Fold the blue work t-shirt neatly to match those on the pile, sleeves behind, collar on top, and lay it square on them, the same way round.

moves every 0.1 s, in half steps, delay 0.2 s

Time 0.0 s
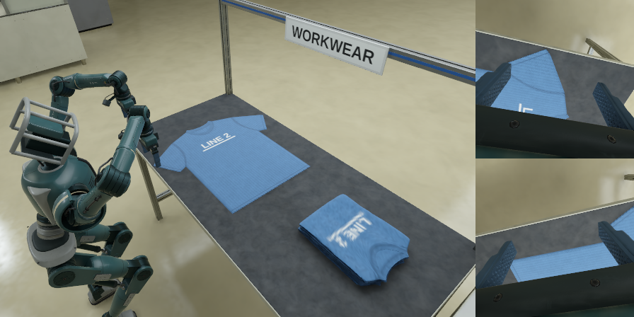C541 R400712502500600501439500580110e394672428 L361706564500600500440500580110e289665578

hold
R508498497500504500500
R519496492499510498500
R528494487498514497500
R533494484499516496500
R537492483499518496500
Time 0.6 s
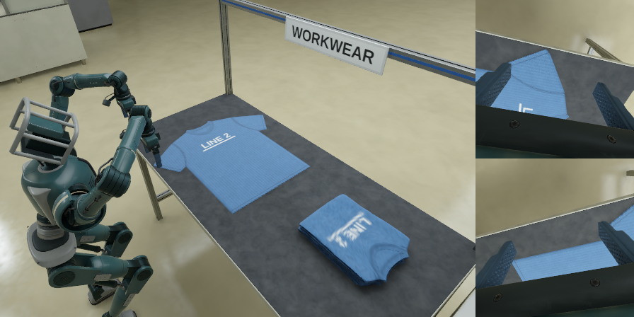C541 R403711501501600500445501583110e394672427 L361706564500600500440500580110e289665578

R540492481499520496500
R543492481499522496500e497498495
R545490480498522497500e495496496
R548490478497524495500
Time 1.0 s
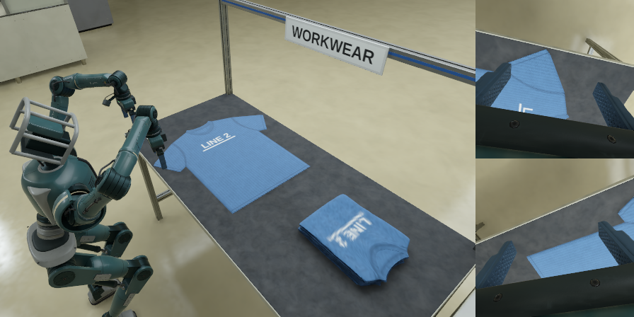C541 R412710497504600499458503591110e394673425 L361706564500600500440500580110e289665578

R551490478498526494500
R553490477498526494500e514514500
R553490474498526494500
R556490475498528494500
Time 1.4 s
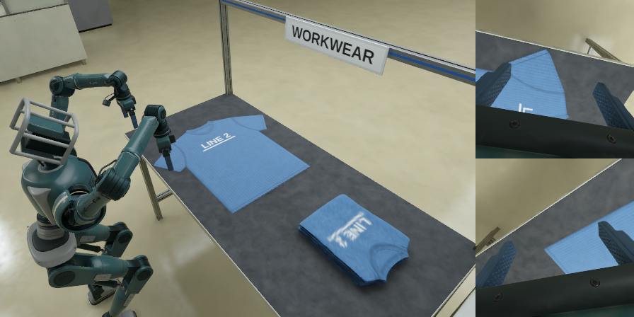C541 R423707492508600496476506597110e395674425 L361706564500600500440500580110e289665578

R556488475498528494500
R556488475498528494500
R556490475498528494500
R556488475498526494500
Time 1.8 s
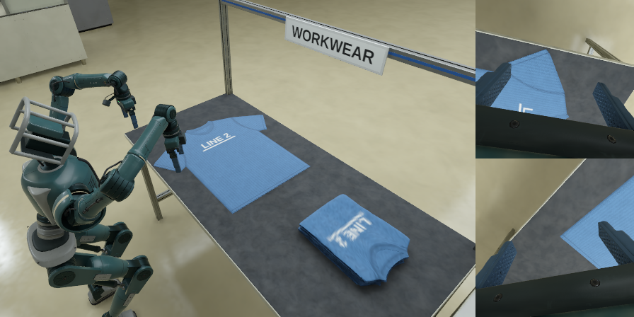C541 R436704486510599493498507600110e397675427 L361706564500600500440500580110e289665578

R553488474497526495500
R553490474497528495500
R553490477497526492500e500496524
R551490476497526492500
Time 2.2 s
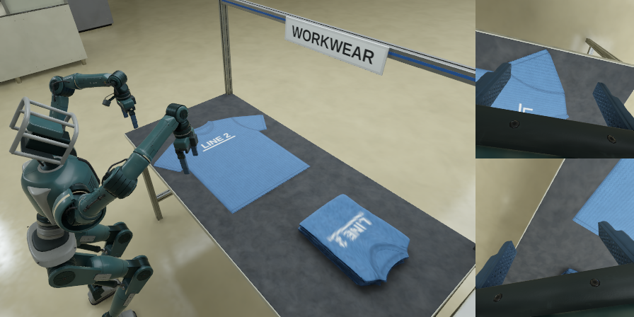C541 R450702480512599488522509597110e398675431 L361706564500600500440500580110e289665578

R548488478498524494500
R545490480499522496500
R542492480498522494500
R540492481498520494500
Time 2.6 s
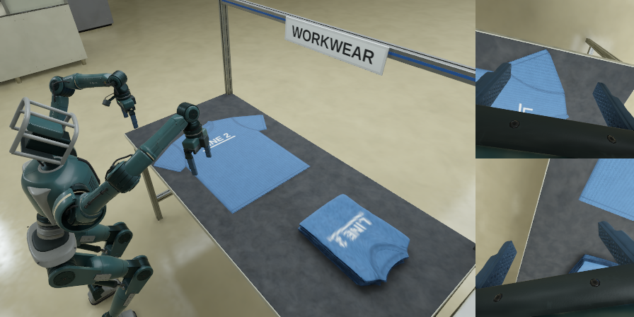C541 R459700475514598485538509592110e399676437 L361706564500600500440500580110e289665578

R537492483498518497500
R534494486498516497500
R530494486499514496500
R520496490500510497500
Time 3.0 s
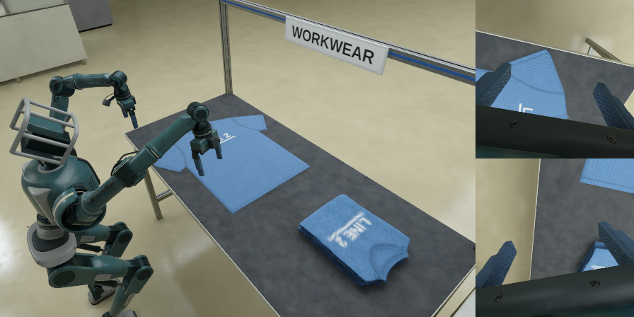C541 R467698471514597482551509586110e402678446 L361706564500600500440500580110e289665578

R508498497499504498500
hold
hold
hold
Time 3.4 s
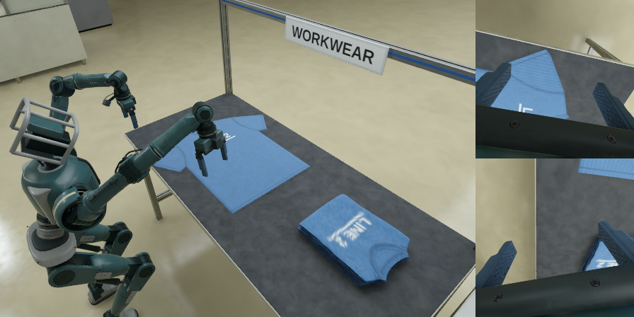C541 R470697470515597481555508583110e402679450 L361706564500600500440500580110e289665578

B503498500
B511492500
B521485500
B530478500
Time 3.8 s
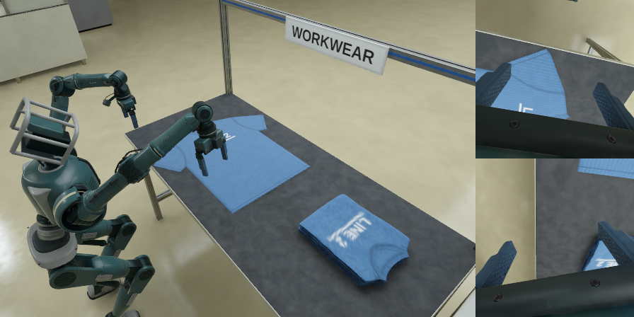C541 R471697470515597481555508583110e405679450 L363706564500600500440500580110e292665578

B537473500
B542470500
B544469500
B543469500
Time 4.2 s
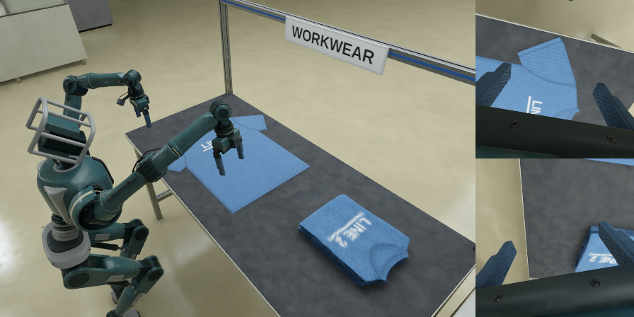C541 R491697471515597481555508583110e424679450 L383706564500600500440500580110e311665579

B540471500
B535475500
B527481500
B517487500
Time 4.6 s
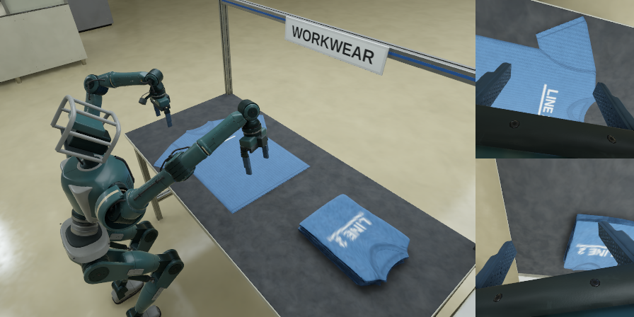C541 R514698471515597481555508583110e446679451 L405706565500600500440500580110e333665580

B507494500
hold
hold
hold
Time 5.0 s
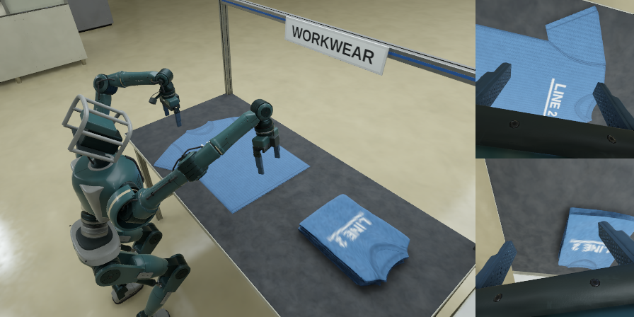C541 R519697471515597481555508583110e452679451 L410706565500600500440500580110e339665580

hold
hold
hold
R498508504500502500460 L499508508500494500460
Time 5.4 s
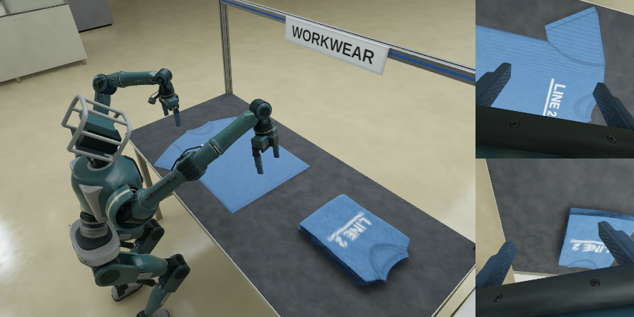C541 R519697471515597481555508583110e452679451 L410706565500600500440500580110e338665580

R494518509501504502460 L498514518500486500460
R491522511504504502460e507506473 L497518527500482500460
R489524513504504502460 L497520527500480500460
R489528513503504500500 L496524530500476500466
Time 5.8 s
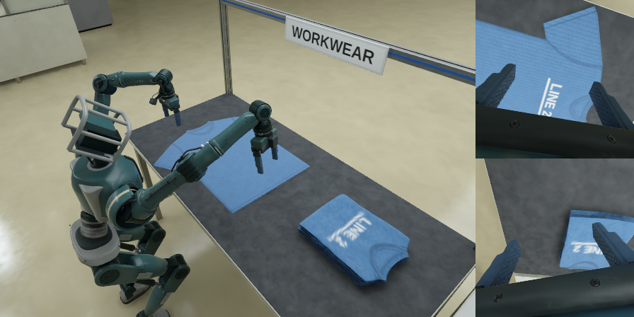C541 R518700473514597482556508582087e452680447 L410709568500600500433500574090e337666581

R489530515503504500500 L494526533500474500500
R488532518504506502500 L496526535500474500500e493520525
R488534518505506504500 L497528537500474500500e494520526
R488536518504506502500 L496530540500472500500e492514520
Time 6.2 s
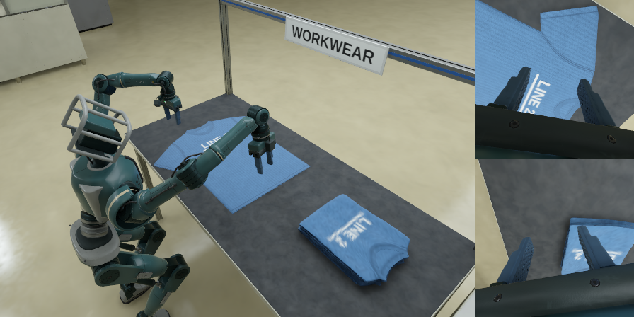C541 R515707476512598483559506580056e453681442 L409714575500600500420500560056e336668585

R487536516504508502500 L493530539500470500500e491518521
R487538519505508504500 L493532542500468500500e493524527
R486540522505506504500 L495534545500468500500e493524527
R485540520504506502500 L495534545500468500500e494528529
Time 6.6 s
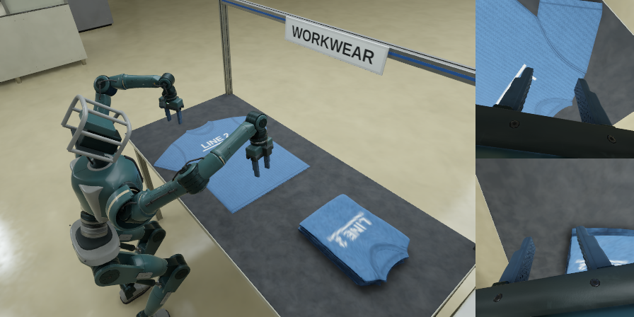C541 R513715480509599486564505577056e454683439 L408721584500600500408500540056e334673590

R485540520504508502500 L494534543500466500500e494528526
R486540522505508504500 L494534543502466499500
R486540522505508504500 L494534546502466499500e492524520
R485540520506506501500 L494534543500468500500e495530523
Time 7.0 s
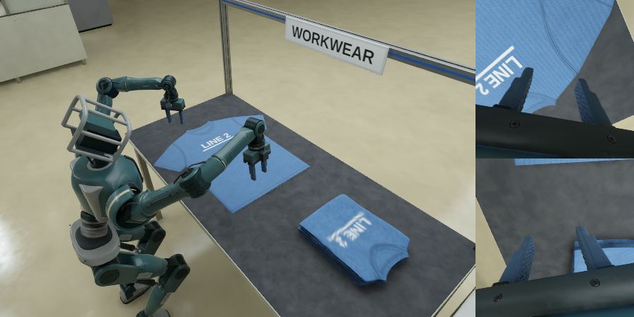C541 R509725485507599489568504573056e456685436 L407729594500600500401500515056e332678596

R485540520506506501500 L494534546500466500500e495526521
R485540520505508504500 L495534545501466502500e497526520
R485538520505508504500 L494534543501468502500e497530520
R488538521504506502500 L493534542500470500500e494526516
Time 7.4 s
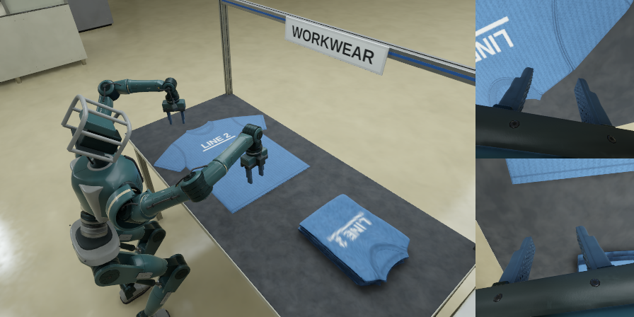C541 R506733490504600493572502570056e457688435 L406736604500600500401500489056e331684601

R487536519504506502500e514524495 L495530541500470500500e494526516
R488536518504506502500 L496530540500470500500e497528517
R490536517504506502500 L495530538500472500500e498524514
R488532518504506502500 L496526535502474499500
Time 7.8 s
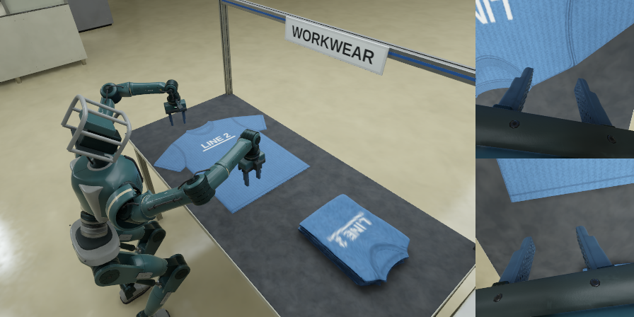C541 R503742494502600496575501566056e459692434 L405744613500600500406499466056e331691604

R487530516504506502500 L494524533502476499500
R490528514504506502500 L495524531500478500500
R492524513504504502500 L495524528500478500500
R493522510503504500500 L499520526500480500500e501520509
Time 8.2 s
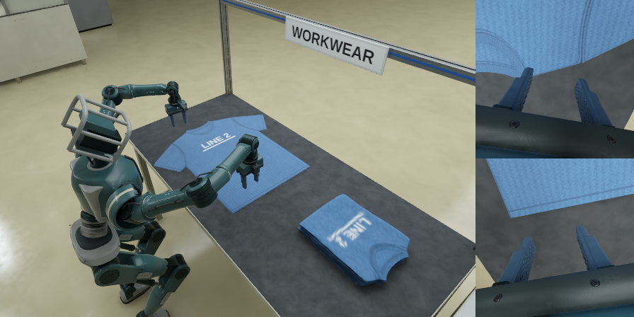C541 R500749498500600499578501562056e460694434 L403750622500600500415500447056e330694606

R491518509503504500500 L498514521500484500500e501522509
R495512506 L498508511
L500502503
hold
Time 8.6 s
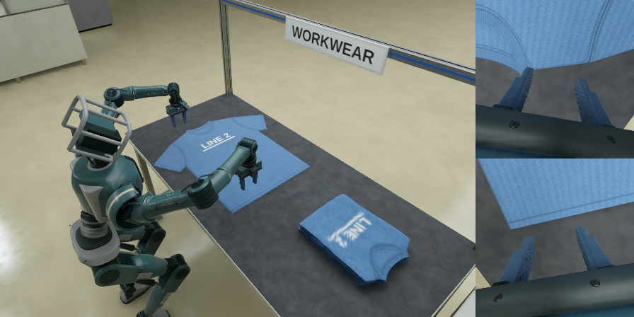C541 R499753500500600500580500561056e461696434 L403753625500600500420500439056e331697608

hold
R501510502 L500512500
R501524502 L500524500
R502534499e511526495 L500534500
R502536499 L500538500
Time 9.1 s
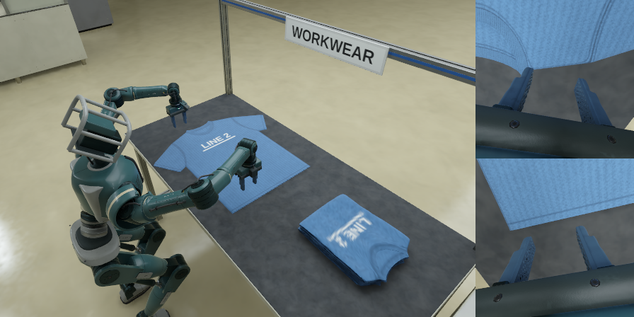C541 R499754500500600500579500561056e461697434 L403754625500600500420500440056e331698608

R500540500 L500540500
R500542500 L501542502
R501542502 L501542502
R501540502 L500540500
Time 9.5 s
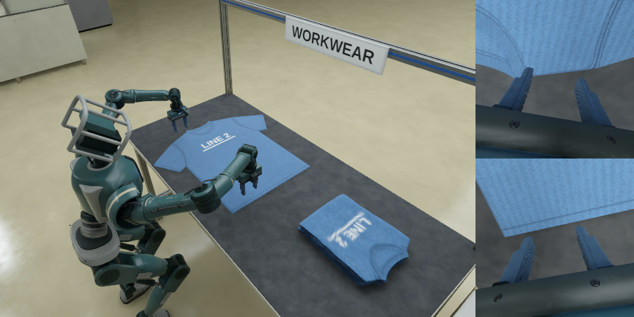C541 R499763500500600500579500561056e463702433 L403763625500600500420500440056e331701609

R500534500 L500534500502498499500
R500526500 L498526501
R500514500 L497516500
R500504500
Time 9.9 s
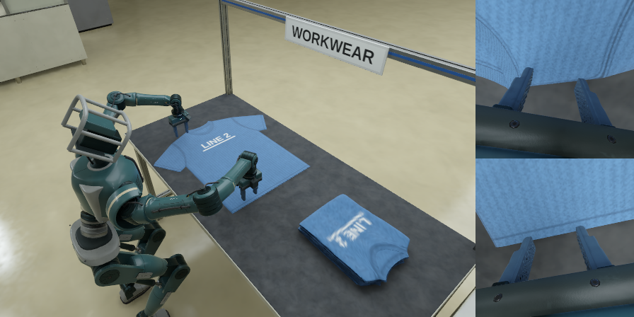C541 R499771500500600500579500561056e464705434 L403771625500600500421501439056e331704610

hold
hold
R501504502 L502504499
R500510503 L502508499
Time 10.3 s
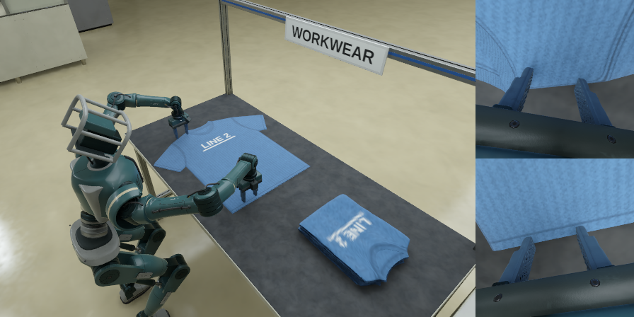C541 R499772500500600500579500561056e464705434 L403772625500600500421501439056e331705610

R500514503 L502514499
R500516503 L500516497500502503500
R501518502 L500516497
R501516502 L500514497
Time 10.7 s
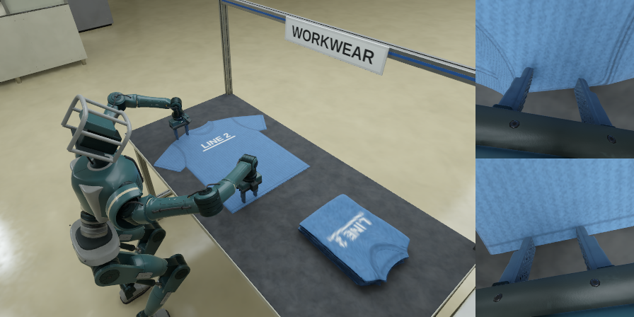C541 R499775501500600500579500561056e465706434 L403775625500600500421500439056e332706611

R501514502499500498500 L500512497e498514504
R500512503 L500512497e496518505
L500514497
hold
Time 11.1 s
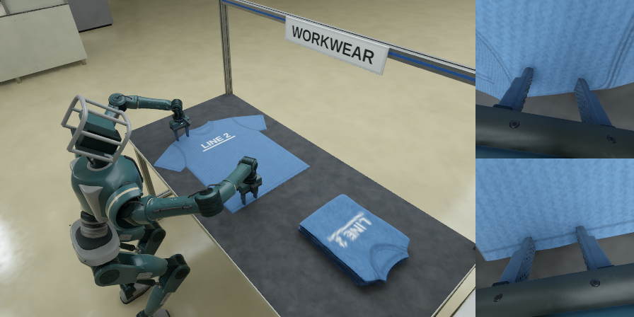C541 R499777501501600500580499561056e465707435 L404776625500600501420500439056e332708611

hold
R500506500500500503490 L500514497498500501490
R500506500500500503490 L500514497498500501490
hold
R500506500500500500504 L499514498498500501503
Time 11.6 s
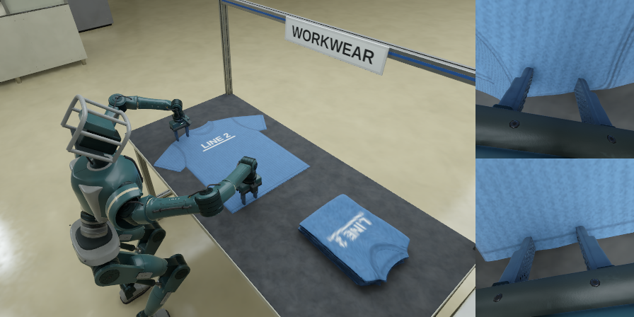C541 R499777501500600500580500561051e465707435 L404776625500600501421500439050e332708611

R500506500500500500497 L499514498498500501495
hold
L500514500500500500493
hold
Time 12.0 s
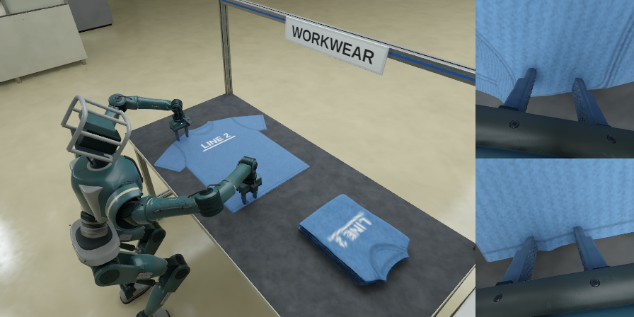C541 R499777501501600500580499561044e465707435 L404776625500600500421500439045e332708611

R500506500498500501491 L500514500498500501493
hold
R500506500498500501503
hold
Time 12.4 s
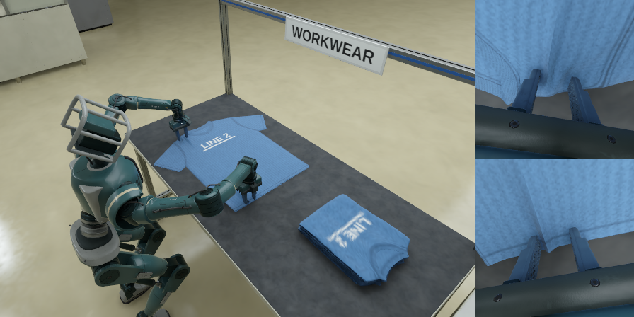C541 R499777501501600500580499561035e465707435 L404776624500600500420500439037e332708611

hold
hold
R501502502 L501502502
hold
R500502500500500500500 L501504502500500500503
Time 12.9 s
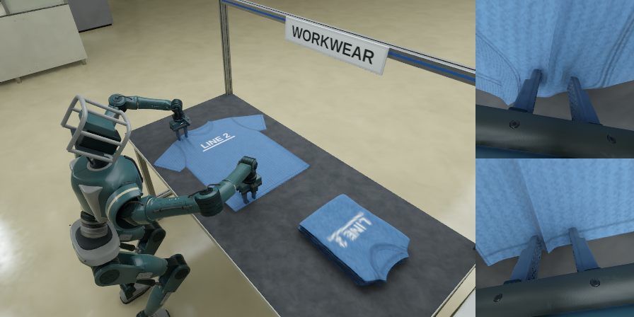C541 R499777501501600500580500561038e465707435 L404776625500600500420500439036e332708611

R500502500
hold
L500502500500500500497
hold
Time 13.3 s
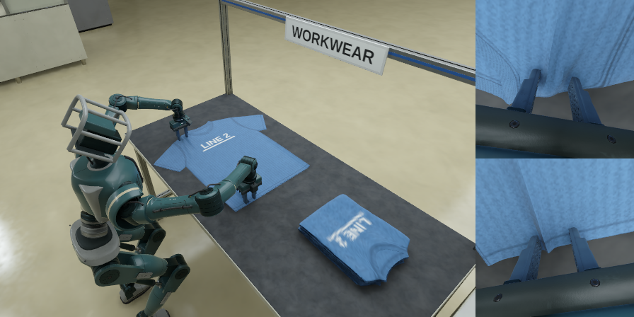C541 R499777501501600500580500561038e465707435 L404776625500600500420500439039e332708611

L500504500
R500504500 L500506500
R500506500500500500490 L500508500500500500490
R500506500500500500490 L500508500500500500490
R500506500500500500490 L498508501500500500503
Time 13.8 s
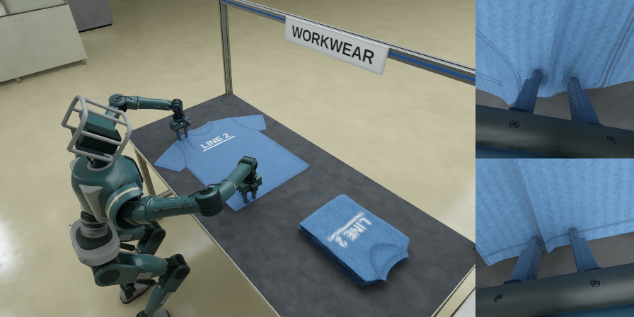C541 R499777501501600500580500561038e465707435 L404776625500600500420500439032e332708611

hold
hold
R500506500498500501490 L498508501500500503490
R500506500498500501490 L498508501500500503490
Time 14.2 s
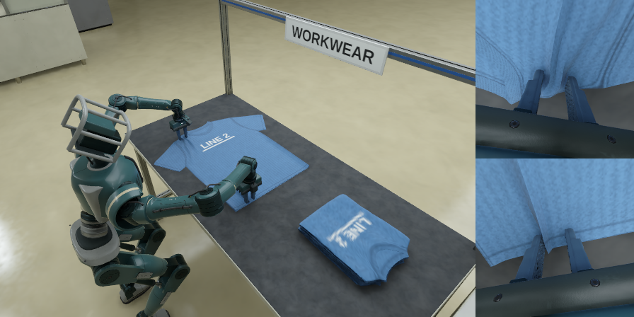C541 R499777501501600500580499561029e465707435 L404776625501600500420501440030e331708611

hold
R500506500500500500503
R502506499501500502492 L500508500500500500490
R502506499501500502490 L500508500500500500490
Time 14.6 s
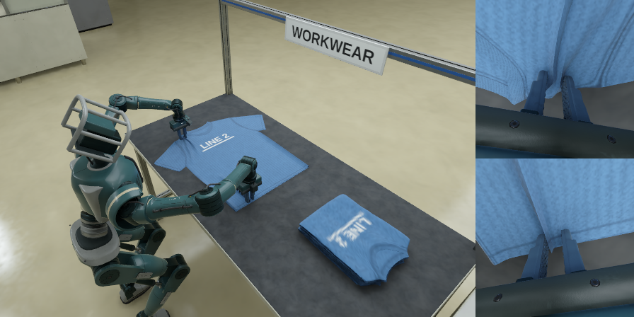C541 R499777501501600500580499561022e465707436 L404776625500600500420500440021e332708611

R500506500498500501500 L498508501498500501496
L498508501
hold
hold
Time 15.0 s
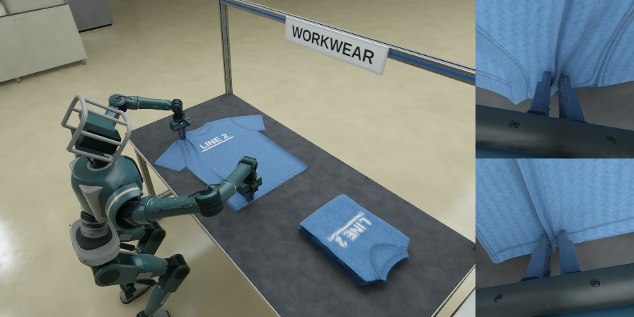C541 R500777501501600500579500561012e465707436 L404776625500600500420500440013e332708611

hold
R501502502500500500503 L501502502500500500500
hold
R500502500 L500502500
hold
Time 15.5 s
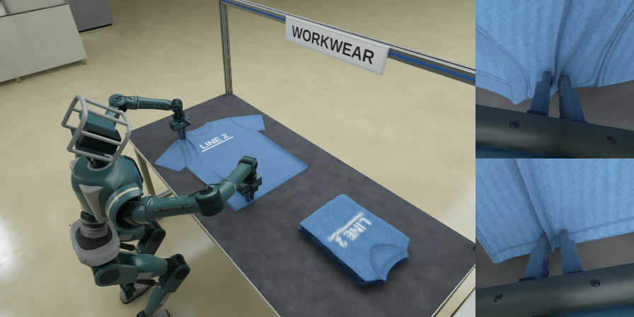C541 R500777501501600500580499561015e465707436 L404776624500600500420500440013e332708611

hold
R500502500500500500492 L500504500500500500494
R500502500500500500492 L501506502500500500494
R500502500500500500495 L500506500500500500495
hold
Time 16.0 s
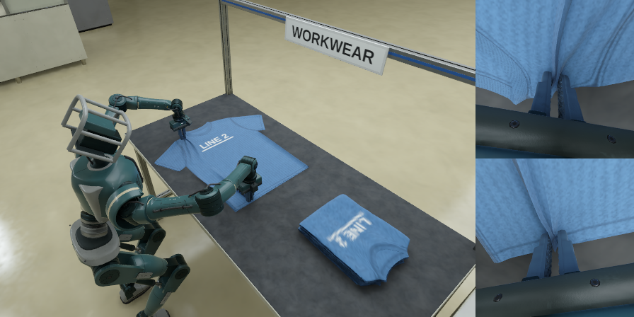C541 R500777502501600500580499561005e465707436 L404776625501600500420500440005e332708611

hold
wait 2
R502486499 L498490501
R500470497 L498474501
R499458498 L500458503
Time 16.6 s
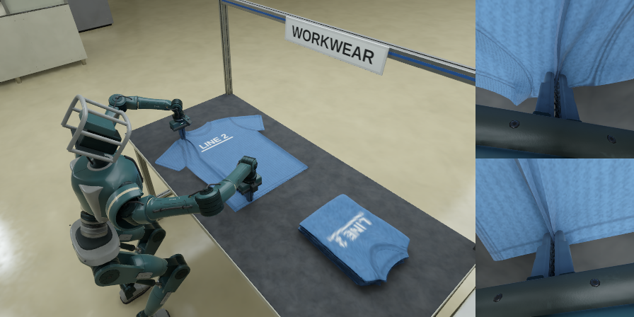C541 R500777501501600500579499561003e465707435 L404776625501600500420500440004e331708611

R498452497 L498452501
R499448496500500503500 L498450501500498503500
R499446496 L498446501
R498444497 L500444500500500500500
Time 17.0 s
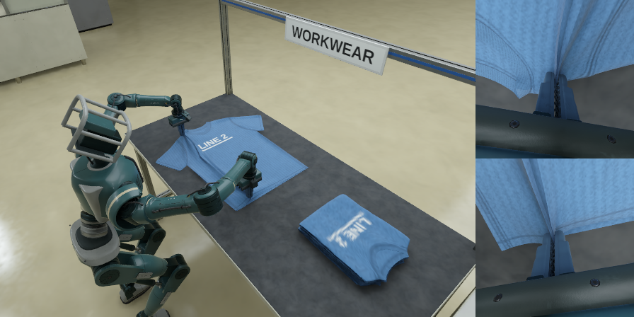C541 R499767501501600500580499561003e464703434 L404767625500600500420500440004e331705610

R496440498502500499500 L498442501503500498500
R496440498504500495500e487474489 L498440501505500494500
R497440495506500491500 L499438498506500491500e484472492
R495438496507500490500 L499438498506500491500
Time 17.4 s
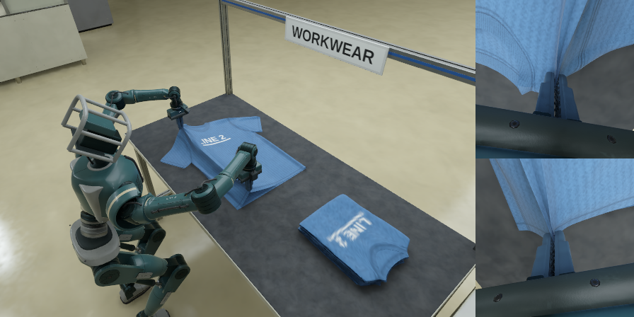C541 R499755500501600501580499561003e462699433 L404754625501600501421502439004e329701609

R495438496507500490500 L499438498509500491500
R495440496507500490500 L496440498509500491500
R494440495507500490500 L492440496507500490500
R494442495507500490500 L494440495507500490500
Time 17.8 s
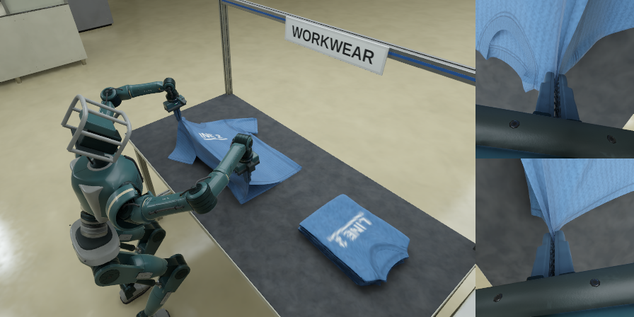C541 R498741499508599506579489560003e459694428 L403741625508599507421511440004e325695607

R494444495507500490500 L492444496507500490500
R493446493507500490500 L493446493509500491500
R493448493506500491500e484482484 L490448493509500491500
R493452493506500491500 L491452494506500491500
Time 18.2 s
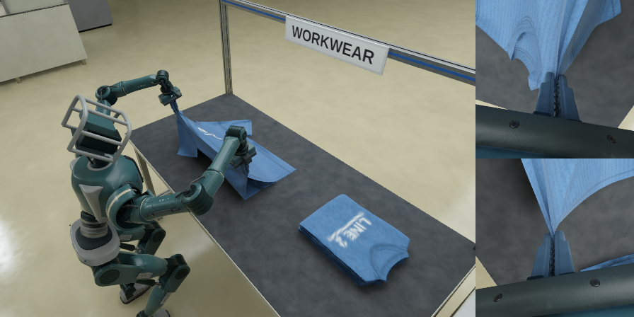C541 R497728498516598512578480559003e456692424 L402728623516598512422520440004e321692606

R491456494507500493500 L491456494504500492500e483484490
R493460493507500493500 L493460493505500494500
R493464493505500494500 L493462493507500493500
R494468495504500495500 L491470494505500494500
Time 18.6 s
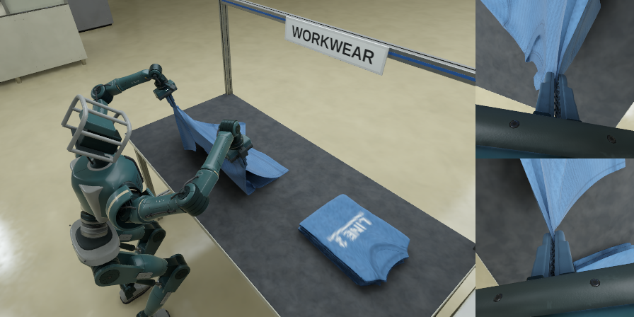C541 R495718497522596517576472558003e454689421 L400718622522596517424528442004e317689604

R495474496504500495500 L492474496504500495500
R496486498502500496500
R499496498 L499496498
L500500500
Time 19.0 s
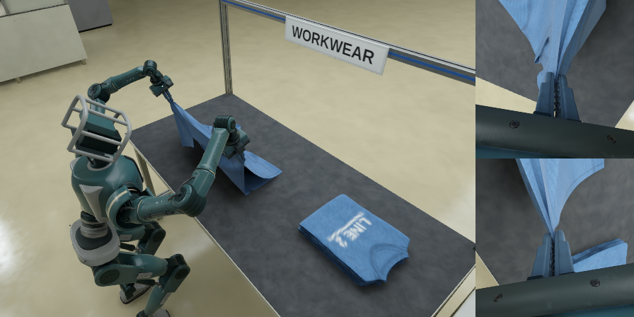C541 R493711496527594521575466557003e452688419 L398711621527594520425533443004e315689603

R500500500
hold
hold
hold
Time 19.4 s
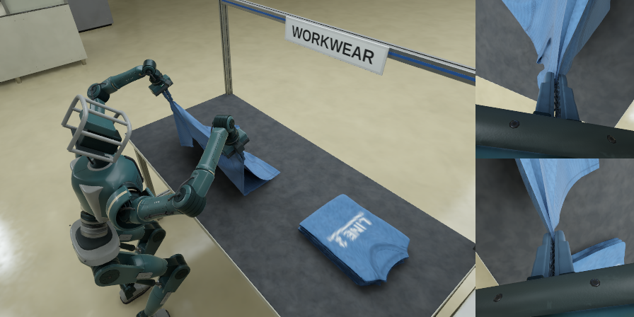C541 R493711496527594520575466557003e452688419 L398711621527594520425533443004e315688603

hold
hold
hold
hold
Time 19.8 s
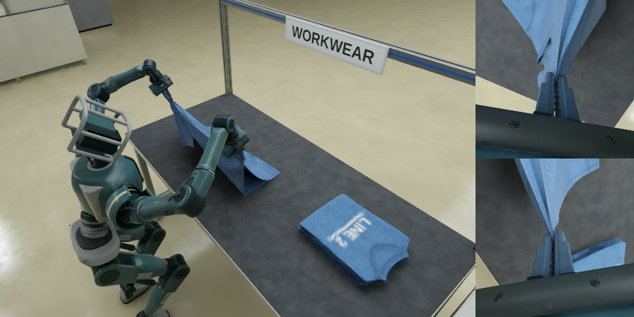C541 R493711496527594520575466557003e452688419 L398711621527594520425533443004e315688603

hold
hold
hold
hold
hold
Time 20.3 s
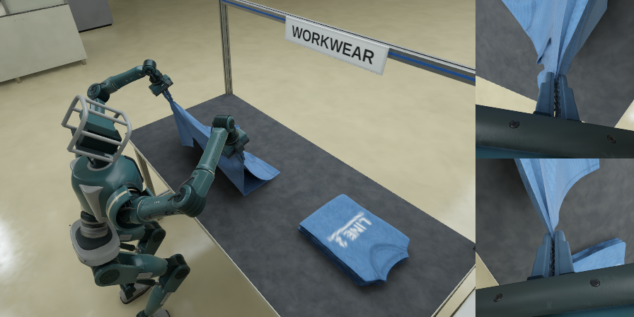C541 R493711496527594520575467557003e452688419 L398711621527594520425533443004e315688603

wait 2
R494510495498500501500 L495506496
R485522489498500504500 L489512491500500503500
R480530485498500504500 L486516488498500504500
R478534483496500505500 L486518488496500505500
R477536482495500506500 L486520488496500505500
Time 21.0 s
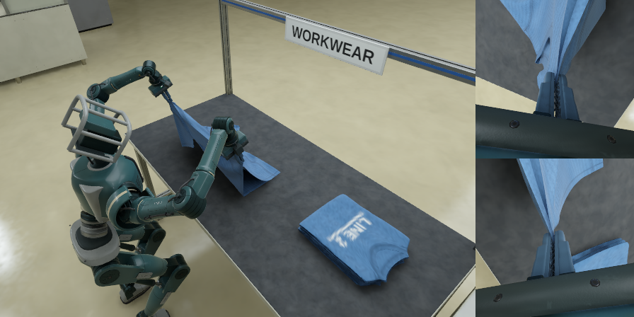C541 R491714494525595519575468558003e453690417 L396713619525595520425532443004e313690604

R477540482495500506500 L485522486496500505500
R477544482495500506500e499514481 L485524486496500505500
R478546483493500507500e498512484 L485524486496500505500
R480548485494500509500e501516487 L488526487496500505500
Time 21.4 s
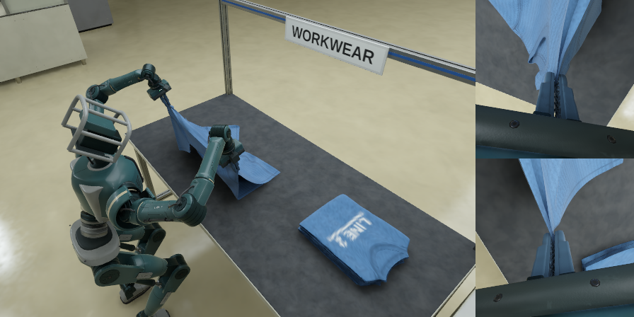C541 R486723490521596516577474559003e453694412 L393718616522596517424528442004e311691605

R482550486494500509500 L489528488496498505500
R487552489494500509500 L492528489495500506500
R490554493494500509500 L493528490495500506500
R494556495493500510500 L494532492495500506500
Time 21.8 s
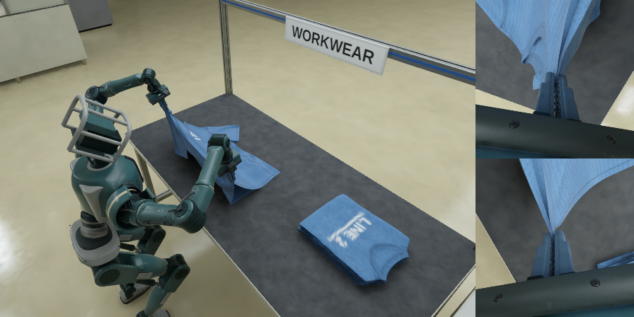C541 R482734487515598511578481560003e453698410 L391724614518597514423523441004e310694605

R498556497493500510500 L498530494495500506500
R499556498493500510500 L499530496495500506500
R499556498491500509500e508504511 L502530496495500506500e508500501
R497554500491500509500 L503530498495500506500
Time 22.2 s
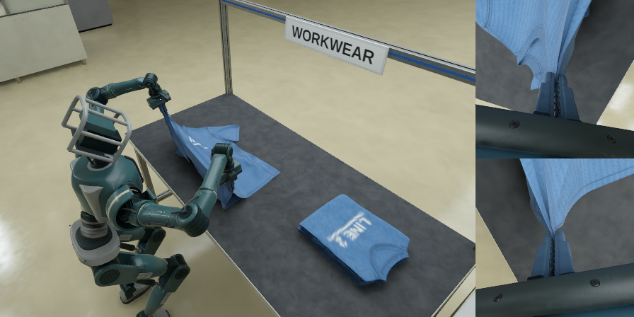C541 R481748486506600505579492560003e455701411 L390731612513599510422516440004e311696607

R497552500494500509500 L503528498495500506500
R504552502496500505500 L506528498496500508500
R513550508 L507526500496500508500
R520546515 L508524501495500506500
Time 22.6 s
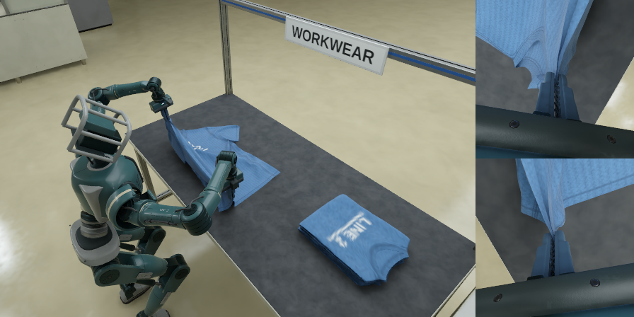C541 R480759486501600501580499561003e457703414 L391737611508599506421510439004e313696607

R523544518 L508524501493500505500
R527540520 L508522501496500505500
R527536520 L508520504496500505500
R527532520500500500500e514516527 L508518504498500504500
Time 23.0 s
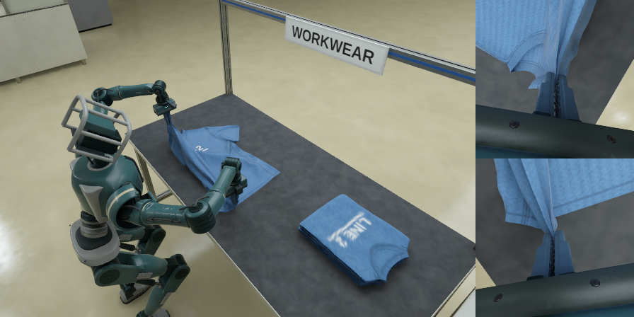C541 R485769489501600500579499561003e460705419 L392743612503600502421504439004e317697608

R522526517e513518522 L507516503498500504500
R514514510 L506508501
hold
hold
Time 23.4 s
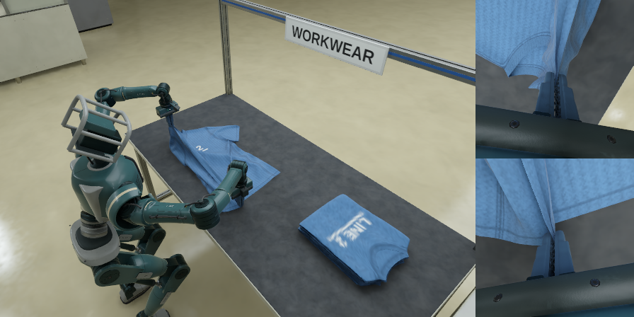C541 R490776493500600500579500561003e463708423 L394746612500600500421500439004e320697608

hold
hold
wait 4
R500500500500500500521
hold
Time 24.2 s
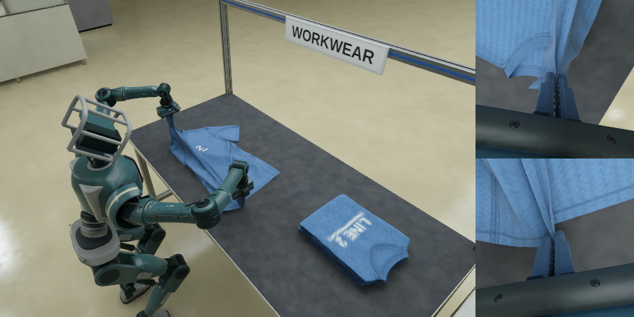C541 R490776493501600500579499561003e463708423 L394746612500600501421500439004e320697608

hold
hold
R500498500500500500506
R499486498500502500500
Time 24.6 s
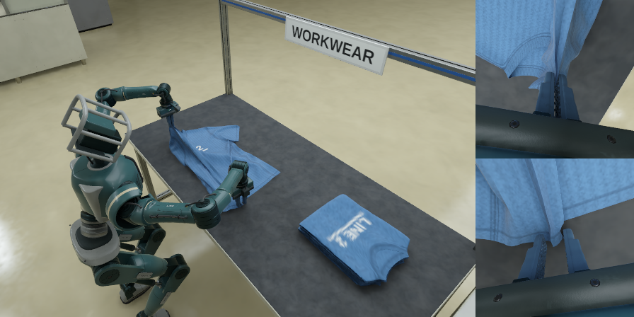C541 R490776493501600500579499561024e463708423 L394746612500600501421500439004e320697608

R499470498500504500506
R496462498498506501500
R496462498500506503506
R495474496500510500500
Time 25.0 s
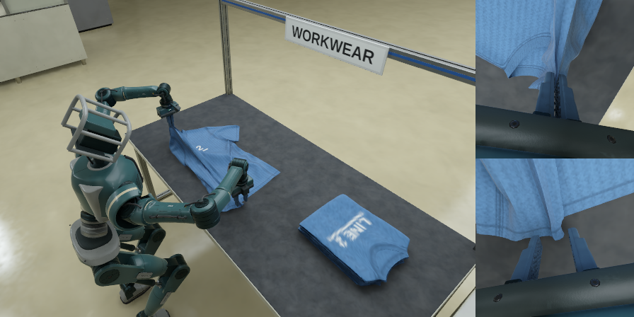C541 R490770493500600500581500558036e462706423 L394746612500600501421500439004e320697608

R488486494500516500500
R479494491500518500500
R470498489500522500500
R462500488500524500500
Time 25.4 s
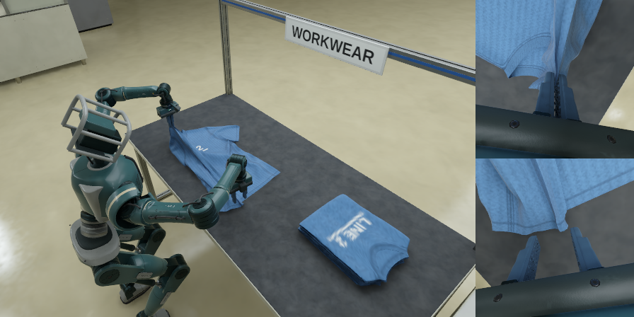C541 R487766492500600500587500550042e461705420 L394746612500600500421500439004e320697608

R457500489500522500503e490494483
R460500489500522500500
R463500489500522500500
R469506490500518500500
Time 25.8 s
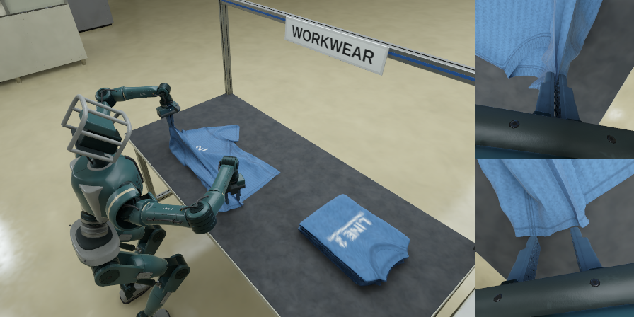C541 R478766489500600500594500533042e459705416 L394746612500600500421500439004e320697608

R475514493498512501503
R482520496498508501500
R488524496500506500500
R493516497500504500500
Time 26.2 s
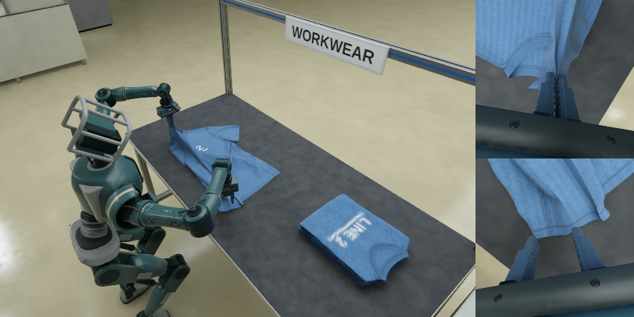C541 R473768488500600500597500523045e459706414 L394746612500600500421500439004e320697608

hold
hold
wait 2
R500506500
R500512503
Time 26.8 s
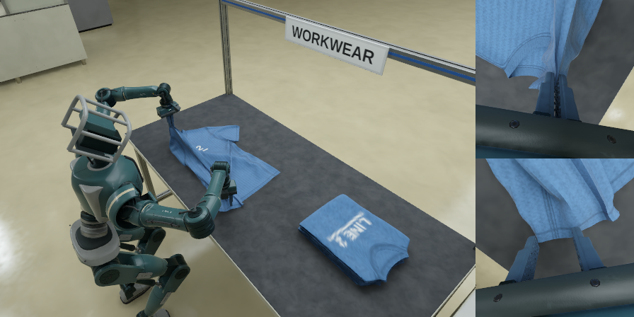C541 R472771487500600500598500522045e459707413 L394746612500600501421500439004e320697608

R498518501
R500520500
R500520500
R500520503
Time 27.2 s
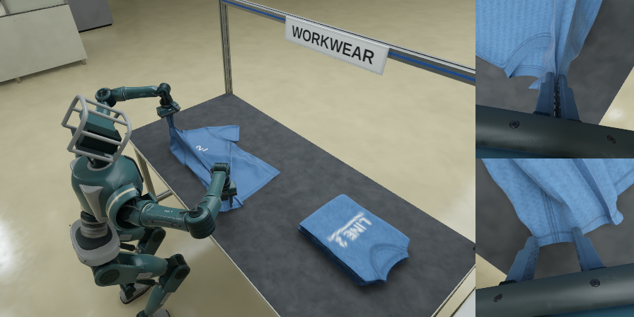C541 R472774487500600500598500522045e459708414 L394746612500600501421500439004e320697608

R500518503501500502497
R500514500
R500508500500500500490
hold
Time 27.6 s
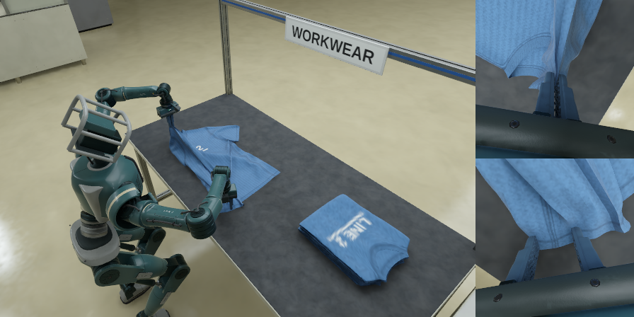C541 R472777488500600501598500521038e460709414 L394746612500600501421500439004e320697608

R496508498498500501509
R496508498500500503503
hold
R500508500500500503490
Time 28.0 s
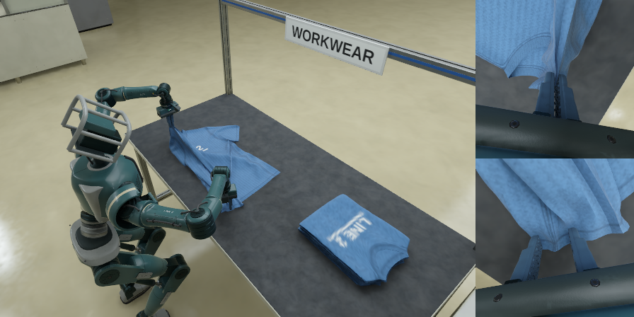C541 R472777488501600501598499521039e460709414 L394746612500600501421500439004e320697608

R499508498498500501490
hold
R497508500500500503503
R499508498500500503495
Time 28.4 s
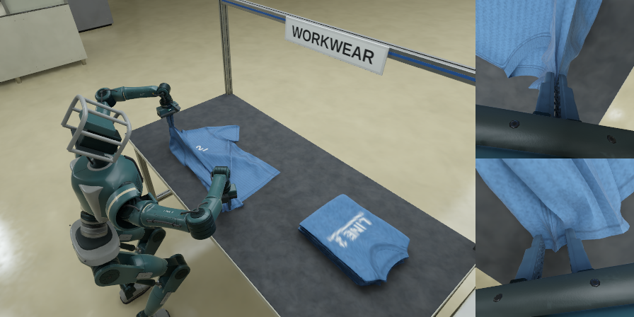C541 R472777488501600501598499521029e460709414 L394746612500600500421500439004e320697608

hold
R499508498
hold
R499508498498500501492
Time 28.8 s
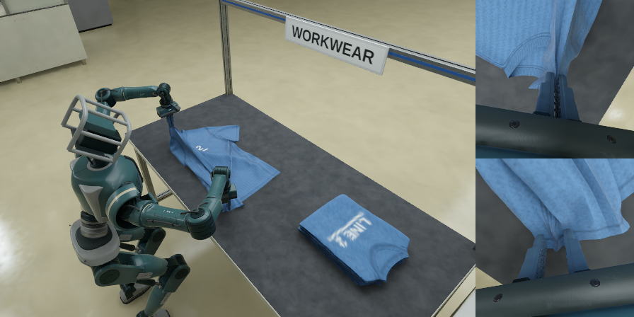C541 R472777488500600501598500521024e460709414 L394746612500600501421500439004e320697608

hold
hold
hold
R500508500498500501494
hold
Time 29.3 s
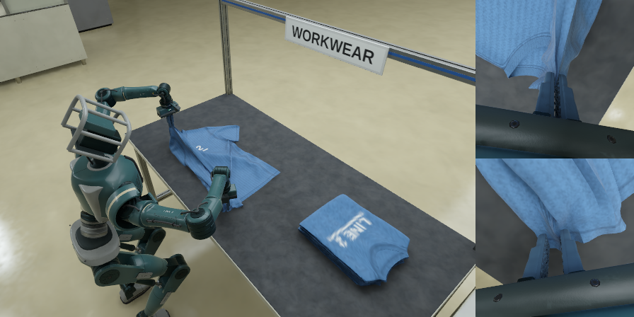C541 R472777488500600501598500521017e460709414 L394746612500600501421500439004e320697608

hold
hold
R502508499500500500495
hold
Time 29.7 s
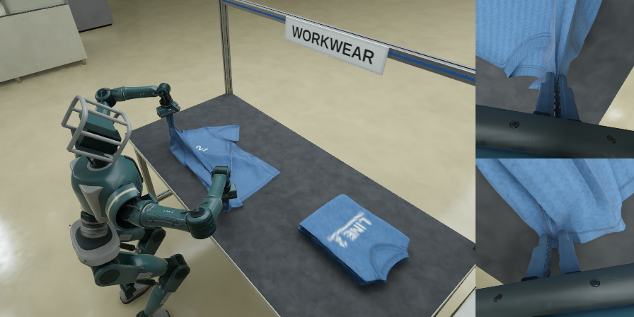C541 R472777488500600500598500521007e460709414 L394746612500600501421500439004e320697608

R499508498500500500504
hold
hold
hold
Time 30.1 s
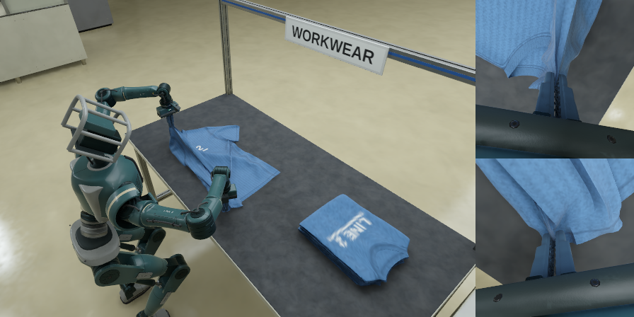C541 R472777488500600501598500521006e460709414 L394746612500600501421500439004e320697608

R500500500500500500500
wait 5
R500504500500500500495
R500506500
hold
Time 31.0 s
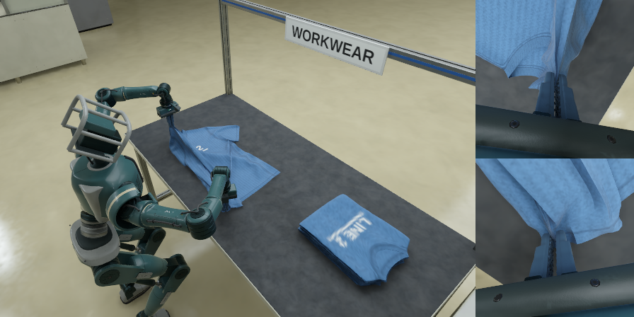C541 R472777488500600501598499521004e460709414 L394746612500600501421500439004e320697608

hold
hold
R506490501500498500500
R510476503502496499500 L500498503502500499500
R513466505502496496500 L498496504
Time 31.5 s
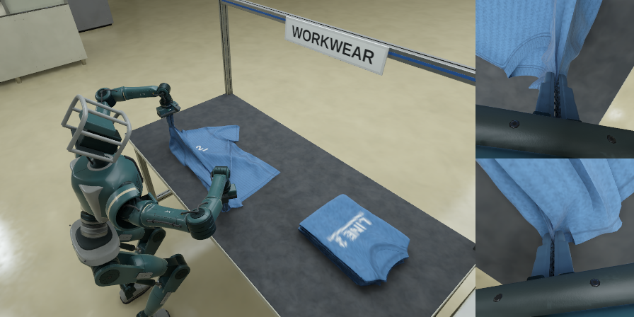C541 R472777488500600501598500522003e460709414 L394746612500600501421500439004e320697608

R512460504500494497500 L498496504500500497500
R512458504500494497500 L498496504502500496500
R513456505502494496500 L498494504
R513452505502494496500 L500492503502500499500
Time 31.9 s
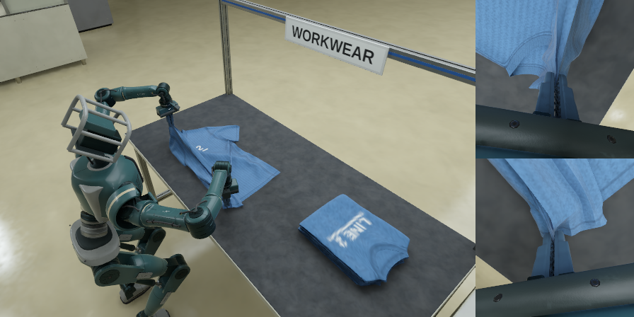C541 R475768489502600502597497525003e459707414 L394746613502600502421503439004e318698608

R512450504502494496500 L500490503502500496500
R512450504502492496500e494480502 L498488504
R512448504502492496500 L496488505503500498500
R512444504502492496500 L499488506503500498500
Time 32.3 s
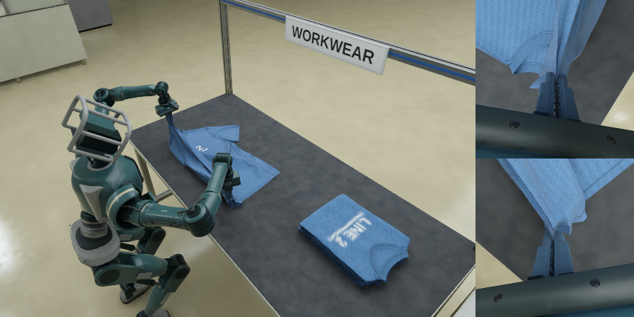C541 R478757490505600504595494530003e458704414 L394743614504600503421505439004e317697608

R511444502502492496500 L498486504502500496500
R511442502501492494500 L498482504502500496500
R511440502501492494500 L498480504502500496500
R510438500502490496500 L500480503503500498500
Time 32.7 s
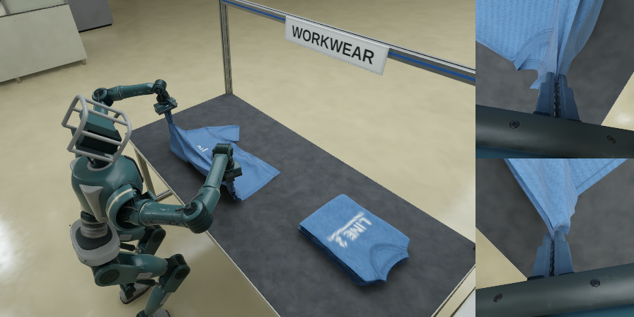C541 R480745491508599506593490536003e457700415 L393740615507600505421509439004e316697608

R508438501504490495500e491476504 L500480503503500498500
R507436500503492493500 L500478503502500496500
R506434501503492493500 L498476504502500496500
R504434499504492492500 L500474503504500495500
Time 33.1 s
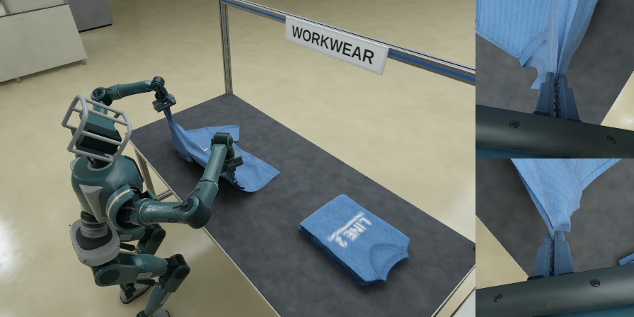C541 R482731491512599509590486542003e455695416 L393736615509599507421512440004e315696607

R504434499505492489500 L501472502507500493500
R503432500508494487500 L498468501507500490500
R502430499508494484500 L496464501509500489500
R499428496510494483500e483478490 L493458497509500489500
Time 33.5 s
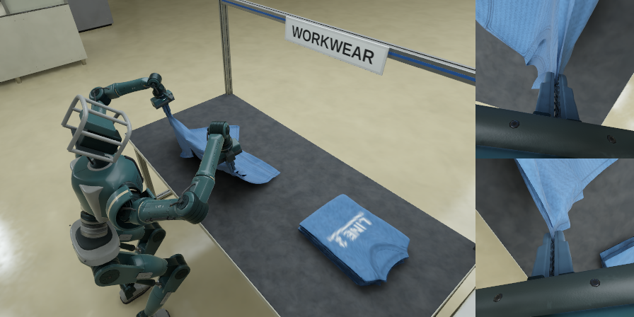C541 R483716491519597514586477546003e453692416 L393729616515598511422519440004e313695607

R498428494512496482500e480478490 L493454493509500489500
R498428494512496482500 L490450493511500487500e477488489
R497426492509494481500 L487446492511500487500
R494426492509494481500 L486440490509500489500
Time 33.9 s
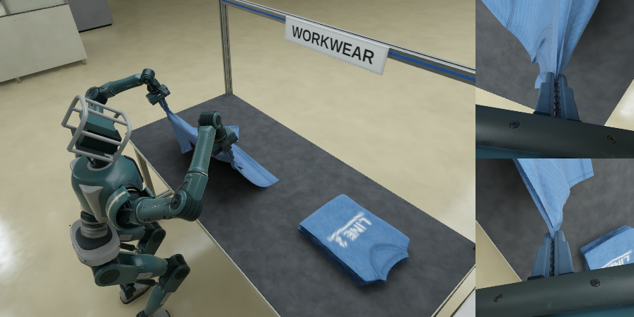C541 R483700490531593522580462547003e450687414 L391719615524595519424530442004e308693605

R493428493510496483500 L483440490509500489500
R491428491512496482500 L482440488509500489500
R489428491510496480500 L482440488509500489500
R487430489509494481500 L482438486510500486500
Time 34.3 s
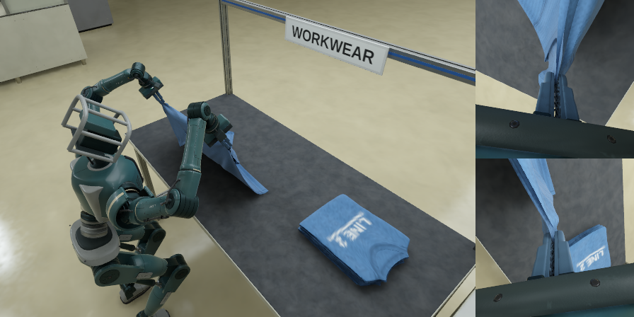C541 R481683488542586530572448546003e447684414 L387706613533591525428541445004e304692603

R489432491510494483500e480482492 L482438486510500486500e481486487
R489434491512496482500 L481440487509500489500
R487436489512496482500 L481442487509500489500
R487438489510496483500 L482444486511500487500
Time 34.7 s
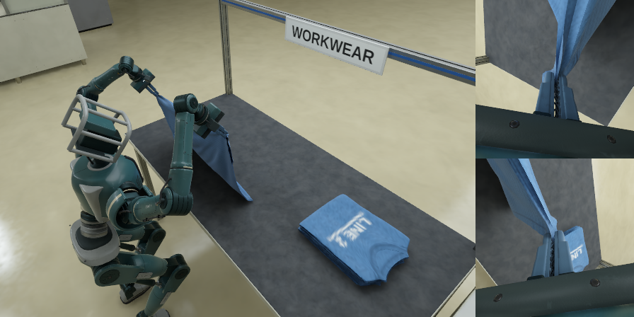C541 R478668486552577538562436544003e443680412 L383693609541585531432552448004e300689600

R486440488510498483500 L481448487512500486500
R484442487511500485500 L480448485512500486500
R482444486511500485500 L480450485511500485500
R481444484511500485500 L480450482511500485500
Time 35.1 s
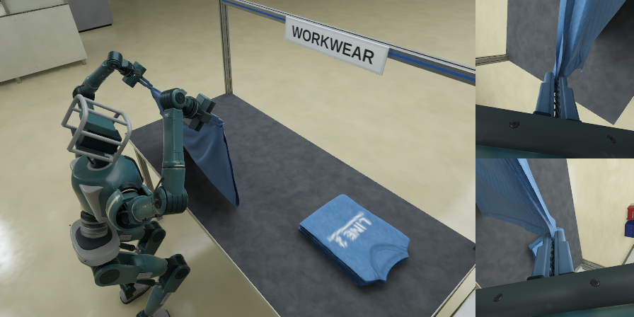C541 R475655484560566545553425540003e440677412 L379681606550578538438563453004e297688599

R478446483510500486500e493492500 L478450483512500486500e495500496
R477448482510500486500 L477450482511500487500e500500500
R480452482511500487500 L476454483510500486500e500502500
R476452480511500487500e492494499 L474454481510500486500
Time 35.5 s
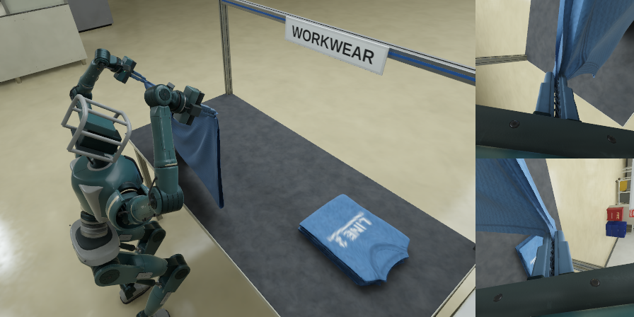C541 R471643480566556550544417534003e437675411 L374670602558568544446573459004e295687598

R473452480510500486500e497494502 L474454481511500487500
R474456481510500486500 L476456480511500487500e497494495
R475460479511500487500 L476458480511500487500e502498499
R473460480509500489500e492494499 L474460481509500489500
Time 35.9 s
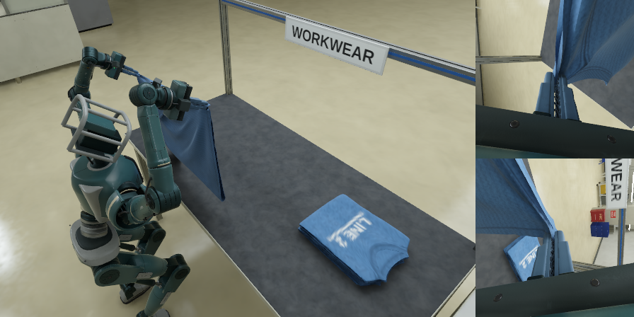C541 R465632476571545554536411528003e436674411 L369660598565558549454581465004e294687597

R473460480509502489500e496492505 L474460481509498489500
R476464480509502489500e494494502 L476462483509498489500
R476468480507500490500 L477462482509500489500
R476468480507500490500 L477464482507500490500e502494496
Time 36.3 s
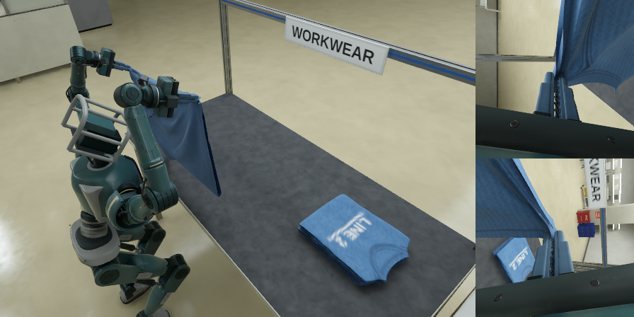C541 R459624471575535557528406521003e434673411 L363651594569549553461587470004e293685595

R474470481507500490500 L478468483507500490500e507494500
R477472482507500493500e497494507 L480470485509500491500e503494498
R478474483507500493500 L480472485507500493500
R482478486506500491500 L481474487506500491500
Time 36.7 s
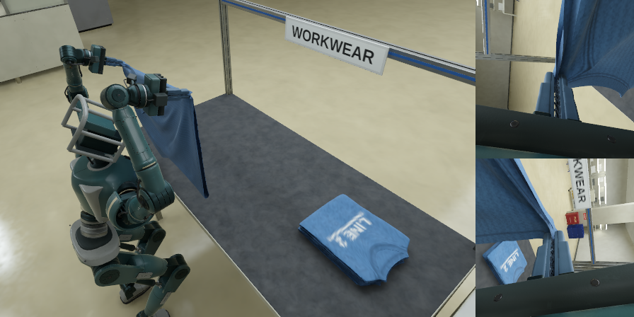C541 R453617467577527558521404516003e432671411 L358644590573540556468592476004e294684594

R482480486504500492500 L484476487505500494500
R489488491 L489486491
R496496498502500499500 L498496497502500499500
hold
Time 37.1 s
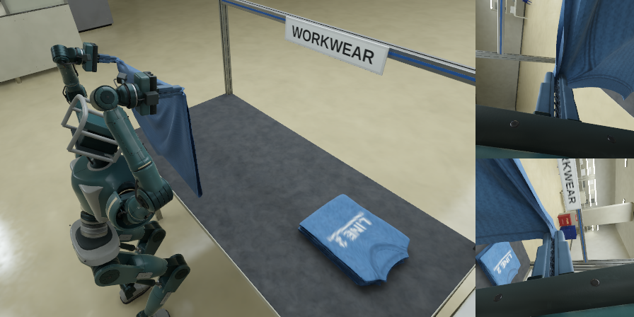C541 R450613464578522559517402514003e430670411 L354639587574535557472594479004e293682593

hold
hold
hold
hold
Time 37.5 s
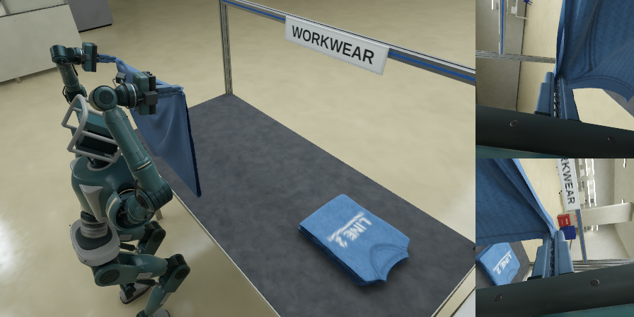C541 R450613464578521559517402513003e430670411 L355639587575534557472594479004e293682593

hold
hold
hold
hold
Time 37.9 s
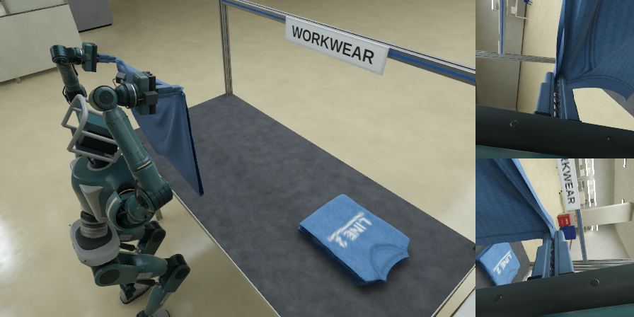C541 R450613464578521559517402513003e430670411 L355639587575535557472594479004e293682593

hold
hold
hold
hold
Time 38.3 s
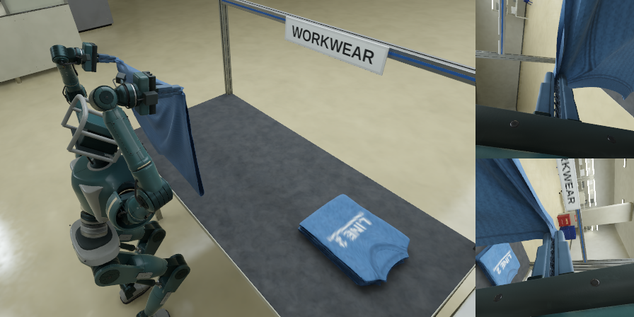C541 R450613464578521559517402513003e430670411 L355639587575535557472594479004e293682593

hold
hold
hold
hold
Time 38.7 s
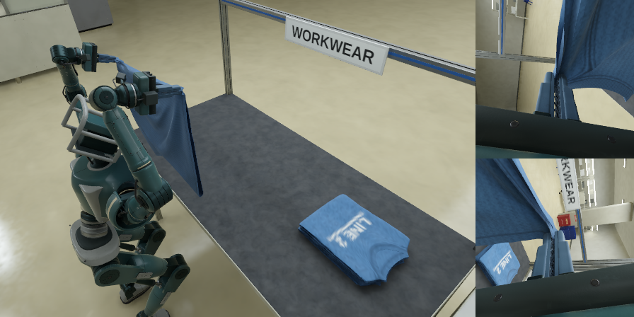C541 R450613464578521559517402513003e430670411 L355639587575535557472594479004e293682593

hold
hold
hold
hold
hold
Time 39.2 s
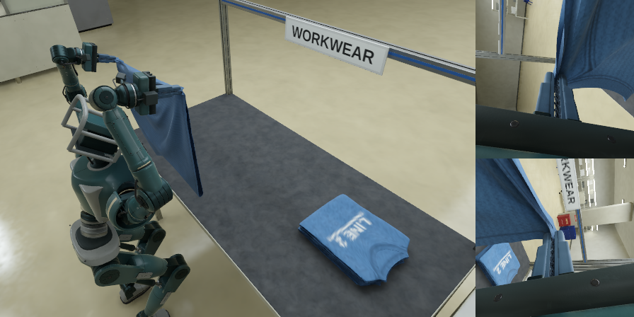C541 R450613464578521559517402513003e430670411 L355639587575535557472594479004e293682593

hold
R493508493 L492506496
R486516488498502501500 L486514490498500501500
R481520484 L482518486497500502500
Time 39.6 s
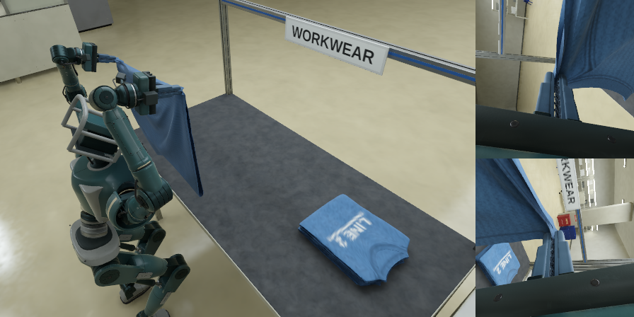C541 R449614464578521559517402513003e430671410 L354640587575535557472594479004e293682593

R482522486498500504500 L481520487497498502500
R485524486 L484522487498498504500
R484526487498500504500 L485524489496500505500
R485528489498500504500 L486526490496500505500
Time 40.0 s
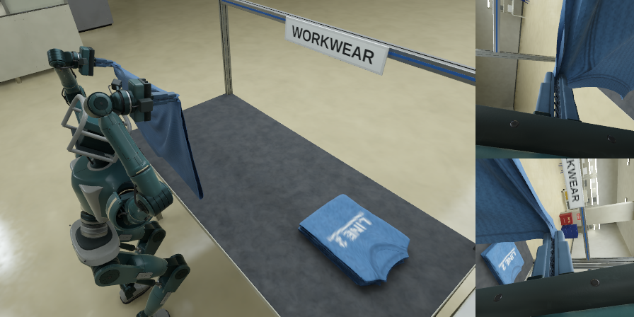C541 R445619461577524559519403514003e431673407 L350644584573537557470593477004e291684593

R487530489498500504500 L489528491496500505500e484512499
R491530491498500504500 L493530493496500505500e482512498
R493532493496500505500 L493532493495500506500e484514502
R495534496496500505500 L495532496495500506500e487514502
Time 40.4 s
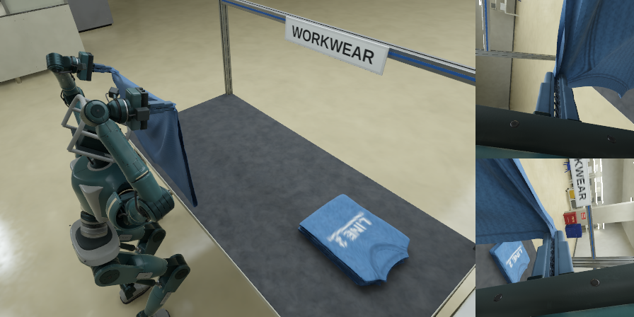C541 R443625458577527558522404516003e432676405 L348650582572542555467591475004e288687593

R498536497496500505500 L497534500496500505500
R500538500495500506500 L501536502495500506500
R505538504491500509500 L505538504491500511500
R515540511491500511500 L513540511489500513500
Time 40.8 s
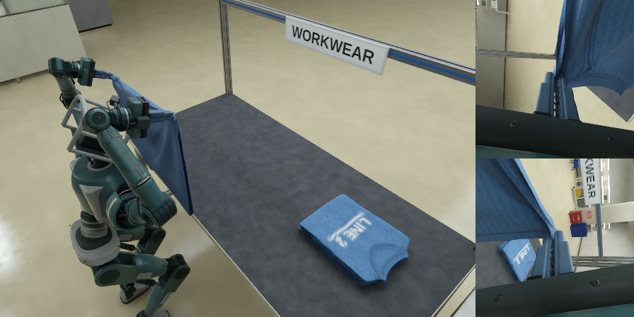C541 R442633458575532557525405519003e434679403 L347658582570547554463588471004e286690594

R524540517490500514500 L523540518489500513500
R533540526490500514500 L533542526489500513500
R539542531489500513500 L539542531490500514500
R546542536489500513500e518512504 L546542536490500514500
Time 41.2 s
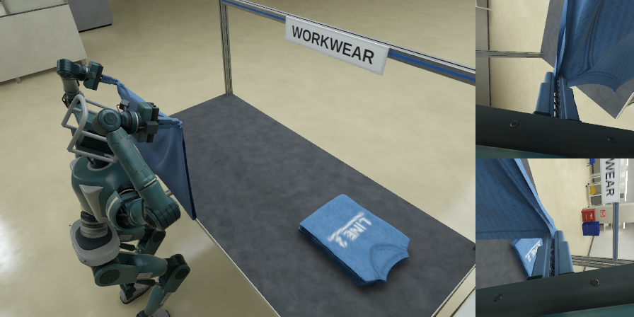C541 R447642462572543555534410526003e437682403 L352667586565558549455582464004e287693597

R549542538490500514500e516512506 L549542538489500513500
R552542539490500514500 L552544542489500513500
R553544541489500513500 L555546542492500513500
R552544539489500513500 L553544541492500513500
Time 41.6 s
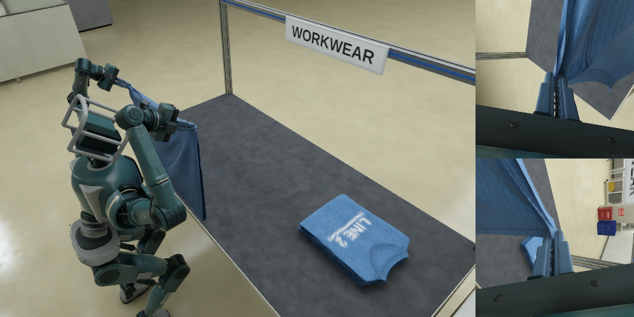C541 R458652470567554551543416533003e441684404 L363677594558568544446573458004e291695600

R549542538490500514500 L549544538489500513500
R546542536492500513500 L546544536491500511500e517500507
R543542533491500511500 L542544534491500511500
R541542530491500511500 L540542533491500511500
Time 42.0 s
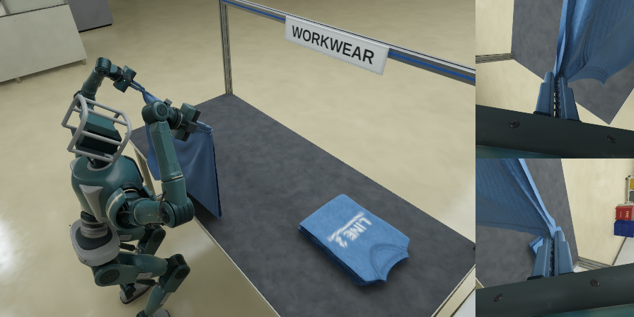C541 R470663480560566546552425540003e445686408 L375688603550578538439563453004e296696603

R542542531491500511500 L542542531491500511500
R541540530491500511500 L539542531493500510500
R540540528493500510500 L539540531493500510500
R538538529493500510500e510500517 L539540531493500510500
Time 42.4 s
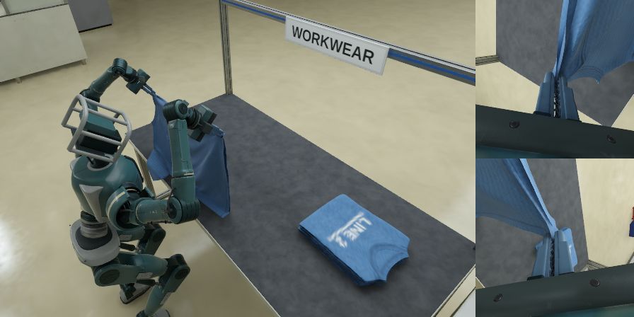C541 R478671486555573541558432544003e449688413 L384696609544583533434555449004e302696605

R538536529493500510500 L538538529493500510500
R537536528493500510500 L535536529493498510500
R536536526493500510500 L534536527494500509500
R533532526494500509500 L533534526494500509500
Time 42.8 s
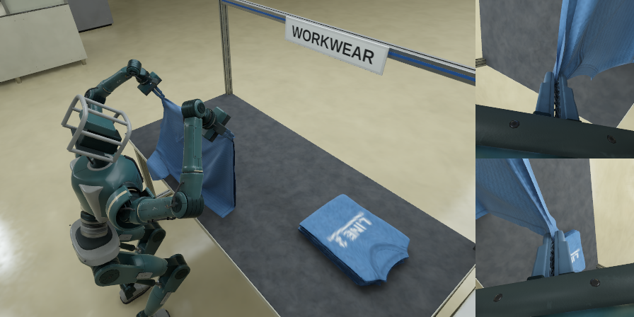C541 R487680492548579537563439548003e452688417 L392704616537589528430546445004e309696606

R530530525495500506500 L530532525493500507500
R529528524495500506500 L529530524495500506500e527496500
R528526519495500506500 L528528522495500506500
R526524519495500506500 L526522519496500505500
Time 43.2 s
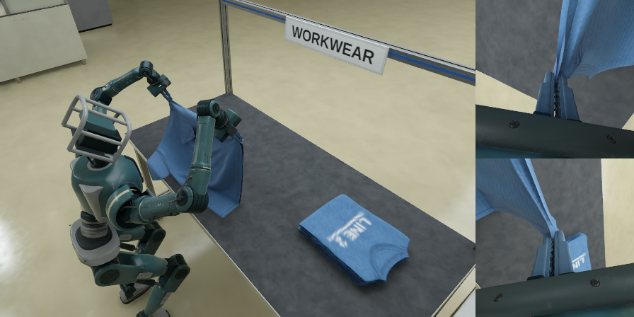C541 R494687498543584533567445551003e455689423 L399712622531592523427539444004e316696607

R522522517495500506500 L522520517496500505500
R513512511 L513514511
hold
hold
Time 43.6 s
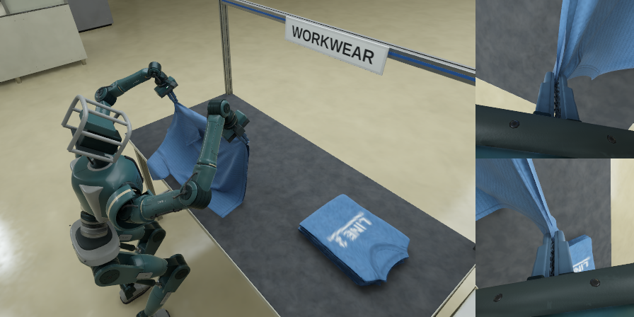C541 R498691501540587530569450553003e456689427 L404716625528594520426534442004e321696607

hold
hold
hold
hold
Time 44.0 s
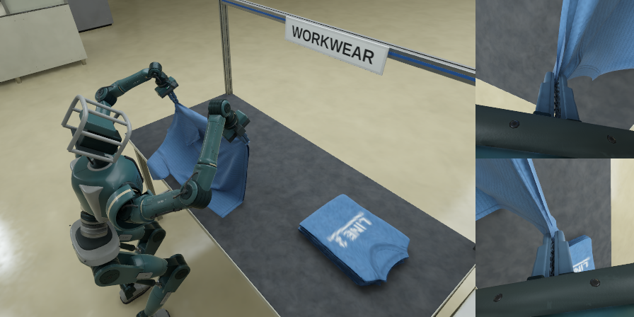C541 R498691501540586530569450553003e456689427 L404716625528594521426535443004e321696607

hold
hold
hold
hold
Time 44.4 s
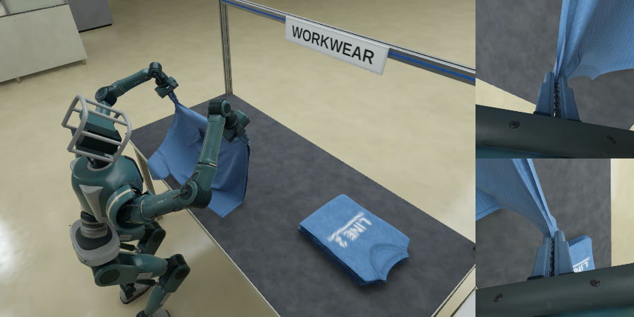C541 R498691501540586530569450553003e456689427 L404716625528594521426535443004e321696607

hold
hold
hold
hold
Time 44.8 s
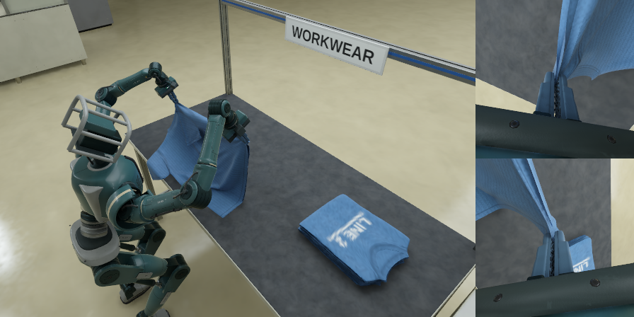C541 R498691501540586530569450553003e456689427 L404716625528594521426535443004e321696607

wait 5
R499500498 L497500500 B501500500
R497500495 L495500496 B502500500
R494500495 L494498495 B504500500
R491500494 L491498494 B505500500
R490500493 L490500493 B507500500
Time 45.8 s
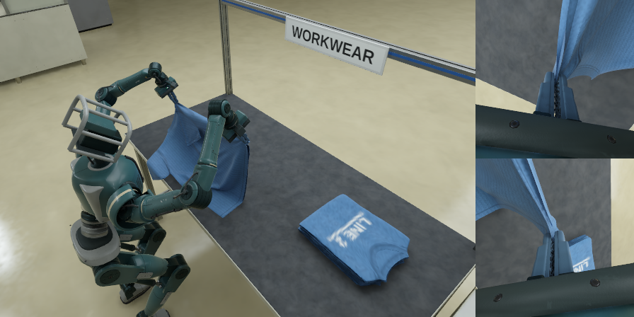C541 R498691501540586530569450552003e457689427 L404716625528594521426535443004e321696608

R487500489 L487500489 B508500500
R485500489 L485500489 B509500500
R482500486 L484500487 B510500500
R481500484 L481498487 B512500500
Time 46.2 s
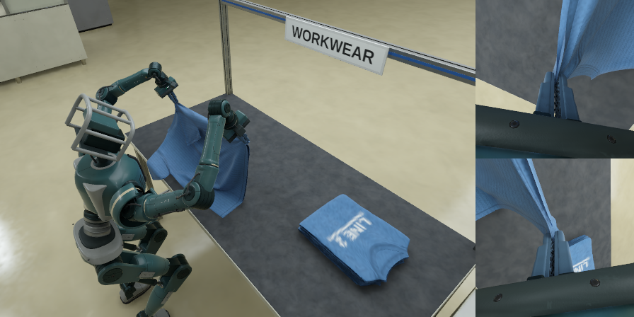C541 R498691501540586530569450553003e459690427 L404716625528594521426535443004e321697610

R481500484 L480500485 B513500500
R480500485 L480500485 B513500500
R476500483 L477498482 B514500500
R476500480e492498479 L476498480 B515500500
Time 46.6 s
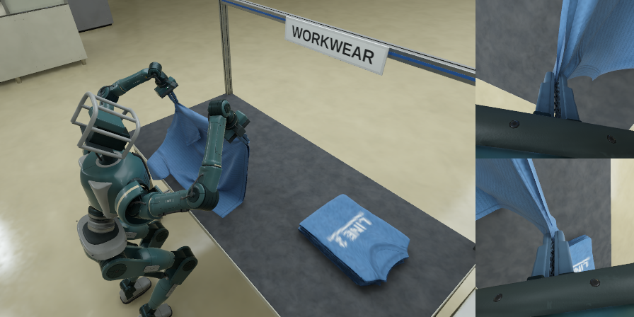C541 R498691501540586530569450552003e463691426 L404716625528594521426535443004e321698614

R476500480 L476500483 B516500500
R474500481 L474500481 B516500500
R474500481 L474502481 B516500500
R473498480 L473500480 B516500500
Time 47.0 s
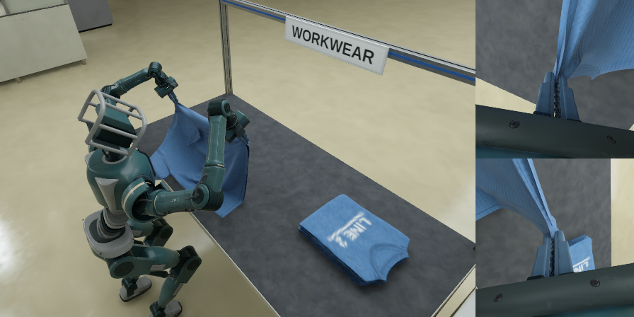C541 R498691501540586530569450552003e467692426 L403716625528594521426535443004e322699618

R475500479 L473498480 B516500500
R476500480 L474498481 B516500500
R474500481 L476500480 B516500500
R474500481 L476500480 B515500500
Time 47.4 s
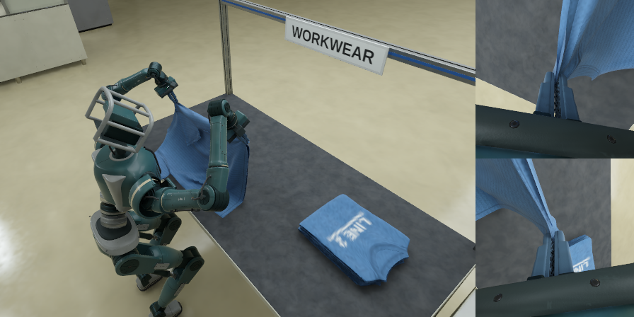C541 R498691501540586530569450552003e471693427 L403716625528594521426535443004e323701622

R477500482 L476500483 B514500500
R478500483 L478500483 B514500500
R478500483 L478500483e484500494 B514500500
R482500486 L481500487 B512500500
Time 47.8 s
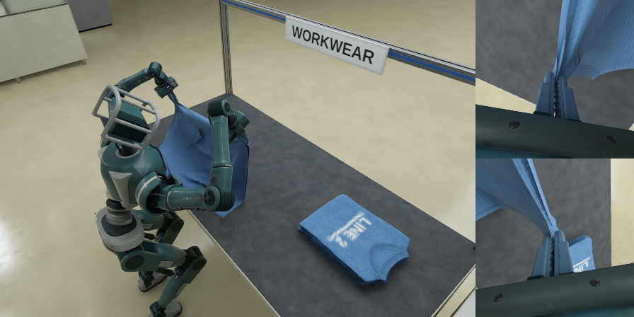C541 R498691501540586531569450553003e476694428 L403716625528594521426535443004e325702625

R482500486 L482498486 B511500500
R484500487 L484498487 B510500500
R487500489 L486500490 B508500500
R490500493 L490500493 B507500500
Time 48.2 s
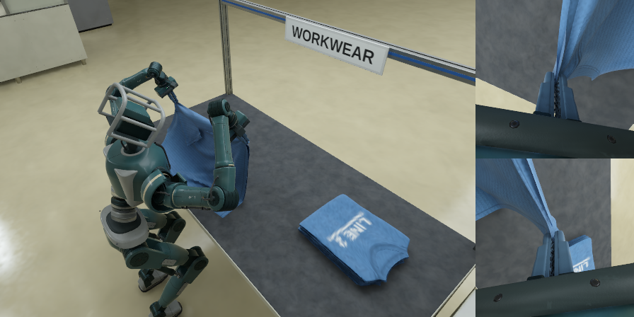C541 R498691501540586531569450553003e479695429 L404716625528594521426535443004e326703628

R490498493 L490498493 B506500500
R494500495 L494500495 B505500500
R495500496 L496500498
L497500500
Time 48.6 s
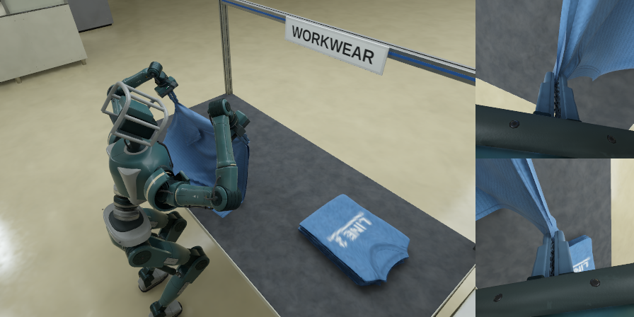C541 R498691501540587530569450553003e480696429 L404716625528594521426535443004e326704629

hold
hold
L500500500
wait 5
R510510507 L509510509498500501500
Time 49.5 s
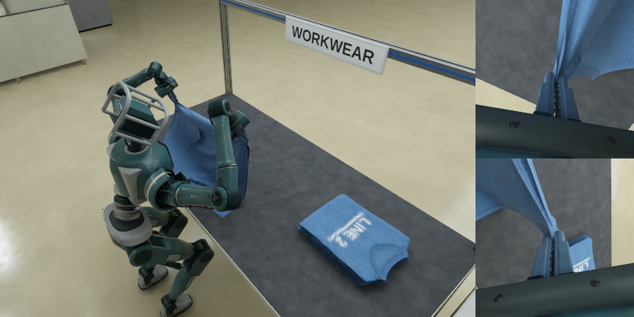C541 R498691501540587530569450553003e480696429 L403716625528594521426535443004e326704629

R520520515 L518520514498500504500
R527526520498500501500 L526526519498500504500
R531528522498500504500 L527530520498500504500
R533532526498500504500 L529532524498500504500
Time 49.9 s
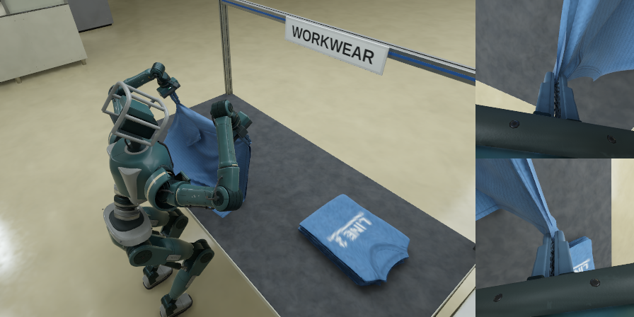C541 R502695504540587530569450553003e482697430 L407720627526595520425533442004e328704630

R534534527 L530534525496500505500
R537536528497500502500 L533538526496500505500
R538540529498500504500 L535540529496500505500
R541542530498500504500 L536542530496500505500
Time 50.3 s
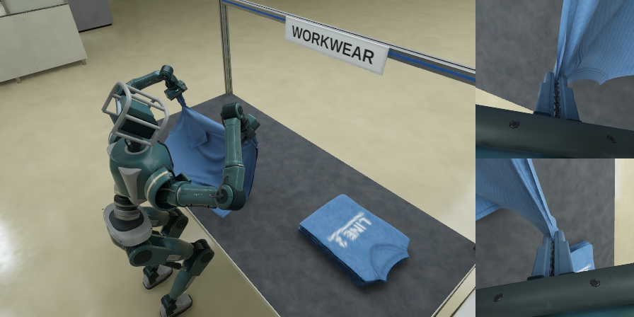C541 R509702509537588528570453554003e484699433 L414727633522596517424528441004e333704632

R542542531498500504500 L538542529496500505500
R543544533498500504500e512502521 L538544529495500506500e535496504
R543546533497500502500 L539544531496500508500
R542546531497500502500 L538544532497500507500
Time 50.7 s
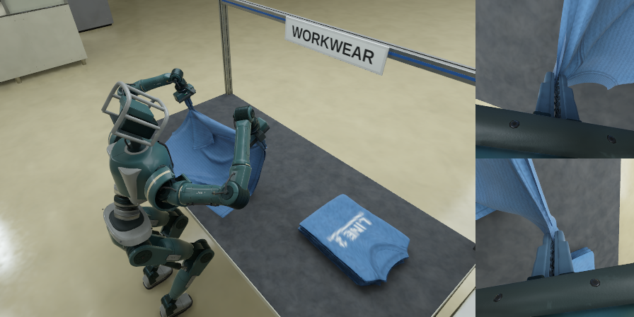C541 R519712517534590527572457555003e487700437 L422737639518598513423522440004e341704633

R543548533498500504500 L539546531496500505500
R542548531498500504500 L539546531496500505500
R542548531496500505500 L538546529496500505500
R541548530496500505500 L536544530496500505500
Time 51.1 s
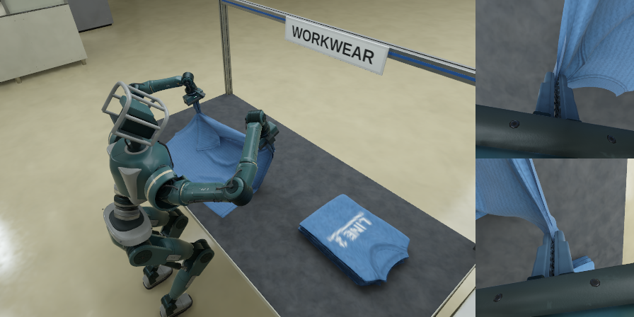C541 R528723524532592524573460556003e491702443 L431747646513599510422516440004e351706634

R541546530496500505500 L536544530496500505500
R540544528496500505500 L534542527497500507500
R537544528496500505500 L533542526497500507500
R536544526496500505500 L533540526496500505500
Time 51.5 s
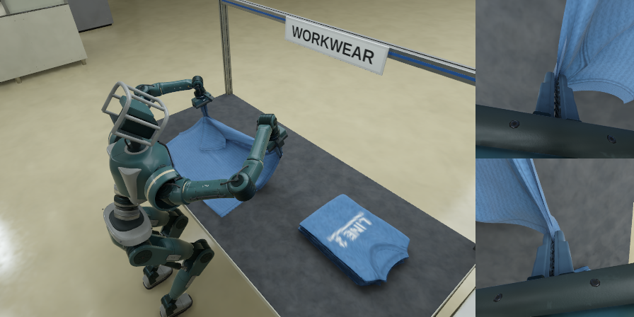C541 R537734531527594522574465557003e494704452 L439757653508600506421510439004e362708635

R533542526495500503500 L532538524496500505500
R532540524495500503500 L529536524496500505500
R530536521498500504500 L526534523498500504500
R527534520498500504500 L524530520498500504500
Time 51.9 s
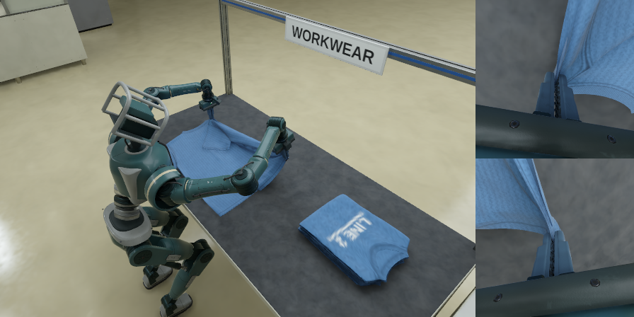C541 R546744537524596518576470558003e496707461 L447766659503600502421503439004e374712633

R524532517498500504500 L523528518
R522528517497500502500 L520526515500500503500
R518524514498500501500 L516520513500500503500
R510512507 L509512509
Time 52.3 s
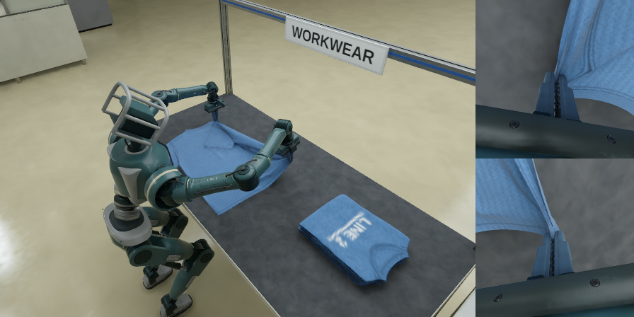C541 R550751540521596516576473559003e497710469 L452772662501600501421501439004e383716630

L502504503
hold
R500500500498500501500
hold
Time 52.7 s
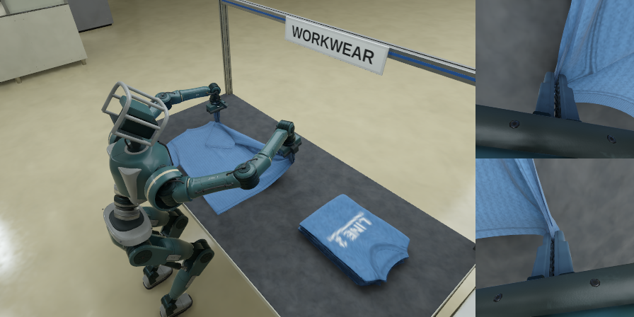C541 R551752541521596516576473559003e497710471 L453773663500600500421500439004e386718629

hold
hold
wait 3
R508500504503500498500
R515500511505500494500
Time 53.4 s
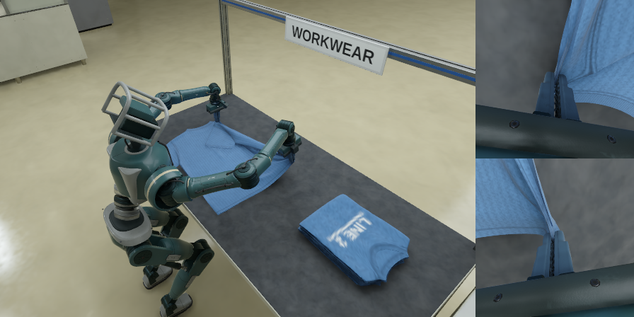C541 R551752541521597516577474559003e497710471 L453773663500600500421500439004e386717629

R519502516506500491500e499496506
R521502519509500489500
R524502520511500487500
R526504519510500486500
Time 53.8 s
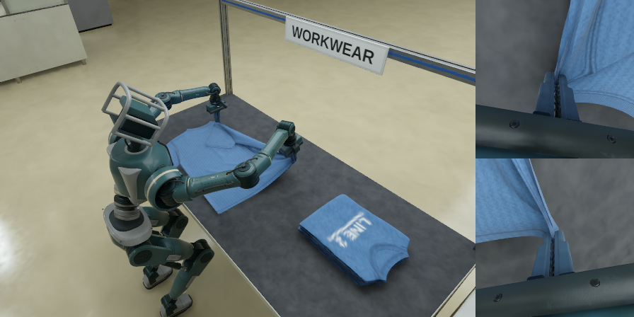C541 R555753545527594521574466557003e497710472 L453773663500600500421500439004e386718629

R527502520510502486500
R527502520511502487500
R527502520511500487500
R523502518508500487500
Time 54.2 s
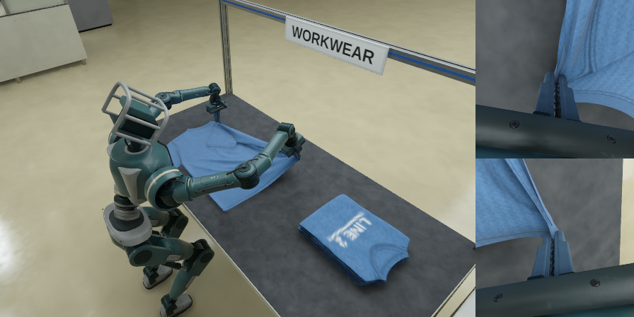C541 R561753549536589528571455554003e498712472 L453773663500600501421500439004e386718629

R519500516507500490500
R516500513507500493500
R510500507504500495500
R504500502
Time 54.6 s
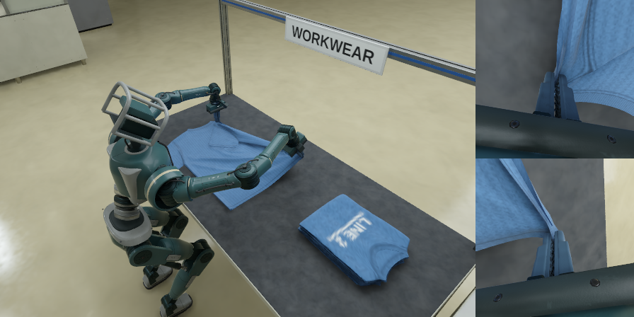C541 R565754553542585533567447551003e498714474 L453773663500600501421500439004e386718629

hold
hold
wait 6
R495500493
R488502487498500501500 L501500502
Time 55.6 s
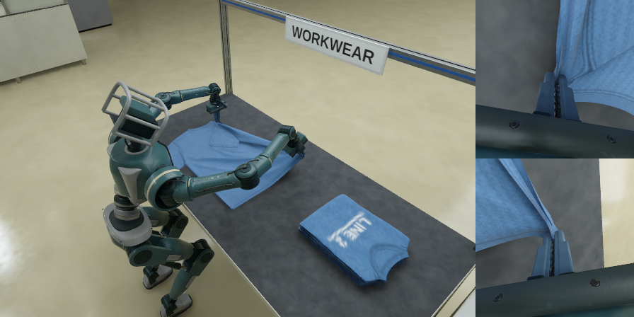C541 R566754553543584533567446551003e498714474 L453773663500600501421500439004e386718629

R483502483 L501500502498500501500
R478502483498500501500
R477502482 L500502500
R476502480498500504500
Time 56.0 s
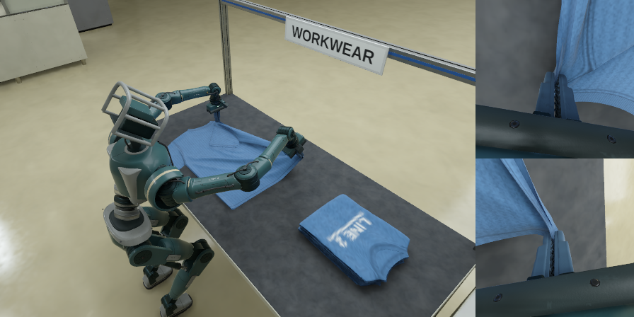C541 R563754550542585532567447552003e498713468 L453773663499600500421499439004e387718629

R475502479 L501502502
R473504475498500504500 L501502502498500501500
R471506474
R470510475498500501500 L501502502
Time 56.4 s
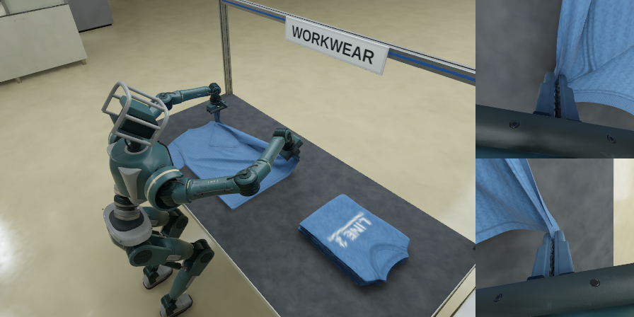C541 R557754546541586531568449552003e498713461 L453774663499600500421499439004e387718629

R470514475 L501502502500500503500
R470518475
R470522475 L503504500
R470524475
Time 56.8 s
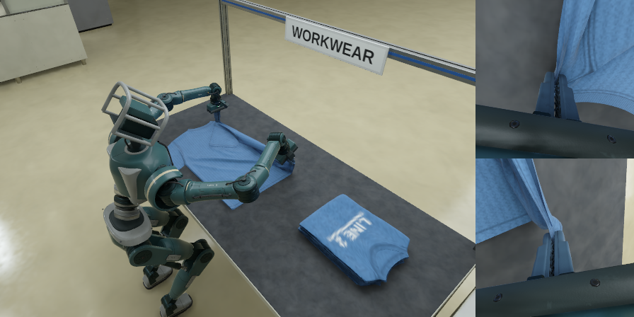C541 R550757540540586530569450553003e497714453 L453774663498600498421497439004e389718628

R473526480500500500500 L501502502498500501500
R476526483e493504473
R480526485502500499500e494504477 L501504502
R482526486502500496500 L501504502
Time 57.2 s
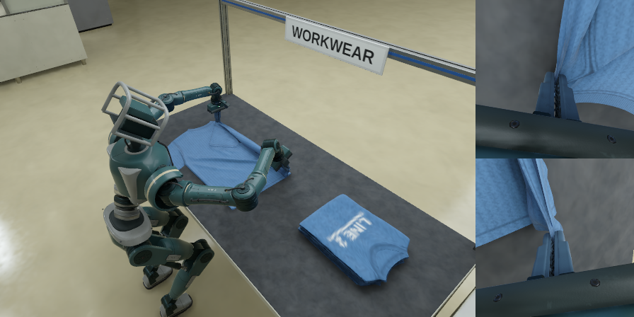C541 R544762535540586531569450553003e495716446 L453774663497600498421496439004e390719627

R484526487502500496500 L501504502498502501500
R485526489
R487526489502500499500 L501504502
R490524493503500498500
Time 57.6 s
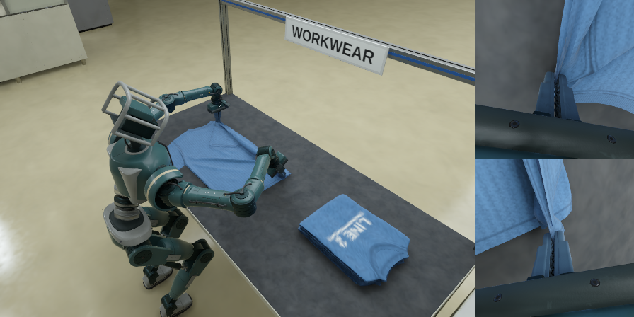C541 R540768532542585532567447552003e494718442 L454774663496600497421495440004e391719627

R491520494
R494518495500500497500
R498512497 L501504502500500500500
hold
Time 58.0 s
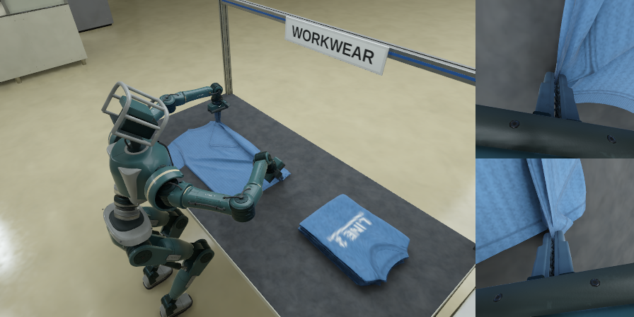C541 R538773530543584533567446551003e493720439 L454774664496600497421495439004e392719627

hold
hold
L501504502498500501516
hold
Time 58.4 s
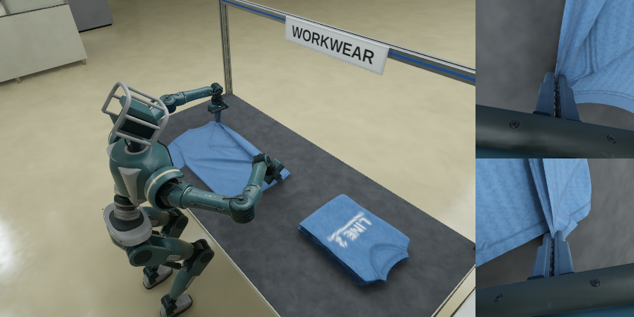C541 R537774529543584533566445551003e493720439 L454774664496600497421495439004e392720626

hold
L500500500
hold
hold
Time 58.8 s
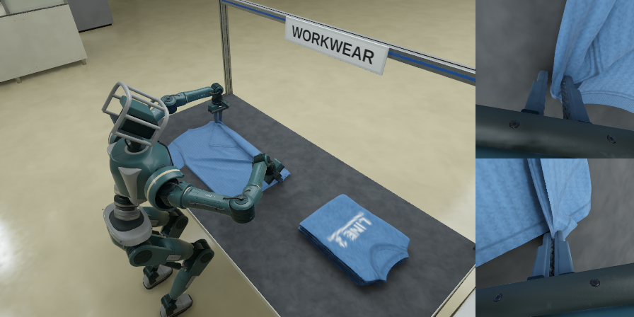C541 R537774530543584533566445551003e493720439 L454775664496600496421494440020e393720626

L500490500502500499504
L500474500
L499460498503500498506
L499454496503500498500
L498456494502500496503
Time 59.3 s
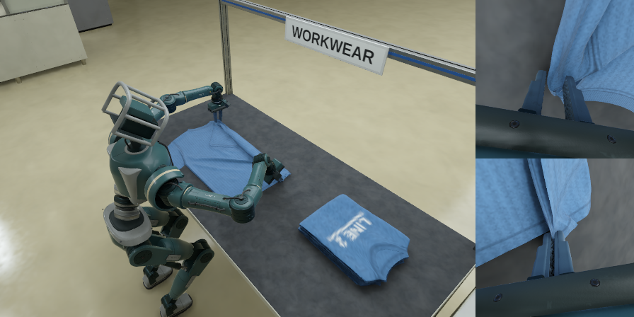C541 R537774530543584533566445551003e493720439 L454771664496600497421495439028e391717626

L496464491502500496500
L494472485503500498504
L497482475
L501488460e479480505
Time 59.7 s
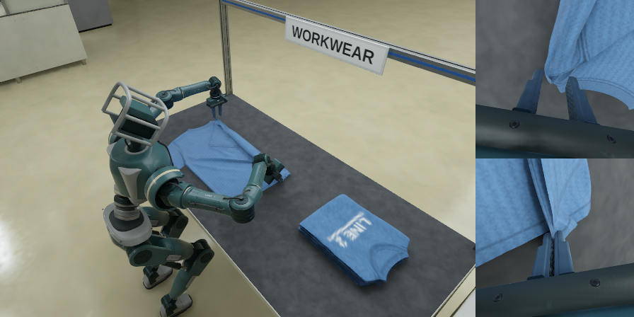C541 R537774530543584533566445551003e493720439 L453762662499600499421499439035e386712628

L502490447
R500500500 L504490433
L504492423
L505494418499500498503
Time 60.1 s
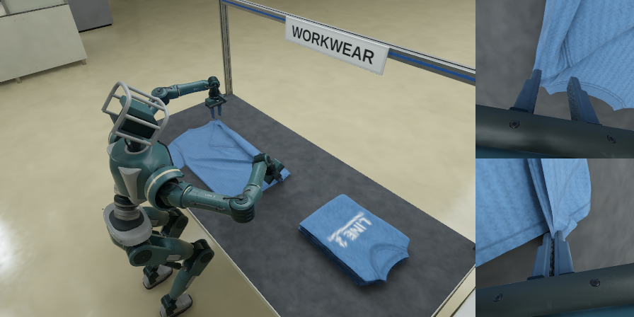C541 R537774530543584533566445551003e493720439 L453759652499600500421499439036e382709629

L505494418
L501496423
L502498430498500501500
L500504438
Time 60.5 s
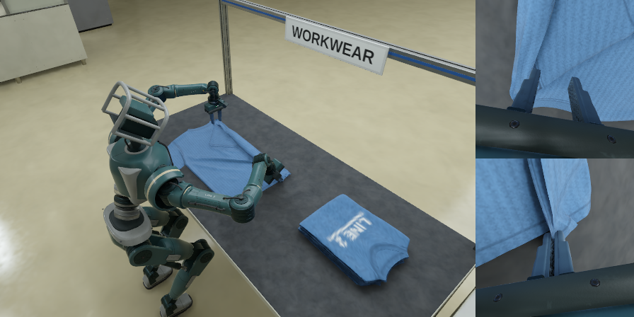C541 R537774530543584533566445551003e493720439 L454758634500600500421500439039e379706630

L498510445
L495518452
L493524456
L494526460e500500500
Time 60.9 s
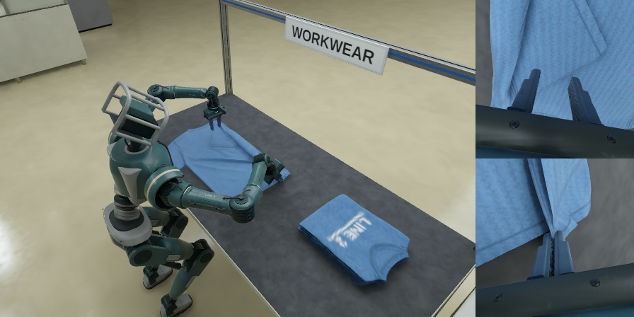C541 R537774530543584533566445551003e493720439 L453759621500600500421500439039e379706630

L494524467
L497516478
L499508491
hold
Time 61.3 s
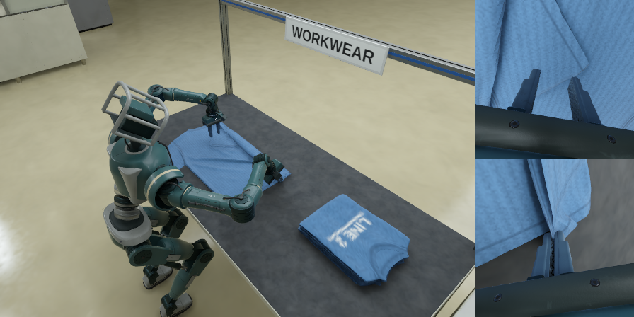C541 R537774530543584533566445551003e493720439 L452765613500600500421500439039e379706630

hold
L499506498
L499514498
L499520498
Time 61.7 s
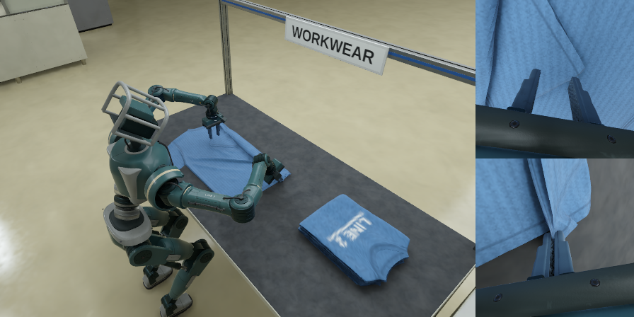C541 R537774530543584533566445551003e493720439 L452766612500600500421500439039e380707630

L499522498
L499522498
L499522498
L499524498
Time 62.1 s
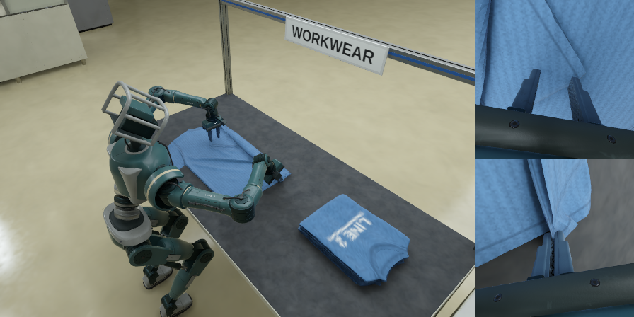C541 R537774530543584533566445551003e493720439 L452770612500600500421500439039e380709630

L498524497
L498518497
L499514498
L500508500500500500497
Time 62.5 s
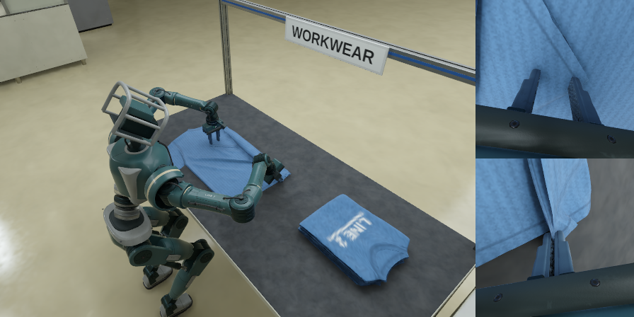C541 R537774530543584533566445551003e493720439 L451775611500600500421500439039e380711631

L500504500500500500509
hold
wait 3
L500504500500500500490
L500504500500500500490
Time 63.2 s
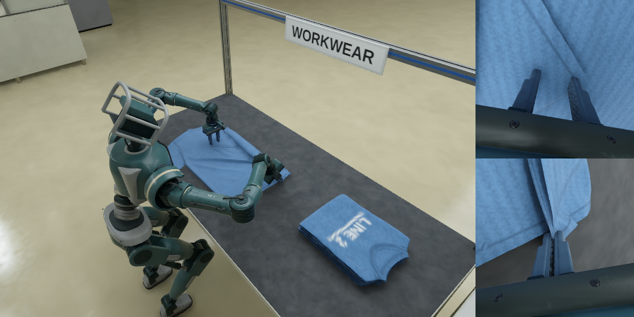C541 R537774530543584533566445551003e493720439 L451776611500600500421500439038e380711631

L500504500500500500490
L499504498500500500490
L499504498498500501490
L500504500498500501491
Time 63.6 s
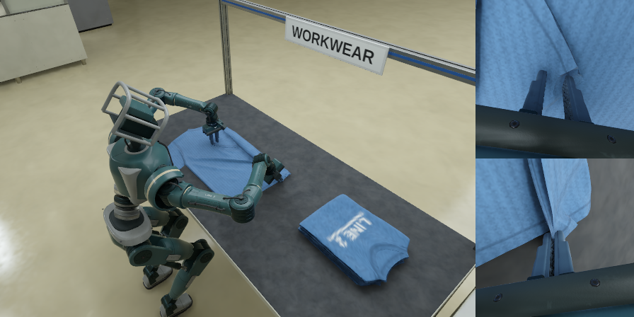C541 R537774530543584533566445551003e493720439 L451776611500600500421501439018e380711631

L500504500500500500493
hold
L498504501501500502495
hold
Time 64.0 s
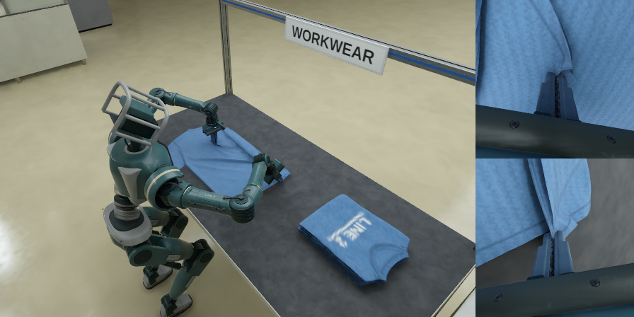C541 R537774530543584533566445551003e493720439 L451776611501600500421500439003e380711631

hold
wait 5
R501496502 L498494504500500500500
R502492503 L496482508
R505488504 L493472510500500497500
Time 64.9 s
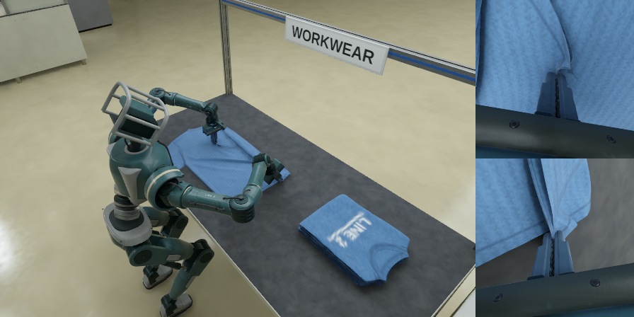C541 R537773530543584533566445551003e493720439 L451775611500600500421500439002e380711631

R505488504 L493466510
R505486504500500503500 L494462512502500499500
R506484505 L494462512503500498500
R506484505 L495460513
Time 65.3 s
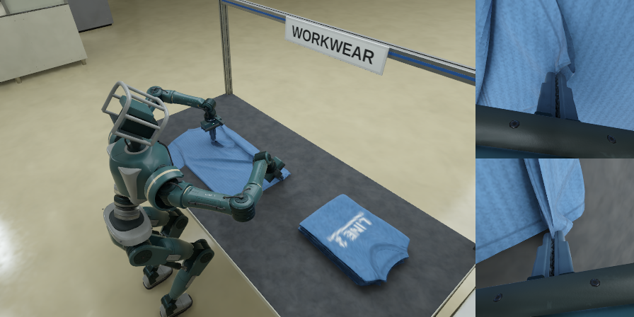C541 R538771531543584533567446551003e493719440 L450768614502600501421502439002e376708631

R509484506 L495458513502502496500e486478498
R510482507498500501500 L497454517504502495500
R511480509 L501450522505500494500
R513478511498500501500 L510446527507500493500
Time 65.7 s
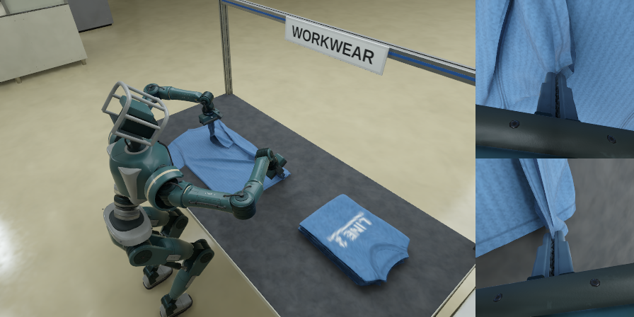C541 R540767532542585532567447552003e494718442 L449759617505600503420506440002e373704631

R515478511 L519444533507500490500
R518478514498500501500 L525444539507500490500
R519480513 L527448542509500491500
R519482513498500501500 L532454541509500491500
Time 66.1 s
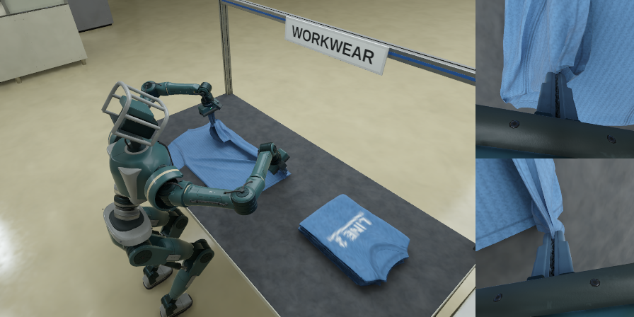C541 R544762535541586531568449552003e495716446 L452746624512599508421514440002e372700630

R519484513 L535462539509500489500
R519488516 L536472536507500490500
R519494516500500503500 L535478532507500490500
R519496513 L534484530507500490500
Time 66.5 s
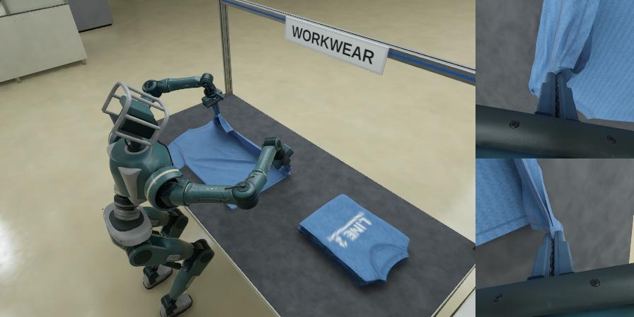C541 R548759538540586531568449553003e496715451 L460738633518597514422523441002e376698628

R519496513e504490527 L534488530509500491500
R519498513498500501500 L534490530509498491500
R520496515 L534492527506498491500e519494489
R518498514 L531492527506500491500
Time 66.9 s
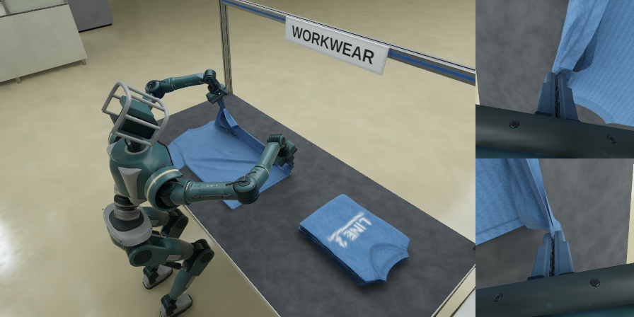C541 R552758541539587530569451553003e497713457 L467735639525595519425531442002e380698626

R516498513500500500500 L532492524507500493500
R516498513498500501500 L529494524505500494500
R515500511 L527496520505500494500
R514500510 L524498520505500494500
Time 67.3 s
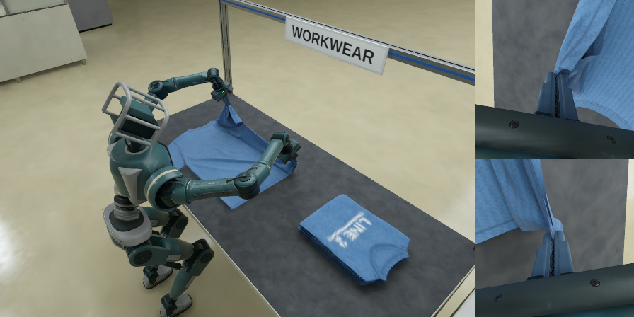C541 R556757544538588529570452553003e498713462 L474733645530593523426538444002e385698624

R513500508 L522498517504500495500
L511498509
L504500502502500499500
hold
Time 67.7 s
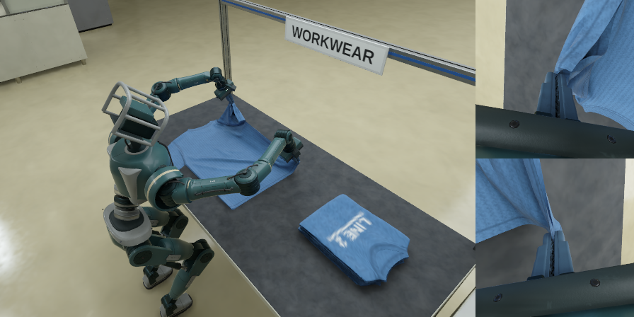C541 R559758546538588529570453554003e498714466 L479733648533591525428541445002e388699623

hold
hold
hold
hold
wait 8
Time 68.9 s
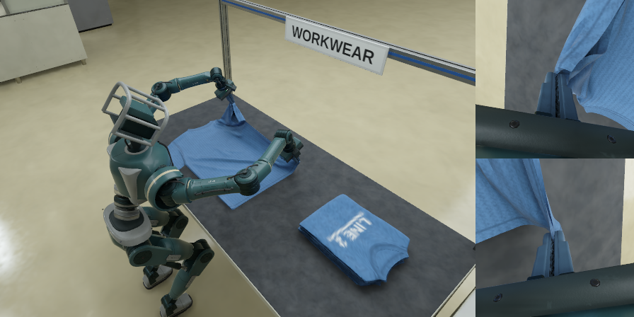C541 R558758546538588529570452554003e498714465 L479733648533591525428542445002e388699623

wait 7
R501500502 L505498504500500497500
R504500502 L511496509504500495500
R504502502 L515494511505500494500
R502502503 L518494512505500494500
R502502503 L519494513505500494500
R505502504502500499500 L520492515507500493500
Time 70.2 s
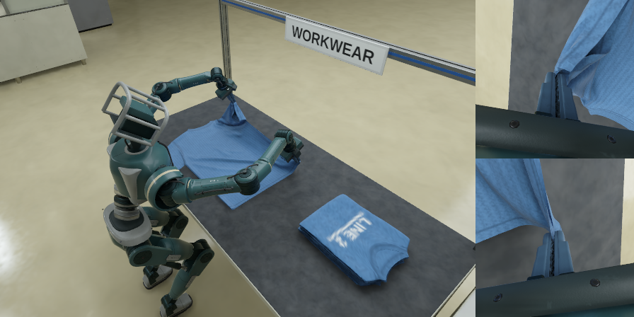C541 R559758546538588529570452554003e498714466 L481732650536589527429546446002e390699622

R505502504 L523492515506500491500
R505500504502500499500 L522492517506500491500
R505502504 L520492515507500493500
R504502502502500499500 L518492512505500494500
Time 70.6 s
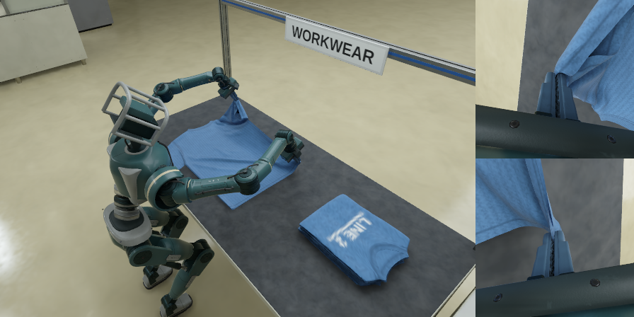C541 R560758547538588530570452553003e498714467 L486730653541586531432551448002e392700621

L515494511505500494500
R501500502 L513496511504500495500
R501500502
L503498500502500499500
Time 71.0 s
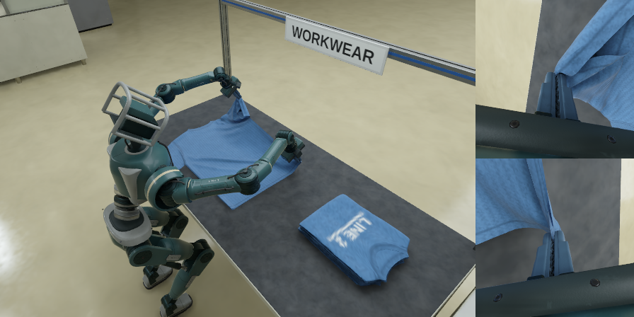C541 R561758547539587530569451553003e498714468 L490729656545582534435557450002e394701620

hold
hold
hold
hold
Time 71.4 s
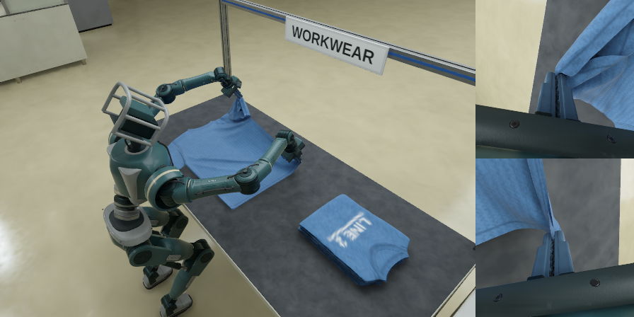C541 R561759548539587530569451553003e498714468 L490729656546582535435558450002e394700619

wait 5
R499502498 L495502496498500501500
R495502496 L487502492496500505500
R494502495500500497500 L482502488495500506500
R494500495 L481502487495500506500
R494502495 L477504485495500506500
R494502495 L476506483495500506500
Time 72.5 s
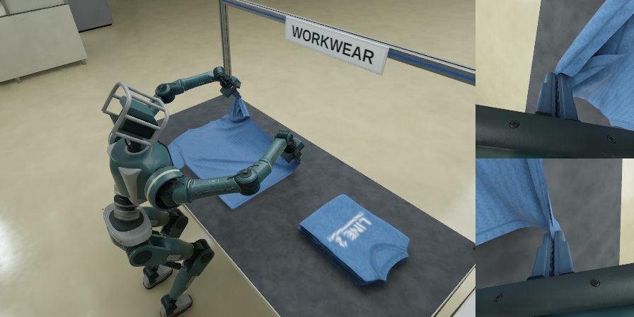C541 R560759547540587530569450553003e498715465 L487729654543584532433554449002e392700620

R491502494 L476508483494500509500
R490504493 L474510481494500509500
R491506491 L472512478494500509500
R489504491499500498500 L469512478493500510500
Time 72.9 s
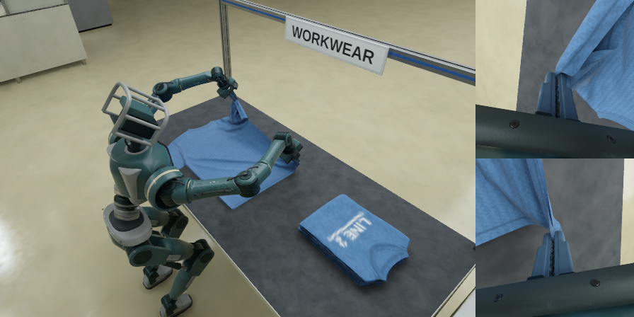C541 R558759546540587531569450553003e498715463 L482731650538588529430548447002e389699622

R487506492 L469514478493500510500
R489506491 L467516477491500511500
R489508491502500499500 L464520474491500511500
R489510491 L463526472491500511500
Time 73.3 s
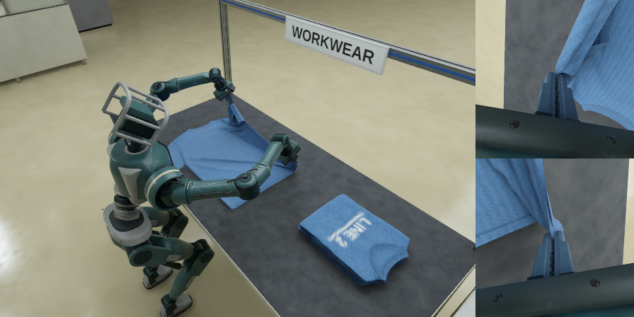C541 R555761544540586530568450553003e498715460 L475734645531592524427540444002e385699624

R487510489502500499500 L460532472489498513500
R487512489502500499500 L460536472489500513500
R487512489500500497500 L462538471489500513500
R486512490500500497500 L463538472489500513500e484504509
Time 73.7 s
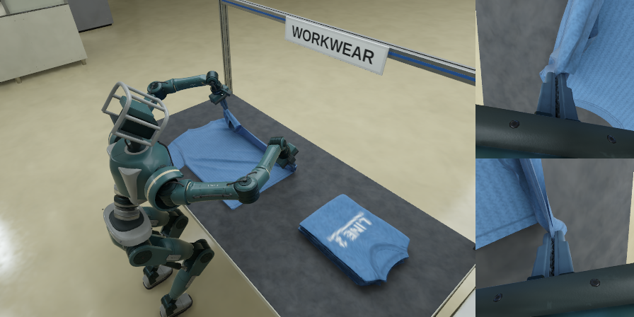C541 R553763542541586531568448552003e497716455 L467740639523596518424529442002e380701627

R487512492502500499500 L466538473489500513500
R489514491502500499500 L467536474491500511500
R489514491502500499500 L468538476493500510500
R490514490 L469538478494500509500
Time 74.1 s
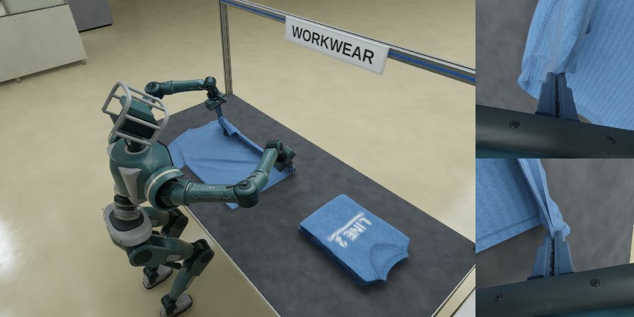C541 R550765539542585532567447552003e497717452 L459748633515598510422518440002e376702629

R490514490 L472538478495500506500
R490514493 L473538480495500506500
R491512494502500499500 L474538481495500506500
R493512493 L477538482495500506500
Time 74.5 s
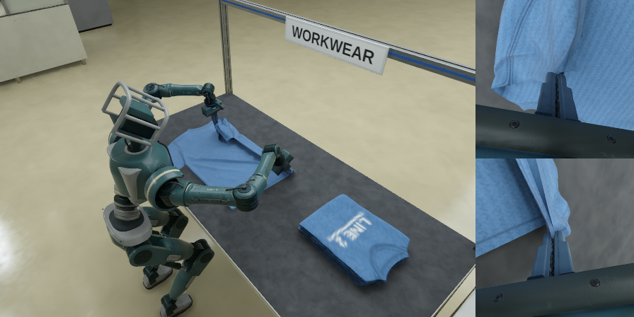C541 R547769537543584532567447552003e496718449 L452758628508599506421510439002e373705632

R493512493 L478536483495500506500
R493512493 L481534484495500506500
R494512495 L484532487496500505500
R494512495500500497500 L485530489496500505500
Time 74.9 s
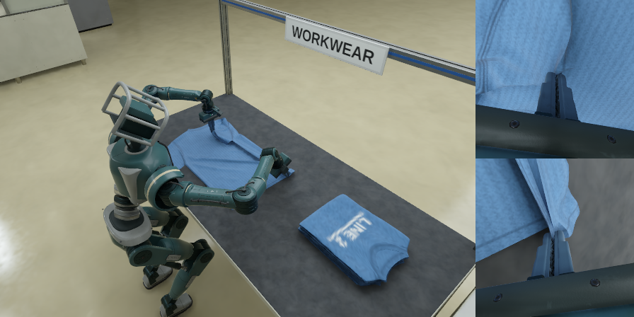C541 R546771536543584533567446551003e496719447 L447765624504600503421505439002e371709633

R495510496 L485528489496500505500
R496508498 L487522489498500504500
L494514495
L497504500498500501500
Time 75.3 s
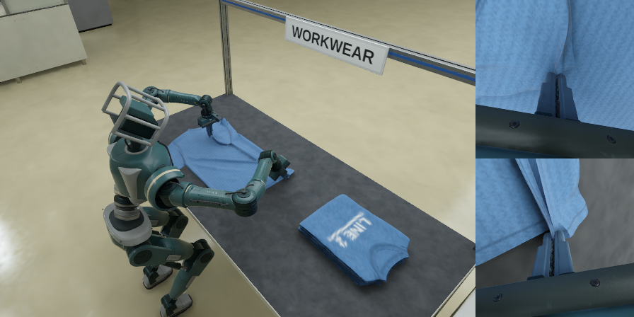C541 R544774535544584533566445551003e495720445 L444771622501600500421501439002e370711634

R499500498
L500500500
hold
hold
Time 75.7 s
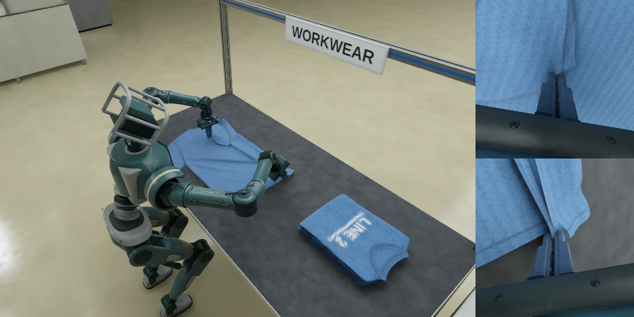C541 R544774535544584533566445551003e495720445 L443772622500600499421500439002e370711634

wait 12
R499500498 L498500494
R496500498 L497502490
R492500496 L497502485
R491502494 L496502481
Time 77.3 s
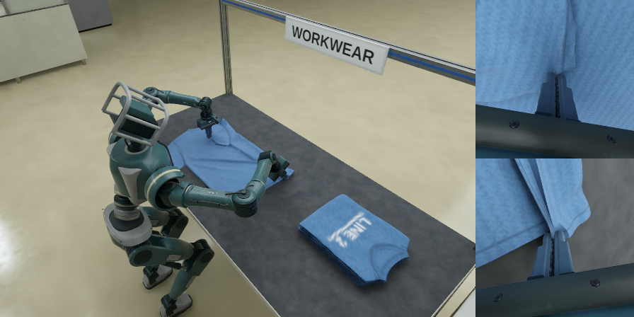C541 R544774535544584533566445551003e495720445 L443773620500600500421500439002e370711634

R491502494 L497502478
R491502494 L498504480e503492498
R491502494501502502500 L498504480
R491502494 L496502481
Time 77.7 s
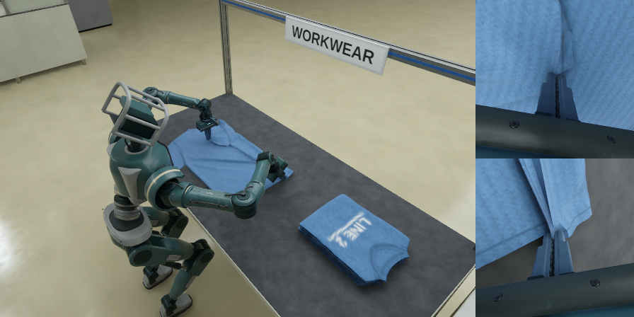C541 R542774533544584533566445551003e495721443 L442773616500600500421500439002e370711634

R492502496 L497502482
R493502497 L498502487
L499500491501500502500
hold
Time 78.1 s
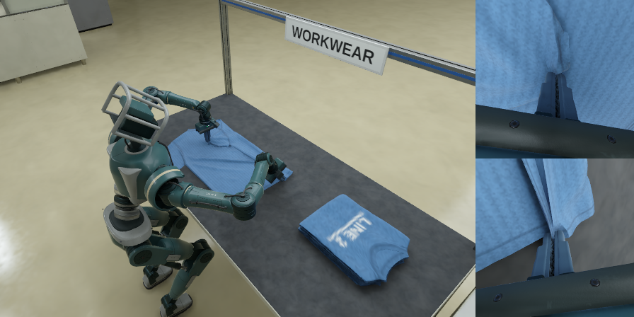C541 R540775532543584533567445550003e494721442 L442774612500600500421500439002e370710633

L500500500
hold
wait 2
R499498498500500500510 L498500497500500500510
R495498496500500500516 L495500496499500498518
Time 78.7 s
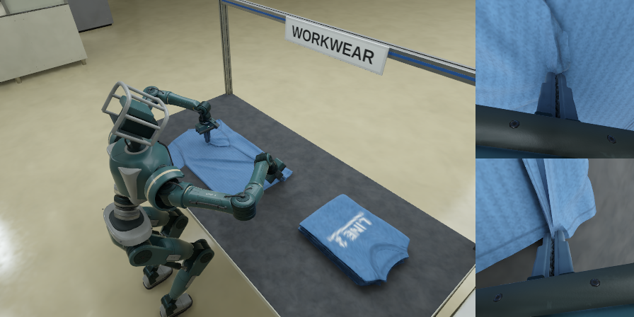C541 R540775532543584533567445550003e494721442 L442774612499600500421500439002e371710633

R494500495 L494500495
R494500495500498500507 L494500495500500500514
R493500493 L494500495
R489500491498500501500 L492500496500500500509
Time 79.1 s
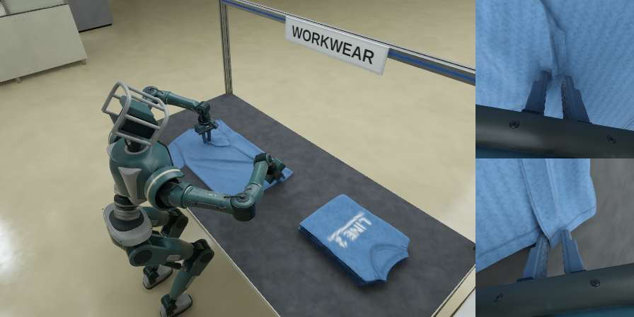C541 R539775532544584533567445550023e494721440 L440774611500600500421500439024e370710634

R487496489497500502500 L492498496
R486492490495500503500 L495494496
R482478488493500507500e497484495 L496480498
R480464485491500511507e495478493 L496466501
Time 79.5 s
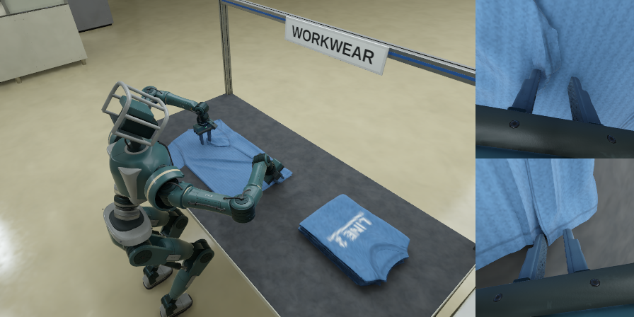C541 R536774529542585532567447552024e493720439 L439774610500600500421500439038e368710634

R477454482490500514500e496478498 L494456499
R476452480489500515515 L496452498
R473454480487500516500 L490454497
R470456482485500520500 L485456493
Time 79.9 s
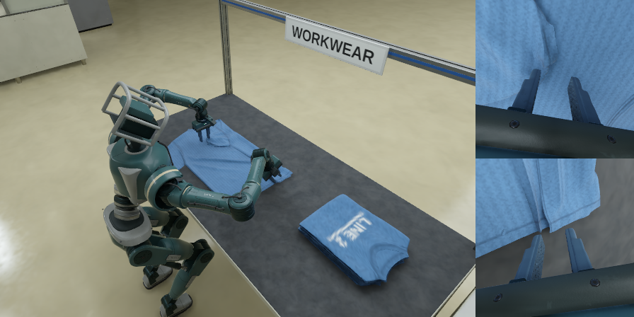C541 R532766526535590526571456555035e492716438 L438766610500600500421500439038e367707633

R469458480483500522500 L479458488
R469462480483498522500 L474460484
R467462482483500522500 L470460482
R467464482484500519500 L467462482e473480497
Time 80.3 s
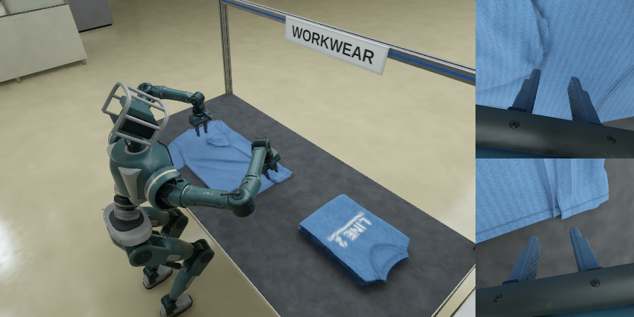C541 R525756521521597516577474559041e492712441 L434756608500600500421500439038e363703633

R470468482486500518500 L466466480
R474470484489500515500 L468468479
R476476487489500513500 L473472483
R479480488491500511500 L475476486
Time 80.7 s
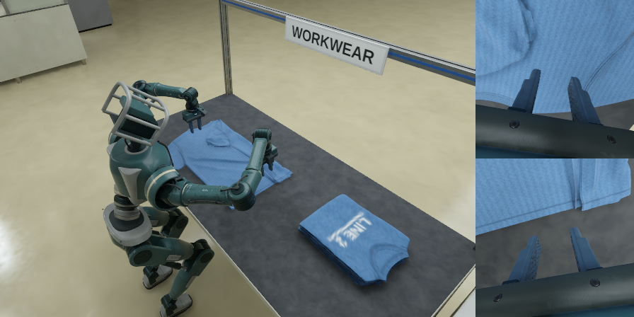C541 R518748517507600505579492561041e493708444 L427748603500600500421500439038e357700632

R487488492 L484486492
R496496498
R500500500498500501500
hold
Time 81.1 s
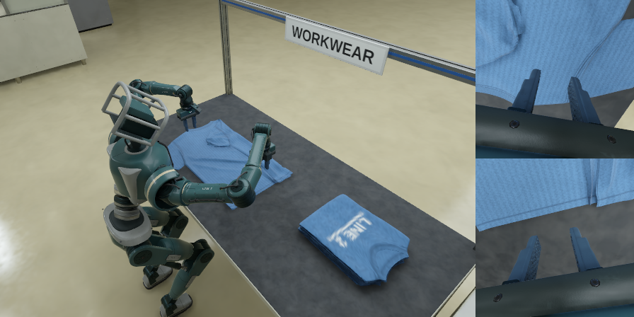C541 R515745515500600500579500561041e493707445 L422744601500600500421500439038e355699632

L500500500499502498500
hold
L500500500500500500500
B499500500
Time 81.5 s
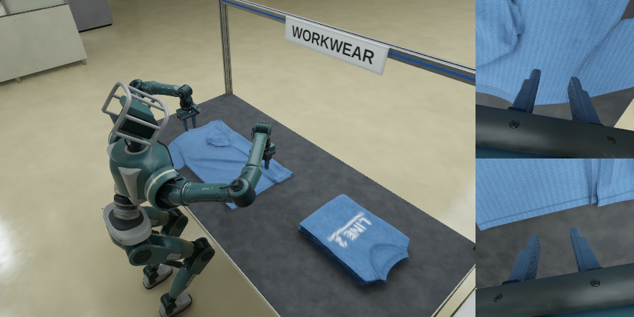C541 R515745515500600499579500561041e493707445 L422744601501600500420501440038e355699632

B492498500
B479495500
B465492500
B453489500
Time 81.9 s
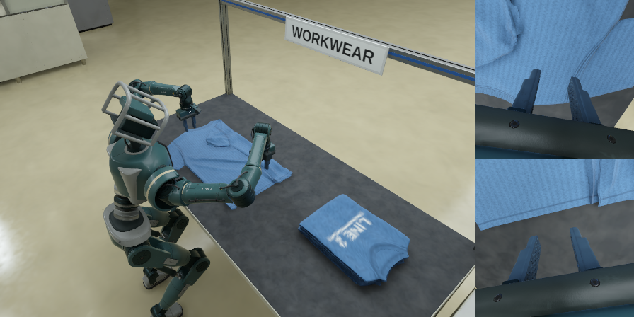C541 R513745514500600499579501561041e490707442 L421744600500600500420500440038e352699629

B447487499
B445487499
B447488500
B455489500
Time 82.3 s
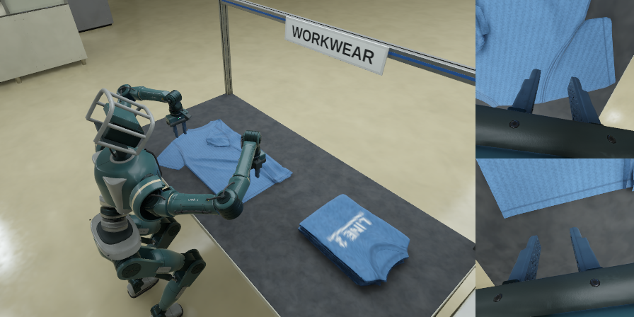C541 R499745497500600499579500561041e475707424 L407744582500600500420500440038e338699611

L501502502 B466492500
B480495500
B494498500
hold
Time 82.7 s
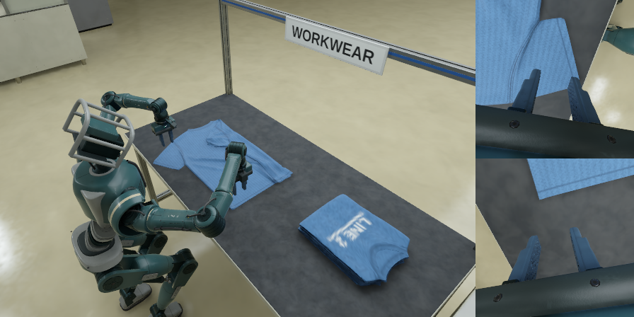C541 R487744482500600500579500561041e465707411 L395744567501600500420501440038e327699599

hold
hold
hold
hold
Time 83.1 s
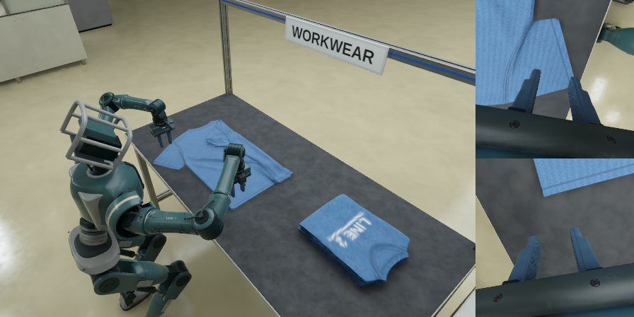C541 R487745482500600500579500561041e465707412 L395744567501600500420500440038e328699599

R497506502500500500497 L496506501500508500500
R496514505 L490514503500516500500
R495520506 L486518505499522498500
R493522507502500499500 L485520506500526497500
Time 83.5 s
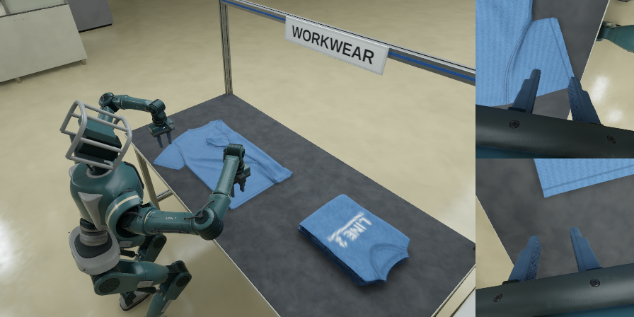C541 R487746482500600500579500561038e465707412 L394745568500600500417500445038e327700599

R493522510 L482524506502528499500
R493524510 L482526506500530500500
R491528511500500497500 L480526507499532498500
R491528511 L477528506500534497500
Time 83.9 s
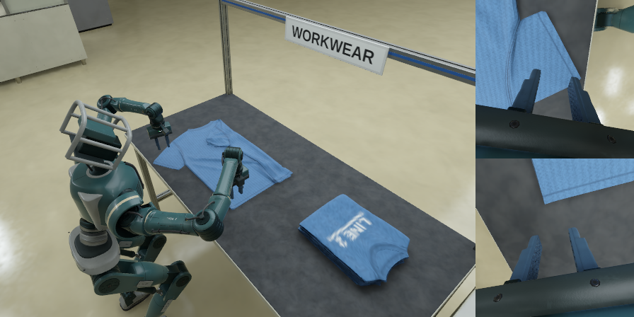C541 R485751484500600500579500561038e466709412 L390751569501600500407501464038e322705601

R490530510502500499500 L477528506502534499500
R491530511 L477530506502534499500
R491530511502500499500 L479528508500534497500
R491528511 L479528508499534498500e470516499
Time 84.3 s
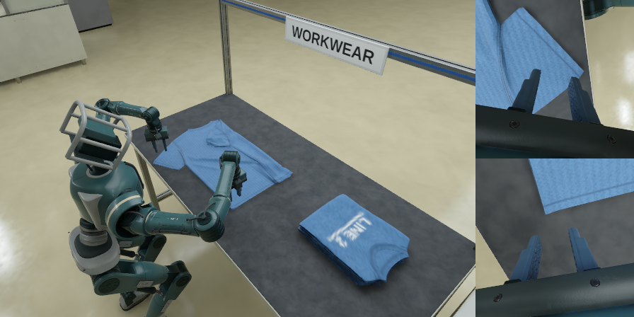C541 R483758487502600501579498561038e467711412 L385757570503600500401503489038e316710602

R493526510502500499500 L480526507500534500500
R493526510502500499500 L481526504500532500500
R491526509 L482524506502528499500
R493522507 L482522506502526499500
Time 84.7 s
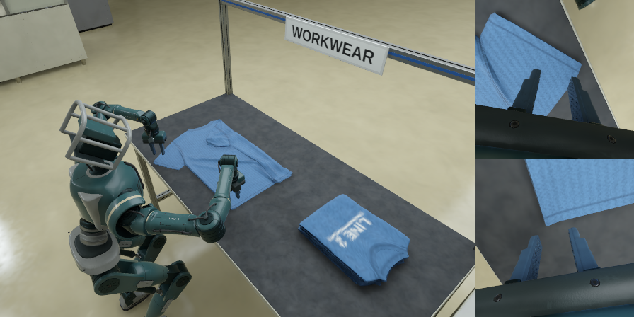C541 R481764489503600502579497561038e467713413 L381763572504600499401504515038e310714601

R493518507502500499500 L485518503499522498500
R495516506 L488516504499518498500
R498510504 L494508502500510500500
L498502501
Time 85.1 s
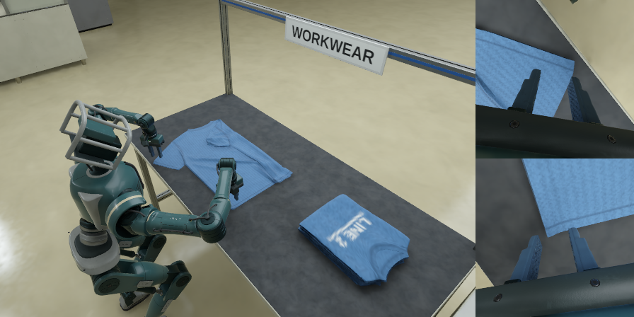C541 R479768491503600503579496561038e468714414 L378767573505600498405505532038e305717601

hold
hold
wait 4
R501504502 L496506501
R501510502 L491510501
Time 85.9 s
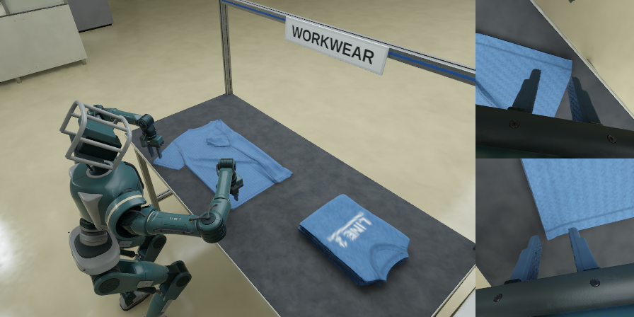C541 R479769491503600503579496561038e468714414 L377767573504600498406505533038e305717601

R500516500 L488514501
R498520501 L488518501
R498522501 L491522501
R500520500e500500500 L493522500
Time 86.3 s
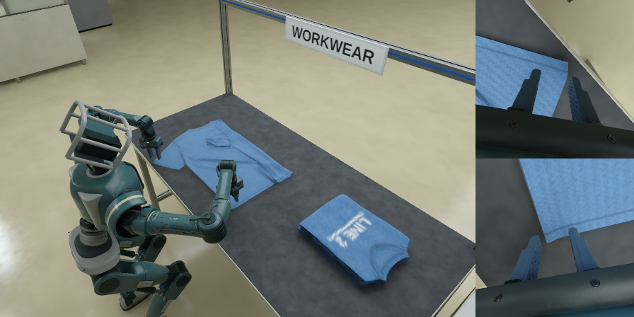C541 R480772491503600503579496561038e468715414 L375770573504600498406505533038e303719600

R500520500 L496522501
R500520500 L498520501
R500518500 L500518500
R500514500 L500516500
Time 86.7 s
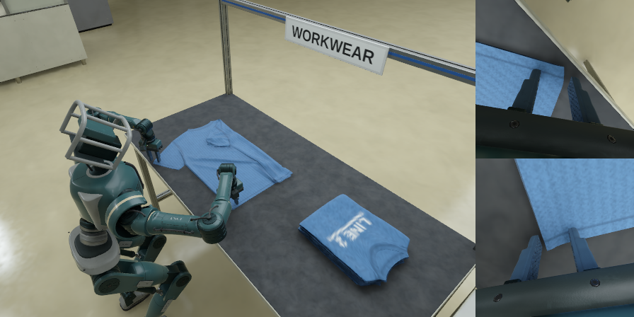C541 R480777491503600503579496561038e468716415 L374775573504600498406505533038e302720600

hold
L500506500501502502500
hold
L500504500500500500500
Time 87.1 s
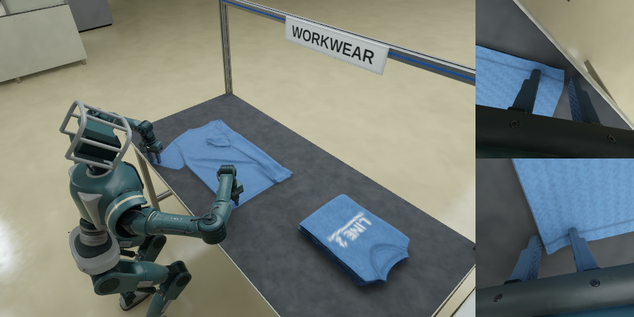C541 R480778491504600503579495561038e468717415 L374777573504600499406504534038e302721600

R500506500500500500463 L500504500500500500462
R503506500 L503506498
R504506502498500501500 L506506498
R505506504 L504506499
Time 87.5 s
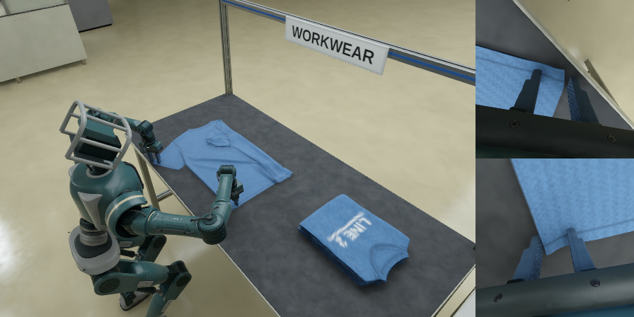C541 R480778492504600504579494561024e468717415 L375777573505600499406505534027e302721600

R505506504 L504506499
R505506504 L506506498
R506506505 L506506498
R507506507 L509506496
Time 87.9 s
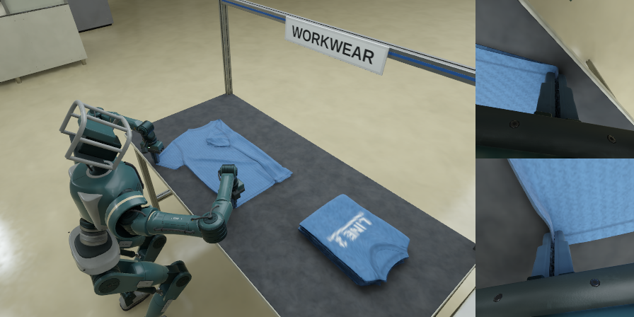C541 R481778492504600503579495561003e469717416 L376777573505600499406505534003e304720601

R509506506 L509506496
R506506505 L508506497
hold
hold
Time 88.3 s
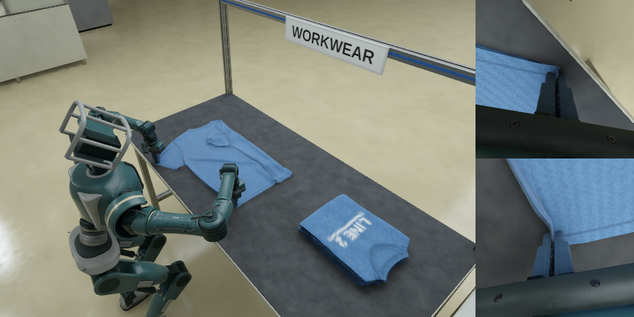C541 R482778493504600503579495561003e469717417 L377777572504600499406504534003e306720601

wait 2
R504502502 L504494499499496498500
R504496502 L506478501502492496500
R504490502502500499500 L505466504505492497500e496482498
R501484502 L503460505505492497500
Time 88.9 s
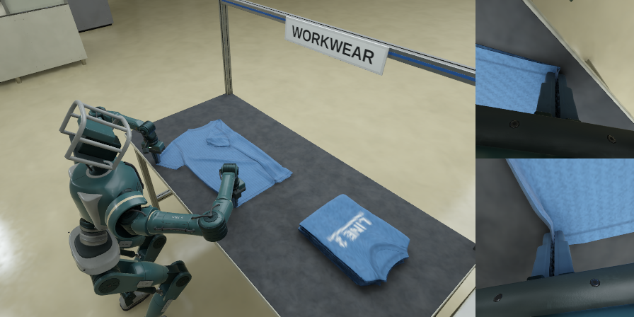C541 R482777493504600503579495561003e469717417 L378775572505600499405505532003e306720601

R500484500502500499500 L505456507504488495500
R501484502 L507454507505488494500
R501482502502500499500 L510452510507488495500
R502482503 L513450511507486495500
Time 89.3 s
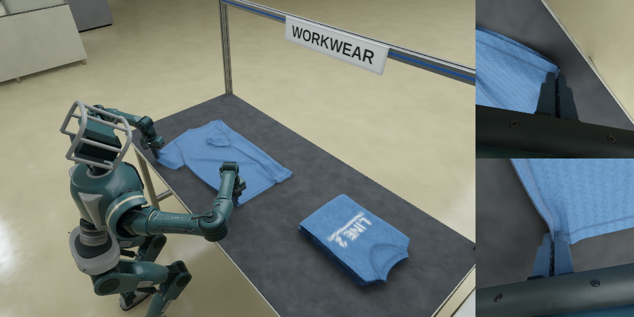C541 R483774494505600504579494561003e469716417 L379766573509600504403507525003e305716601

R504482502500500497500 L515450511503482493500
R505482504502500496500 L518448514501478492500
R507482507 L524446520501476492500
R510482507502500499500 L528448522501476492500
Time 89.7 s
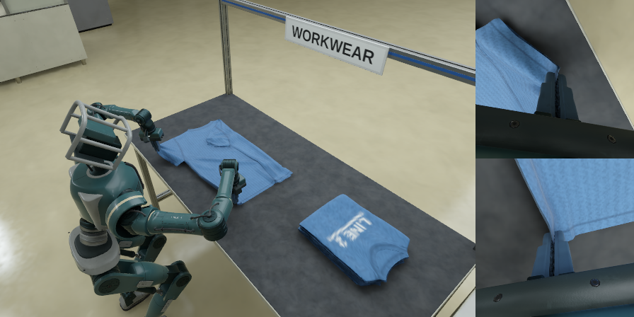C541 R483770494506600505579492561003e468714417 L382755576512599508402511513003e307712600

R511484509502500496500 L533448526501476492500e520472498
R511484509502500496500 L534452527501476492500
R513486508503500498500 L535458529500476493500
R513488508 L536464530500476493500
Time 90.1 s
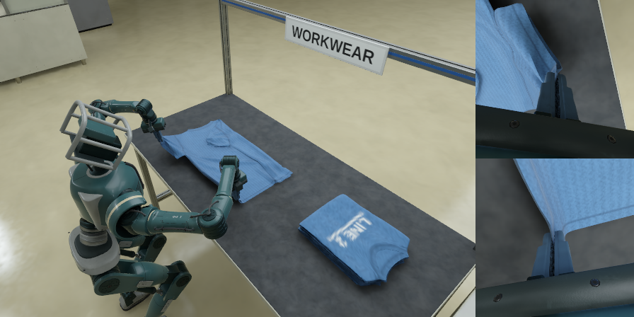C541 R485766496509599506579489561003e468713418 L388743581517598512402518495003e312707600

R513488511 L538466529499476496500
R513490511 L537470528498476497500
R513492511 L538474529496476498500
R511492509 L538476532496476498500
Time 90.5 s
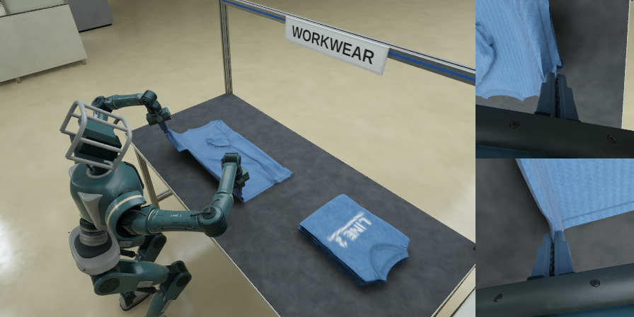C541 R488764498509599508579488561003e469712420 L396735587518597514405521477003e318703600

R511492509 L538480532496476498500
R514494510 L538482529496478498500e533482494
R514494510498500501500 L538484529496478498500e531482492
R511496509 L535486529496480498500
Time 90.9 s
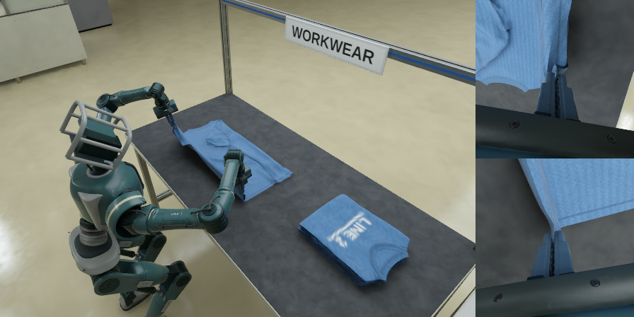C541 R491762500509599507579488561003e469711423 L405730594517598513411521459003e327700599

R510496510e499490513 L534490527496482498500
R511498509 L533492526498484497500
R510498507 L529494524499486498500
R509500506 L524496520497488500500
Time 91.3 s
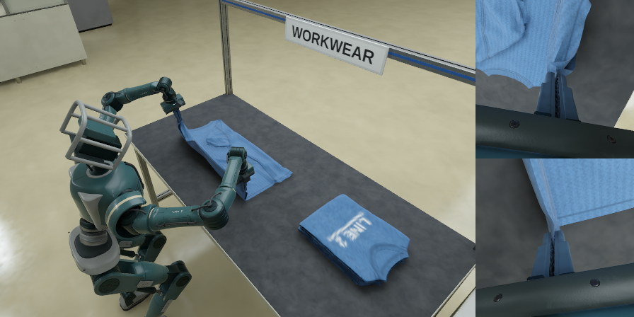C541 R494761502509599507579489561003e469710426 L413727600517598512418520446003e334697598

L515498511499492498500
hold
hold
R500500500
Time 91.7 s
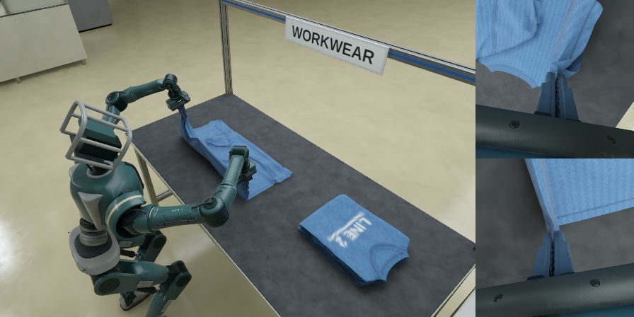C541 R495761503509599507579489561003e469710427 L417726604517598512423520440003e337697597

hold
B501500500
R499500498
R496500498 L496500498 B502500500
R494500495 L492500496 B504500500
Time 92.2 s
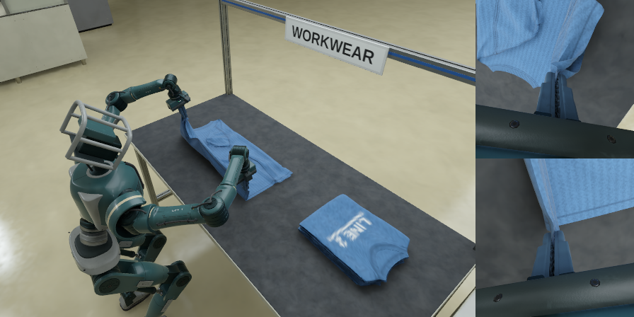C541 R495761504509599507579489561003e470710427 L417726604517598512423521440003e337697597

R493500493 L491500494 B505500500
R490500493 L491500491 B507500500
R486500490 L487498489 B508500500
R487500489 L486500490 B509500500
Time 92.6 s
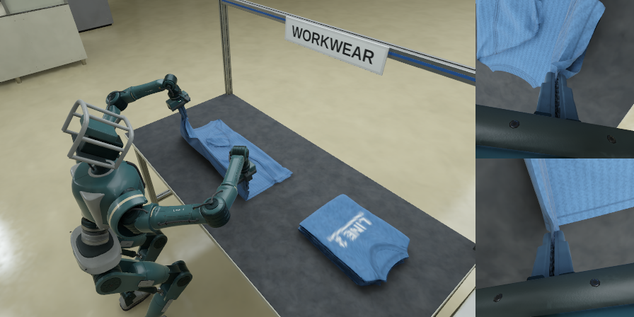C541 R495761503509599507579489561003e471710426 L417726604517598512423521440003e337697599

R485500489 L485500489 B510500500
R482498486 L482500486 B511500500
R482500486498500501500 L481500484 B512500500
R480500485 L480500485 B513500500
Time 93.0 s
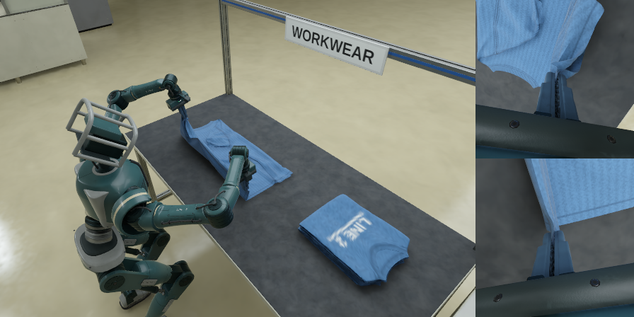C541 R495761503509599507579489561003e474710426 L417726603517598512423521440003e338698602

R477500485 L478500483498500501500 B514500500
R477500482 L476500483 B515500500
R476502480 L474498481 B515500500
R474502481 L476500480 B516500500
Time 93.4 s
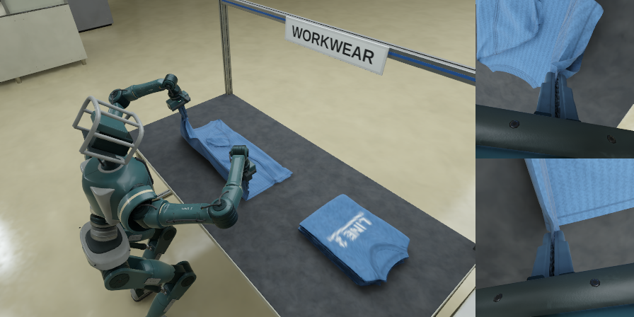C541 R495761504508599506579490561003e478711425 L417726604517598512422520440003e338698606

R473500480 L474500481 B516500500
R474500481 L474500481e477496499 B516500500
R474500481 L474498481 B516500501
R473498480 L475498479 B517500501
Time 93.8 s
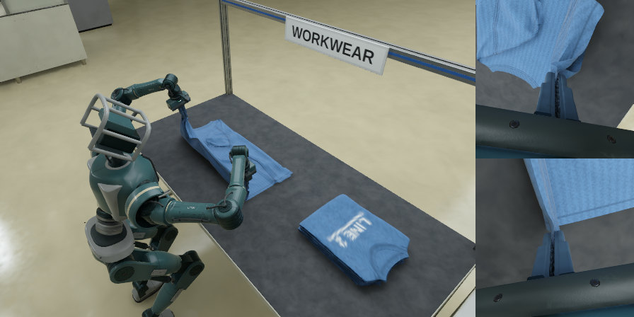C541 R495761503508599506579490561003e483711425 L417727604517598512423520440003e339699611

R476500480 L474500481 B516500500
R474500481 L474500481 B516500500
R474500481 L476500480 B516500500
R477502482 L477500482 B515500500
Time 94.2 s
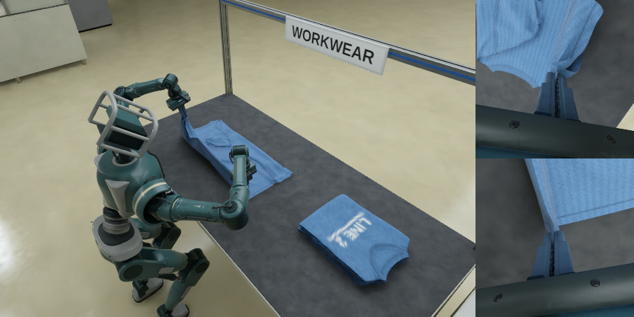C541 R495761504508599506579490561003e487712425 L417726604517598512423521440003e340699615

R477502482 L477500482 B514500500
R478500483 L478498483 B513500500
R480500485 L480498485 B513500500
R482500486 L481500487 B512500500
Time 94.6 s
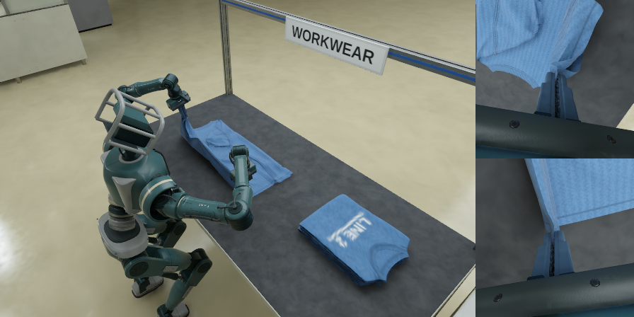C541 R495761504508599506579490561003e491713425 L417726604517598512423521440003e342700619

R484500487 L484500487 B511500500
R485500489 L485500489 B509500500
R486500490 L487500489 B508500500
R490498493 L489500491 B507500500
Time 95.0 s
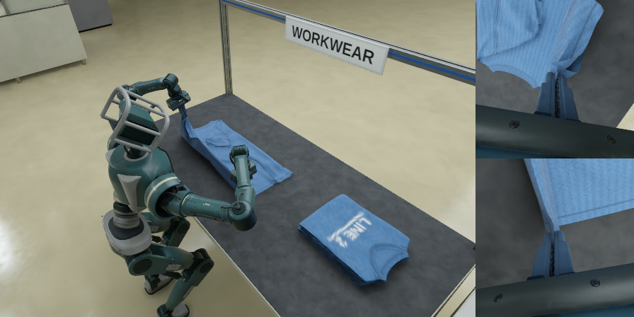C541 R495761504508599506579490561003e494714425 L417726604517598512423521440003e343701622

R493500493e494492492 L490500493 B506500500
R494500495e495494493 L494498495 B505500500
R495500496 L496498498
R496500498500500500500 L499500498 B501500500
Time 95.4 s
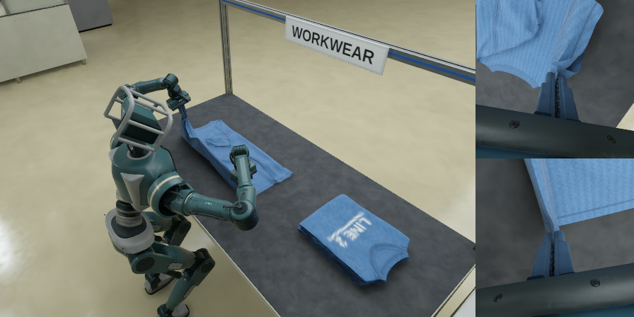C541 R496761504508599506579490561003e495713425 L417726604517598512423520440003e344701623

hold
R500500500
L500500500
hold
hold
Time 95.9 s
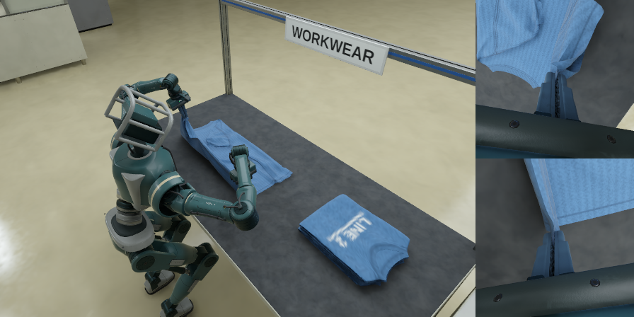C541 R495761504508599506579490561003e495713425 L417726604516598512423520440003e344701623

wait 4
R501500502498500501500 L509502506498496501500
R505500504498500504500 L516502513497492502500
R506502505496500505500 L522502517494490502500
R506502505495500506500 L523504518494490502500
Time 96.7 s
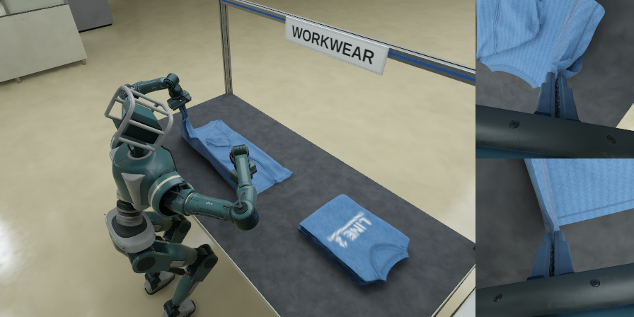C541 R496761504506600505579492561003e495713426 L420727606515598511425518437003e346701623

R509500506495500506500 L524506520495488503500
R509502506495500506500 L527508520493486505500
R509504506495500506500 L527510520492486503500
R507504507495500506500 L528510522492486503500
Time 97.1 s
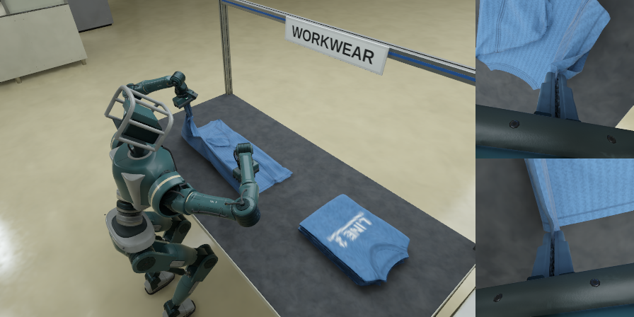C541 R498761505502600502579498561003e497712429 L425728609512599507430513430003e351700624

R507504507494500509500 L531512522491486504500
R510504507494500509500 L531514522491484504500
R510504507493500507500 L531516522491484504500
R509504506491500509500 L529518524491484504500
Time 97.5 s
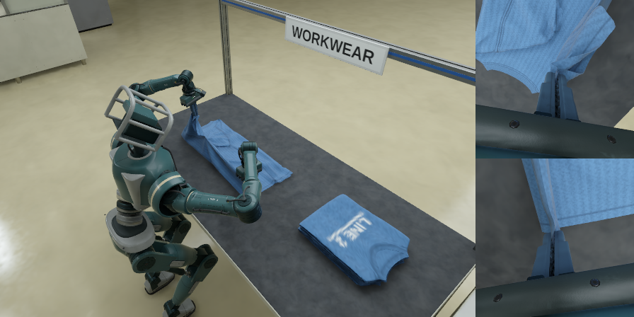C541 R500762507496600497579505561003e498712433 L431730614508600501438506422003e357701624

R510506507493500510500 L531520522491482504500e529500499
R510508507494500509500 L532524524491480504500e529500499
R509510506494500509500 L532528524489480505500e532506500
R507510507493500510500 L529532524489480505500e532510500
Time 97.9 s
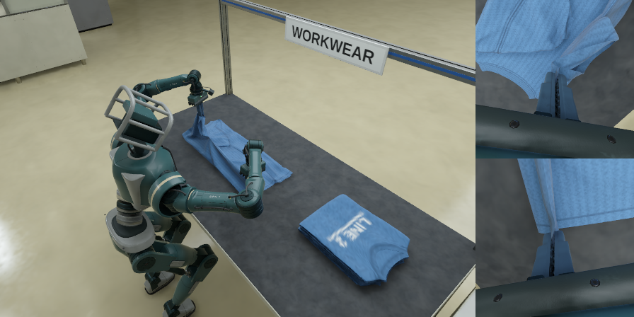C541 R502763509489599492578514561003e500712438 L438735619505600494449498414003e364701624

R509510509491500509500 L528536522489480505500
R510510507493500507500 L527538520489482505500
R509512506494500509500 L526538519489482505500
R508512504493500510500 L524536517491480504500
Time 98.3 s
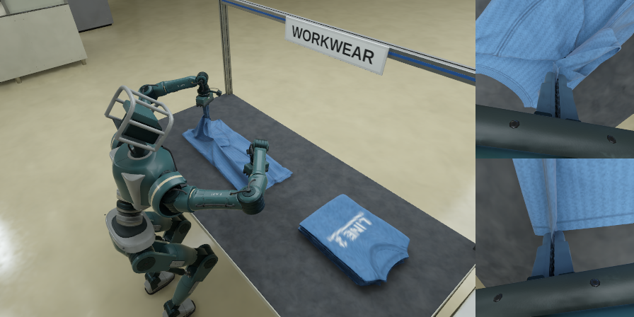C541 R504766510482597486577523559003e502713443 L445744625501599485464486408003e371704624

R506512505491500509500 L523536515491480504500
R506512505493500507500 L519538513489482505500
R506512505494500509500 L516538513488482504500
R505510504494500509500 L515538511491482504500
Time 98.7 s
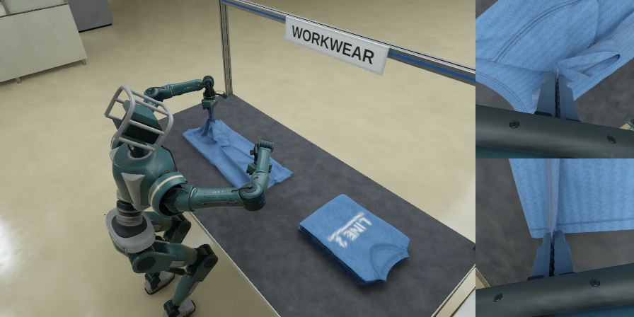C541 R505769511476595481575531558003e503714448 L450751628500597478476478405003e377708624

R503510505494500509500 L514536510491484504500
R504512502493500507500 L513536508491484504500
R504512502493500507500 L511536509492484503500
R503510505495500506500 L509534509492486503500
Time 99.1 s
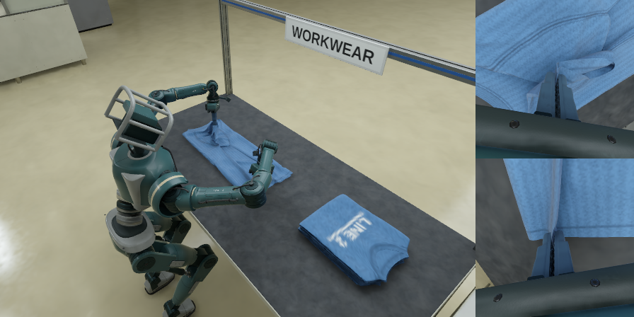C541 R506771512470592476573539556003e504715452 L453759630501595470490470405003e382713624

R504510502495500506500 L507532507492486503500
R503508500495500506500 L508530504493488505500
R501508502496500505500 L507526503495490503500
R501508502496500505500 L505524504494492502500
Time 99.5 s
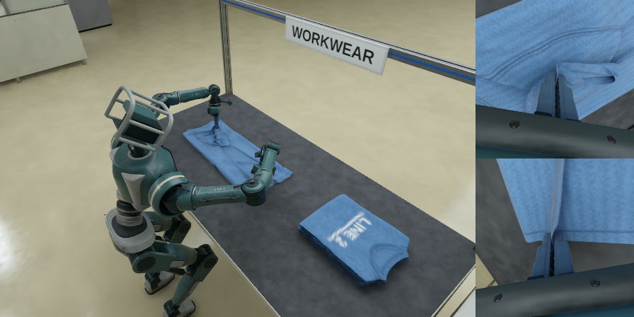C541 R507773513465590473571544555003e504717456 L455766631501594465500465406003e385717624

L502514503496494501500
hold
hold
hold
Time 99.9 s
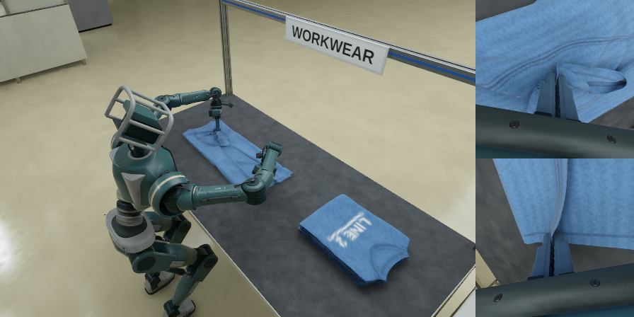C541 R507774513463588471570547554003e504718457 L456769632502593462505462408003e386719624

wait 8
R504500502 L501504504
R505500504 L504506509
R505500504 L505508511
R505500504 L504506509
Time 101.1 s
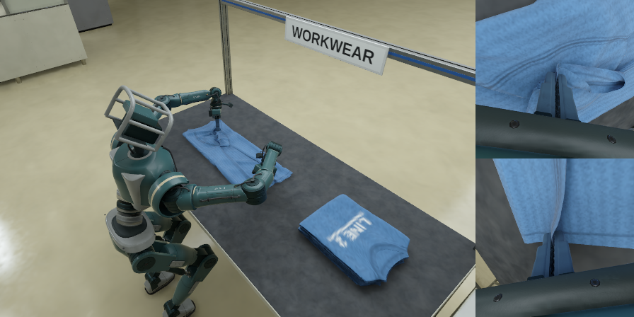C541 R508774513463588471570547554003e504718458 L456770632502593462505462408003e387719623

R506500505 L503506510
R506500505 L501506512503500500500
R506500505 L503504510
R506500505501500502510 L503500510500500500510
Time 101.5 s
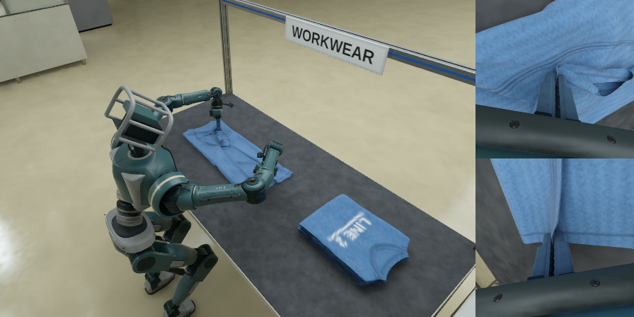C541 R509774514463588471570547554003e504718459 L457771635502593462505462408003e389720622

R506500505501500502508 L501500512500500500508
R506498505500500500513 L501500512500500500510
R506498505 L500500510
R509498506500500500507e499490513 L500500510500500500513
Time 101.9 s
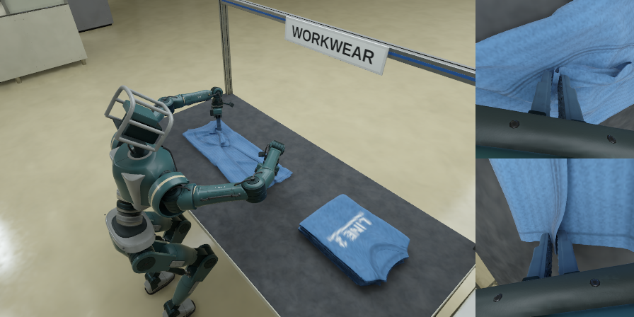C541 R511774515463588472570547554011e504718461 L457771637502593463505463407011e391720622

R509500506e499492513 L498500511
R507498507 L498500511
R507500507 L500500510
R509498506 L500498507
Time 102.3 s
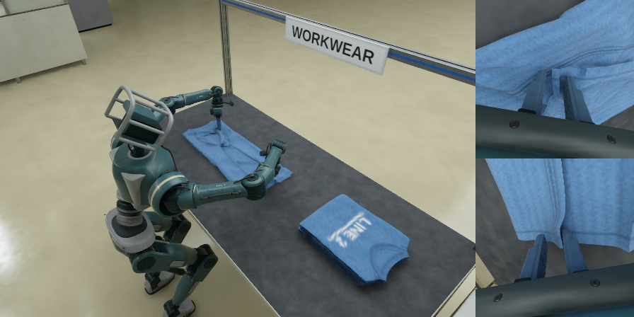C541 R512774517463588472570547554022e504717463 L457771640502593463504463407024e392721621

R510494507500500497500 L497492507
R511488509504500495500 L497486507
R511478509505500494500 L499476508
R512472506505500494500 L500468507
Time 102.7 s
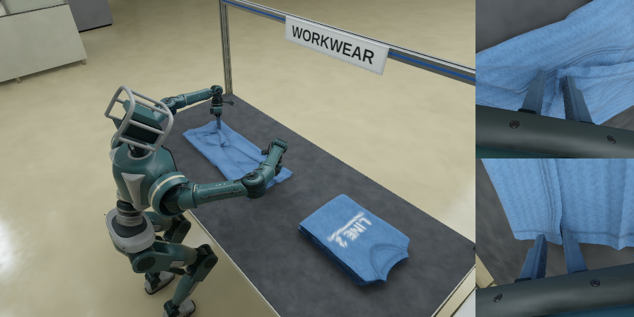C541 R514773518464589472570546554022e504716465 L457770641502593463504463407024e393720620

R512466506505500494500 L499464506
R511464505505500494508e496474498 L498462504500502500506
R507464503507496493500 L500460503506506498500
R504464499509492489508 L500460500512510496507
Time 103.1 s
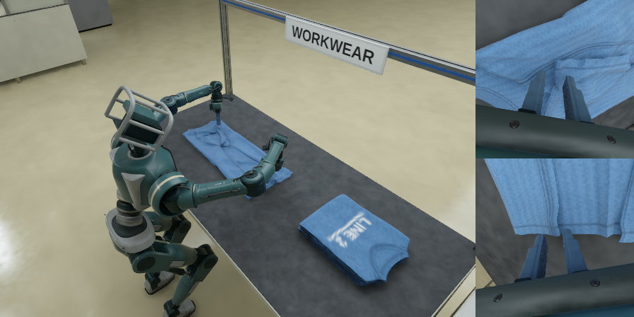C541 R517766520468592476572540556024e503712464 L456763643502593463504463407025e395717619

R502464496512486486500 L495460496518516497500
R501462494515482487508 L494458492524522495508
R499458491517480486500 L491454484526524491500
R496456488517480486500 L487450475524524493500e447456508
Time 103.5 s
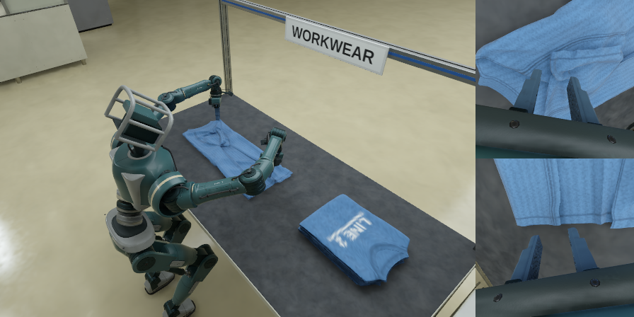C541 R518758520478596481571529565041e502708458 L456754643501596473494473404040e390710620

R494454485517480486500 L485446469525524494500
R493454480517480486500 L484446464525524494500
R489450478516480484500 L482442461524524493500
R488452479515482487500 L483444463523524494500
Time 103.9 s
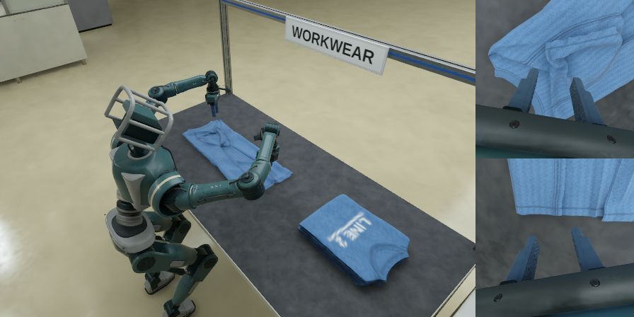C541 R517748517491599492562512578044e500704448 L453743637503600493475494403044e379701622

R492470486510488493500 L490466475515514497500
L497490490504504499500
R501500502
hold
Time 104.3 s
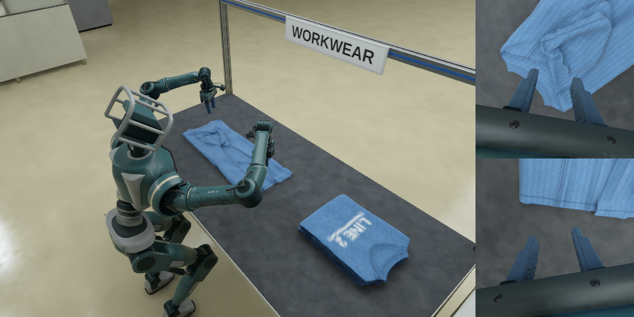C541 R515740513500600501553499585044e499704441 L450734630507600506462509408044e373697621

hold
hold
hold
R498502501
hold
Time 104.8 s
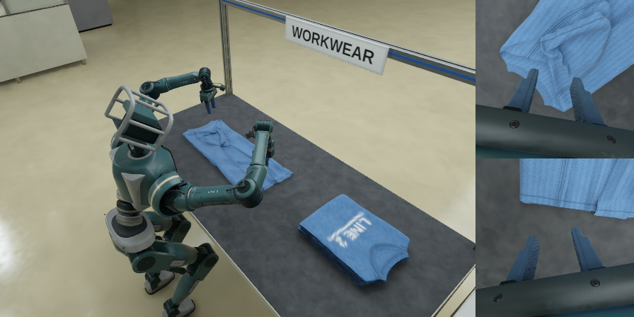C541 R515740513500600500553500585044e499703441 L450734630507600506462508408044e374697621

hold
hold
B500498500
B500493500
B500486500
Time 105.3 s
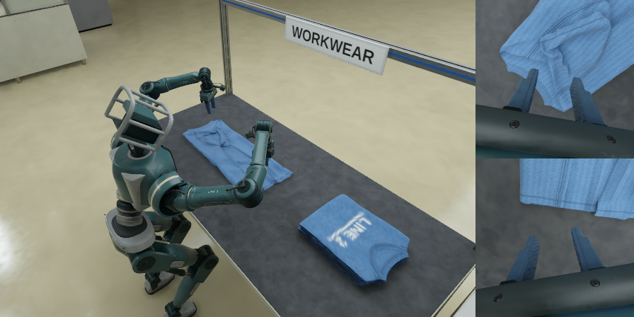C541 R515740513500600500553500585044e499704441 L450734630507600506462508408044e374697621

R500500497 B500479500
B500473500
B500470500
R502500499 B500469500
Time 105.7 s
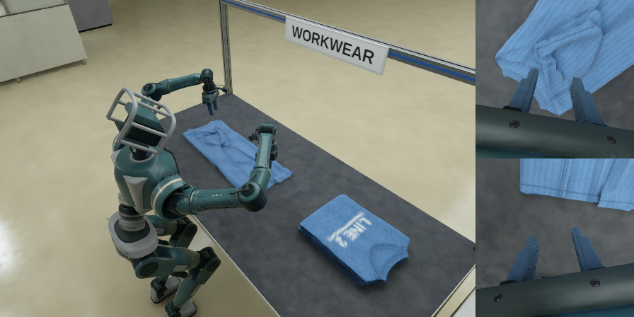C541 R520740506500600500553500585044e504704434 L455734623507600506462508408044e379697614

B501469500
B501470500
B500474500
B500480500
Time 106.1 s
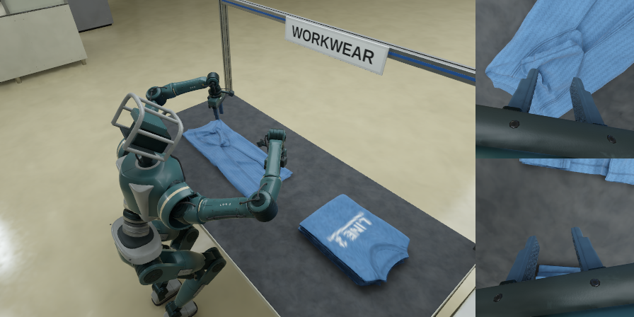C541 R529740495500600500553500585044e513704424 L464734612507600506462508408044e388697603

B500486500
B500493500
hold
hold
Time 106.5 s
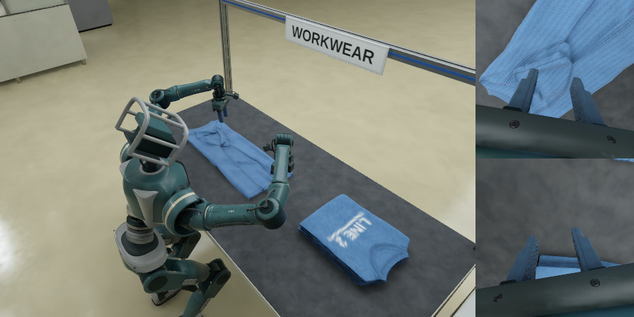C541 R533740490499600500553500585044e517704418 L468734607507600506462508408044e392697598

hold
hold
R506500505500506500500 L500500486500506500500
R512500513500512500500 L502500472500514500500
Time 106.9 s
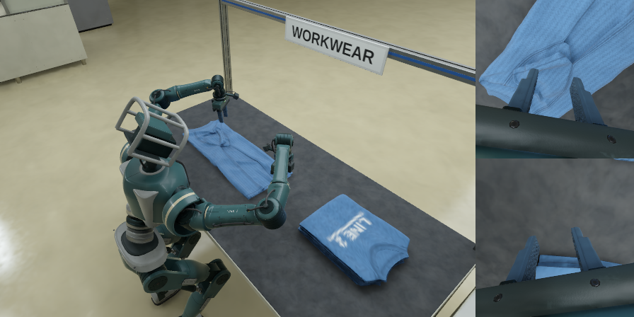C541 R533740490500600500553500585044e517704418 L468734607507600506462508408044e391697598

R514502517500516500500 L503500466500516503500
R517502517500518500500 L502500462500518503500
R518500522500518500500 L503502456498520501500
R519500523500520500500 L502502454498522501500
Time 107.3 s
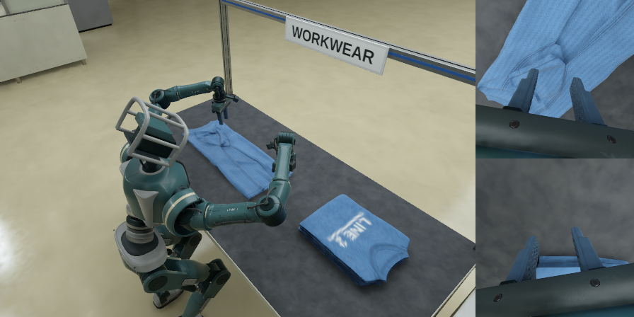C541 R536740493499600500563500578044e517703422 L468734600506600505452508413044e392697598

R519502523500522500500 L504502453500524503500
R519504523500522500500 L506502449500524503500
R519504526502524499500 L506504447498524501500
R520504528500526497500 L506506447498526501500
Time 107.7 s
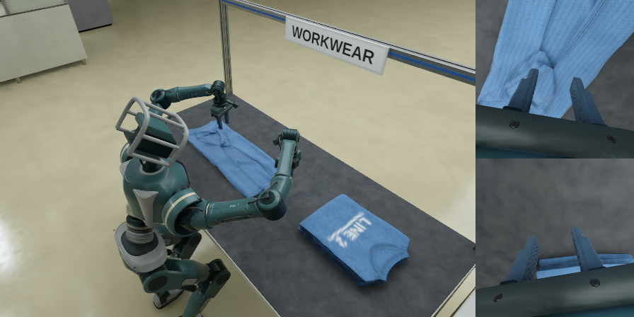C541 R540741499499600500574501567044e518702428 L469734589505600504437507423044e394696597

R520504528499526498500 L506506447500528503500
R520506528500526500500 L508506443500530503500
R520508528500528500500 L508506443498530504500e522492489
R518508529500528500500 L510506441498530504500
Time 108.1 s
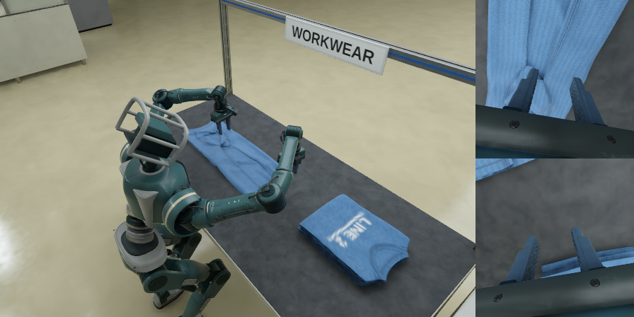C541 R545742505500600500586500551044e518702435 L470736577505600503422505438044e397696596

R516506530500528500500 L511508443500530503500
R515508531502530499500 L513510442498530501500
R514510530500530497500 L515508442498532501500
R513510528499530498500 L517510444500532503500
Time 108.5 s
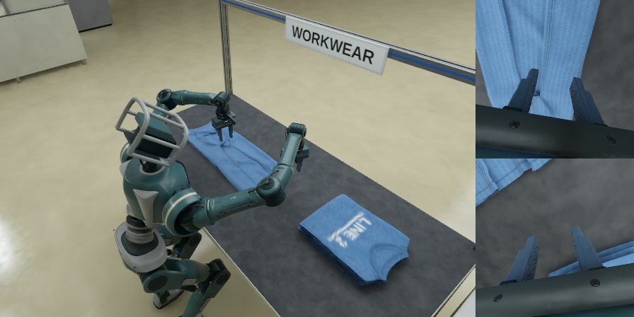C541 R548743511499600501595500530044e518702443 L472737564503600501409503458044e403695593

R513508528500530500500 L519510444500532503500
R511510529500530500500 L521510446498532504500
R508512529500530500500 L522512448500532503500
R508512529500532500500 L524514448500534503500
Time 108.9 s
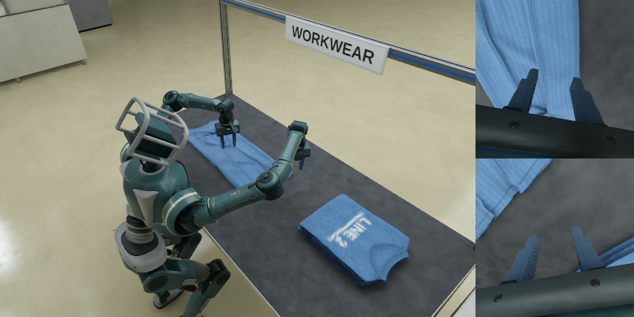C541 R551746518500600500600500507044e518703451 L476740552500600500402500481044e412695589

R506510525500530500500 L524514451500534503500e539500472
R503512525500530500500 L523516449501534502500
R503514525501530502500 L522518452501534502500
R501514526503530500500 L524522454501534502500
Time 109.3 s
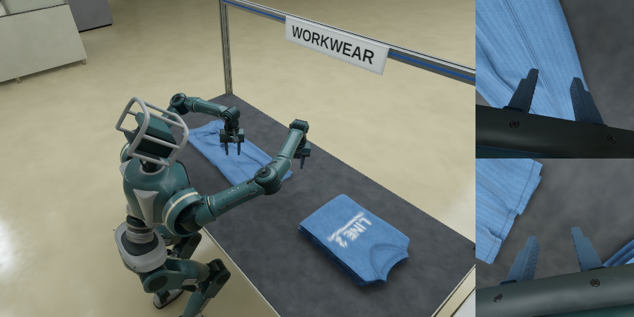C541 R552748524499600500599501483044e516704458 L482743541498600501400498508044e422696583

R500516527503528500500 L524524454501532502500
R499518526502528503500 L524524454501532502500
R499520526502528503500 L523524457500532503500
R497520527501528502500 L523526457500530503500
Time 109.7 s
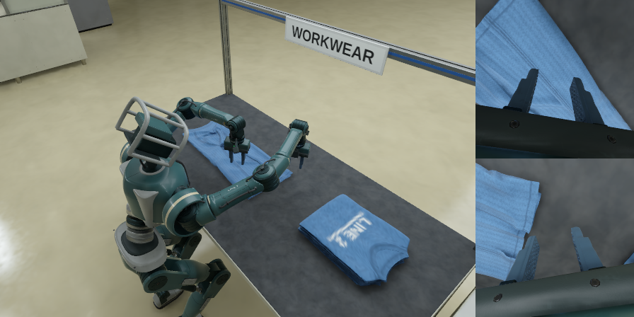C541 R552752529498600502592503461044e515706464 L487748530497600503406496533044e431699576

R496522525501526502500 L523526459501530502500
R495522523502524503500 L522526462501528502500
R496520522502524503500 L523526464500526500500
R495520521501524502500 L523526467500526500500
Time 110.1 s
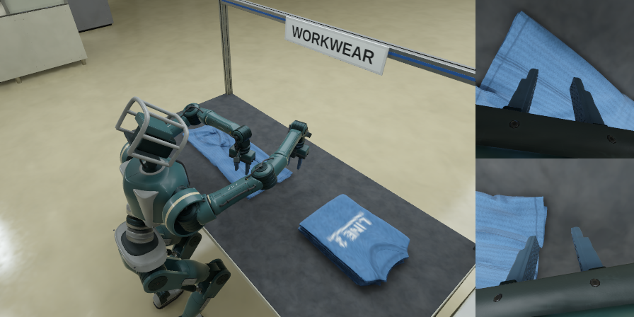C541 R551757535496600504582506443044e514709469 L492754521495600504416494554044e438703568

R495520521501522502500 L520524469501526502500
R494520519501520502500 L520524469501522502500
R493518517501518502500 L519522472501520502500
R493516515501518502500 L517520476500520500500
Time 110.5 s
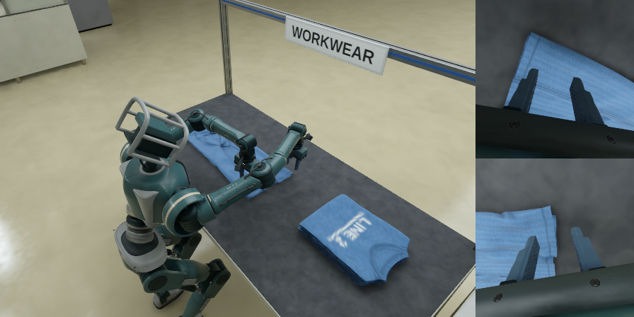C541 R550761539495600506571508430044e513712473 L497759514495600506428492569044e444706560

R493516515501516502500 L517518478500518500500
R495514513500514500500 L514516482500516500500
R497508507500508500500 L509510489
R498502501 L502504496500502500500
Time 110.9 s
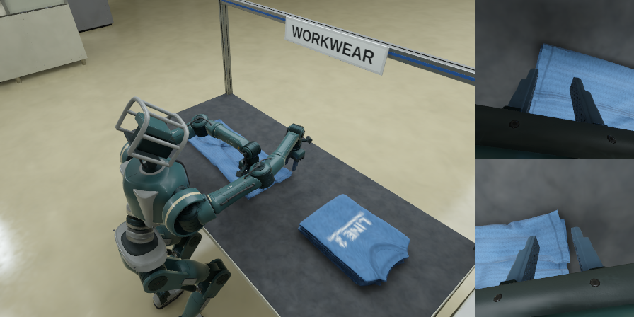C541 R549765543495600507562509422044e512714475 L500763509495600507438492578044e447709555

L500500500
hold
L500500500
R499506498 L499506498
R495512496 L499512498
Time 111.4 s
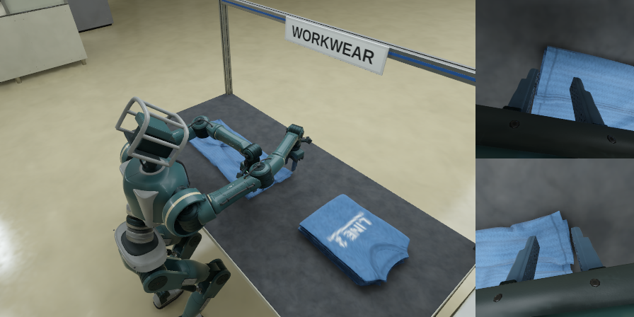C541 R549765543495600507561509421044e512714475 L501764509495600507439491579044e447710554

R494518495 L499518498
R491520494e508500484 L496520498
R491522494e508498487 L496522498
R494522495 L499524498
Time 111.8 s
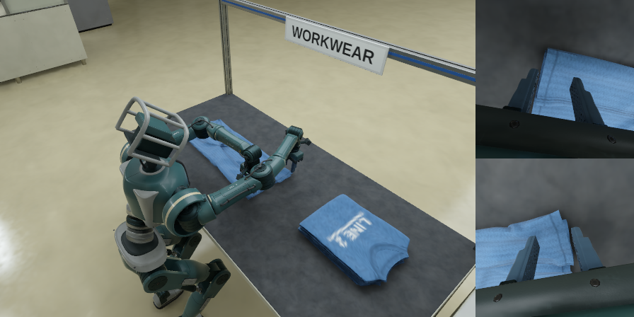C541 R547768542495600507561509421044e514714472 L500767508495600507439491579044e447711554

R496524498 L499526498
R499526498 L499526498500502500500
R500524500 L500524500
R500522500 L500520500
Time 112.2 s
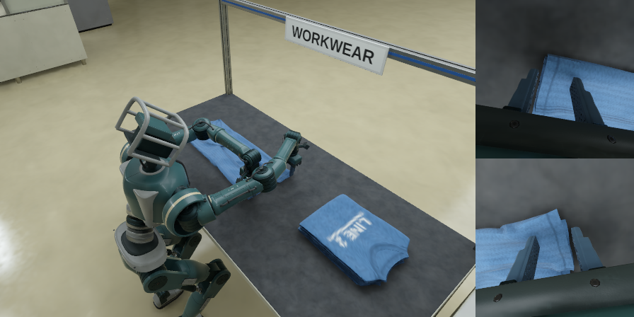C541 R546773541495600507561509421044e515716470 L500772508495600507439491579044e448714555

R500518500 L500518500
R500514500 L500514500
R500508500 L500508500
L500508500
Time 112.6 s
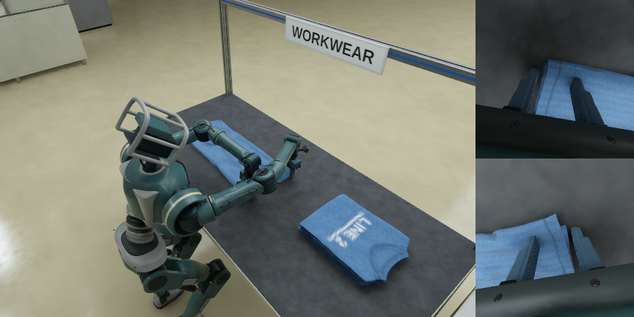C541 R546777541495600507561509421044e515718470 L500776508495600507439491579044e448716555

hold
hold
R498504504498500501460 L498508504501500502460
R495504506498500501460 L495508506501500502460
R493504507500500500461 L493508510501500502460
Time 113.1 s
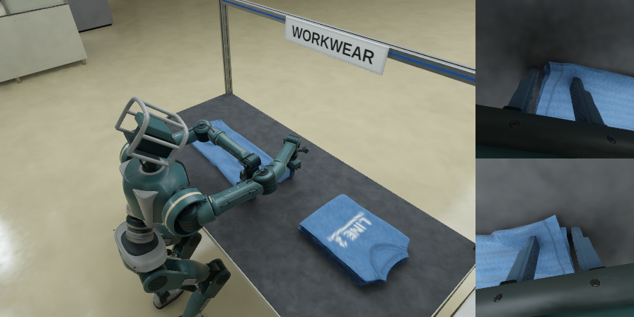C541 R546778541495600507561509421044e515718470 L500776508495600507439492579044e448716555

R495504506 L493508510500500500490
R497506507 L495508506498500501490
R497506507 L494508509498500501490
R496506508 L491508511500498500490
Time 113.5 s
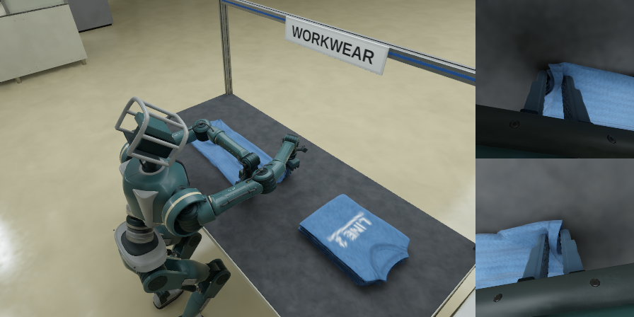C541 R544777543495600508561509421008e514718471 L499776509495600507439491579024e447715557

R493506510 L493508507500500500492
L495508506500500503493
hold
hold
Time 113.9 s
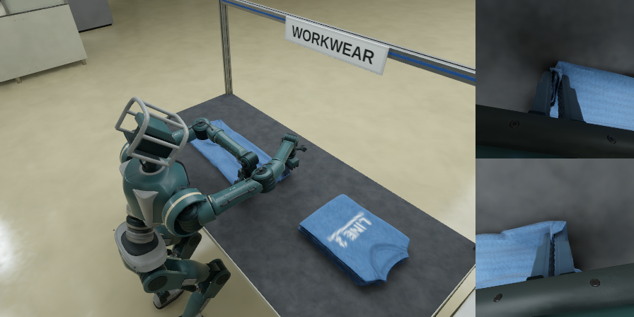C541 R544777544495600507561509421004e514718473 L498776511495600507439491579007e446715559

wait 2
R500496503500500500500 L498500501499500498500
R501486502500500497500 L500490500
R503478500 L503480498496500498500
R503472498500500497500 L504472495495500496500
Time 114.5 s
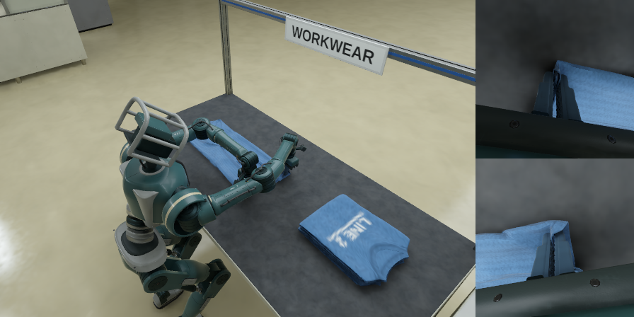C541 R544777544495600507561509421004e514717472 L498775511496600506439492579005e446715559

R505470497501500494500 L505470494497500495500
R507466495501500494500 L505468494497500495500
R507464495499500496500 L507464493494500495500
R507464495501500494500 L509462491494500495500
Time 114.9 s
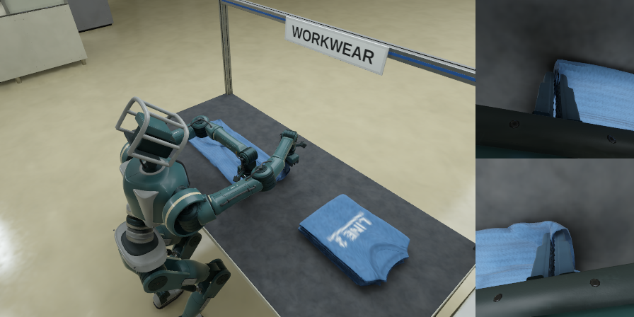C541 R545770544499600508561507421004e514713471 L498769510499600504439496579005e445712560

R507462493501500494500 L507462490494500495500e496478498
R507462490501502494500 L509462489494500495500
R509460491501500494500 L510460490494500492500
R510458490501500492500 L511458487493500493500
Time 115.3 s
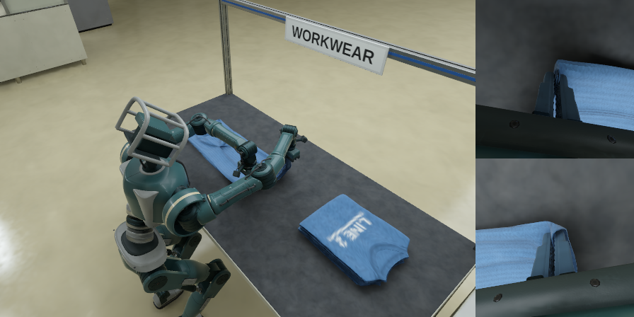C541 R546762542502600508561505421004e514709469 L500761508503600499439502579005e444708560

R511456487501500492500 L510458486493498493500
R511456485501500492500 L511456485491498491500
R513456484501500492500 L514456485493500490500
R514458482501500492500 L516456484493500490500
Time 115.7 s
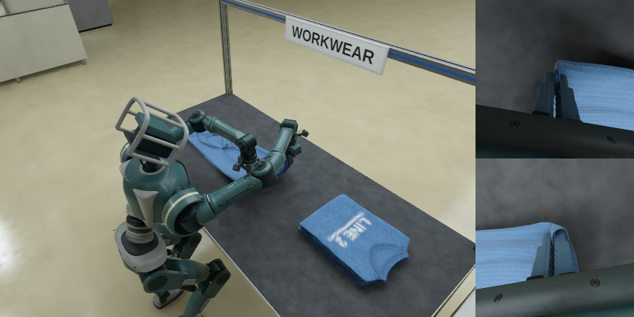C541 R548753540508599510562502421004e514703465 L502752505508599494439510578005e443704560

R513458481501500492500 L513458481491500491500
R515458480501500492500 L513460481491500491500
R516462481501500492500 L515460480491500491500
R516464481501500492500 L515462480491500491500
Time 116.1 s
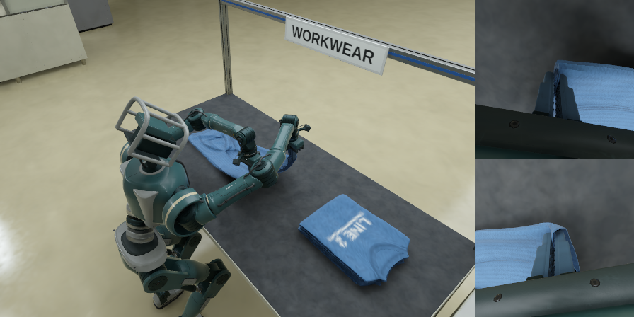C541 R551743536515598511562500421004e514699461 L505742502515598488440519578005e443701558

R515466480501500492500 L516466481493500493500
R513466481500500493500 L516468481493498493500
R515470480500500493500 L516470481494498492500
R515472480501500492500 L515472480494500492500
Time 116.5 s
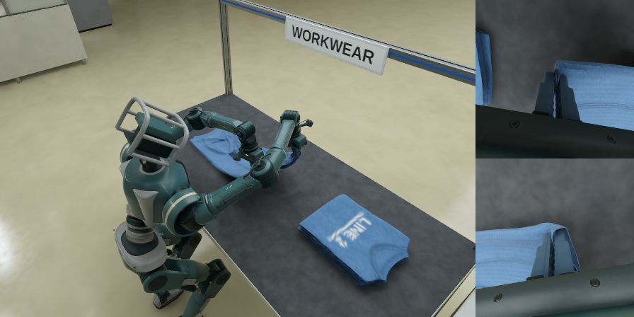C541 R555735532521597512562497421004e513695457 L509734497521596482441527576005e443699555

R515474480501500492500 L515474480493500493500
R516476481501500494500 L516476481493500493500
R516478481501500494500 L516476481494500492500
R514480482501500494500 L514478482495500493500
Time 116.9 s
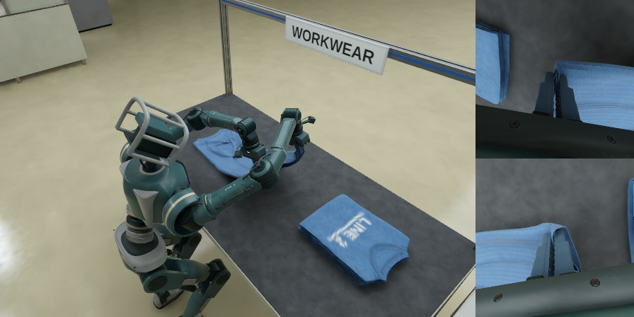C541 R558729527526596513561494421004e513693453 L512728493526594477442534574005e444698552

R513482484501500494500 L513482484495500493500
R513482484501500494500 L513484484494498495500
R511486485499500496500 L511486485495498496500
R509490489499500496500 L511488487498500497500
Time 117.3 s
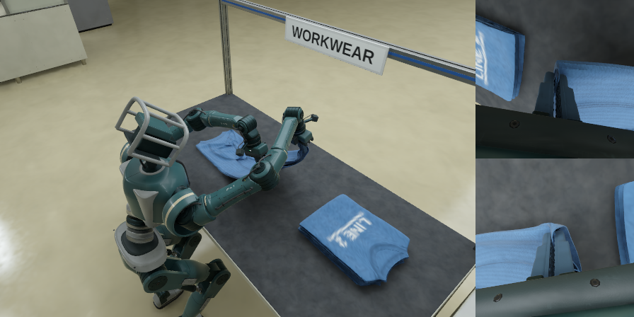C541 R561724524530594514561492421004e513692449 L515723489531591474444540573005e444696549

R505494494 L505494494
L500498497499500498500
hold
hold
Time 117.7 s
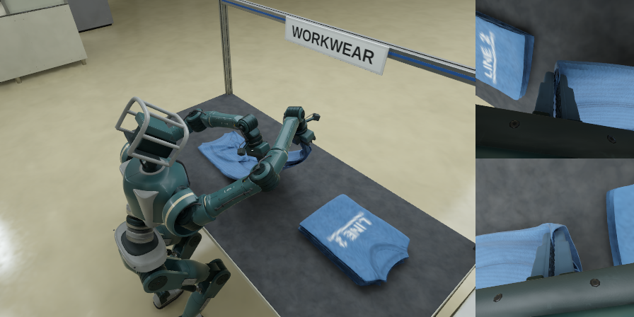C541 R563723522532594514561491421004e513691448 L517721487532590472444542572005e444696548

hold
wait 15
B500502500
B500505500
L500500500 B500509500
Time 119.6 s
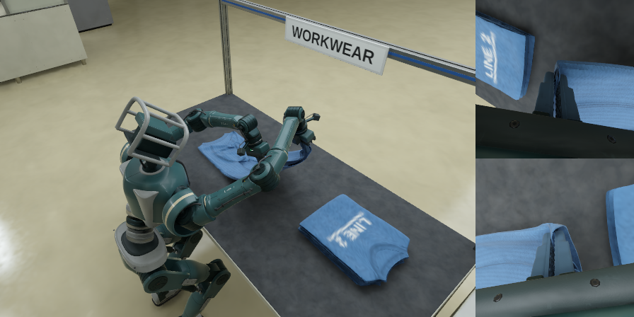C541 R563723522532594514561491421004e513691449 L517721487533590472444542572005e444696548

B500512500
B500515500
B500518500
B500520500
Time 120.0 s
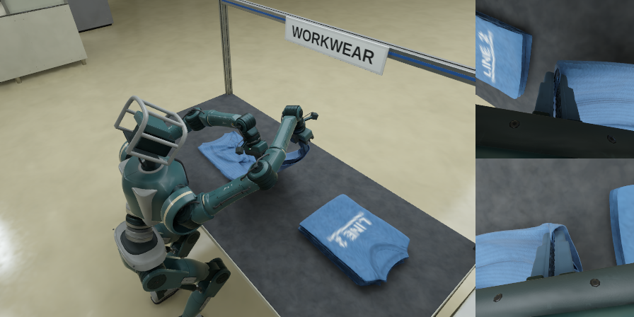C541 R560723525532594514561491421004e510691453 L514722490533590472444542572005e441696552

B499523500
B499526500
R500498500500500500500 B500528500
B500530500
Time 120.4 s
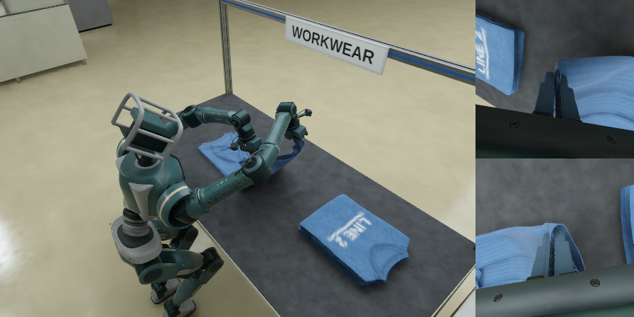C541 R554723532532594514561491421004e503691460 L508722497533590472444542572005e435696560

B500532500
B500534500
R498500501 B500535500
B499537500
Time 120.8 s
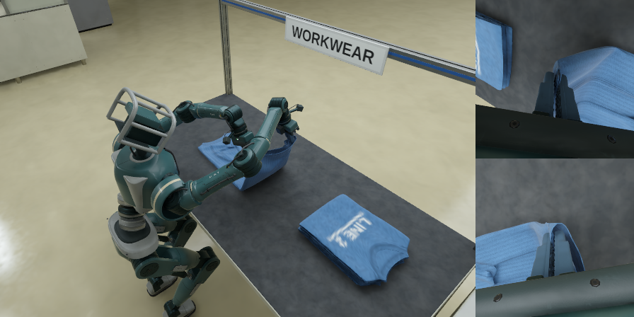C541 R545722545532594514561491421004e495691472 L499721510533590472444542572005e426696571

B499537500
B500538499
B500538499
B499538500
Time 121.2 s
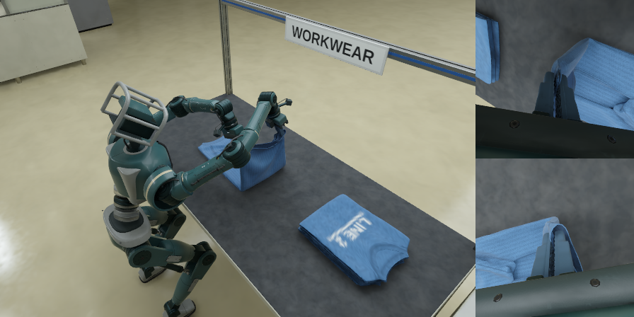C541 R536722556532594514561491421004e485691485 L490721521533590472445542572005e416696584

B499538500
B500538500
B500537500
B500536500
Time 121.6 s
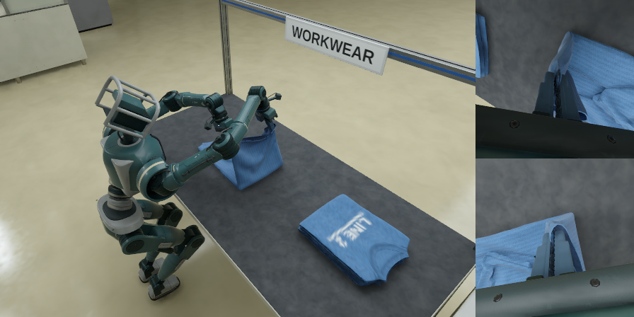C541 R526722569532594514561491421004e474691498 L479721535533590472445542572005e406696597

B499534500
B499533500
B500532500
B500529500
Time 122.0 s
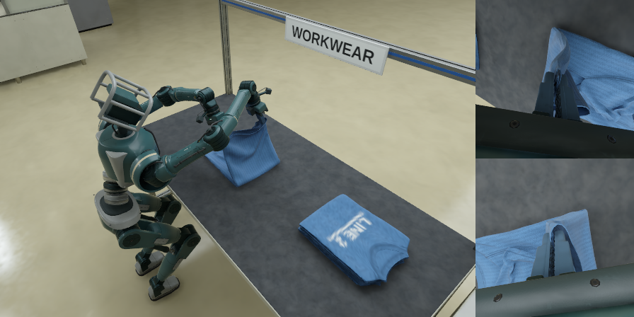C541 R516723582532594514561491421004e465691510 L470722547533590472445542572005e396696610

B500526500
B500525500
B500522500
B500519500
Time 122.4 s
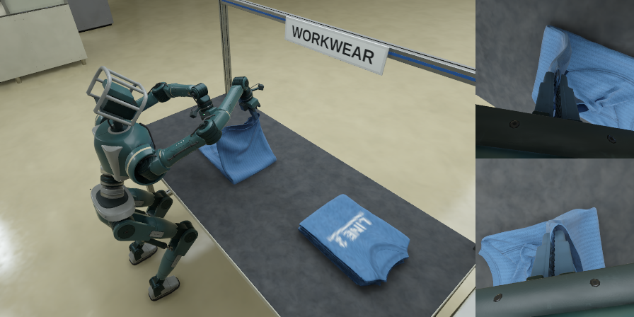C541 R508723592532594514561491421004e457691520 L462722557533590472445542572005e389696619

B499516500
B499513500
B500510500
B500507500
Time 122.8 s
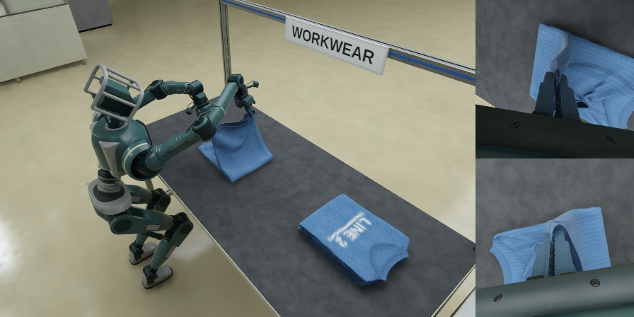C541 R503723598532594514561491421004e453691526 L457722564533590472445542572005e384696625

hold
hold
hold
hold
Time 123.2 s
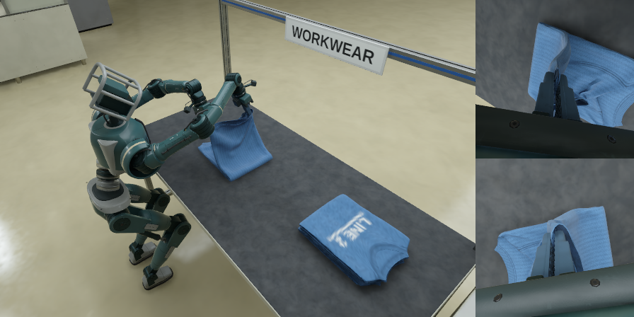C541 R502722600532594514561491421004e452691527 L455721565533590472445542572005e383696627

hold
hold
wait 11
R496506508499500498500 L496506508
R490514514496500498500 L489514515
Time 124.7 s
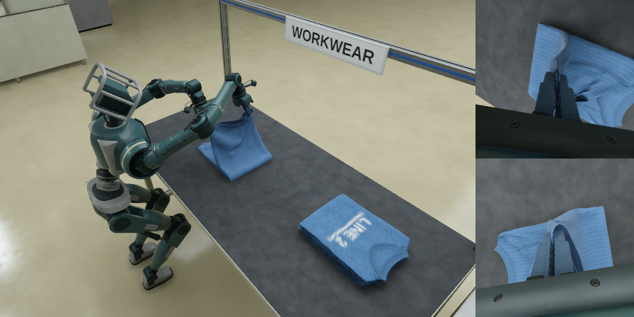C541 R502723600532594514561491421004e452691527 L456722565533590472445542572005e383696627

R488518521493500497500 L485518520
R486520522 L485520520498500501500
R485524523496500498500 L485522523
R484526526493500497500 L483524524
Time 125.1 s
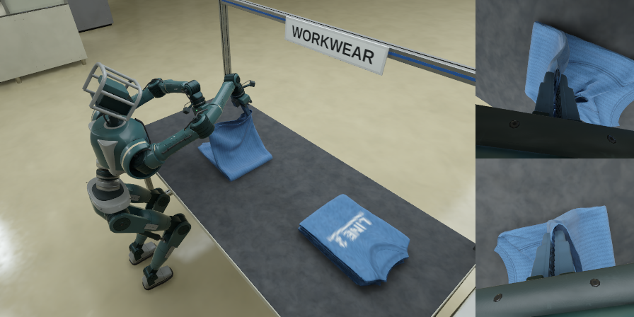C541 R500725604533594511561488421004e451692530 L453725569533590472445543572005e382698633

R483526527492500496500 L481526526500502503500
R483528527492500496500 L483528527
R483532527492500496500 L481532526
R483532527492500496500 L480532527
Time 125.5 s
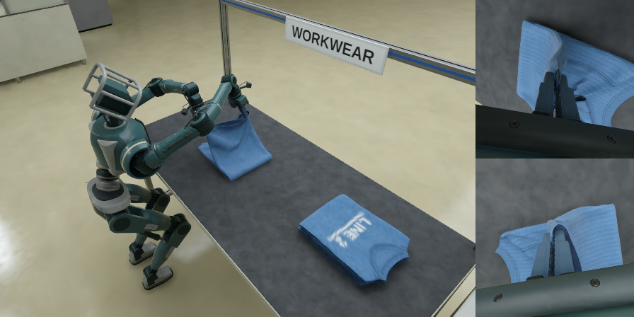C541 R496731609535593507560483422004e451693536 L449730574531590471444542572005e380701641

R483534527493500497500 L481534528498500501500
R483536527493500497500 L483536527
R484538526492500496500 L481538526500500503500
R483536524491500494500 L480538524
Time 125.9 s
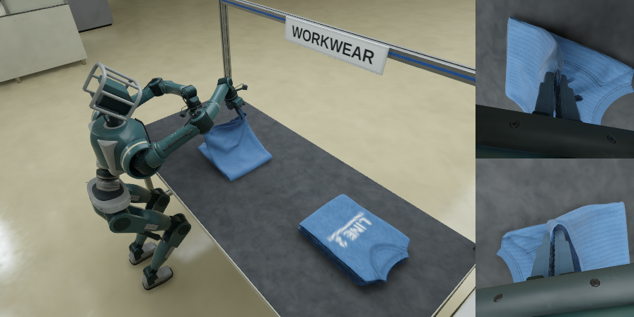C541 R492739615537593502560477423004e449695543 L445738580531590470444543571005e376706649

R482538523490500497500 L482540523500502503500
R483540522492502499500 L483540522
R485542520492502499500 L483540522
R485542520492500499500 L482540520498500501500
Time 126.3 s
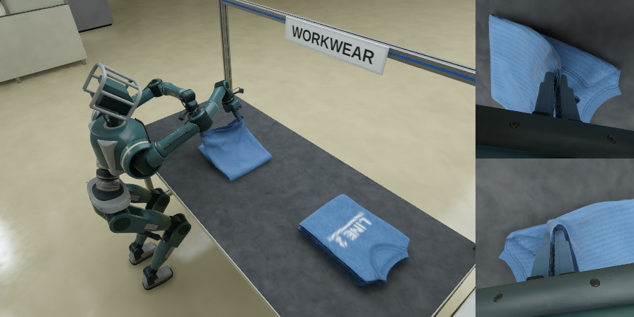C541 R488747621540592495559471425004e447699551 L441747586529591470444542572005e373711656

R487540519493500497500 L485542520497502502500
R488540518493502497500 L487542519
R489540515492502499500 L487540516
R488538514492502499500 L488540514500500503500
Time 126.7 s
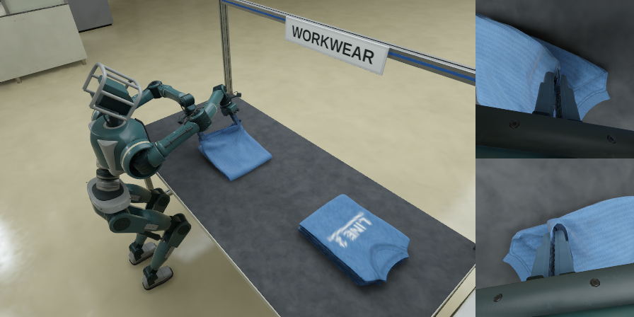C541 R485757625541591490558466426004e445704558 L438756590528591468444542571005e370717661

R489536513494500499500 L488538514
R491534511494500499500 L489534513
R493534510494502499500 L491534511498502501500
R493530510494502499500 L491532511
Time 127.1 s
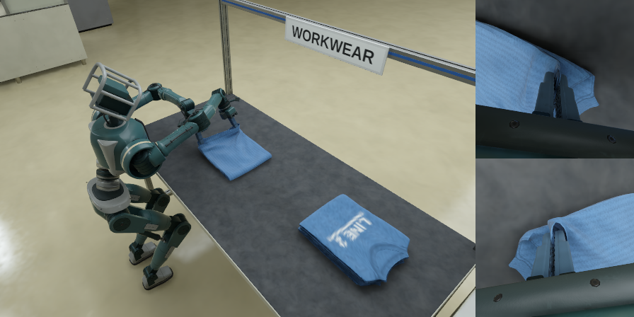C541 R482765628541590485557462427004e442709564 L435764593527591468444542571005e367721664

R493528507496500498500 L491528509
R495522506496500498500 L495522506
R498514504 L498514504
R498504501
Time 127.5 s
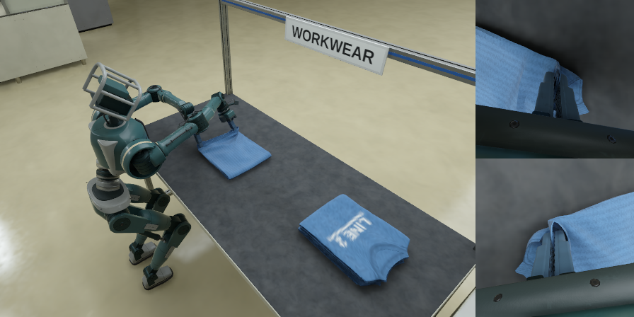C541 R481772630542589481556458428004e440713568 L433771595526591467444542571005e365725666

hold
hold
hold
hold
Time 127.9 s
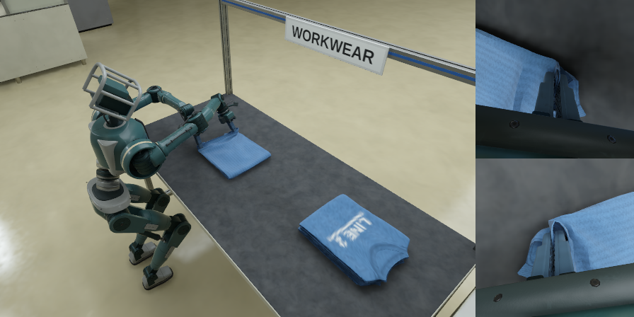C541 R480773630542589480556458428004e440714568 L433772596526591467444542571005e365725666

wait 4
R500500503 L498500501
L498502504
R498502504 L496502505
R498502504 L496502505
R496502505 L496500505
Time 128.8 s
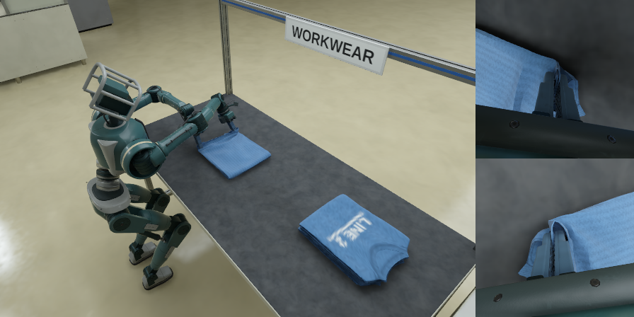C541 R480773631542589480556458428004e439714569 L433772596526591467444542571005e365725667

R496500505500500500510 L495500503500500503505
R496500505500500500507 L496500505
R495500506500500500511 L495500506500500500507
R493500507 L493500507
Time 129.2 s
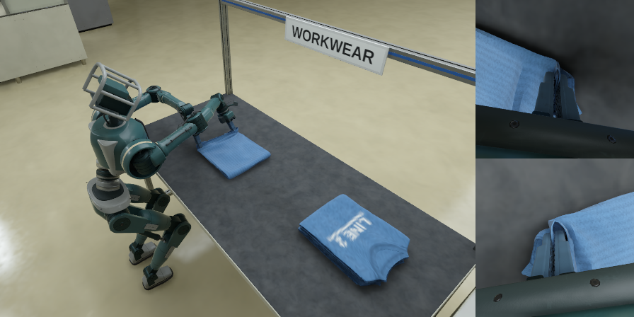C541 R480773632542589480556458428010e438715570 L432772597525591467444542571010e364726667

R494498509500500500506 L494498509500500500504
R494498509 L494498509
R493500507 L494498509
R493498507 L493498507
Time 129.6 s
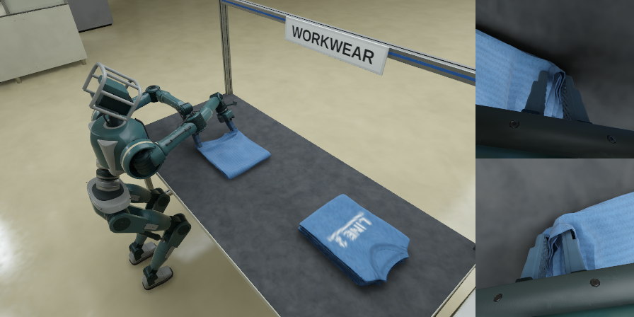C541 R478773633542589480556458428020e436715572 L431772599525591467444542571020e362726669

R496498508 L495498506
R495498506 L496498505
R496496505501500502500 L496496505501500502500
R496490505503500505500 L496490505505500504500
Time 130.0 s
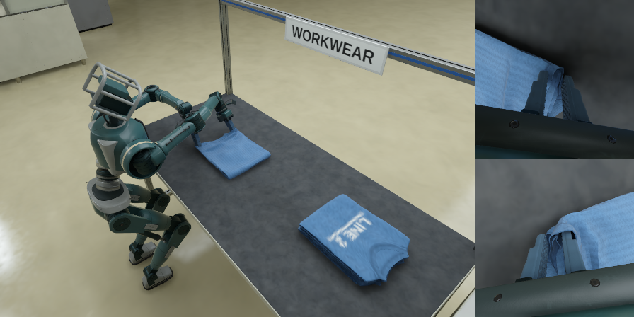C541 R477773635542589480556458428020e435716573 L430772601525591467444542571020e361725670

R495484503506500508500 L497484507508500504500
R495478503504502509500 L498478504506500505500e507472493
R495476503504502509510 L498474504506500505510
R492478503506500508500 L499476506507500507500
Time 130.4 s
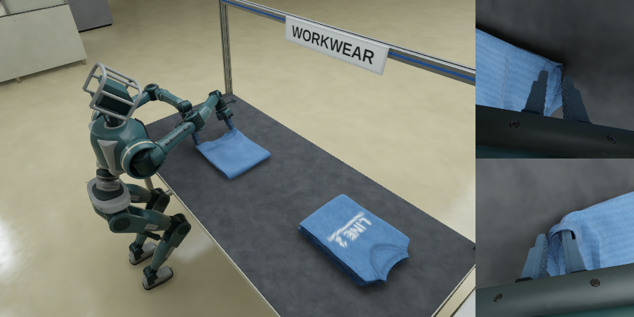C541 R476770636538591483557462427020e435714573 L429769602523593470443538573020e362721669

R496480501506502508519 L501478504507500507523
R499482498504502512500 L501484502509500506500
R499486496503502515519 L506488501510500507520
R505490489504502517500 L509490496511500509500
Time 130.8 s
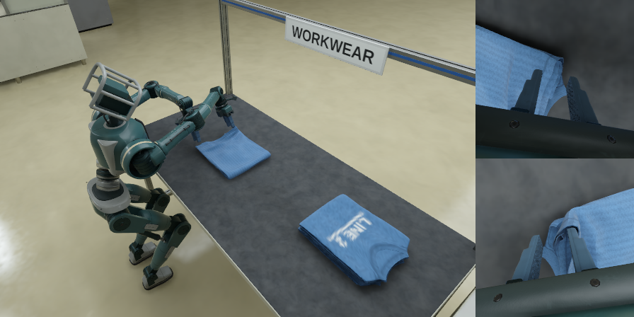C541 R475765636530594486559470425045e435713572 L429763603518595476441530575044e364717666

R510492483506502518511 L515492490511500509512
R512494479506504518500 L518494484511500509500
R514496478504504517500 L518494484510500507500
R510498486 L510496490506500505500
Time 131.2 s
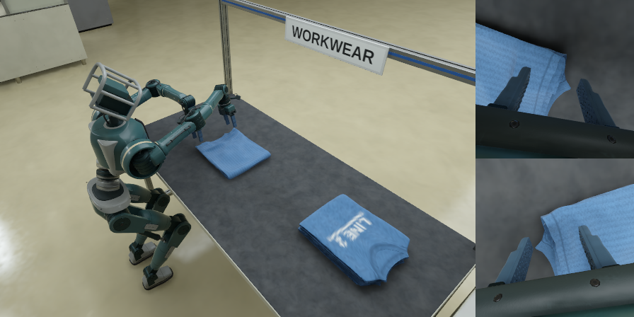C541 R476763634518598489561480423064e438712570 L431762601512598484439520577065e370713659

R502498496 L503500498
hold
R500500500500500500500 L500500500
R500502500501500502494 L502500499500500500493
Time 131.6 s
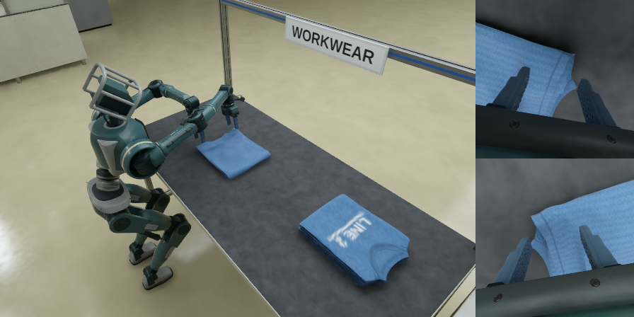C541 R478762631513599490561484422064e439712569 L433761600509599488439515578065e373712656

R498506501 L500506500
R500510503 L499512498
R500516503 L500516500
R497520502498500501500 L500518500502502499500
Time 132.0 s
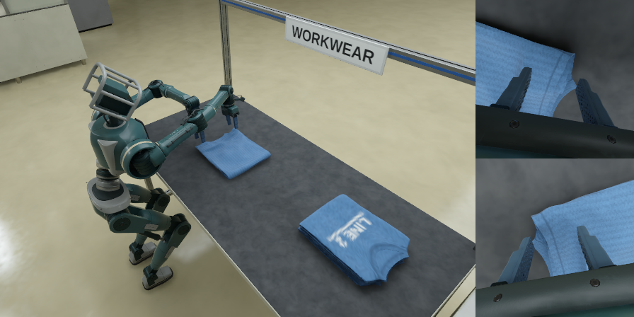C541 R478763631512599490561485422058e439713569 L433762600509599488439515578058e373712656

R497522502500500503500 L500522500
R498522504 L500522500
R500524503501500502500 L499524498
R500526503 L499526498
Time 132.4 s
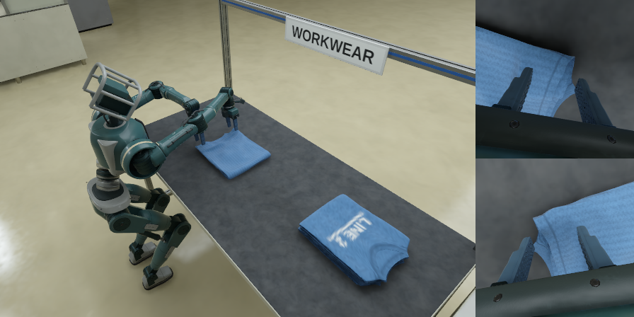C541 R477767632511599490561485422058e439716569 L433766599509599488440515578058e373714657

R500524500 L500524500
R500524500 L500524500
R500522500 L500522500501500502500
R500522500 L500520500
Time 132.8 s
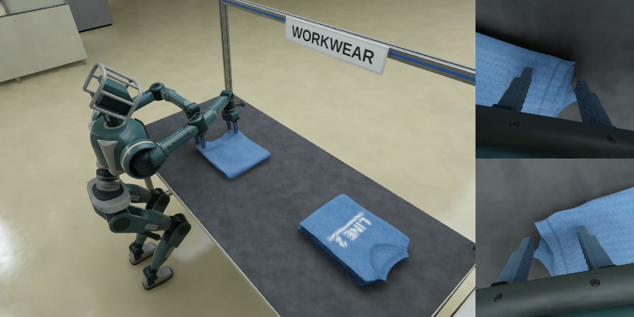C541 R477773632510599490561486422058e440718569 L433772599509599488440515578058e374717657

R500518500 L500518500
R500516500 L500516500
hold
R500508500500500503500 L500510500500500500500
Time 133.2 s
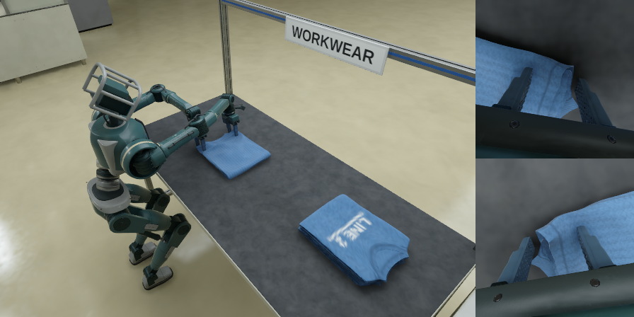C541 R477777632510599490561486422058e440720569 L433775599509599489439514578058e374719657

hold
hold
hold
hold
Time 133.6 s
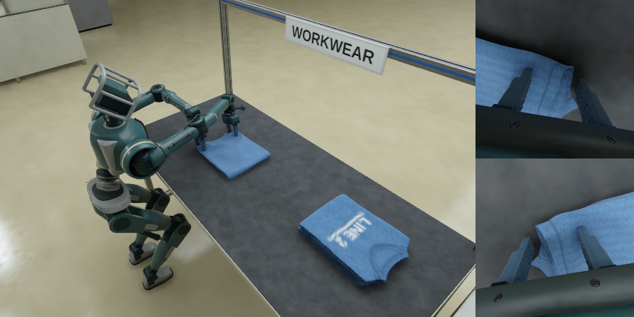C541 R477777632509599491561487422058e440720569 L433775599509599489440514578058e374719657

R504508495499500498460 L503510498497500500460
R507508493498500497460 L507510493497500500460
R511508487497500495460 L511510487495500496460
R512508486496500491490 L511510487494500495490
R511508487494498487490 L507510490491500494490
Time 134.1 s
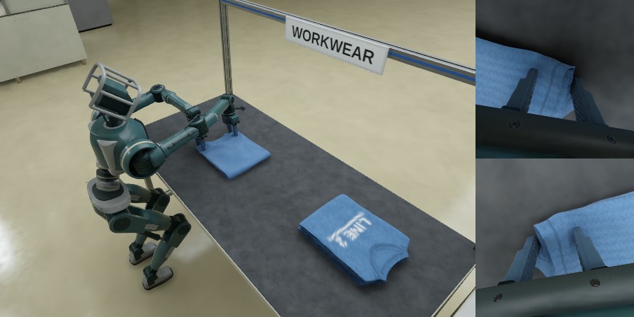C541 R478777631512599490561485422038e441720568 L434776598510599488440516578036e374719656

R509508489494498487490 L507510493490500493490
R514510485491500487490 L507512490490500493490
R514510485492500489490 L511512487491500494490
R513510488494500495490 L507512490492500496490
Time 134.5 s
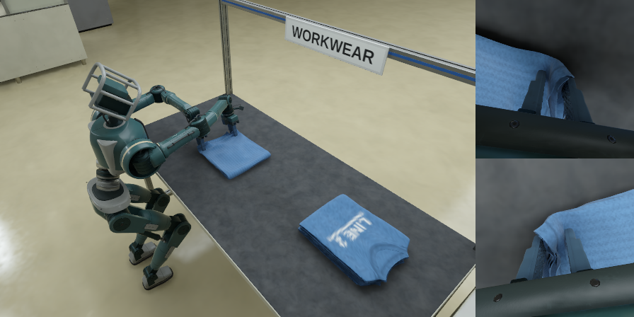C541 R479777630521597486560476424025e442718566 L435775596516597481441524577025e373721658

R510510490496500498491 L504512492496500498490
R507510495499500498492 L502510496498500501492
R505510497500500500494 L502512496500500503494
R503512498498500501495 L502512496498500501495
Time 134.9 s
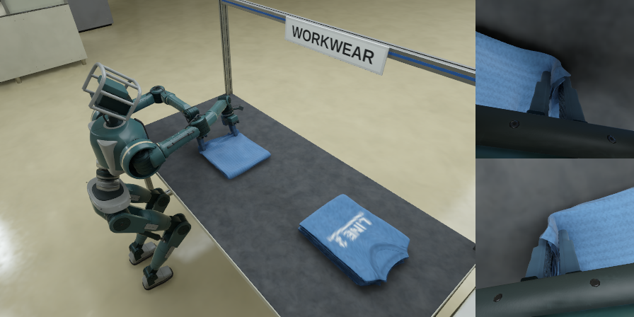C541 R480777628524596484559473424010e443718566 L436775595518596478441528576010e373722659

hold
hold
hold
hold
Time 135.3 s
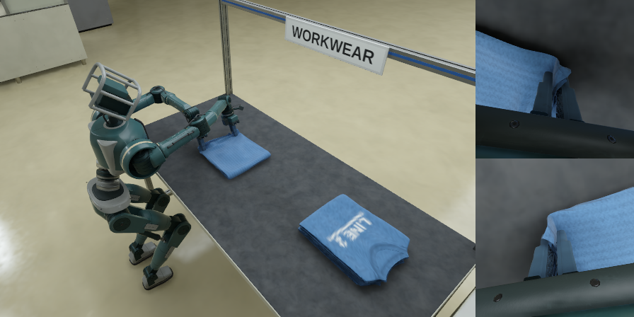C541 R480777628524596483559472424008e442718566 L437775595519596478441529575008e372722659

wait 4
R503502500501500502500 L499504498502500503500
R503492500504498502500 L499492498
R503482500506498501500 L500482497504500502500
R503474500506500501500 L500474497
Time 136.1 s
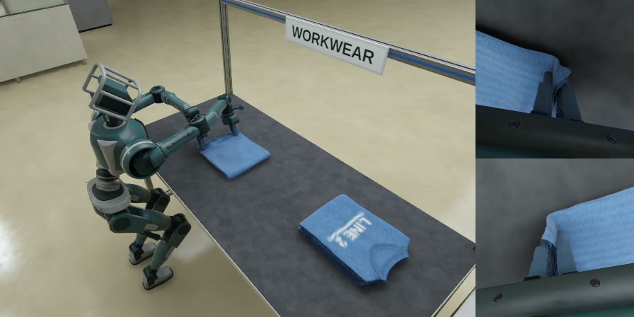C541 R481776628524596485560473424007e443717565 L437774595518596479441528576008e373721659

R502466499506500501500 L500466497503500500500
R500462500 L500462497503500500500
R503460500506500501500 L500460497504500499500
R503460500507500500500 L502460499506498501500
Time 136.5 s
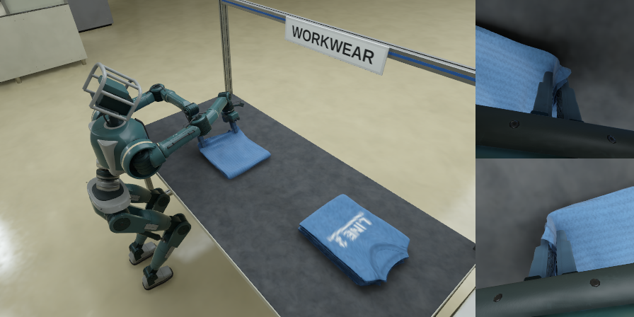C541 R481769628523597488560476424007e444713563 L437767595518597481441526576008e373717657

R502460499507498500500 L502460499506498501500
R498458501508498501500 L502460499507500500500
R501458502508500501500 L500460500508500501500
R500460500510500500500 L500460500508498501500
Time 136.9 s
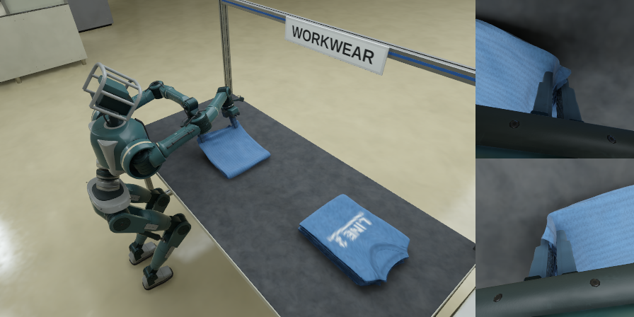C541 R481759628523597494561481423007e445708559 L437758594518597486440522577008e374711655

R500464500510500500500 L500462500507498500500
R500466500507500500500e499476488 L499464498506500501500
R498468501506498501500 L500468500506500501500
R498470501507498500500 L500470500506500501500e500474486
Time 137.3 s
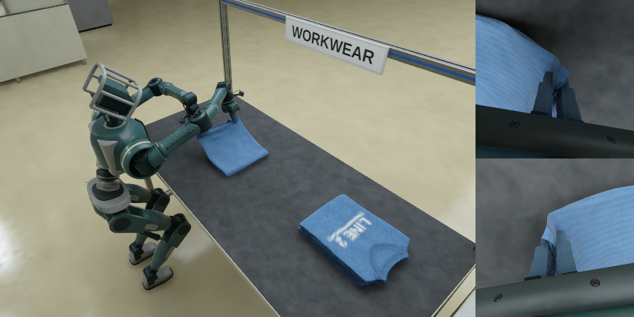C541 R481751628523597500561486422007e446703556 L437750594517598491440517578008e375706651

R500476500507500500500 L502474499506500501500
R500480500506500501500 L500480497
R500488500 L500488500
R500496500
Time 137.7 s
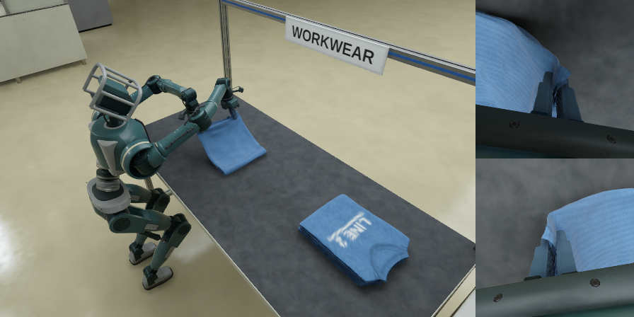C541 R481745628522597505561490422007e446700554 L437744594517598495440514578008e375701649

hold
hold
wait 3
R500492500e500492500 L500492500e500490500
R500480500e500478500 L500478500e500476500
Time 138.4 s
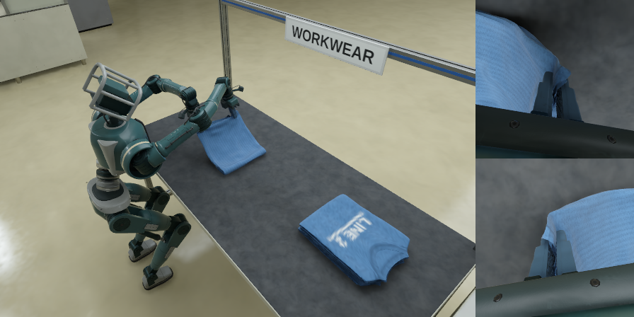C541 R481745628522597505561490422007e446700554 L437744594517598495440515578008e375701649

R500464500e500466500 L499464498e502464499
R500454500e498458501 L499456498e500458497
R500450500e497458502 L500452500e500456497
R500456500e498462501 L498456501e499460498
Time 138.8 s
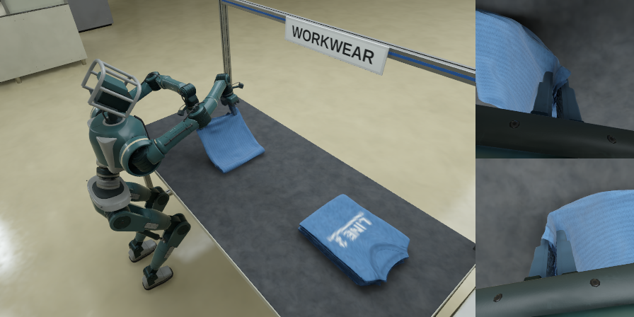C541 R481737628522597505561490422007e446693554 L437736594517598495440515578008e375694648

R501464502e500464500 L500464500e500464500
R501466502e500462500 L500464500e501464502
R500462500e500460500 L499462498e502460499
R500460500e502462499 L499460498e500460500
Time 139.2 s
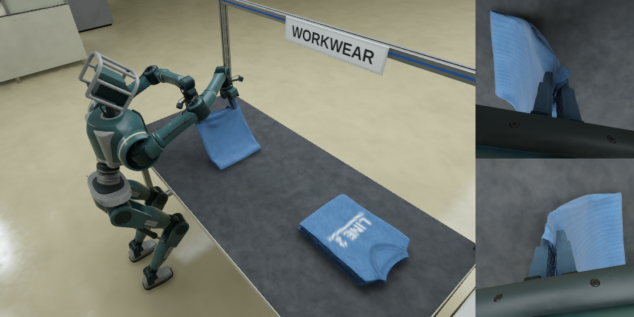C541 R481728628522597505561490422007e445685554 L437727594517598495440515578008e375685648

R500458500e502460499 L500458500e500458500
R500460500e502458499 L500460500e500458500
R500462500e502458499 L498462501e500460500
R500468500e503462498 L498468501e501462502
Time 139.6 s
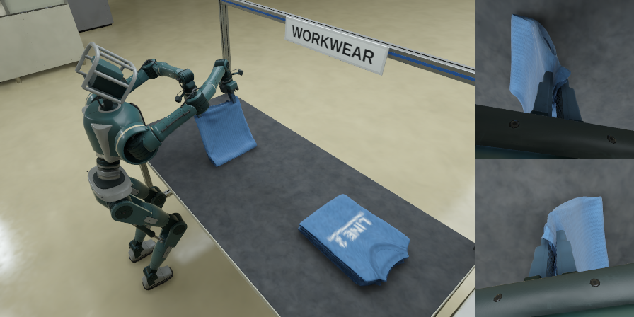C541 R481719628522597505561490422007e446676554 L437718594517598495440515578008e375676648

R500480500e503474498 L500482500e501474502
L500494500e502490499
hold
hold
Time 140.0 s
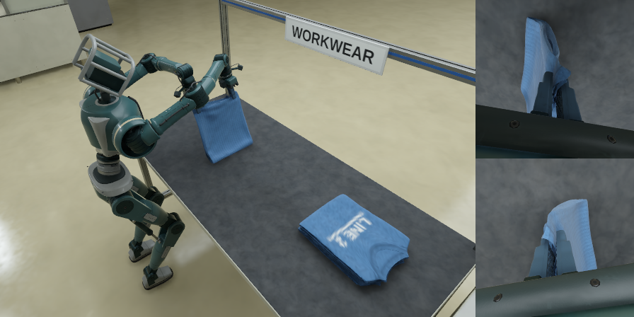C541 R481715628522597505561490422007e446670554 L437714594517598495440514578008e375670649

hold
hold
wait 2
R498492504502500499500 L498492504503498500500
R497484510506500498500 L496486508506498501500
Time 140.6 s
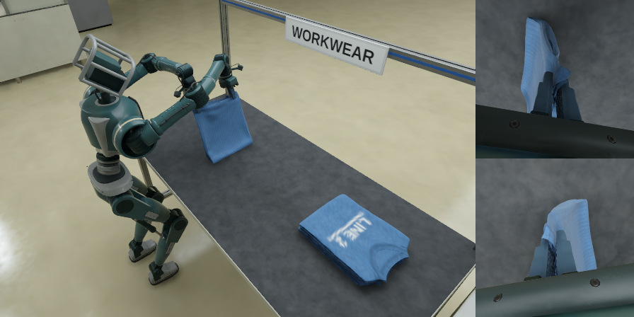C541 R481715628522597505561490422007e446670554 L437714594517598495440514578008e375671649

R496480512509500499500 L494482509506500501500
R496478512507500500500 L495478511506500501500
R496476515509500499500 L496476515507500503500
R496476518510500497500 L494476516507500503500
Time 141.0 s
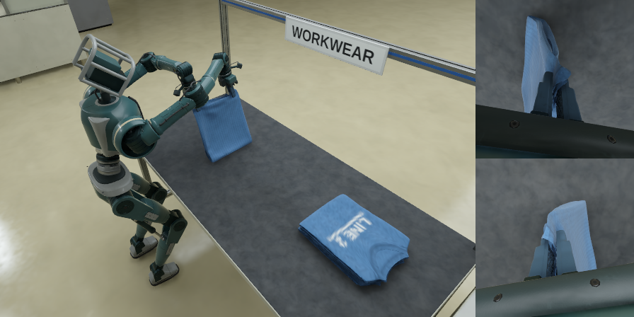C541 R481712630523597509561493421007e445669554 L436711596517599499439511578008e374668648

R496474518510500497500 L496474518508498501500
R495474521512500499500 L494474519508498501500
R495474521512500499500 L494476519510500503500
R496476522512500499500 L496476522510500503500
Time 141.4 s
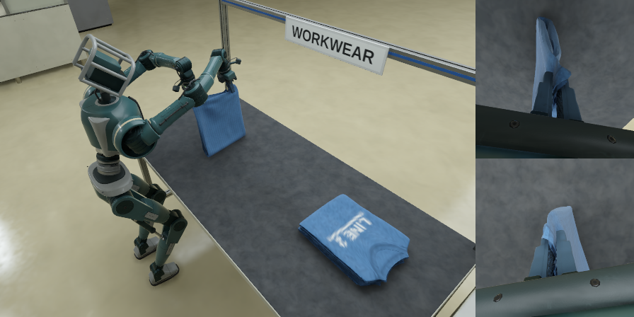C541 R479706634524596516561498421007e444667554 L435705600515599504438506578008e373664647

R495476523513500498500 L495476523508500501500
R495478523512500496500 L495476523508500501500
R497478524515500497500 L495478523508500501500
R499478526515500497500 L496480522511500502500
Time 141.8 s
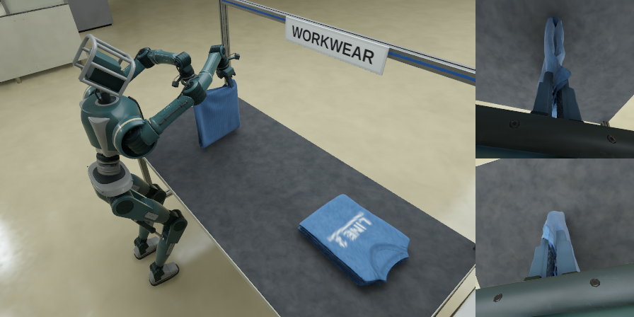C541 R478701639525594524561504421007e443666555 L434700605514598510438500579007e371661647

R500482524515500497500 L497480524510500500500
R497484524513500498500 L497482524508500501500
R498486521513502498500 L497484524508500501500
R500486520513502498500 L500486520507500500500e489480495
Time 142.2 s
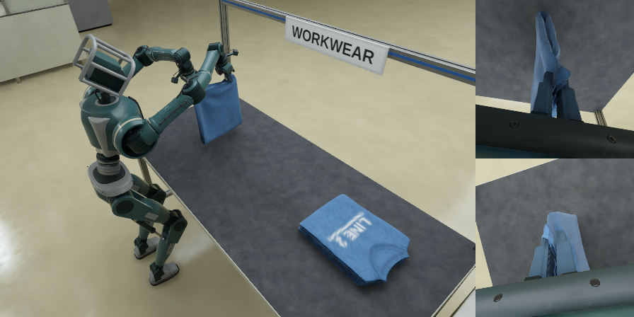C541 R478697644527590534561511422007e443665555 L434695610513598517438495579007e370659646

R500488517510500497500 L498488518506500501500e487476495
R499492516508500497500 L499490516506498501500e489482495
R500496510504500499500 L499494508
hold
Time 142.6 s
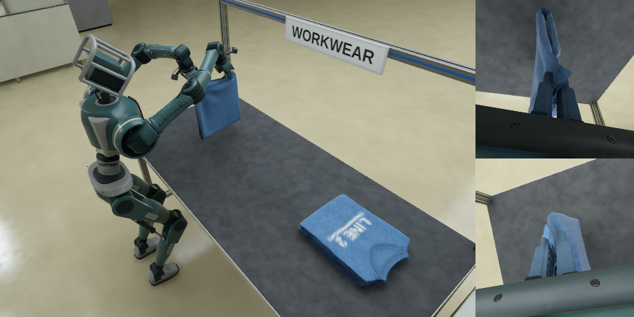C541 R478694648529586541561517423007e443665555 L433693614513597522438490578007e367655646

hold
hold
hold
hold
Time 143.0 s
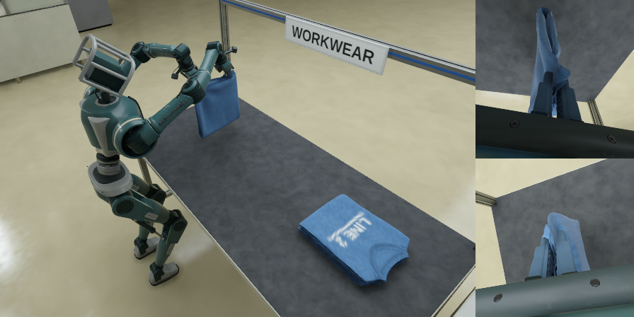C541 R477693649529586542561518423007e443665555 L433692615513597523438490578007e367655646

hold
hold
hold
hold
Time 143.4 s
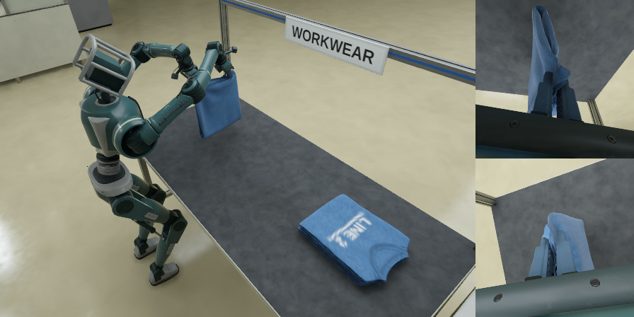C541 R478693649529586542561518423007e443665555 L433692615513596523438490578007e367655646

hold
hold
hold
hold
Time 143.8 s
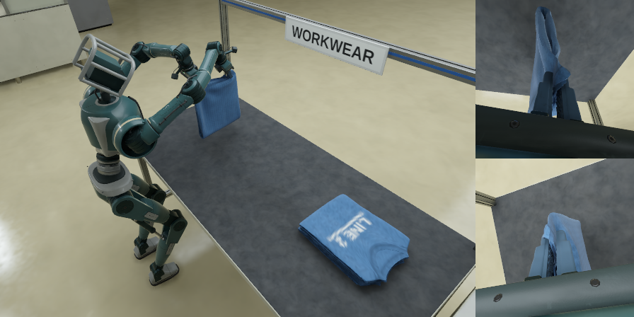C541 R478693649529586542561518423007e443665555 L433692615513597523438490578007e367655646

hold
hold
hold
hold
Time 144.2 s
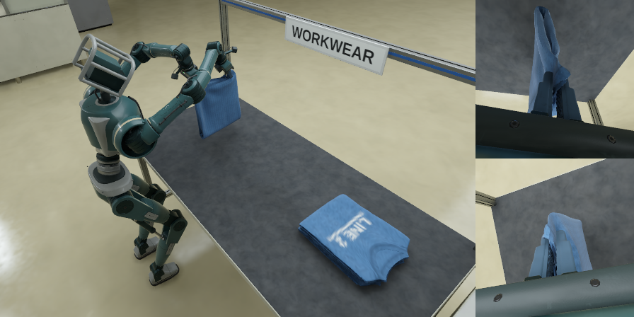C541 R478693649529586542561518423007e443665555 L433692615513597523438490578007e367655646

B500499500
B500497500
B500494500
B500492500
B500490500
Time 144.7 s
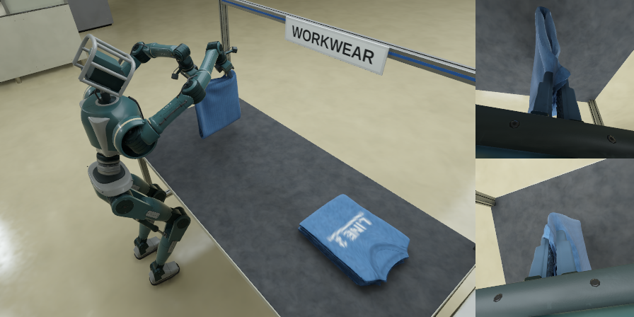C541 R478693648529586542561517423007e443665554 L434692614513597523438490578007e368655645

B500489500
B500487500
B501484500
B501482500
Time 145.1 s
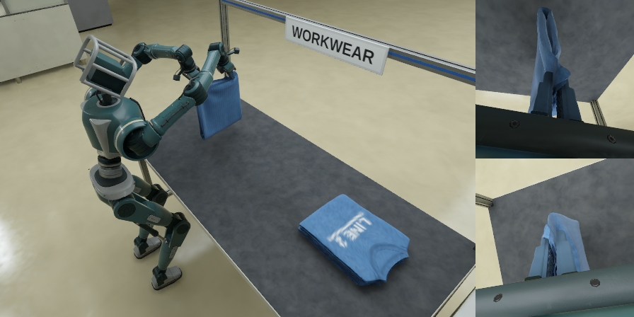C541 R481693644529586542561517423007e446665550 L437692610513597523438490578007e371655641

B500481500
B500479500
B500477500
B500475500
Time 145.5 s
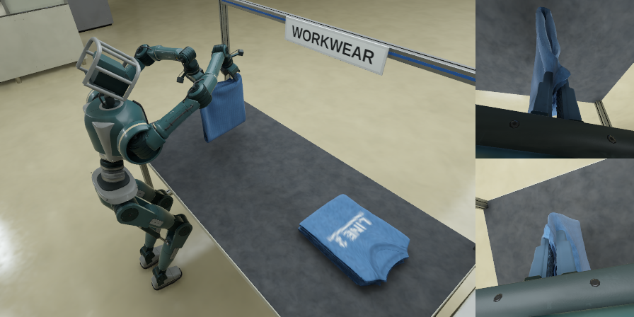C541 R487693637529586542561517423007e452665543 L442692603513597523438490578007e376655634

B501474500
B501473500
B501471500
B500469500
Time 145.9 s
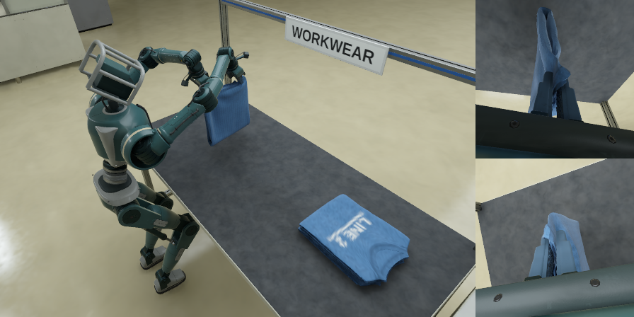C541 R494693628529586542561517423007e459665534 L450692594513597523438490578007e383655625

B500468500
B500467500
B501466500
B501465500
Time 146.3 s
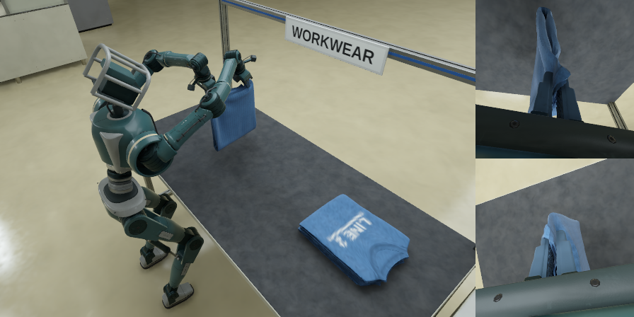C541 R502693617529586542561517423007e467665523 L458692583513597523438490578007e392655614

B501464500
B500463500
B500462500
B501462500
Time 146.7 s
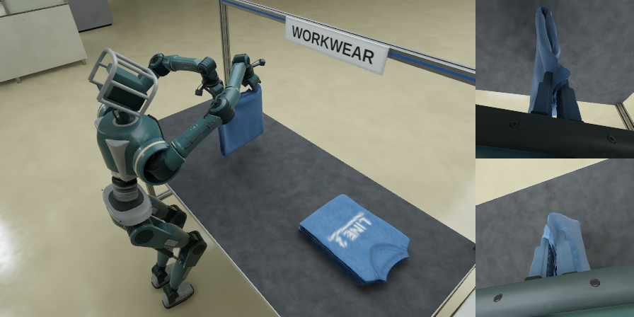C541 R512693605529586542561517423007e477665510 L468692571513597523438490578007e402655601

B501461500
B501461500
B501461500
B501460500
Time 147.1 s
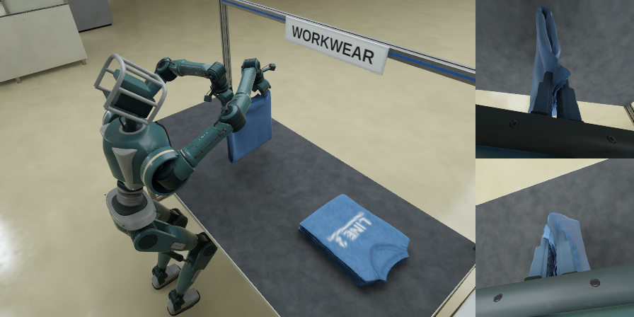C541 R525693589529586542561518423007e488665497 L480692555513597523438490578007e413655587

B500460500
B500460500
B501460500
B501461500
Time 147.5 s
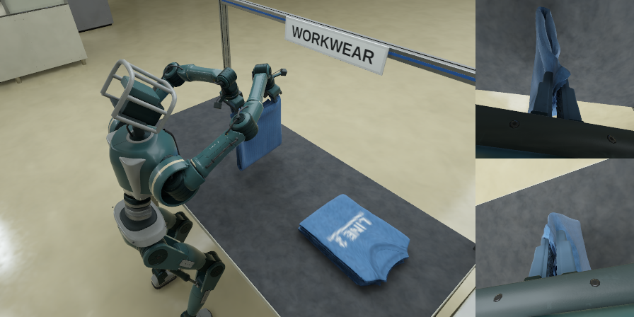C541 R534693577529586542561517423007e499665483 L490692543513597523438490578007e424655573

B501461500
B500462500
B500462500
B501463500
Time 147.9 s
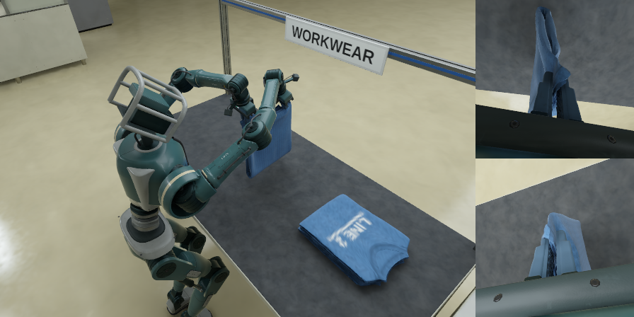C541 R545694563529586542561518423007e510665469 L501692529513597523438490578007e434655560

B501464500
B501465500
B500465500
B500467500
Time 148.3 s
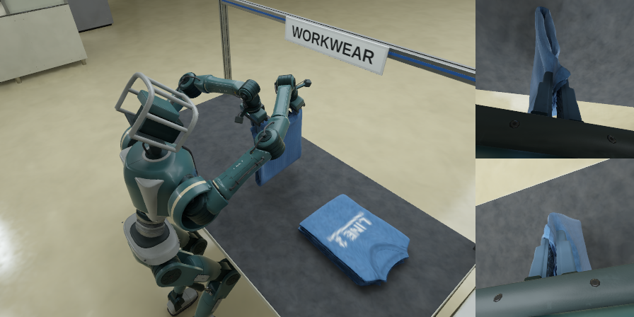C541 R556693549529586542561517423007e520665457 L512692515513597523438490578007e444655547

B501468500
B501470500
B500470500
B500472500
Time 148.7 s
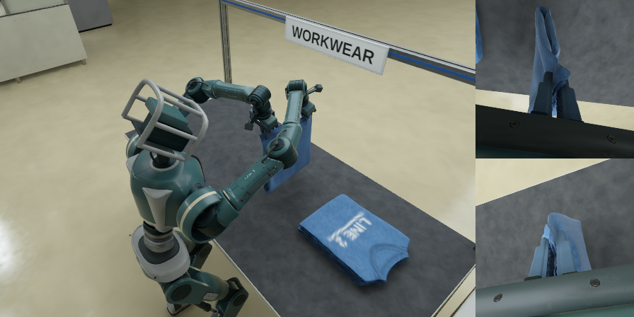C541 R564694539529586542561518423007e529665445 L519692505513597523438490578007e453655536

B501473500
B501476500
B500477500
B500479500
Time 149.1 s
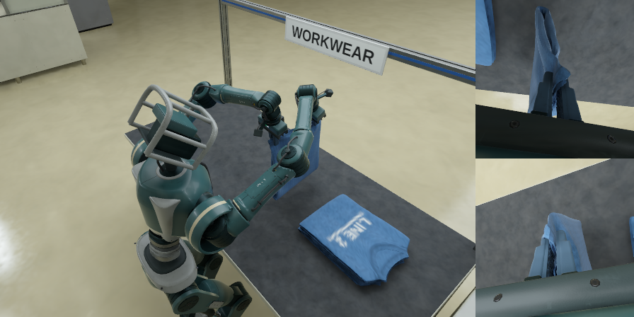C541 R571694530529586542561518423007e536665436 L527692496513597523438490578007e461655526

B500481500
B500482500
B501484501
B501486500
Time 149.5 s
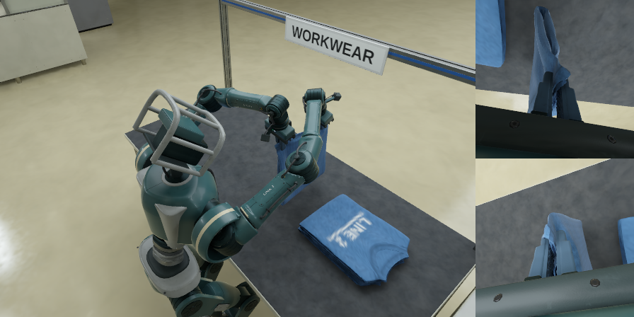C541 R576694523529586542561517423007e541665429 L532692489513597523438490578007e466655519

B500488500
B500491500
B500493500
B500495500
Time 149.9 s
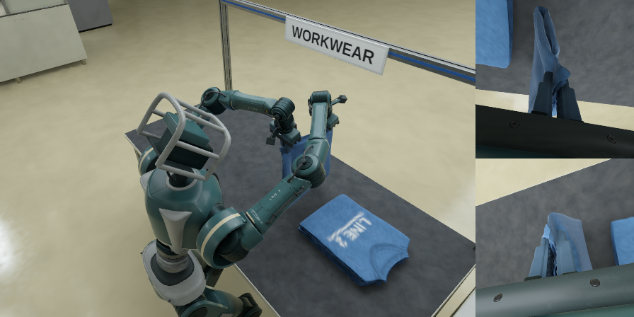C541 R580693519529586542561518423007e545665425 L535692485513596523438490578007e469655515

B500496500
hold
hold
hold
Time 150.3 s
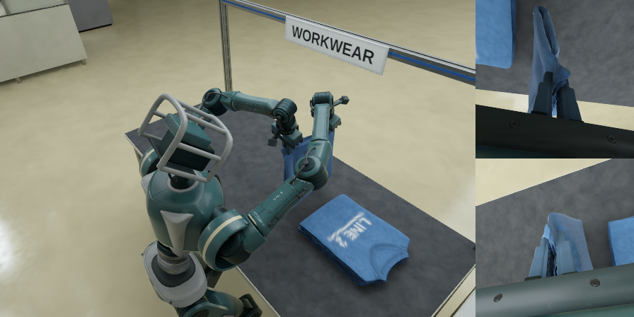C541 R581693517529586542561518423007e546665423 L537692483513596523438490578007e470655514

hold
hold
hold
R500500500 L500500500
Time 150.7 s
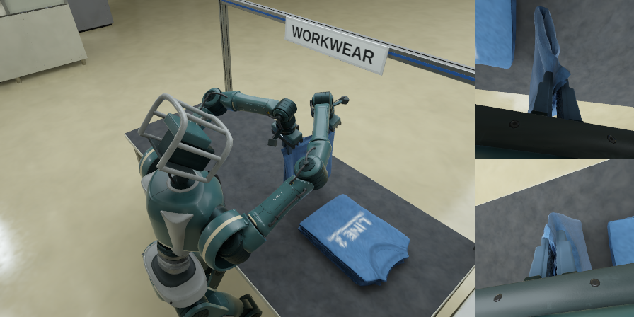C541 R581693517529586542561518423007e546665424 L536692483513597523438490578007e470655514

hold
hold
hold
hold
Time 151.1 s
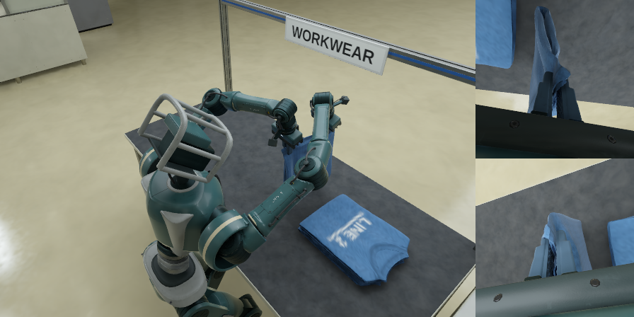C541 R581694517529586542561518423007e546665423 L537692483513597523438490578007e470655514

hold
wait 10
R495502506503500500500 L493502505
R488504511504500502500 L488504511501500502500
R484506516502500503500 L484506516502500503500
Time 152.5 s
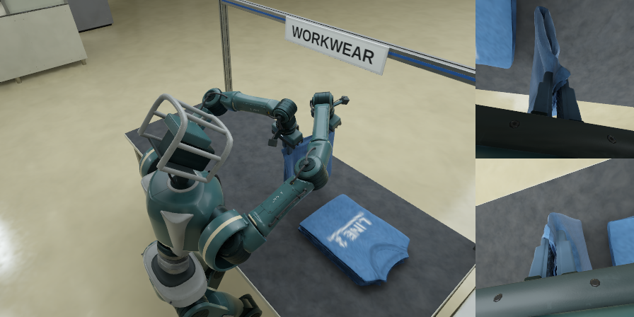C541 R580694518528586543561518423007e546665423 L536693484513596523438490578007e470655515

R483508517504500502500 L480508517502500503500
R481510518505500504500 L480508520502500503500
R481508521505500504500 L478508521502500503500
R477508523506500505500 L476510522503498505500e478490513
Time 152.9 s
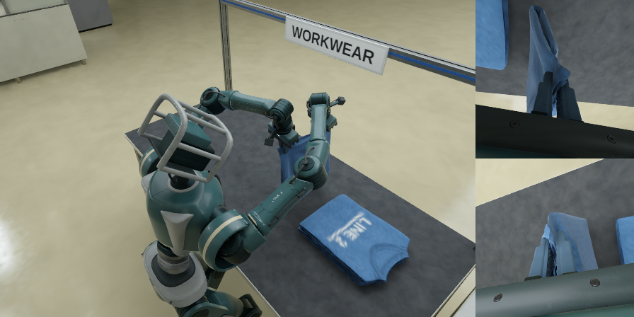C541 R576696521526585545560522423007e545666425 L532694488511596524438487578007e467655518

R476510525506498505500 L476510522e474482509
R476512522505498504500 L476508522502500503500e477488512
R479510522505500504500 L475508523503500505500
R477510523506500505500 L476508522503500505500
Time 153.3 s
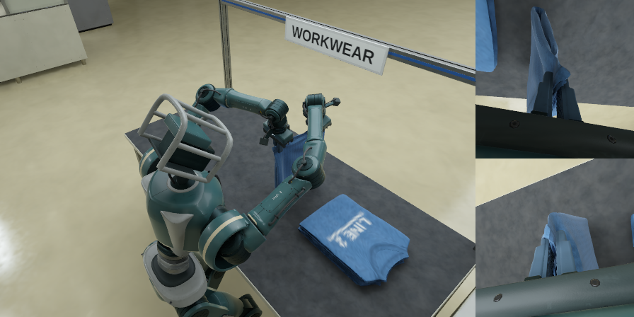C541 R571698526523585548560527425007e544667427 L527697492508596526438484577007e462653521

R478510521506500505500 L478508521
R480508520505500504500 L480508520501500504500
R481508518504500502500 L481508518501500504500
R484508516504500502500 L483508514502500503500
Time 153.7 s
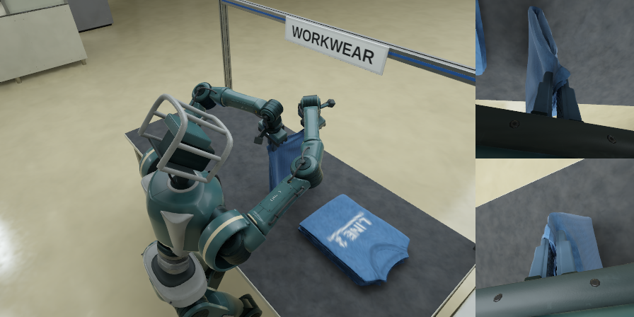C541 R566700531520583551559532426007e543669430 L522699497506596528439481577007e459654525

R489506513502500503500 L487506512
R495502506 L492502506
L497500502501500502500
hold
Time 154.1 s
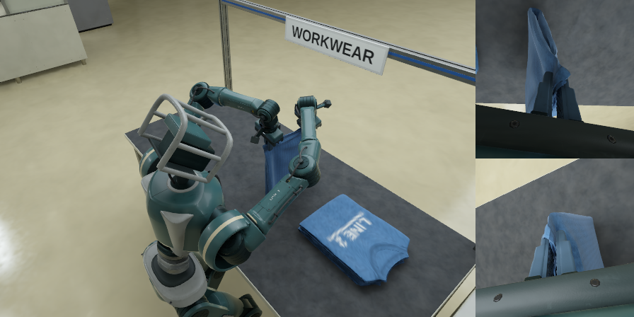C541 R564701534518583552558534426007e542670431 L519700500504596528439480577007e456655528

hold
hold
hold
hold
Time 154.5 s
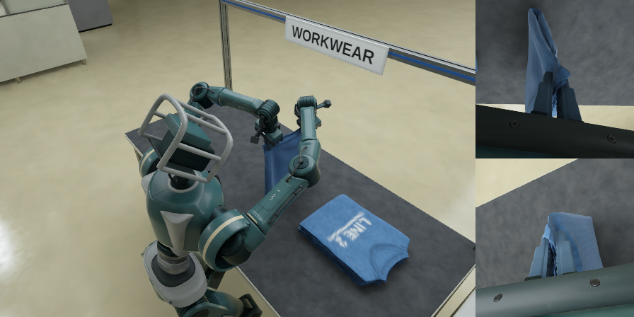C541 R564701534518583552558534426007e542670431 L519700500504596529439479577007e457655528

B500498500
B500494500
B500490500
B500486500
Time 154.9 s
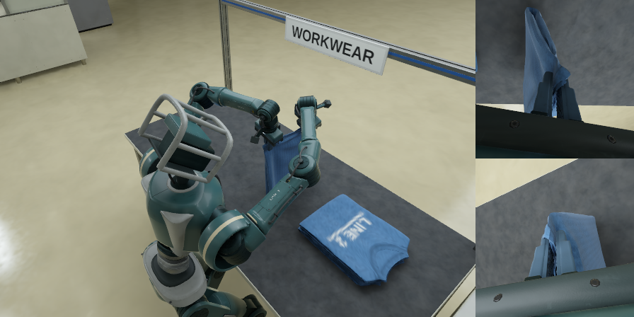C541 R564701533518583552558534426007e543670431 L520700499504596529439480577007e457655527

B501482500
B501478500
B500475500
B500472500
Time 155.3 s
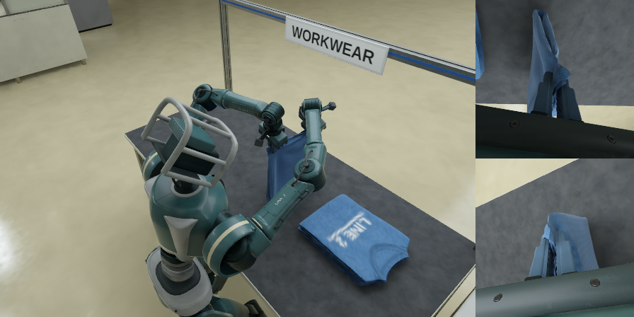C541 R569701527518583552558534426007e548670425 L525700493504596529439480577007e462655521

B501470500
B501468500
R501500502 B501466500
B500464500
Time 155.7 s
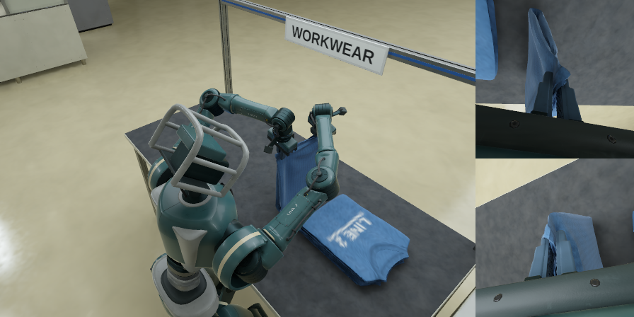C541 R577701517518583552558534426007e556670414 L533700483504596529439479577007e470655510

B500463500
B501463500
B501463500
B501463500
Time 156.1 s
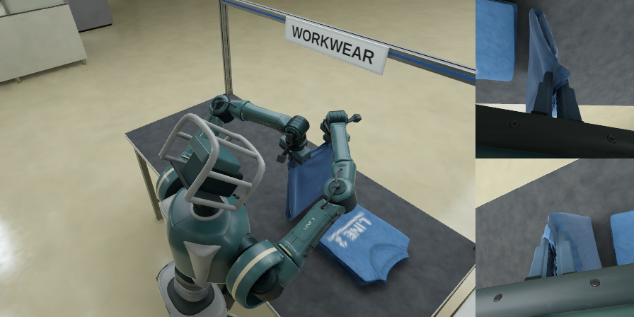C541 R587701504518583553558534426007e566670402 L543700470504596529439479577007e480655498

B501463500
B501465500
B500467500
B500469500
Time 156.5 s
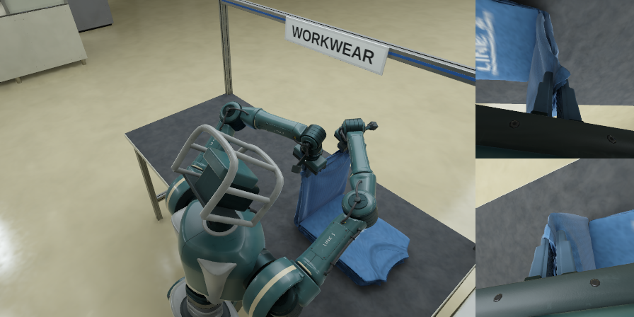C541 R598701491518583553558534426007e576670389 L553700457504596529439479577007e490655485

B501472500
B501474500
B500477500
B500481500
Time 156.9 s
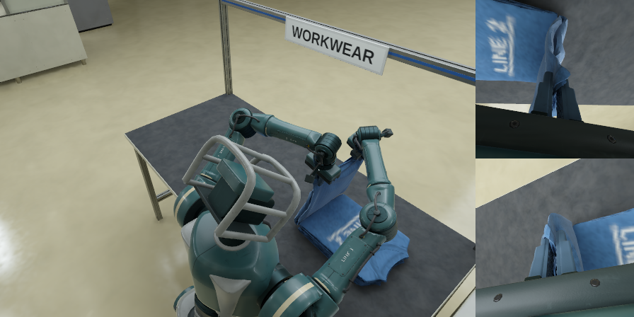C541 R606701481518583553558534426007e584670379 L561700447504596529439479577007e498655475

B500485500
B501488500
B501492500
hold
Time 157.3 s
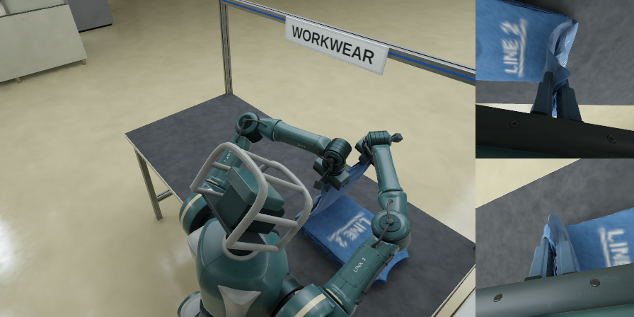C541 R610701475518583553558534426007e589670373 L566700441504596529439479577007e503655469

hold
hold
hold
hold
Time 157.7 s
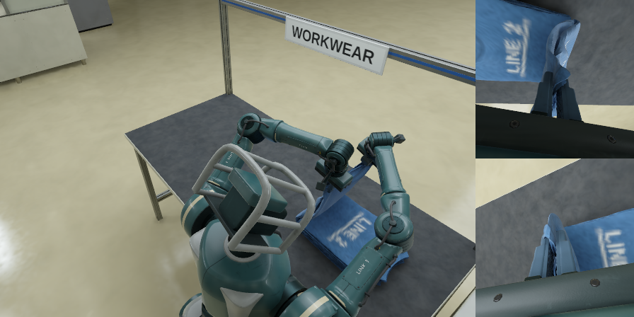C541 R610701475518583552558534426007e589670372 L566700441504596529439479577007e503655468

hold
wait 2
R504504495 L504504495
R509508489500500500500 L509508489
R512512486500498503500 L511512485
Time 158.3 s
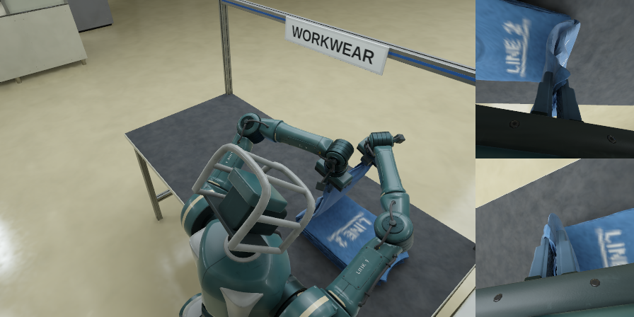C541 R610701475518583553558534426007e590670372 L566700441504596529439479577007e504655468

R512512486 L513512484
R514514485500498503500 L513512484
R514516482497500502500 L514514482
R514516482497500502500 L516516481
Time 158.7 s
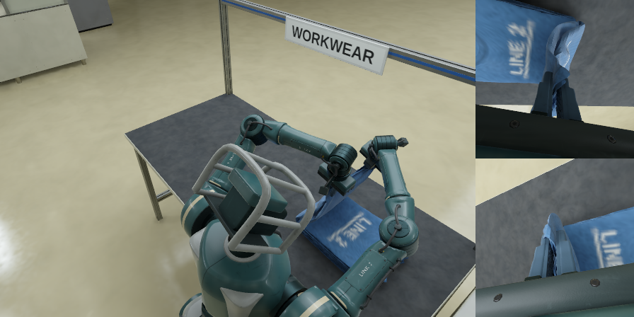C541 R613704472516584552559534427007e593671369 L569703438504596529439479577007e507656466

R516516481500498503500 L515518480498498501500
R516518481500498503500 L515518480
R518520480498498504500 L517520478
R516522481 L518520480501500502500
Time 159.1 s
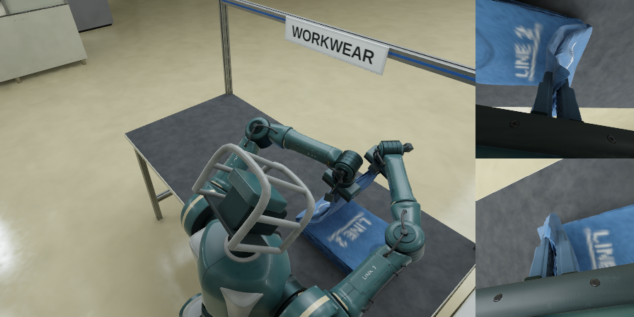C541 R616708467514585551559534427007e596673365 L572707434503596528439480576007e512657463

R518524480497498502500 L518522480
R519524479498498504500 L517524478
R519524479498498504500 L517526478
R518526480 L518526477498500501500
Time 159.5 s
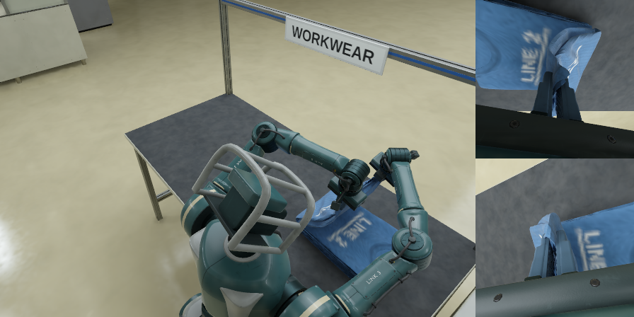C541 R620713463511586549559534427007e599676362 L576711429502596528439479576007e517659460

R518528480500500503500 L518526477
R519530479498500504500 L518528477
R518530477 L518530477
R517530478 L517532478
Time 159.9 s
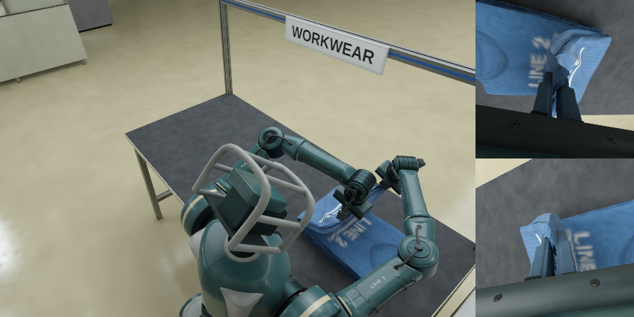C541 R624719458509587548559535427007e602679358 L580717424502596528439479576007e522663456

R518532480498498501500 L517532478
R518534480 L518532480
R518534480498500501500 L518534480498500501500
R516532481500500503500 L517534478
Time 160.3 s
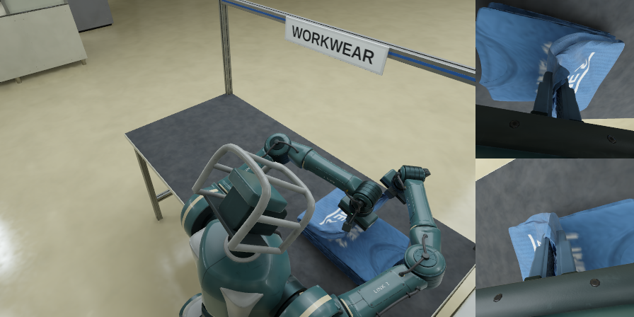C541 R628726454507588547559534427007e604683354 L584724419501596528439479576007e527667452

R516534481 L515534480
R516532481498500501500 L514532482e517512478
R514534482 L514532482
R514532485498498501500 L513532484
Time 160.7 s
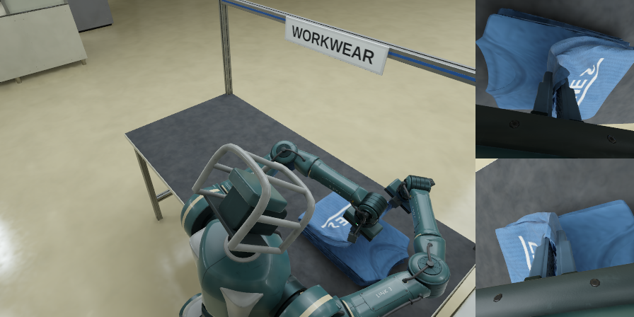C541 R632733449506588547559535427007e606687351 L588732415501596527439479576007e531671447

R514532485 L513534484500500503500
R514532485500500503500 L511532485
R512530486 L511530485
R511530487 L511530487
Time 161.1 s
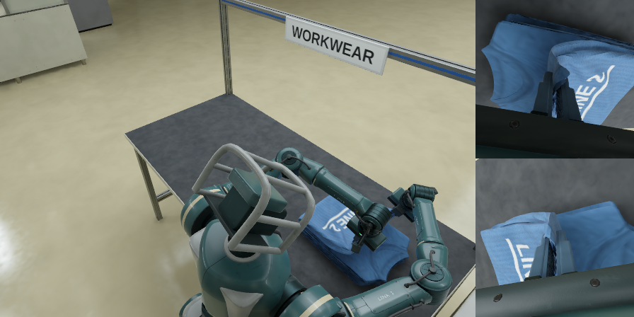C541 R635741446505589545559534427007e607691349 L591739411500596527439479576007e534675443

R511530487 L511530487500498503500
R512530489498500501500 L508528487
R510528490 L508528487
R509524491 L507526490
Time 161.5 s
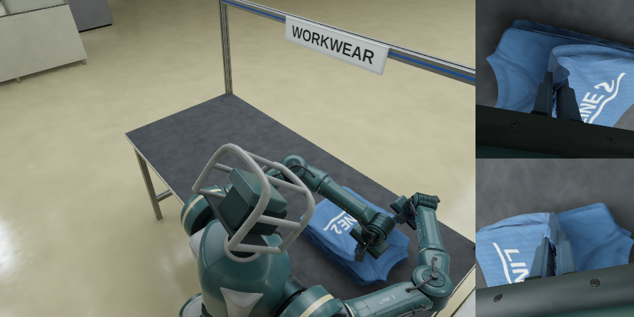C541 R637747443504589545559534427007e608694348 L593746409498596527439478576007e537680439

R507524490500498500500 L507524490
R507524490 L507522493500500503500
R507522493 L507522493
R508520494498500501500 L505520494
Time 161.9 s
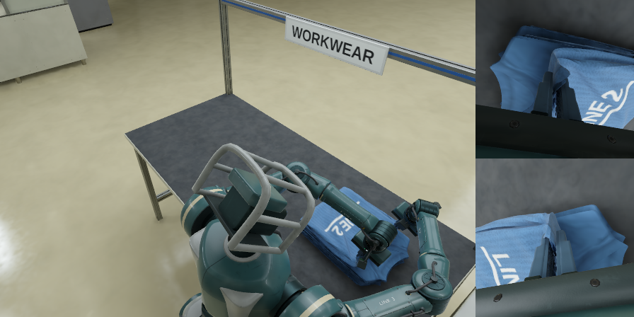C541 R639753441503590544559534427007e609697347 L595752406498596526439478576007e539684436

R505518494 L504518495
L502510496
R502502499
hold
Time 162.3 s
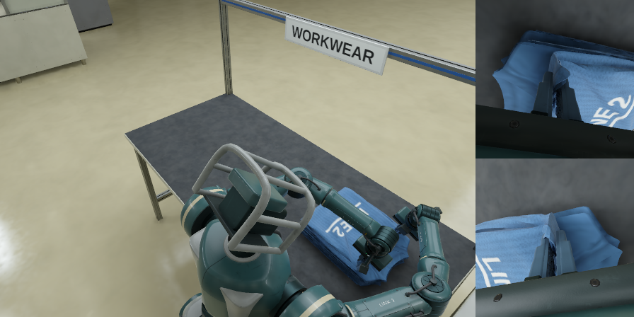C541 R640757440502590544559534427007e609699347 L596756405497596526439477576007e540686434

hold
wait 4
R502502499 L500502497499500498500
R504502495497500500500 L502502496498500497500
R504504492 L503502493498500497500
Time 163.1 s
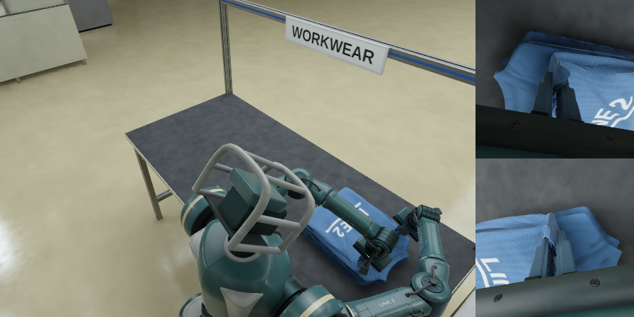C541 R640757440502590544559534427007e609699347 L596756405497597526439478576008e539686435

R504504495497500500500 L504504492498500497500
R504506492496500501500 L505506489497500495500
R504504492494500499500 L505506489495500493500
R506504491494498499500 L504504492495500493500
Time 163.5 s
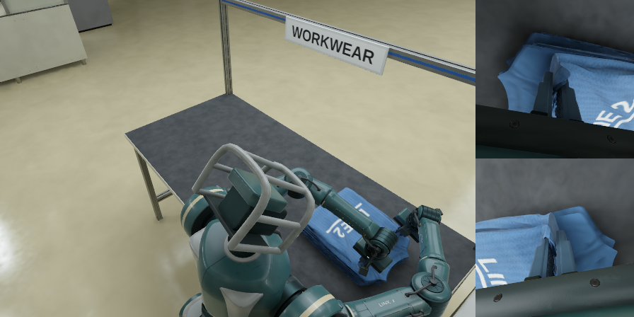C541 R641758438502591541559532426007e608699347 L597757403500597524439481577008e539687435

R506504491494498499500 L503504490495500496500
R504506492 L504504492495500496500
R504506492497500500500 L504506492497500495500
R504506492496500501500 L504504492497500495500
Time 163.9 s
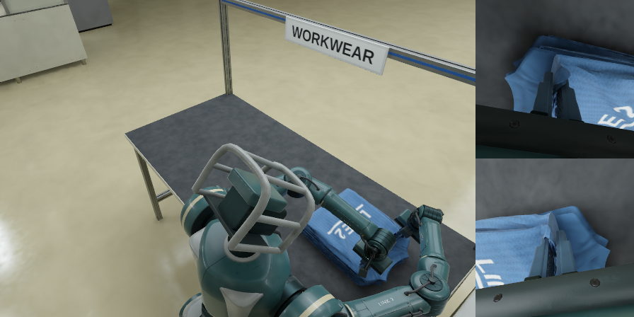C541 R642759436502592538560530426007e608699348 L598758402504598521438486577008e539687436

R504506495 L503504493497500495500
R502504496497500500500
hold
hold
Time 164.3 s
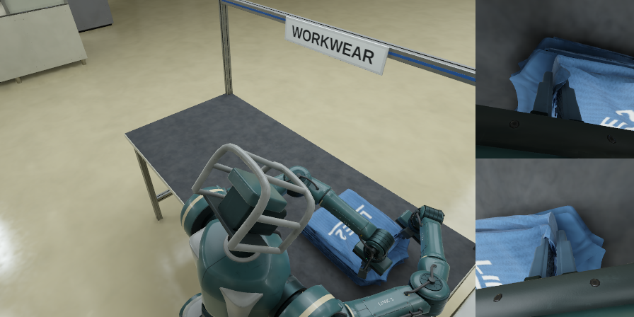C541 R642759435502593537560528425007e608699348 L598758401507598519438489577008e539687437

hold
R503502498499500498509 L502502496497500500508
R508504494496500498500 L506502491496500498500
R509502491495500496512 L509504489495500496518
R509498491494500495500 L510502490495500496500
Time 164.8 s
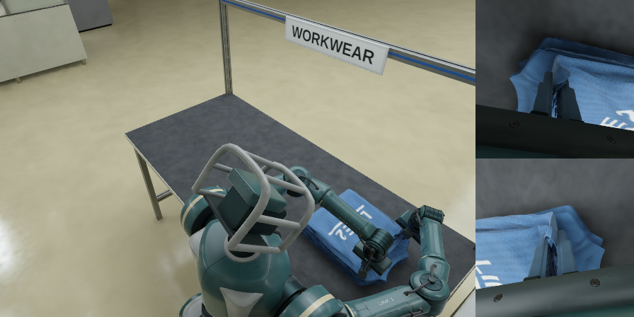C541 R643760435502593536560527425016e608699348 L599758400507598518438490578014e539687437

R509498489494500495511 L510498490495500496511
R509500489495500496500 L509498489494500495500
R507500490495500496511 L507500490494500495511
R507500493495500496500 L507500493495500496500
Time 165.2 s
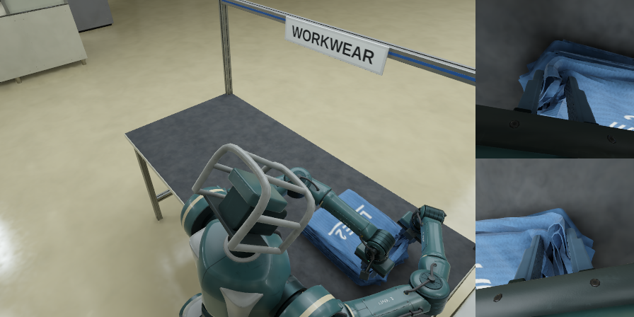C541 R645760432506595532561522424036e608698348 L601758398510598515438495578036e539688437

R505498494495500496509 L507500493495500496509
R505498494494500495500 L505500494495500496500
R504498495494500495500 L504498495495500496500
R502498496495500496500 L502498496495500496500
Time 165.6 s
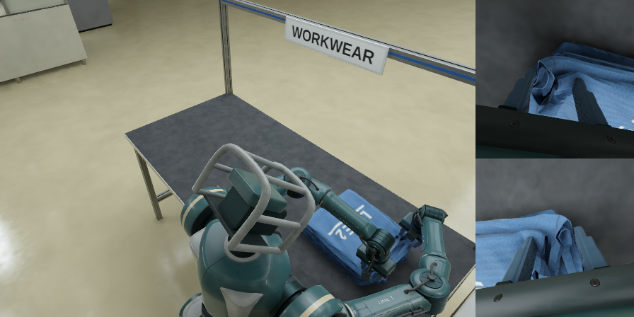C541 R646759430508596528561517423054e608696348 L602758396513599511438500578054e539688437

R502496499498500497500 L502496499
R500490500498500497500 L500490500498500497500
R499484498 L500482500
R497476500499500498500 L500476500499500498500
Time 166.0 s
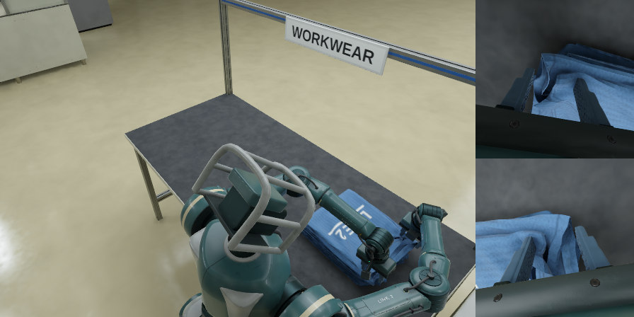C541 R647759430511596525562513422054e608695349 L603757395515599508438504578054e538688439

R499470498 L499472498497500500500
R499464498499500498500 L499466498
R496462498499500498500 L499460498499500498500
R496458498500500497500 L499458498499500498500
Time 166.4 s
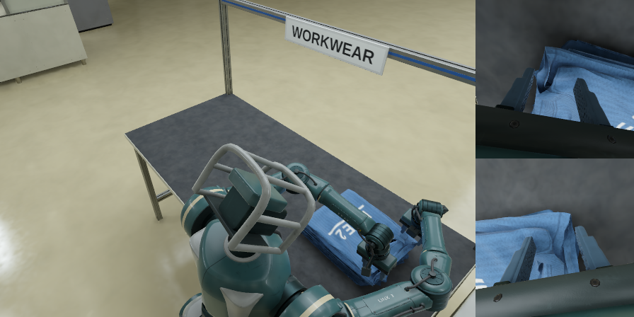C541 R647753429513596524562511422054e608692348 L602752395517598506438506578054e538684440

R496462498499500498500 L497462500
R499476498 L498476501
hold
hold
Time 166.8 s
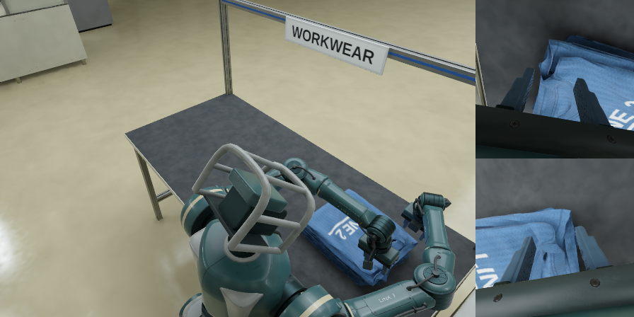C541 R646744429514596523562510422054e608688347 L602743395518598505438507578054e536680441

hold
hold
R500486500500504500540 L495490503498500501540
R499472498500510500540 L486478508497500502540
R498462497501512502540 L481468511495500503540
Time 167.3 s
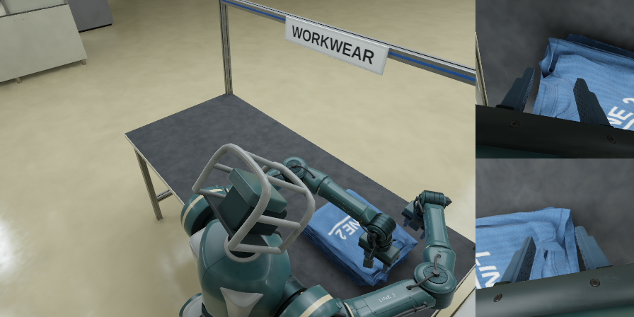C541 R646744429514596523562510422054e608687347 L602743395517598505438507578054e536680442

R497460495501514502540 L479466512496500505540
R497454492501516502534e497470495 L476464515497502507538
R497452490501516502500e495468493 L473458517496502508500
R497450490501518502500 L470456516495500506500
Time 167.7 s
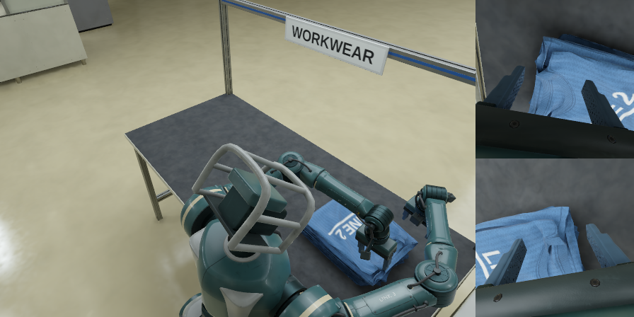C541 R645735428515596523554511416090e607682346 L598736397514599503438507578086e533676446

R497448490501518502500 L468454518495500506500e481470521
R498448487502518503500 L467452519496500508500e477472523
R496450483501520504500 L465450520496500508500
R496452483501524504500 L462450522494500509500
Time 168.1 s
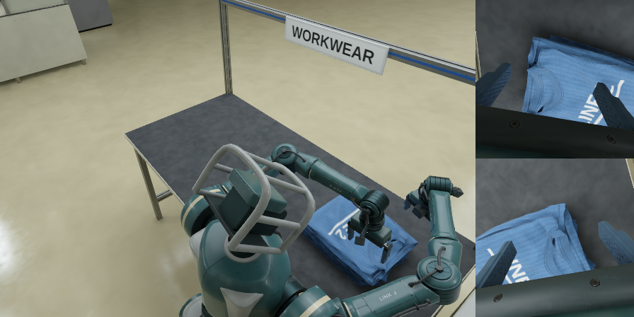C541 R645724426517596521542513410110e606676344 L591726401510600499438507578110e529671452

R496452483499528506500 L462450522494500509500
R495452479499530506500 L461448521
R494454477500530507500 L461450521498500504500
R496458473499532508500 L460450523498500504500
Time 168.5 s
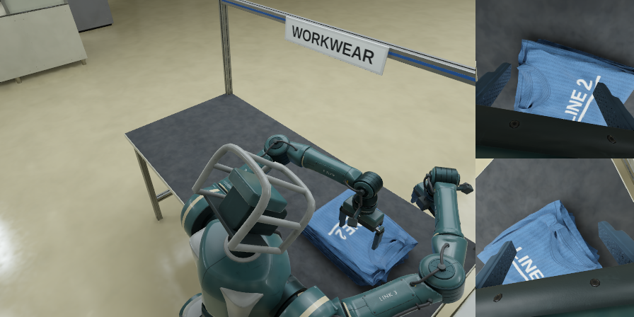C541 R644713422517597518523514404110e605671343 L582714406504600495438506578110e523667458

R496458473499532508500 L459450525498500504500
R496462473500530507500 L459452522498502504500
R496464471499528506500 L461456521498502504500
R498468470497526507500 L463456521498500504500
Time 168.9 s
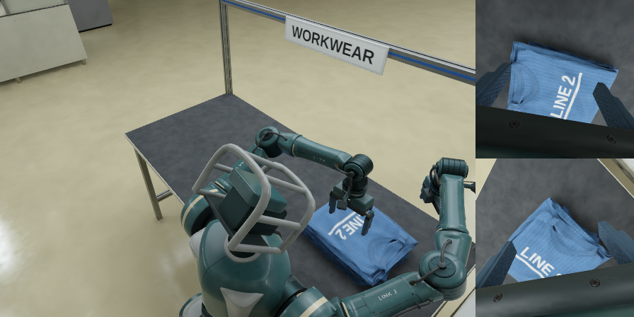C541 R643704416515598514498515401110e603666341 L573703411502600494438506578110e516663463

R497470472499526506500 L463460521498500504500e469480515
R497474475499524506500 L467464519
R497478475499520506500 L470466516498500501500
R497482478499518506500 L472470515498500504500
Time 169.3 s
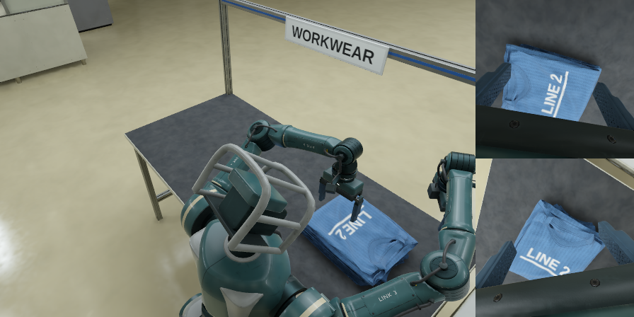C541 R642696410514598511477514404110e602663339 L565694416500600492438506578110e509659467

R497486482501516504500 L477476512
R499492488 L487486506
hold
R500500500 L500500500
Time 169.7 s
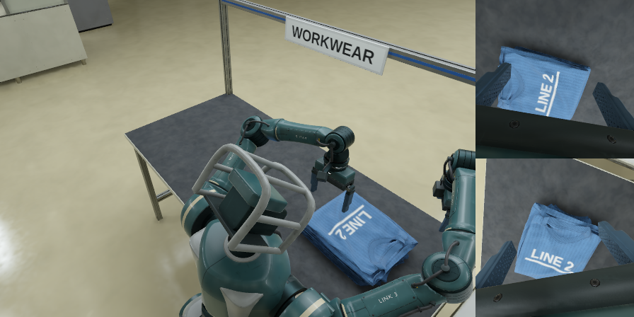C541 R642693406511599509464513407110e602662337 L559688419498600491438506578110e506657469

hold
hold
hold
hold
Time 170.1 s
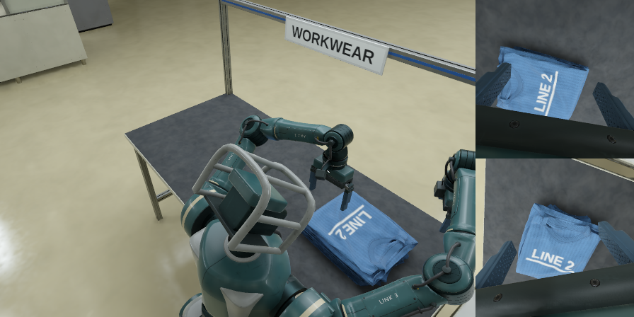C541 R642693405511599509464513407110e602662337 L559688419498600491438506578110e506657469

hold
hold
hold
hold
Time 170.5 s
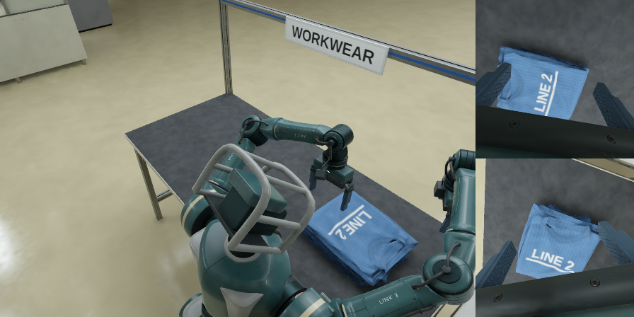C541 R642693405511599509465513407110e602662337 L559688419498600491438506578110e506657469

done
